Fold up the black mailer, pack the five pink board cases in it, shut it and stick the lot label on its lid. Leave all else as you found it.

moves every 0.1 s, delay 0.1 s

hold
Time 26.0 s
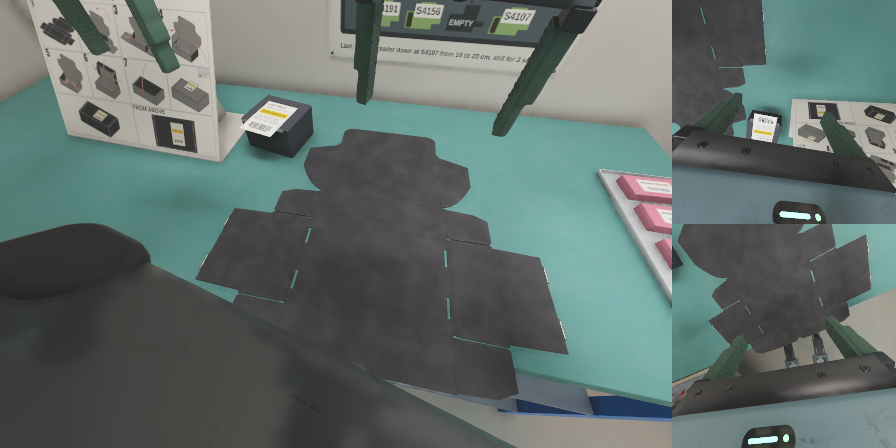C554 R520533303500600499591500460110e578508263 L436536337499600499409499541110e379497288 E524554

Re499503502
Re498511506
Re497516508
hold
hold
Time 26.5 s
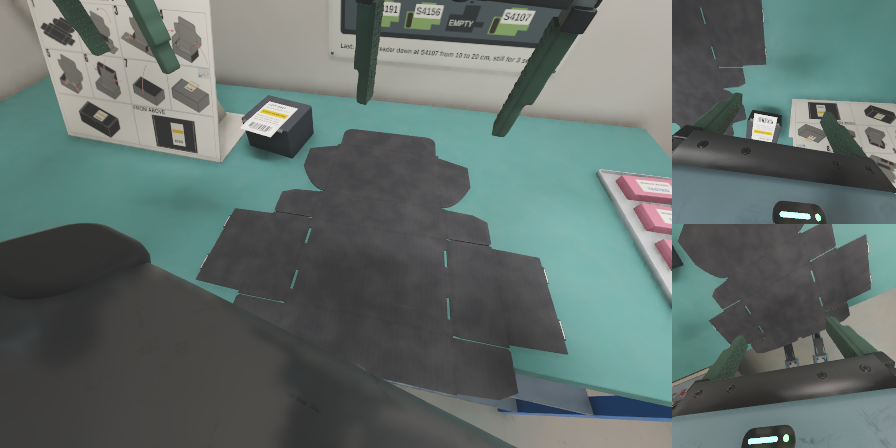C554 R520533303500600499591500460110e577512266 L436537337499600499409499541110e379497288 E524554

hold
hold
hold
B499499502
B493494510
B483486523
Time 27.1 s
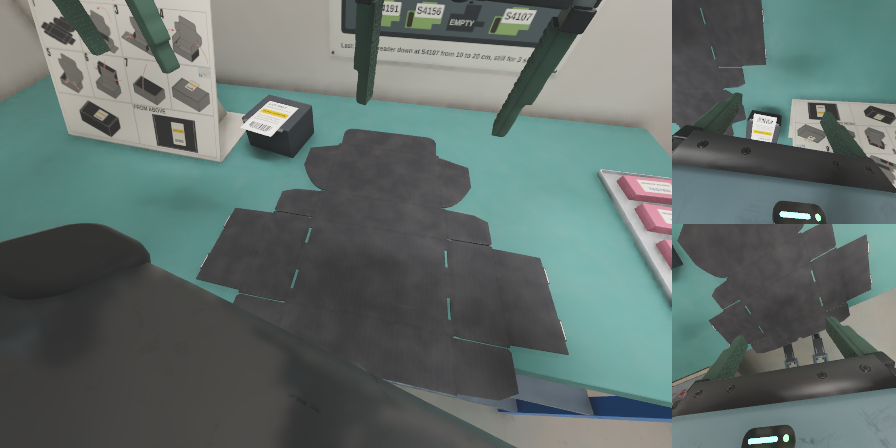C555 R520533303500600499591500460110e578512265 L436537337499600499409500541110e379497287 E524554

B473477536
B467471545
B465469549
B466471547
B471476539
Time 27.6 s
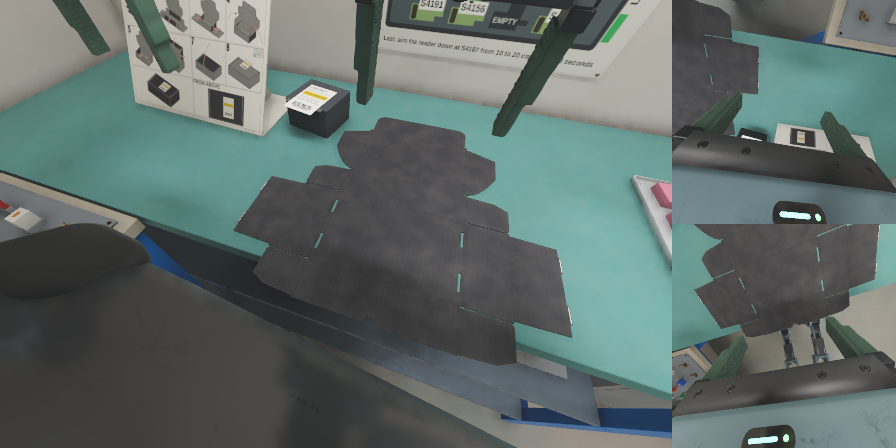C554 R520533303500600499591500460110e577512266 L436536337499600500409500541110e379498288 E524554

B480483528
B491492514
hold
hold
hold
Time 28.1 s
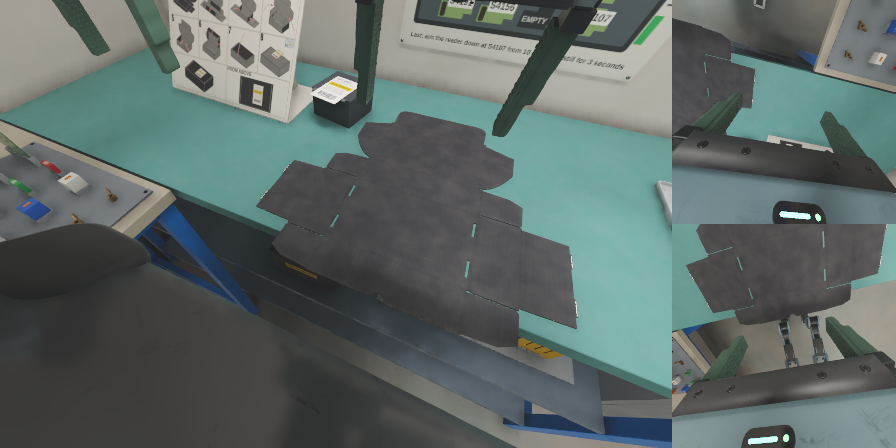C555 R520533303500600499591500460110e578512265 L436537337499600499409500541110e379497287 E524554

hold
hold
hold
hold
hold
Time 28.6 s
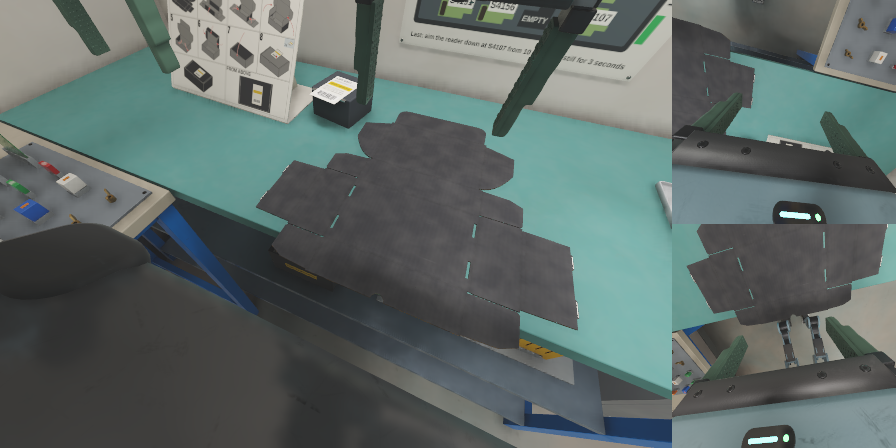C554 R520533303500600499591500460110e578512266 L436537337499600499409500541110e379497288 E524554

L500500500
L499501502501500499500
L498503506502500498500
L498504508504500497500e495504497
L497505510505500496500e494504496
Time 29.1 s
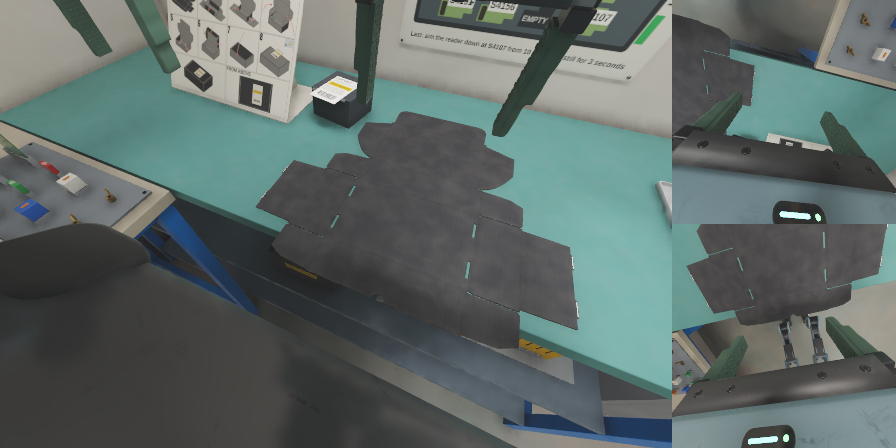C554 R520533303500600499591500460110e578512266 L435538339502600503409501541110e378499287 E524554

L497506512506501495500e492507496
L496507514507501495500e491508496
L496509516508501494500e490510495
L496509519509501493500e489512495
L496509521510502493500e488515495
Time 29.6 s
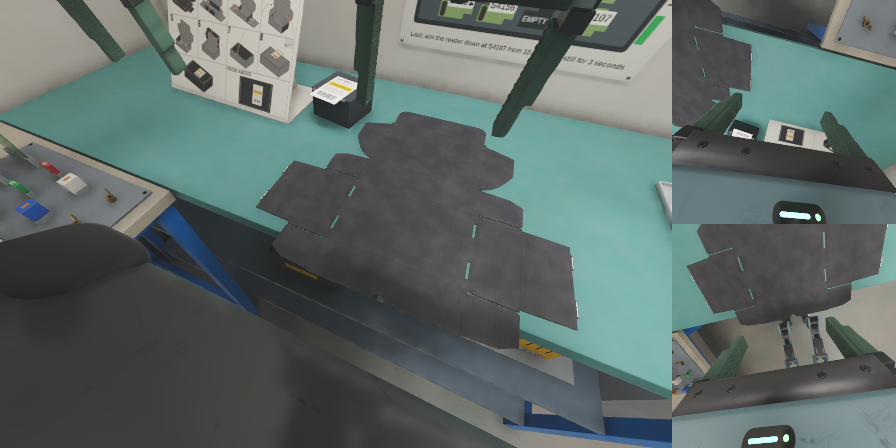C554 R520533303500600499591500460110e578512266 L433542347513598516410505543110e373504285 E524554

L496510522512503493500e488516495
L497510523513504493500e487518494
L498510524514504492500e488520495
L500510525515505492500e488523496
L503509525516506492500e489525498
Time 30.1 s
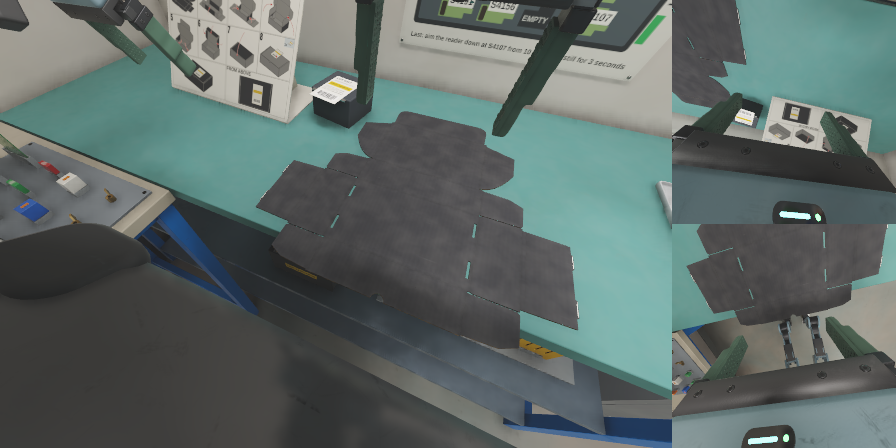C554 R520533303500600499591500460110e577512266 L432547360529588538415506552110e366514283 E524554

L507509525518507491500e490526498
L510508524519508491500e491528499
L514505522520509492500e493530501
L520503519521510492500e495532503
L525502517522510492500e498534506
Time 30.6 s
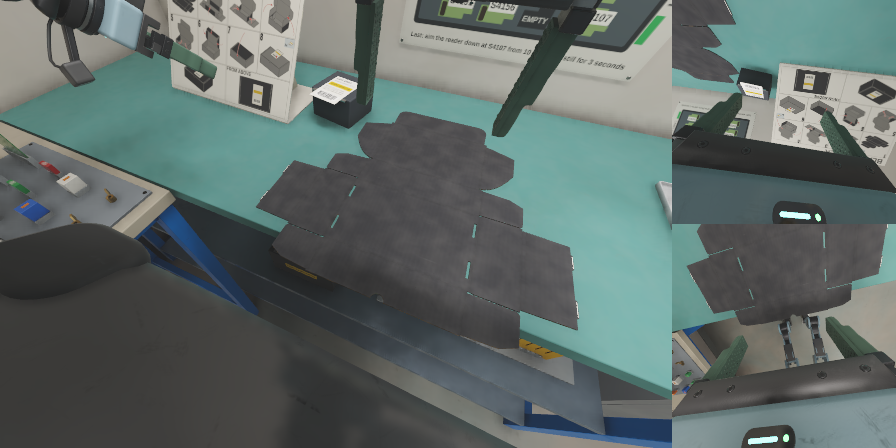C554 R520533303500600499591500460110e578512266 L439551373549564559425497566110e362529283 E524554

L529499515524511492500e500532507
L531499514526511493500e503531508
L530499513527511495500e505529510
L528503511528510498500e507529510
L526505509530509501500e508525510
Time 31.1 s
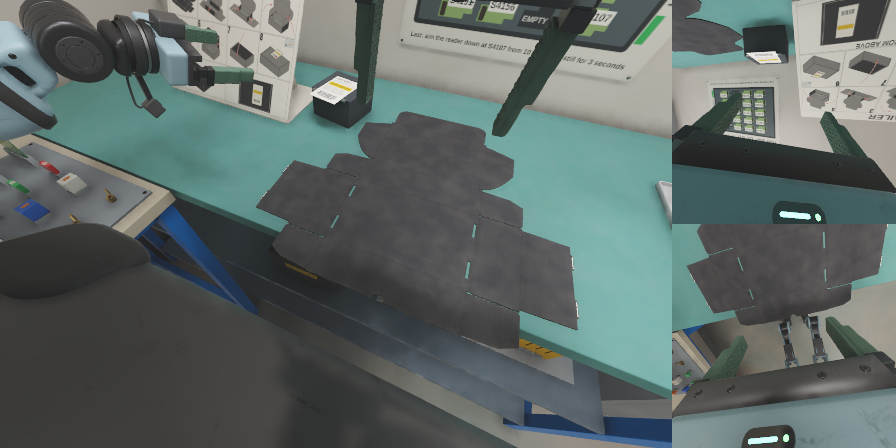C554 R520533303500600499591500460110e578512266 L456551380568526569439469573110e364547288 E524554

L524508506531509503500e509525509
L524504502533509505500e511524510
L526501498536509508500
L529492494541510511500
L531484491546509513500
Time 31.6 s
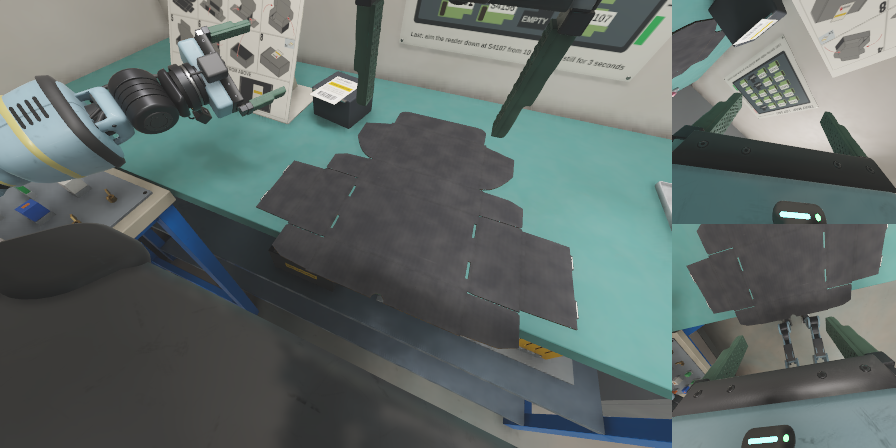C554 R520533303500600499591500460110e578512266 L470552380580491560458421544110e371559294 E524554

L533478487550508513500
L536479482553508514500e521509520
L539482476554508514500e522503522
L540487470554508513500e523500522
L540495467554509512500e524498521
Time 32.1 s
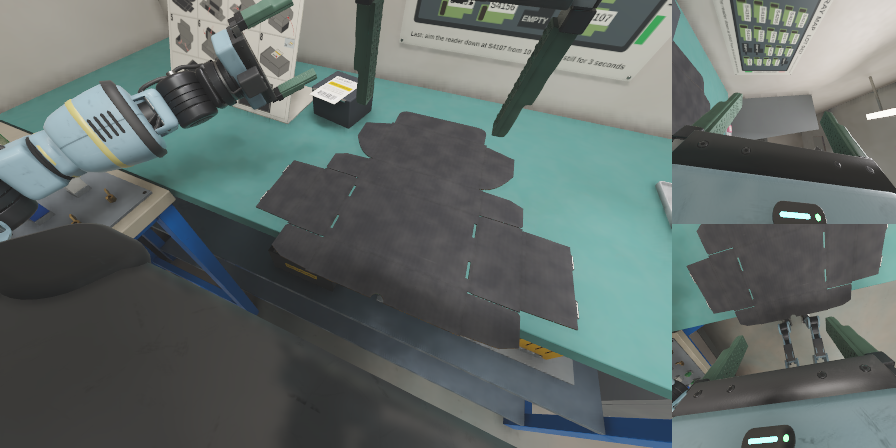C554 R520533303500600499591500460110e577512266 L491542369593470523482412456110e382563305 E524554

L539501465554511512500e524493521
L537509464553513512500e525491521
L533515465552514511500e525489520
L528520468551515511500e524486518
L523524472549517511500e525483517
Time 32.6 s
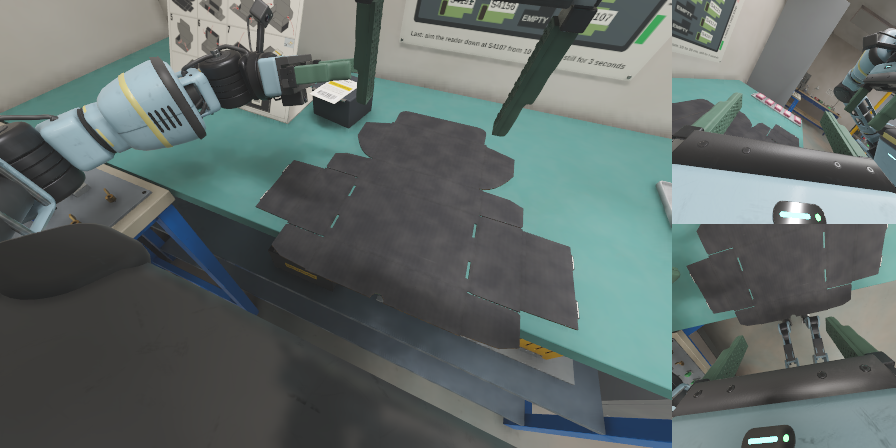C554 R520533303500600499591500460110e577512266 L510547350597492476475486404110e396558316 E524554

L517528478547519511500e525481516
L511531484545520511500e522479513
L505531490542520511500e522478512
L500528496540521512500e521477510
L495526502537521513500e521476509
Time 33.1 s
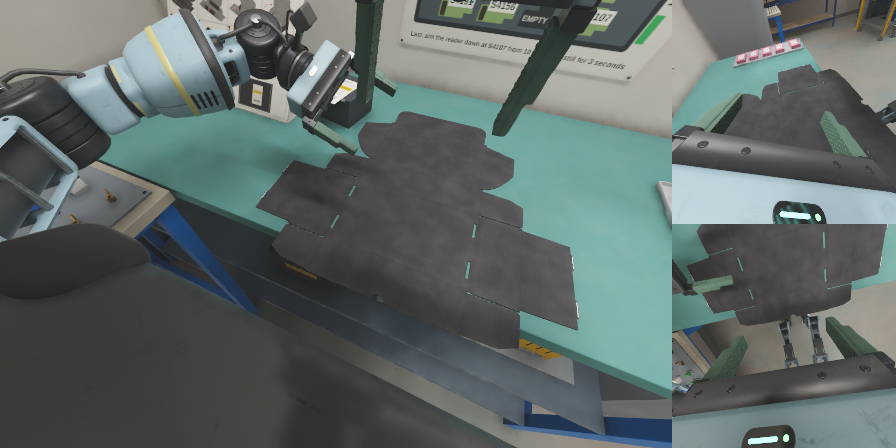C554 R520533303500600499591500460110e577512266 L515564342578543455438549438110e408547323 E524554

L490523508534521514500e518476506
L486519513531520514500e519476506
L484514517528519515500e516477503
L482509519525518515500e515477502
L480504520522517515500e513477501
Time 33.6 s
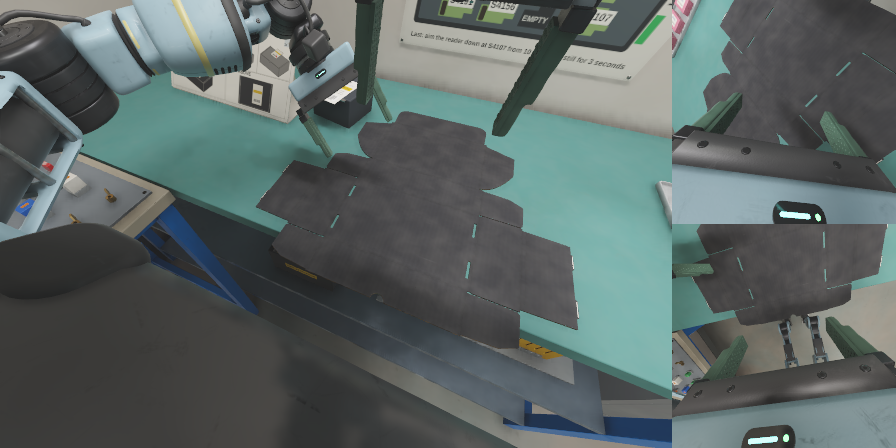C554 R520533303500600499591500460110e577512266 L508573350545583467412547498110e418535326 E524554

L480501521519515515500e513479500
L480497521517513514500
L481494519515511513500
L482493517513510513500
L485491515510508512500
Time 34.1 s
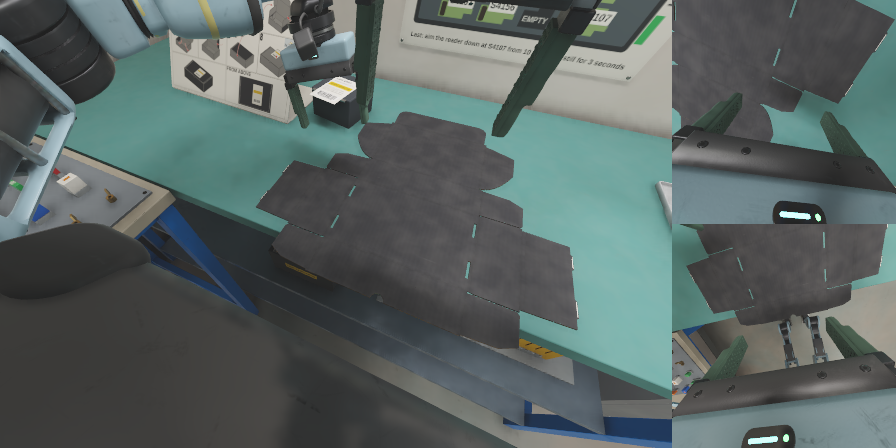C554 R520533303500600499591500460110e578512266 L497571361516598488407519531110e423525325 E524554

L487492513508506510500
L488493511507505508500
L491493508506504506500
L494495506504503505500
L497497503
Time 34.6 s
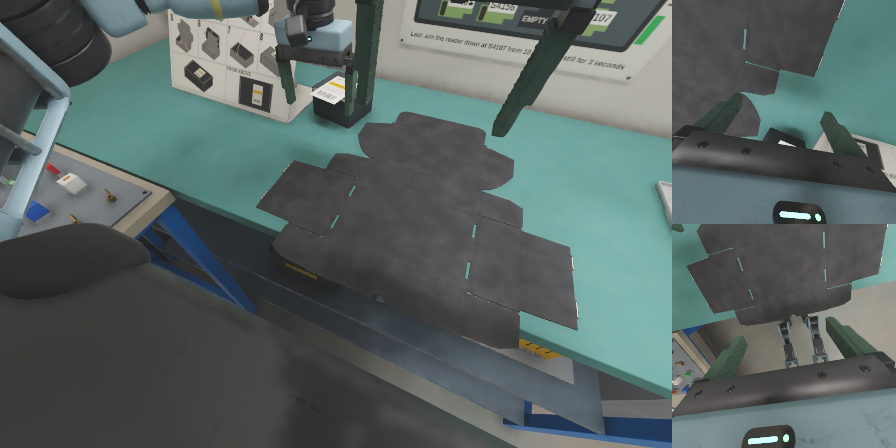C554 R520533303500600499591500460110e578512266 L491567366501600500409501541110e426521325 E524554

hold
hold
hold
R509518503500500500478e513500495 L500516500500500500460e498503500
R519535506e525499489 L500532501500500500460
R524542508e527499487 L500539501500500501460
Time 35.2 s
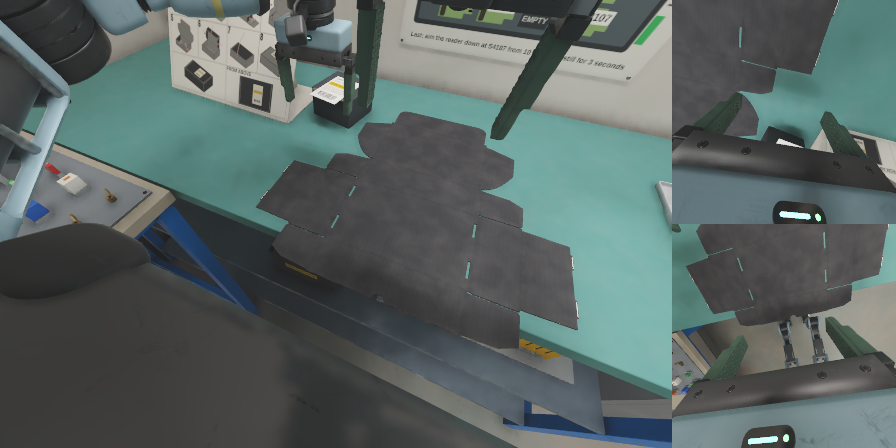C554 R522539304500600499591500460096e583512264 L491572366500600500409500541099e425523325 E524554

R523541508e523507491 L500538501500500500460
R522541508 L500538500500500500460
R522541508 L500535500500500500460
R522541507 L500521500500501500460
R520542506 L499507500500500500466
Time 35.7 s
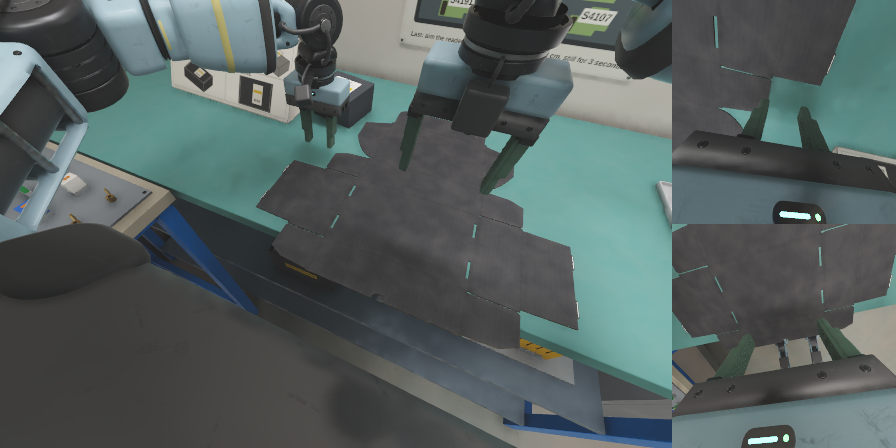C554 R535561309500600499591500459088e594521260 L491591366500600500409500541027e425531326 E524554

R516543505
R513545504
R511546504501500500500e508521498
R508543503
R505526501
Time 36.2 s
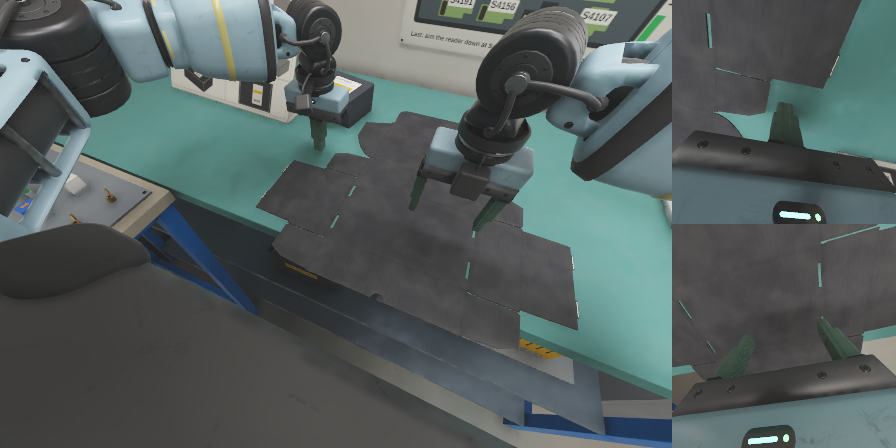C554 R543586311500600500591500459088e600534259 L490592366500600500409500541000e424531326 E524554

R502509500
hold
hold
E498499
E481490
E453476
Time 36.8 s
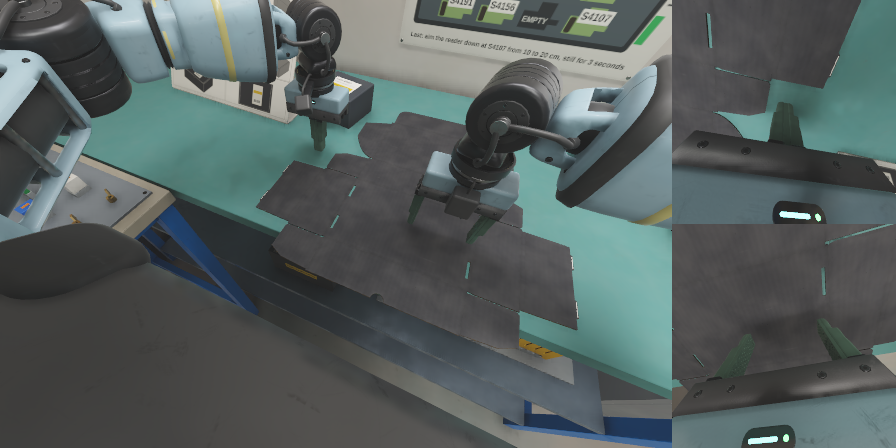C554 R543590312500600500592500460088e600536260 L490592366500600500409500541000e424531326 E524554

E425462
E413456
E424462
hold
hold
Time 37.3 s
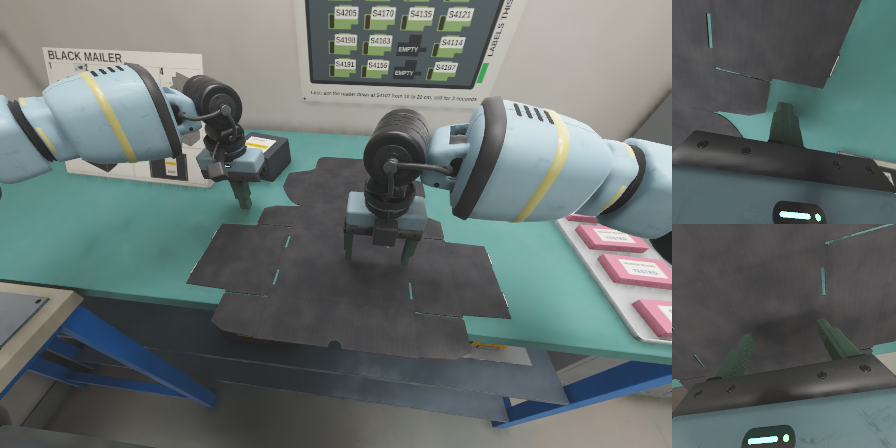C543 R511594320500600500600500496088e583539293 L441596352500600500400500504000e395534290 E503543

hold
hold
hold
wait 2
R500512501 L504505502500501500500
R501523502 L508511504
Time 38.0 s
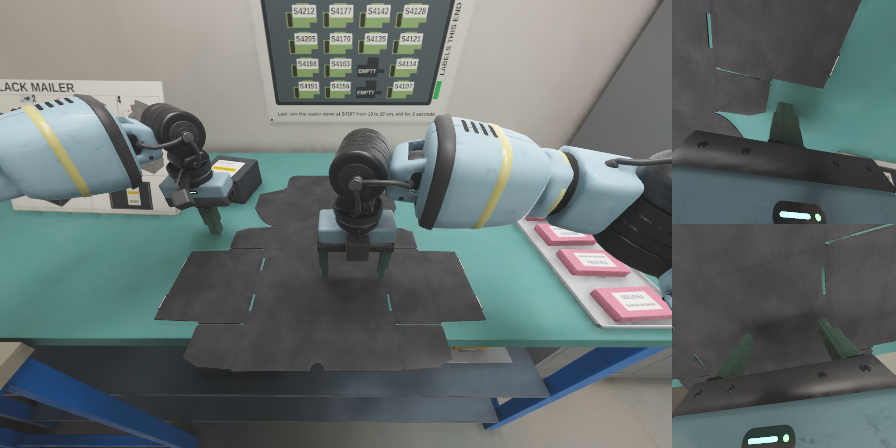C542 R507595321500600500600500500088e580541296 L436596349500600500400500500000e393535285 E500542

R501521502 L506516503
R500512501 L501516501
R499509500 L500512500
R500511499 L503508500
L507505500
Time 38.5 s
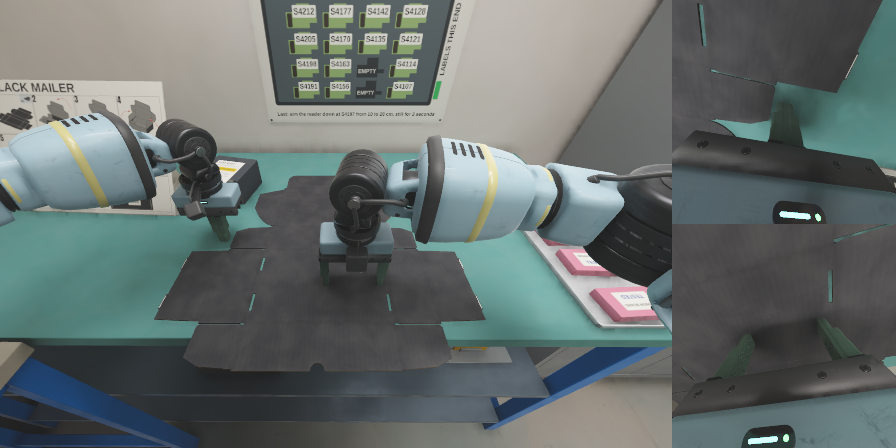C542 R507602322500600500600500500088e580544297 L438604350500600500400500501000e394539287 E500542

L510502501500500499500
R499511499 L510497501500501492500
L506490501500500485500
L508483500500500481500
L510481500500501480500
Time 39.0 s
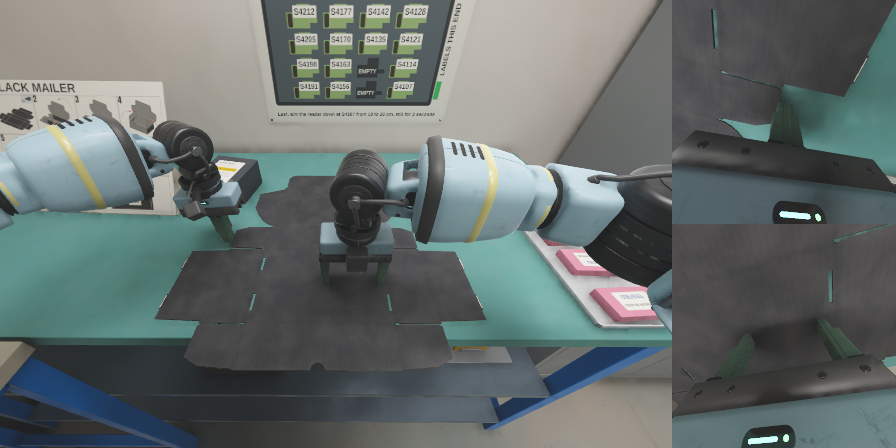C542 R507602321500600500600500500088e580544297 L440601350513599500401513500000e390540285 E500542

L514481500500501480500
L518481500500501480500
L524483500500501481500
L527487500499500482500
L530491500499500488500e503502502
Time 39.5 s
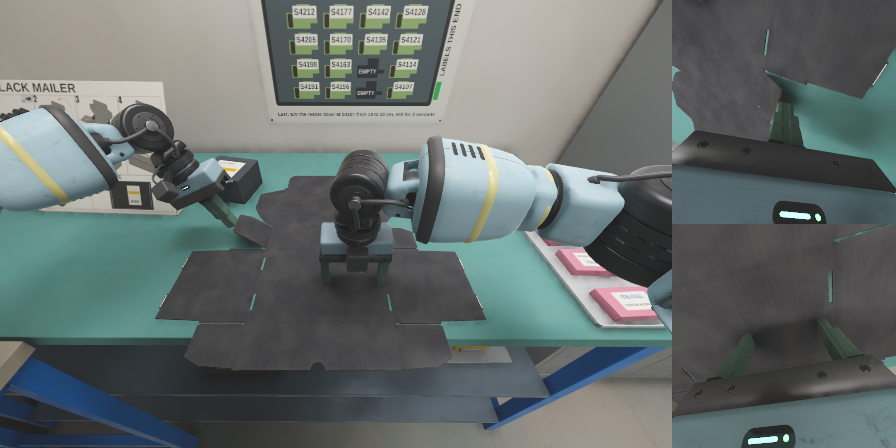C542 R507602322500600500600500500088e580544297 L448590350547588500412547501000e386544282 E500542

L528492501500500497500
L529501501500500507500
L529512501500500515500
L526518501500500518500
L521520501500500518500
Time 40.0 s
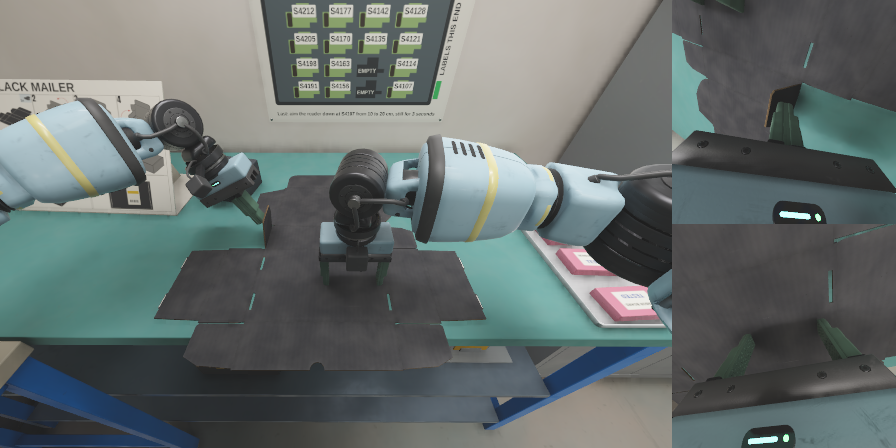C542 R507601321500600500600500500088e579544297 L464591349539592500408539501000e397539289 E500542

L514521501500500518500
L508521501500500518500
L503518501500500518500
L501514501500500517500
L500508501500500511500
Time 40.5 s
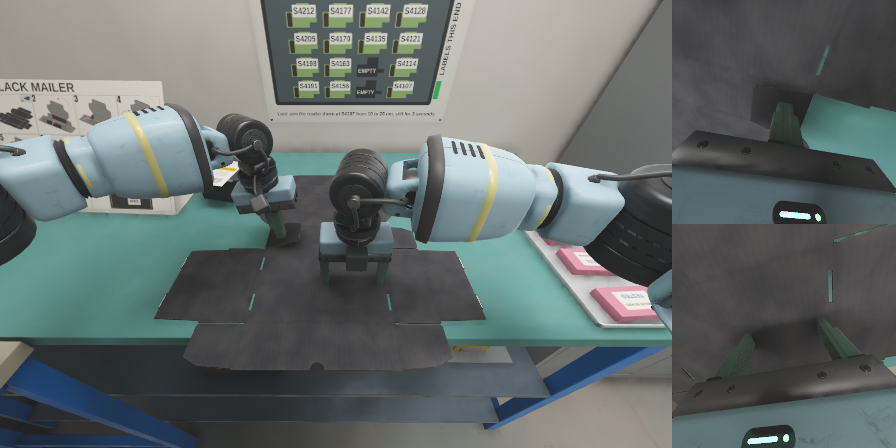C542 R507601321500600500600500500088e579544297 L469601349506600500400506501000e414537295 E500542

L499501501
L498482500
L495461496e493476494
L485462482
L474479468
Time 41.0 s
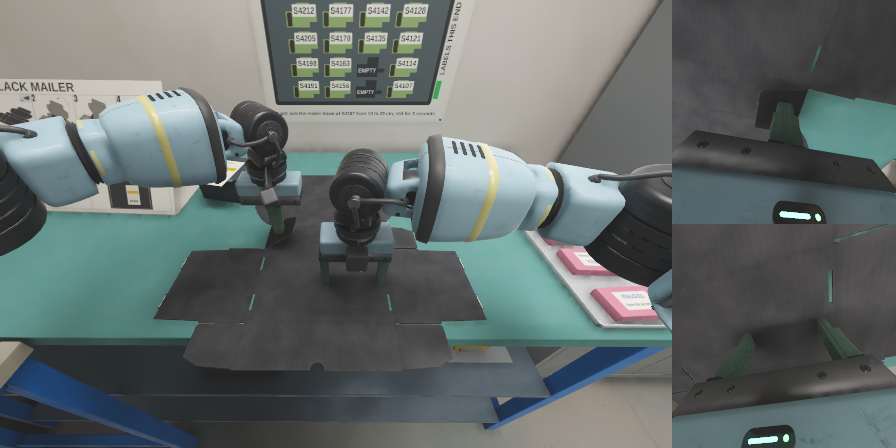C542 R507602321500600500600500500088e579544297 L468591348500600500400500501000e410529293 E500542

L467491461
L467496458
L469501456
L471504455e460499472
L474508453e463502471
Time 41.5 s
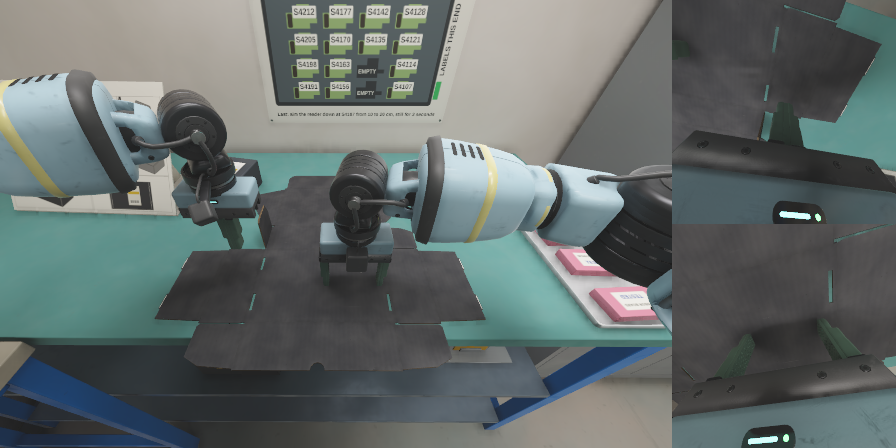C542 R507602322500600500600500500088e580544297 L451587325500600501400500501000e385527279 E500542

L477512452e466506471
L479514452e469508471
L480516453e471509470
L484528462e478514477
L489537474
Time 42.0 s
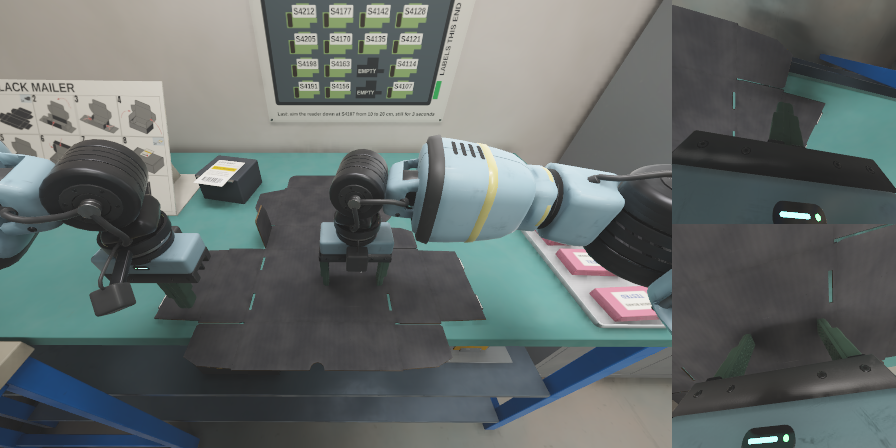C542 R507602322500600500600500500088e580544297 L439594299500600501400500501000e369532264 E500542

L495528487
L501513497
L507505501
L511503501500500499500
L510497501500500492500
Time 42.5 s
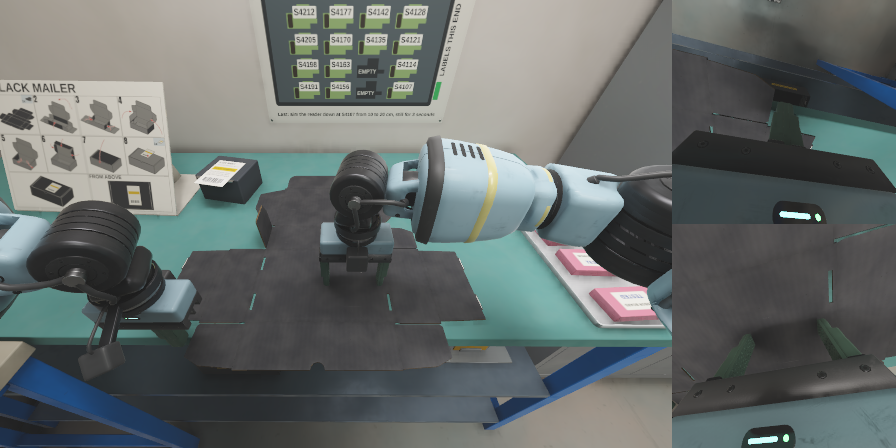C542 R507602322500600501600500500088e580544297 L439604294500600500400500500000e369535264 E500542

L506490501499501485500
L506484501500501481500
L509482501500500480500
L513481501500500480500
L517481501500500481500
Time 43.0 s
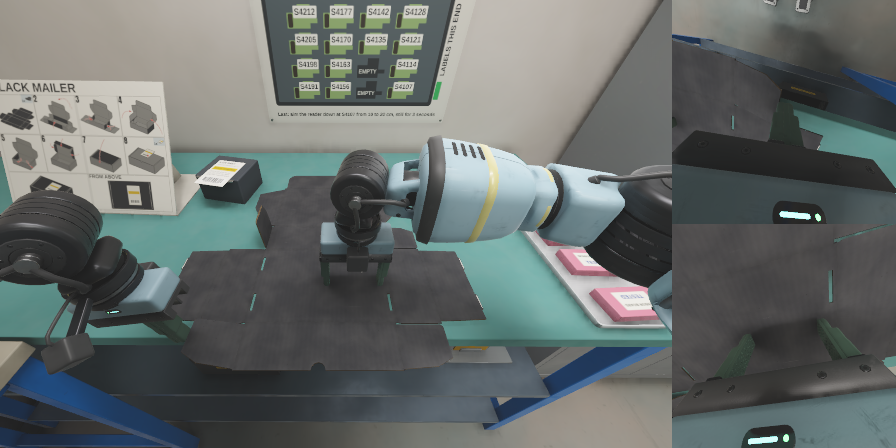C542 R507602322500600500600500501088e580544297 L442597294528596500404528501000e361539251 E500542

L522483501500500481500
L526486501500500482500
Re500505500 L528490502500500488500e504497507
L529492502500500496500
L529501502500500507500
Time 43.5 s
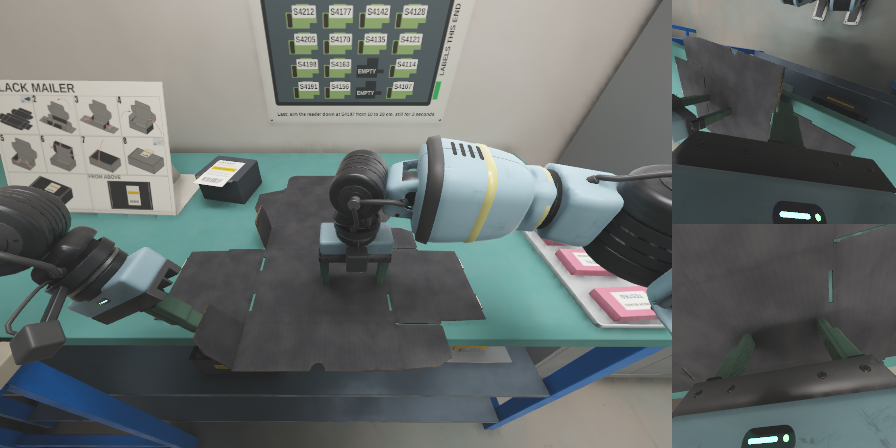C542 R507602321500600500600500501088e580544297 L454588294552585500415552501000e362538252 E500542

L529512501500500515500
L526518501500500518500
L521520501500500518500e539483543
L513520501500500518500e539484536
L508520501500500518500e539487531
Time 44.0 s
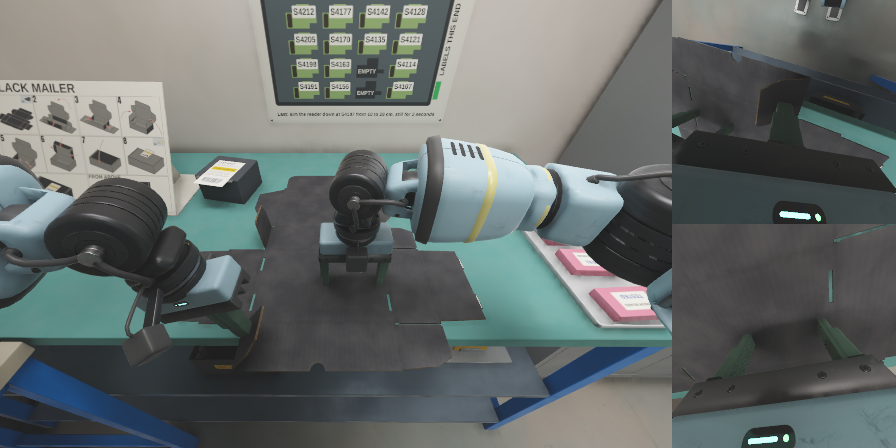C542 R507602321500600500600500501088e579544297 L467596293526597500403526501000e381529276 E500542

L504518501500500518500
L501514502500500517500
L499508501500500510500
L500501501500500503500
L503484501
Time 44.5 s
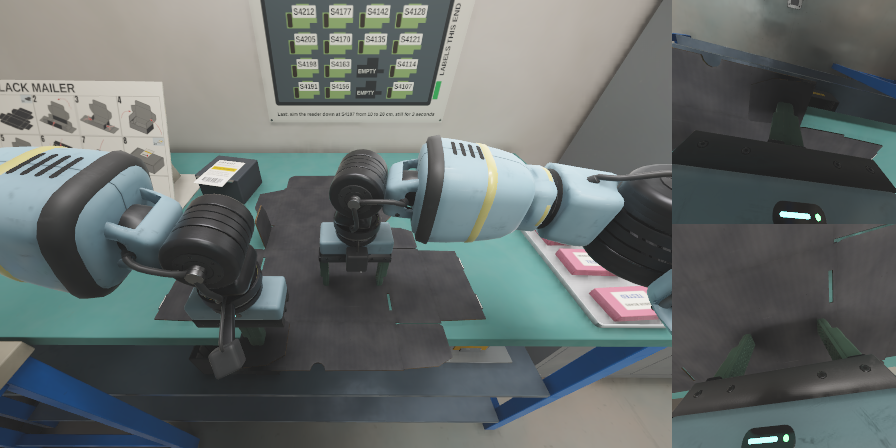C542 R507602322500600500600500501088e579544297 L469601294500600500400500501000e395526285 E500542

R499509499 L507463502
R499496499 L508452503e504474493
R499483500 L507454505
R500482500 L505472503
R501492500 L502491500
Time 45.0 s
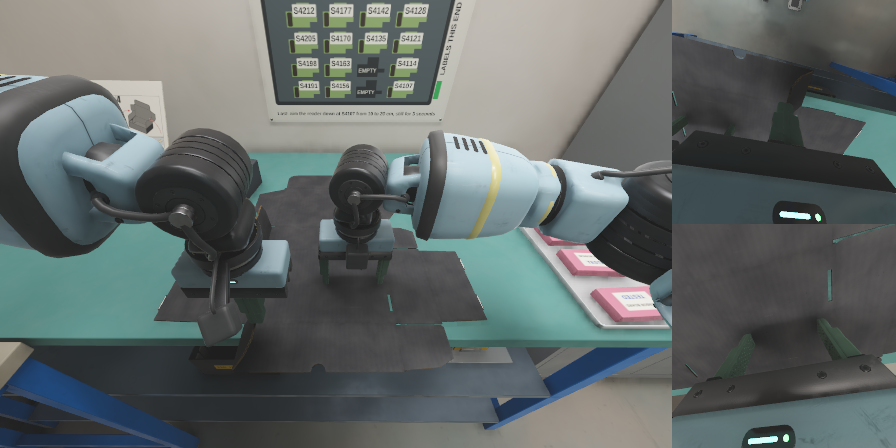C542 R507597321500600500600500501088e580541296 L472582295500600500400500501000e397515282 E500542

R500499500 L500500500
hold
hold
hold
hold
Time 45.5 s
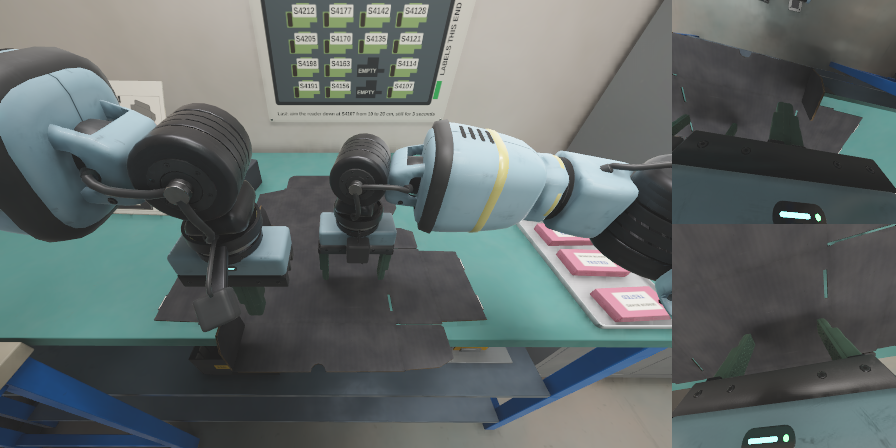C542 R507596321500600500600500500088e580541296 L473581295500600500400500501000e397515282 E500542

R514497513500500500460 L500501500500478500540
R529493525500500499460 L500501500500455500540e502489496
R536491529500500500460 L501500500500447500540
R535493527500500500460 L501499500500446500540
R535496527500500500460 L500500500500446500540e504488496
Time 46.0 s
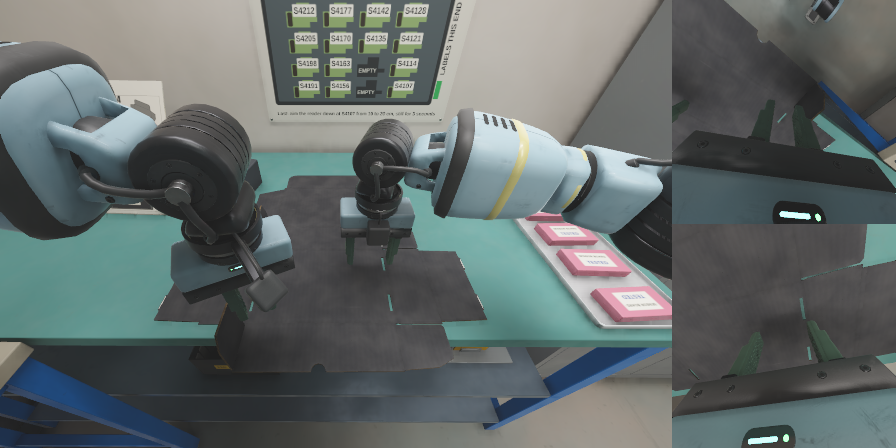C542 R519593331500600500600500500048e587540294 L473581295500600500419500441041e398511281 E500542

R536500526500500499460 L499501504500449500540
R538505524 L502502520500465500500
R538508523 L504505537500481500500e512504508
R538509524 L504507545500488500500e515505510
R535509522 L504508546500489500500
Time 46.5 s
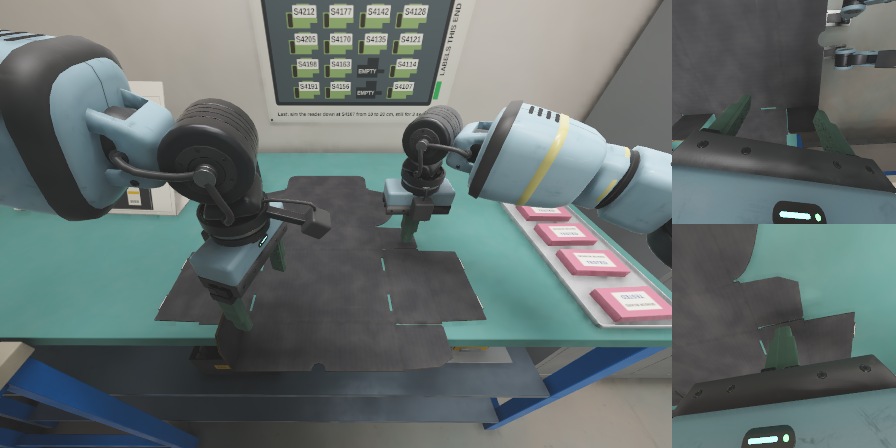C542 R539595344500600500600500501000e595542291 L474582306500600500474500403088e403510283 E500542

R522505513 L504512544500489500500
L503520540501489500500
R500500500 L502530533501488500500
L501535524501489500500
L501524513501494500500
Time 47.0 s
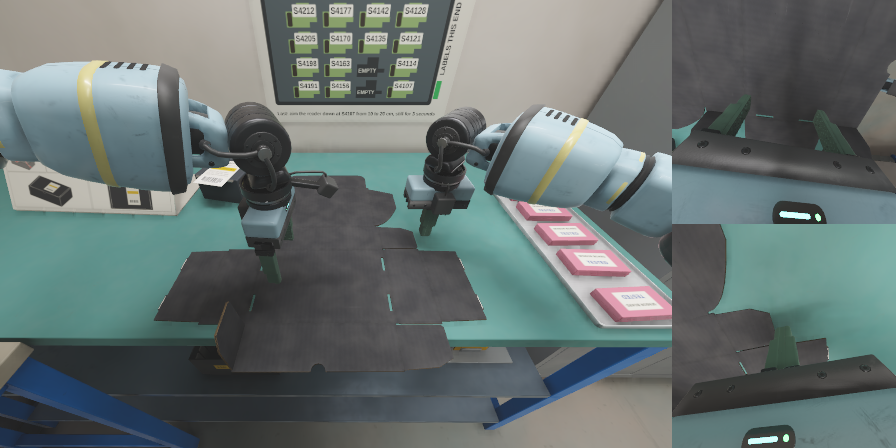C542 R547597349500600500600500501000e597543291 L475593327500600499496499400088e411519290 E500542

hold
hold
hold
L500509500
R500502500 L501516499500499500500
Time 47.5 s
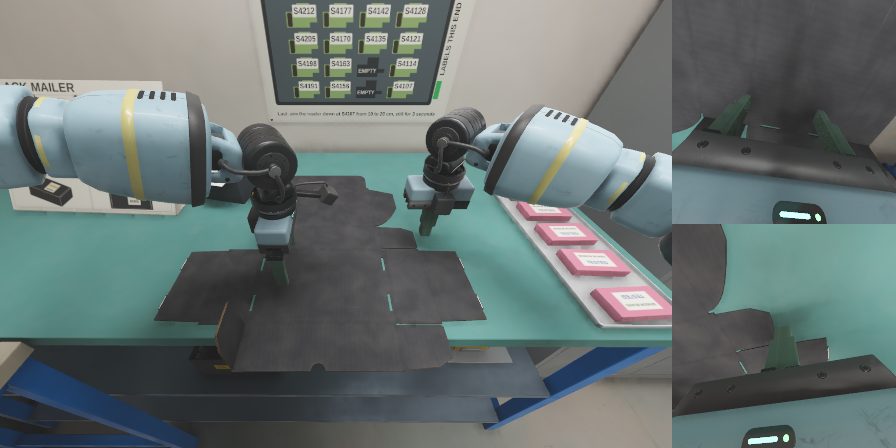C542 R547596349500600500600500501000e597543291 L475598329500600500499500400088e412521291 E500542

R501510500 L501515499
R501518500 L501510500e504502502
R500516500 L500509500
R497510501500499500500 L500510500
R493505501 L500511499
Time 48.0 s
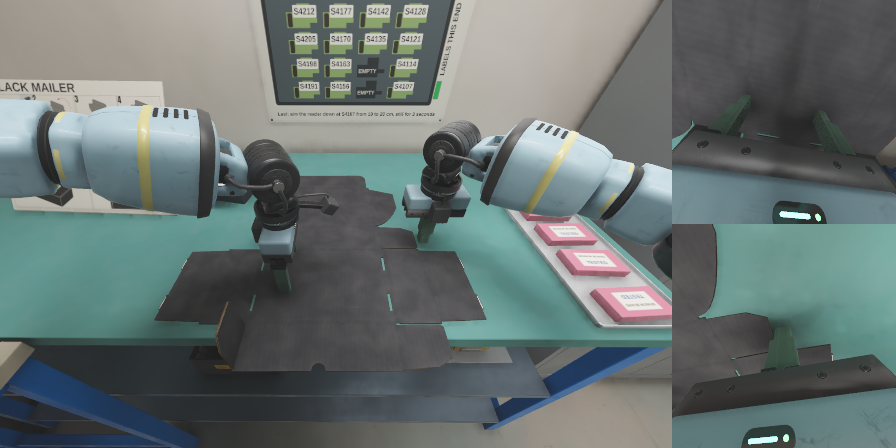C542 R547602349500600500600500501000e596545291 L476603329500600500500500400088e413523292 E500542

R489503501500500502500
R489498501499500508500
R493491500499500515500
R491484500500500519500
R488482500500499520500
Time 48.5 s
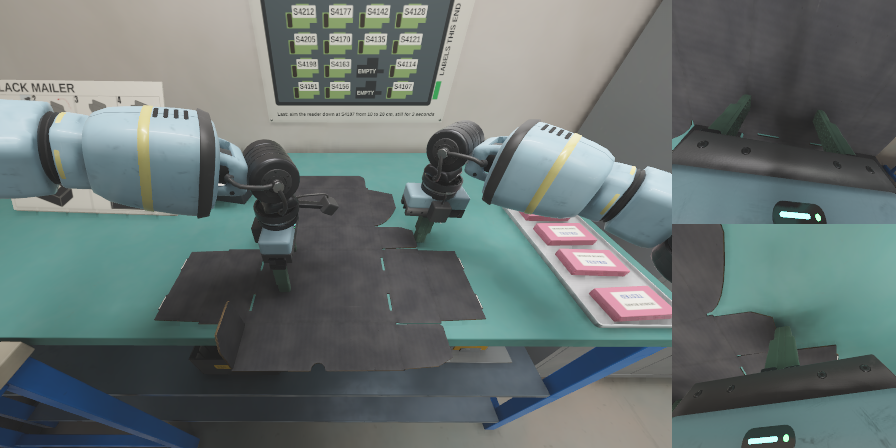C542 R544600349486599500599514500000e600547289 L475603329500600500500500400088e412523292 E500542

R484481500500499520500e513502493
R480482500500499520500
R475484500500499520500
R471487500499499518500
R472488501500500511500
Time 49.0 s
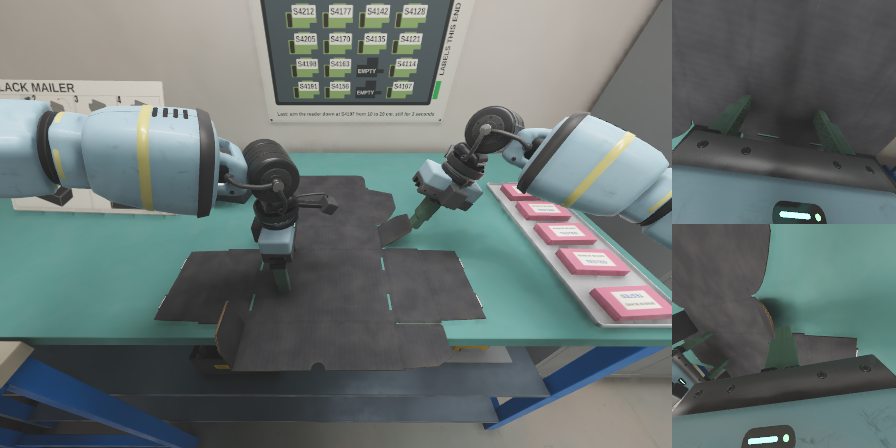C542 R536589349453588500588547501000e605550287 L476603329500600500500500400088e413523292 E500542

R471492501
R470502500500500494500
R471512501500500485500
R474518501500500482500
R479519501500500482500
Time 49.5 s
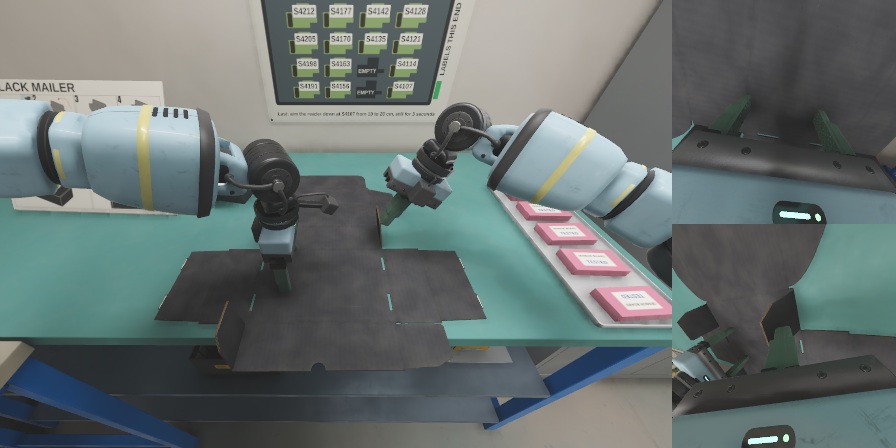C542 R521590349460592500592540501000e591547293 L476603329500600500500500400088e413523292 E500542

R486521501500500482500
R492521501500500482500
R497519501500500481500
R499514501501500483500
R500507501501500490500
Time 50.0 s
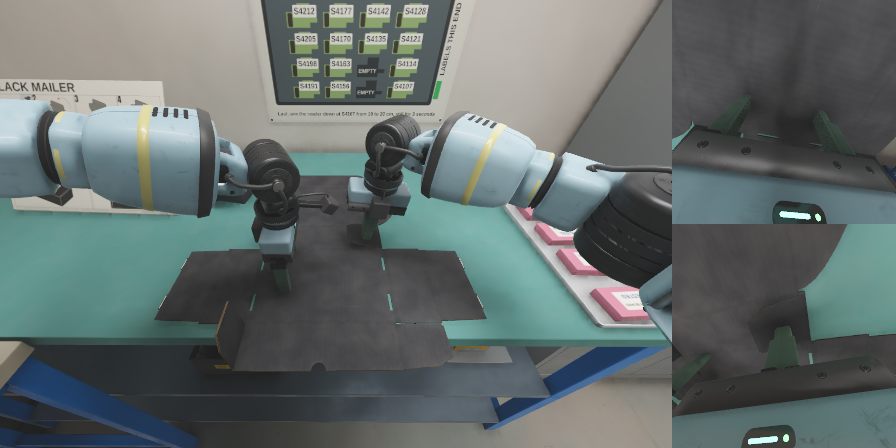C542 R515600349494600500600506501000e574544298 L476603329500600500500500400088e413523292 E500542

R500502501
R502483500499500499500
R505462496
R515462483e525477494
R526478469500500501500e544484489
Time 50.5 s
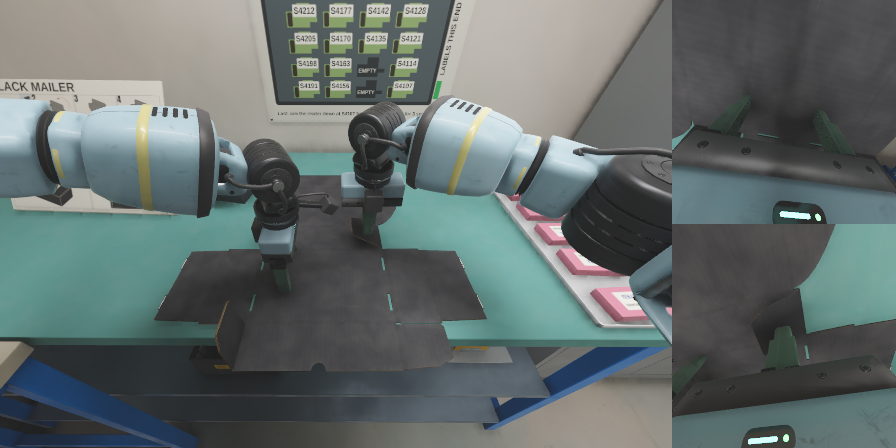C542 R517589347500600500600500501000e577536297 L476603329500600500500500400088e413523292 E500542

R533491461e551491485
R533496458
R531500456
R529504454
R526508453
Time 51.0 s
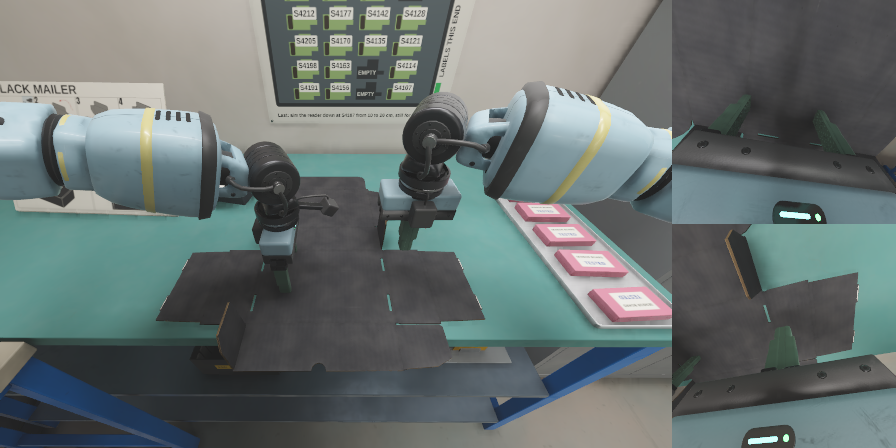C542 R533587325500600501600500501000e603535287 L476604329500600500500500400088e413523292 E500542

R523512452
R521514452e532504477
R519516453e530506477
R516527462e522513482
R511536473e514517488
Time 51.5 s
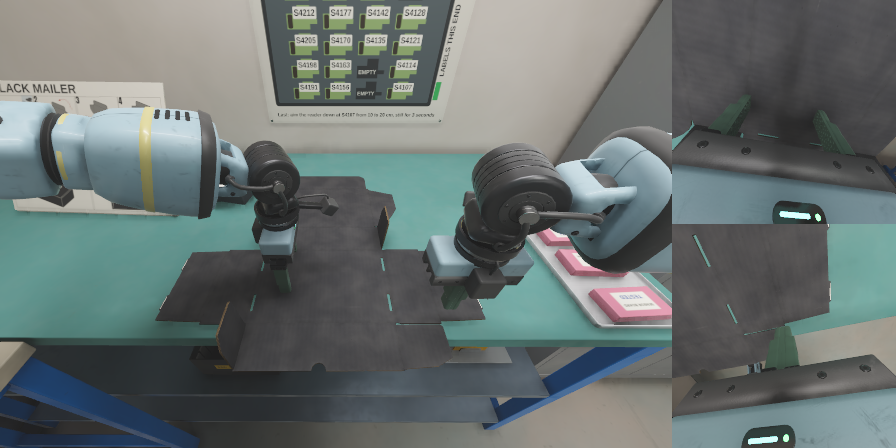C542 R545593299500600501600500501000e620539275 L476602329500600500500500400088e413523292 E500542

R504528486
R498514496
R494506500
R490502501500500502500
R491496501500499509500
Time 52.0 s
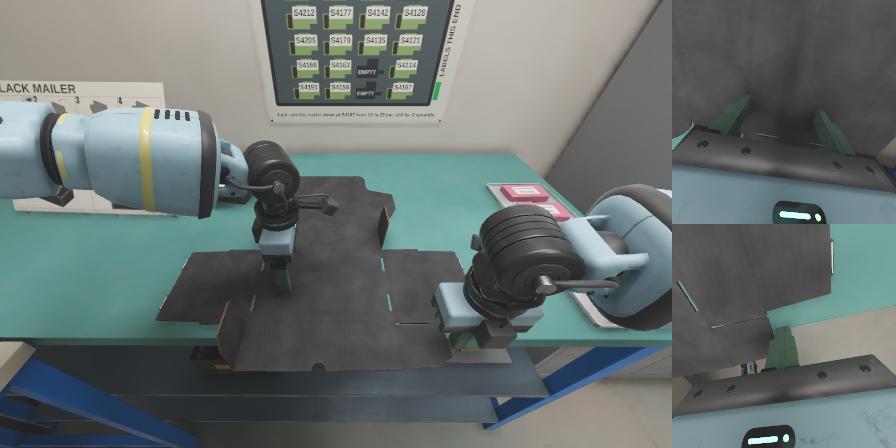C542 R546603293500600500600500501000e620543275 L476603329500600500500500400088e413523292 E500542

R494489501499499516500
R493483502499500519500
R491482502500500519500
R487481502500500519500
R483481502500500520500
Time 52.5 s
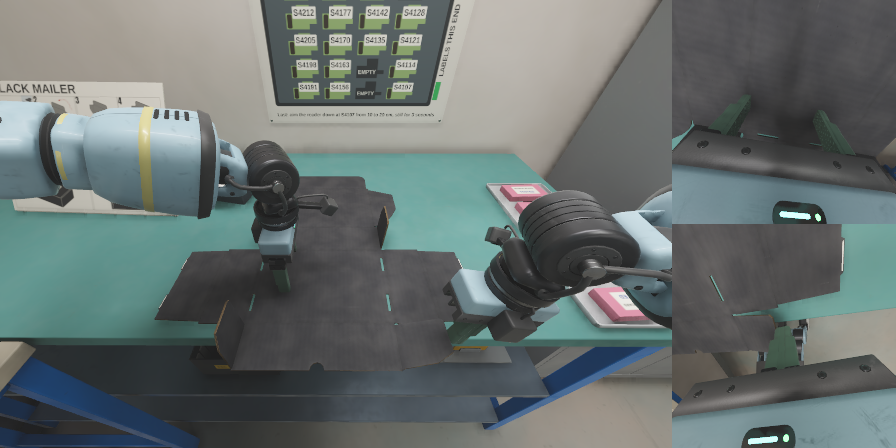C542 R543596293473596499596527501000e630545264 L475603329499600500500500400088e412523292 E500542

R478483502500500520500
R475486501500500518500e503503495
R473488501500500512500e496499506
R472491501500500503500
R470501501500500493500
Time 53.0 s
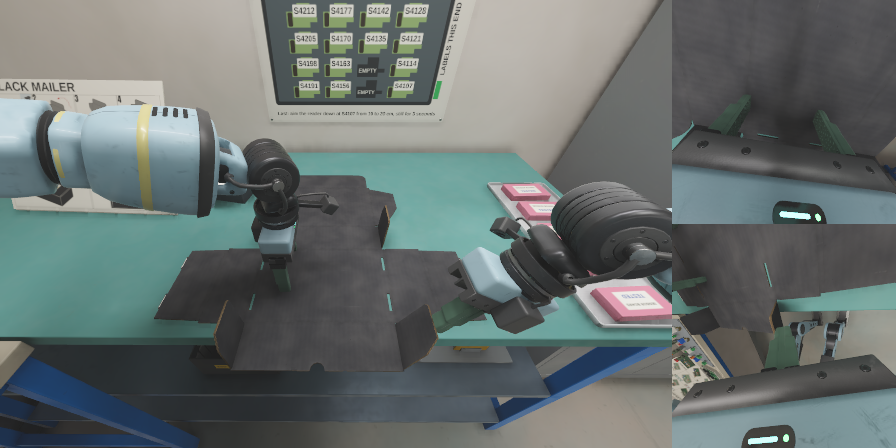C542 R531587293447585499585553501000e629545265 L476603329500600500500500400088e413523292 E500542

R471512501500500486500
R474518501500500483500
R479520501500500482500e453489538
R486521501501500482500e457488530
R492520501501500482500
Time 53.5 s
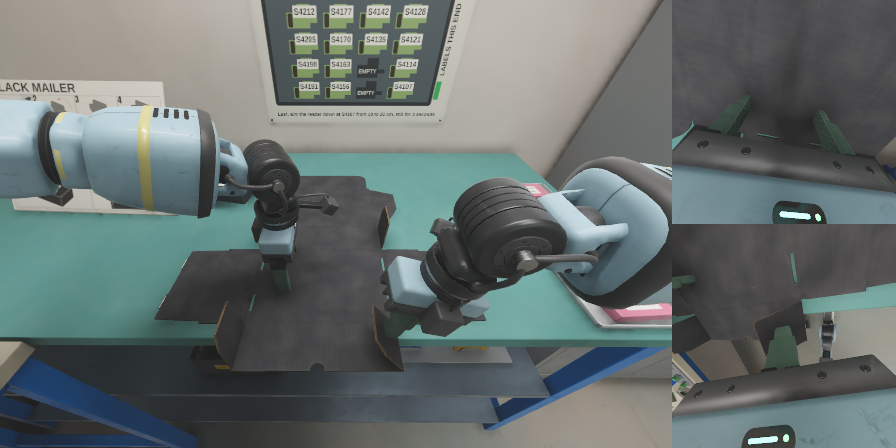C542 R517594293474596499596526501000e606539286 L476602329500600500500500400088e413522292 E500542

R496517501500500482500
R499515500500500483500
R500508501500500490500
R500500501
R497483501
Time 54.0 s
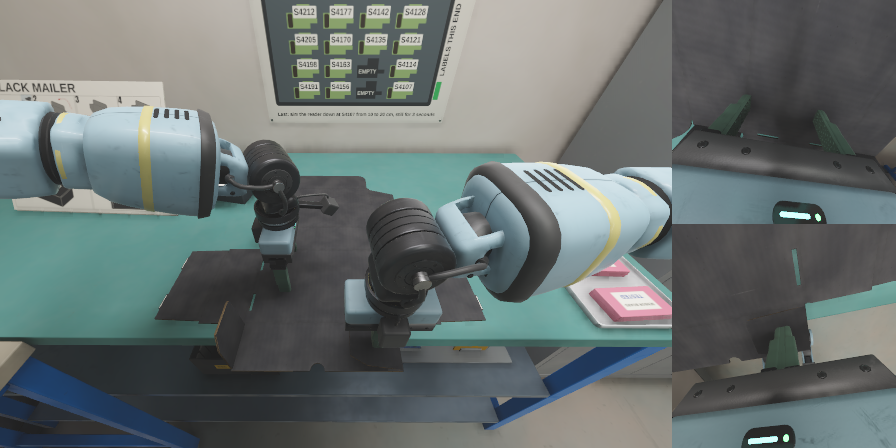C542 R516601293500600500600500501000e592537293 L476603329500600500500500400088e413523292 E500542

R493463502500500500500
R492452505e492473498
R493455506e493474497
R496473504e495485498
R499491502e497494499
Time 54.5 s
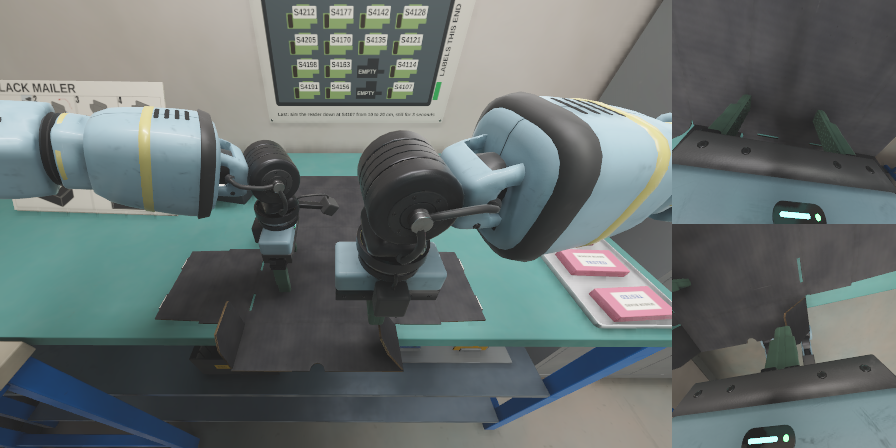C542 R512581294500600501600500501000e589526292 L476603329500600500500500400088e413523292 E500542

hold
hold
hold
hold
R500501502
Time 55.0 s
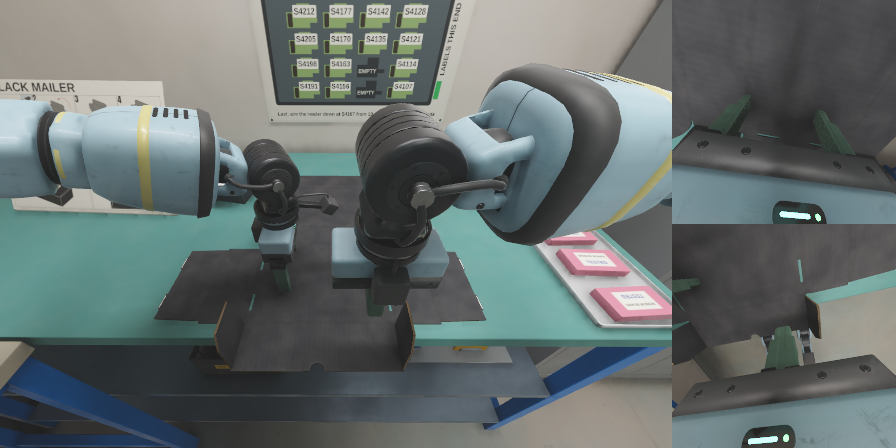C542 R512580294500600500600500501000e589525291 L476603329500600500500500400088e413523292 E500542

R500502503
hold
hold
hold
R501500501499523500540
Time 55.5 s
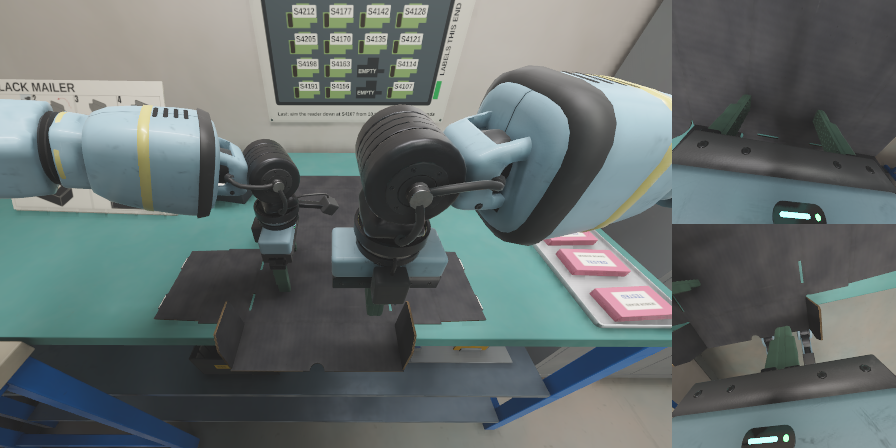C542 R512580295500600500600500501000e589525292 L476603329500600500500500400088e413523292 E500542

R501500501499545500540
R500501501500552500540e499488497
R500501501500553500540
R500500501500554501535
R500502501501551501500e500491497
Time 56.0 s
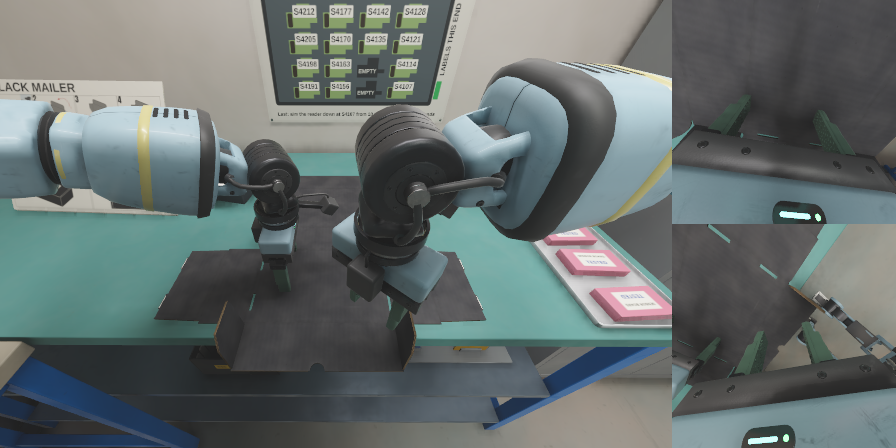C542 R512580295500600500559500420064e589521290 L476603329500600500500500400088e413523292 E500542

R497507496504536502500
R493512491508520502500
R491514489511512502500
R491514490512511503500e486492501
R490515492511511503500e483492502
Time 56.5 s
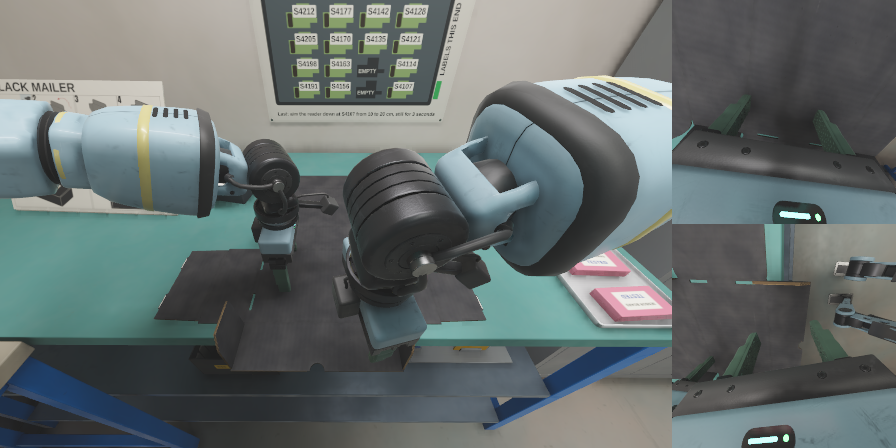C542 R509586290499599516520516403070e584517290 L476603329500600500500500400088e413523292 E500542

R490517494511511503500e478496504
R490518496511511502500e474497505
R490516498510510502500
R493510500506506502500
hold
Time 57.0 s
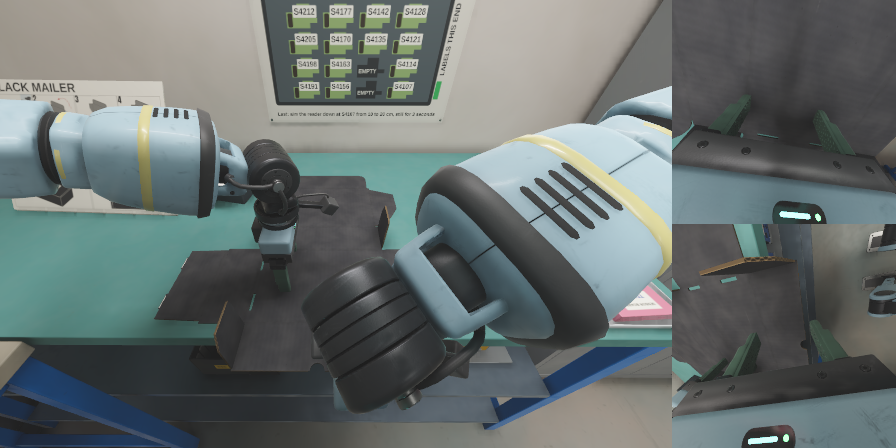C542 R504594288500594534501534406070e572516292 L476603329500600500500500400088e413523292 E500542

hold
hold
R499518505
R498533510500501500500
R498525513
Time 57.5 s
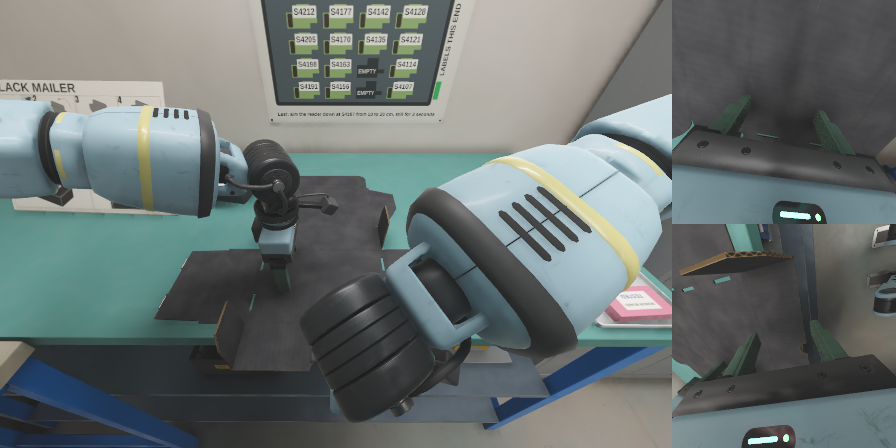C542 R503601290500594534500534406070e571521294 L476603329500600500500500400088e413523292 E500542

R499507513
R500493510
R501486506
R500480509e505484494
R500477512e508485494 L500511499
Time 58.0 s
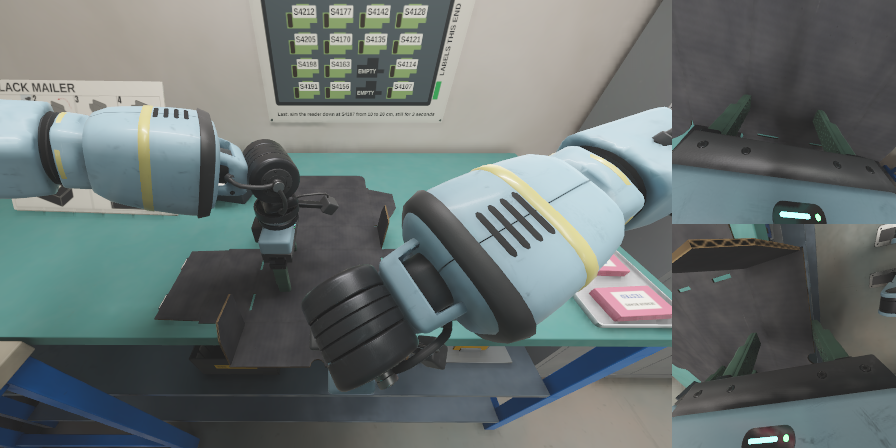C542 R503598294500594534501534406071e572519294 L476603329500600500500500400088e413523292 E500542

R499476517e508488494
R499479522500501500500
R499485527495501500500
R499494530490501500500
R500503530486500500500
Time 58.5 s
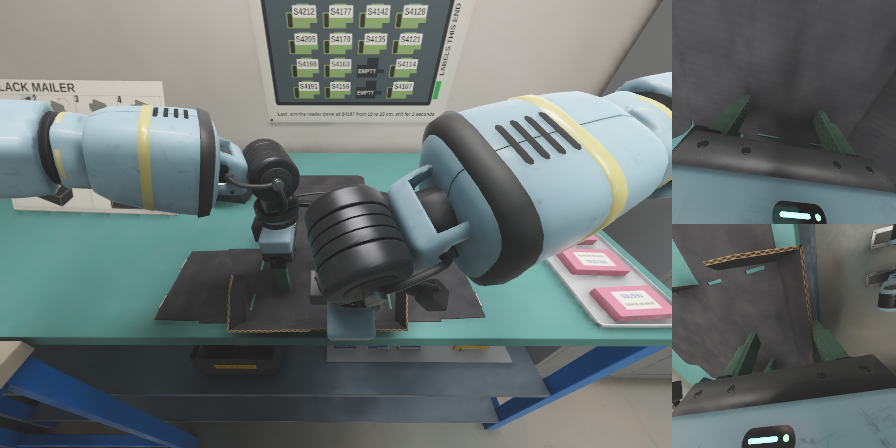C542 R503589303500597525500525403071e577517292 L476603329500600500501500400088e413523292 E500542

R501511527484500500500
R501523517485501500500
R501533506487501500500
R501527502491500500500
R500516502495500500500
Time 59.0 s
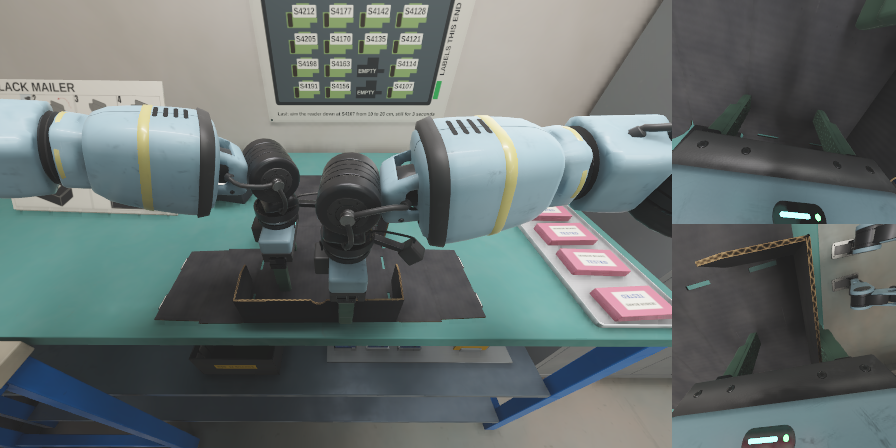C542 R503599309500600498500498400071e577529296 L476603329500600500501500400088e413523292 E500542

R500511502497500500500
R500511502
R501513502
R501515501498500498500 L500508499
R501515501497500498500 L500497499
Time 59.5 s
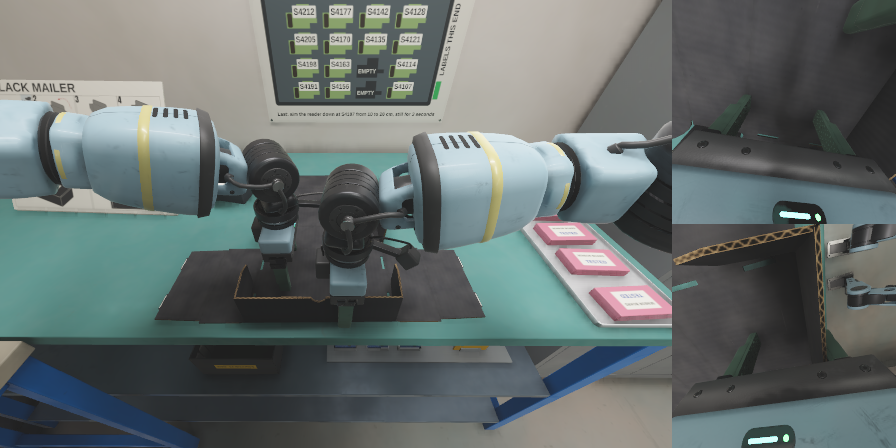C542 R502601310498600498501498400070e577531296 L476603330500600501501501400088e412523292 E500542

L499484502
L497477520500501500500
L496476538
L495481546
L493489545e520506506
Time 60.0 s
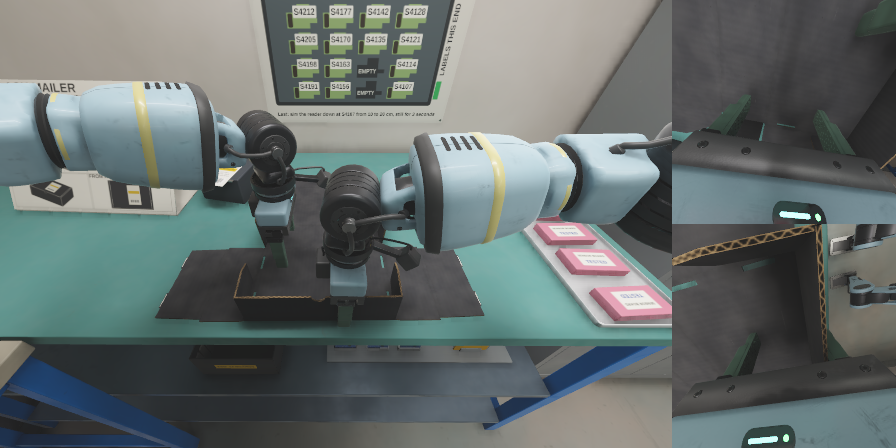C542 R502601311498600499500499400070e577531296 L473594342500600500499500400088e416523293 E500542

L495494529e516503505
hold
hold
hold
hold
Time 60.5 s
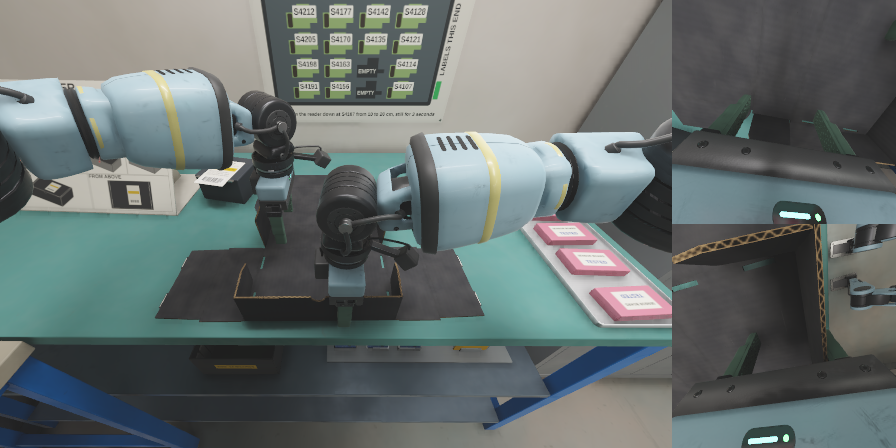C542 R502602311499600499501499400070e576531296 L472592349499600500500500400088e420524294 E500542

hold
L500502503
L500503505
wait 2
L498501502
L489501506
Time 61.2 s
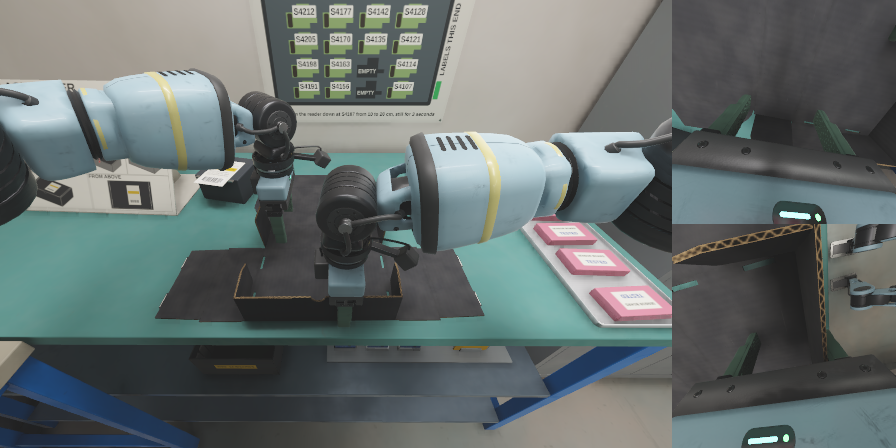C542 R502602311499600499501499400070e576531296 L472592350500600500500500400088e420524295 E500542

L479501510500499500500
L472502507
L472501501
L482499493
L494496487
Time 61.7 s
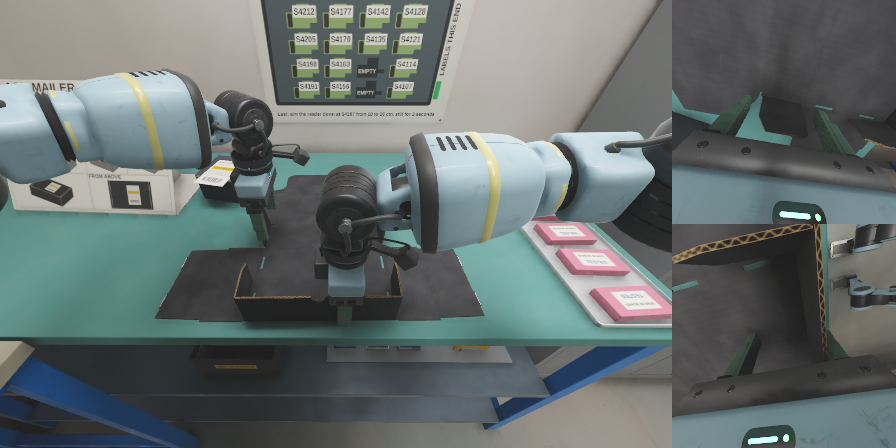C542 R502602311499600499501499400070e576531296 L460592351500600501501501400088e411524292 E500542

L500490483
L501485481
L501485476e488484490
L501489471498500500500e486486489
L501495468e484489488
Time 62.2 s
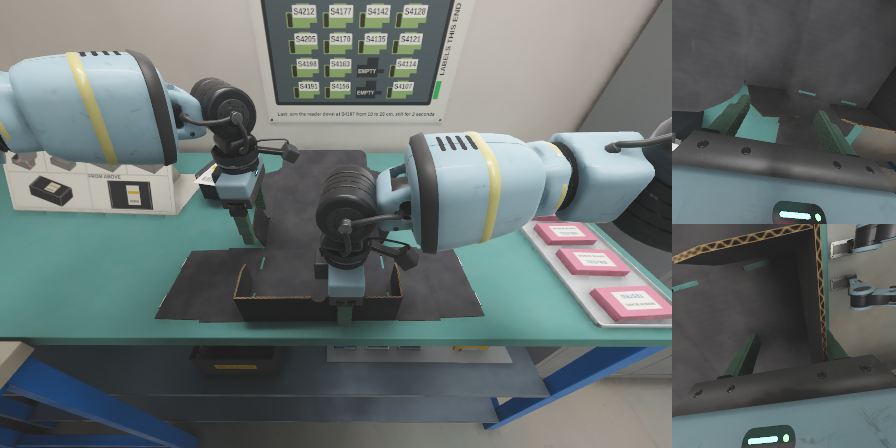C542 R502602310499600499501499400070e576531296 L460585341500600502501502400089e403517287 E500542

L500501467
L500506468
L500511471
L500513478
L500514485
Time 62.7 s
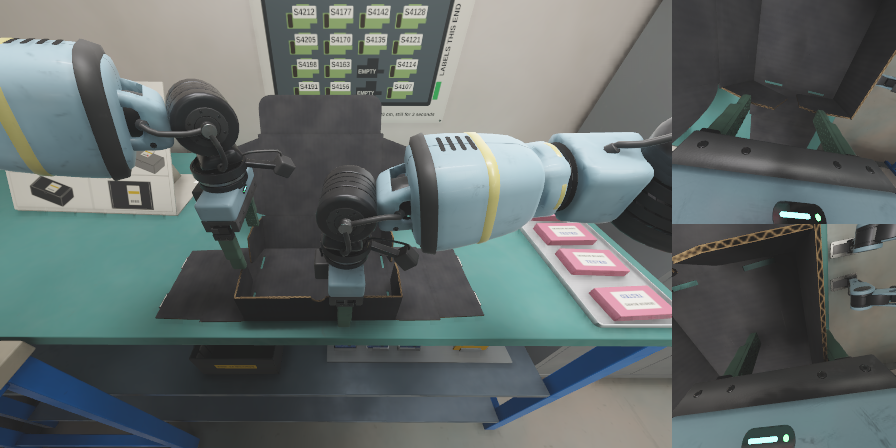C542 R502602311499600499501499400070e576531296 L460584325500600503501503400088e396514282 E500542

L500514492
R502512499 L500513498
R502498499496500499500 L503512501
R502481500e502487497 L507512501
R501466502498500500500 L506512501
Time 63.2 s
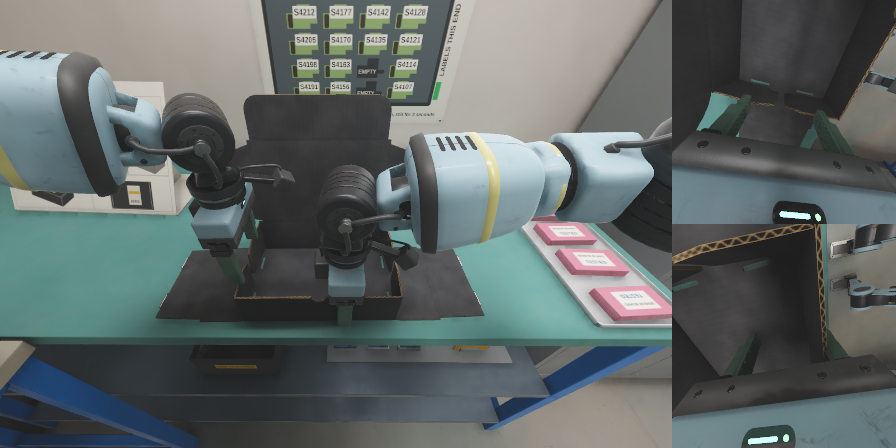C542 R503600310500600498501498400070e576528296 L461585321500600502501502400087e397514282 E500542

R501461502500499500500
R500461502501499500500
R500464503502500500500
R500479502
R500493502
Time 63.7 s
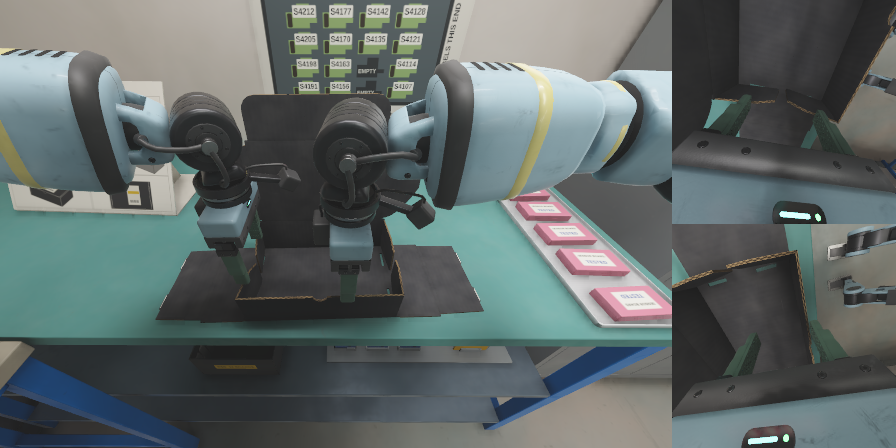C542 R503580311500600500501500400070e578519293 L463585321500600501501501400087e397514282 E500542

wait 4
R499501501
hold
R499501501
hold
hold
R513501503500492500460 L499512500499499501489
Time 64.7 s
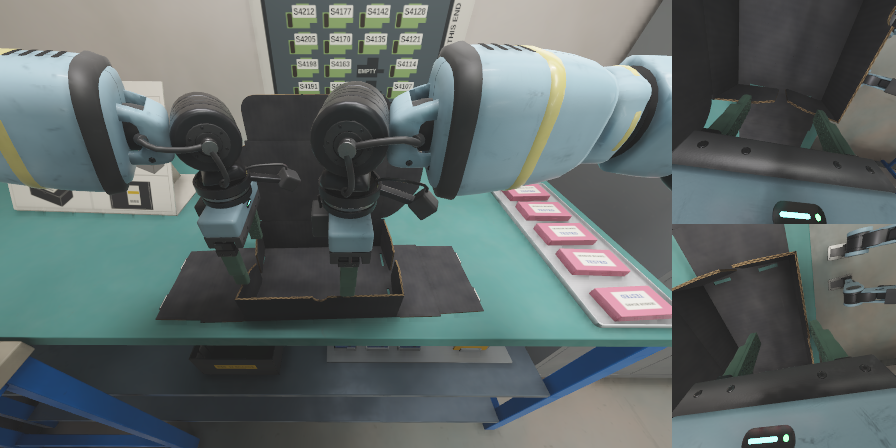C542 R503579311500600500501500400070e577519293 L463585321500600501500501400087e397514282 E500542

R526500505500484500460
R531500506500481500460
R531499505500481500460 L499510500499500500500
R530499505499481499464
R531499505499481499500e526502490
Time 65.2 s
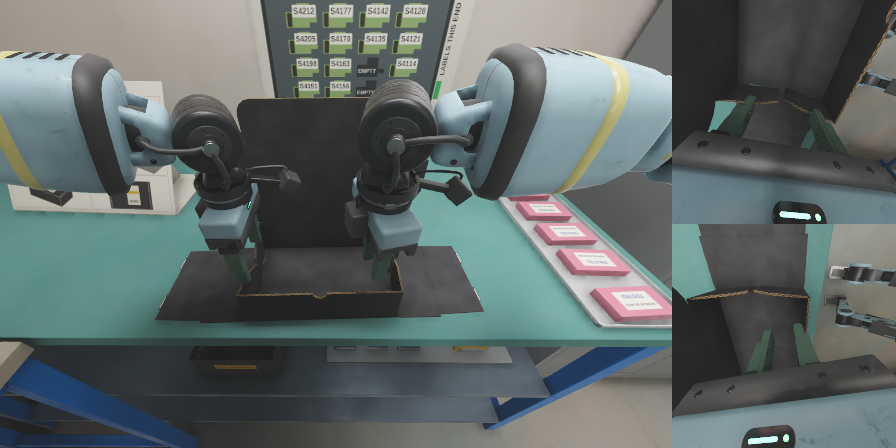C542 R517579313499600500531501405014e592522289 L462586321500600501501501400076e397514282 E500542

R531500505500482499500
R530499506500482500500
R530499506500482500500
R530500505500482499500
R530500505500481499500
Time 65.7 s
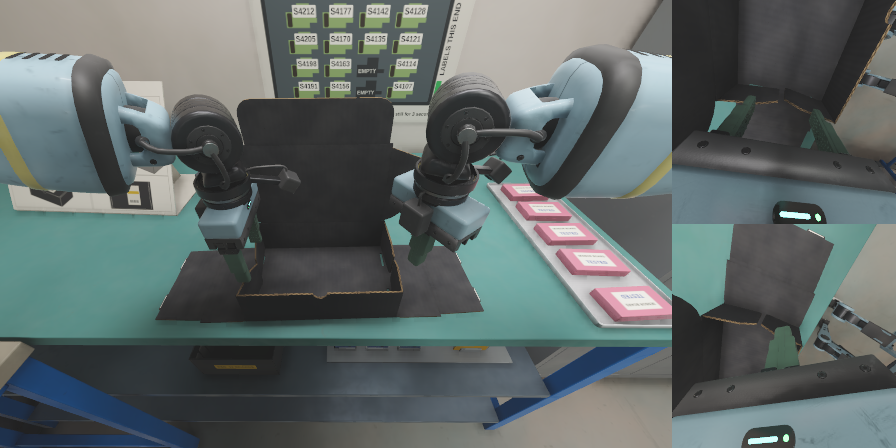C542 R534578315500600500562501422000e605525283 L462586321500600501501501400076e397514282 E500542

R530500505499481500500
R529502505499482500500
R528504506500482499500e518504487
R526508506500481499500e516505488
R524512506500481499500e514508490
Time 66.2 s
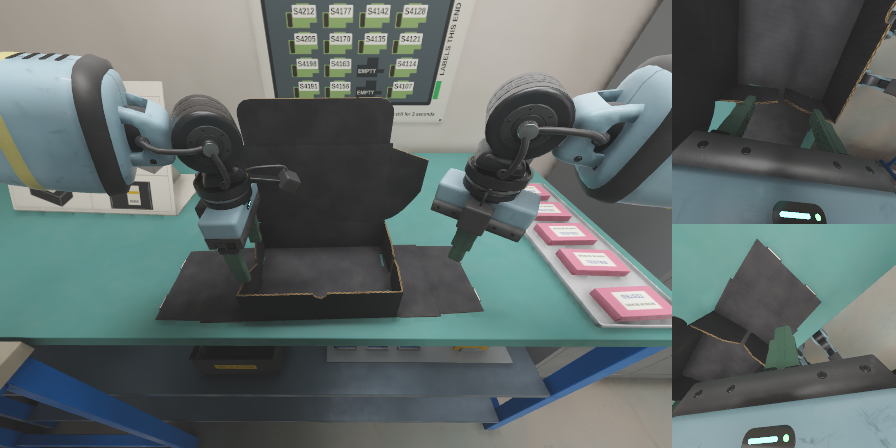C542 R550579317500600500586500448000e616528276 L462586321500600501501501400076e397515282 E500542

R522517506500481500500
R520521506500482500500
R519524506500482499500
R518524506500481499500
R518524506500481500500
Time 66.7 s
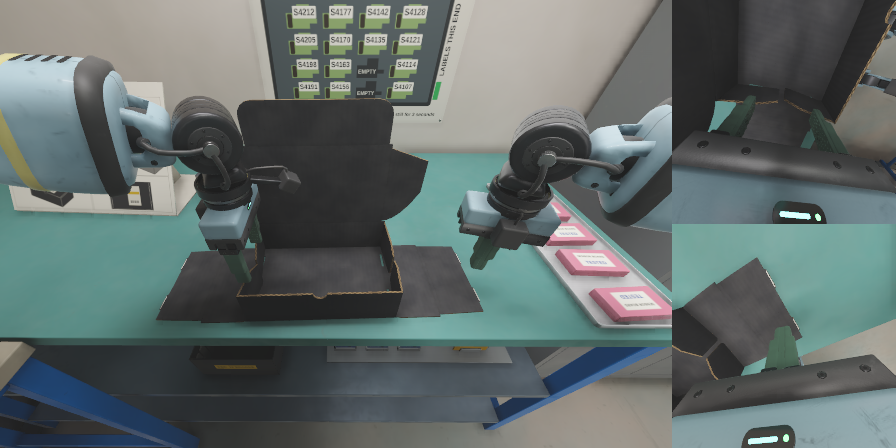C542 R561590320500600500598500482000e622536272 L462586321500600501501501400076e397515282 E500542

R517523506500483500500
R510514504500490500500
R503505502
hold
R500500501
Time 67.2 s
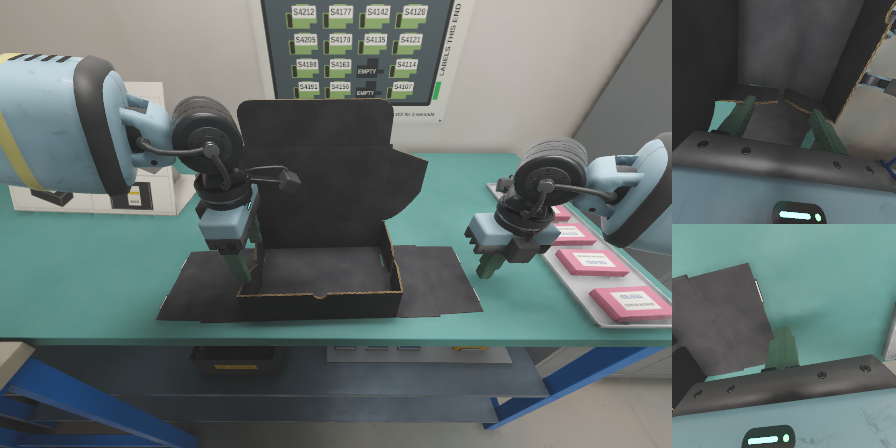C542 R567597322500600500600500501000e624539270 L462586321500600501501501400076e397515282 E500542

hold
hold
hold
R500499501
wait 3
R498508503499498500500
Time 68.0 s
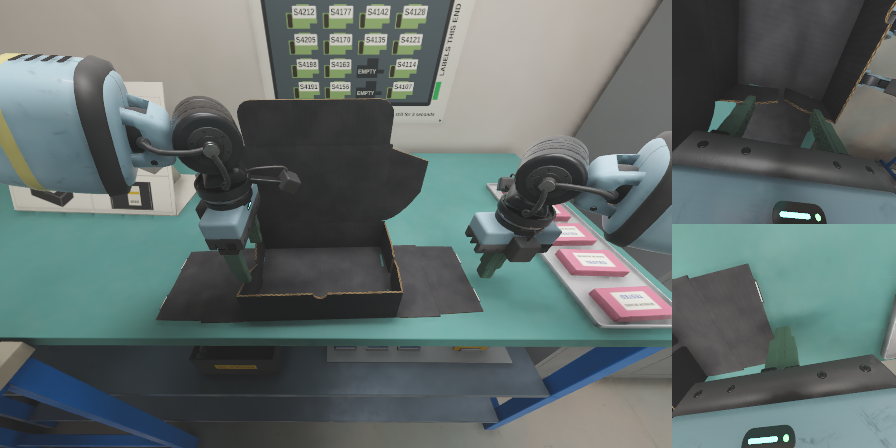C542 R567597322500600500600500501000e624539270 L462586321500600501501501400076e397515282 E500542

R496515504
R496516503500499499500
R496513502
R492507501e495499505
R489503500500500502500
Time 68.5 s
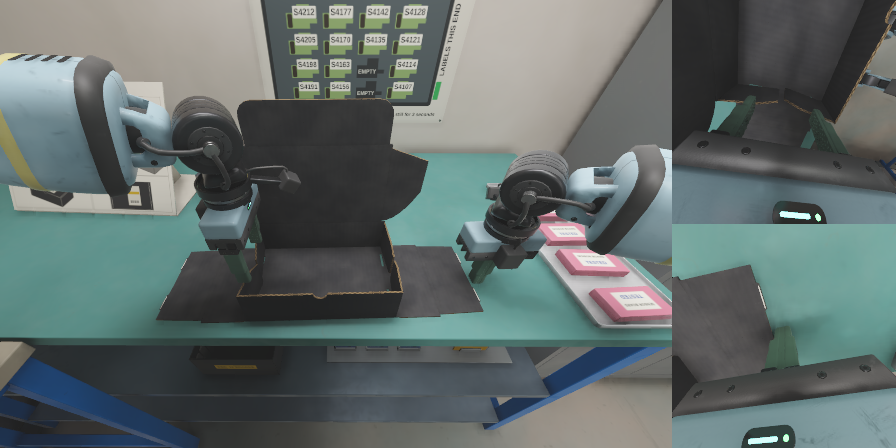C542 R565603324501600500600499503000e622541273 L462587322500600501501501400076e397515283 E500542

R490499500499499509500
R493493500499500515500
R494488501499500518500
R493487501499500520500
R492488500500500520500
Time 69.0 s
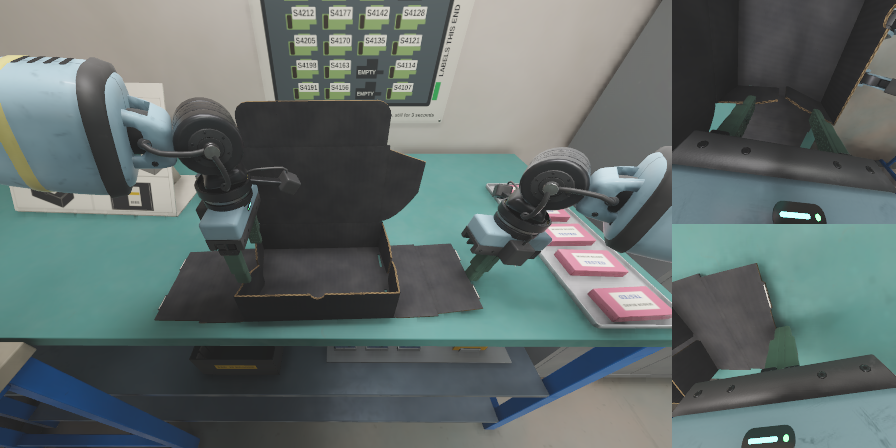C542 R562599323476597499597524503000e627543267 L462587321500600500501500400076e397515283 E500542

R491489500500500519500
R490490500499499519500
R488491500499499519500
R488492500499500518500
R487493500499500515500
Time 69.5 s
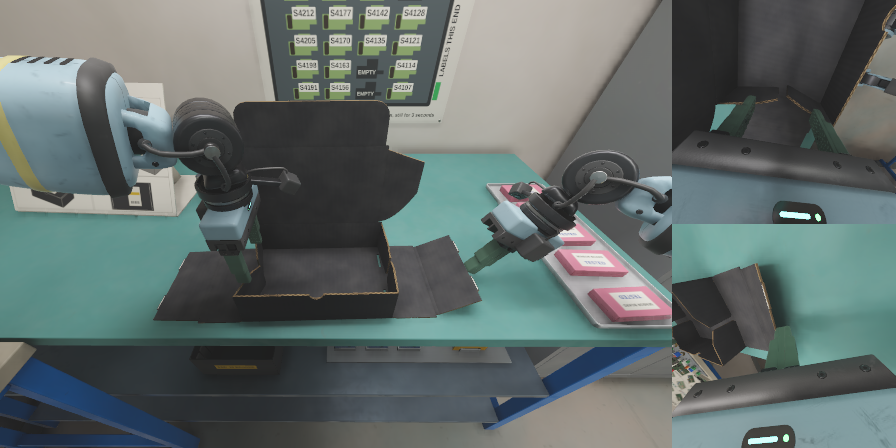C542 R559593323445583498583555503000e632548261 L462587321500600501501501400076e397515283 E500542

R481490500499500509500
R473485499501501503500e496494507
R468482499506504500500e498489504
R470483500510508499500
R482488500508506500500
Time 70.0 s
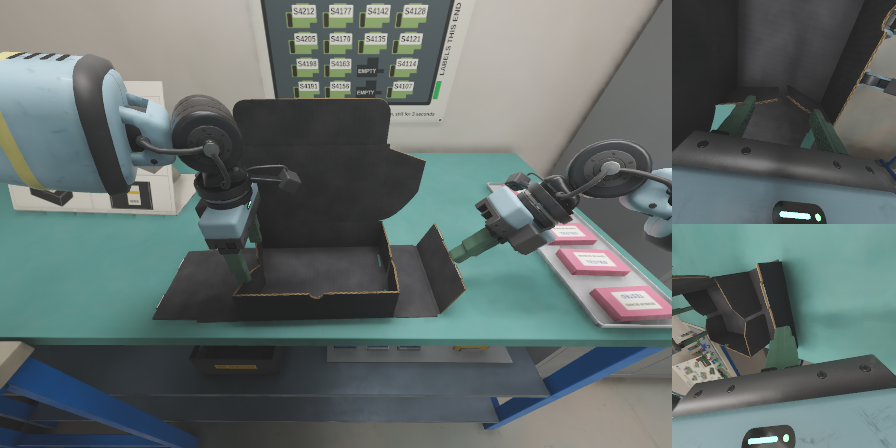C542 R547584323440579509580560502000e631544261 L462586321500600500501500400076e397514282 E500542

R494496500
hold
hold
R516501501498498494500
R533503502496497487500
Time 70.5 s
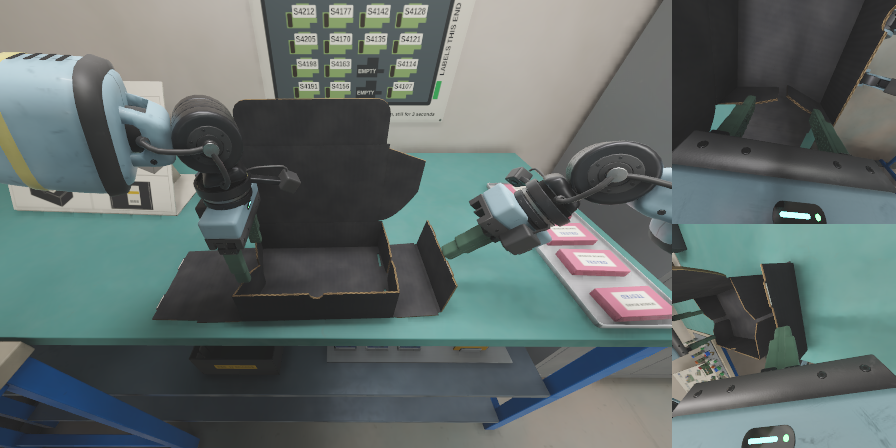C542 R548583322443581510582557503000e632543261 L462586321500600500501500400076e397515282 E500542

R537512503495498485500
R533524502494498485500
R527530502494497485500
R519530501495497486500e494499509
R510519501498499491500
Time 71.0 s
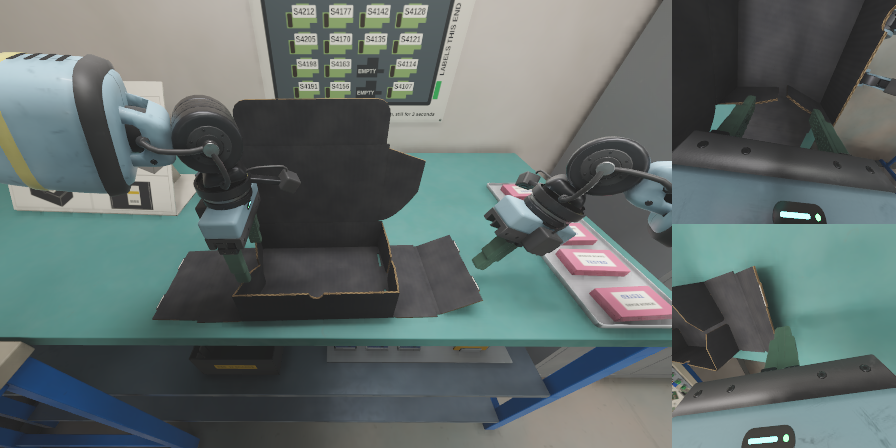C542 R564595323466594499594534503000e630543263 L462586321500600500501500400076e397514282 E500542

R503506501
R500501501500500499500
hold
R499501501500500501500
R498502501500500507500
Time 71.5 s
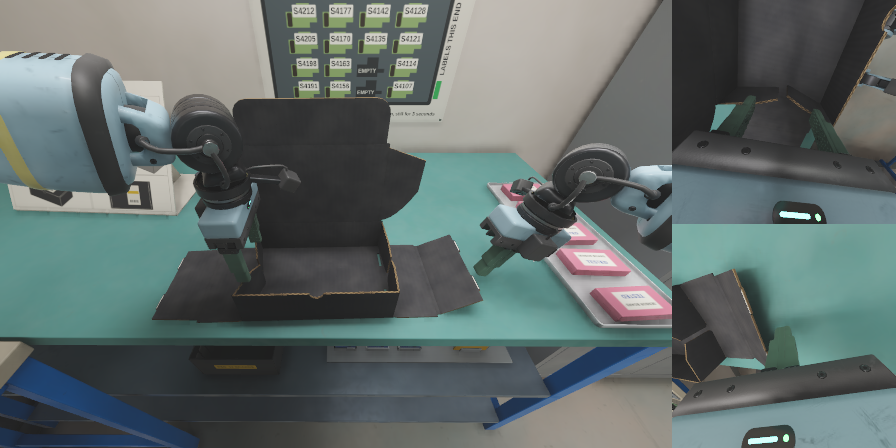C542 R565596323469595499595531503000e630542263 L462586321500600500501500400076e397514282 E500542

R496504501499500512500
R495505500499500515500
R493505500499500515500
R487504500499500515500
R480501500500500514500
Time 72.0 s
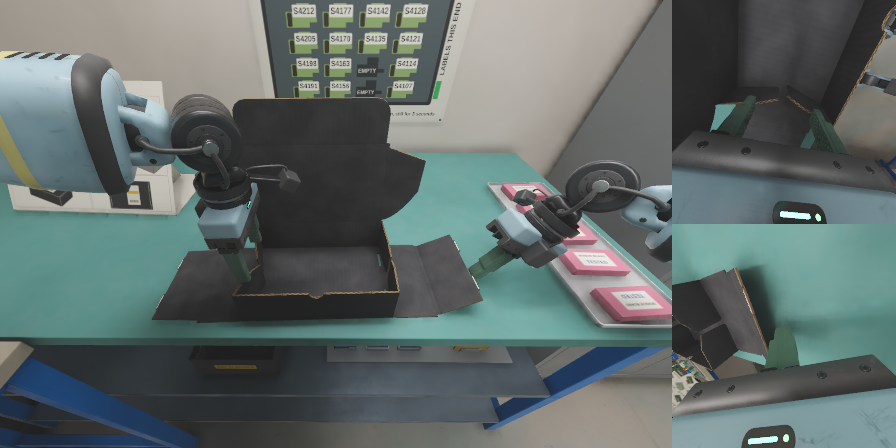C542 R561598323445584498584555503000e632548259 L462586321500600500501500400076e397514282 E500542

R481495500500500509500
R486490500
R487488500500500501500
R486488500
R484486500
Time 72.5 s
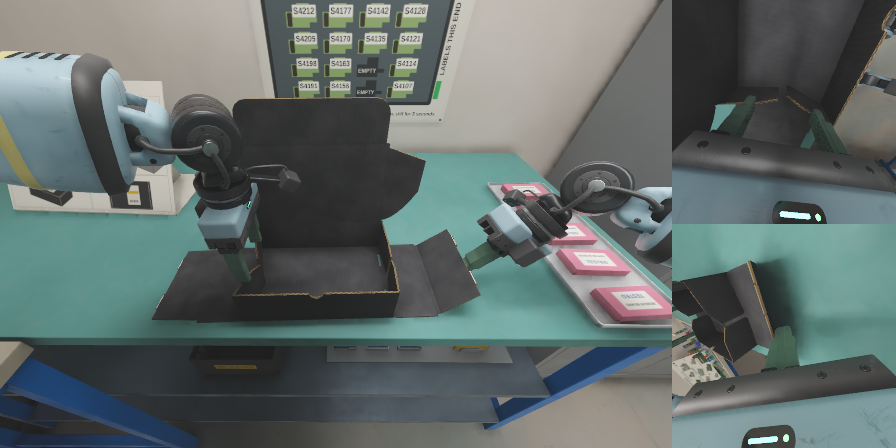C542 R553593322438579498579562503000e631548261 L462586321500600500501500400076e397514282 E500542

R481482500501501500500e494490509
R478478501506505499500e499487502 Le502499501
R479477501511508499500e501488498
R487484500508506500500
hold
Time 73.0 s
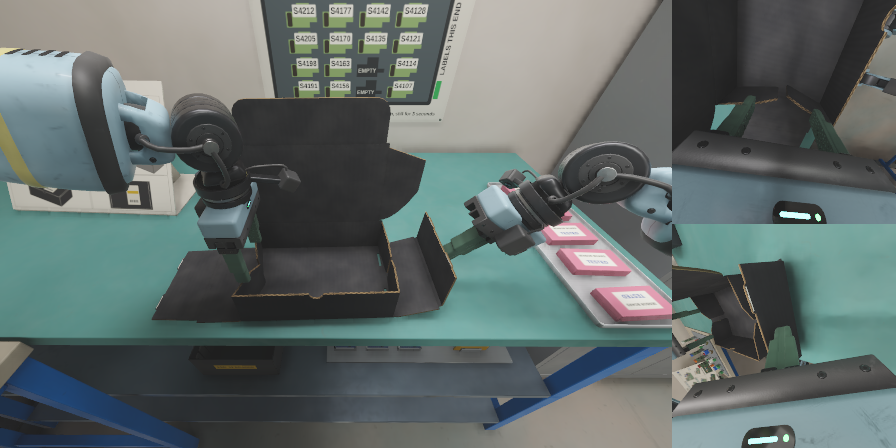C542 R544582322440579512580560502000e631542262 L462585321500600500501500400076e398513282 E500542

hold
R499501501
R499501502501500500540
R496505504505504501540
R492508507510508502540
R482508508512510504540
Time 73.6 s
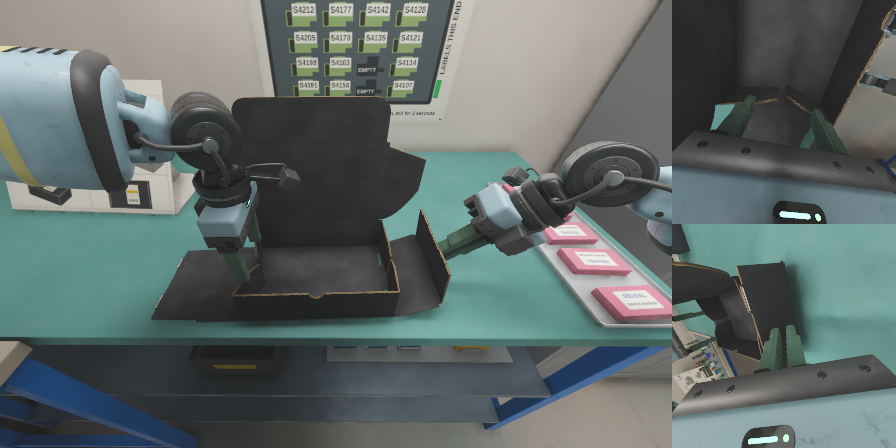C542 R542583323440578519579561502023e632543260 L462585321500600500501500400077e398513282 E500542

R471506508512510505529
R464504507512509504500
R462501506511508502500
R465499505508506497500e478498527
R470498505505504491500e472491531
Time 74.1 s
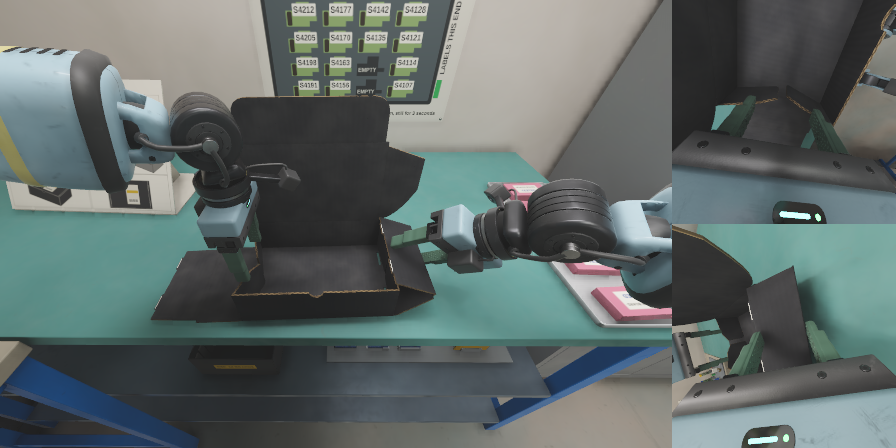C542 R526585326442568545577564503060e625544269 L462586321500600500501500400076e398513282 E500542

R476499505503502486500e467485532
R482502505501501482500
R489505505500500481500
R494507505500500481500
R497510504501500481500
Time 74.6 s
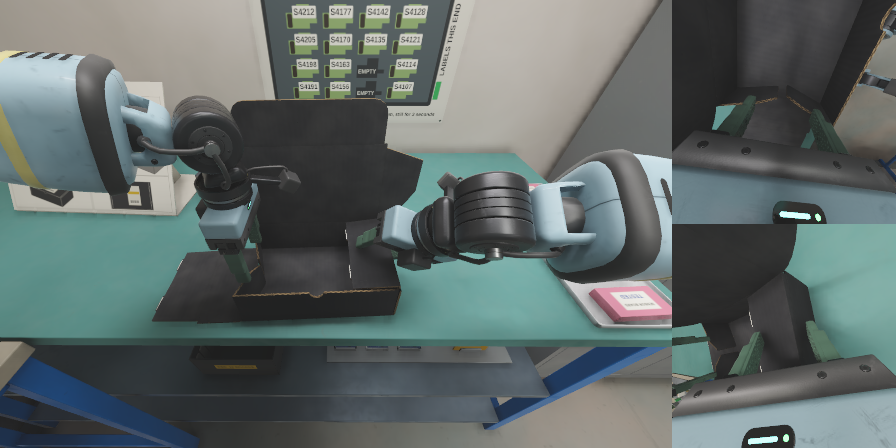C542 R517586328465580549592538503060e608537284 L462586321500600500501500400076e398514282 E500542

R498514504501500481500
R502518504500500481500
R508519504500500481500
R514519504500500481500
R516518503500500482500 L499509500
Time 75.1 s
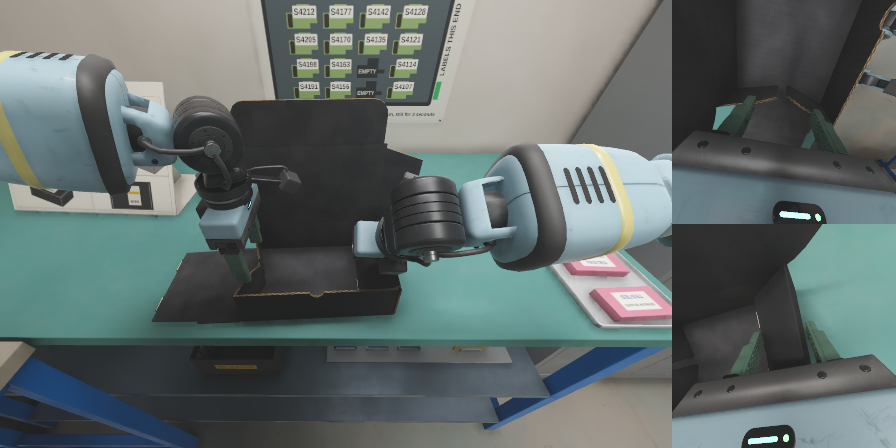C542 R518594329495586550600503503060e595533291 L462586321500600500501500400076e398514282 E500542

R511512502500500489500
hold
R502501501500501499500
R502501501
R502501501500500499460
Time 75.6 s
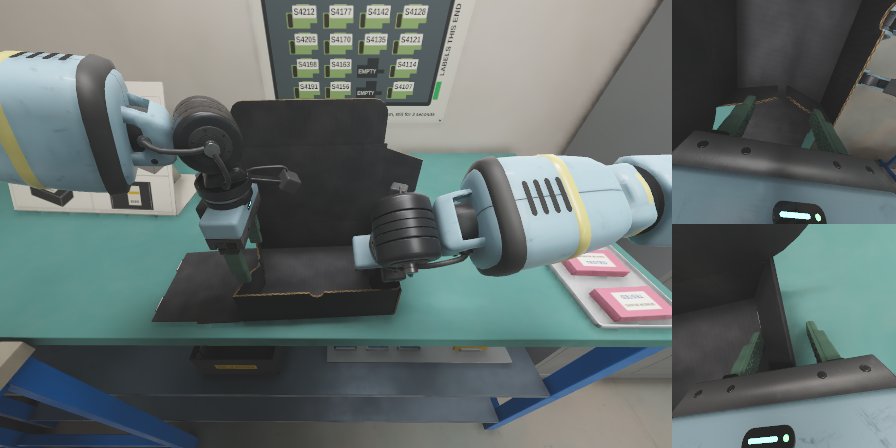C542 R522598330507586551599490503060e592533292 L462586321500600500501500400076e398514282 E500542

R502501501500500500460
R502501501500501500460
R503499503500501499460
R503500503500501499490
R499502501501501499491e495496501
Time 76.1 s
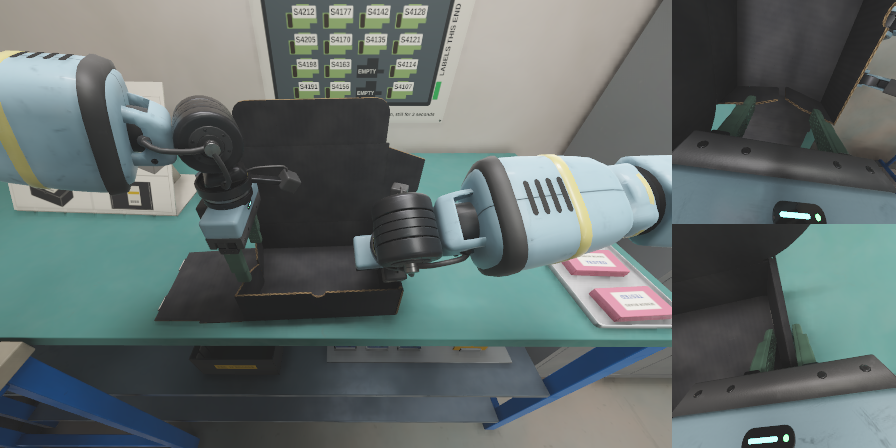C542 R522597330505587550600492504018e593533292 L462586321500600500501500400076e397514282 E500542

R499501501501501498478e496495501
hold
hold
hold
hold
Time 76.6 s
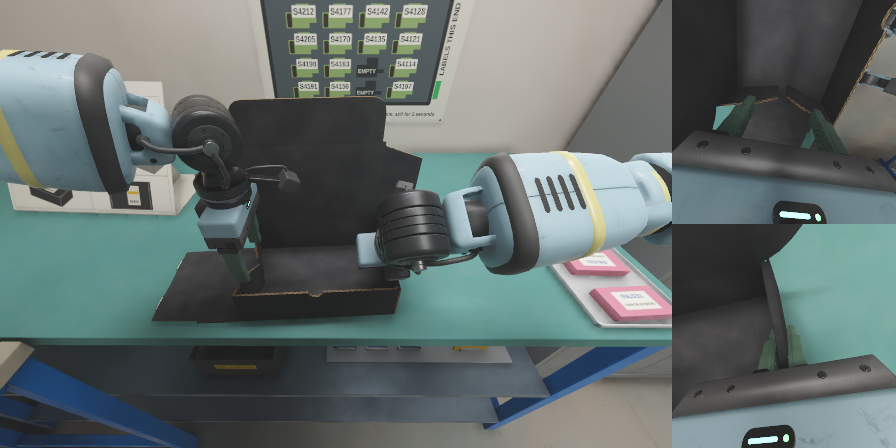C542 R522597330502587550600494505010e594532291 L462586321500600500501500400076e397514282 E500542

hold
R499503501500502494508
R499508501
R499511500500501495508
R498515500500501496508
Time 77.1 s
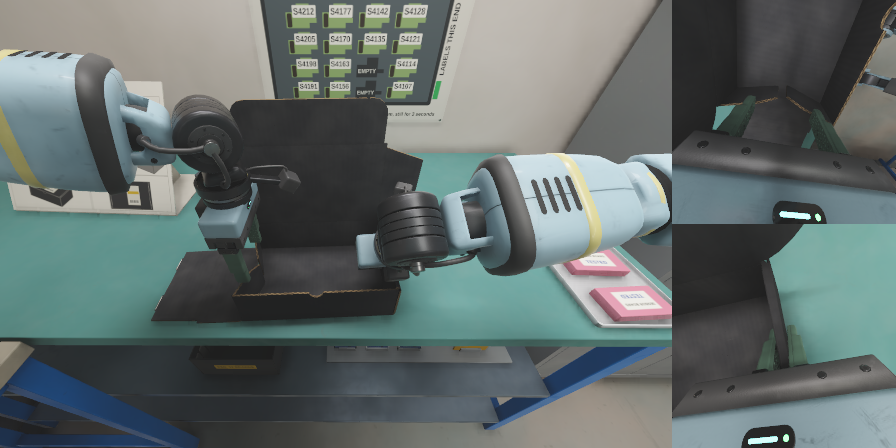C542 R522598330504586550600493504012e593532291 L462586321500600500501500400076e398514282 E500542

R498519500500501497500
R498517500500501497508
R498517500500501497500
hold
hold
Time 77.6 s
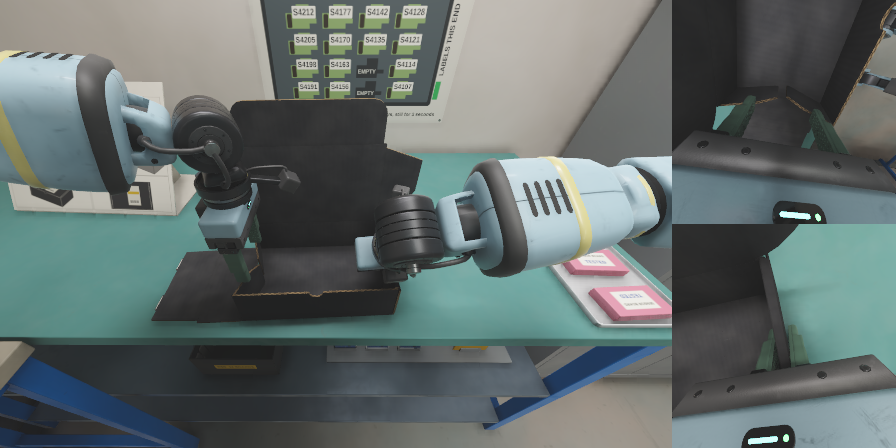C542 R522599330506587549600491504014e593533292 L462586322500600500501500400076e398514283 E500542

R498514501
R498514501502501498490
hold
hold
R498514501502501496494
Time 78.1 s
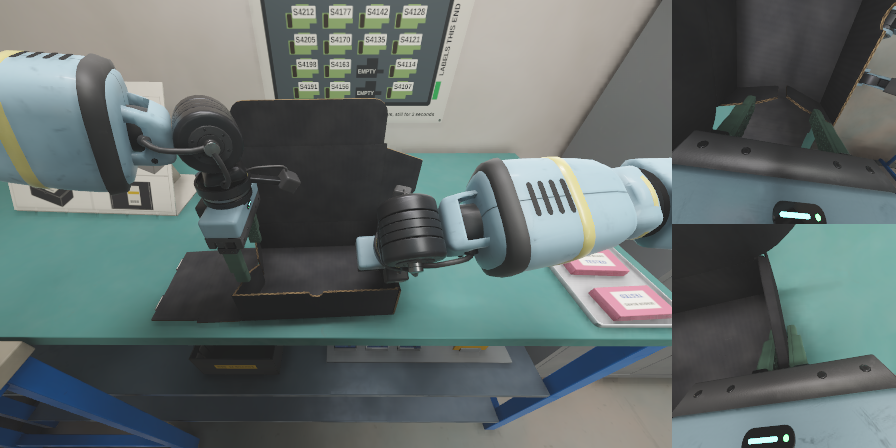C542 R522599330502587549600495504011e594534291 L462586322500600500501500400076e397514283 E500542

R499514501502501494495
R499514501502501494495
R499514501502501494495
hold
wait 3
R499514501502501493508
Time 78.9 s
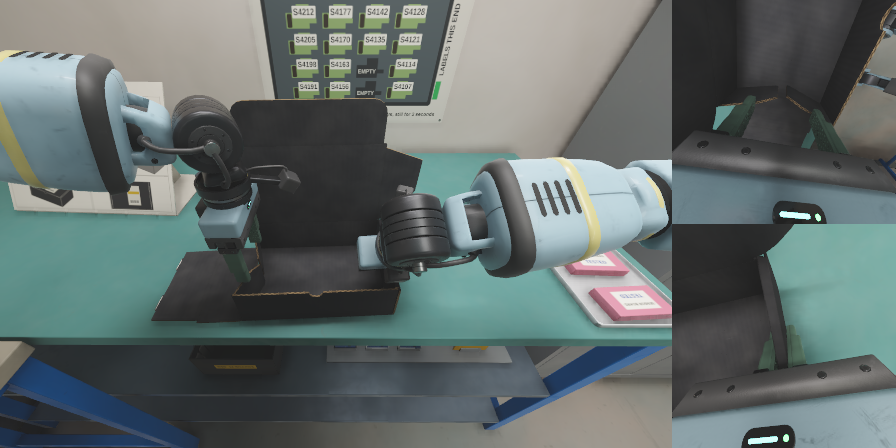C542 R522599330501587549600496505010e595534291 L462586322500600500501500400076e398514283 E500542

hold
R499514501502502494508
R499514501502502495500
R498514501502502496508
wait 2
L494495500500502500460
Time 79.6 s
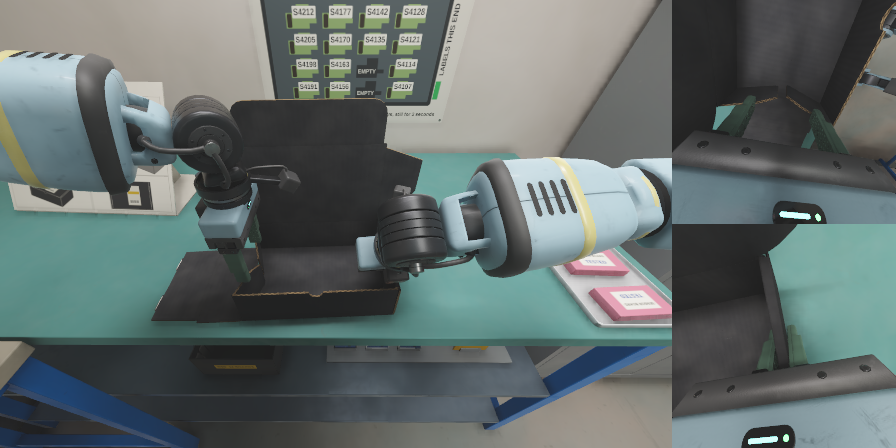C542 R522599330503587549600493505012e594534292 L462586322500600500501500400076e398514283 E500542

L488484500500506500460
L483485501500511499460
L481495500500515500500
L480501500500517500500
L480503501500518500460
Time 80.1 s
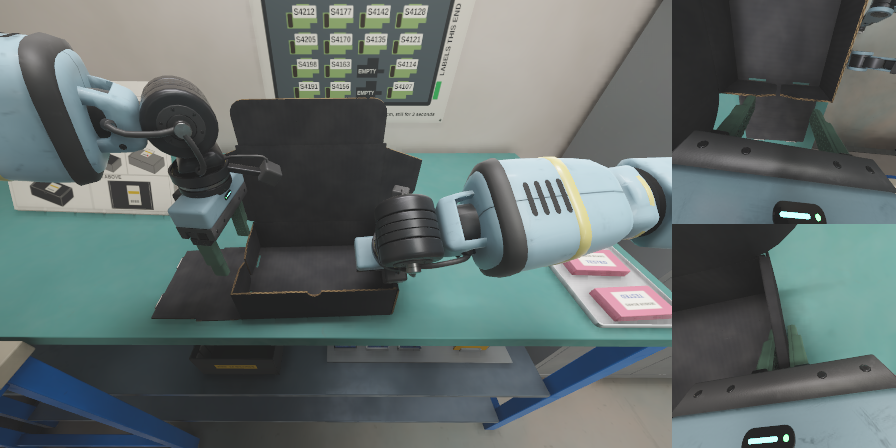C542 R522599330504587549600493504012e593533292 L455581321500600500482500402066e390514278 E500542

L479503501500518500460
L480503500499518500460
L480503500499518500470e487504491
L480504500500518500500
L481505501500518500500
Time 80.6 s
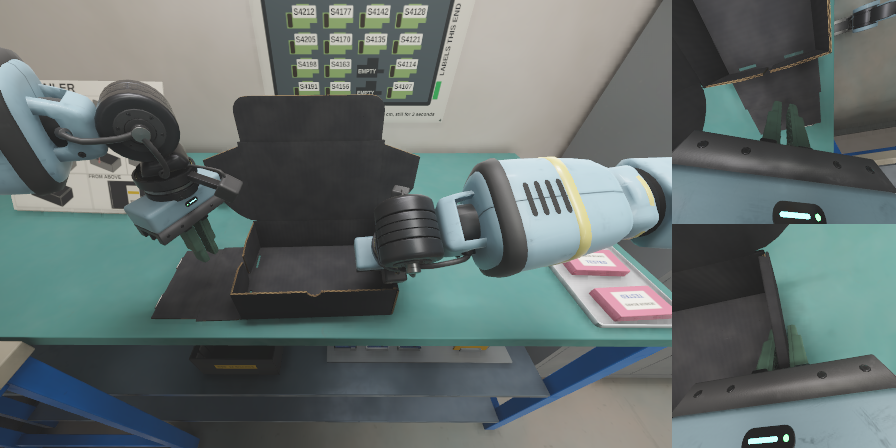C542 R522599330504587549600493504012e593533292 L444582320500600500450500414000e382518273 E500542

L481507501500518500500
L481508501500518500500
L482509501500518501500
L483510501499517501500
L483510501499517500500
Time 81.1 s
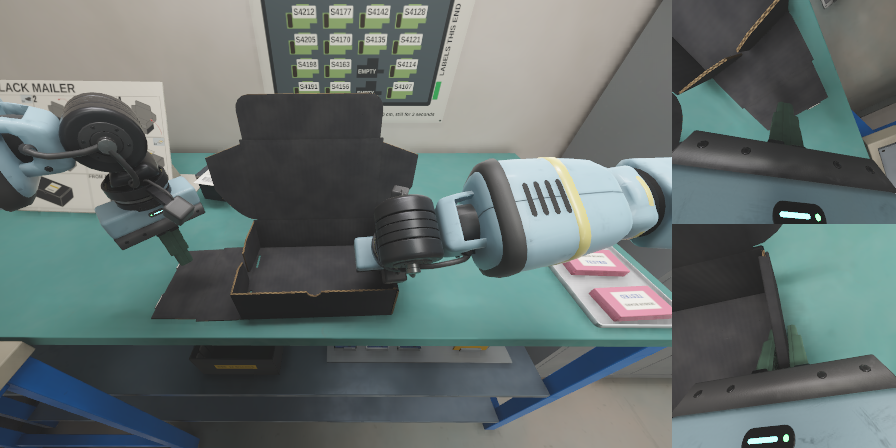C542 R522599330504587549600493504012e593533292 L434586320500600501423500436000e376523269 E500542

L483511501500518500500e491506492
L483513501500518500500e492505492
L484513502500518500500
L483513502500518500500
L483513502500518500500
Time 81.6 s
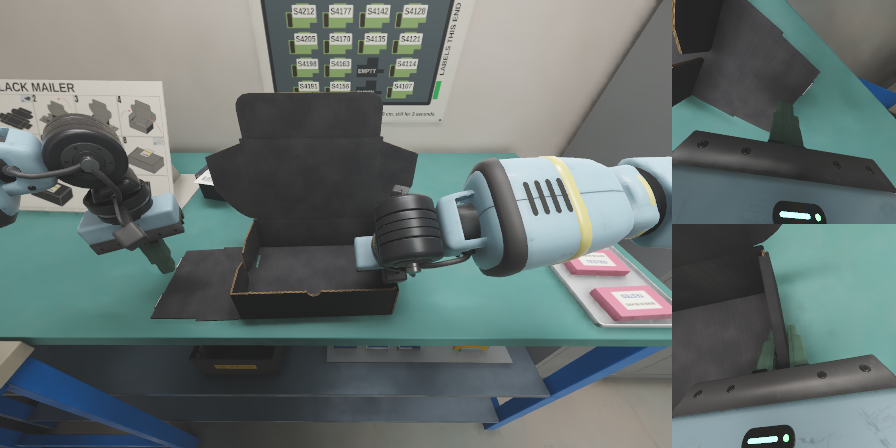C542 R522599330505587549600492504012e593533292 L425592320500600500406500465000e371527264 E500542

R501513501502501497508 L484513501500517500500
L484513501500518500500
L485512501500517500500
L490508501499510500500
hold
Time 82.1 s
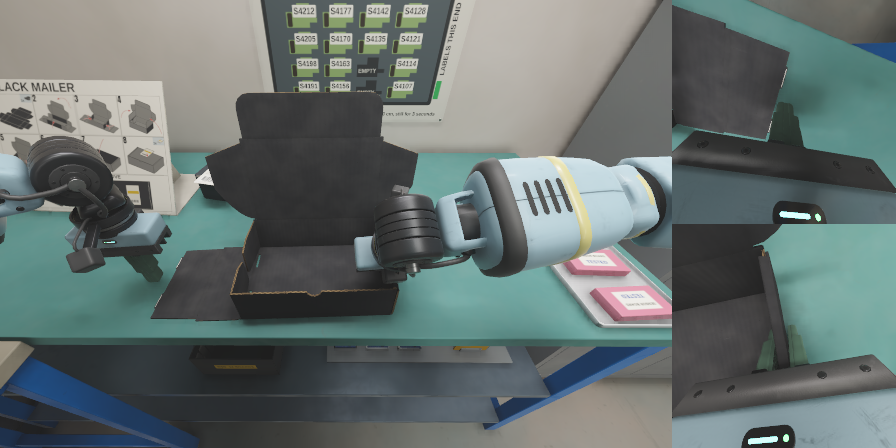C542 R522599330505587549600492504013e593533292 L416598319500600500400500497000e367531261 E500542

hold
hold
hold
hold
hold
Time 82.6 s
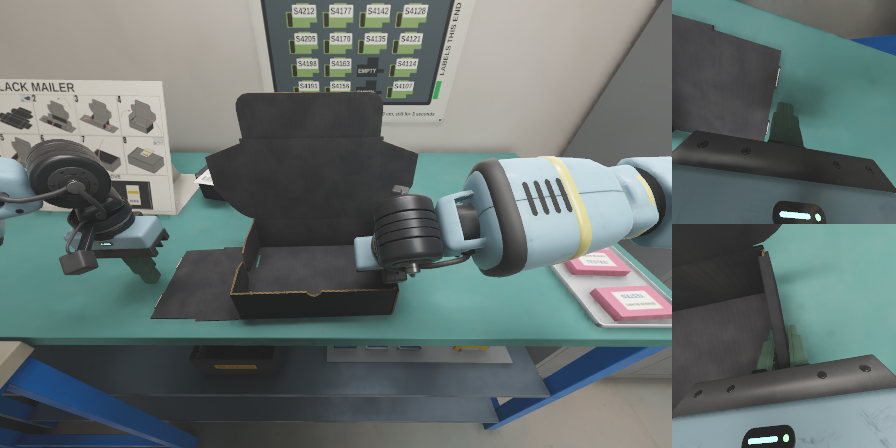C542 R522599330505587549600492504013e593533292 L416598320500600500400500498000e367531261 E500542

hold
L500500501
hold
hold
hold
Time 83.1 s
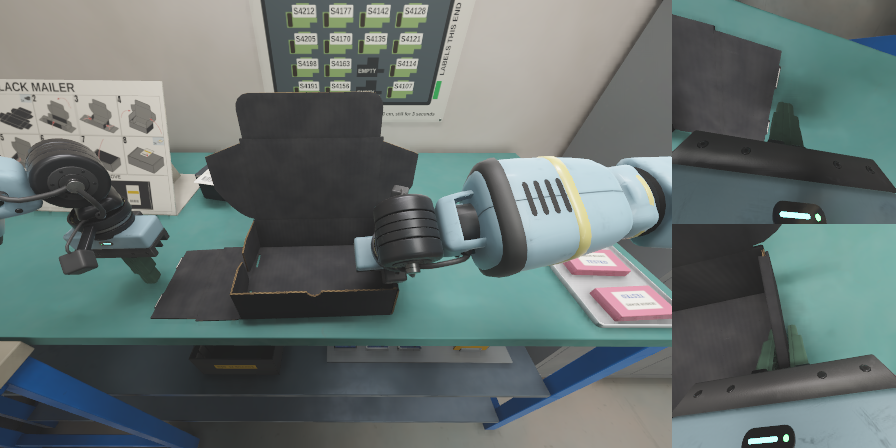C542 R522599330505587549600492504013e593533292 L416598319500600500400500498000e367531261 E500542

R500513501502501497490
R500514501
hold
R502514502502501494495
R502514502502501494495
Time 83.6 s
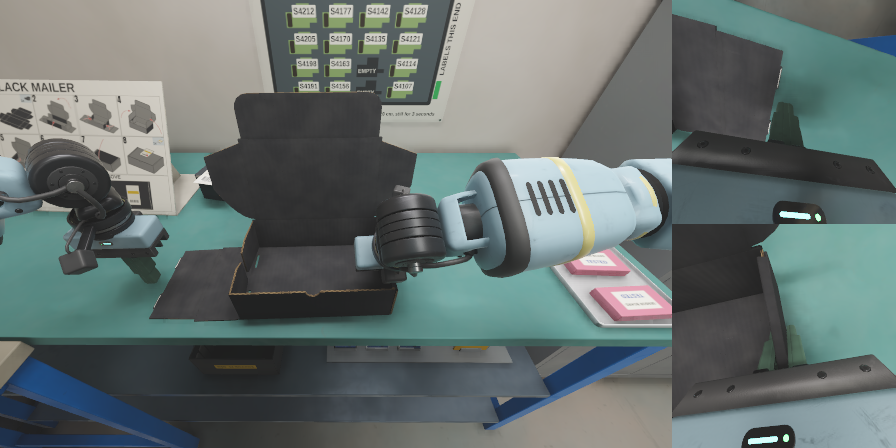C542 R521599330502587548600495504010e594534292 L416598319500600500400500498000e367531261 E500542

R502514502502501494495
hold
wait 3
R502514502502501493508
hold
R502514502502501494508
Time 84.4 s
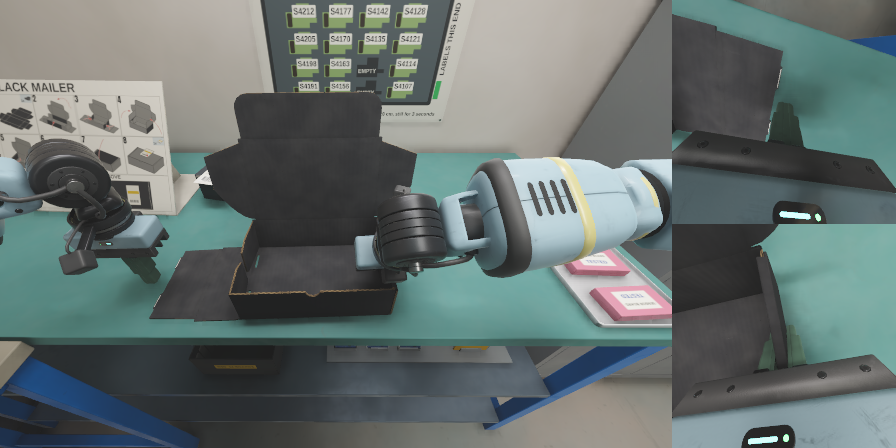C542 R521599330503587549600494505011e593534292 L416598319500600500400500498000e367531261 E500542

hold
R502514502502502495508
hold
hold
hold
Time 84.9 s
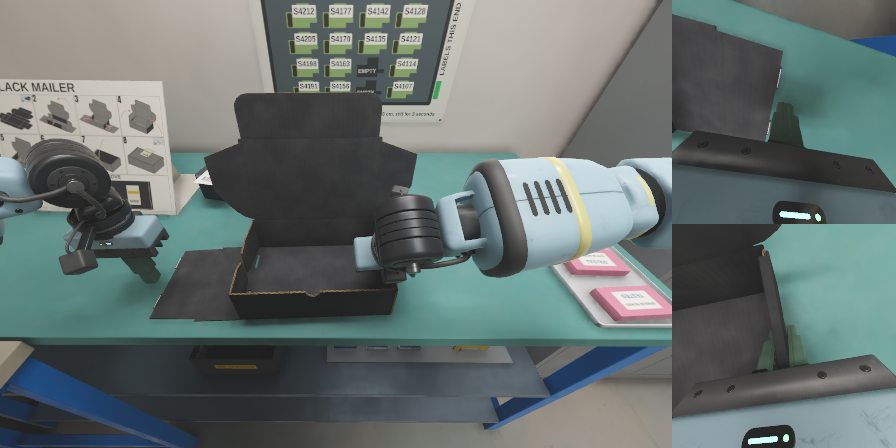C542 R521599330504587549600493505012e593534292 L416598319500600500400500498000e367531261 E500542

hold
hold
hold
hold
hold
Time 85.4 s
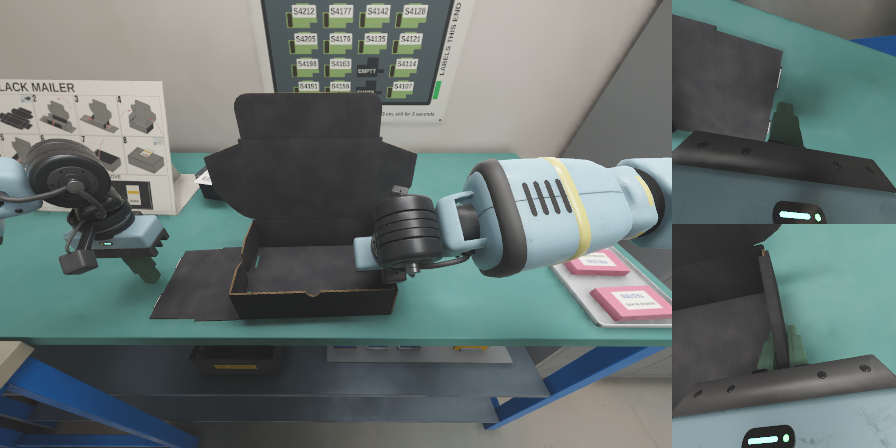C542 R521599330504587549600493505012e593534292 L416598319500600500400500498000e367531261 E500542

R502508502 L499508502
R502503501 L498515503
R502502501 L499515502e501501502
L503511501
R501502501502501497508 L508506500
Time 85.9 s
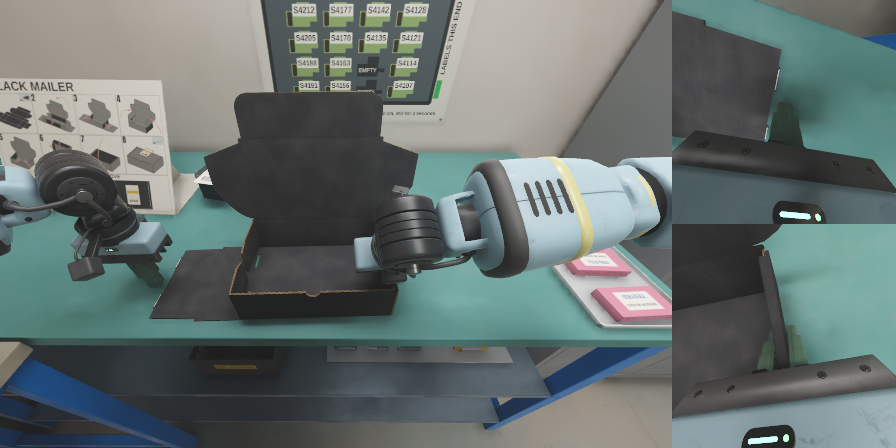C542 R522599329505587549600492504012e593533291 L416603320500600500400500498000e368532261 E500542

L510503500500500499500
L509499500500501492500
L505493500500501484500
L505488500501500481500
L506486500501500481500
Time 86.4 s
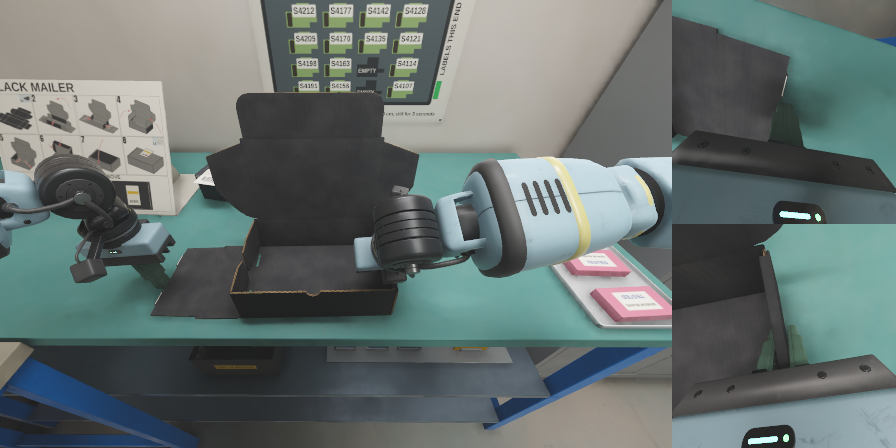C542 R522599329505587549600492504013e593533291 L419601320514599500401514498000e365535257 E500542

L508487500500500480500
L509489500500500480500
L510490500501500481500
L512491500501501481500
L512492501501501482500
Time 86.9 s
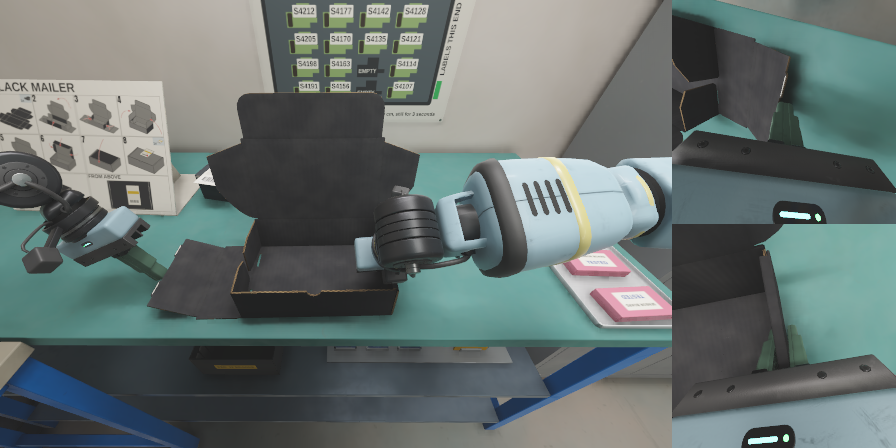C542 R522599330505587548600492504013e593533291 L421595320547589501412547498000e361539250 E500542

L513494500500500485500
L518493500500500491500e500499502
L525490500501500497500e504495506
L532485500506496500500e502493502
L532484500510492502500
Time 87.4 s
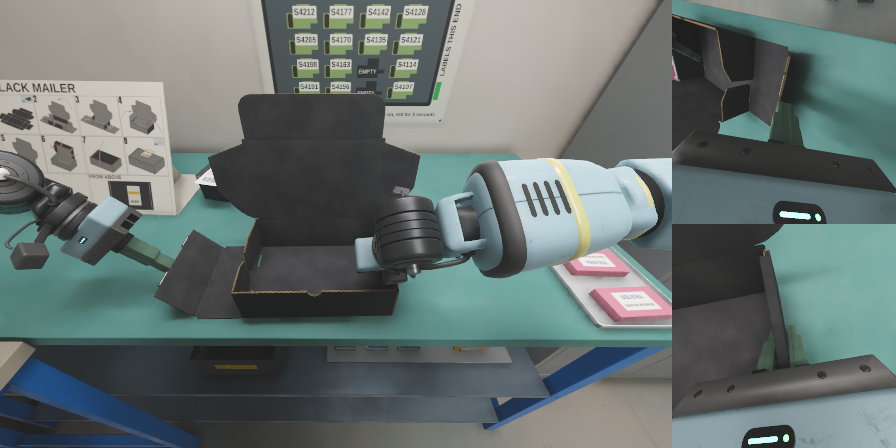C542 R522600330505587548600492504013e593533292 L430589320561579504421561499000e360539250 E500542

L519486501508494501500
L506494500
hold
hold
L502503504505495497540
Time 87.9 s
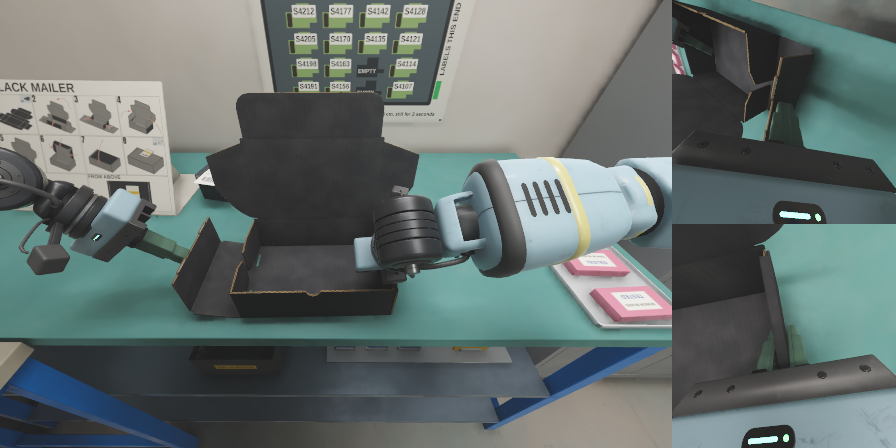C542 R522599329505587548600492504013e593533291 L437584320559579515420560499000e360537248 E500542

L506507507511491495540
L516509508512490494540
L527509509512489494539
L533505509511490497500
L534502507510492500500e510493520
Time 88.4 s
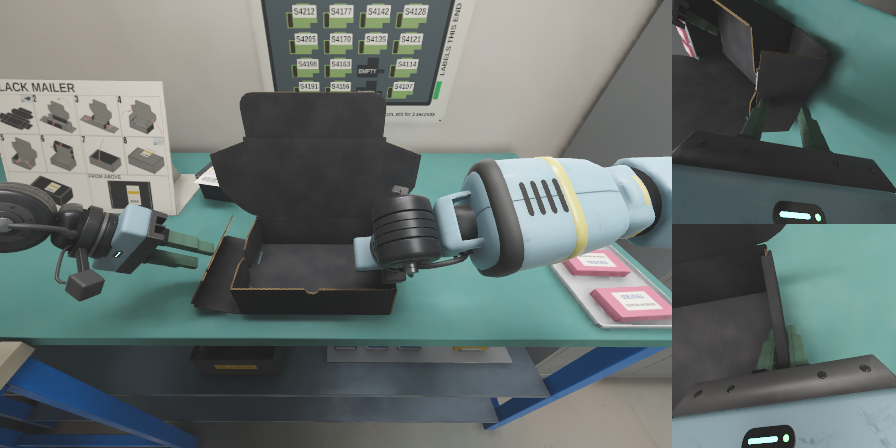C542 R522599330506587548600492503013e593533292 L445588324561569539426567498057e359540247 E500542

L535499505507494505500e514487528
R494502500502499498508 L540502504504497509500e522487539
L540506505501500511500e527485543
R490502501502499498508 L536507504499502512500
L528509504498502512500
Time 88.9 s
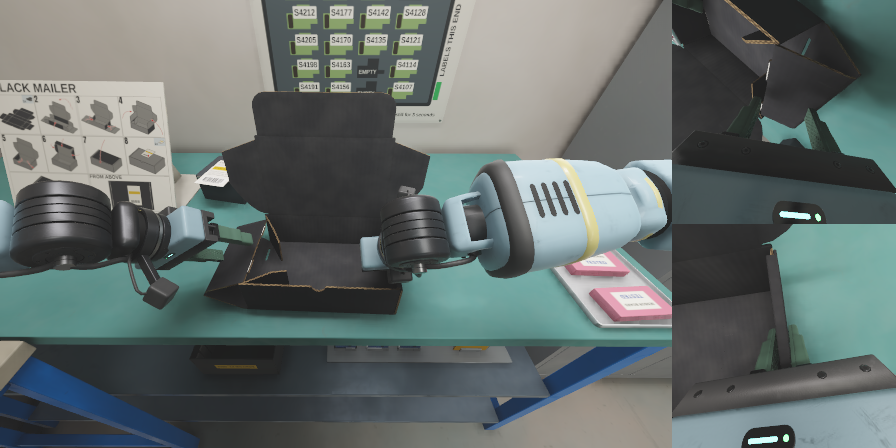C542 R524600330505587549600492503015e593533292 L458585327540575552413549498060e371530265 E500542

R496503501502500497508 L510510506499500514500
L501509503500500516500
L500510502500500518500e526486520
L497513503499500519500e527486519
L493515503499500519500e526490517
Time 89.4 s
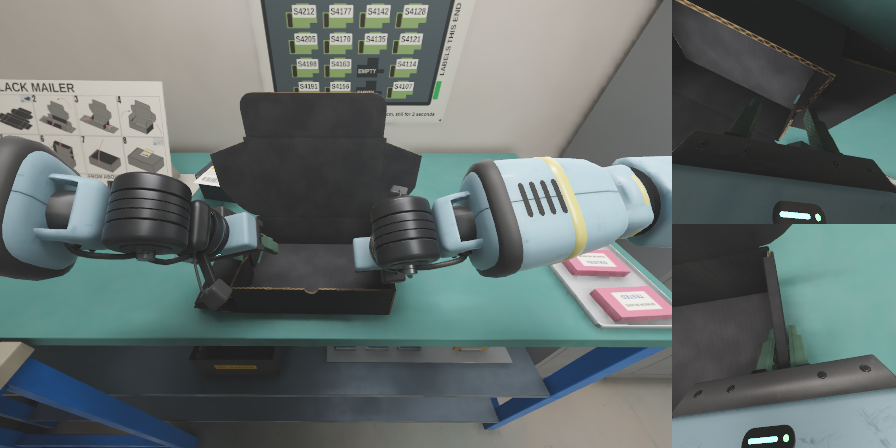C542 R522599330506587549600491503013e592533292 L463591328515585551402519498059e385523278 E500542

L488517502499500519500
L484518501500500518500
L487513501500500513500
L494505501
L498501500
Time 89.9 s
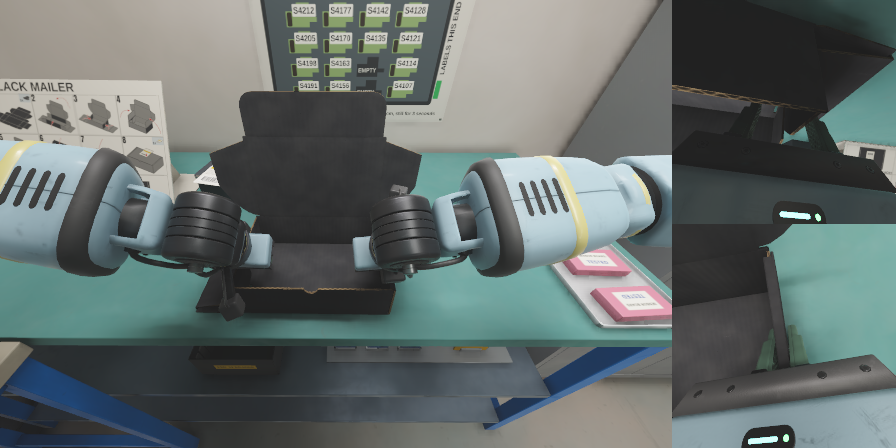C542 R522599330506587549600491503013e592533292 L457598329490586550401489498059e394522283 E500542

L499501500
L500501500500500500460
L500501500500500500460
L500501500500500500460
L500500500500500500460
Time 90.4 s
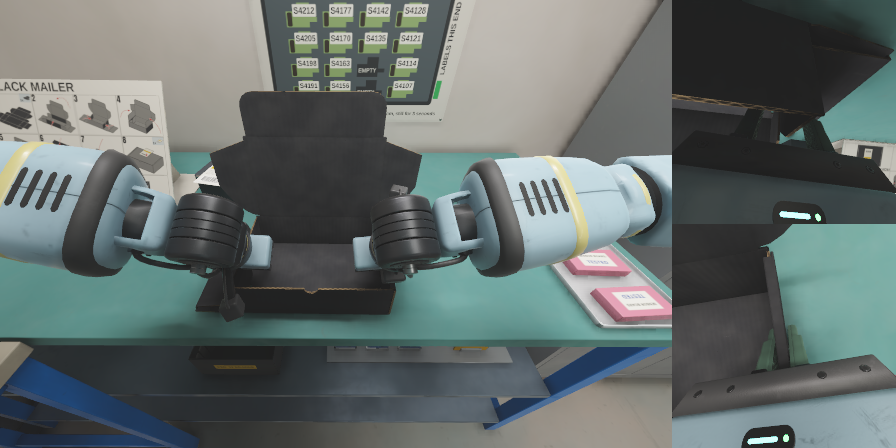C542 R522599330506587549600491503013e592533292 L457599329490586550401489498037e394522283 E500542

L501500501500500500470
L500500501
hold
hold
hold
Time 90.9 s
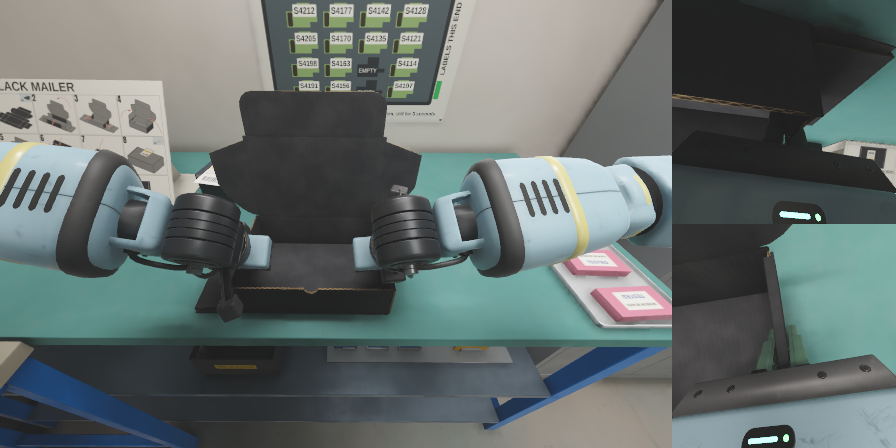C542 R522599330506587549600491504013e592533292 L458598329493586550400492500005e392522282 E500542

L498501501500497503511
hold
hold
L500501501
L500494501
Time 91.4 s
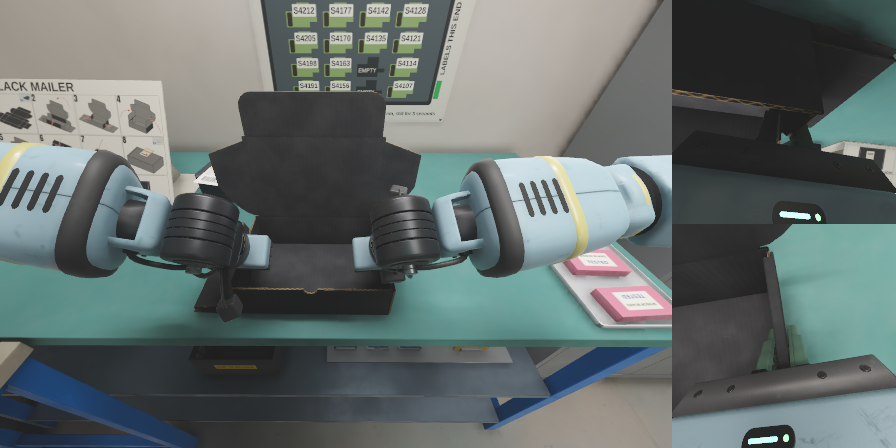C542 R521599330506587549600491504013e592533292 L457598329491586550400490499016e393522283 E500542

L499475500
L494460499498500500500
L482462496494501497500e476483476
L469471493490502494500
L460480492487502492500e459512468
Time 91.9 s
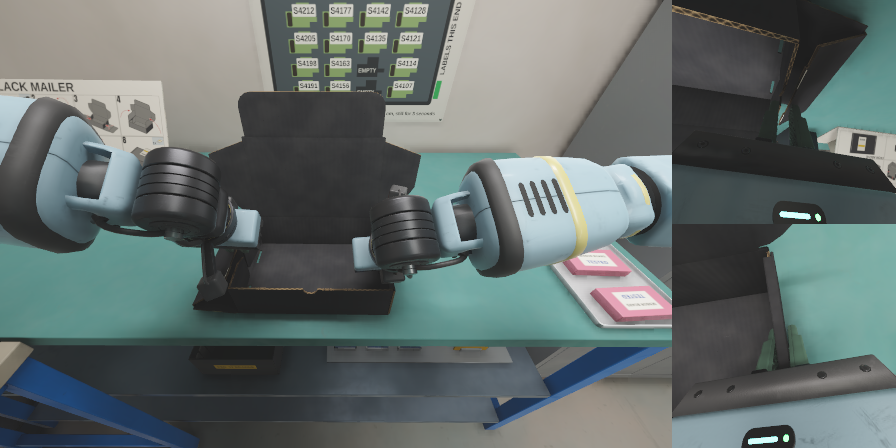C542 R521599330506587549600491504013e592533292 L452584328493589545400492500016e383516273 E500542

L456488493485501494500e462520471
L452497496485501497500e473518477
L454506498485500499500e483512484
L462520499484500500500
L473532500484500501500
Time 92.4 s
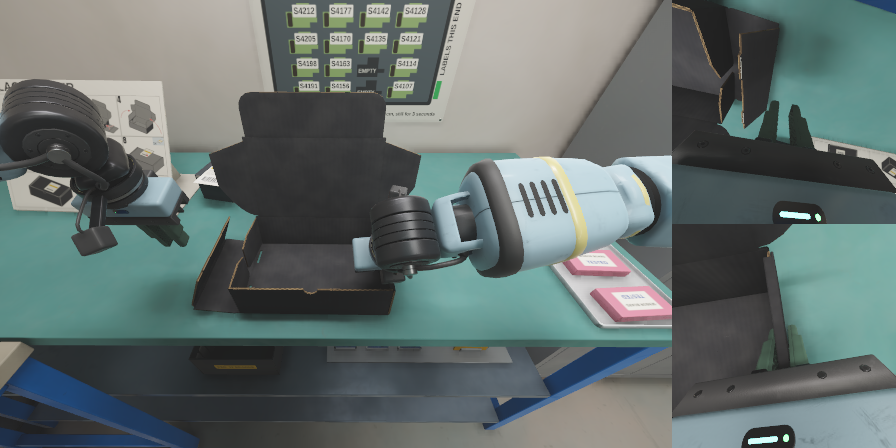C542 R522599330506587550600491504013e592533292 L428581325501598519400501502016e370524262 E500542

L488542500486500501500
L499542500490500501500
L502525500495500501500
hold
hold
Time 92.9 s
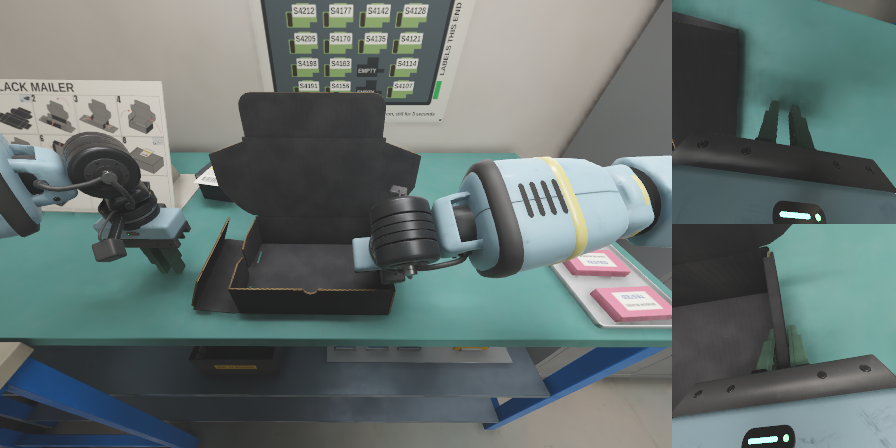C542 R522599329506587549600491504013e592533292 L423598325500600500400500502016e373530267 E500542

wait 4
L500500500
hold
hold
L522509499500500500484e511498512
L540516499e521497522
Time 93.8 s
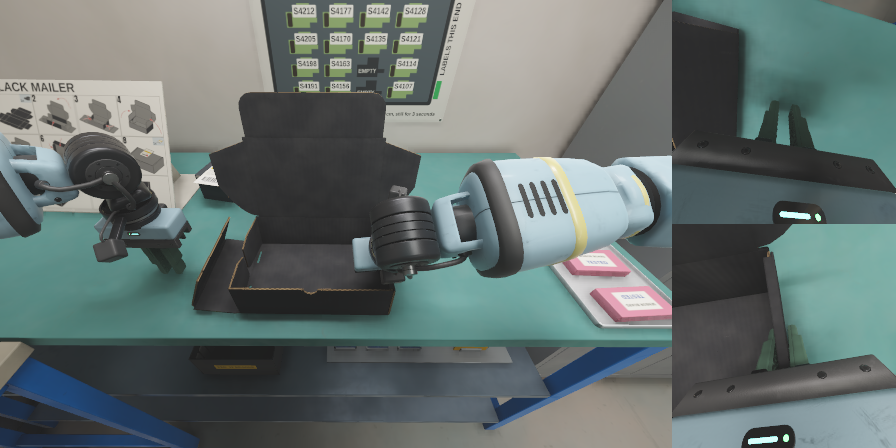C542 R522599330506587550600491504013e592533292 L427600325500600500400500502013e375530269 E500542

L532515499
L514509500
L507504500
L508502500500500498500
L508500500499501492500
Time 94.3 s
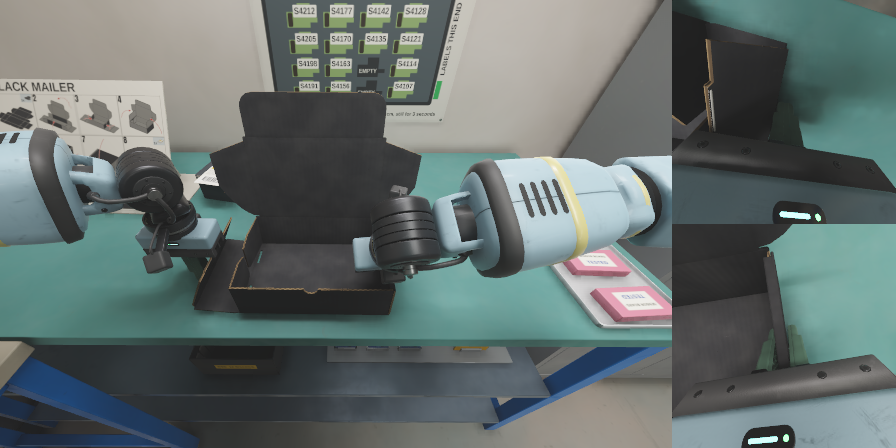C542 R522599330506587550600491504013e592533292 L436603324500600500400500502000e380530275 E500542

L505496500499501485500
L504492500500500481500
L503490500500500481500
L504490500500500481500
L505489501500500482500
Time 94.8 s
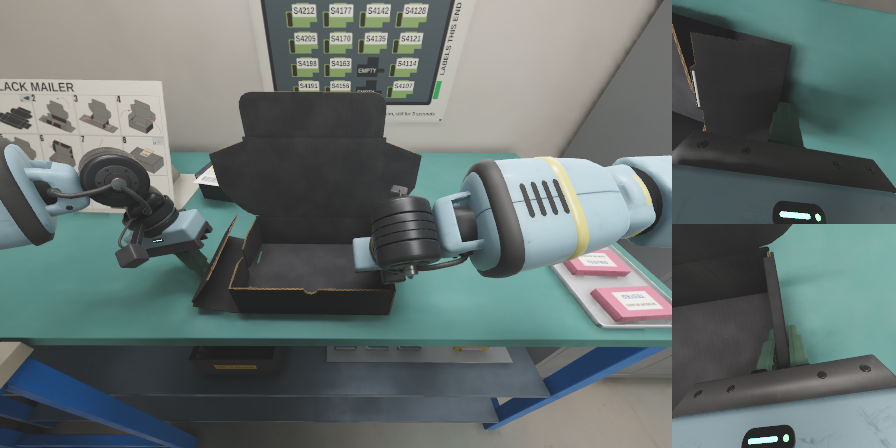C542 R522599330506587550600491504013e592533292 L439599324532595499405532502000e371536267 E500542

L508487501500500484500
L512487500500500486500
L517488500500500491500e500499501
L521490499499500497500e508492508
L523492499499500503500e511491513
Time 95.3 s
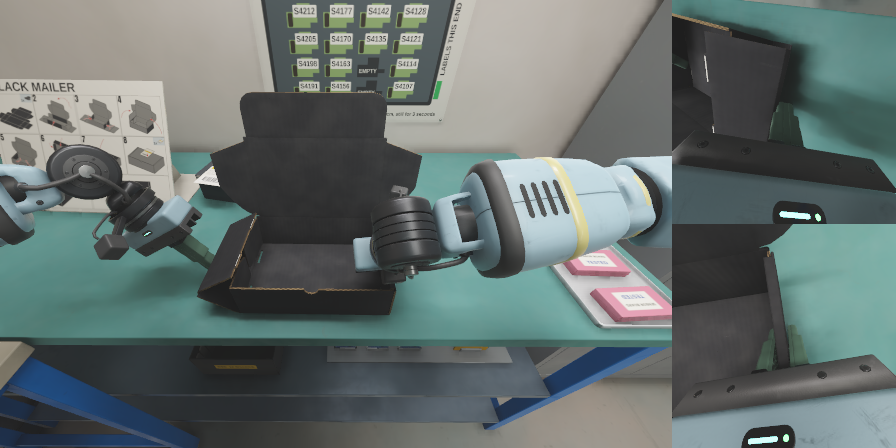C542 R522599330506587550600491504013e592533292 L446593324550587499413550502000e370537265 E500542

L522494500500500506500e514489515
L519496500500500506500e514489514
L516499500500500505500
L510501500500500503500
L501500500501500501500
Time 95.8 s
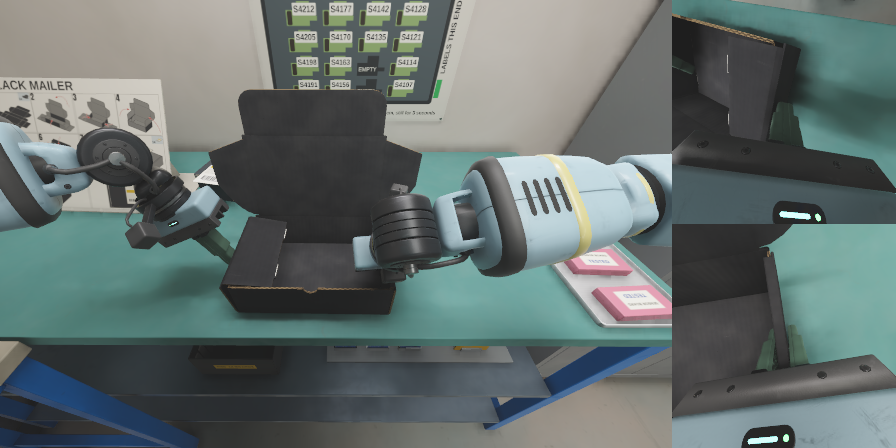C542 R522598329506587550600491504013e592533291 L455589324543591499410543502000e375532271 E500542

L481499500504498496500
L465497501507496491500
L461495503509494488500
L467495505510494488500
L475497507509494488500
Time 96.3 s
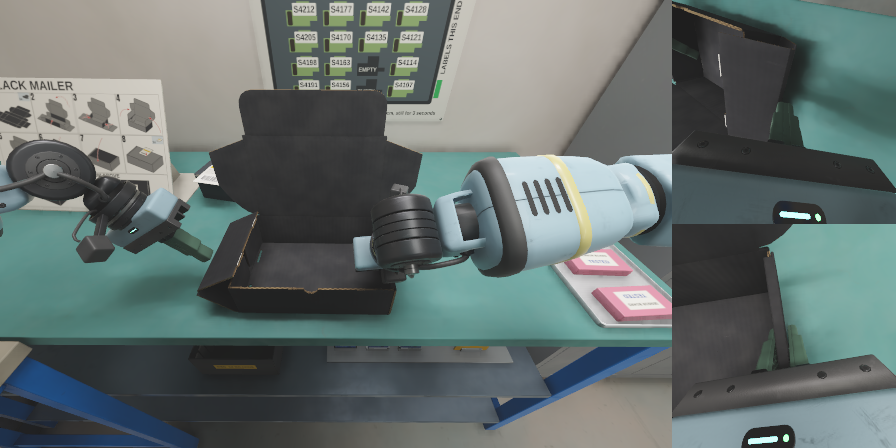C542 R522598329506587550600491504013e592533292 L439588325555582515417556502000e363538255 E500542

L482497508508494489500
L490498506505496493500
L497500503502498498500
L500500501
hold
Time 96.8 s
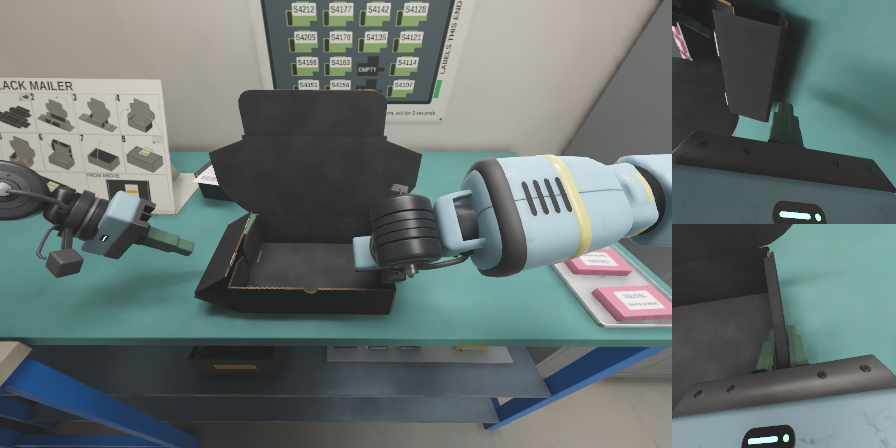C542 R522598329506587550600491504013e592533292 L434587327563574525423564502000e359541248 E500542

L500500501500500500540
L503500502501500500540e501496502
L507501503501499500540
L511502503502498499540
L514505502503497498532
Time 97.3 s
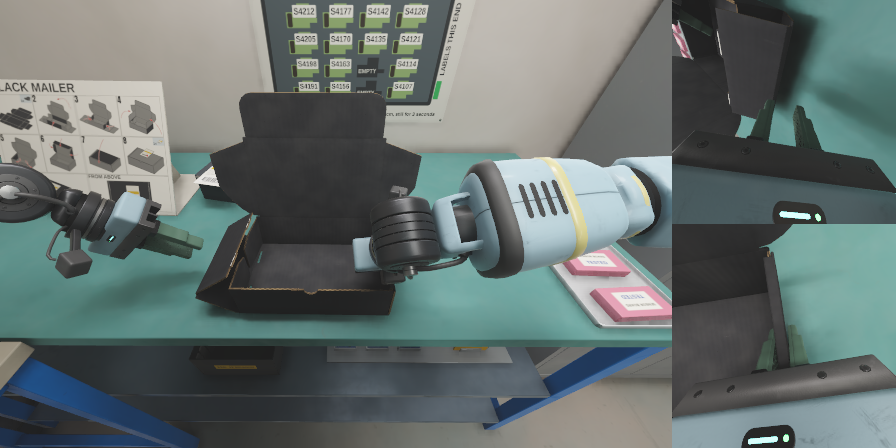C542 R522599330506587550600491504013e592533292 L437588328563573527424565502042e360541249 E500542

L523505502506494498500
L531504503508493498500
L535500503508493500500
L534497503508493502500e510490519
L532495504507494506500e516486525
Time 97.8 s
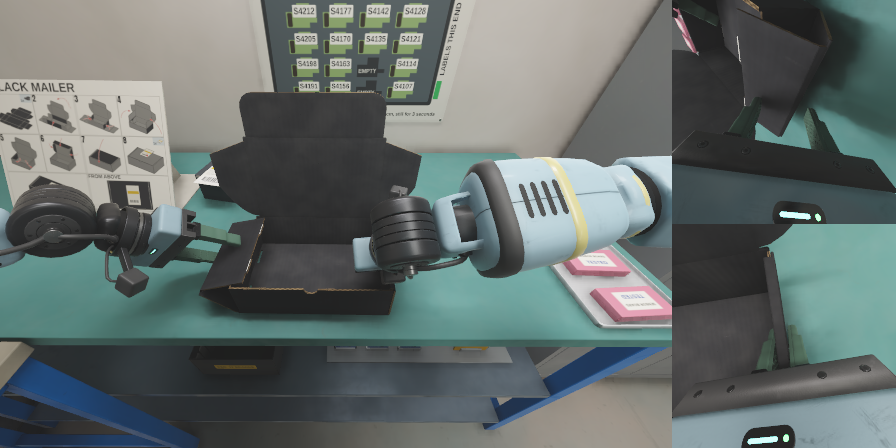C542 R522599330506587550600491504013e592533292 L453588329559568544424565502060e363539255 E500542

L528495504505496511500
L523497505503498515500
L518498505501499517500
L511502504500500519500
L505506504500500519500
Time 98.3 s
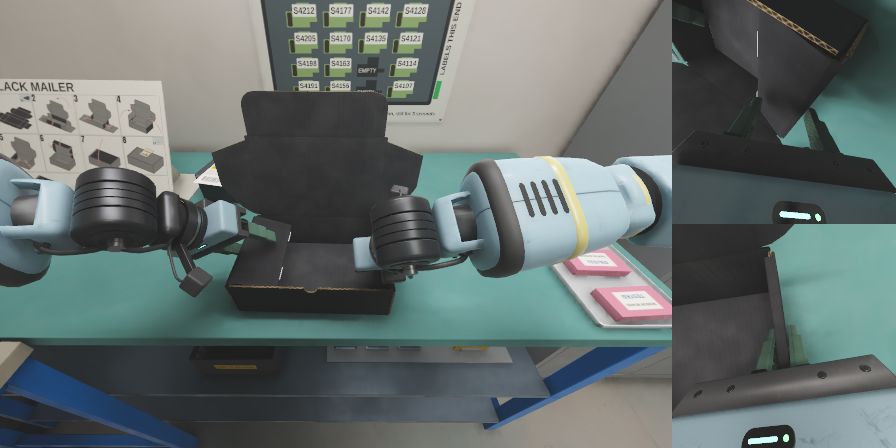C542 R522599330507587550600491503013e592533292 L464587331537579549409541502060e375531271 E500542

L502509503501500519500e526484521
L501512503500500519500
L497515504500500519500
L492519504500500519500
L486520503500500518500
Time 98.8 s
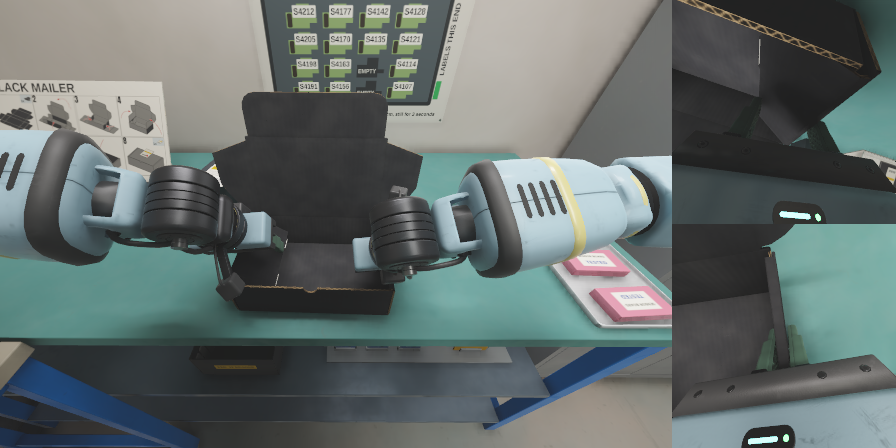C542 R522599330507587550600490503013e592533292 L464594332507586550400506503060e389525281 E500542

L482518502500500517500
L488510501500500511500
L496504500
hold
hold
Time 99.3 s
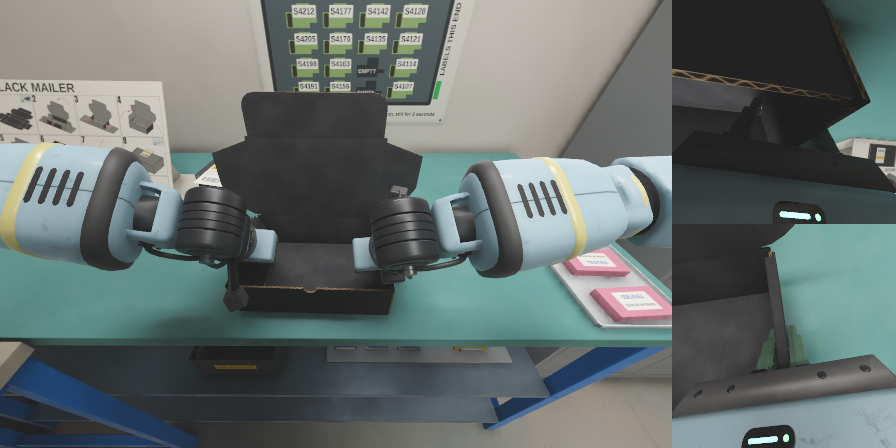C542 R522599330507586550600491503013e592533292 L459599333492586551401490503060e394525284 E500542

hold
hold
L500500501500500500460
L500500501500500500460
L499500501500500500460
L498500500500499501462
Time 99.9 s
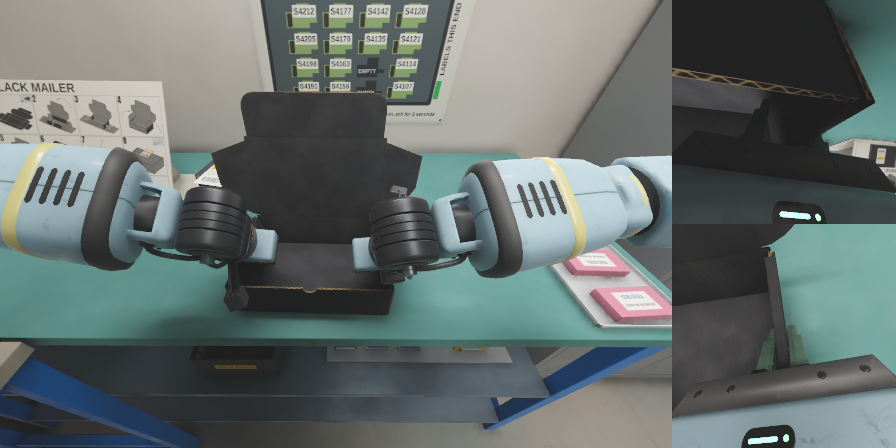C542 R521599330506587550600491503013e591533292 L459599333493586550401490503026e393525284 E500542

L498501501500499501500
hold
hold
hold
L500507501500498506497
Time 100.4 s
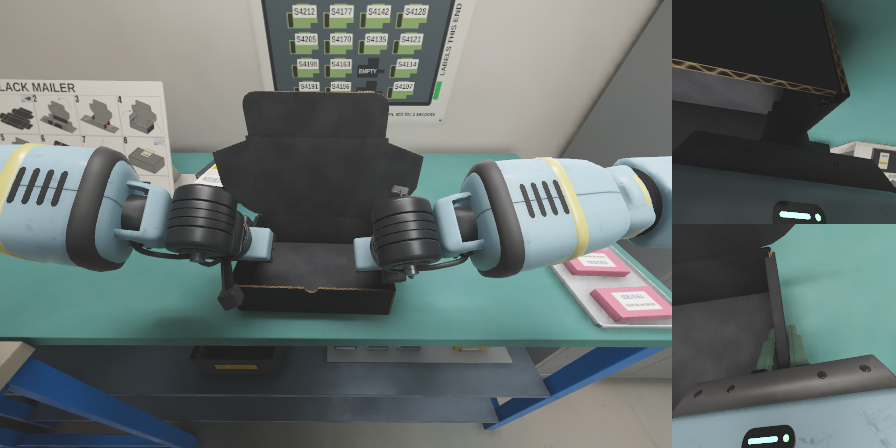C542 R522599330506587550600491503013e592533292 L459598333498586550400495504010e391526282 E500542

L500512500
L500516500
L500520500500498506508e515503510
L500520500
L501516501500498505508
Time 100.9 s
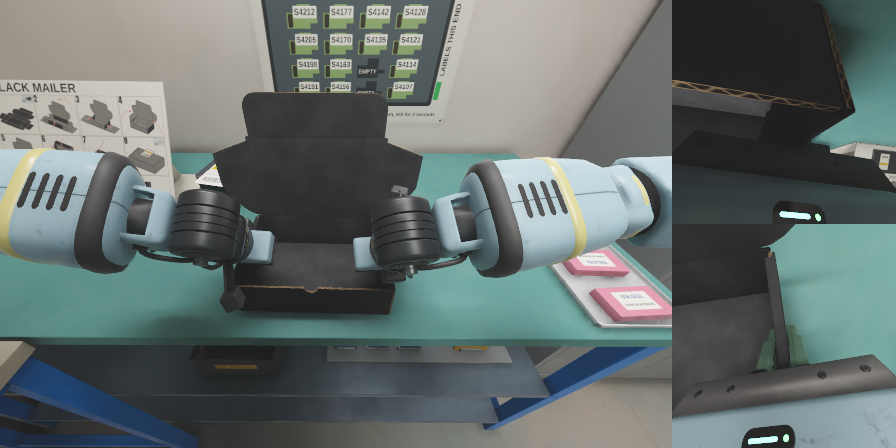C542 R522599330507586550600491503013e592533292 L459600333496586550400494504012e392525283 E500542

hold
L501514501
hold
R500505500501500499510 L501513501501498504531
R500510500501500499507 L499506501
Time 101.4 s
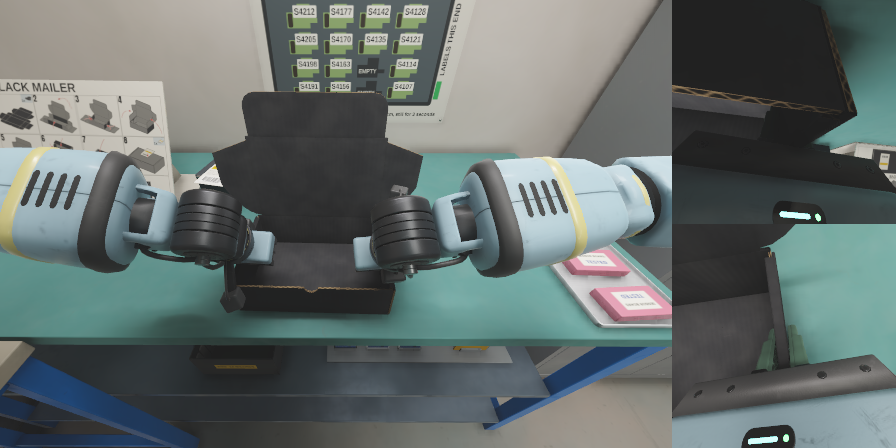C542 R522599330507586550600491503020e592533292 L459600333495587549400492504027e393525284 E500542

R500514500 L499497501501498503500
R500514500 L499486501
R500513500501500499500 L500478502
L500485502
hold
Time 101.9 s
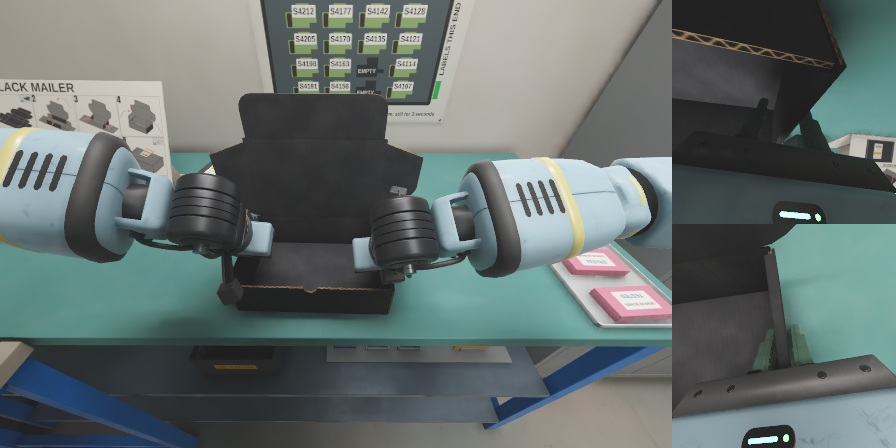C542 R522600330506587548600491504020e592534292 L458594333492586550401489503044e393522283 E500542

L499500501
hold
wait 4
L500502502
hold
hold
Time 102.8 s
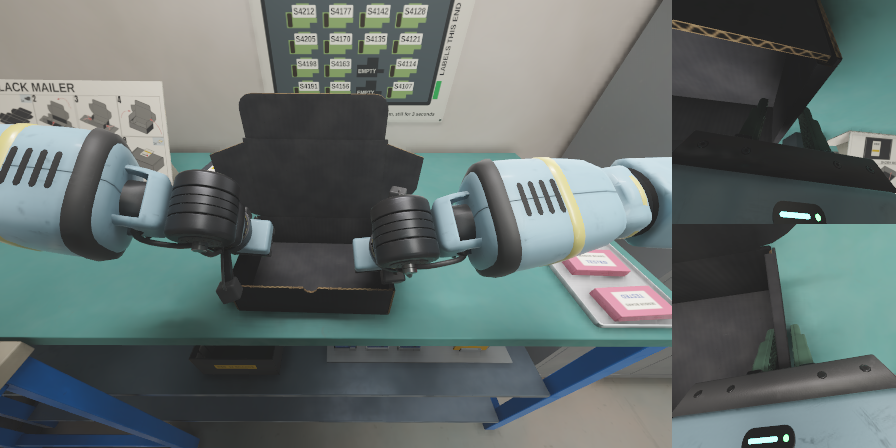C542 R522600330506587548600491504020e592534292 L458594333492586550401489502044e393522283 E500542

R500508502503501498540 L499497501
R500489503503502498540 L499478502500501500500
R500466504503504499540 L499460502499501499500e494479488
R501449504503505500535 L496462498496499496500
R505448501501505500500 L493475495493496492500
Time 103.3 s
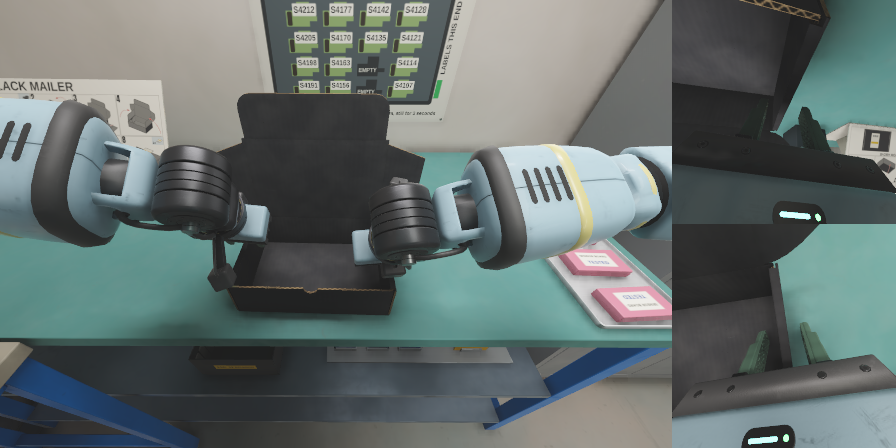C542 R522590330509587549599490500059e592527290 L458582333493587549400491503044e390516278 E500542

R518465498500510501500e512481490 L491487495490494490500
R533483496498515503500e522490487 L490493495489493489500
R543495493497517505500e530499484 L491496494488493488500
R547500491497517505500e535503481 L490496494488493488500
R548502490497518504500 L489495494488492488500
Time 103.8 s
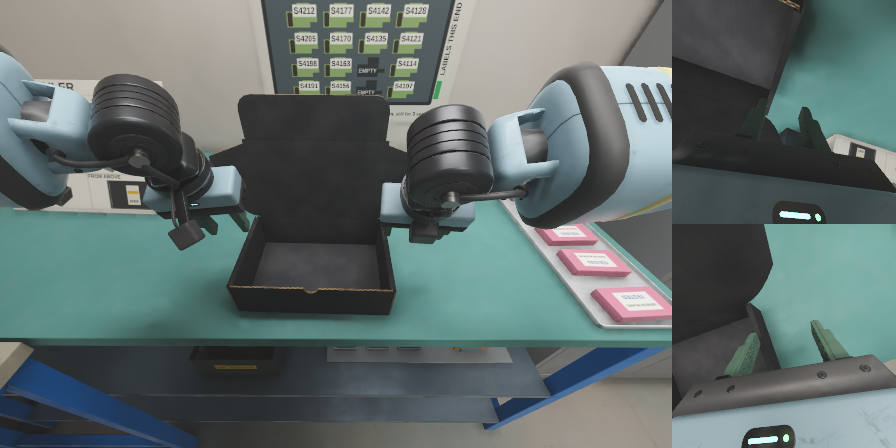C542 R537577328515589544597495477072e605522283 L453576330507595531401510491044e382518272 E500542

R548503490497518504500 L489495494488492488500
R547504490497518505500 L489496494488493488500
R548503490497518505500 L489495494488493488500
R548502490497518504500 L489494494488492488500
R547502490497518504500e527506471 L489494494488492488500
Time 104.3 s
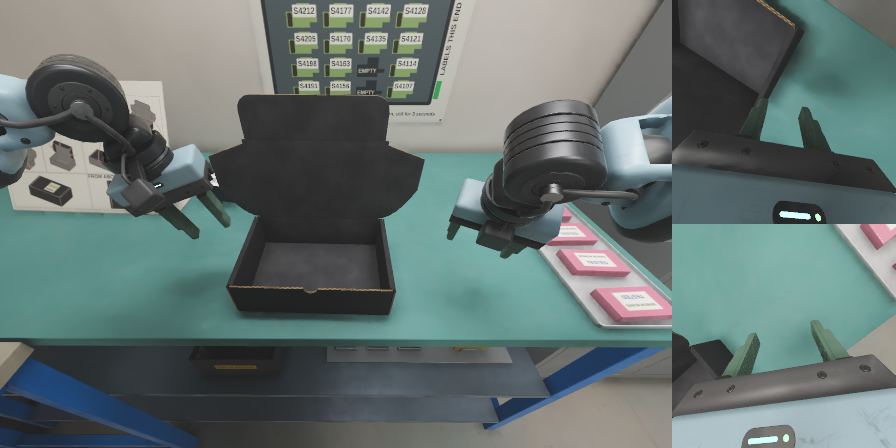C542 R563579322520592533584501446072e623528269 L446573327526596512408528472044e375524267 E500542

R547503490496517505500e525507470 L489494494488493488500
R547503490496518505500e523508470 L489493494488493488500
R547503490497518504500 L490493495488492488500
R547502490497518504500 L490494495488492489500
R547502490497518504500 L491492496488493489500
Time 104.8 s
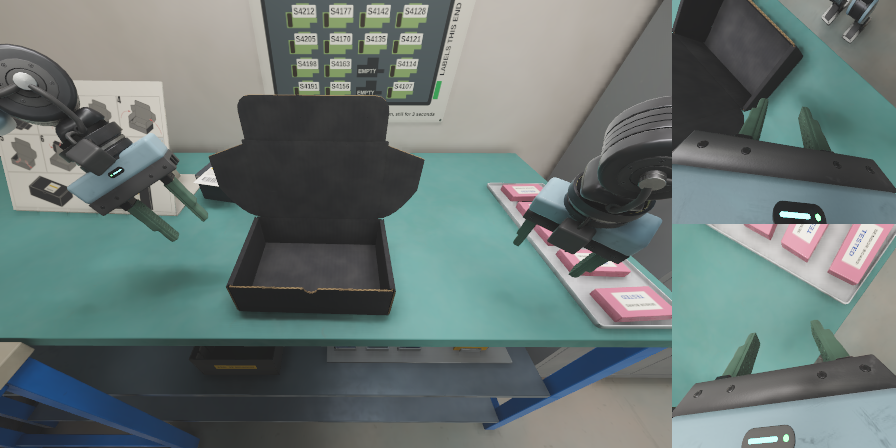C542 R589580317520596520561504421072e635533252 L440570324547588496422539452044e369529263 E500542

R546502490497517504500 L492490497489493488500
R547503490497517505500 L492490498489493488500
R546503490497518505500 L492490499488493488500
R544505491497518504500 L494488499488493488500
R539509492497518504500 L494487500488492488500
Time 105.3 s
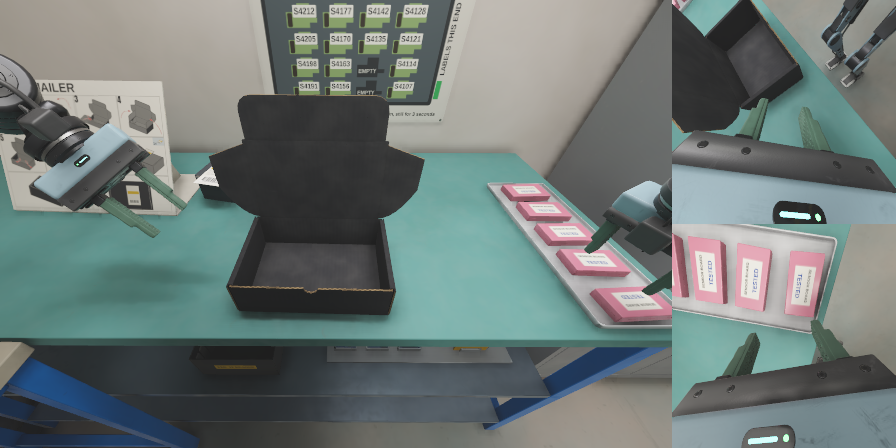C542 R614581311516598508531503405072e642538238 L436564322566574486439542433044e367533260 E500542

R528519493497518504500 L495487501488492488500e498502498
R516527495497516504500 L496486502488493488500
R507520498498510502500 L496485504488493488500
L497485504488492488500
L497484504489492488500
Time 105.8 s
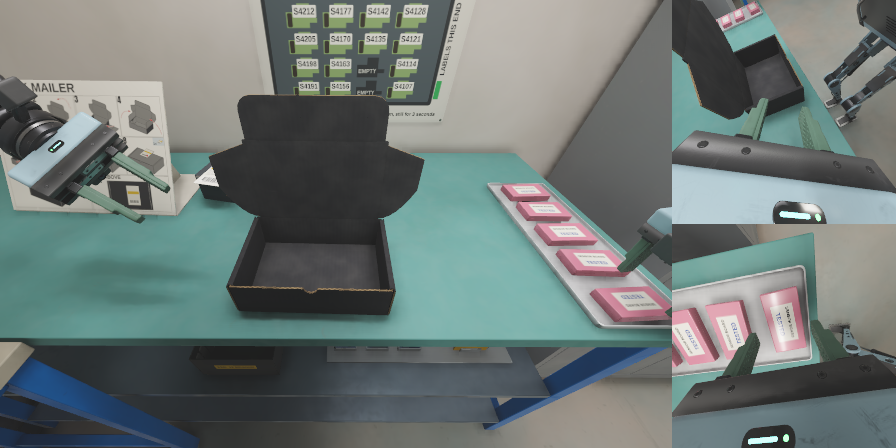C542 R625591309510599500505499400072e643541236 L434556323583553482459536416044e366535259 E500542

R500500500 L497483505489493488500
L497483505488493488500
L498483505488493488500
L497483506489492488500
L497483506489492488500
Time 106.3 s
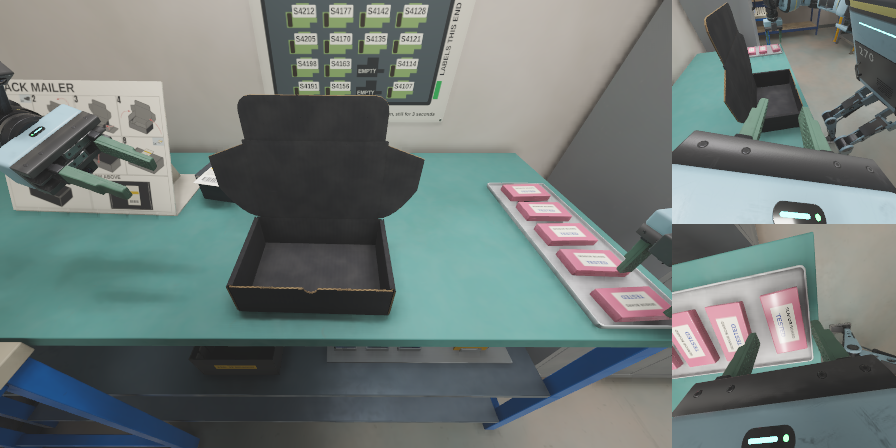C542 R625591309511599500505500400072e643541236 L432547326595529486479523405044e365538258 E500542

L497483506488493488500
L497483506488493488500
L496483506488492488500
L496485506489493489500e495501493
L498491504494496493500e497499496
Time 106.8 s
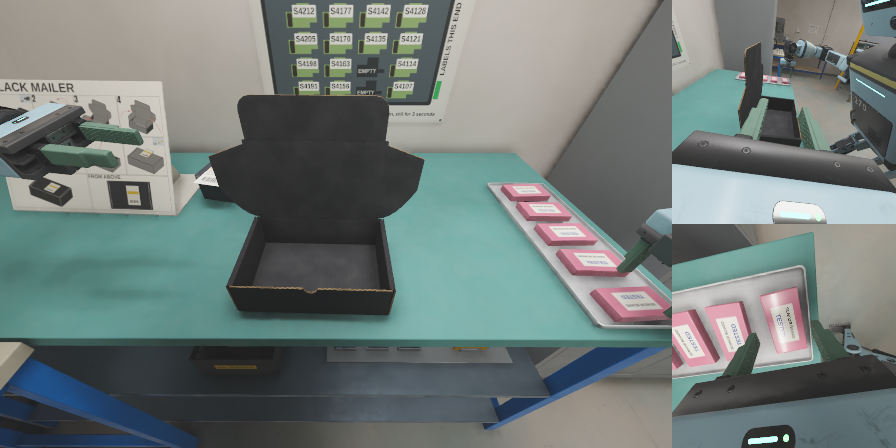C542 R625591309511599500505500400072e643541236 L430538330600505497497503400044e363540255 E500542

L499497502498498497500
hold
hold
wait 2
R500500499 L501500499
L501499498
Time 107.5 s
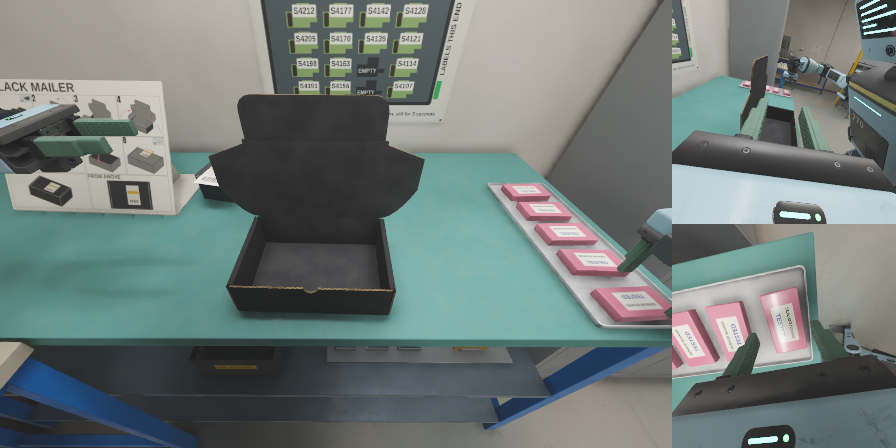C542 R625591309511599500505500400072e643541235 L430536330600500500500500400044e362539254 E500542

hold
hold
hold
R501509500
R502516499500499500500
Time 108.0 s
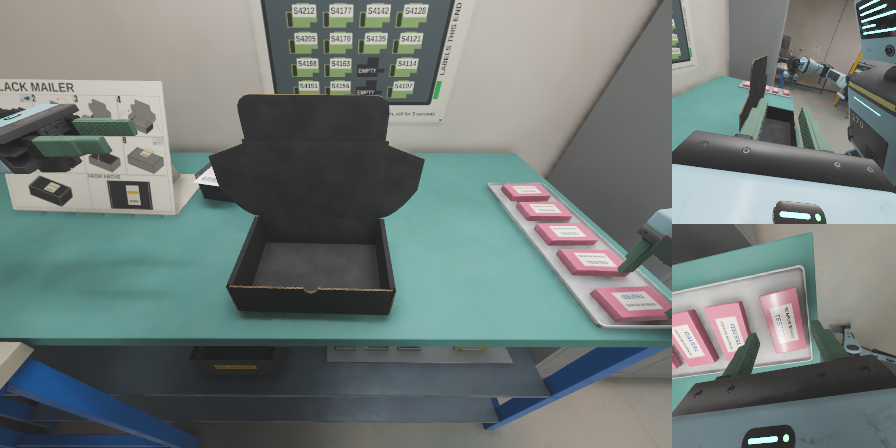C542 R625592309511599500505500400072e643541235 L430536330600500500500500400044e362539254 E500542

R501517499
R500514500
R500513500
R500512500
R500508500
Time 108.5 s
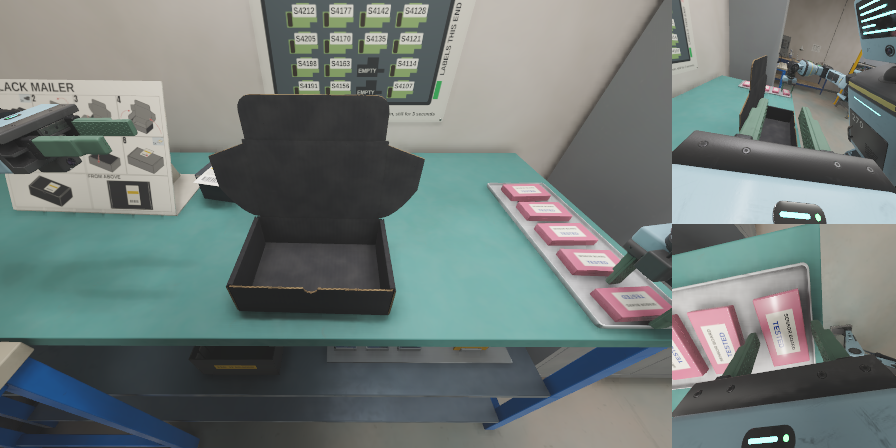C542 R626599308511599500506500400072e643543235 L430536330600500500500500400044e362539254 E500542

hold
hold
R500505500501500501496
hold
R500505500501500500496
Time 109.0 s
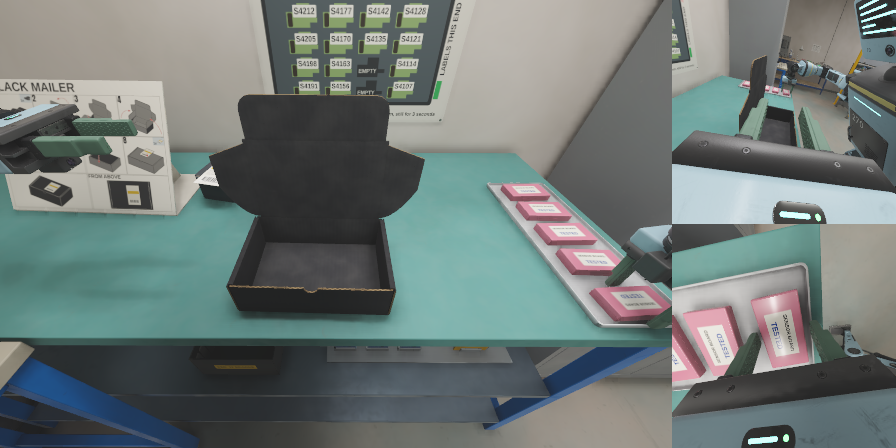C542 R626599308510599500506499400068e643543235 L430536330600500500500500400044e362539254 E500542

hold
R500505501501500500496
hold
R501505501501500500496
hold
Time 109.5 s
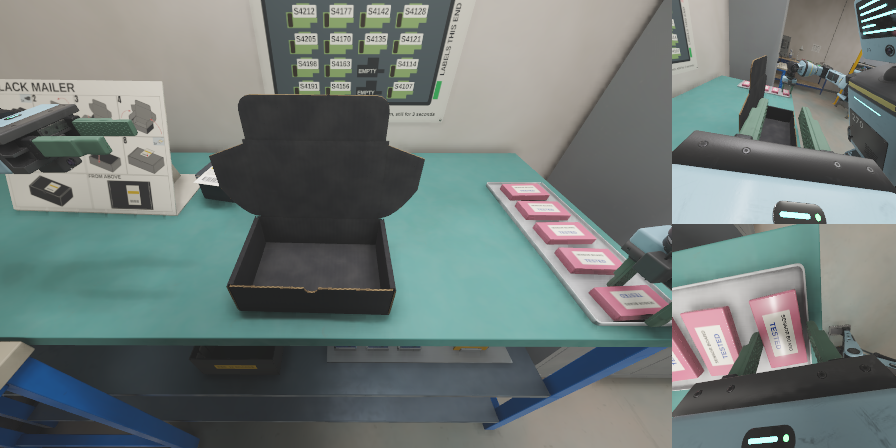C542 R626599308510599499506499400058e643543235 L430536330600500500500500400044e362539254 E500542

R501505501501501500496
hold
R501505501502500500496
hold
R501502502501500500496
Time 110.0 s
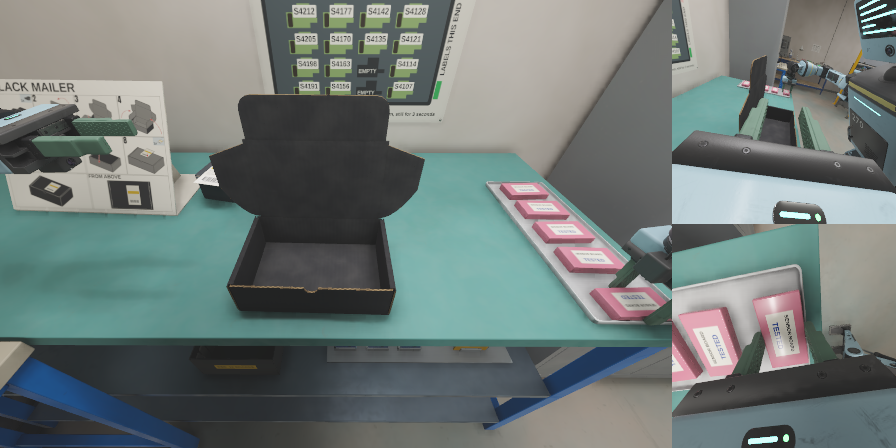C542 R626599308510599500506499400055e643543235 L430536330600500500500500400044e363539254 E500542

R501483502501498500500e500493499 Le499500500
R499462502501495500500
R489455501500491500500
R478462502500488500500
R463477505500487500500
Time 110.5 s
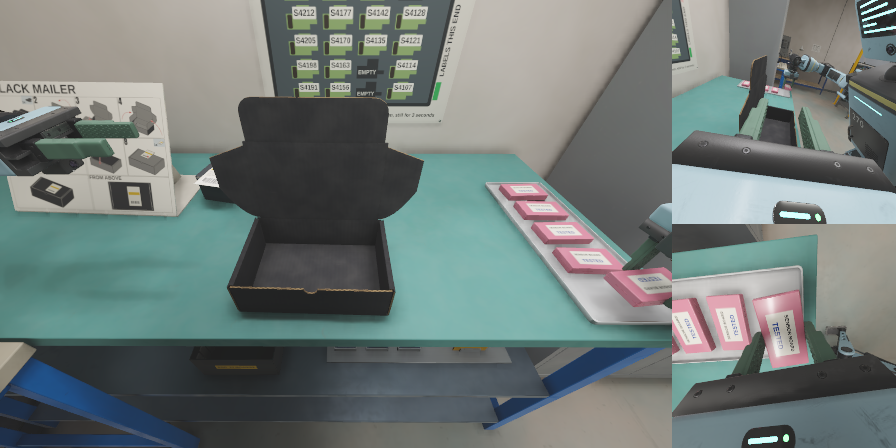C542 R621584309510599502519501402055e642540237 L430537330600500500500500400044e362540254 E500542

R451491506499487500500e491488523
R447498506499487500500
R448497506500487500500
R448498506500488501500
R448499505500488501500
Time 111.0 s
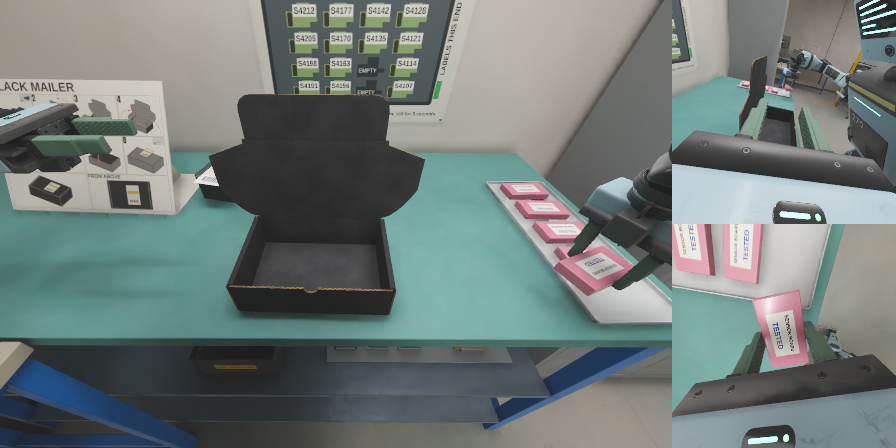C542 R593580312510599504542500409055e636533251 L430535330600500500500500400044e362540254 E500542

R448499505500488501500e481487530
R448498506500488500500
R448498506500488500500
R448499505500487501500
R448498506500487501500e471490530
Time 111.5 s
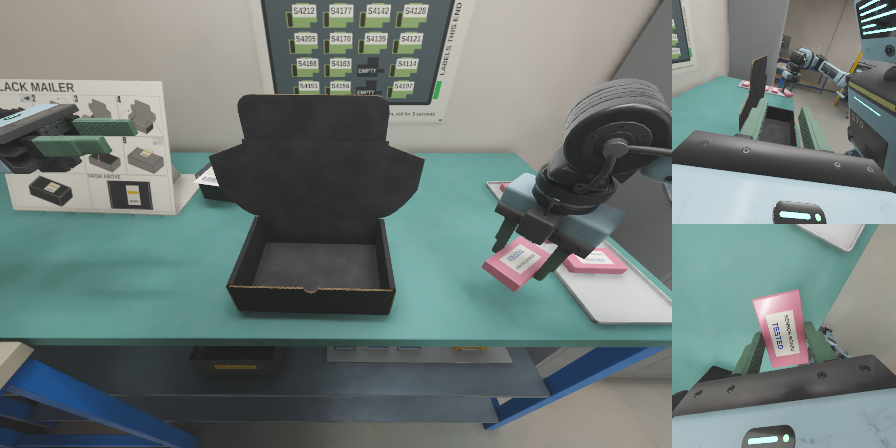C542 R565579315509599506562499421055e624528268 L430536330600500500500500400044e362540254 E500542

R449498505500488501500e468490529
R448498505501488500500e466492528
R448499505500488500500e463493527
R448498506500488501500
R448498506500488501500
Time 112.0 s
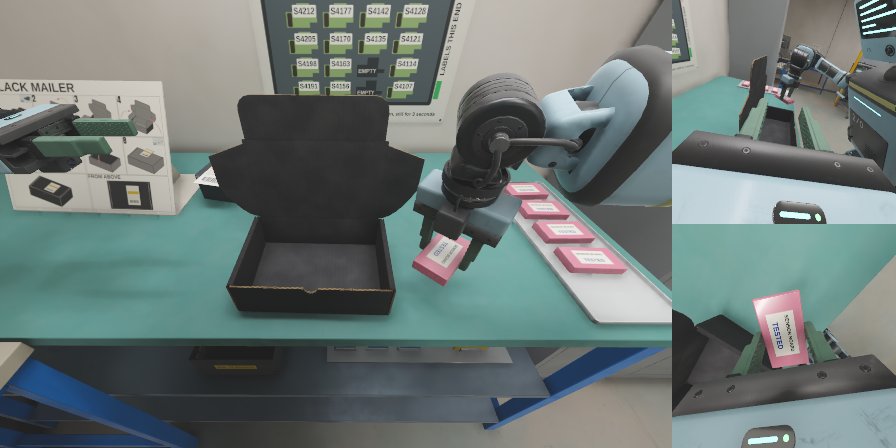C542 R536578318507599508578500438055e603523284 L430536330600500500500500400044e362540254 E500542

R449498505501488500500
R449498505501488500500
R449498505500488501500
R448498505500487501500e454497512
R448498506500487500500
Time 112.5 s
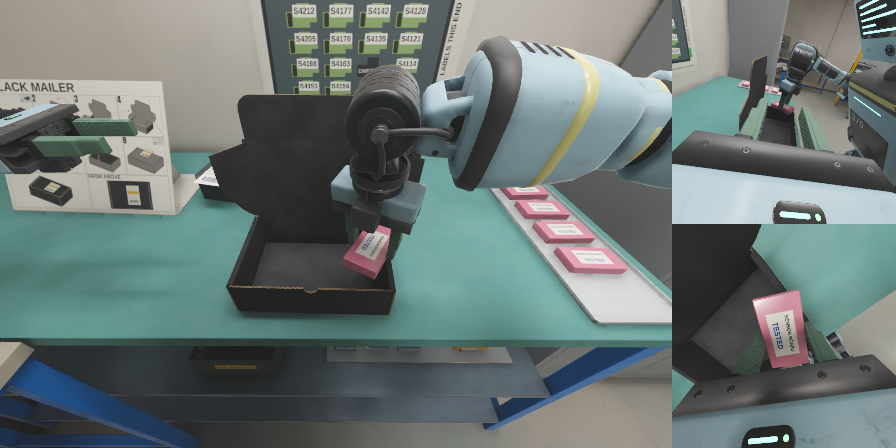C542 R508577321504600509591500458055e579523293 L430536330600500500500500400044e362540254 E500542

R449498506501488500500 L500500500
R448500505501488500500
R449505505500487500500
R462520504500486500500
R478536502501485501500
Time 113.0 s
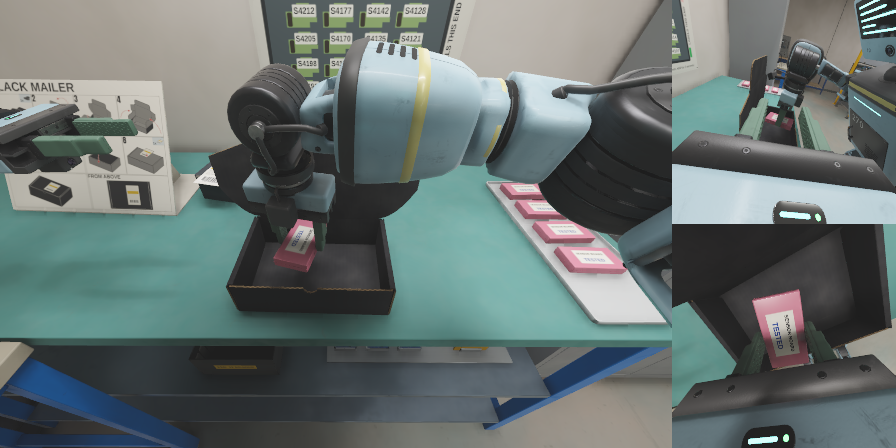C542 R481580323503600510598499481055e554526296 L430536330600500500500500400044e363540254 E500542

R491547501501486501500
R498548500500488501500
R500535500500493500500
R500519500
R500508499
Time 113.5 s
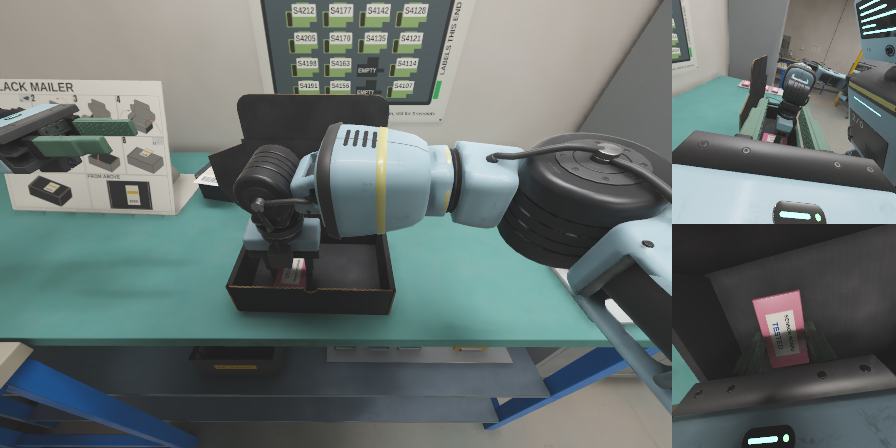C542 R479599324500599511600500498055e552537297 L430536330600500500500500400044e362540254 E500542

hold
hold
R500505499499500500518
hold
hold
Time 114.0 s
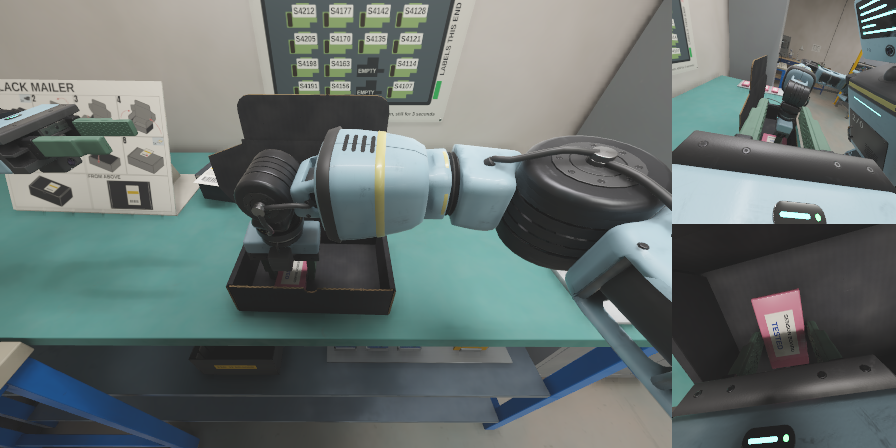C542 R479601324500599510600500498073e552538297 L430536330600500500500500400044e362540254 E500542

hold
R501496500
R501477501500503500500
R501457502500507500500e500474496 Le500500500
R506450502500511500500
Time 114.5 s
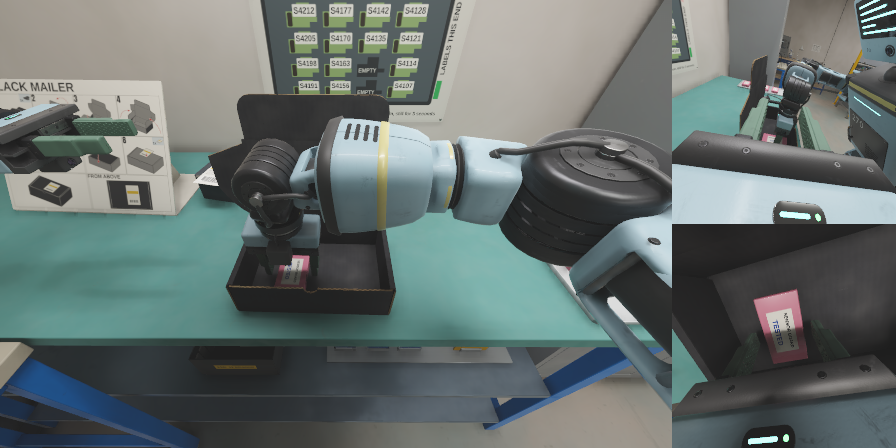C542 R479591324501599511600500493073e552532297 L430536330600500500500500400044e362540254 E500542

R513454501500514500500
R529469501500516500500
R544485499499516500500
R552495499499515500500
R553498499500514500500
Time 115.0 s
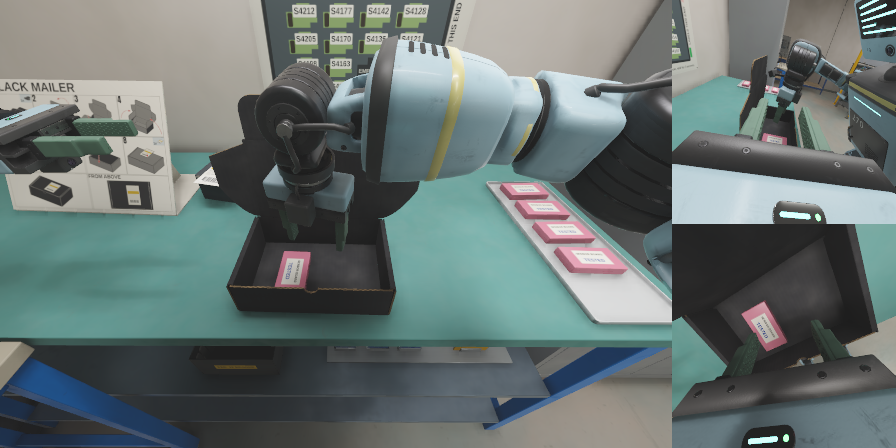C542 R497577324503599510594501466073e568524295 L430536330600500500500500400044e362540254 E500542

R553499499500513499500e547495491
R552499499500513499500e546495488 Le499497500
R552500499499514500500e543498487
R553500500499514500500
R553501500500514500500
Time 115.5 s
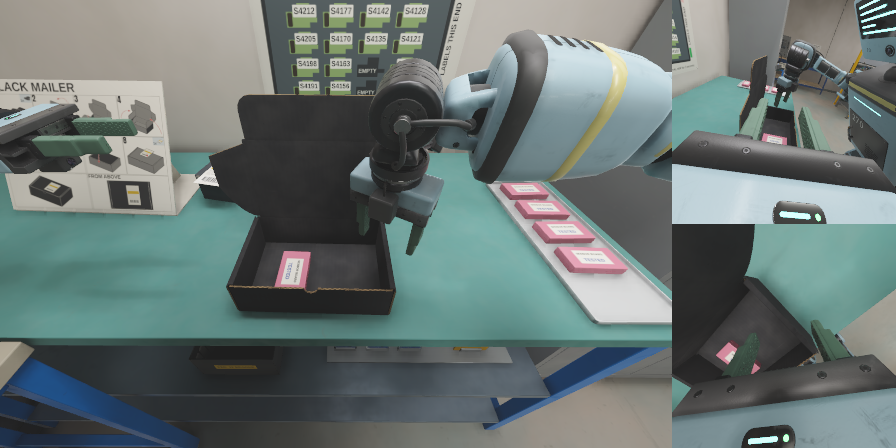C542 R526576323505599509582500443073e593523289 L430536330600500500500500400044e362539254 E500542

R552501501500514499500
R552502502499514499500
R552502503500514500500
R553503503500514500500e532504477
R553503504500514499500e529504477
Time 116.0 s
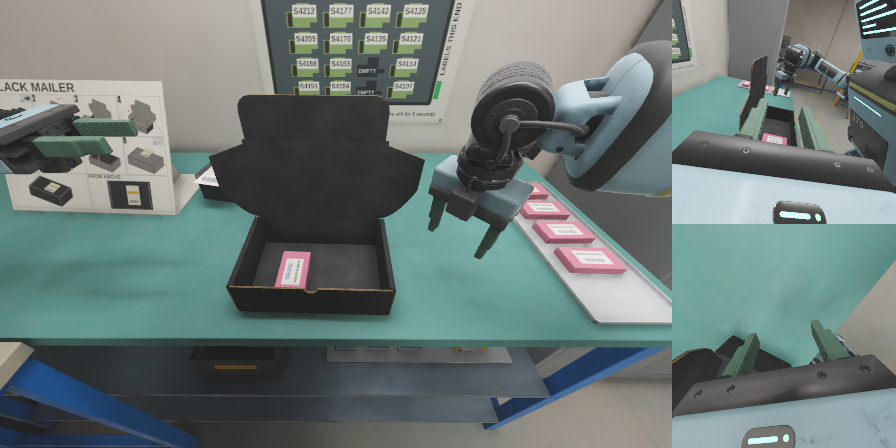C542 R555577324507599507564500423073e614526277 L430536330600500500500500400044e362539254 E500542

R552502505500513499500e526506478
R552503505500513500500e524507478
R552503504500514500500e521507479
R552503505500514499500e519506479
R552503505500514499500e516506481
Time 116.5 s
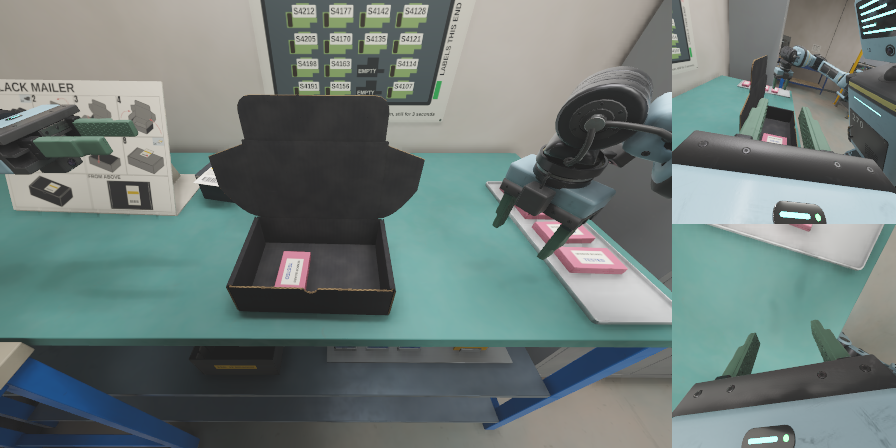C542 R583579327509599504542500409073e626529265 L430536330600500500500500400044e362539254 E500542

R552503505500514500500e514505482
R552503504500514500500
R552503504500514499500
R552504504500514499500
R551507504500514499500
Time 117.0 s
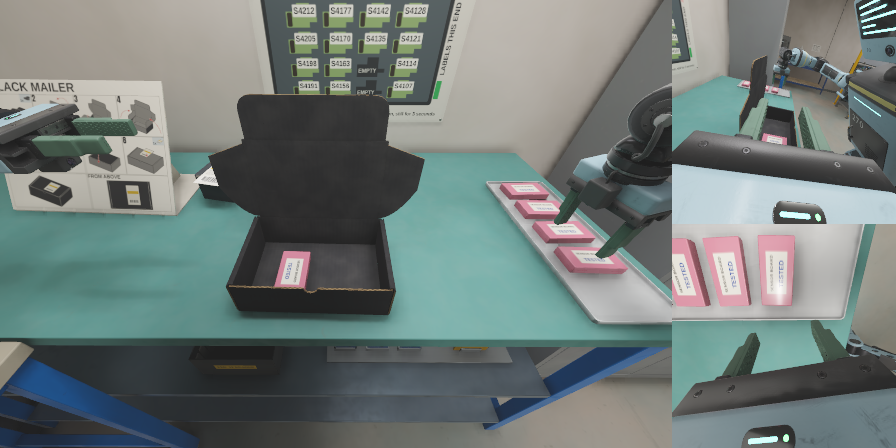C542 R612581330510599502516500401073e633533257 L430536330600500500500500400044e362539254 E500542

R541520504500515500500
R527531502500515500500
R513523501500509499500
R504508501
hold
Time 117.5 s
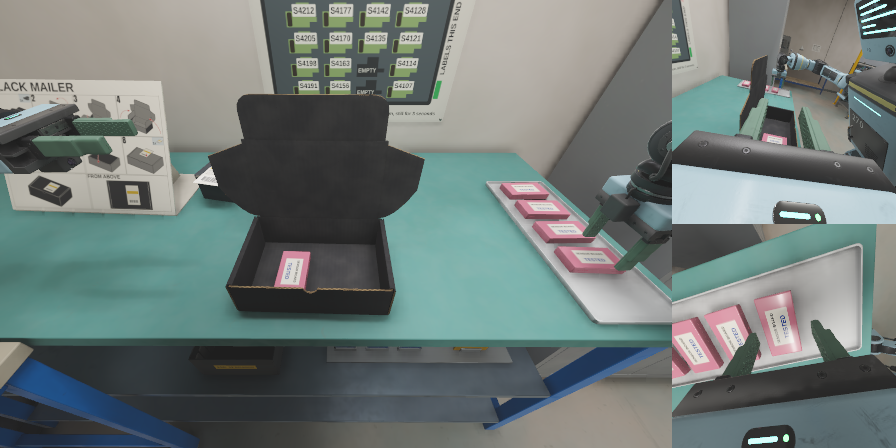C542 R625591331510599499496500400073e634537256 L430536330600500500500500400044e362539254 E500542

hold
R499508503
R499516506
R500517504
R500514501
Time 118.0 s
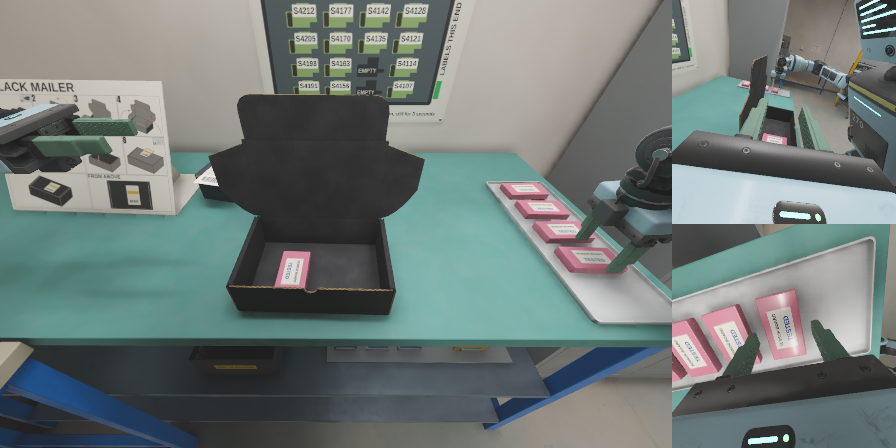C542 R625596332511599499496500400073e633538257 L430536330600500500500500400044e362539254 E500542

R500513499e501502500
R500512500
R500507501
R500503500
hold
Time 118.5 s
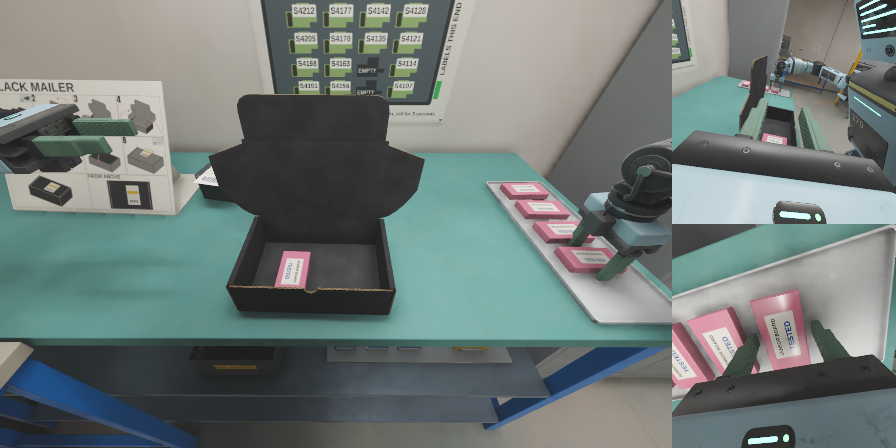C542 R625601332511599499496500400073e633539257 L430536330600500500500500400044e362539254 E500542

hold
R500500500500499500496
hold
R500500500500500500496
hold
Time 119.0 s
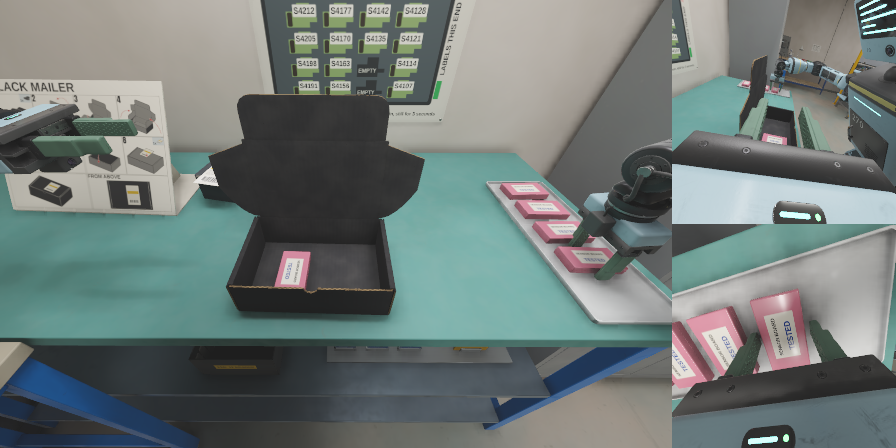C542 R625601332511599500497500400065e633539257 L430536330600500500500500400044e362539254 E500542

R501500500500500500496
hold
R500500500500500500496
hold
R500500500500500500496
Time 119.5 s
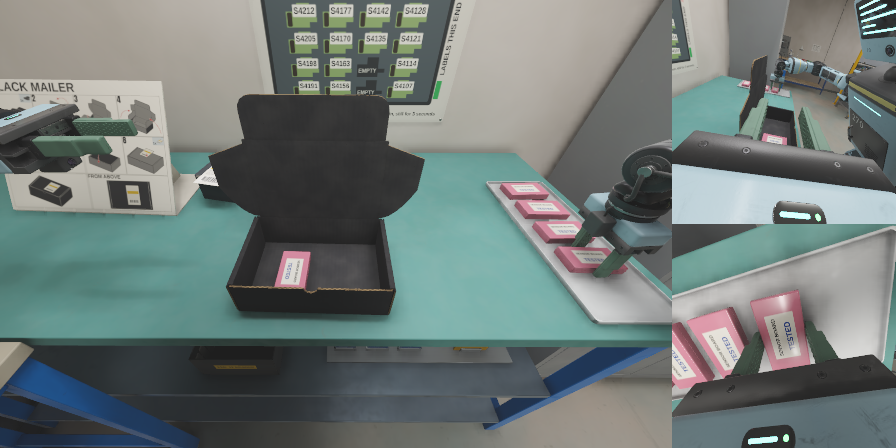C542 R625601332511599500497500400057e633539257 L430536330600500500500500400044e362539254 E500542

R500500500
R500500500500500500496
hold
R500496500
R500477500500498500500
R498458501500494500500
R489454500500489500500
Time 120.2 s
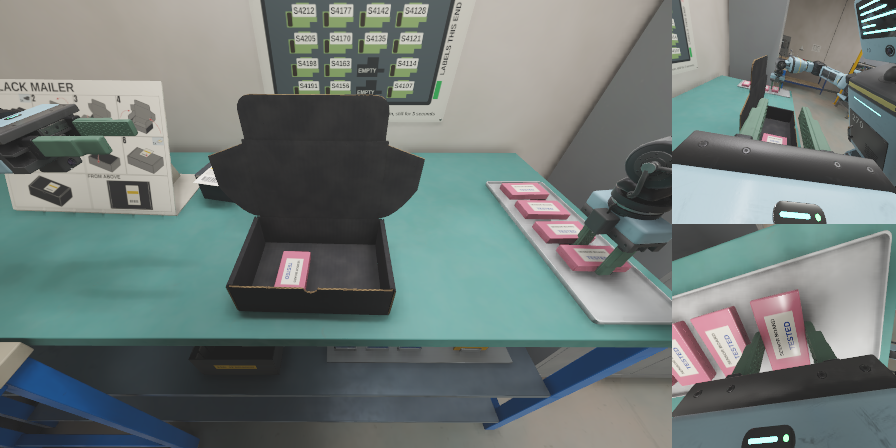C542 R625594332511599500500500400054e633537257 L430536330600500500500500400044e362539254 E500542

R477462498500485500500e497483501
R462477496500484500500
R451490495500484500500
R447497495499484500500
R447497495499485501500
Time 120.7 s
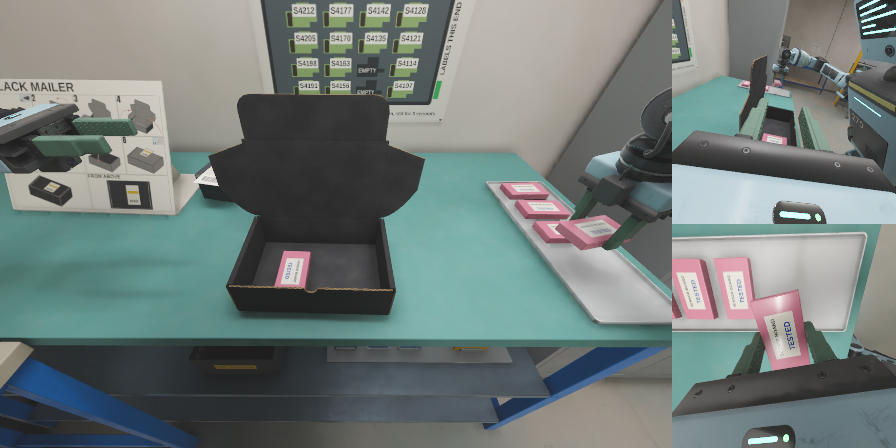C542 R606580330511599503528500404054e631531259 L430536330600500500500500400044e362539254 E500542

R447497495500486501500
R448498494500485501500e487493516
R447497494500485500500e484491518
R447497495500485500500e482491519
R447497495500485501500
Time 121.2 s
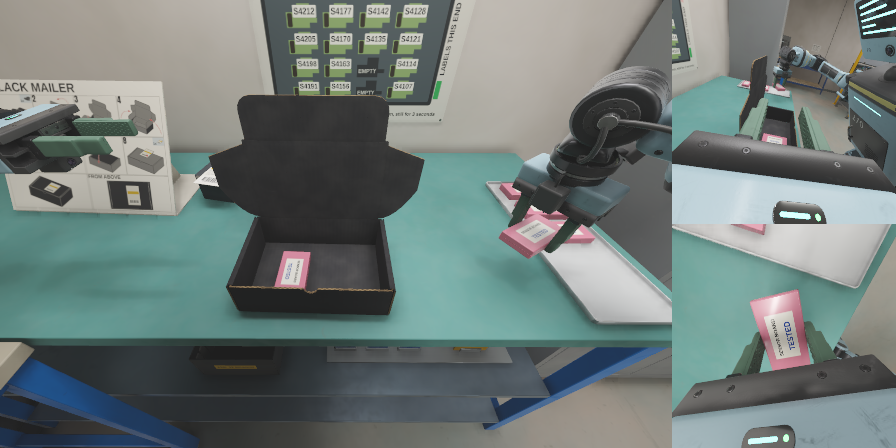C542 R577578327509599506554500416054e623528269 L430536330600500500500500400044e362539254 E500542

R448497494500485501500
R448497494500485500500
R447497495500485500500e472493522
R447497495499485501500e469490521
R447497496500485501500
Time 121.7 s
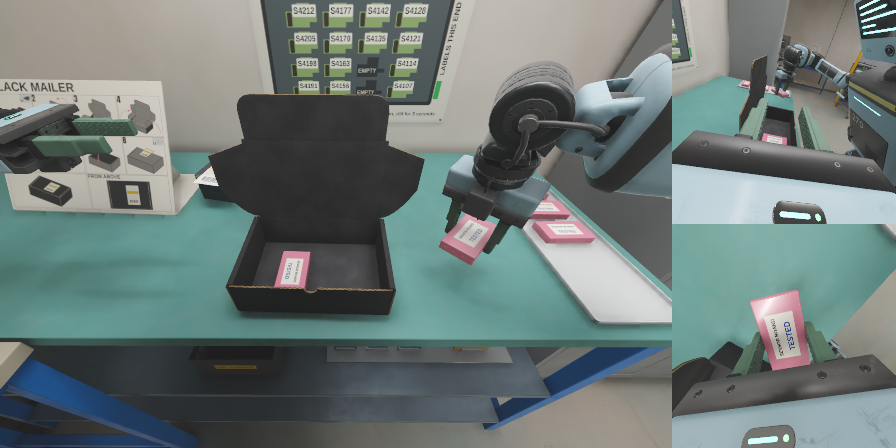C542 R549577324507599508575500434054e608524281 L430536330600500500500500400044e362539254 E500542

R447498497500485500500
R447499498500485500500
R447499499500485501500
R447500500500486501500
R448502500500485500500e456498513
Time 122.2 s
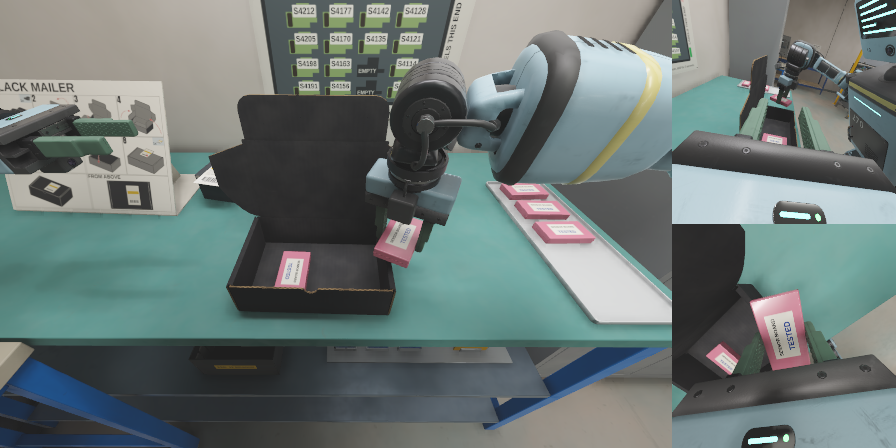C542 R519576323504599509591500458054e586523291 L430536330600500500500500400044e362539254 E500542

R450505501500484500500
R463520501501484500500
R477536500501483501500
R490547500500484501500
R498549499500486500500
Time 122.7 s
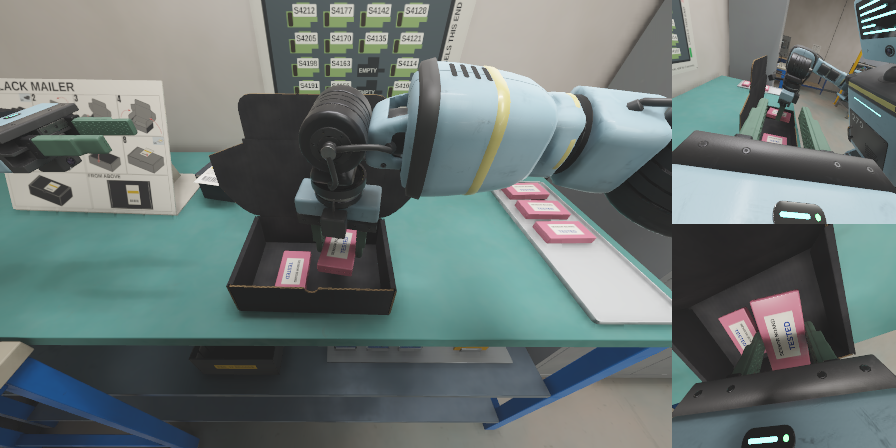C542 R499587323501599510599500488054e572530296 L430535330600500500500500400044e362539254 E500542

R500536499500491500500
R500519500
R500507500
hold
hold
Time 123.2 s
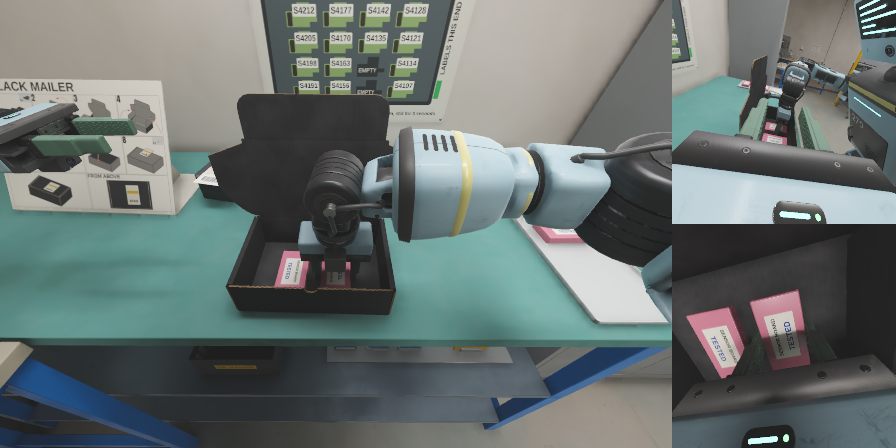C542 R499601323500599510600500499054e572536297 L430535330600500500500500400044e362539254 E500542

R501500500500500500518
hold
R500500500
hold
R500496500500501500500
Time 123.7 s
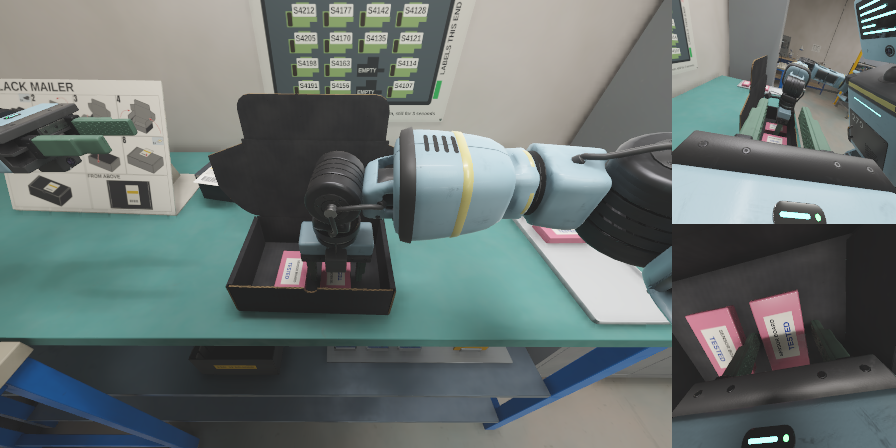C542 R499601323500599511600500499072e572536297 L430535330600500500500500400044e362539254 E500542

R500477501500504500500
R501456501500508500500e499474496
R507448502500512500500e503469494
R516453502500516500500
R532470501500517500500
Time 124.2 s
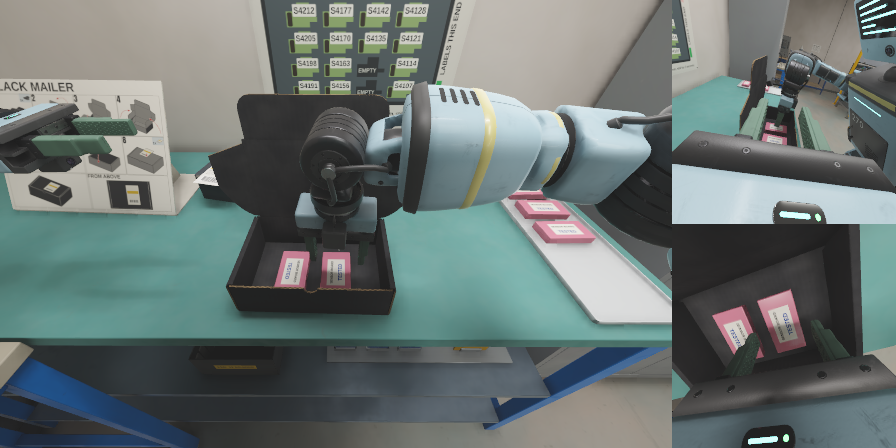C542 R501582324502599511599500484072e575525295 L430536330600500500500500400044e362539254 E500542

R547487499500517500500
R555496498500516500500
R556498499499515500500
R555499502499515500500e542498481
R555500504500516500500
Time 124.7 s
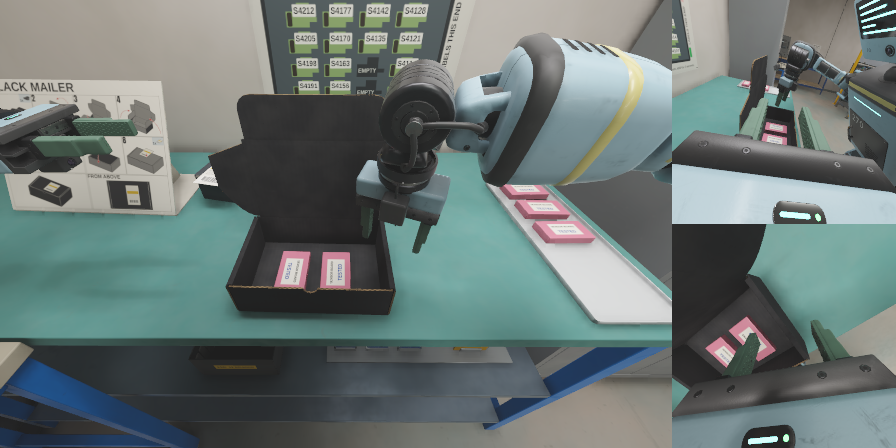C542 R528576323504599509589500455072e598523287 L430536330600500500500500400044e362539254 E500542

R555501507500516499500
R555502510500516499500
R554502513500516500500
R553503516500515500500
R552504517499515499500e518505486
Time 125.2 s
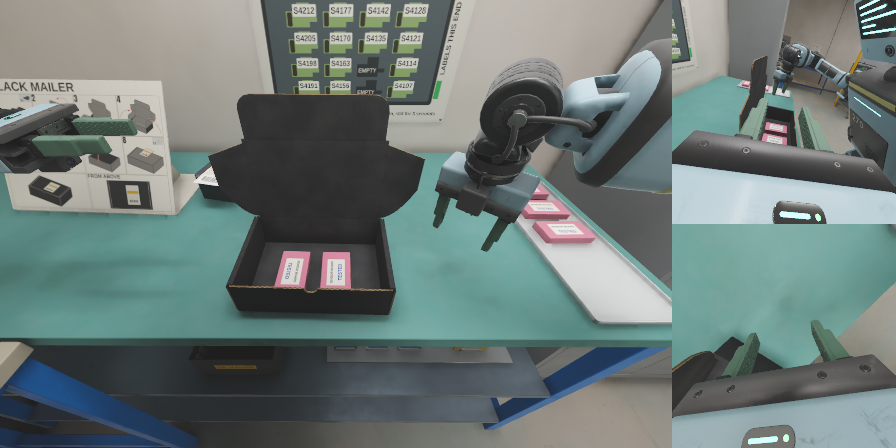C542 R558577329507599508571501430072e615527276 L430536330600500500500500400044e362539254 E500542

R552504518499515499500e514503488
R552503519500515499500e512503489
R552503518501516499500
R551503518501516500500
R551504518500515500500
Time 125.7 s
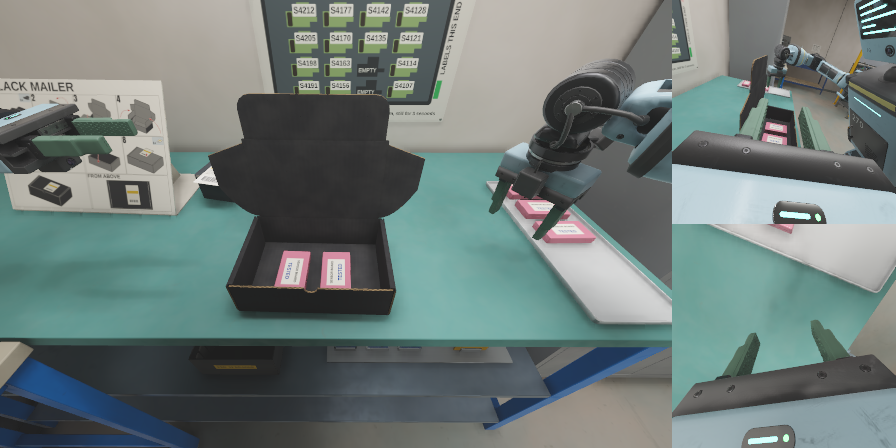C542 R586579339509599505548500412072e622529270 L430535330600500500500500400044e362539254 E500542

R552504518500515499500
R552503518500515499500
R552503519500516499500
R550507518500516499500e491502509
R539521514501516499500
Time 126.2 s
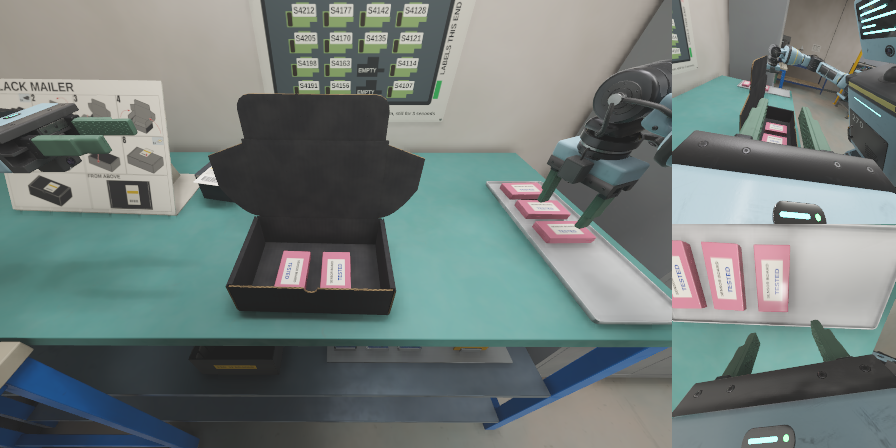C542 R615581349510600501520499402072e620532273 L430536330600500500500500400044e362539254 E500542

R527532510501516499500
R514524505501510499500
R503507502501503500500
R499500500
R499500500500500500500
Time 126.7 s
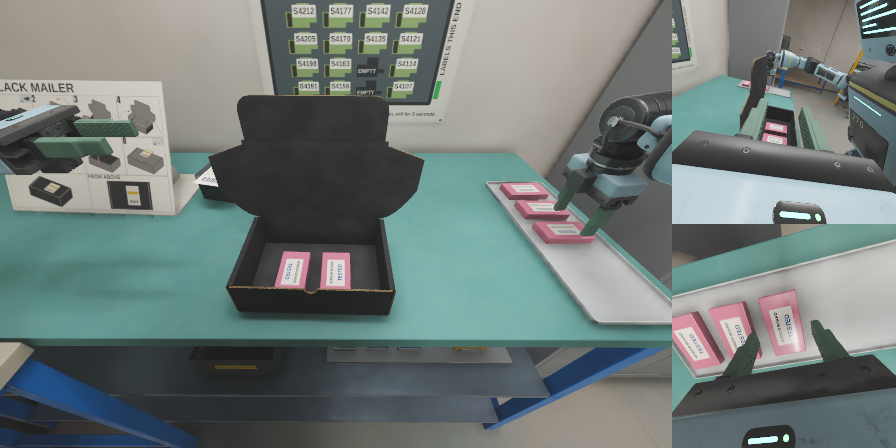C542 R625591352510599500501500400072e619537275 L430536330600500500500500400044e362539254 E500542

hold
R500501501
R501508501
R501515500
R500517500500499500500
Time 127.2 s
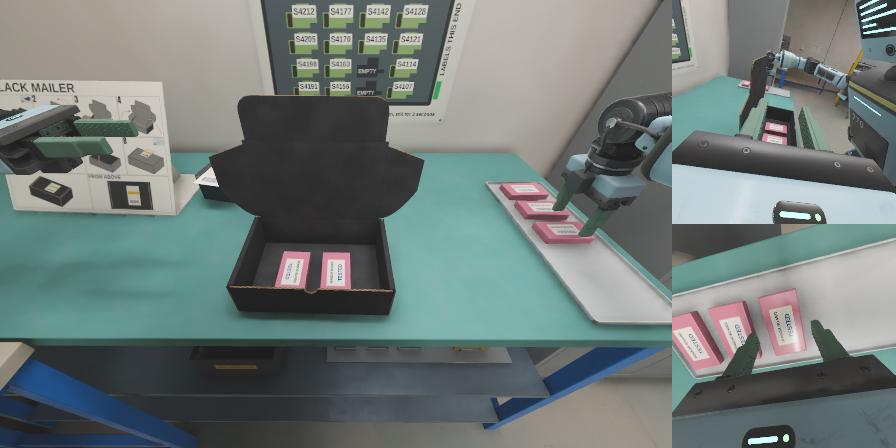C542 R625593353510599500501500400072e618538276 L430536330600500500500500400044e362539254 E500542

R500515500
R500513500
R500512500
hold
R500502500
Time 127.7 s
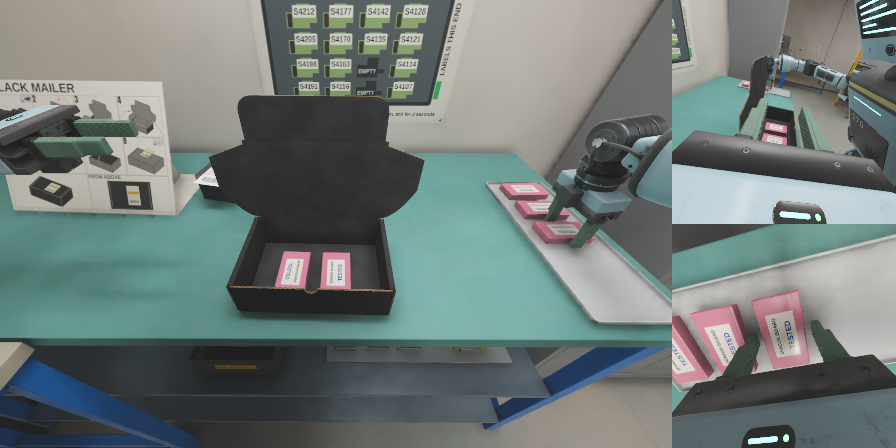C542 R625601353510599500502500400072e619541276 L430536330600500500500500400044e362539254 E500542

hold
hold
R500500500500500500496
hold
R500500500500500500496
hold
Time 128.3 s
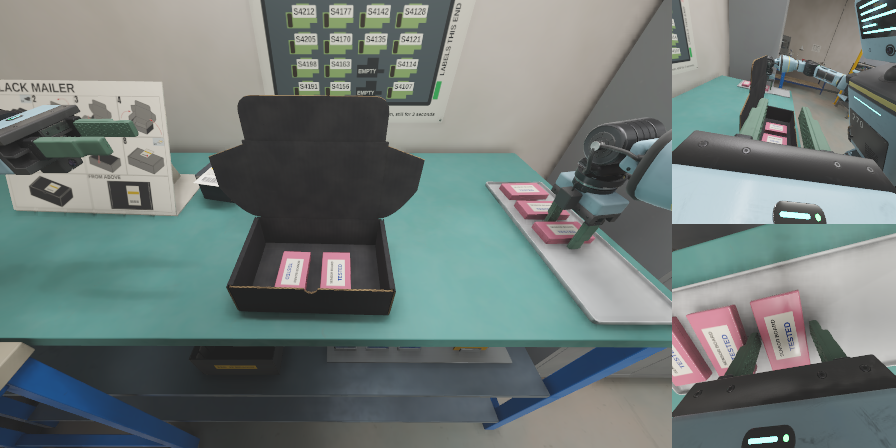C542 R625601353510599500502500400064e619541276 L430536330600500500500500400044e362539254 E500542

R500500500500500500496
hold
R500500500500500500496
hold
R500500500500500500496
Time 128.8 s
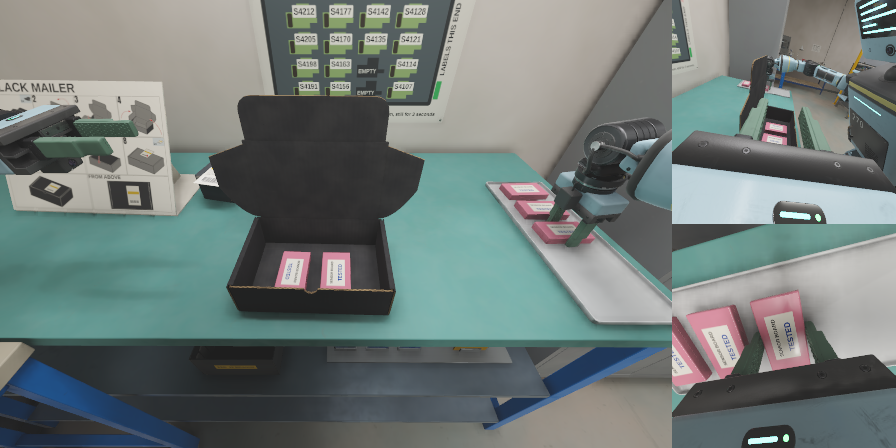C542 R625601353510599500502500400056e619541276 L430536330600500500500500400044e362539254 E500542

hold
R500500500500500500496
hold
R500487500500499500500
R500465501500496500500
R493453498500492500500
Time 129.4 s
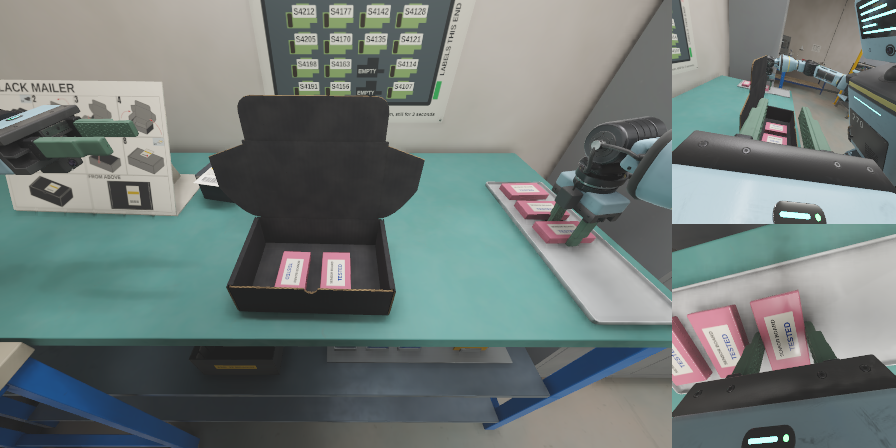C542 R625597353510599500504500400054e619538275 L430536330600500500500500400044e362539254 E500542

R480457493500488500500
R467470487500486500500
R456485483499486500500e508490489
R451494481499486500500e506492491
R449497480499487501500e503493495
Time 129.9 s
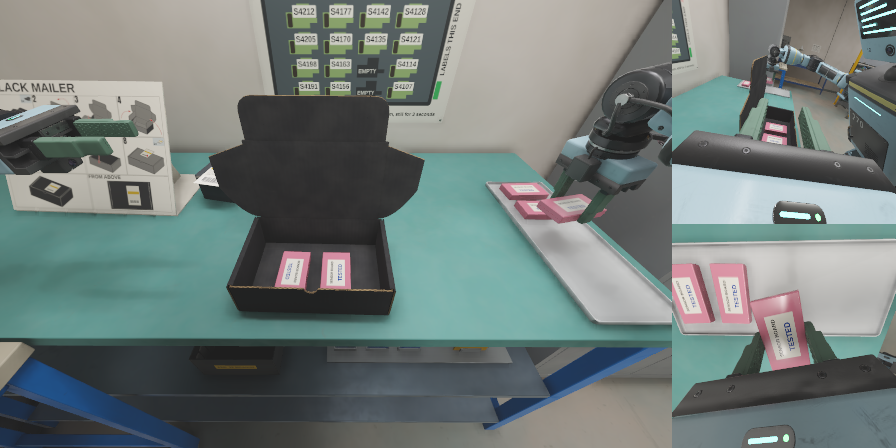C542 R609580346510599503527500404054e622531270 L430536330600500500500500400044e362539254 E500542

R448497480500487501500e501496498
R447497480500487501500e498496501
R448497480499487501500
R448497480499487500500
R448497481500486500500
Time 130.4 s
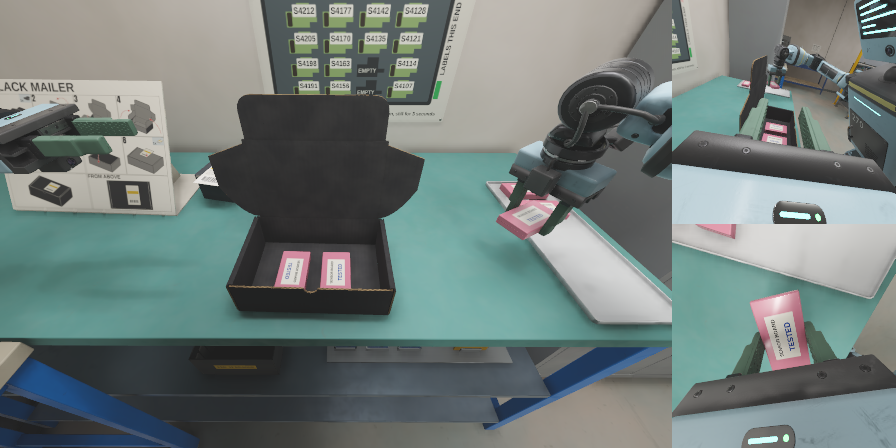C542 R581578335509599505550500414054e621528271 L430536330600500500500500400044e362539254 E500542

R447497482500486501500
R447497483499487501500e482491514
R446498485499487500500
R446498488500487500500
R445499490500486501500
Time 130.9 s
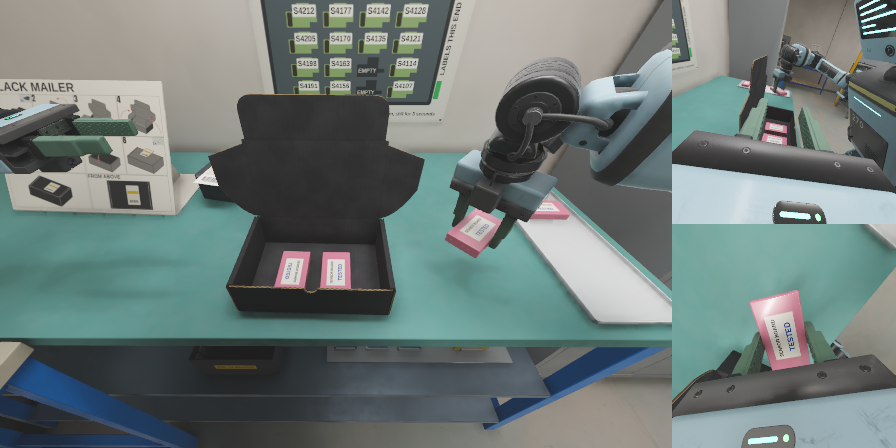C542 R552576326508599507571499429054e609524280 L430536330600500500500500400044e362539254 E500542

R446499492500486501500
R445499494500486501500e461494520
R445499497500487500500e457494519
R445499499500487500500e456497517
R445500501500487501500e454499515
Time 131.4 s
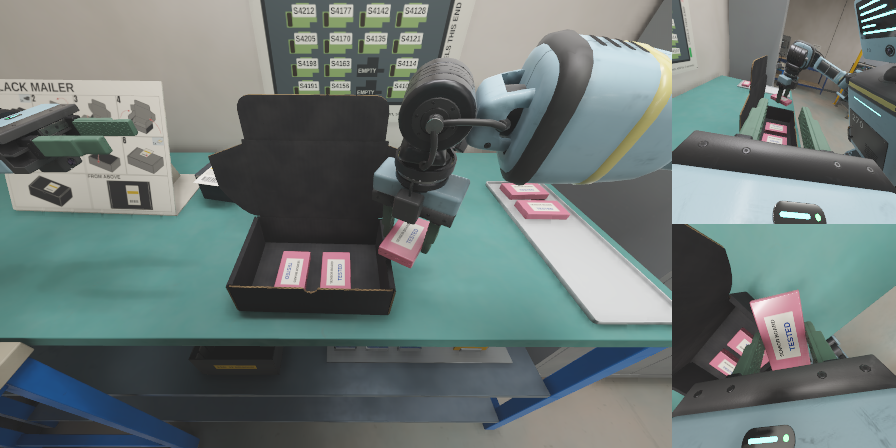C542 R522576323506599509587499450054e588522291 L430536330600500500500500400044e362539254 E500542

R445500501500487501500
R445500501500486500500
R445500501501486500500
R447505501501486501500
R452516501500485501500
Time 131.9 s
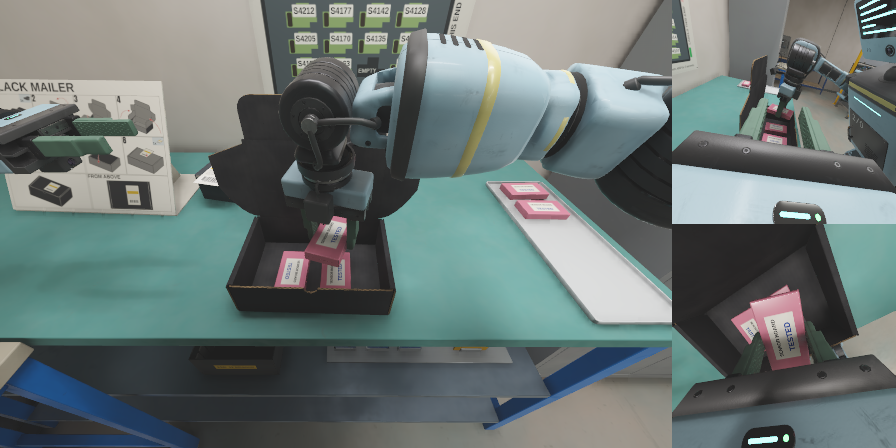C542 R492576323503599510597500474054e561524295 L430536330600500500500500400044e362539254 E500542

R466530501500485500500
R484544500501485500500
R496543500501489501500
R501528500500495501500
R501513500
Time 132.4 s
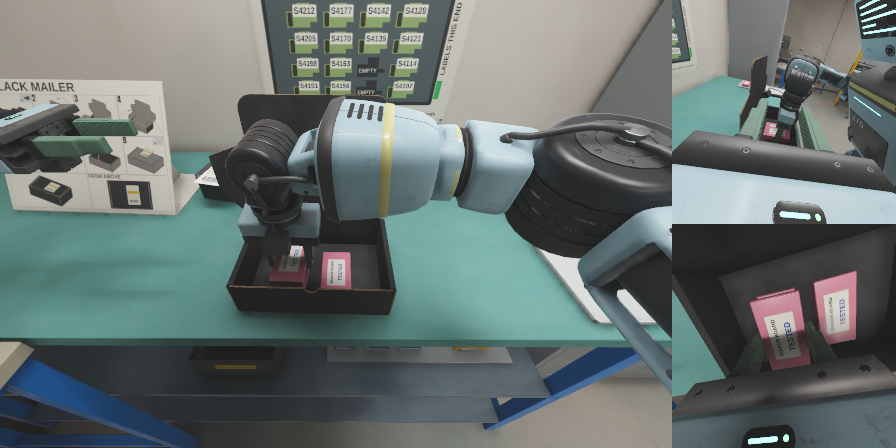C542 R479594324500599510600500498054e553535297 L430536330600500500500500400044e362539254 E500542

hold
hold
hold
hold
hold
R500500500500500500518 L483500486
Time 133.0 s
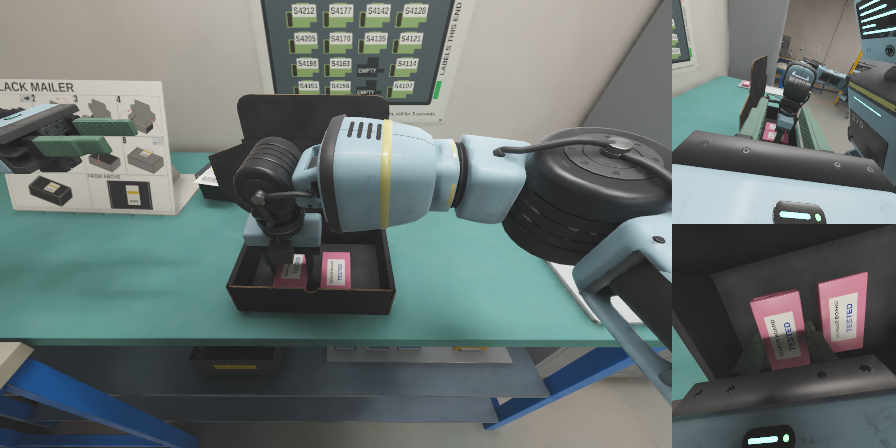C542 R479596324500599510600500498054e553535297 L430536330600500500500500400044e362539254 E500542

R500496500500501500500 L466500471
R500477500500504500500 L458500465
R502458501500509500500e499475496 L463500468
R509456502500513500500e505472495 L478500481
R519466502500516500500 L493500494
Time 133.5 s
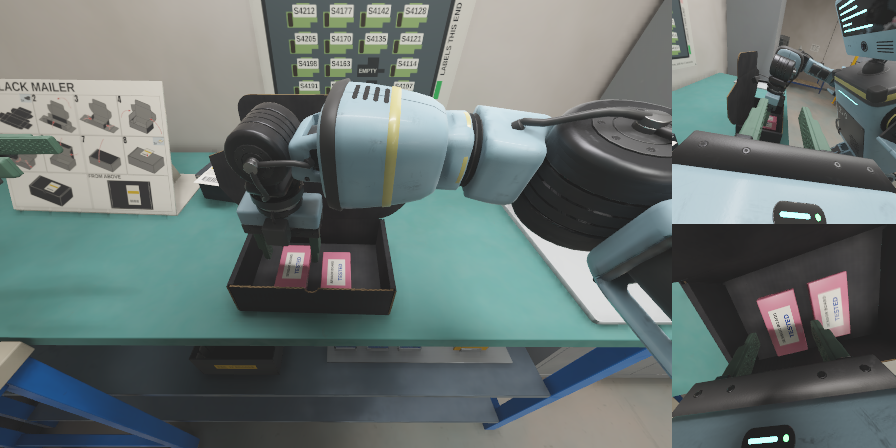C542 R481582324501599510599500486072e554527296 L413536315600500500500500400044e356542238 E500542

R534480501500518500500
R547492499500519500500
R552497498500519500500
R553498498499518500500
R553499498499518499500e545495490
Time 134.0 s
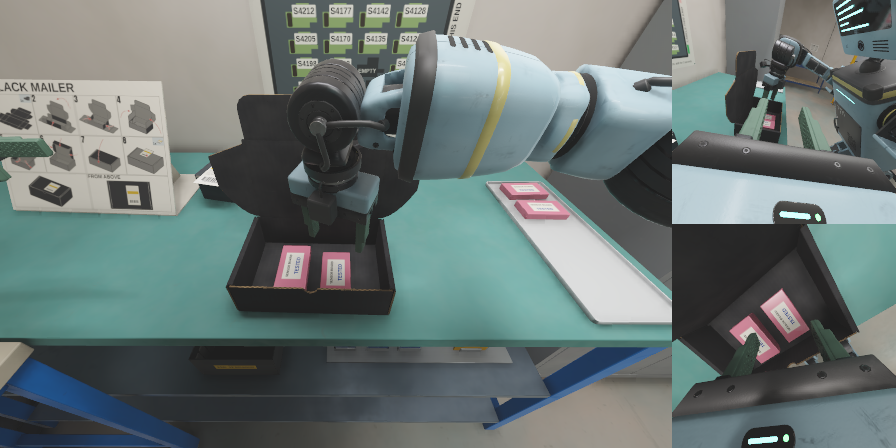C542 R505576324504599510588501453072e576523294 L413536315600500500500500400044e356542238 E500542

R554499498499518499500
R553498498500518500500
R553498499500518500500
R553499499500518500500
R553499499499518499500e537500480
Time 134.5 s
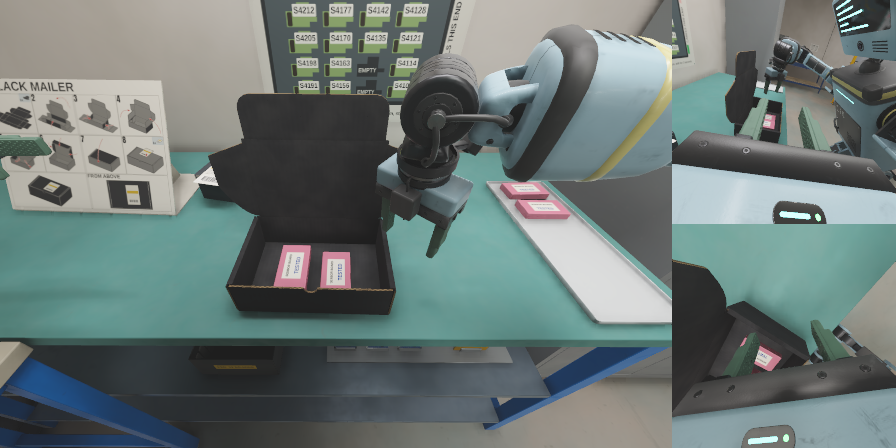C542 R534575323507599507567501426072e600522285 L413535315600500500500500400044e356542238 E500542

R553500500499518499500e536501478
R553501500500518500500e534503477
R554502501500518500500
R553502503500518499500
R553503503500519499500
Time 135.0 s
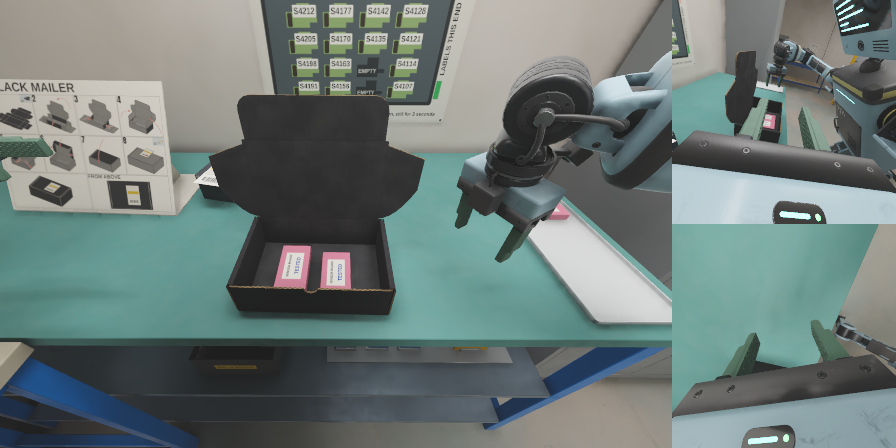C542 R564576323509599504537500407072e618525273 L413536315600500500500500400044e356542238 E500542

R553504503500518500500
R553504503500518500500e520505478
R553504503500518499500
R552503503500518499500
R552503503500518500500
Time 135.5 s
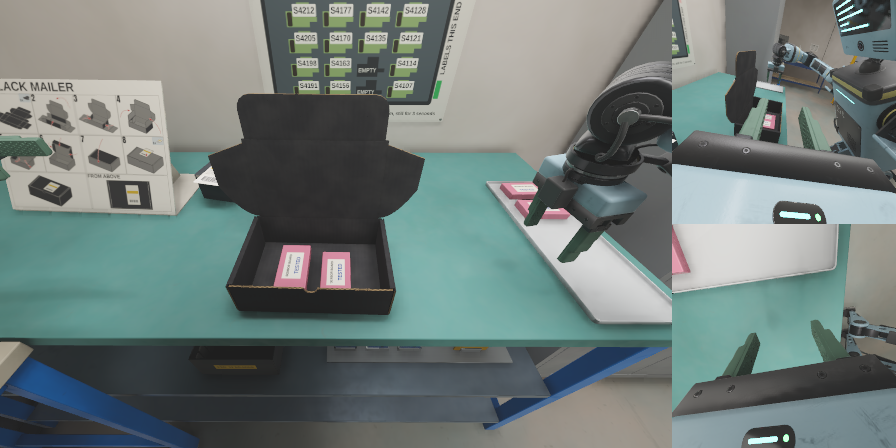C542 R593578325510599500503500400072e630529261 L413536315600500500500500400044e356542238 E500542

R553503504500518500500
R549503503500517499500
R530502501500511499500
R510501501
hold
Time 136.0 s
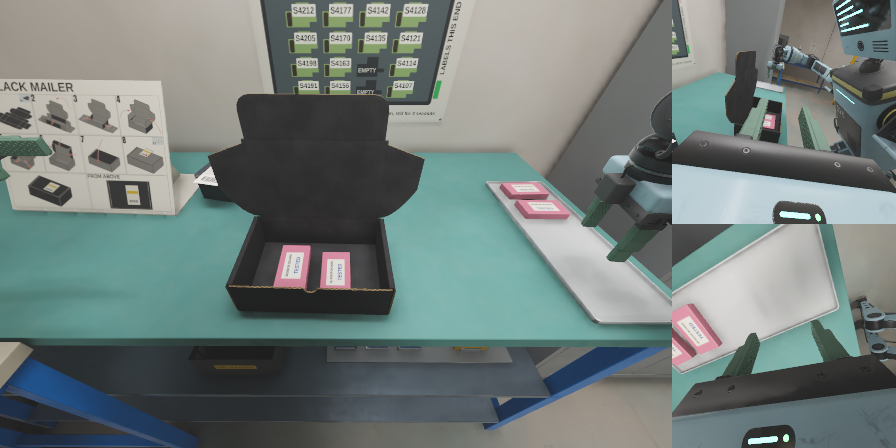C542 R612579326510599498480500402072e633532256 L413535315600500500500500400044e356542238 E500542

hold
hold
hold
B501499501
B504495503
R500500500 B507488507
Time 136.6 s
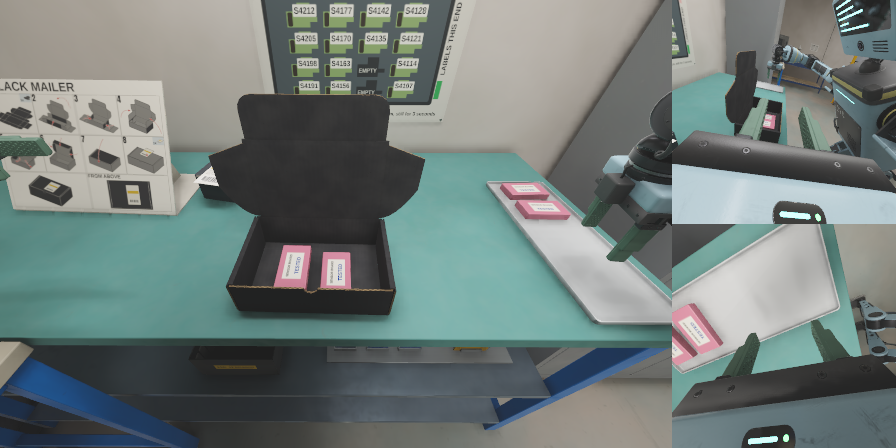C542 R612579326510599498480500402072e634532256 L413536315600500500500500400044e356542238 E500542

B511482511
B515477515
B517473518
B519469520
B521467521
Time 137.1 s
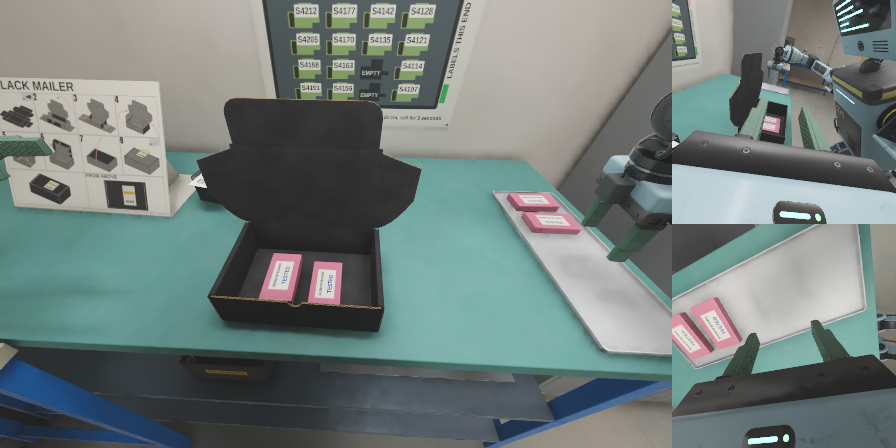C542 R612579326510599498480500402072e634532256 L413536315600500500500500400044e356542238 E500542

B522466521
B521466521
B520467521
B519470520
B517473517
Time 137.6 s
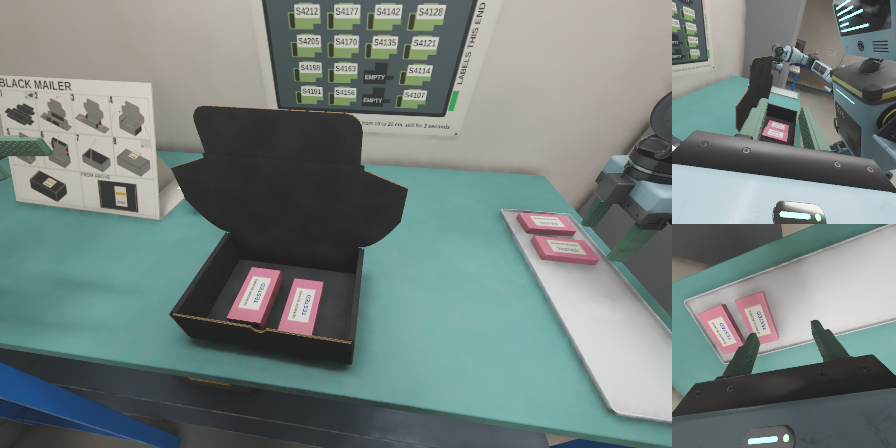C542 R612579326510599498480500402072e633532256 L413535315600500500500500400044e355542238 E500542

B515477514
B511482512
B507488508
B504494504
hold
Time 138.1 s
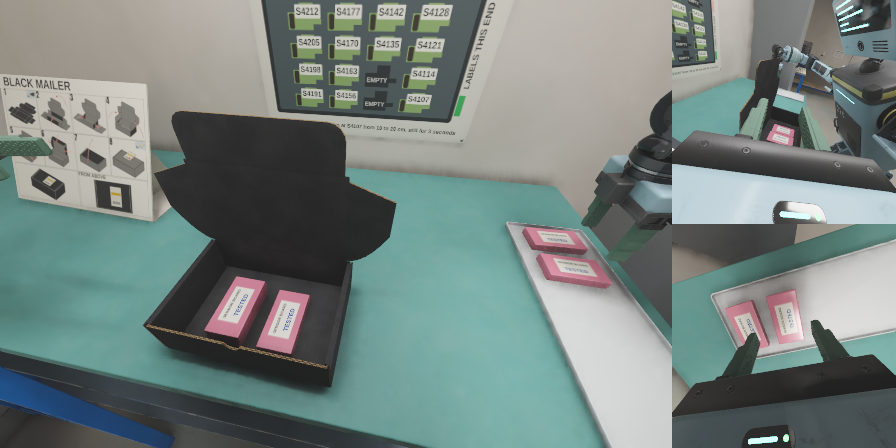C542 R612579326510599498480500402072e633532256 L413535315600500500500500400044e355542238 E500542

hold
hold
hold
hold
hold
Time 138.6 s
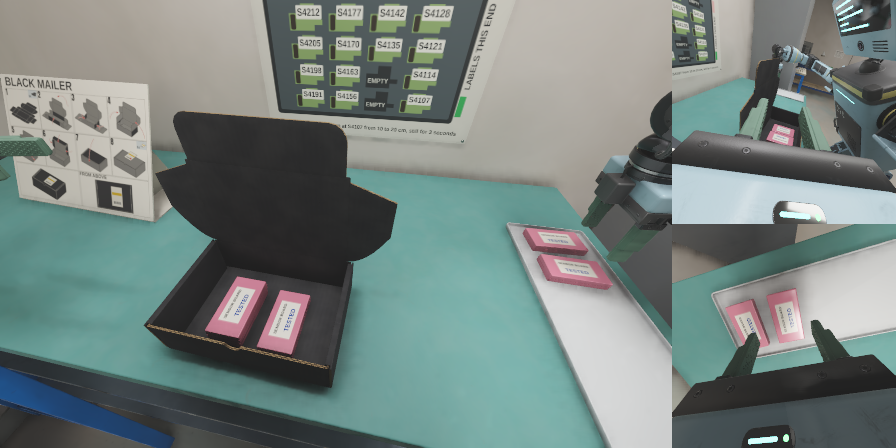C542 R612579326510599498480500402072e633532256 L413536315600500500500500400044e356542238 E500542

hold
R499515499
R499530498
R499536498
R498533499500499500500
R499525499
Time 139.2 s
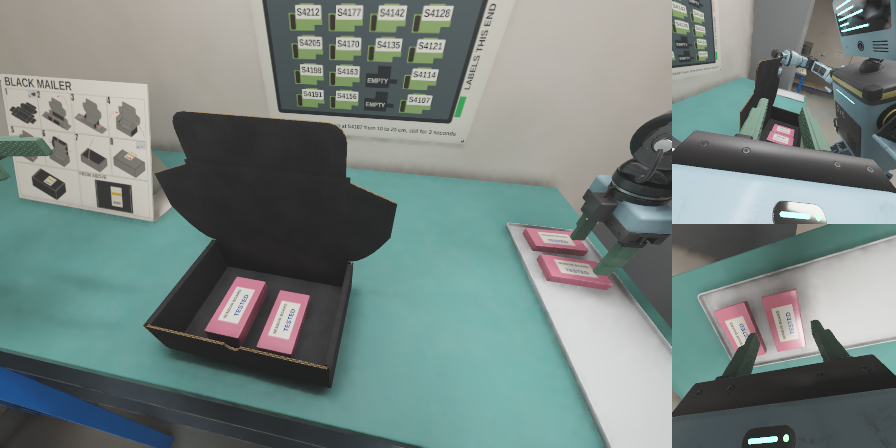C542 R611591325510599498480500402072e634537255 L413536315600500500500500400044e356542238 E500542

R500517499
R500513499
R500512500
R500508500
hold
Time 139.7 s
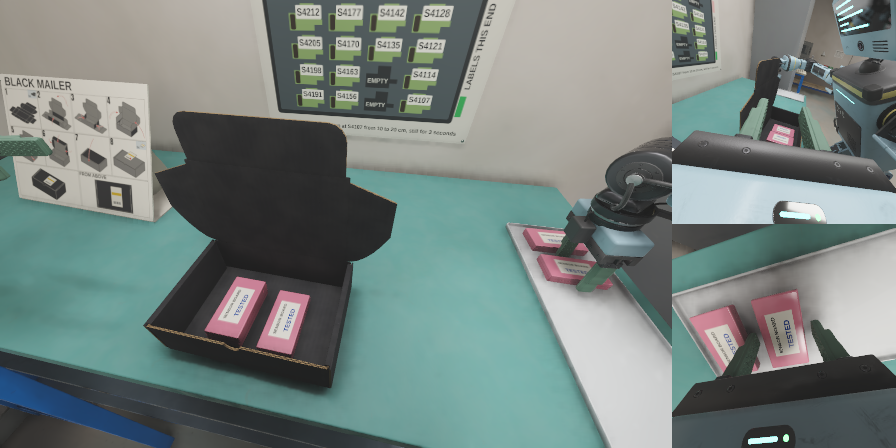C542 R611600325510599498481500402072e635539255 L413536315600500500500500400044e356542238 E500542

hold
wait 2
R500500500500500500496
hold
R500500500500500500496
hold
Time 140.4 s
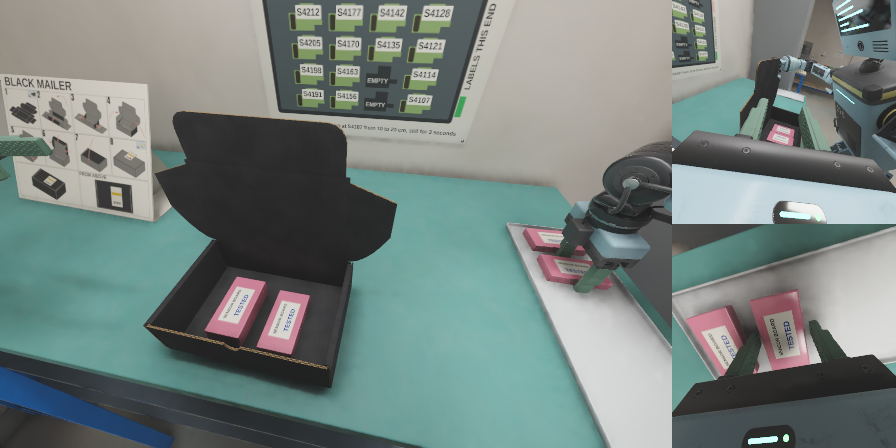C542 R611600325510599498481500402065e635539255 L413536315600500500500500400044e356542238 E500542

R500500500500500500496
hold
R500500500500500500496
hold
R500500500500500500496
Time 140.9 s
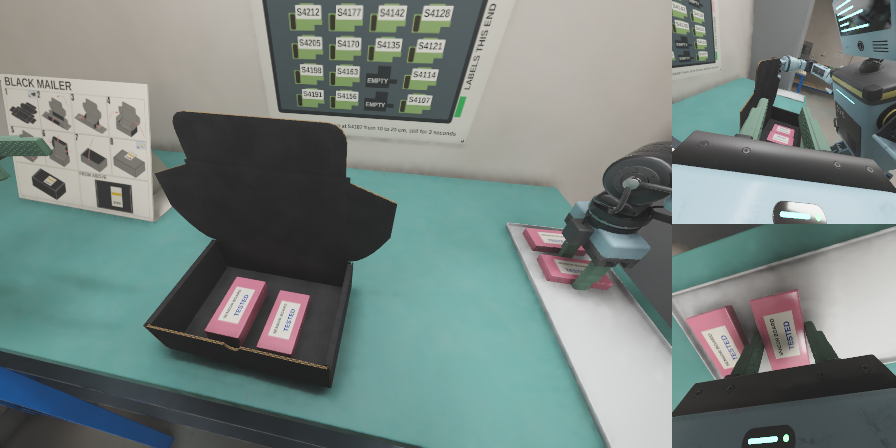C542 R611600325510599498481500402057e635539255 L413536315600500500500500400044e356542238 E500542

hold
R500500500500500500496
hold
R500487501500499500500
R500464501500496500500e499486498
R493453498500491500500
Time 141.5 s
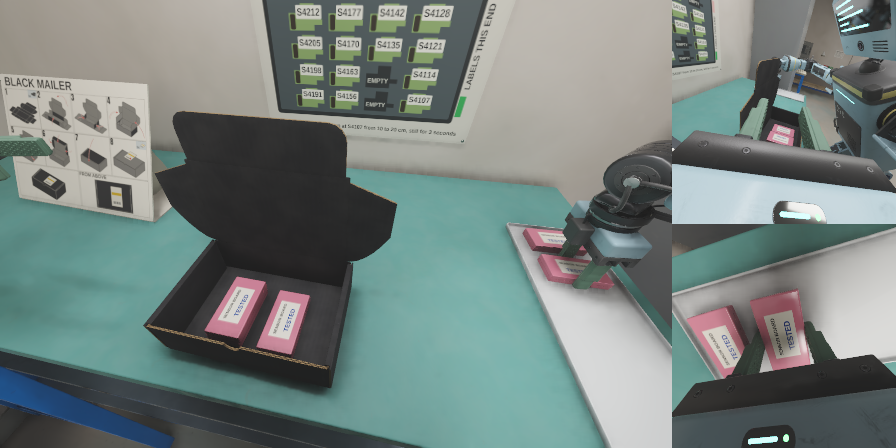C542 R611596325510599498482500402054e634537255 L413535315600500500500500400044e356542238 E500542

R480457492500486500500
R467471486500484500500
R457486482499485500500
R450494480499486500500
R448497479500485500500e493493510
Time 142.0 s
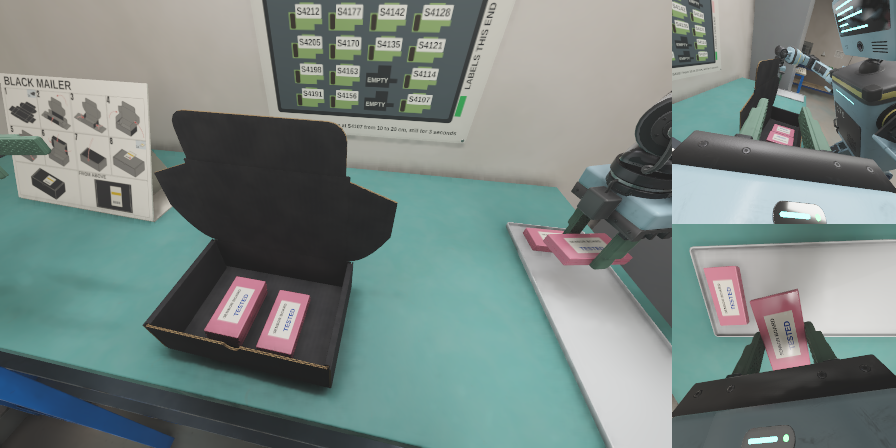C542 R596579318511599501508500400054e633532256 L413535315600500500500500400044e356542238 E500542

R449497479500485501500e491489511
R449497479499486501500
R448498479499486501500
R447497479500485501500
R448497479500485501500
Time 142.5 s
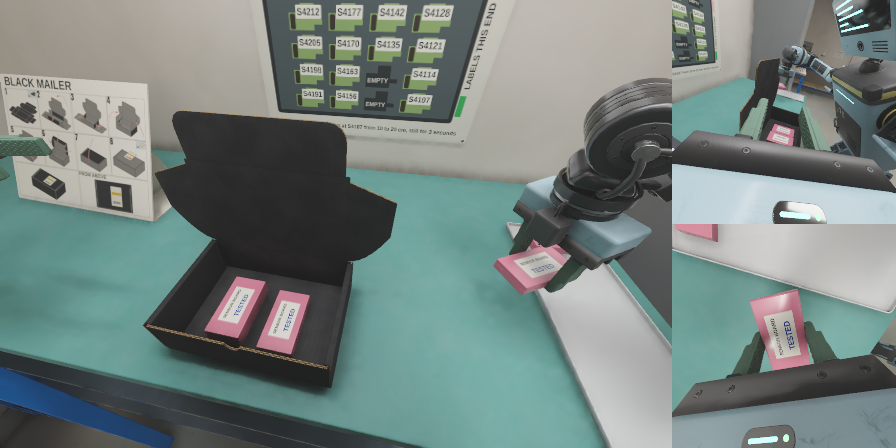C542 R567578307510599504536500407054e626527265 L413535315600500500500500400044e356542238 E500542

R449497479500486500500e474487525
R448498480499486500500e469486527
R447498481499485501500e465487527
R447498484500485501500e460489527
R446497488500485501500e456490526
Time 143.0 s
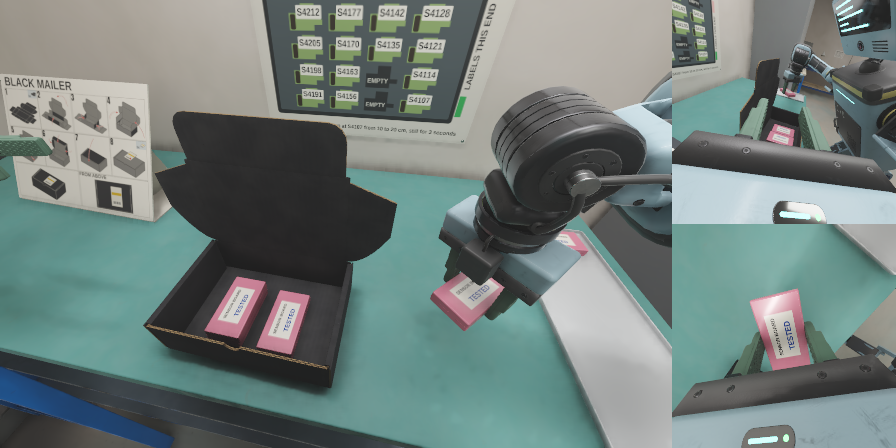C542 R539577296509599506560500420054e607520280 L413536315600500500500500400044e356542238 E500542

R445498492499485501500e452493525
R445498497500485500500e448493522
R445499501500485500500e448496519
R445500505500485501500e449500515
R445500508500485501500
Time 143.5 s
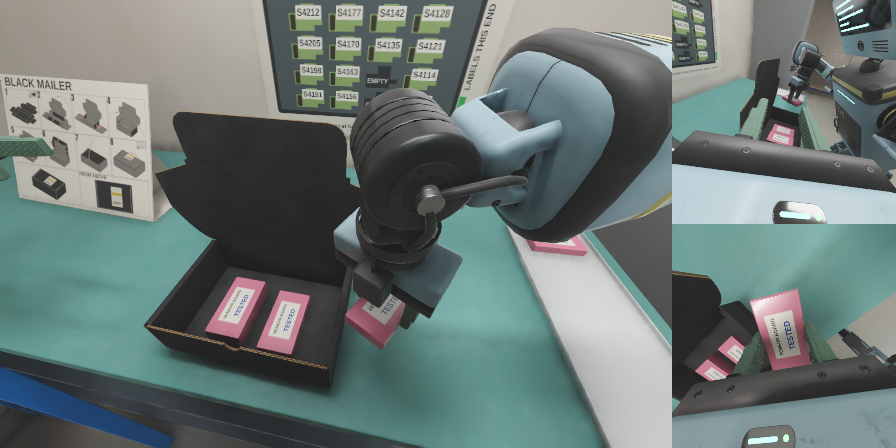C542 R509576294507599508580499440054e579517291 L413536315600500500500500400044e356542238 E500542

R445500511501485501500
R448505511501485501500
R454515510501484500500
R467529508500483500500
R484545504500484501500
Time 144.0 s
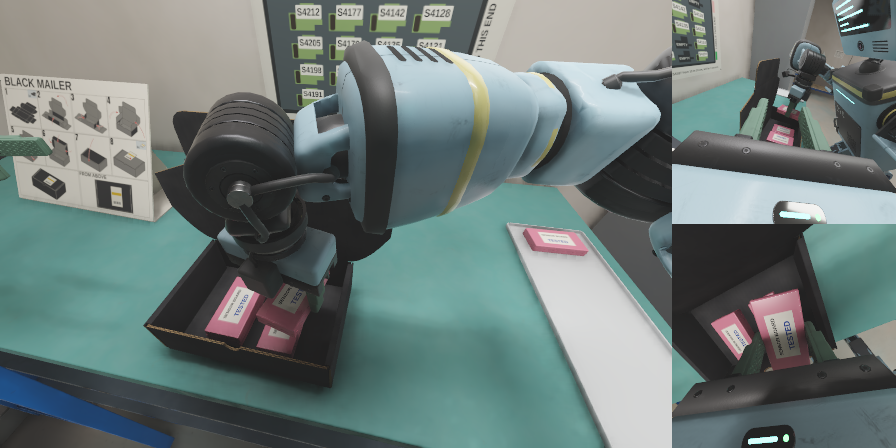C542 R481580299504599510594499467054e555524295 L413535315600500500500500400044e356542238 E500542

R497544502501488501500e498522505
R501528500e499510502
R501512500500499500500e500505501
R501504500
hold
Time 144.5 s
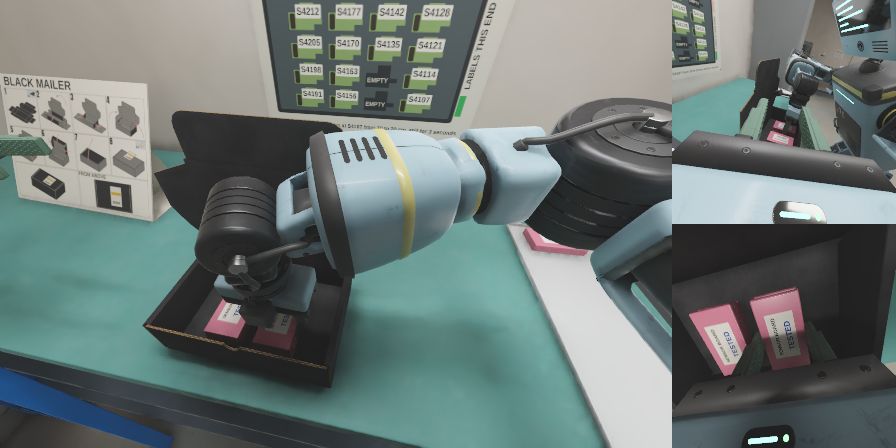C542 R479596299502599510598500480054e554530296 L413535315600500500500500400044e356542238 E500542

hold
R500500500
R500500500500500500518
hold
hold
hold
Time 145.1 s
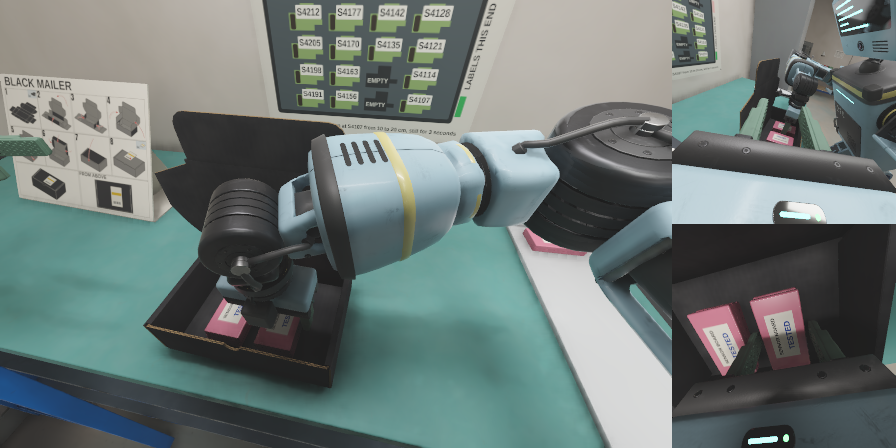C542 R479596299502599510598500480072e554530296 L413535315600500500500500400044e356542238 E500542

R500488501500502500500
R500467501500504500500
R507455500500508500500
R519458498500513500500
R533471495500515500500
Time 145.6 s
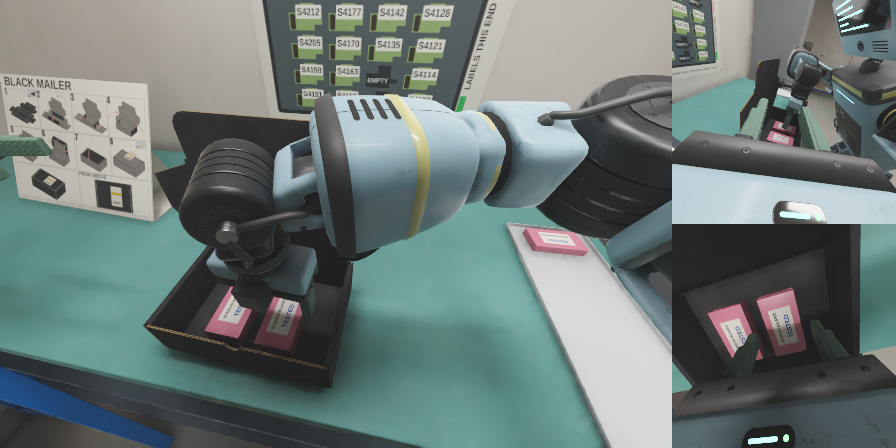C542 R481582299503599510596500471072e558522295 L413535315600500500500500400044e356542238 E500542

R544487492500514500500e541486495
R551497490500513500500
R552500489499513500500
R552500490499513499500
R553500493500513499500
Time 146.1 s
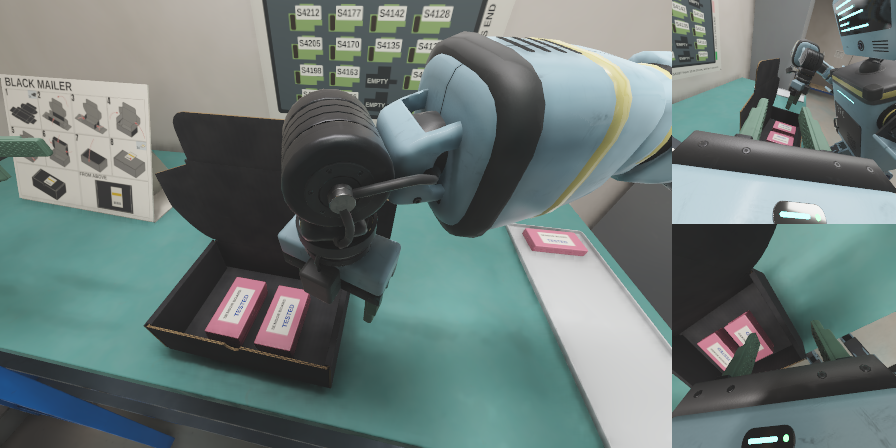C542 R506576294505599509585501447072e583518291 L413536315600500500500500400044e356542238 E500542

R553501497500514500500e549500481
R553501502499514500500
R553500507499514499500
R552502512499514499500
R550503517500514499500e538510475
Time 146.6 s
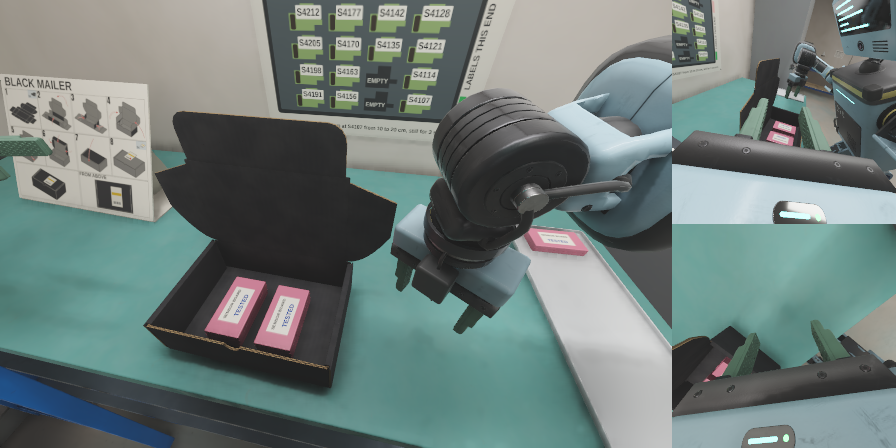C542 R535576295507599507568500427072e610522279 L413535315600500500500500400044e356542238 E500542

R548502521500514499500e532509476
R546502525500513499500e526510479
R545503528500513500500e521509481
R544503529500513500500
R543503530501513499500
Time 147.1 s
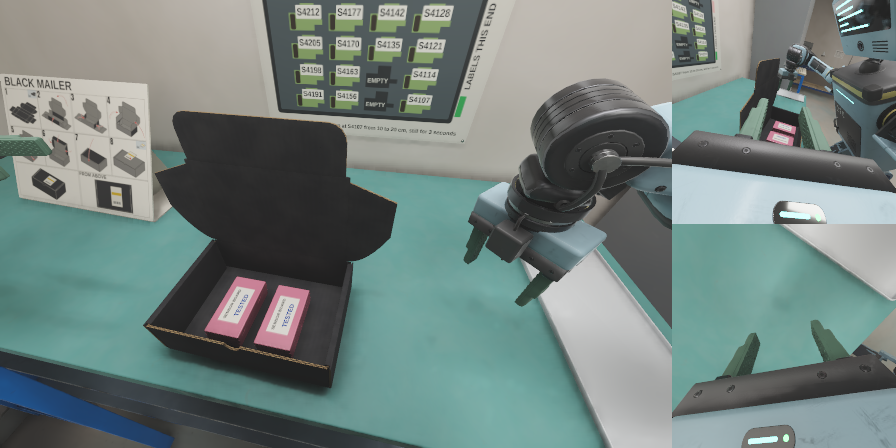C542 R561577308508600504547500412072e624527267 L413535315600500500500500400044e356542238 E500542

R543503530500513499500
R544503530500513499500
R544503530501513499500e505502494
R543503529501513499500
R543502529500513500500
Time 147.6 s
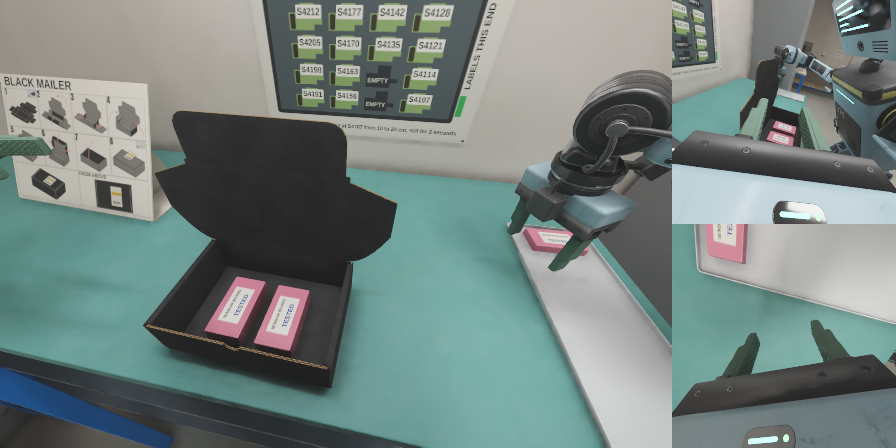C542 R585579324510599502524500403072e628530263 L413535315600500500500500400044e356542238 E500542

R543503529500513500500
R543504530501513499500
R543504531501513499500
R538513527500513499500
R528527520500514499500
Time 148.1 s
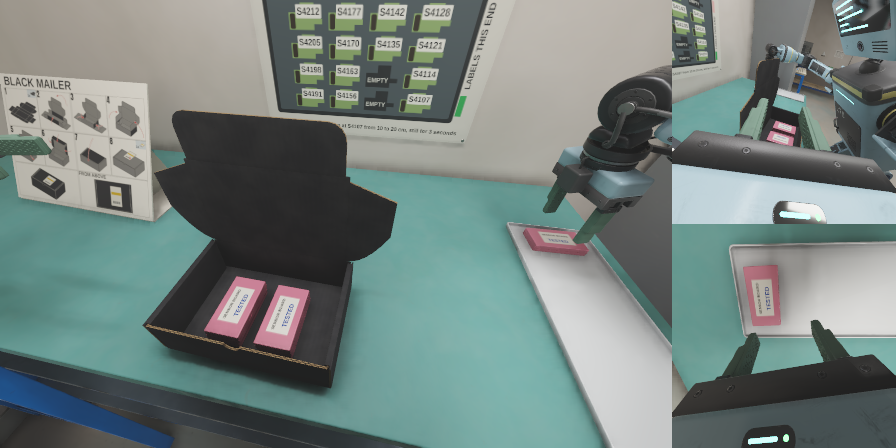C542 R609581340510600499499500400072e625532268 L413535315600500500500500400044e356542238 E500542

R516529512501512499500
R506515505
R500503501501501500500
hold
hold
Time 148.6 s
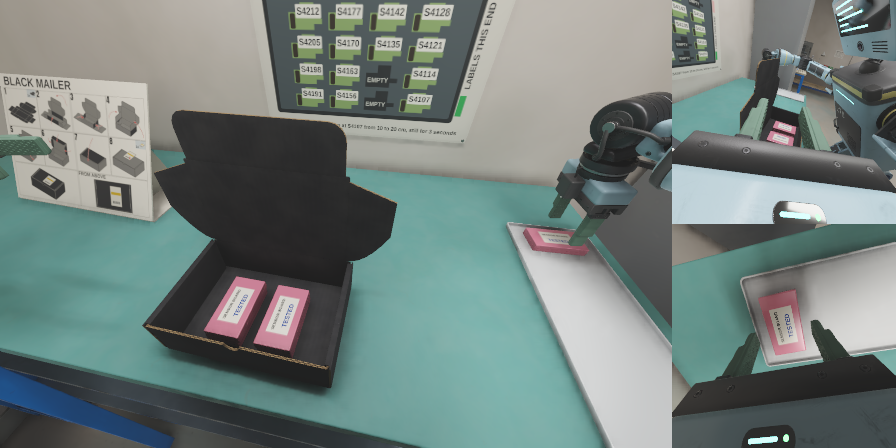C542 R615590345510599498485500401072e624536270 L413535315600500500500500400044e356542238 E500542

hold
R500508501
R501516501e500503502
R501517500
R500514500
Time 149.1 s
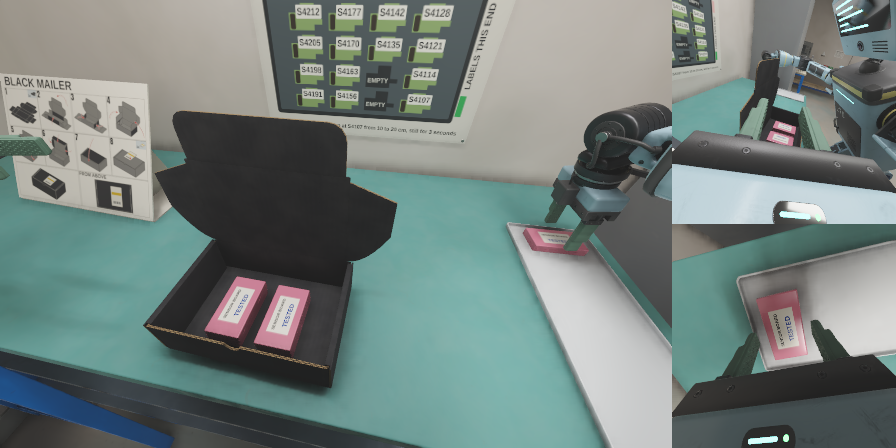C542 R615595345510599498485500401072e623537270 L413535315600500500500500400044e356542238 E500542

R500514500
R500512500
R500507500
hold
hold
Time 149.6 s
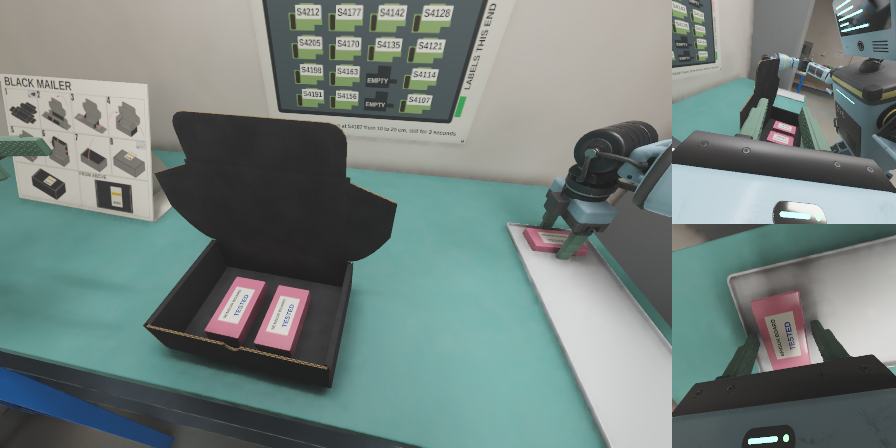C542 R615600345510599498485500401072e624539271 L413536315600500500500500400044e356542238 E500542

hold
R500500500500500500496
hold
R500500500500500500496
hold
R500500500500500500496
hold
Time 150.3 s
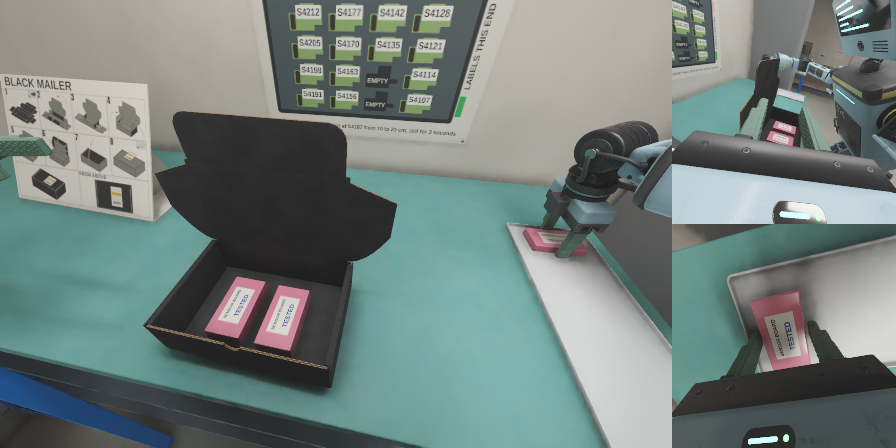C542 R615600345510599498485500401060e624539271 L413535315600500500500500400044e356542238 E500542

R500500500500500500496
hold
R500500500500500500496
hold
R500500500500500500496
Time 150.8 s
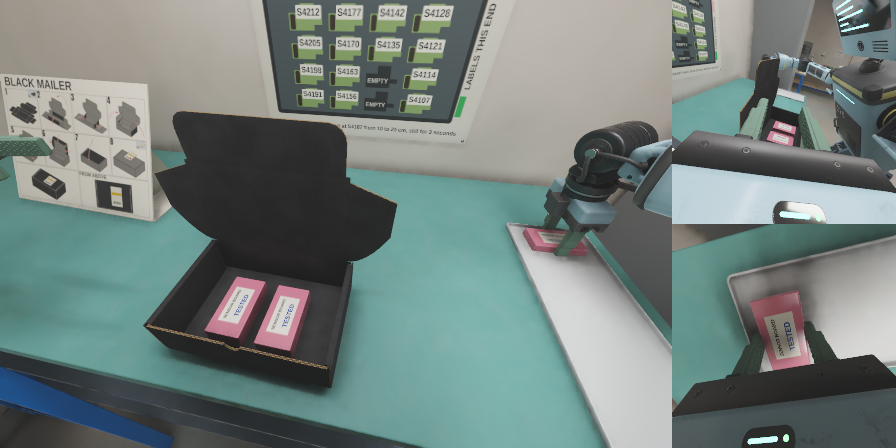C542 R615600345510599498485500401054e624539271 L413536315600500500500500400044e356542238 E500542

hold
R500488500500498500500
R500466500500496500500
R494453497500493500500
R485456490500489500500
R474470482500487500500
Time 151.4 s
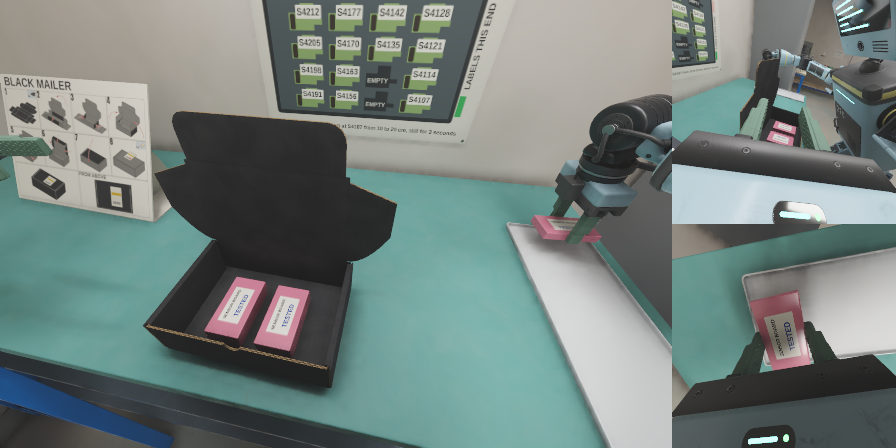C542 R613586344510599500494500400054e625533268 L413535315600500500500500400044e356542238 E500542

R463485475499487500500e507491489
R456494471499488500500e506492490
R455497470500488500500
R455498470500488501500
R455498470499488501500
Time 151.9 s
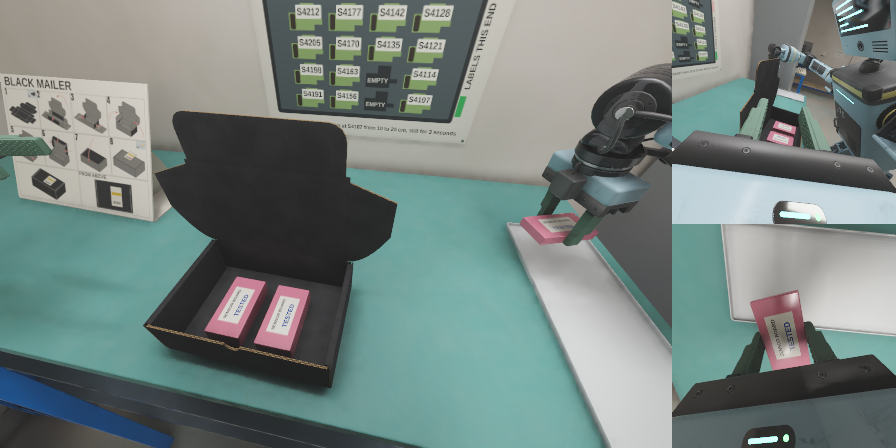C542 R592579329511599503518501402054e628530263 L413535315600500500500500400044e356542238 E500542

R455498470499488501500
R455498470499488501500
R454498470499488500500e492491508
R454498470500488500500
R454497470500488501500
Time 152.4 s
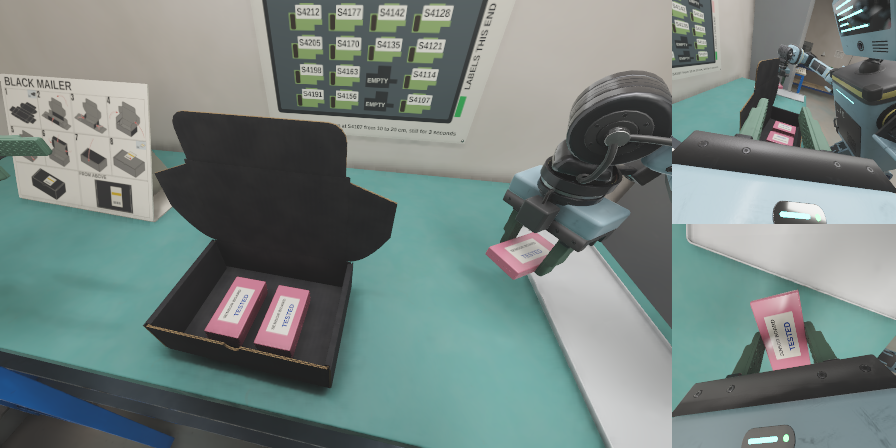C542 R568578313510599505540500409054e624527267 L413535315600500500500500400044e356542238 E500542

R455498470499488501500
R454498472499488501500e478489519
R452498475499487501500e472488522
R450498478500487500500e466488525
R449498482500487500500e460489526
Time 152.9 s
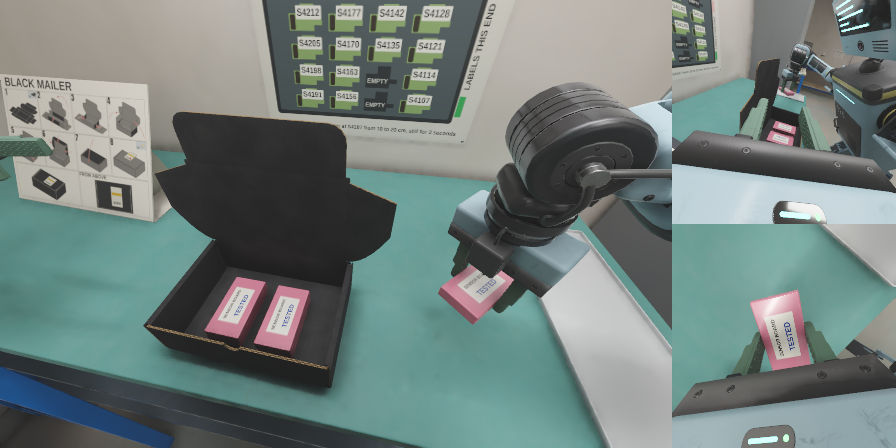C542 R543576298509599506561500421054e611521278 L413536315600500500500500400044e356542238 E500542

R448498488500487501500e456491525
R446499493499487501500e454494524
R446499498499487501500e450495521
R446500503500487500500e449497518
R447500507501487500500e449498514
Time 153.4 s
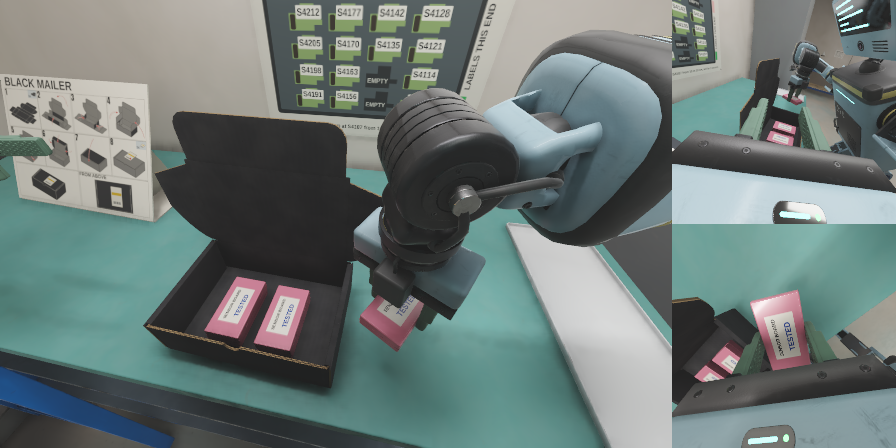C542 R514576293507599508579499438054e584517290 L413536315600500500500500400044e356542238 E500542

R447500510500487501500
R447499511500488501500
R448500512501488501500
R449502512501487500500
R449505512501487500500
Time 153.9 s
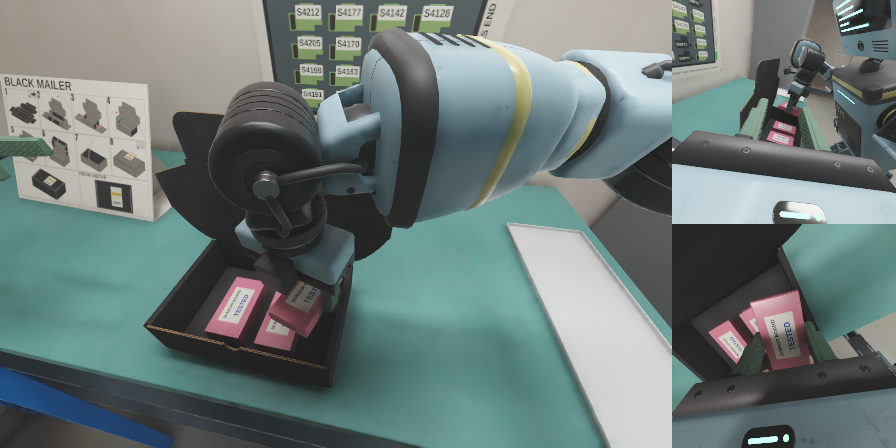C542 R485576299505599509591500459054e556520294 L413536315600500500500500400044e356542238 E500542

R458517510501487501500
R475535506500486501500
R490539503500489500500
R498527502501495500500
R501513501e501504501
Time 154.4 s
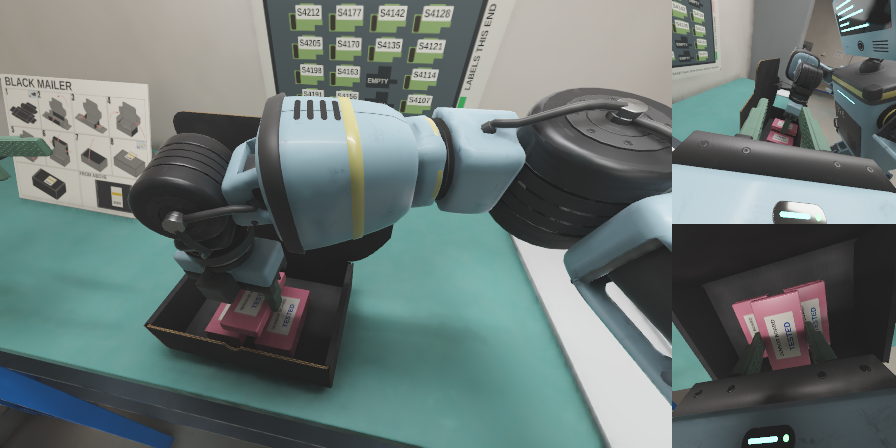C542 R469590302503599510598499480054e544529295 L413536315600500500500500400044e356542238 E500542

Re501499500
hold
hold
hold
R500500500500500500518
hold
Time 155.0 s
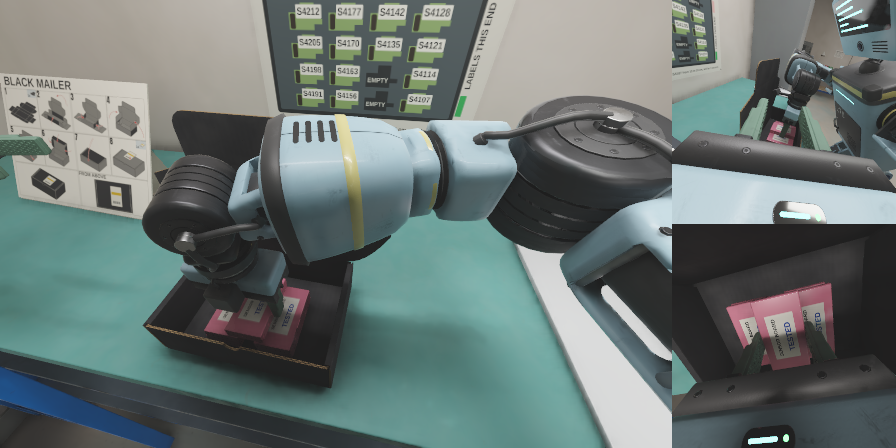C542 R469591302502599511598500480054e544529295 L413535315600500500500500400044e356542238 E500542

hold
hold
R500490498498501502500
R500473495496503504500
R501464491494505507500
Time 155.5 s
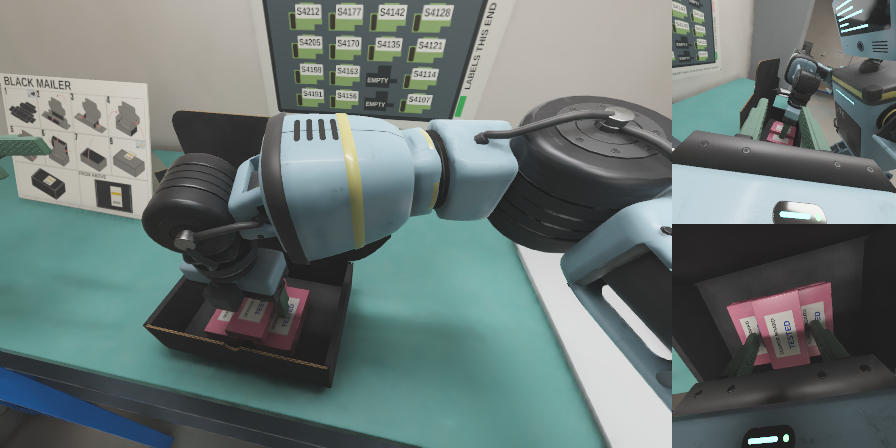C542 R469588301500600509598501479072e546527295 L413535315600500500500500400044e356542238 E500542

R501465486492507510500
R505471485490509512500
R511477486489509513500
R518483487489509513500
R524487488490509512500e546509501
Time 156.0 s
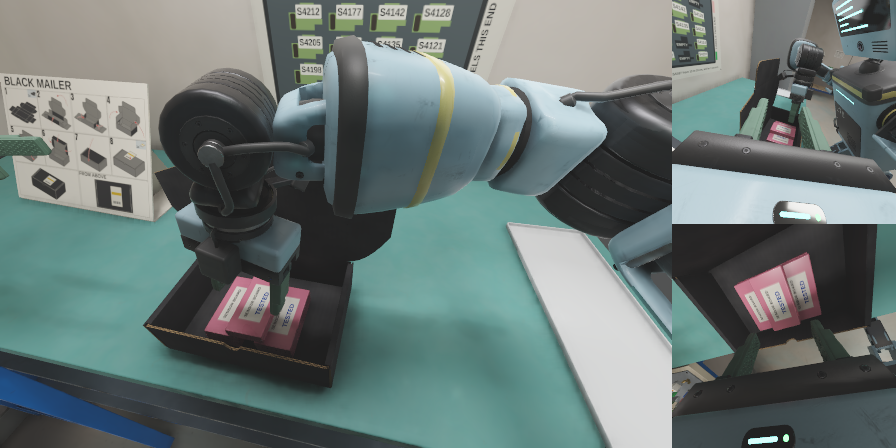C542 R473572294480598493591516463072e563527296 L413535315600500500500500400044e356542238 E500542

R529491489490509512500e550512498
R531493490489509512500e553516495
R531493490489509512500e552518491
R531492490489509512500e551519487
R531493490489509512500e550521483
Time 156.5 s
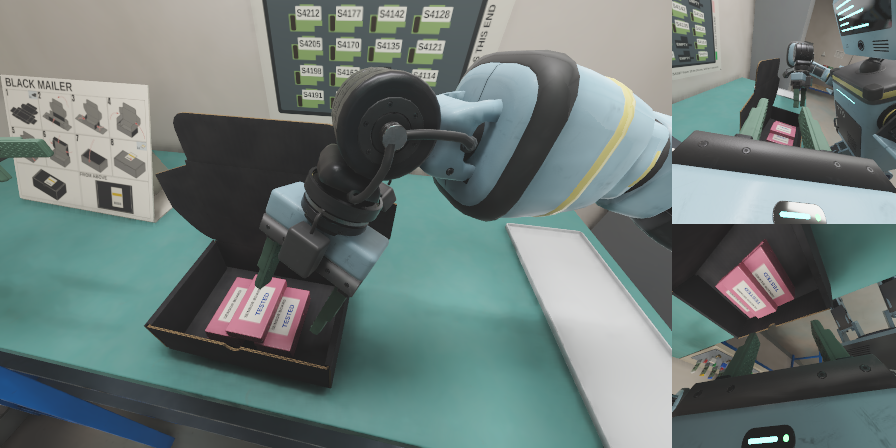C542 R489567288456588481578527444072e591535292 L413536315600500500500500400044e356542238 E500542

R531492490490509512500e548520479
R531492490490509513500e547519474
R531492490489508513500
R531492491489508512500
R531492492490509512500
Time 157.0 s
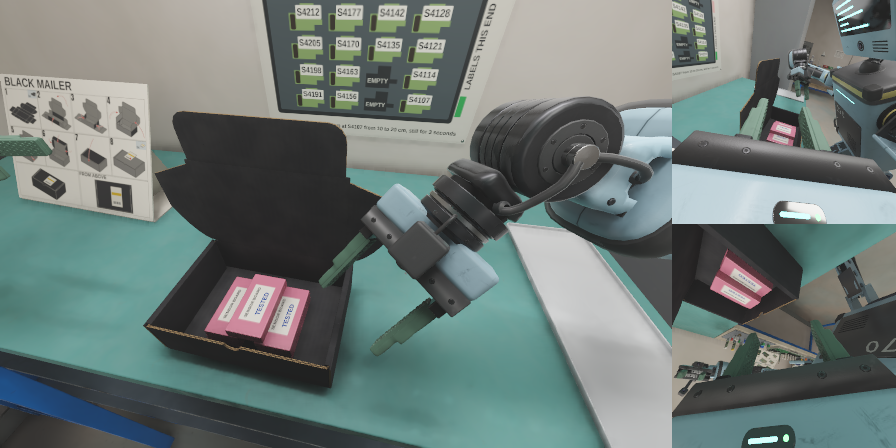C542 R506562283433570475559531426072e617546277 L413536315600500500500500400044e356542238 E500542

R531492493490509512500
R532492495490508512500
R532492498490508512500
R532492501489509512500
R532493503489509512500
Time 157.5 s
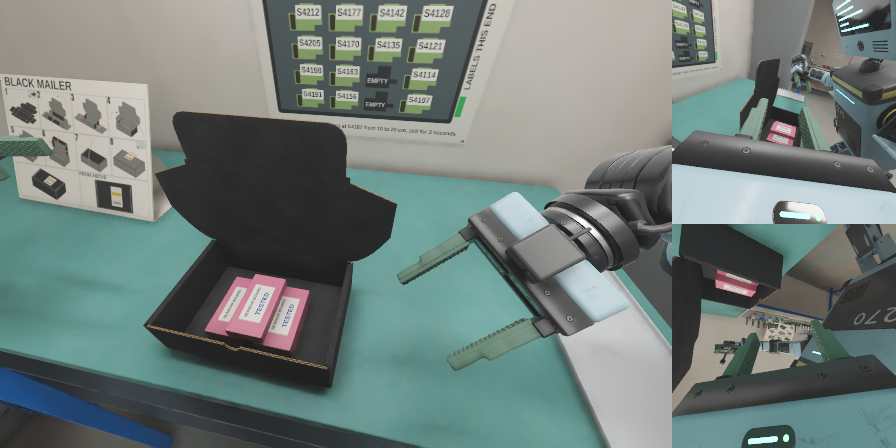C542 R524558280415547477538527412072e636553253 L413536315600500500500500400044e356542238 E500542

R532494505490508512500
R532494508490508513500
R533493511490509513500
R533493512489509512500
R532494512489509512500
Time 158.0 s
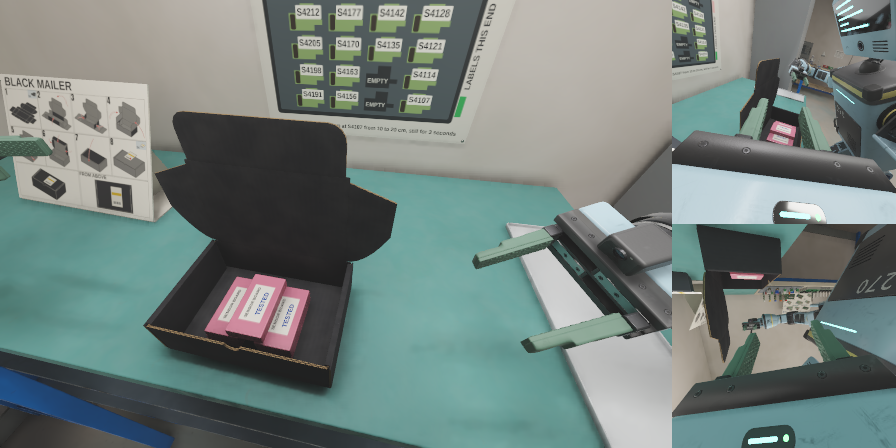C542 R542554285403521487517515403072e644550231 L413536315600500500500500400044e356542238 E500542

R532494512490509512500
R533494512490508512500
R526496509492506510500
R512498505
R502499502499501501500
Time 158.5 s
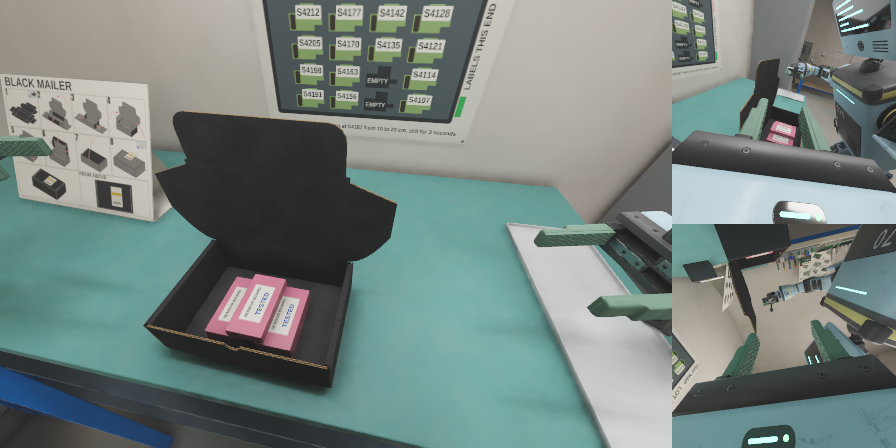C542 R558551290400500499501500400072e645546222 L413536315600500500500500400044e356542238 E500542

hold
hold
hold
hold
B499503498
B496508496
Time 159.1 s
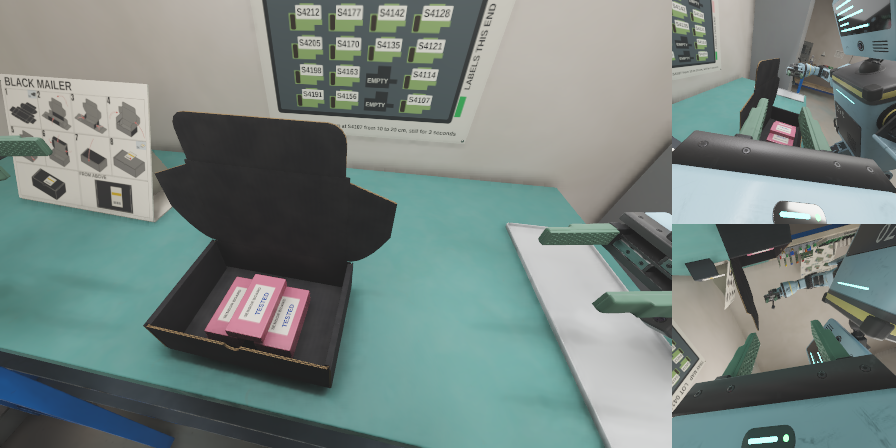C542 R558551291400500499501500400072e645545221 L413535315600500500500500400044e355542238 E500542

B493513493
B491518491
B489522488
B487526485
B486530483
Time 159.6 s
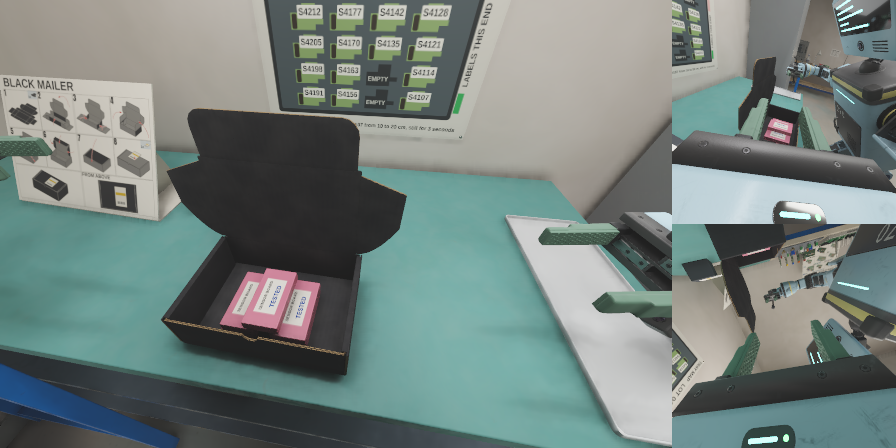C542 R558551291400500499501500400072e645545221 L413536315600500500500500400044e356542238 E500542

B484533482
B483534482
B483536481
B483536480
B482536480
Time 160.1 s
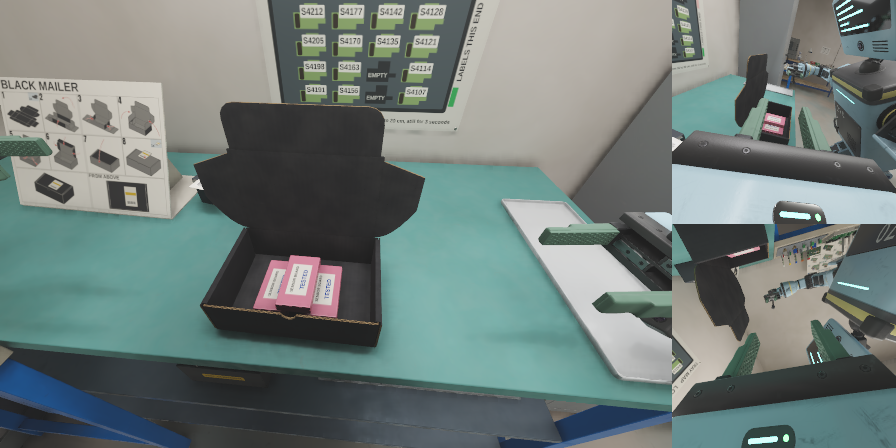C542 R558551291400500499501500400072e645545222 L413536315600500500500500400044e356542238 E500542

B483535481
B484533482
B485530483
B487527485
B489524487
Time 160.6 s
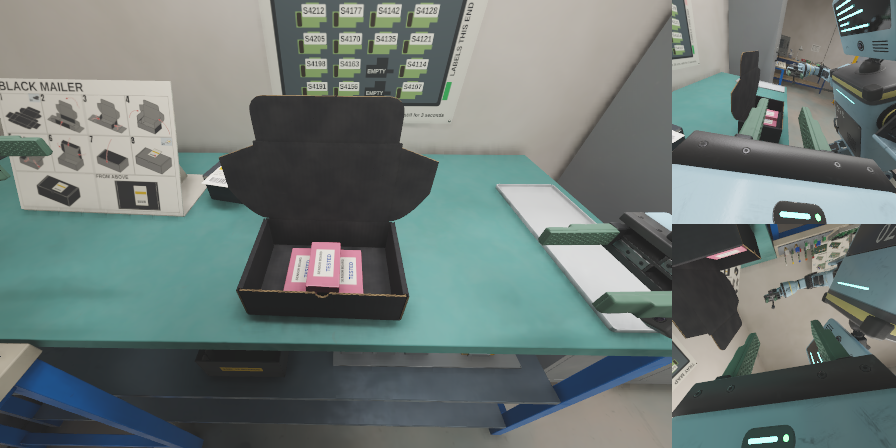C542 R558550291400500499501500400072e645545222 L413536315600500500500500400044e356542238 E500542

B490520489
B492515492
B495509495
hold
hold
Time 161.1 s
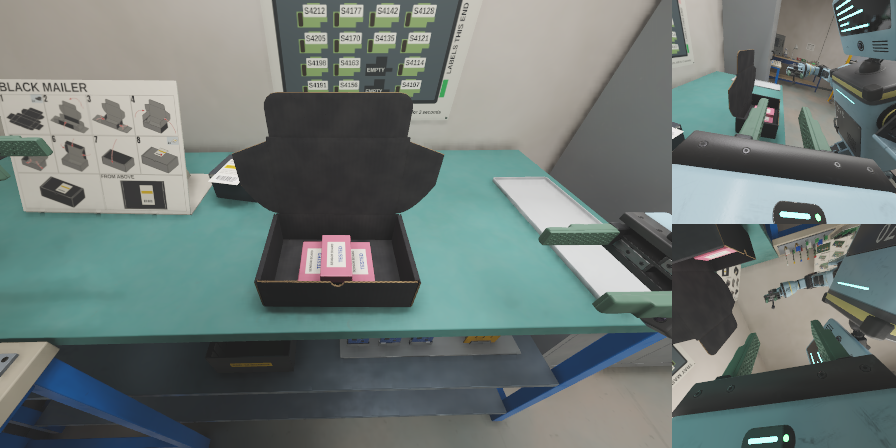C542 R558550291400500500500500400072e645546222 L413536315600500500500500400044e356542238 E500542

R500502524500503500497 L520500516 B500500500
R498503547500506500500 L537500530
R498504557500507500500 L544501536499500500500
R499505557499507500500 L544501536
R499504555499507500500 L543500534e520495537
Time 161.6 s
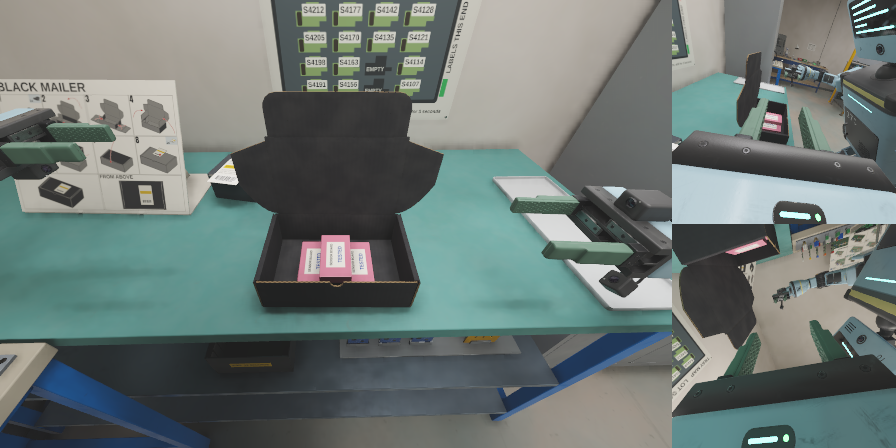C542 R557552313400500508492499400069e642556237 L430536329600500499499499400044e362541253 E500542

R498503555500508500500 L543500534e523494537
R498504555500508500500 L543500535e526495536
R498505556500508500500e481508536 L544501535e528497536
R499504556500507499500 L546500531499499500500
R498504555500507499500 L548500525
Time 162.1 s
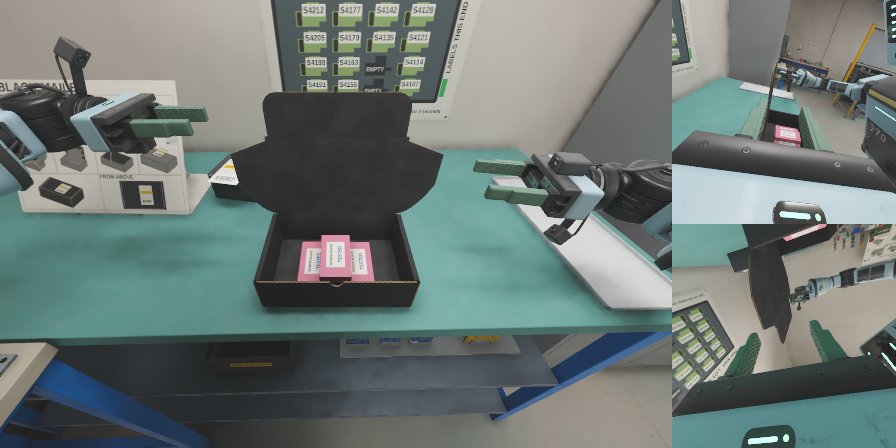C542 R556554343402500521479499402069e631562258 L455536347600500499499498400044e377539273 E500542

R496505555499508500500 L551500515
R492505552499508500500 L554500505e521496517
R476503538 L555500500
R462501522500503500500 L551499500
R472500509 L531501500
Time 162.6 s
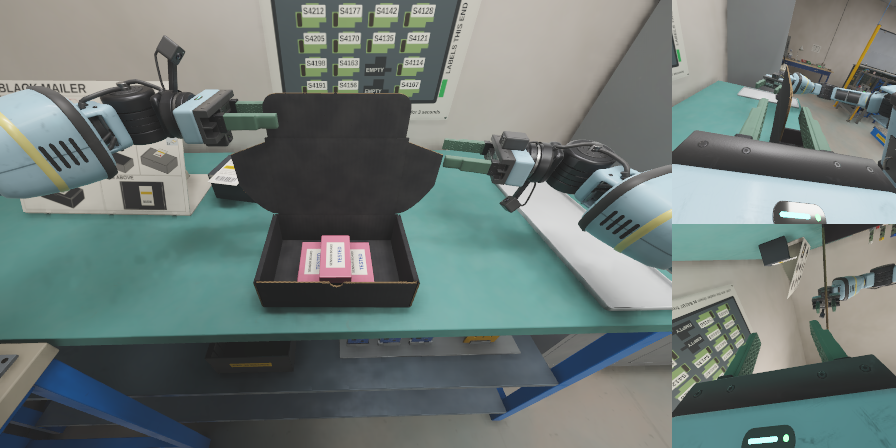C542 R546556366405500530470498405069e617564275 L483537351600500500500498400044e390538284 E500542

R490500502 L510500500
hold
hold
L499500500
hold
hold
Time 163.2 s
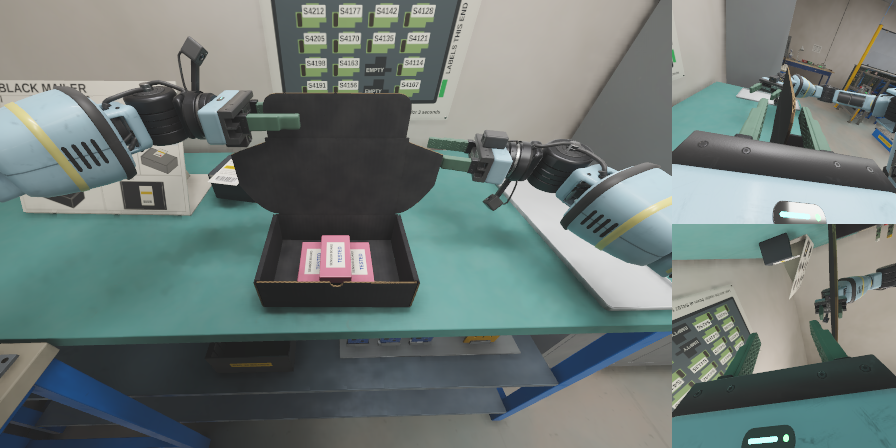C542 R544556366405500531469498405069e616565275 L486537351600500500500498400044e391538285 E500542

L499499499
hold
L500500500
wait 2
L500500500500500500460
L500500500500500500460
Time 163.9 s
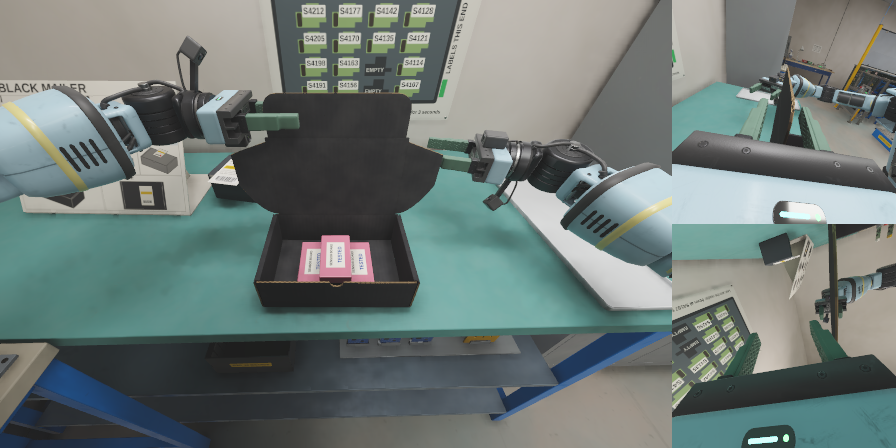C542 R544556366405500531469498405069e616565275 L486537351600500500500498400037e391538285 E500542

L500500500500500500463
hold
hold
hold
R498499494500498500500 L500501500
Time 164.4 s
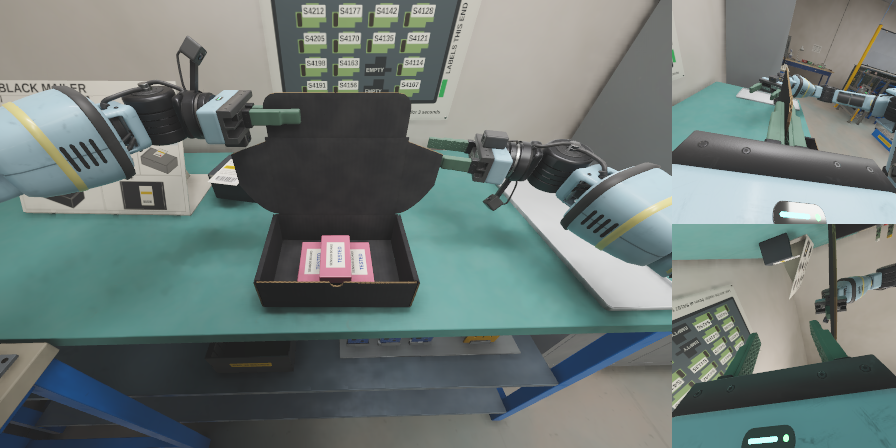C542 R544556366405500531469498405069e616565275 L486537351600500500500498400002e391538285 E500542

R495499482500496500500 L500504500
R491500474500494500500e511499491 L500505500
R486500473500492500500
R479500477500490500500
R473500483500489500500
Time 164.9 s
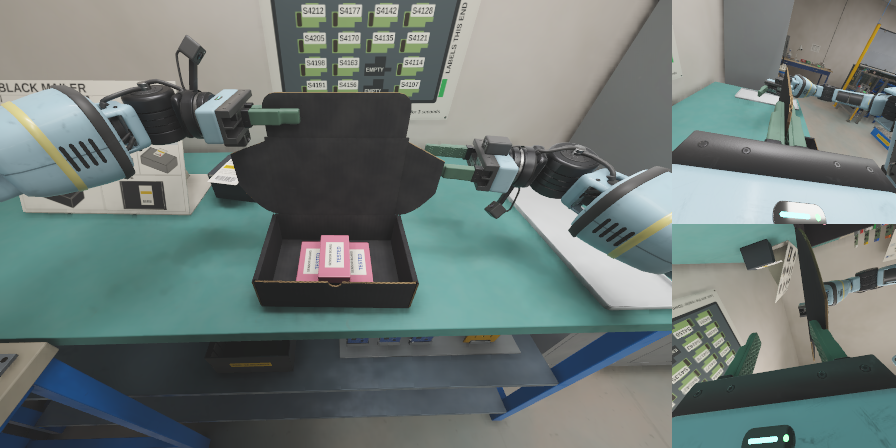C542 R538555354402500519481498402069e619564273 L485536351600500499499498400002e391538285 E500542

R467500490500489500500
R461500497500491500500
R456500500500492500500
R452500500500493500500
R460501500500495500500
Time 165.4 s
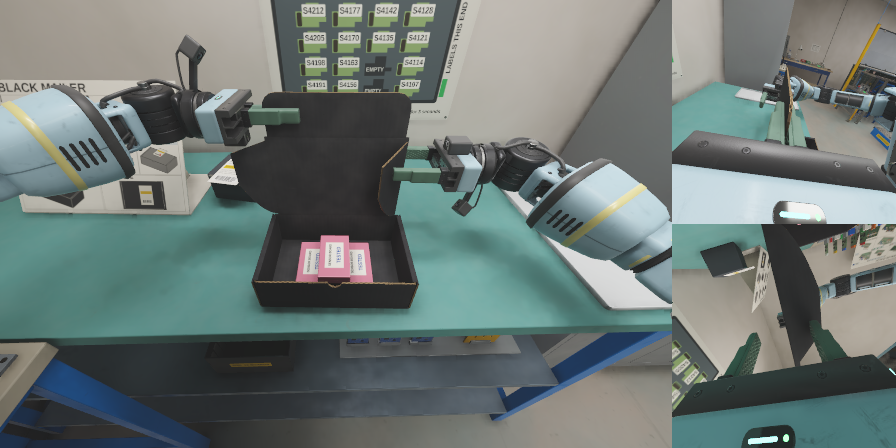C542 R518555351400500501499498400069e606566282 L486536351600500499499499400002e391538285 E500542

R480500501
hold
hold
hold
R500500502500500500460
R500500502500500500460
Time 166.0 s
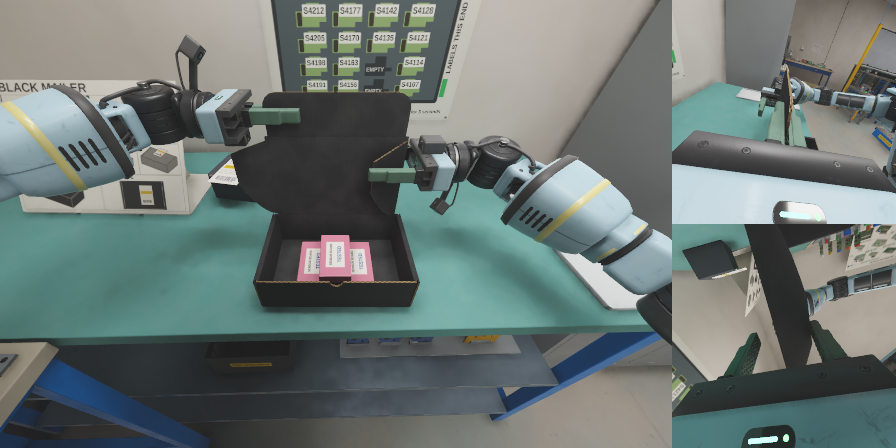C542 R513555351400500500500498400070e603566284 L486536351600500500500499400002e391538285 E500542

R501501502500500500460
R501501501500500500460
R501501501500500500463
hold
hold
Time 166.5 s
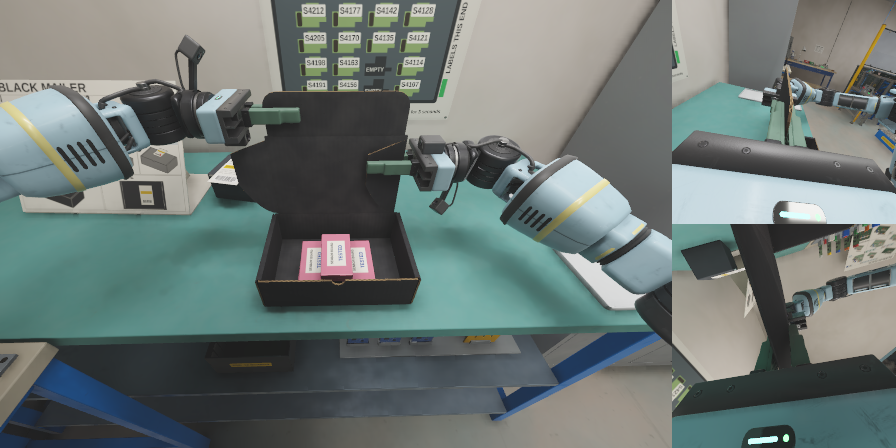C542 R512555351400500498502498400011e603566285 L486536352600500502502499400002e390538285 E500542

hold
R501502503 L501504499
R501504501e506499496 L501501499
R501505500 L501500499
hold
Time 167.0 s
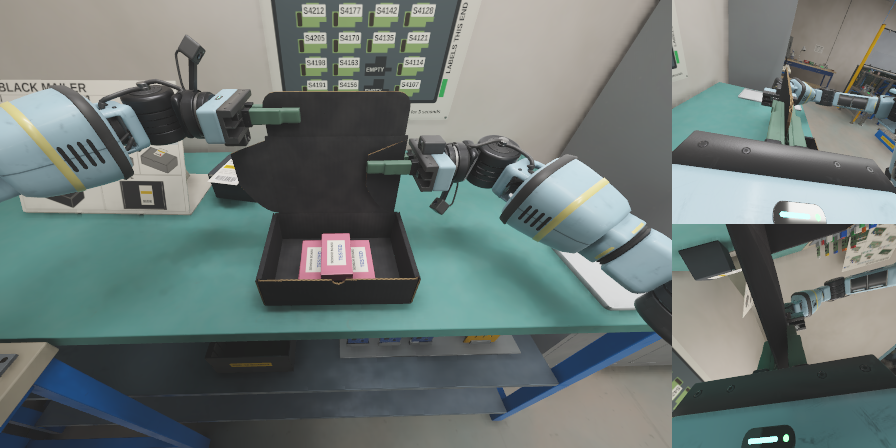C542 R512555350400500498502499400011e604565284 L486536351600500501501499400002e391538285 E500542

hold
L500500499500501500540
L500500500500501500540
L500500501500500500540
L500500501500500500540
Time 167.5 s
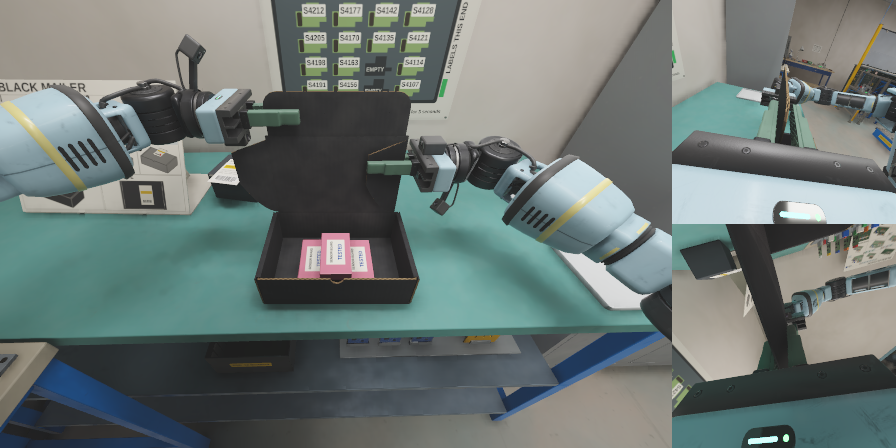C542 R513555350400500499501499400011e604565284 L486536351600500500500499400032e391538285 E500542

L500500500500500500530
hold
hold
L500501501
L497501501
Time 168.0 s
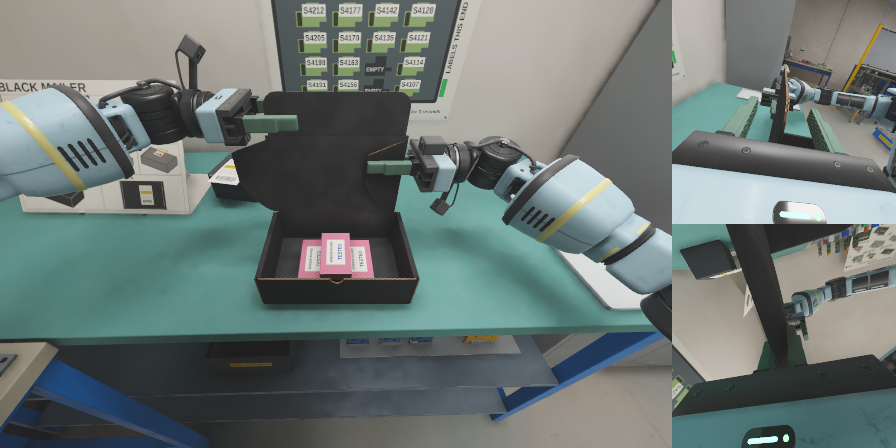C542 R513555350400500499501499400011e604565284 L486536351600500500500499400069e391538285 E500542

L479500501500497500500
L459500502500493500500e473496480
L452501509500491500500
L456502518500491500500
L463505530499490501500
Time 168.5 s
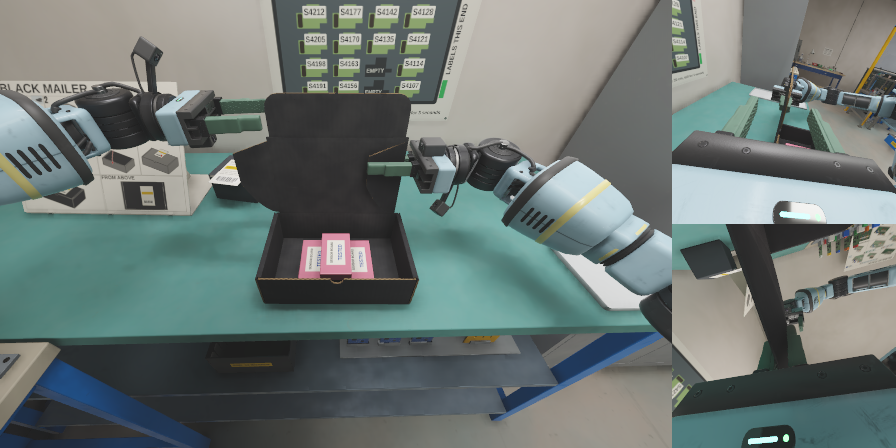C542 R513556351400500499501499400011e604566284 L467537355599500512512499401069e381539278 E500542

L468506537499489500500
L476518531500490500500
L483534519500492500500
L489544508500494500500e494520495
L493545499500495500500e491519493
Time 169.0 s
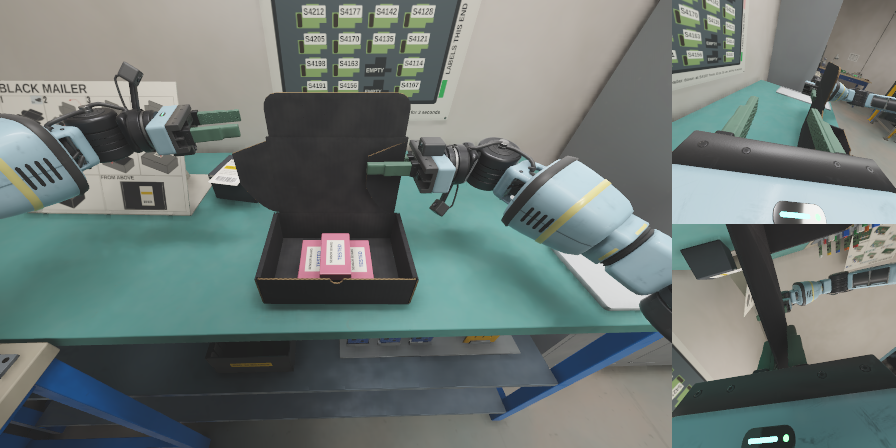C542 R513555351400500499501499400011e604565284 L454550368596500528528498404069e381545278 E500542

L502529486500498500500
L509509475500502500500
L514500471500506500500
L517500472500510500500
L524500477500512500500
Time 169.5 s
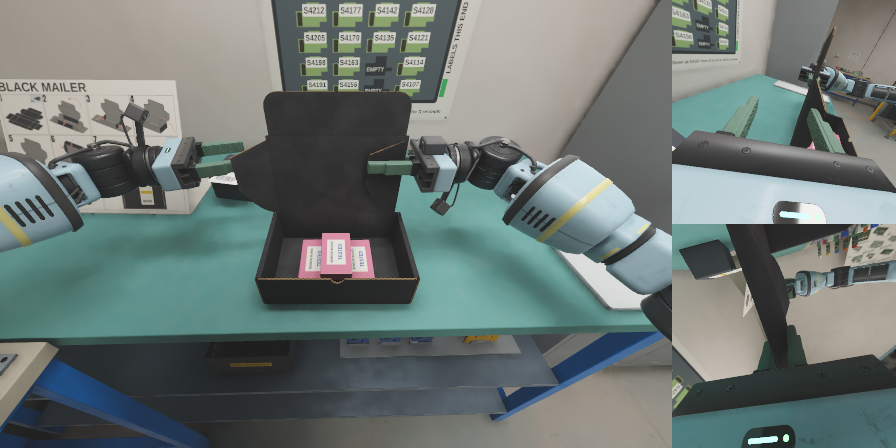C542 R513555350400500498502499400011e604565284 L459557356597500523523499403069e376548272 E500542

L530500483500512500500
L536501490500511500500e518497517
L541501497500509500500
L547501501500508501500
L548501500500507500500
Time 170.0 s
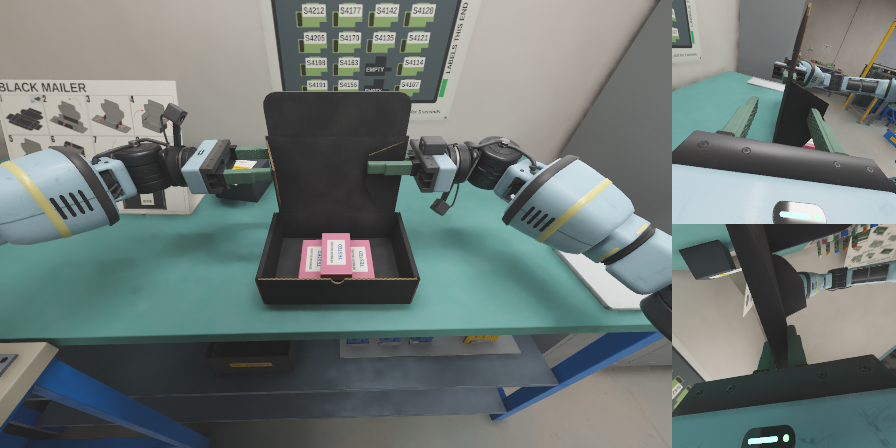C542 R513555350400499498502499400011e604565284 L478557351600500504504499400069e386548281 E500542

L532500500500504500500
L512500501
hold
hold
hold
L500500501500500500460
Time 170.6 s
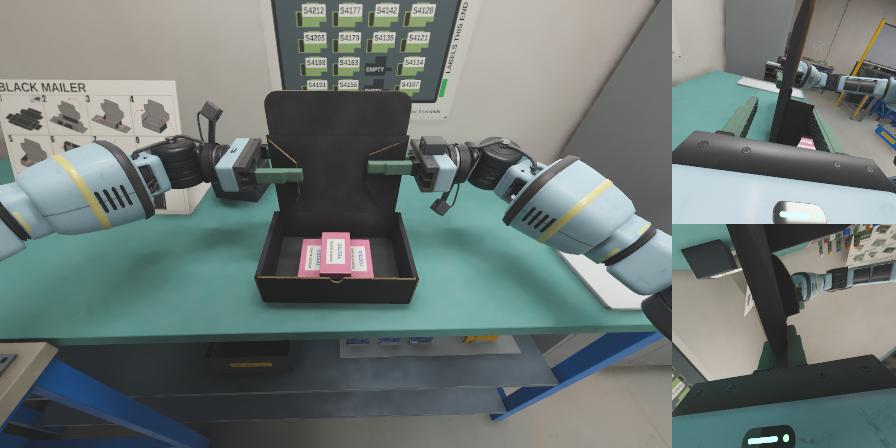C542 R513555351400499499501498400010e604565284 L486557351600500500500499400070e390549285 E500542

L500500501500500500460
L500500501500500500460
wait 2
L500500502500500500460
L499501502500499500460
L498501502499499500466
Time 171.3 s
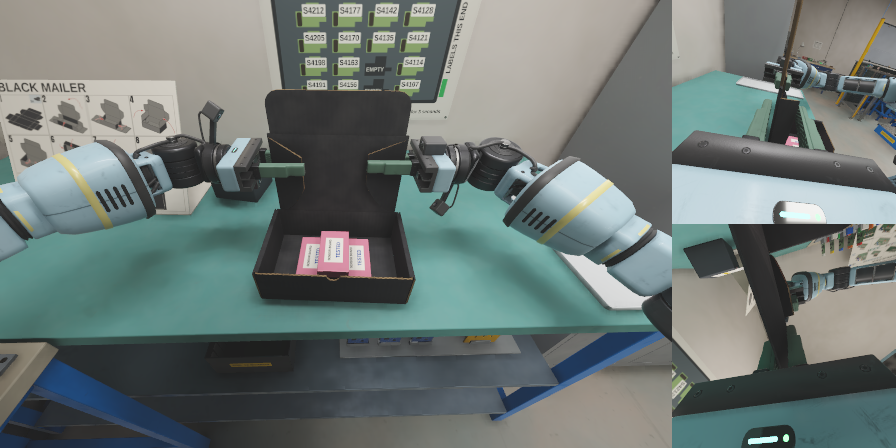C542 R513555351400499500500499400010e604565284 L486557351600500500500499400020e391549285 E500542

hold
L499501502500499500500
R501505500501501499500 L499501501502499500500
R501505494508501499500 L499502494508498500500
R501504488514501499500 L499503486515498500500e486502491
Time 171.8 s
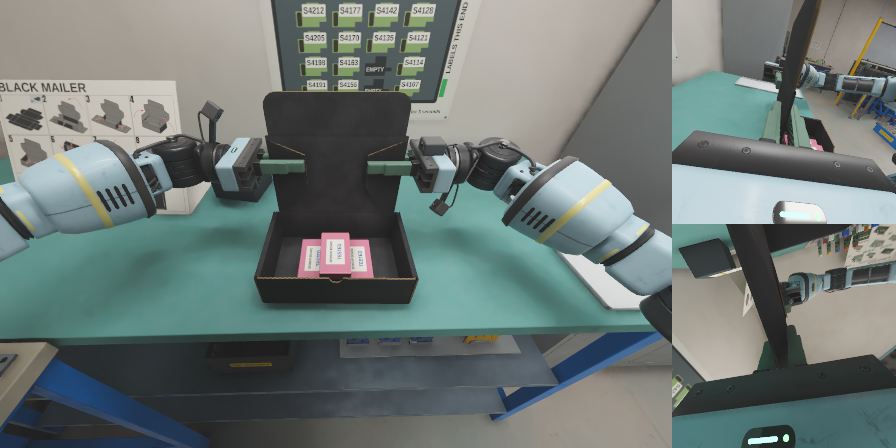C542 R512555349400499499501504400010e605566283 L486557349600500498498503400010e390549284 E500542

R501504485518501499500 L499504483518498500500
R501504484518501499500 L499505482518498500500
R501505485518501500500 L499507482518499500500
R501506485519501500500 L499508483519499500500
R501508485519502500500 L500509484519499500500
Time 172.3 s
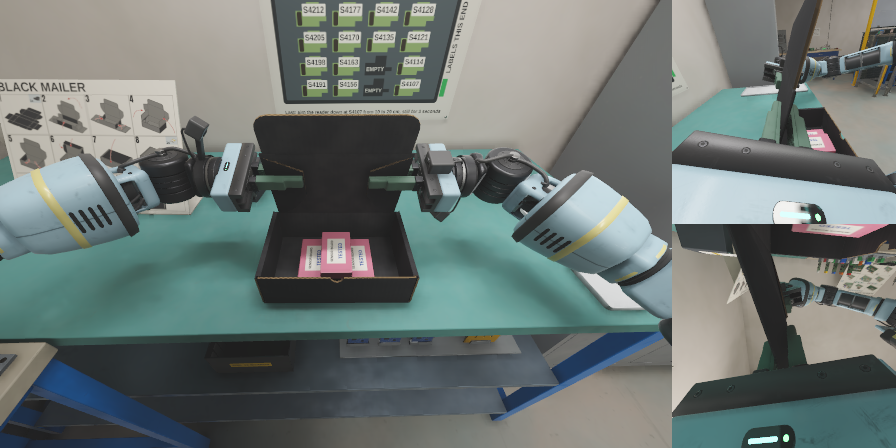C542 R512557340400500498502537407011e610571278 L486559339600501499499537407010e383552279 E500542

R501508485518502500500 L499510484518499499500
R501509486518501500500 L499511485518499499500e491511490
R501510486518501500500 L499512486518499499500e492510491
R501511487518501500500 L499513486518499499500
R501512488518501501500 L499514487518499499500
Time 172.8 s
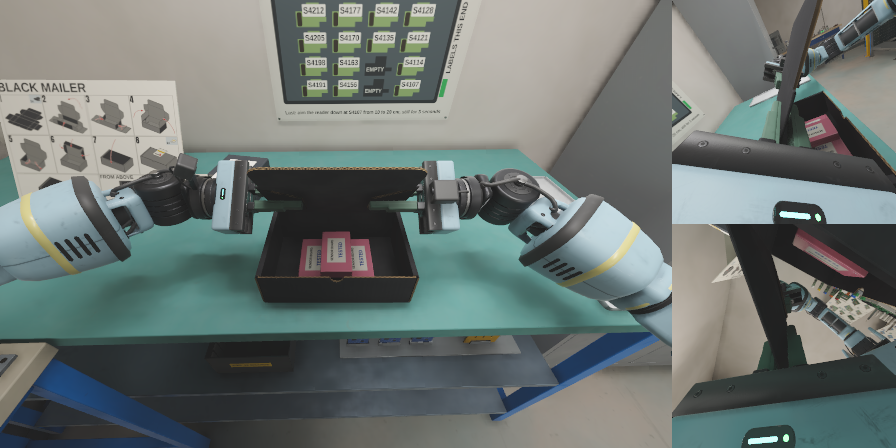C542 R512563332400500499501567426011e613577272 L486564331600501499499567425010e379558275 E500542

R501512489518501501500e505510489 L499514488518499499500
R501512490517500501500 L499514489517499499500
R501507494510500501500 L499509493510499499500
hold
hold
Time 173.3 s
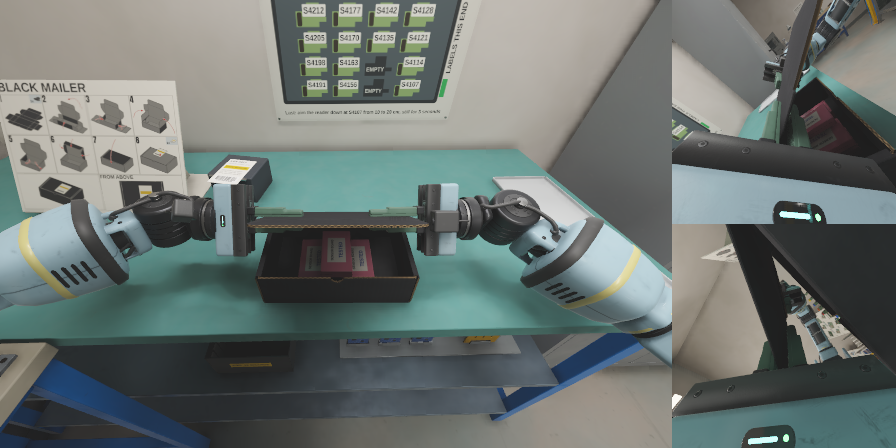C542 R513568328400500499501582443011e615581269 L486569327600501500499582443010e377563272 E500542

hold
R501499500500501501520
hold
hold
hold
R512500500
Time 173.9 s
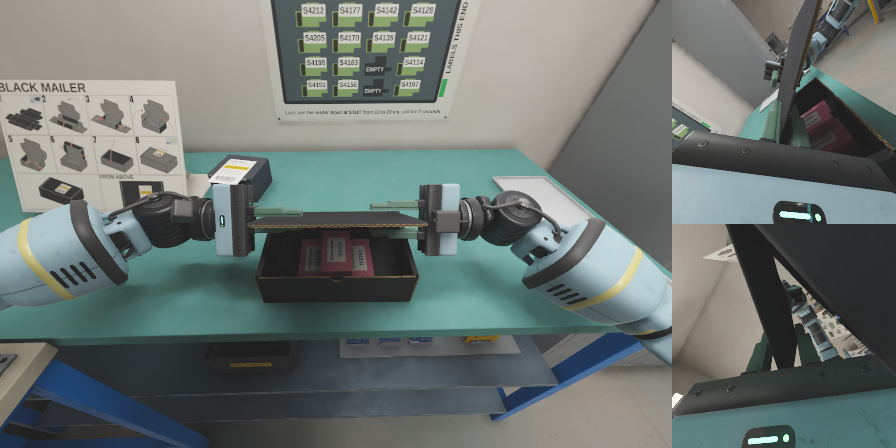C542 R513568328400500500500582443031e615581268 L486569327600501500499582443010e377563271 E500542

R534500501
R549498503500499499500
R550494503501498497500
R538486502503497494500
R520475502506496489500e509471506
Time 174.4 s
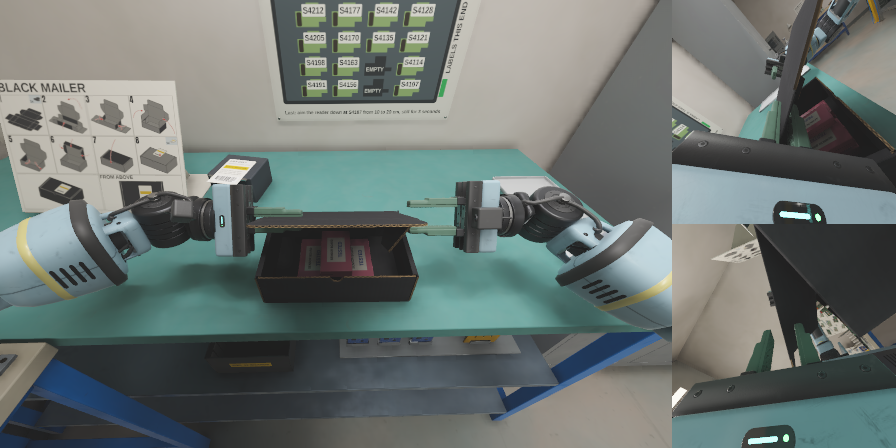C542 R533566329400503499503583444031e623577262 L486569327600501500499582443010e377563271 E500542

R502470497508495485500
R489473490509495483500
R480477484509495483500
R475479480509495484500
R472480479509495484500
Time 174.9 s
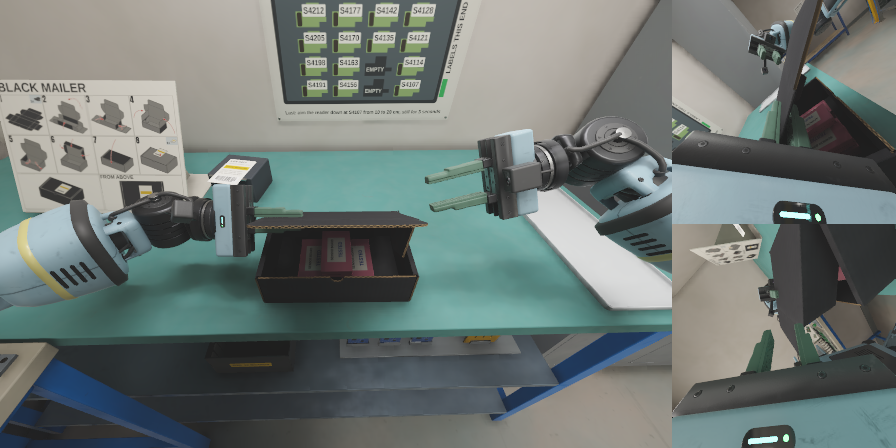C542 R530552324405531492532585459031e623560270 L486569327600501500499582443010e377563271 E500542

R472480479509495484500
R472481479509495484500
R472483480509495484500
R470488483509495484500
R468495487509495485500e473468520
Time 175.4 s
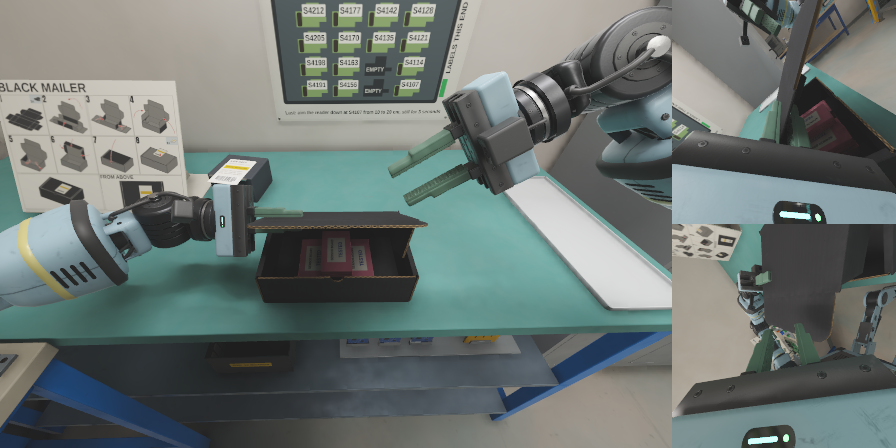C542 R514542312421560492560577477031e613545281 L486569327600501500499582443010e377563272 E500542

R466501490509495485500e468469520
R464507492509495484500
R462511494509495484500
R462512495509495484500
R471520495507497488500
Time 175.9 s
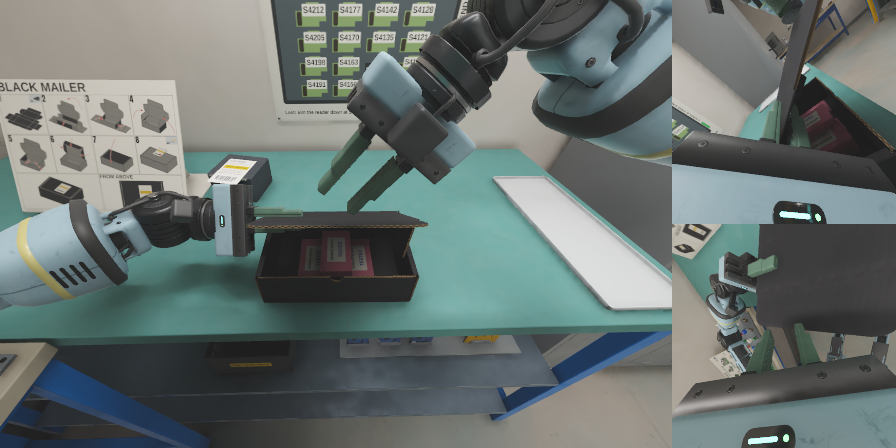C542 R495545307443582497582557496031e591530291 L486569327600501500499582443010e377562271 E500542

R486533495505500495500
R498541499507503499500
R500541506510506500500
R499536517513507501500e509510498
R499529528514508501500
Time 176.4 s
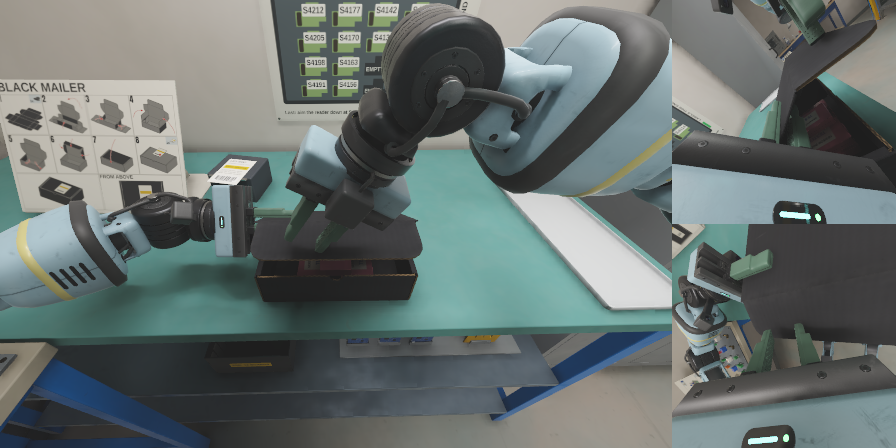C542 R489562307451586512587550500031e590534292 L485570327600501501499583444010e377563271 E500542

R500523526511507501500 L502502497
R501521512506503500500 L503508495499501499500
R501519501 L504513494
R501516497 L503515493
R501515495 L503516494
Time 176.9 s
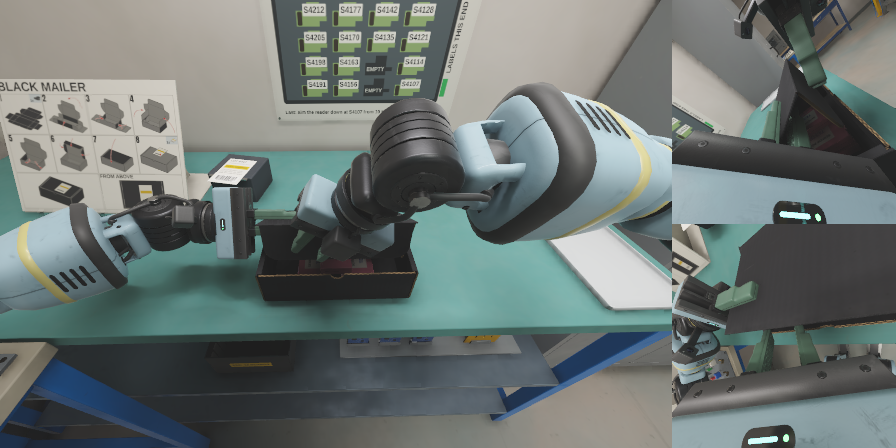C542 R489574314452584527587549501031e591538293 L486571327600501502500584446011e377565271 E500542

R501514494500500501500 L502517494495501499500
R501506490 L502515496
R502493484 L502510498
R502476485499500498500
R502461493496500493500
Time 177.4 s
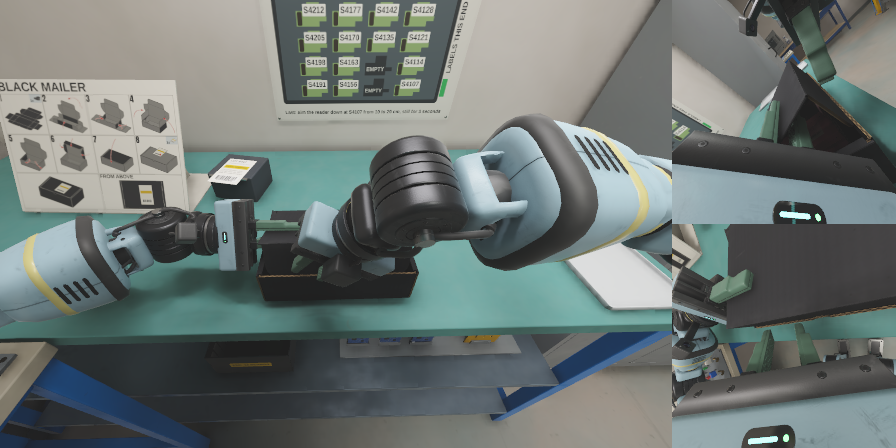C542 R489575307452583527587550501031e591537293 L486575325600501502500585447014e376566270 E500542

R505458506494499490500
R510467522493498488500
R514482536493498487500e485483501
R516497544494498488500e486491502
R518506548495499489500
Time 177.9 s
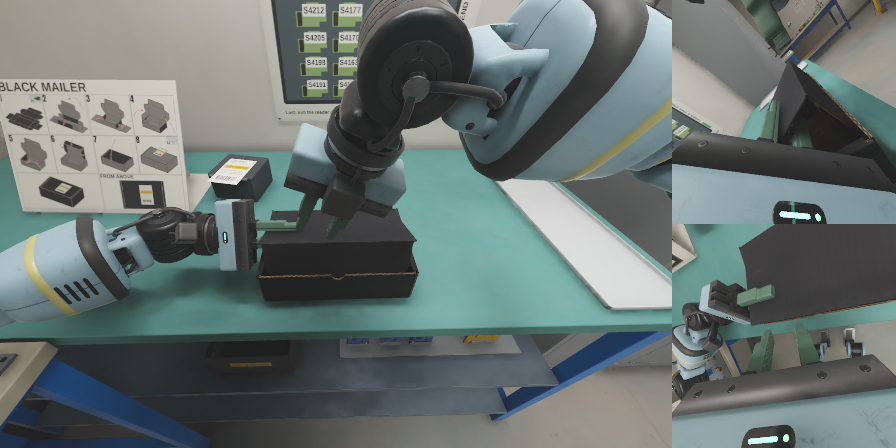C542 R494559317469594516595531499031e583526293 L486575325600501502500585447014e377567270 E500542

R518508550495499489500
R517512549495499489500
R516520546494499488500
R514530540494498488500
R509541530495498488500
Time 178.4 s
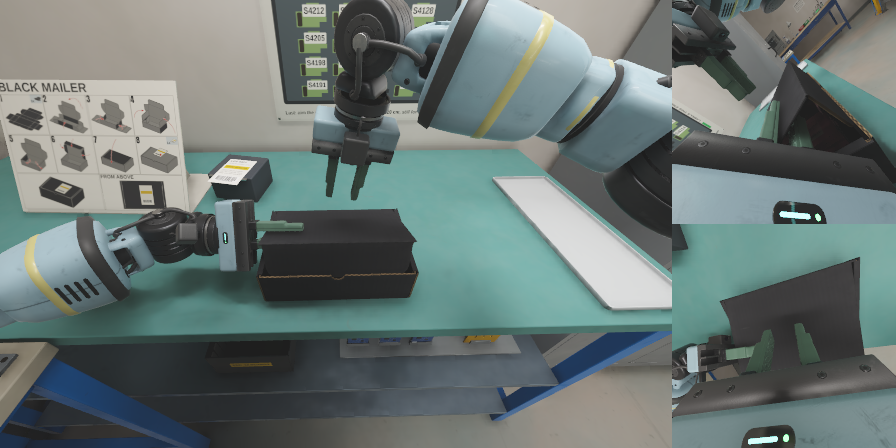C542 R503566342489599504599511499031e568528296 L486575325600501502500585447014e377567270 E500542

R505539518497499490500
R502526508
R501515503
R500512501
R500510501
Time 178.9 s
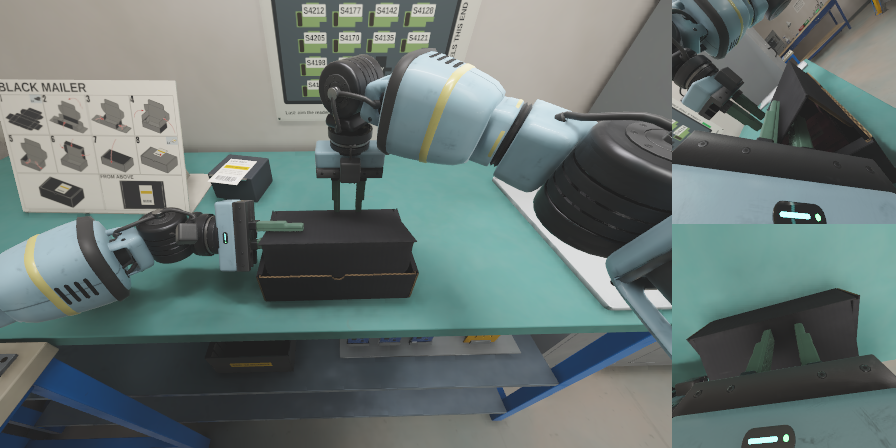C542 R505580348500600500600500501031e562534298 L486575325600501502500585447014e377567270 E500542

hold
hold
hold
L502506500494501499510
L502506500494501499508
hold
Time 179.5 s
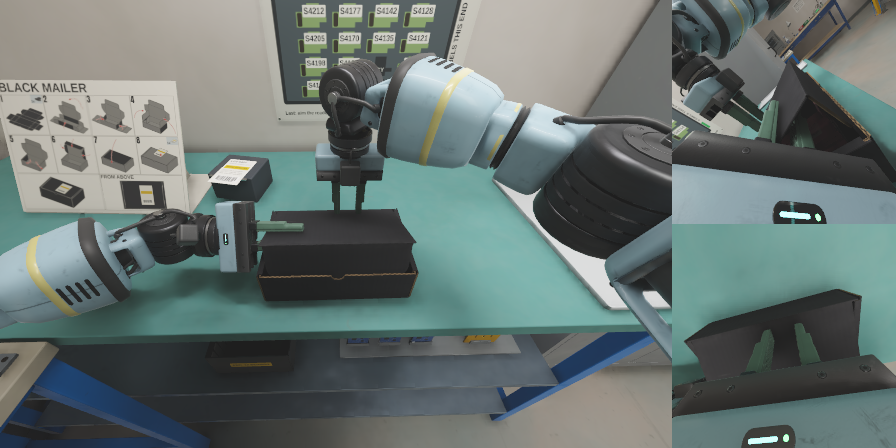C542 R505580348500600500600500501031e562534298 L486577325600501501500583445024e377567270 E500542

hold
L489499500
L468498500e484492485
R500507501500500500500 L451498501e478489478
L448498501e480490477
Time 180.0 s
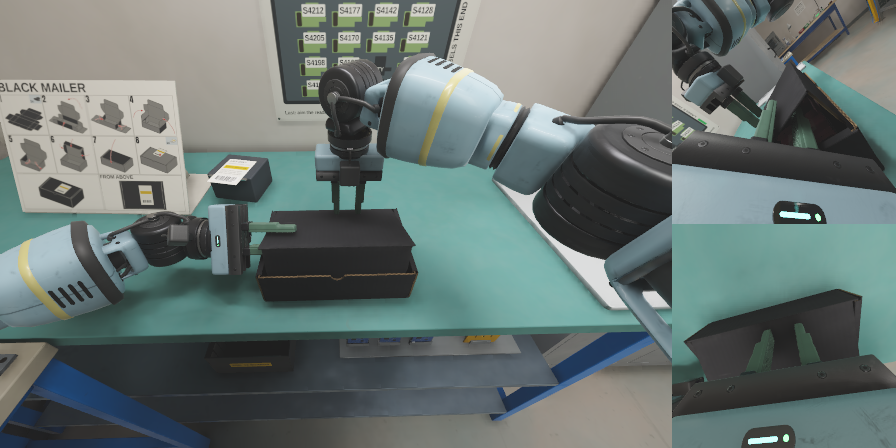C542 R504580348500600500600500501031e562534298 L477576324600500501500582443022e371565264 E500542

R500501500 L457495498500497502500e480488475
R500491500 L472490493501491506500
R499482487 L483488492502487510500
R497480465500499500500 L486489496502486511500
R498485450500498500500 L486493505502485511500
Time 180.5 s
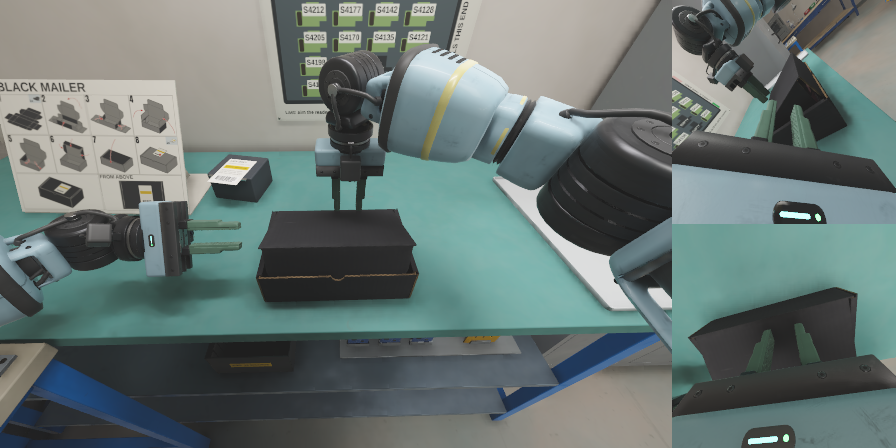C542 R504576344500600500600500501031e566531297 L460572322598511516500583444022e361556249 E500542

R498487447500498501500 L486499515502485511500
R498495458e519492496 L486502523502486511500
R499509477e509500499 L485504528502486511500e500493502
R500520492 L485505530501485510500e501484505
R500524496 L485506530501485510500
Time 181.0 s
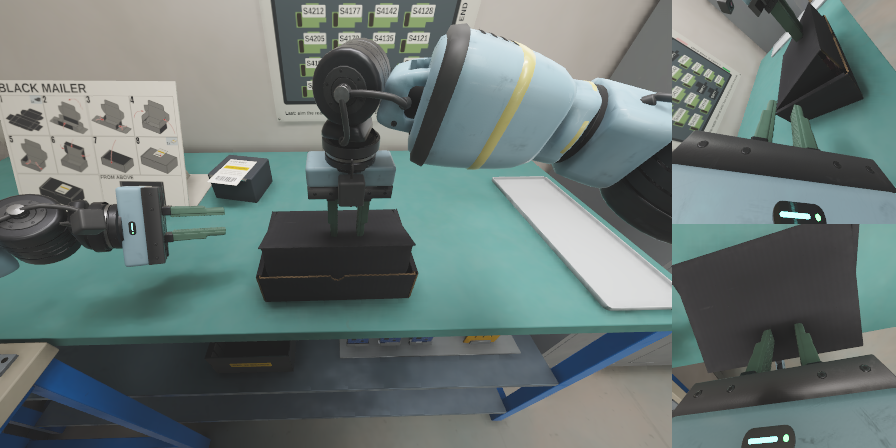C542 R504574324500600500600500503031e575529296 L451572333586529542498585447022e359548247 E500542

R500520497 L485504530502485511500
R500516498 L486506528502485511500
R500511499500499500500 L487504525502487509500
R500508500 L488503519501490507500
R500507500 L490503516501491506500e509473509
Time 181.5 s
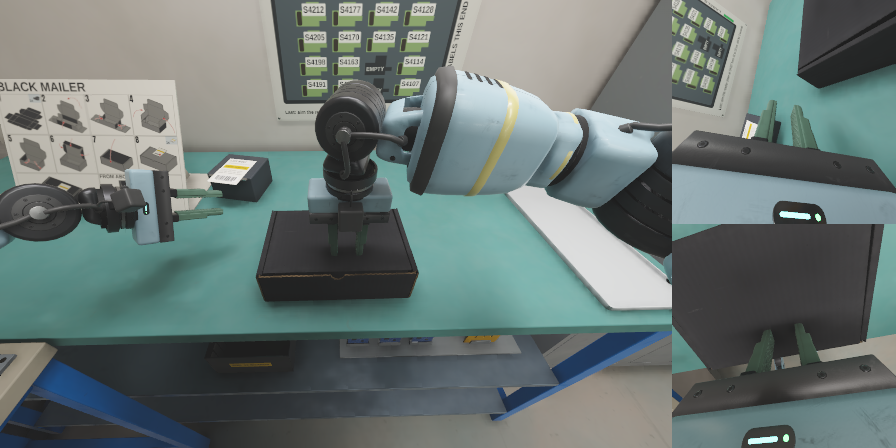C542 R503583322500600500600500504030e576533296 L444574347566540563495586449022e362534252 E500542

R500506500 L491502515501492506500e509479509
R500503500 L491502516500492506500
R500493500 L487503521501489508500
R503483503 L484504526502486510500
R516480514 L482503528502485510500
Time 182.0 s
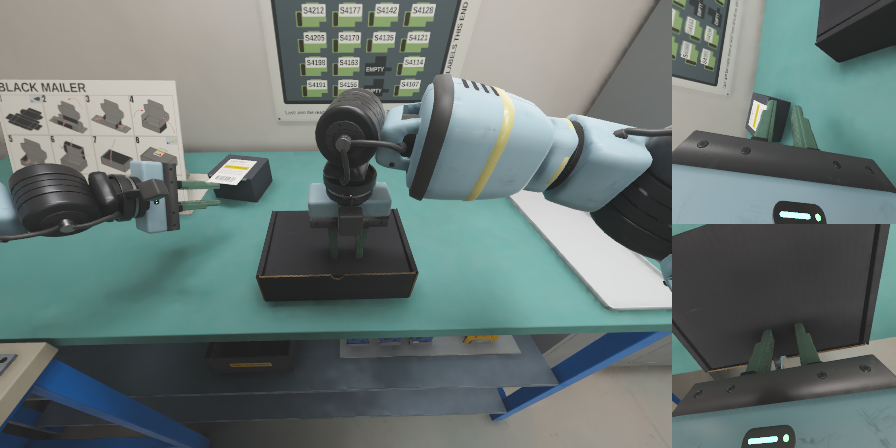C542 R504582323500600500600500504031e576532296 L439576357549547574492586450022e366532258 E500542

R529485525 L482502528502485510500
R535488531 L484502528502485511500
R535488532 L485502525502486510500
R534487531500500499500 L491501514502492506500
R530489527 L497501504501497502500
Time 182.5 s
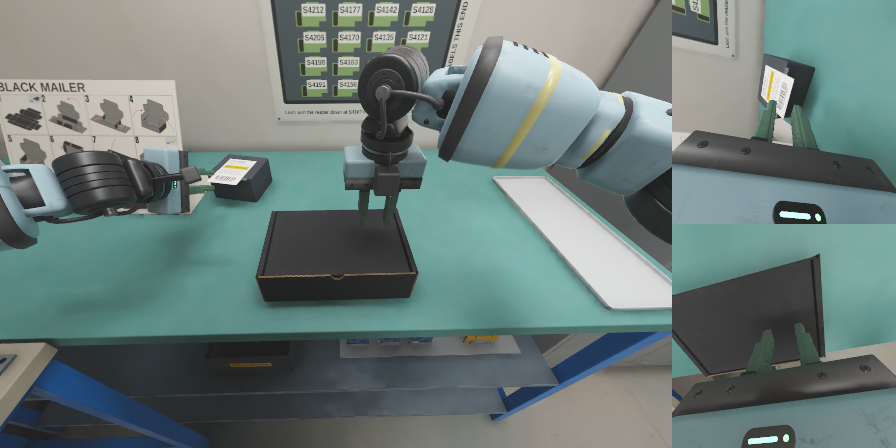C542 R519573337499600500600501504031e583530294 L430577371519550584489587451022e371534266 E500542

R517494516
R506498505
L500500500
hold
L501503502500500500514
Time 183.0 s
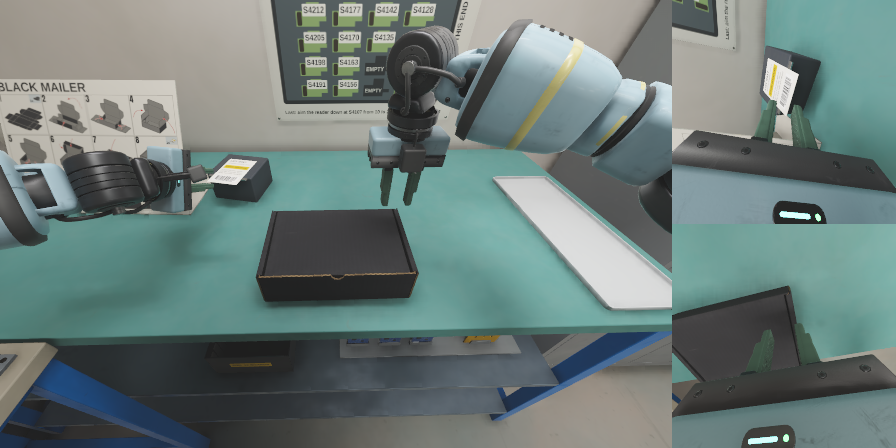C542 R526571343500600500600500504031e584530294 L430577371518550585489587451022e371535266 E500542

L504512509
L507520516
L507517521
L505508521e515500516
L502502513
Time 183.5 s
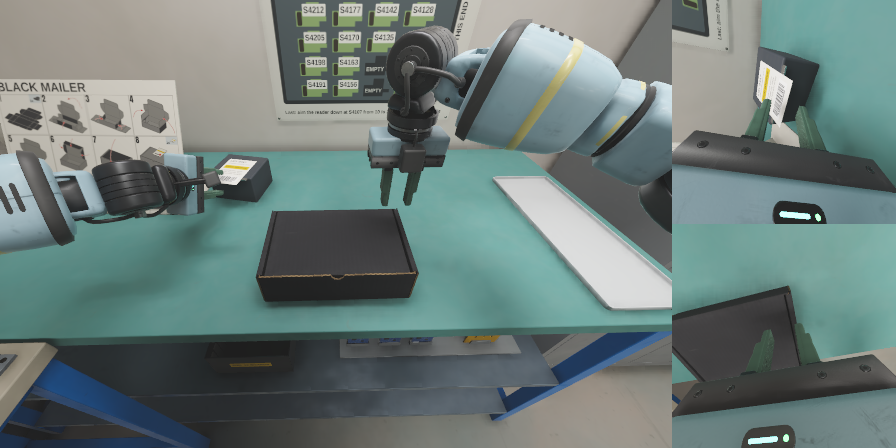C542 R526571343500600500600500504031e584530294 L432584379518550585490587451036e377537273 E500542

hold
hold
hold
L500501500500500500464
hold
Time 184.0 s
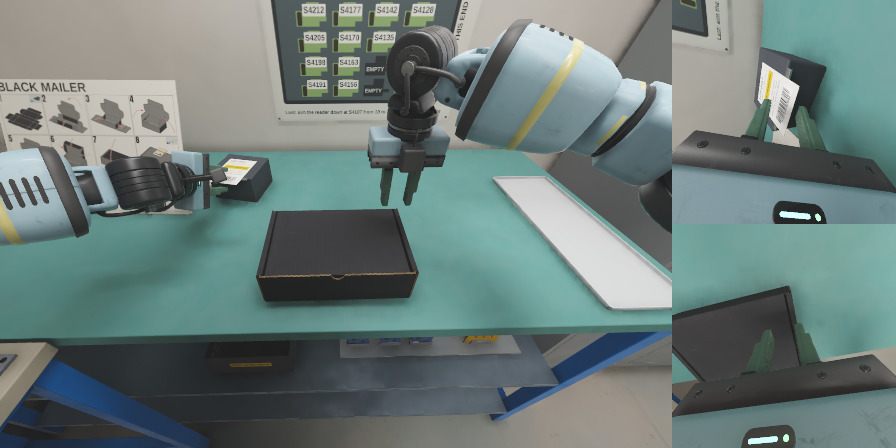C542 R526571343500600500600500504031e584530294 L433584381518550585489587451036e378537274 E500542

L500500500
hold
hold
hold
L500509500
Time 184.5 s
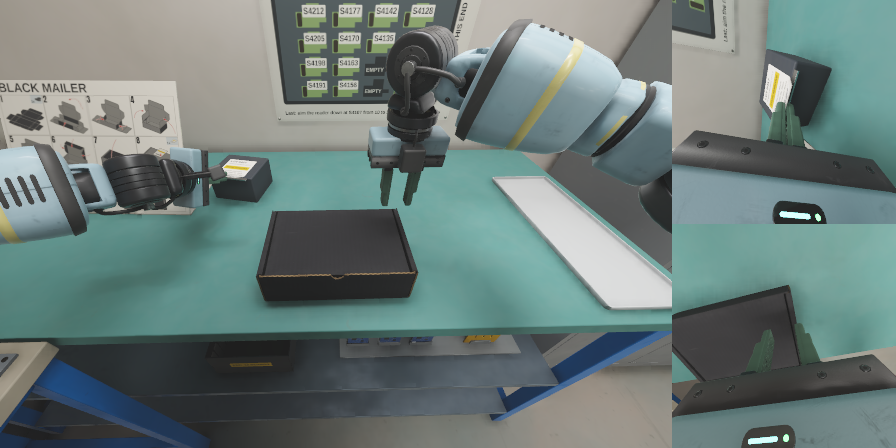C542 R526571343500600500600500504031e584530294 L433581381518548586490588454000e377537274 E500542

L501505505
L502500509
L503496514
L504490518
L504480521
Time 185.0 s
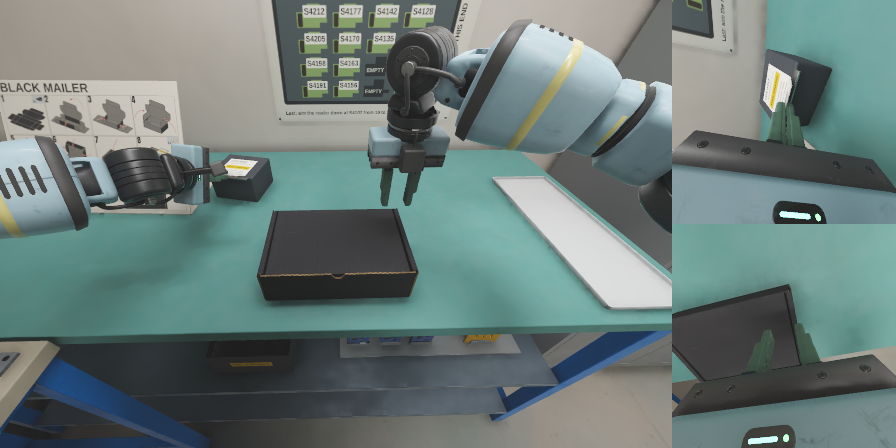C542 R526571343500600500600500504031e584530294 L433579384518550585489587451000e381534277 E500542

L504470515
L505459510e513475505
L509460504500499500500e512475503
L521474489500498500500
L531490475501497500500
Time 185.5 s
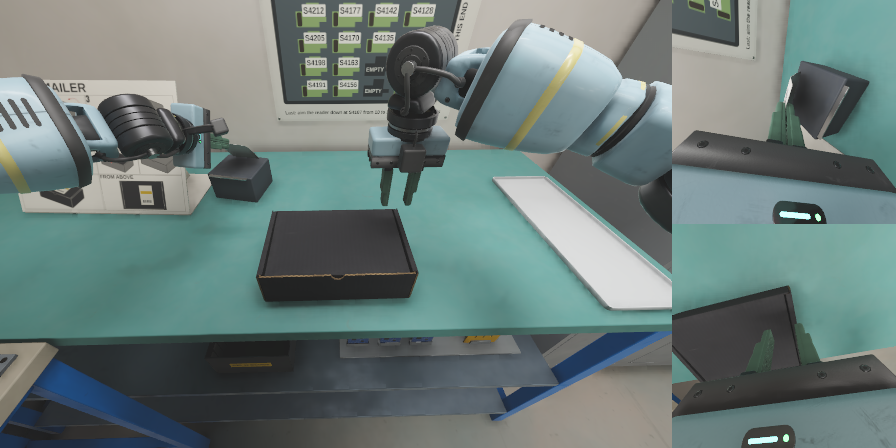C542 R526571343500600500600500504031e584530294 L437562389517550585490587451000e386524278 E500542

L534497468503496500500
L535500467503496499500
L536503467502496499500
L536503468502497500500e511496507
L535502467502497500500e515495509
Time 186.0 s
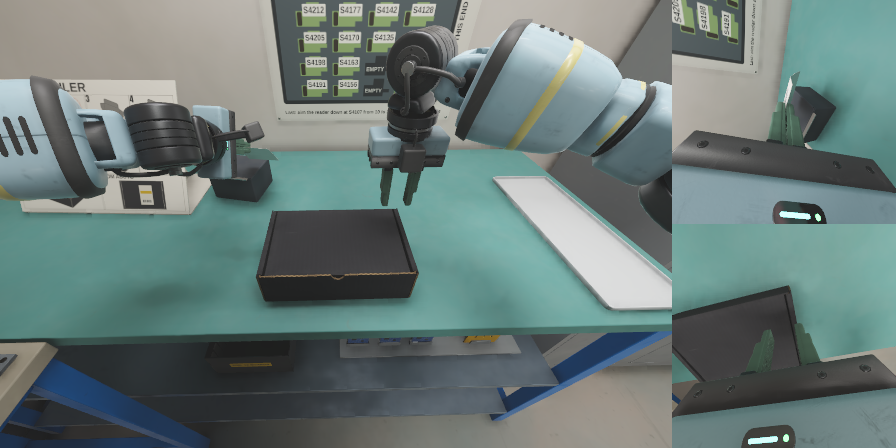C542 R526571343500600500600500504031e584530294 L457562372511546588494589454000e388523280 E500542

L535502467502496500500e518496511
L535503467502496500500e523496513
L535503468502497500500e526494513
L535502468502497500500
L535502467501496500500
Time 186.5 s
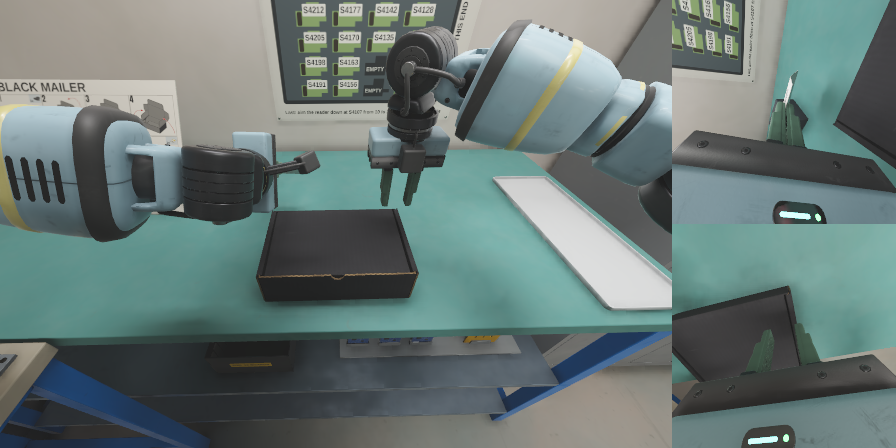C542 R526571343500600500600500504031e584530294 L476563353506542590497591458000e401521286 E500542

L535503466501496500500
L535502467502497500500
L536502467502497500500
L535503467502496500500e549497509
L536503467502496500500e554487503
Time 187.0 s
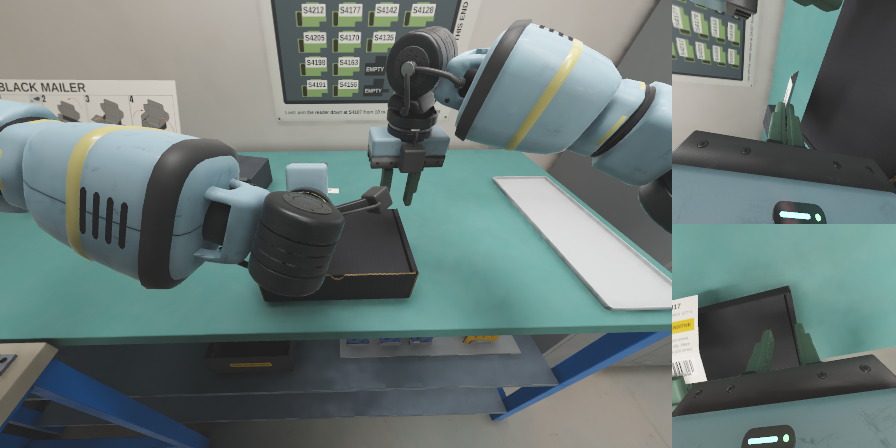C542 R526571343500600500600500504031e584530294 L495564335500540592500592460000e424520293 E500542

L532502470502497501500e552479496
L518501482e532486495
L505500495500499500500e510495498
hold
hold
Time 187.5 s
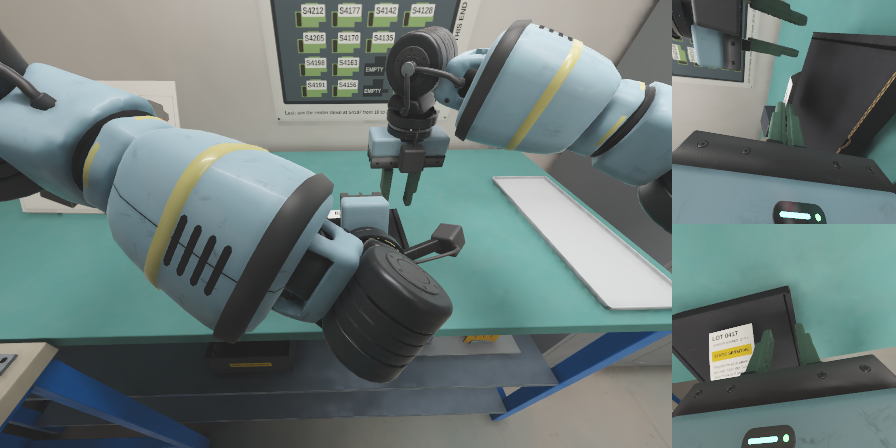C542 R526571343500600500600500504031e584530294 L506565325496537593501593463000e439514292 E500542

hold
hold
L501500500
hold
hold
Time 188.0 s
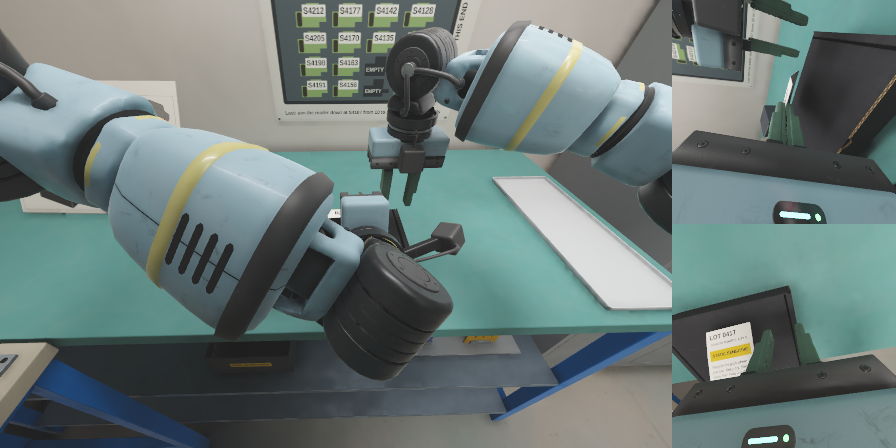C542 R526571343500600500600500504031e584530294 L506565325496537593501593463000e439514292 E500542

L500501500
L499508499
L498516498e505501500
L497519497e508496498
R497500500 L497519497500501500500e507500499
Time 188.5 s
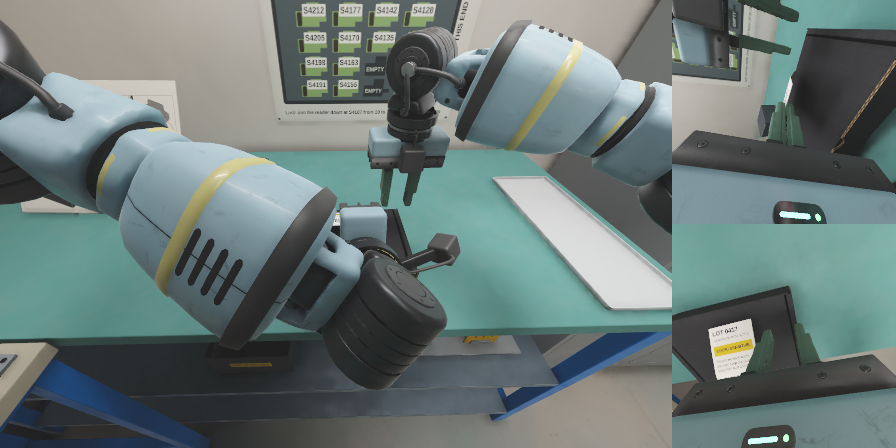C542 R526571343500600500600500504031e584530294 L505570324496537593501593463000e441514292 E500542

R483503499 L499519496
R468506499 L499518495
R461508499 L500516495
R462512498500501500500 L500514495e512502499
R467520497 L501511496e512496497
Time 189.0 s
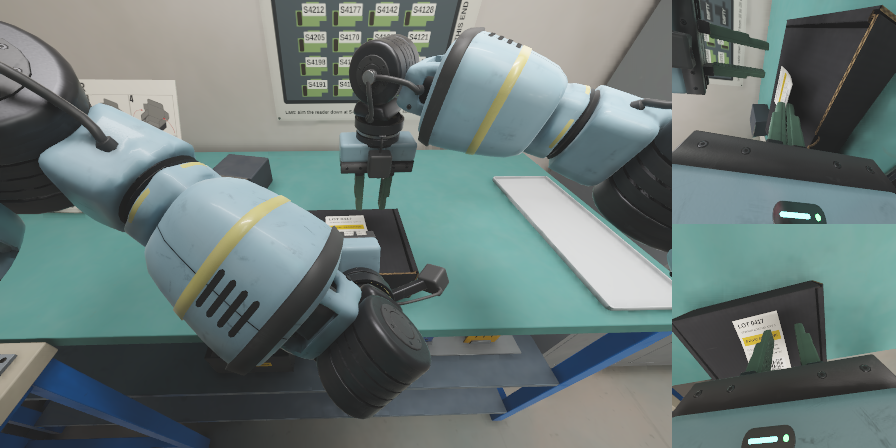C542 R511575342500600500600500503031e571531296 L505579322497538593501593462000e445517293 E500542

R474525497 L500508498e509496497
R486523498 L500505499
R496516499
R500508500
hold
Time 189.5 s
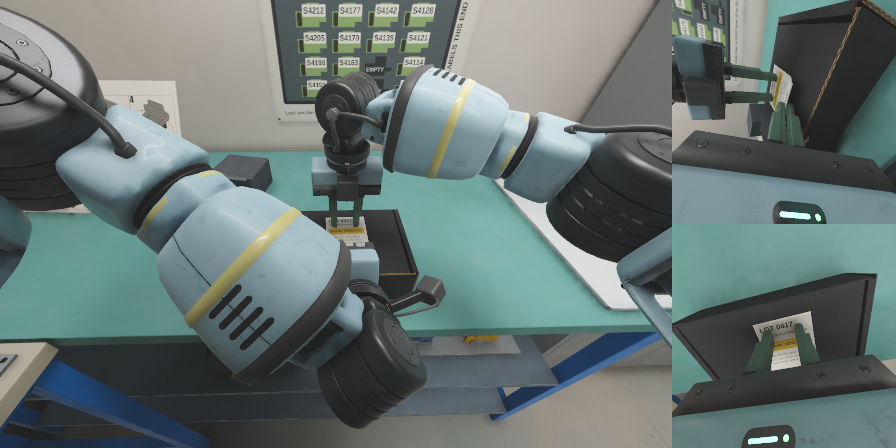C542 R503583342500600500600500503030e566535298 L505582321497537593501593463000e447517293 E500542

hold
L500500500500500500512
hold
hold
hold
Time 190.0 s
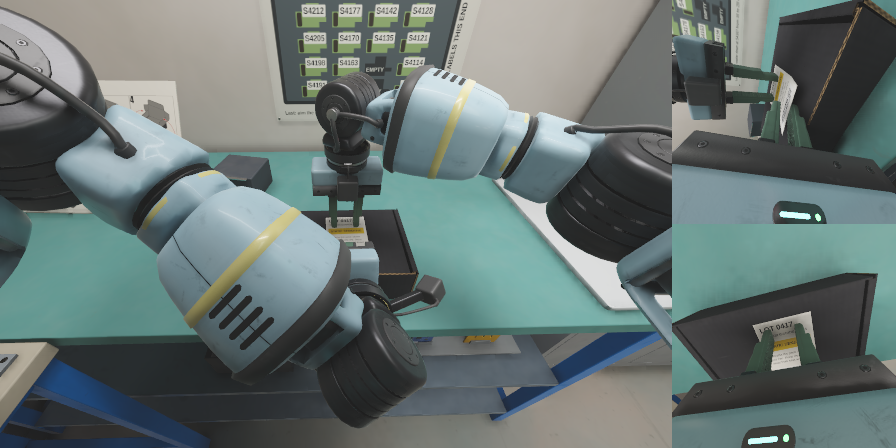C542 R503583341500600500600500503030e566535298 L505582322497537593501593463012e447517292 E500542

L500498492
L501493479
L493489480496499500500
L478488494489499500500
L465489505484500499500
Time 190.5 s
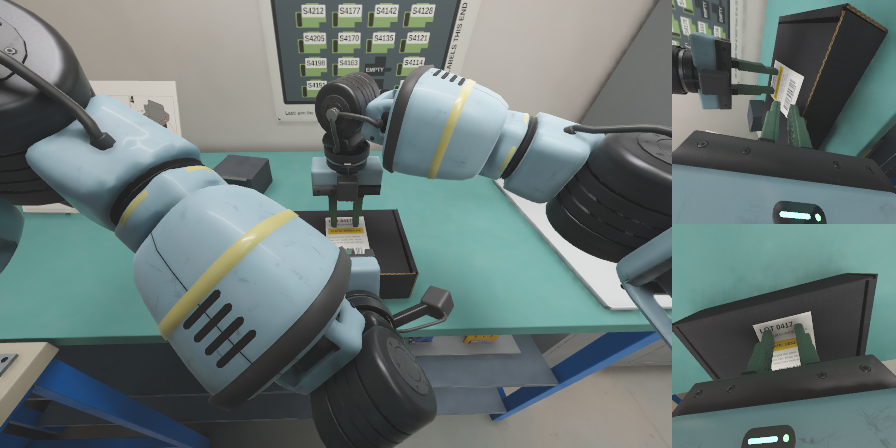C542 R503583342500600500600500503030e566535298 L501578315496544590501590456012e441513292 E500542

L459491507482500499500e433484491
R500503500 L456492507482500499500
R500496500 L455493506482500499500
R500494490 L453494505482500499500
R501497473e518494498 L454493504483500500500e441501474
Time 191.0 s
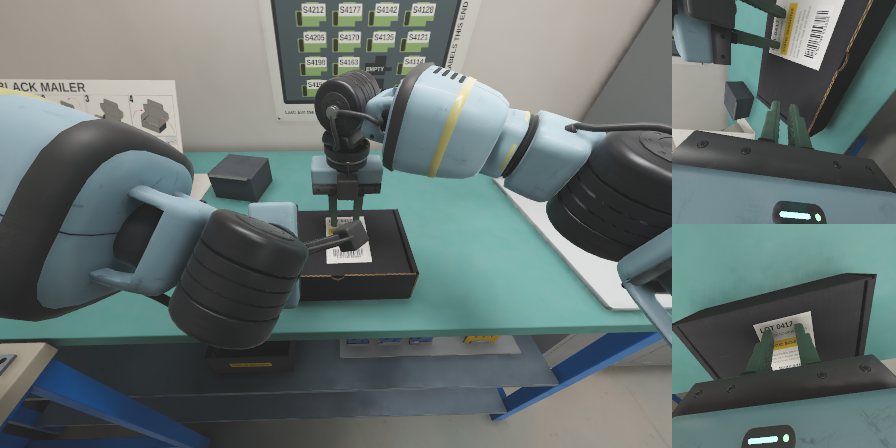C542 R503582339500600500600500503031e567534297 L477573318498571570503570429012e405509283 E500542

R502505470 L455492504483500500500e446511475
R502510484 L454492504482500499500e451520476
R500506497 L464495503486500499500e467514481
R500495501499500500500 L483498502494500500500
R501493491
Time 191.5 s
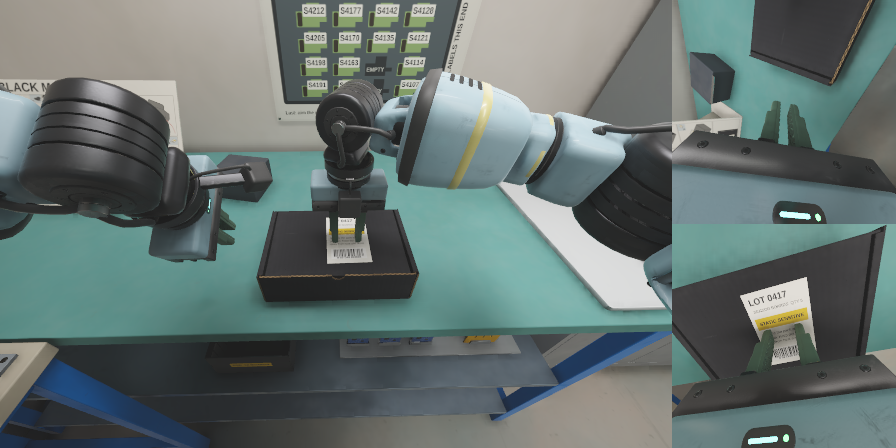C542 R504583332500600500600500503031e572534297 L457570320499587550503550413012e384515272 E500542

R501498473
R501506470
R500511484 L500500500500500500500
R500510496
hold
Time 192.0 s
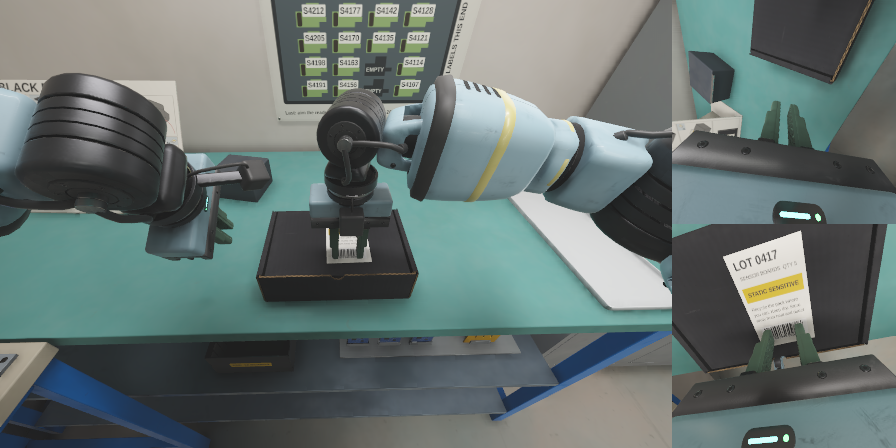C542 R504584322500600501600500503031e576534296 L457570320498587550503550413012e384515272 E500542

R500507500
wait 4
L499501501
hold
hold
hold
R500491500 L500500501500500500528
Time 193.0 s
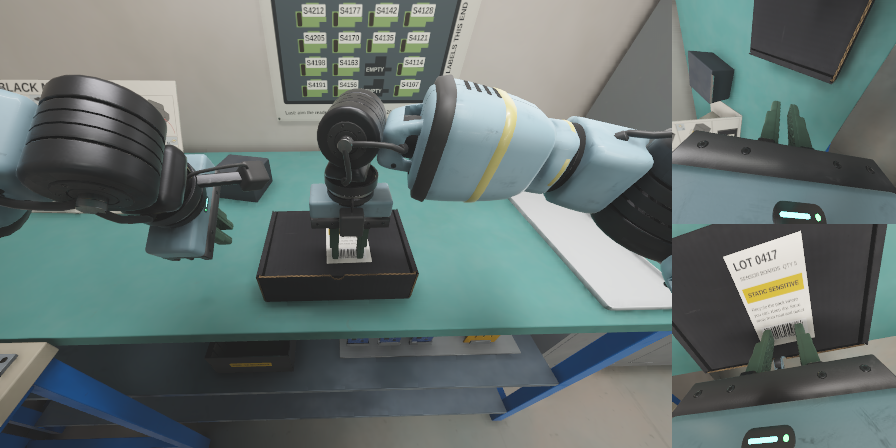C542 R504584322500600501600500503031e576534296 L457570320498587550503550414012e383515272 E500542

R503476500
R521469500
R541473500
R550475500 L501500500
R550476500e541489483
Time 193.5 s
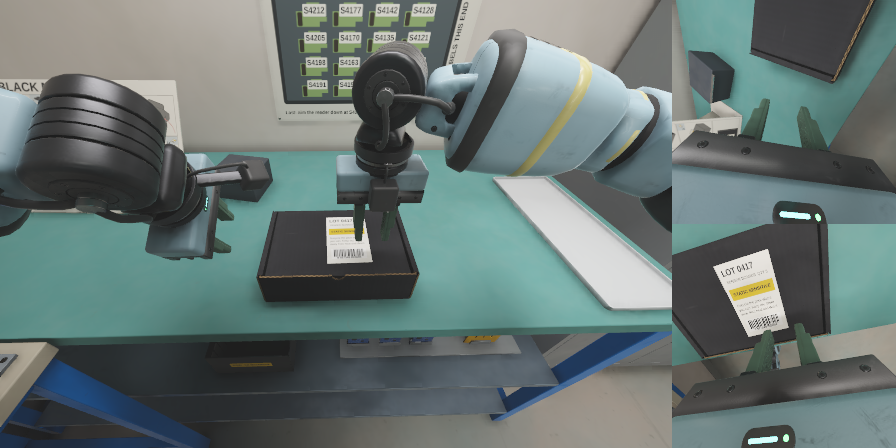C542 R519570322500600500600500503031e588529292 L457570320499587550503550414040e383515272 E500542

R549475499
R546477499
R528486499
R509496500
hold
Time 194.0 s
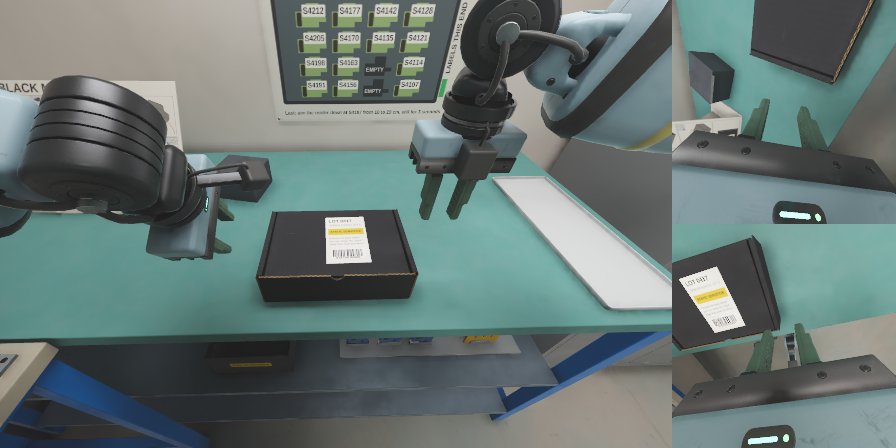C542 R537561322499600500600501503031e602526285 L457570320498587550503550414040e383515272 E500542

hold
hold
hold
R500500500
L500500499
hold
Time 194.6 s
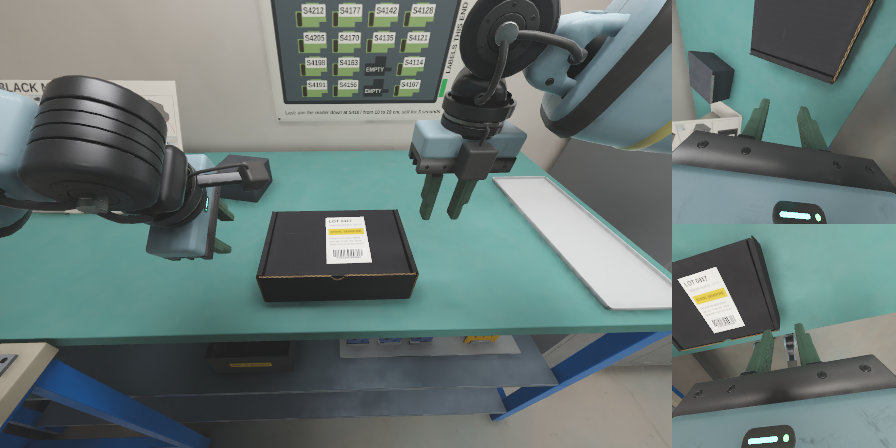C542 R537561322500600500600500503031e602526285 L457570320498587550503550414040e384515272 E500542

hold
hold
hold
hold
hold
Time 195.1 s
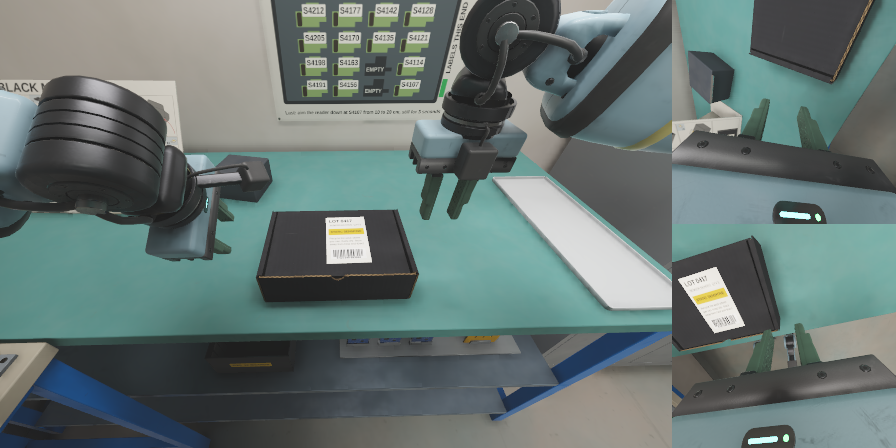C542 R537561322500600500600500503031e602526285 L457570320498587550503550414040e383515272 E500542

hold
hold
hold
hold
hold
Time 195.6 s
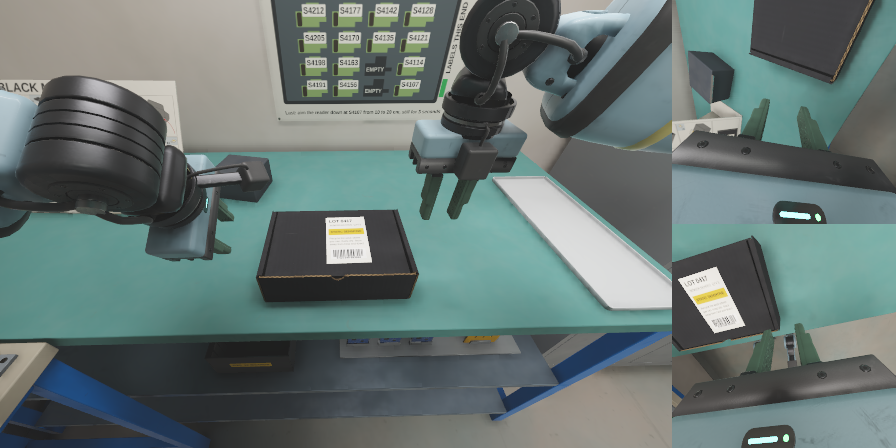C542 R537561322500600500600500503031e602526285 L457570320498587550503550414040e383515272 E500542

done
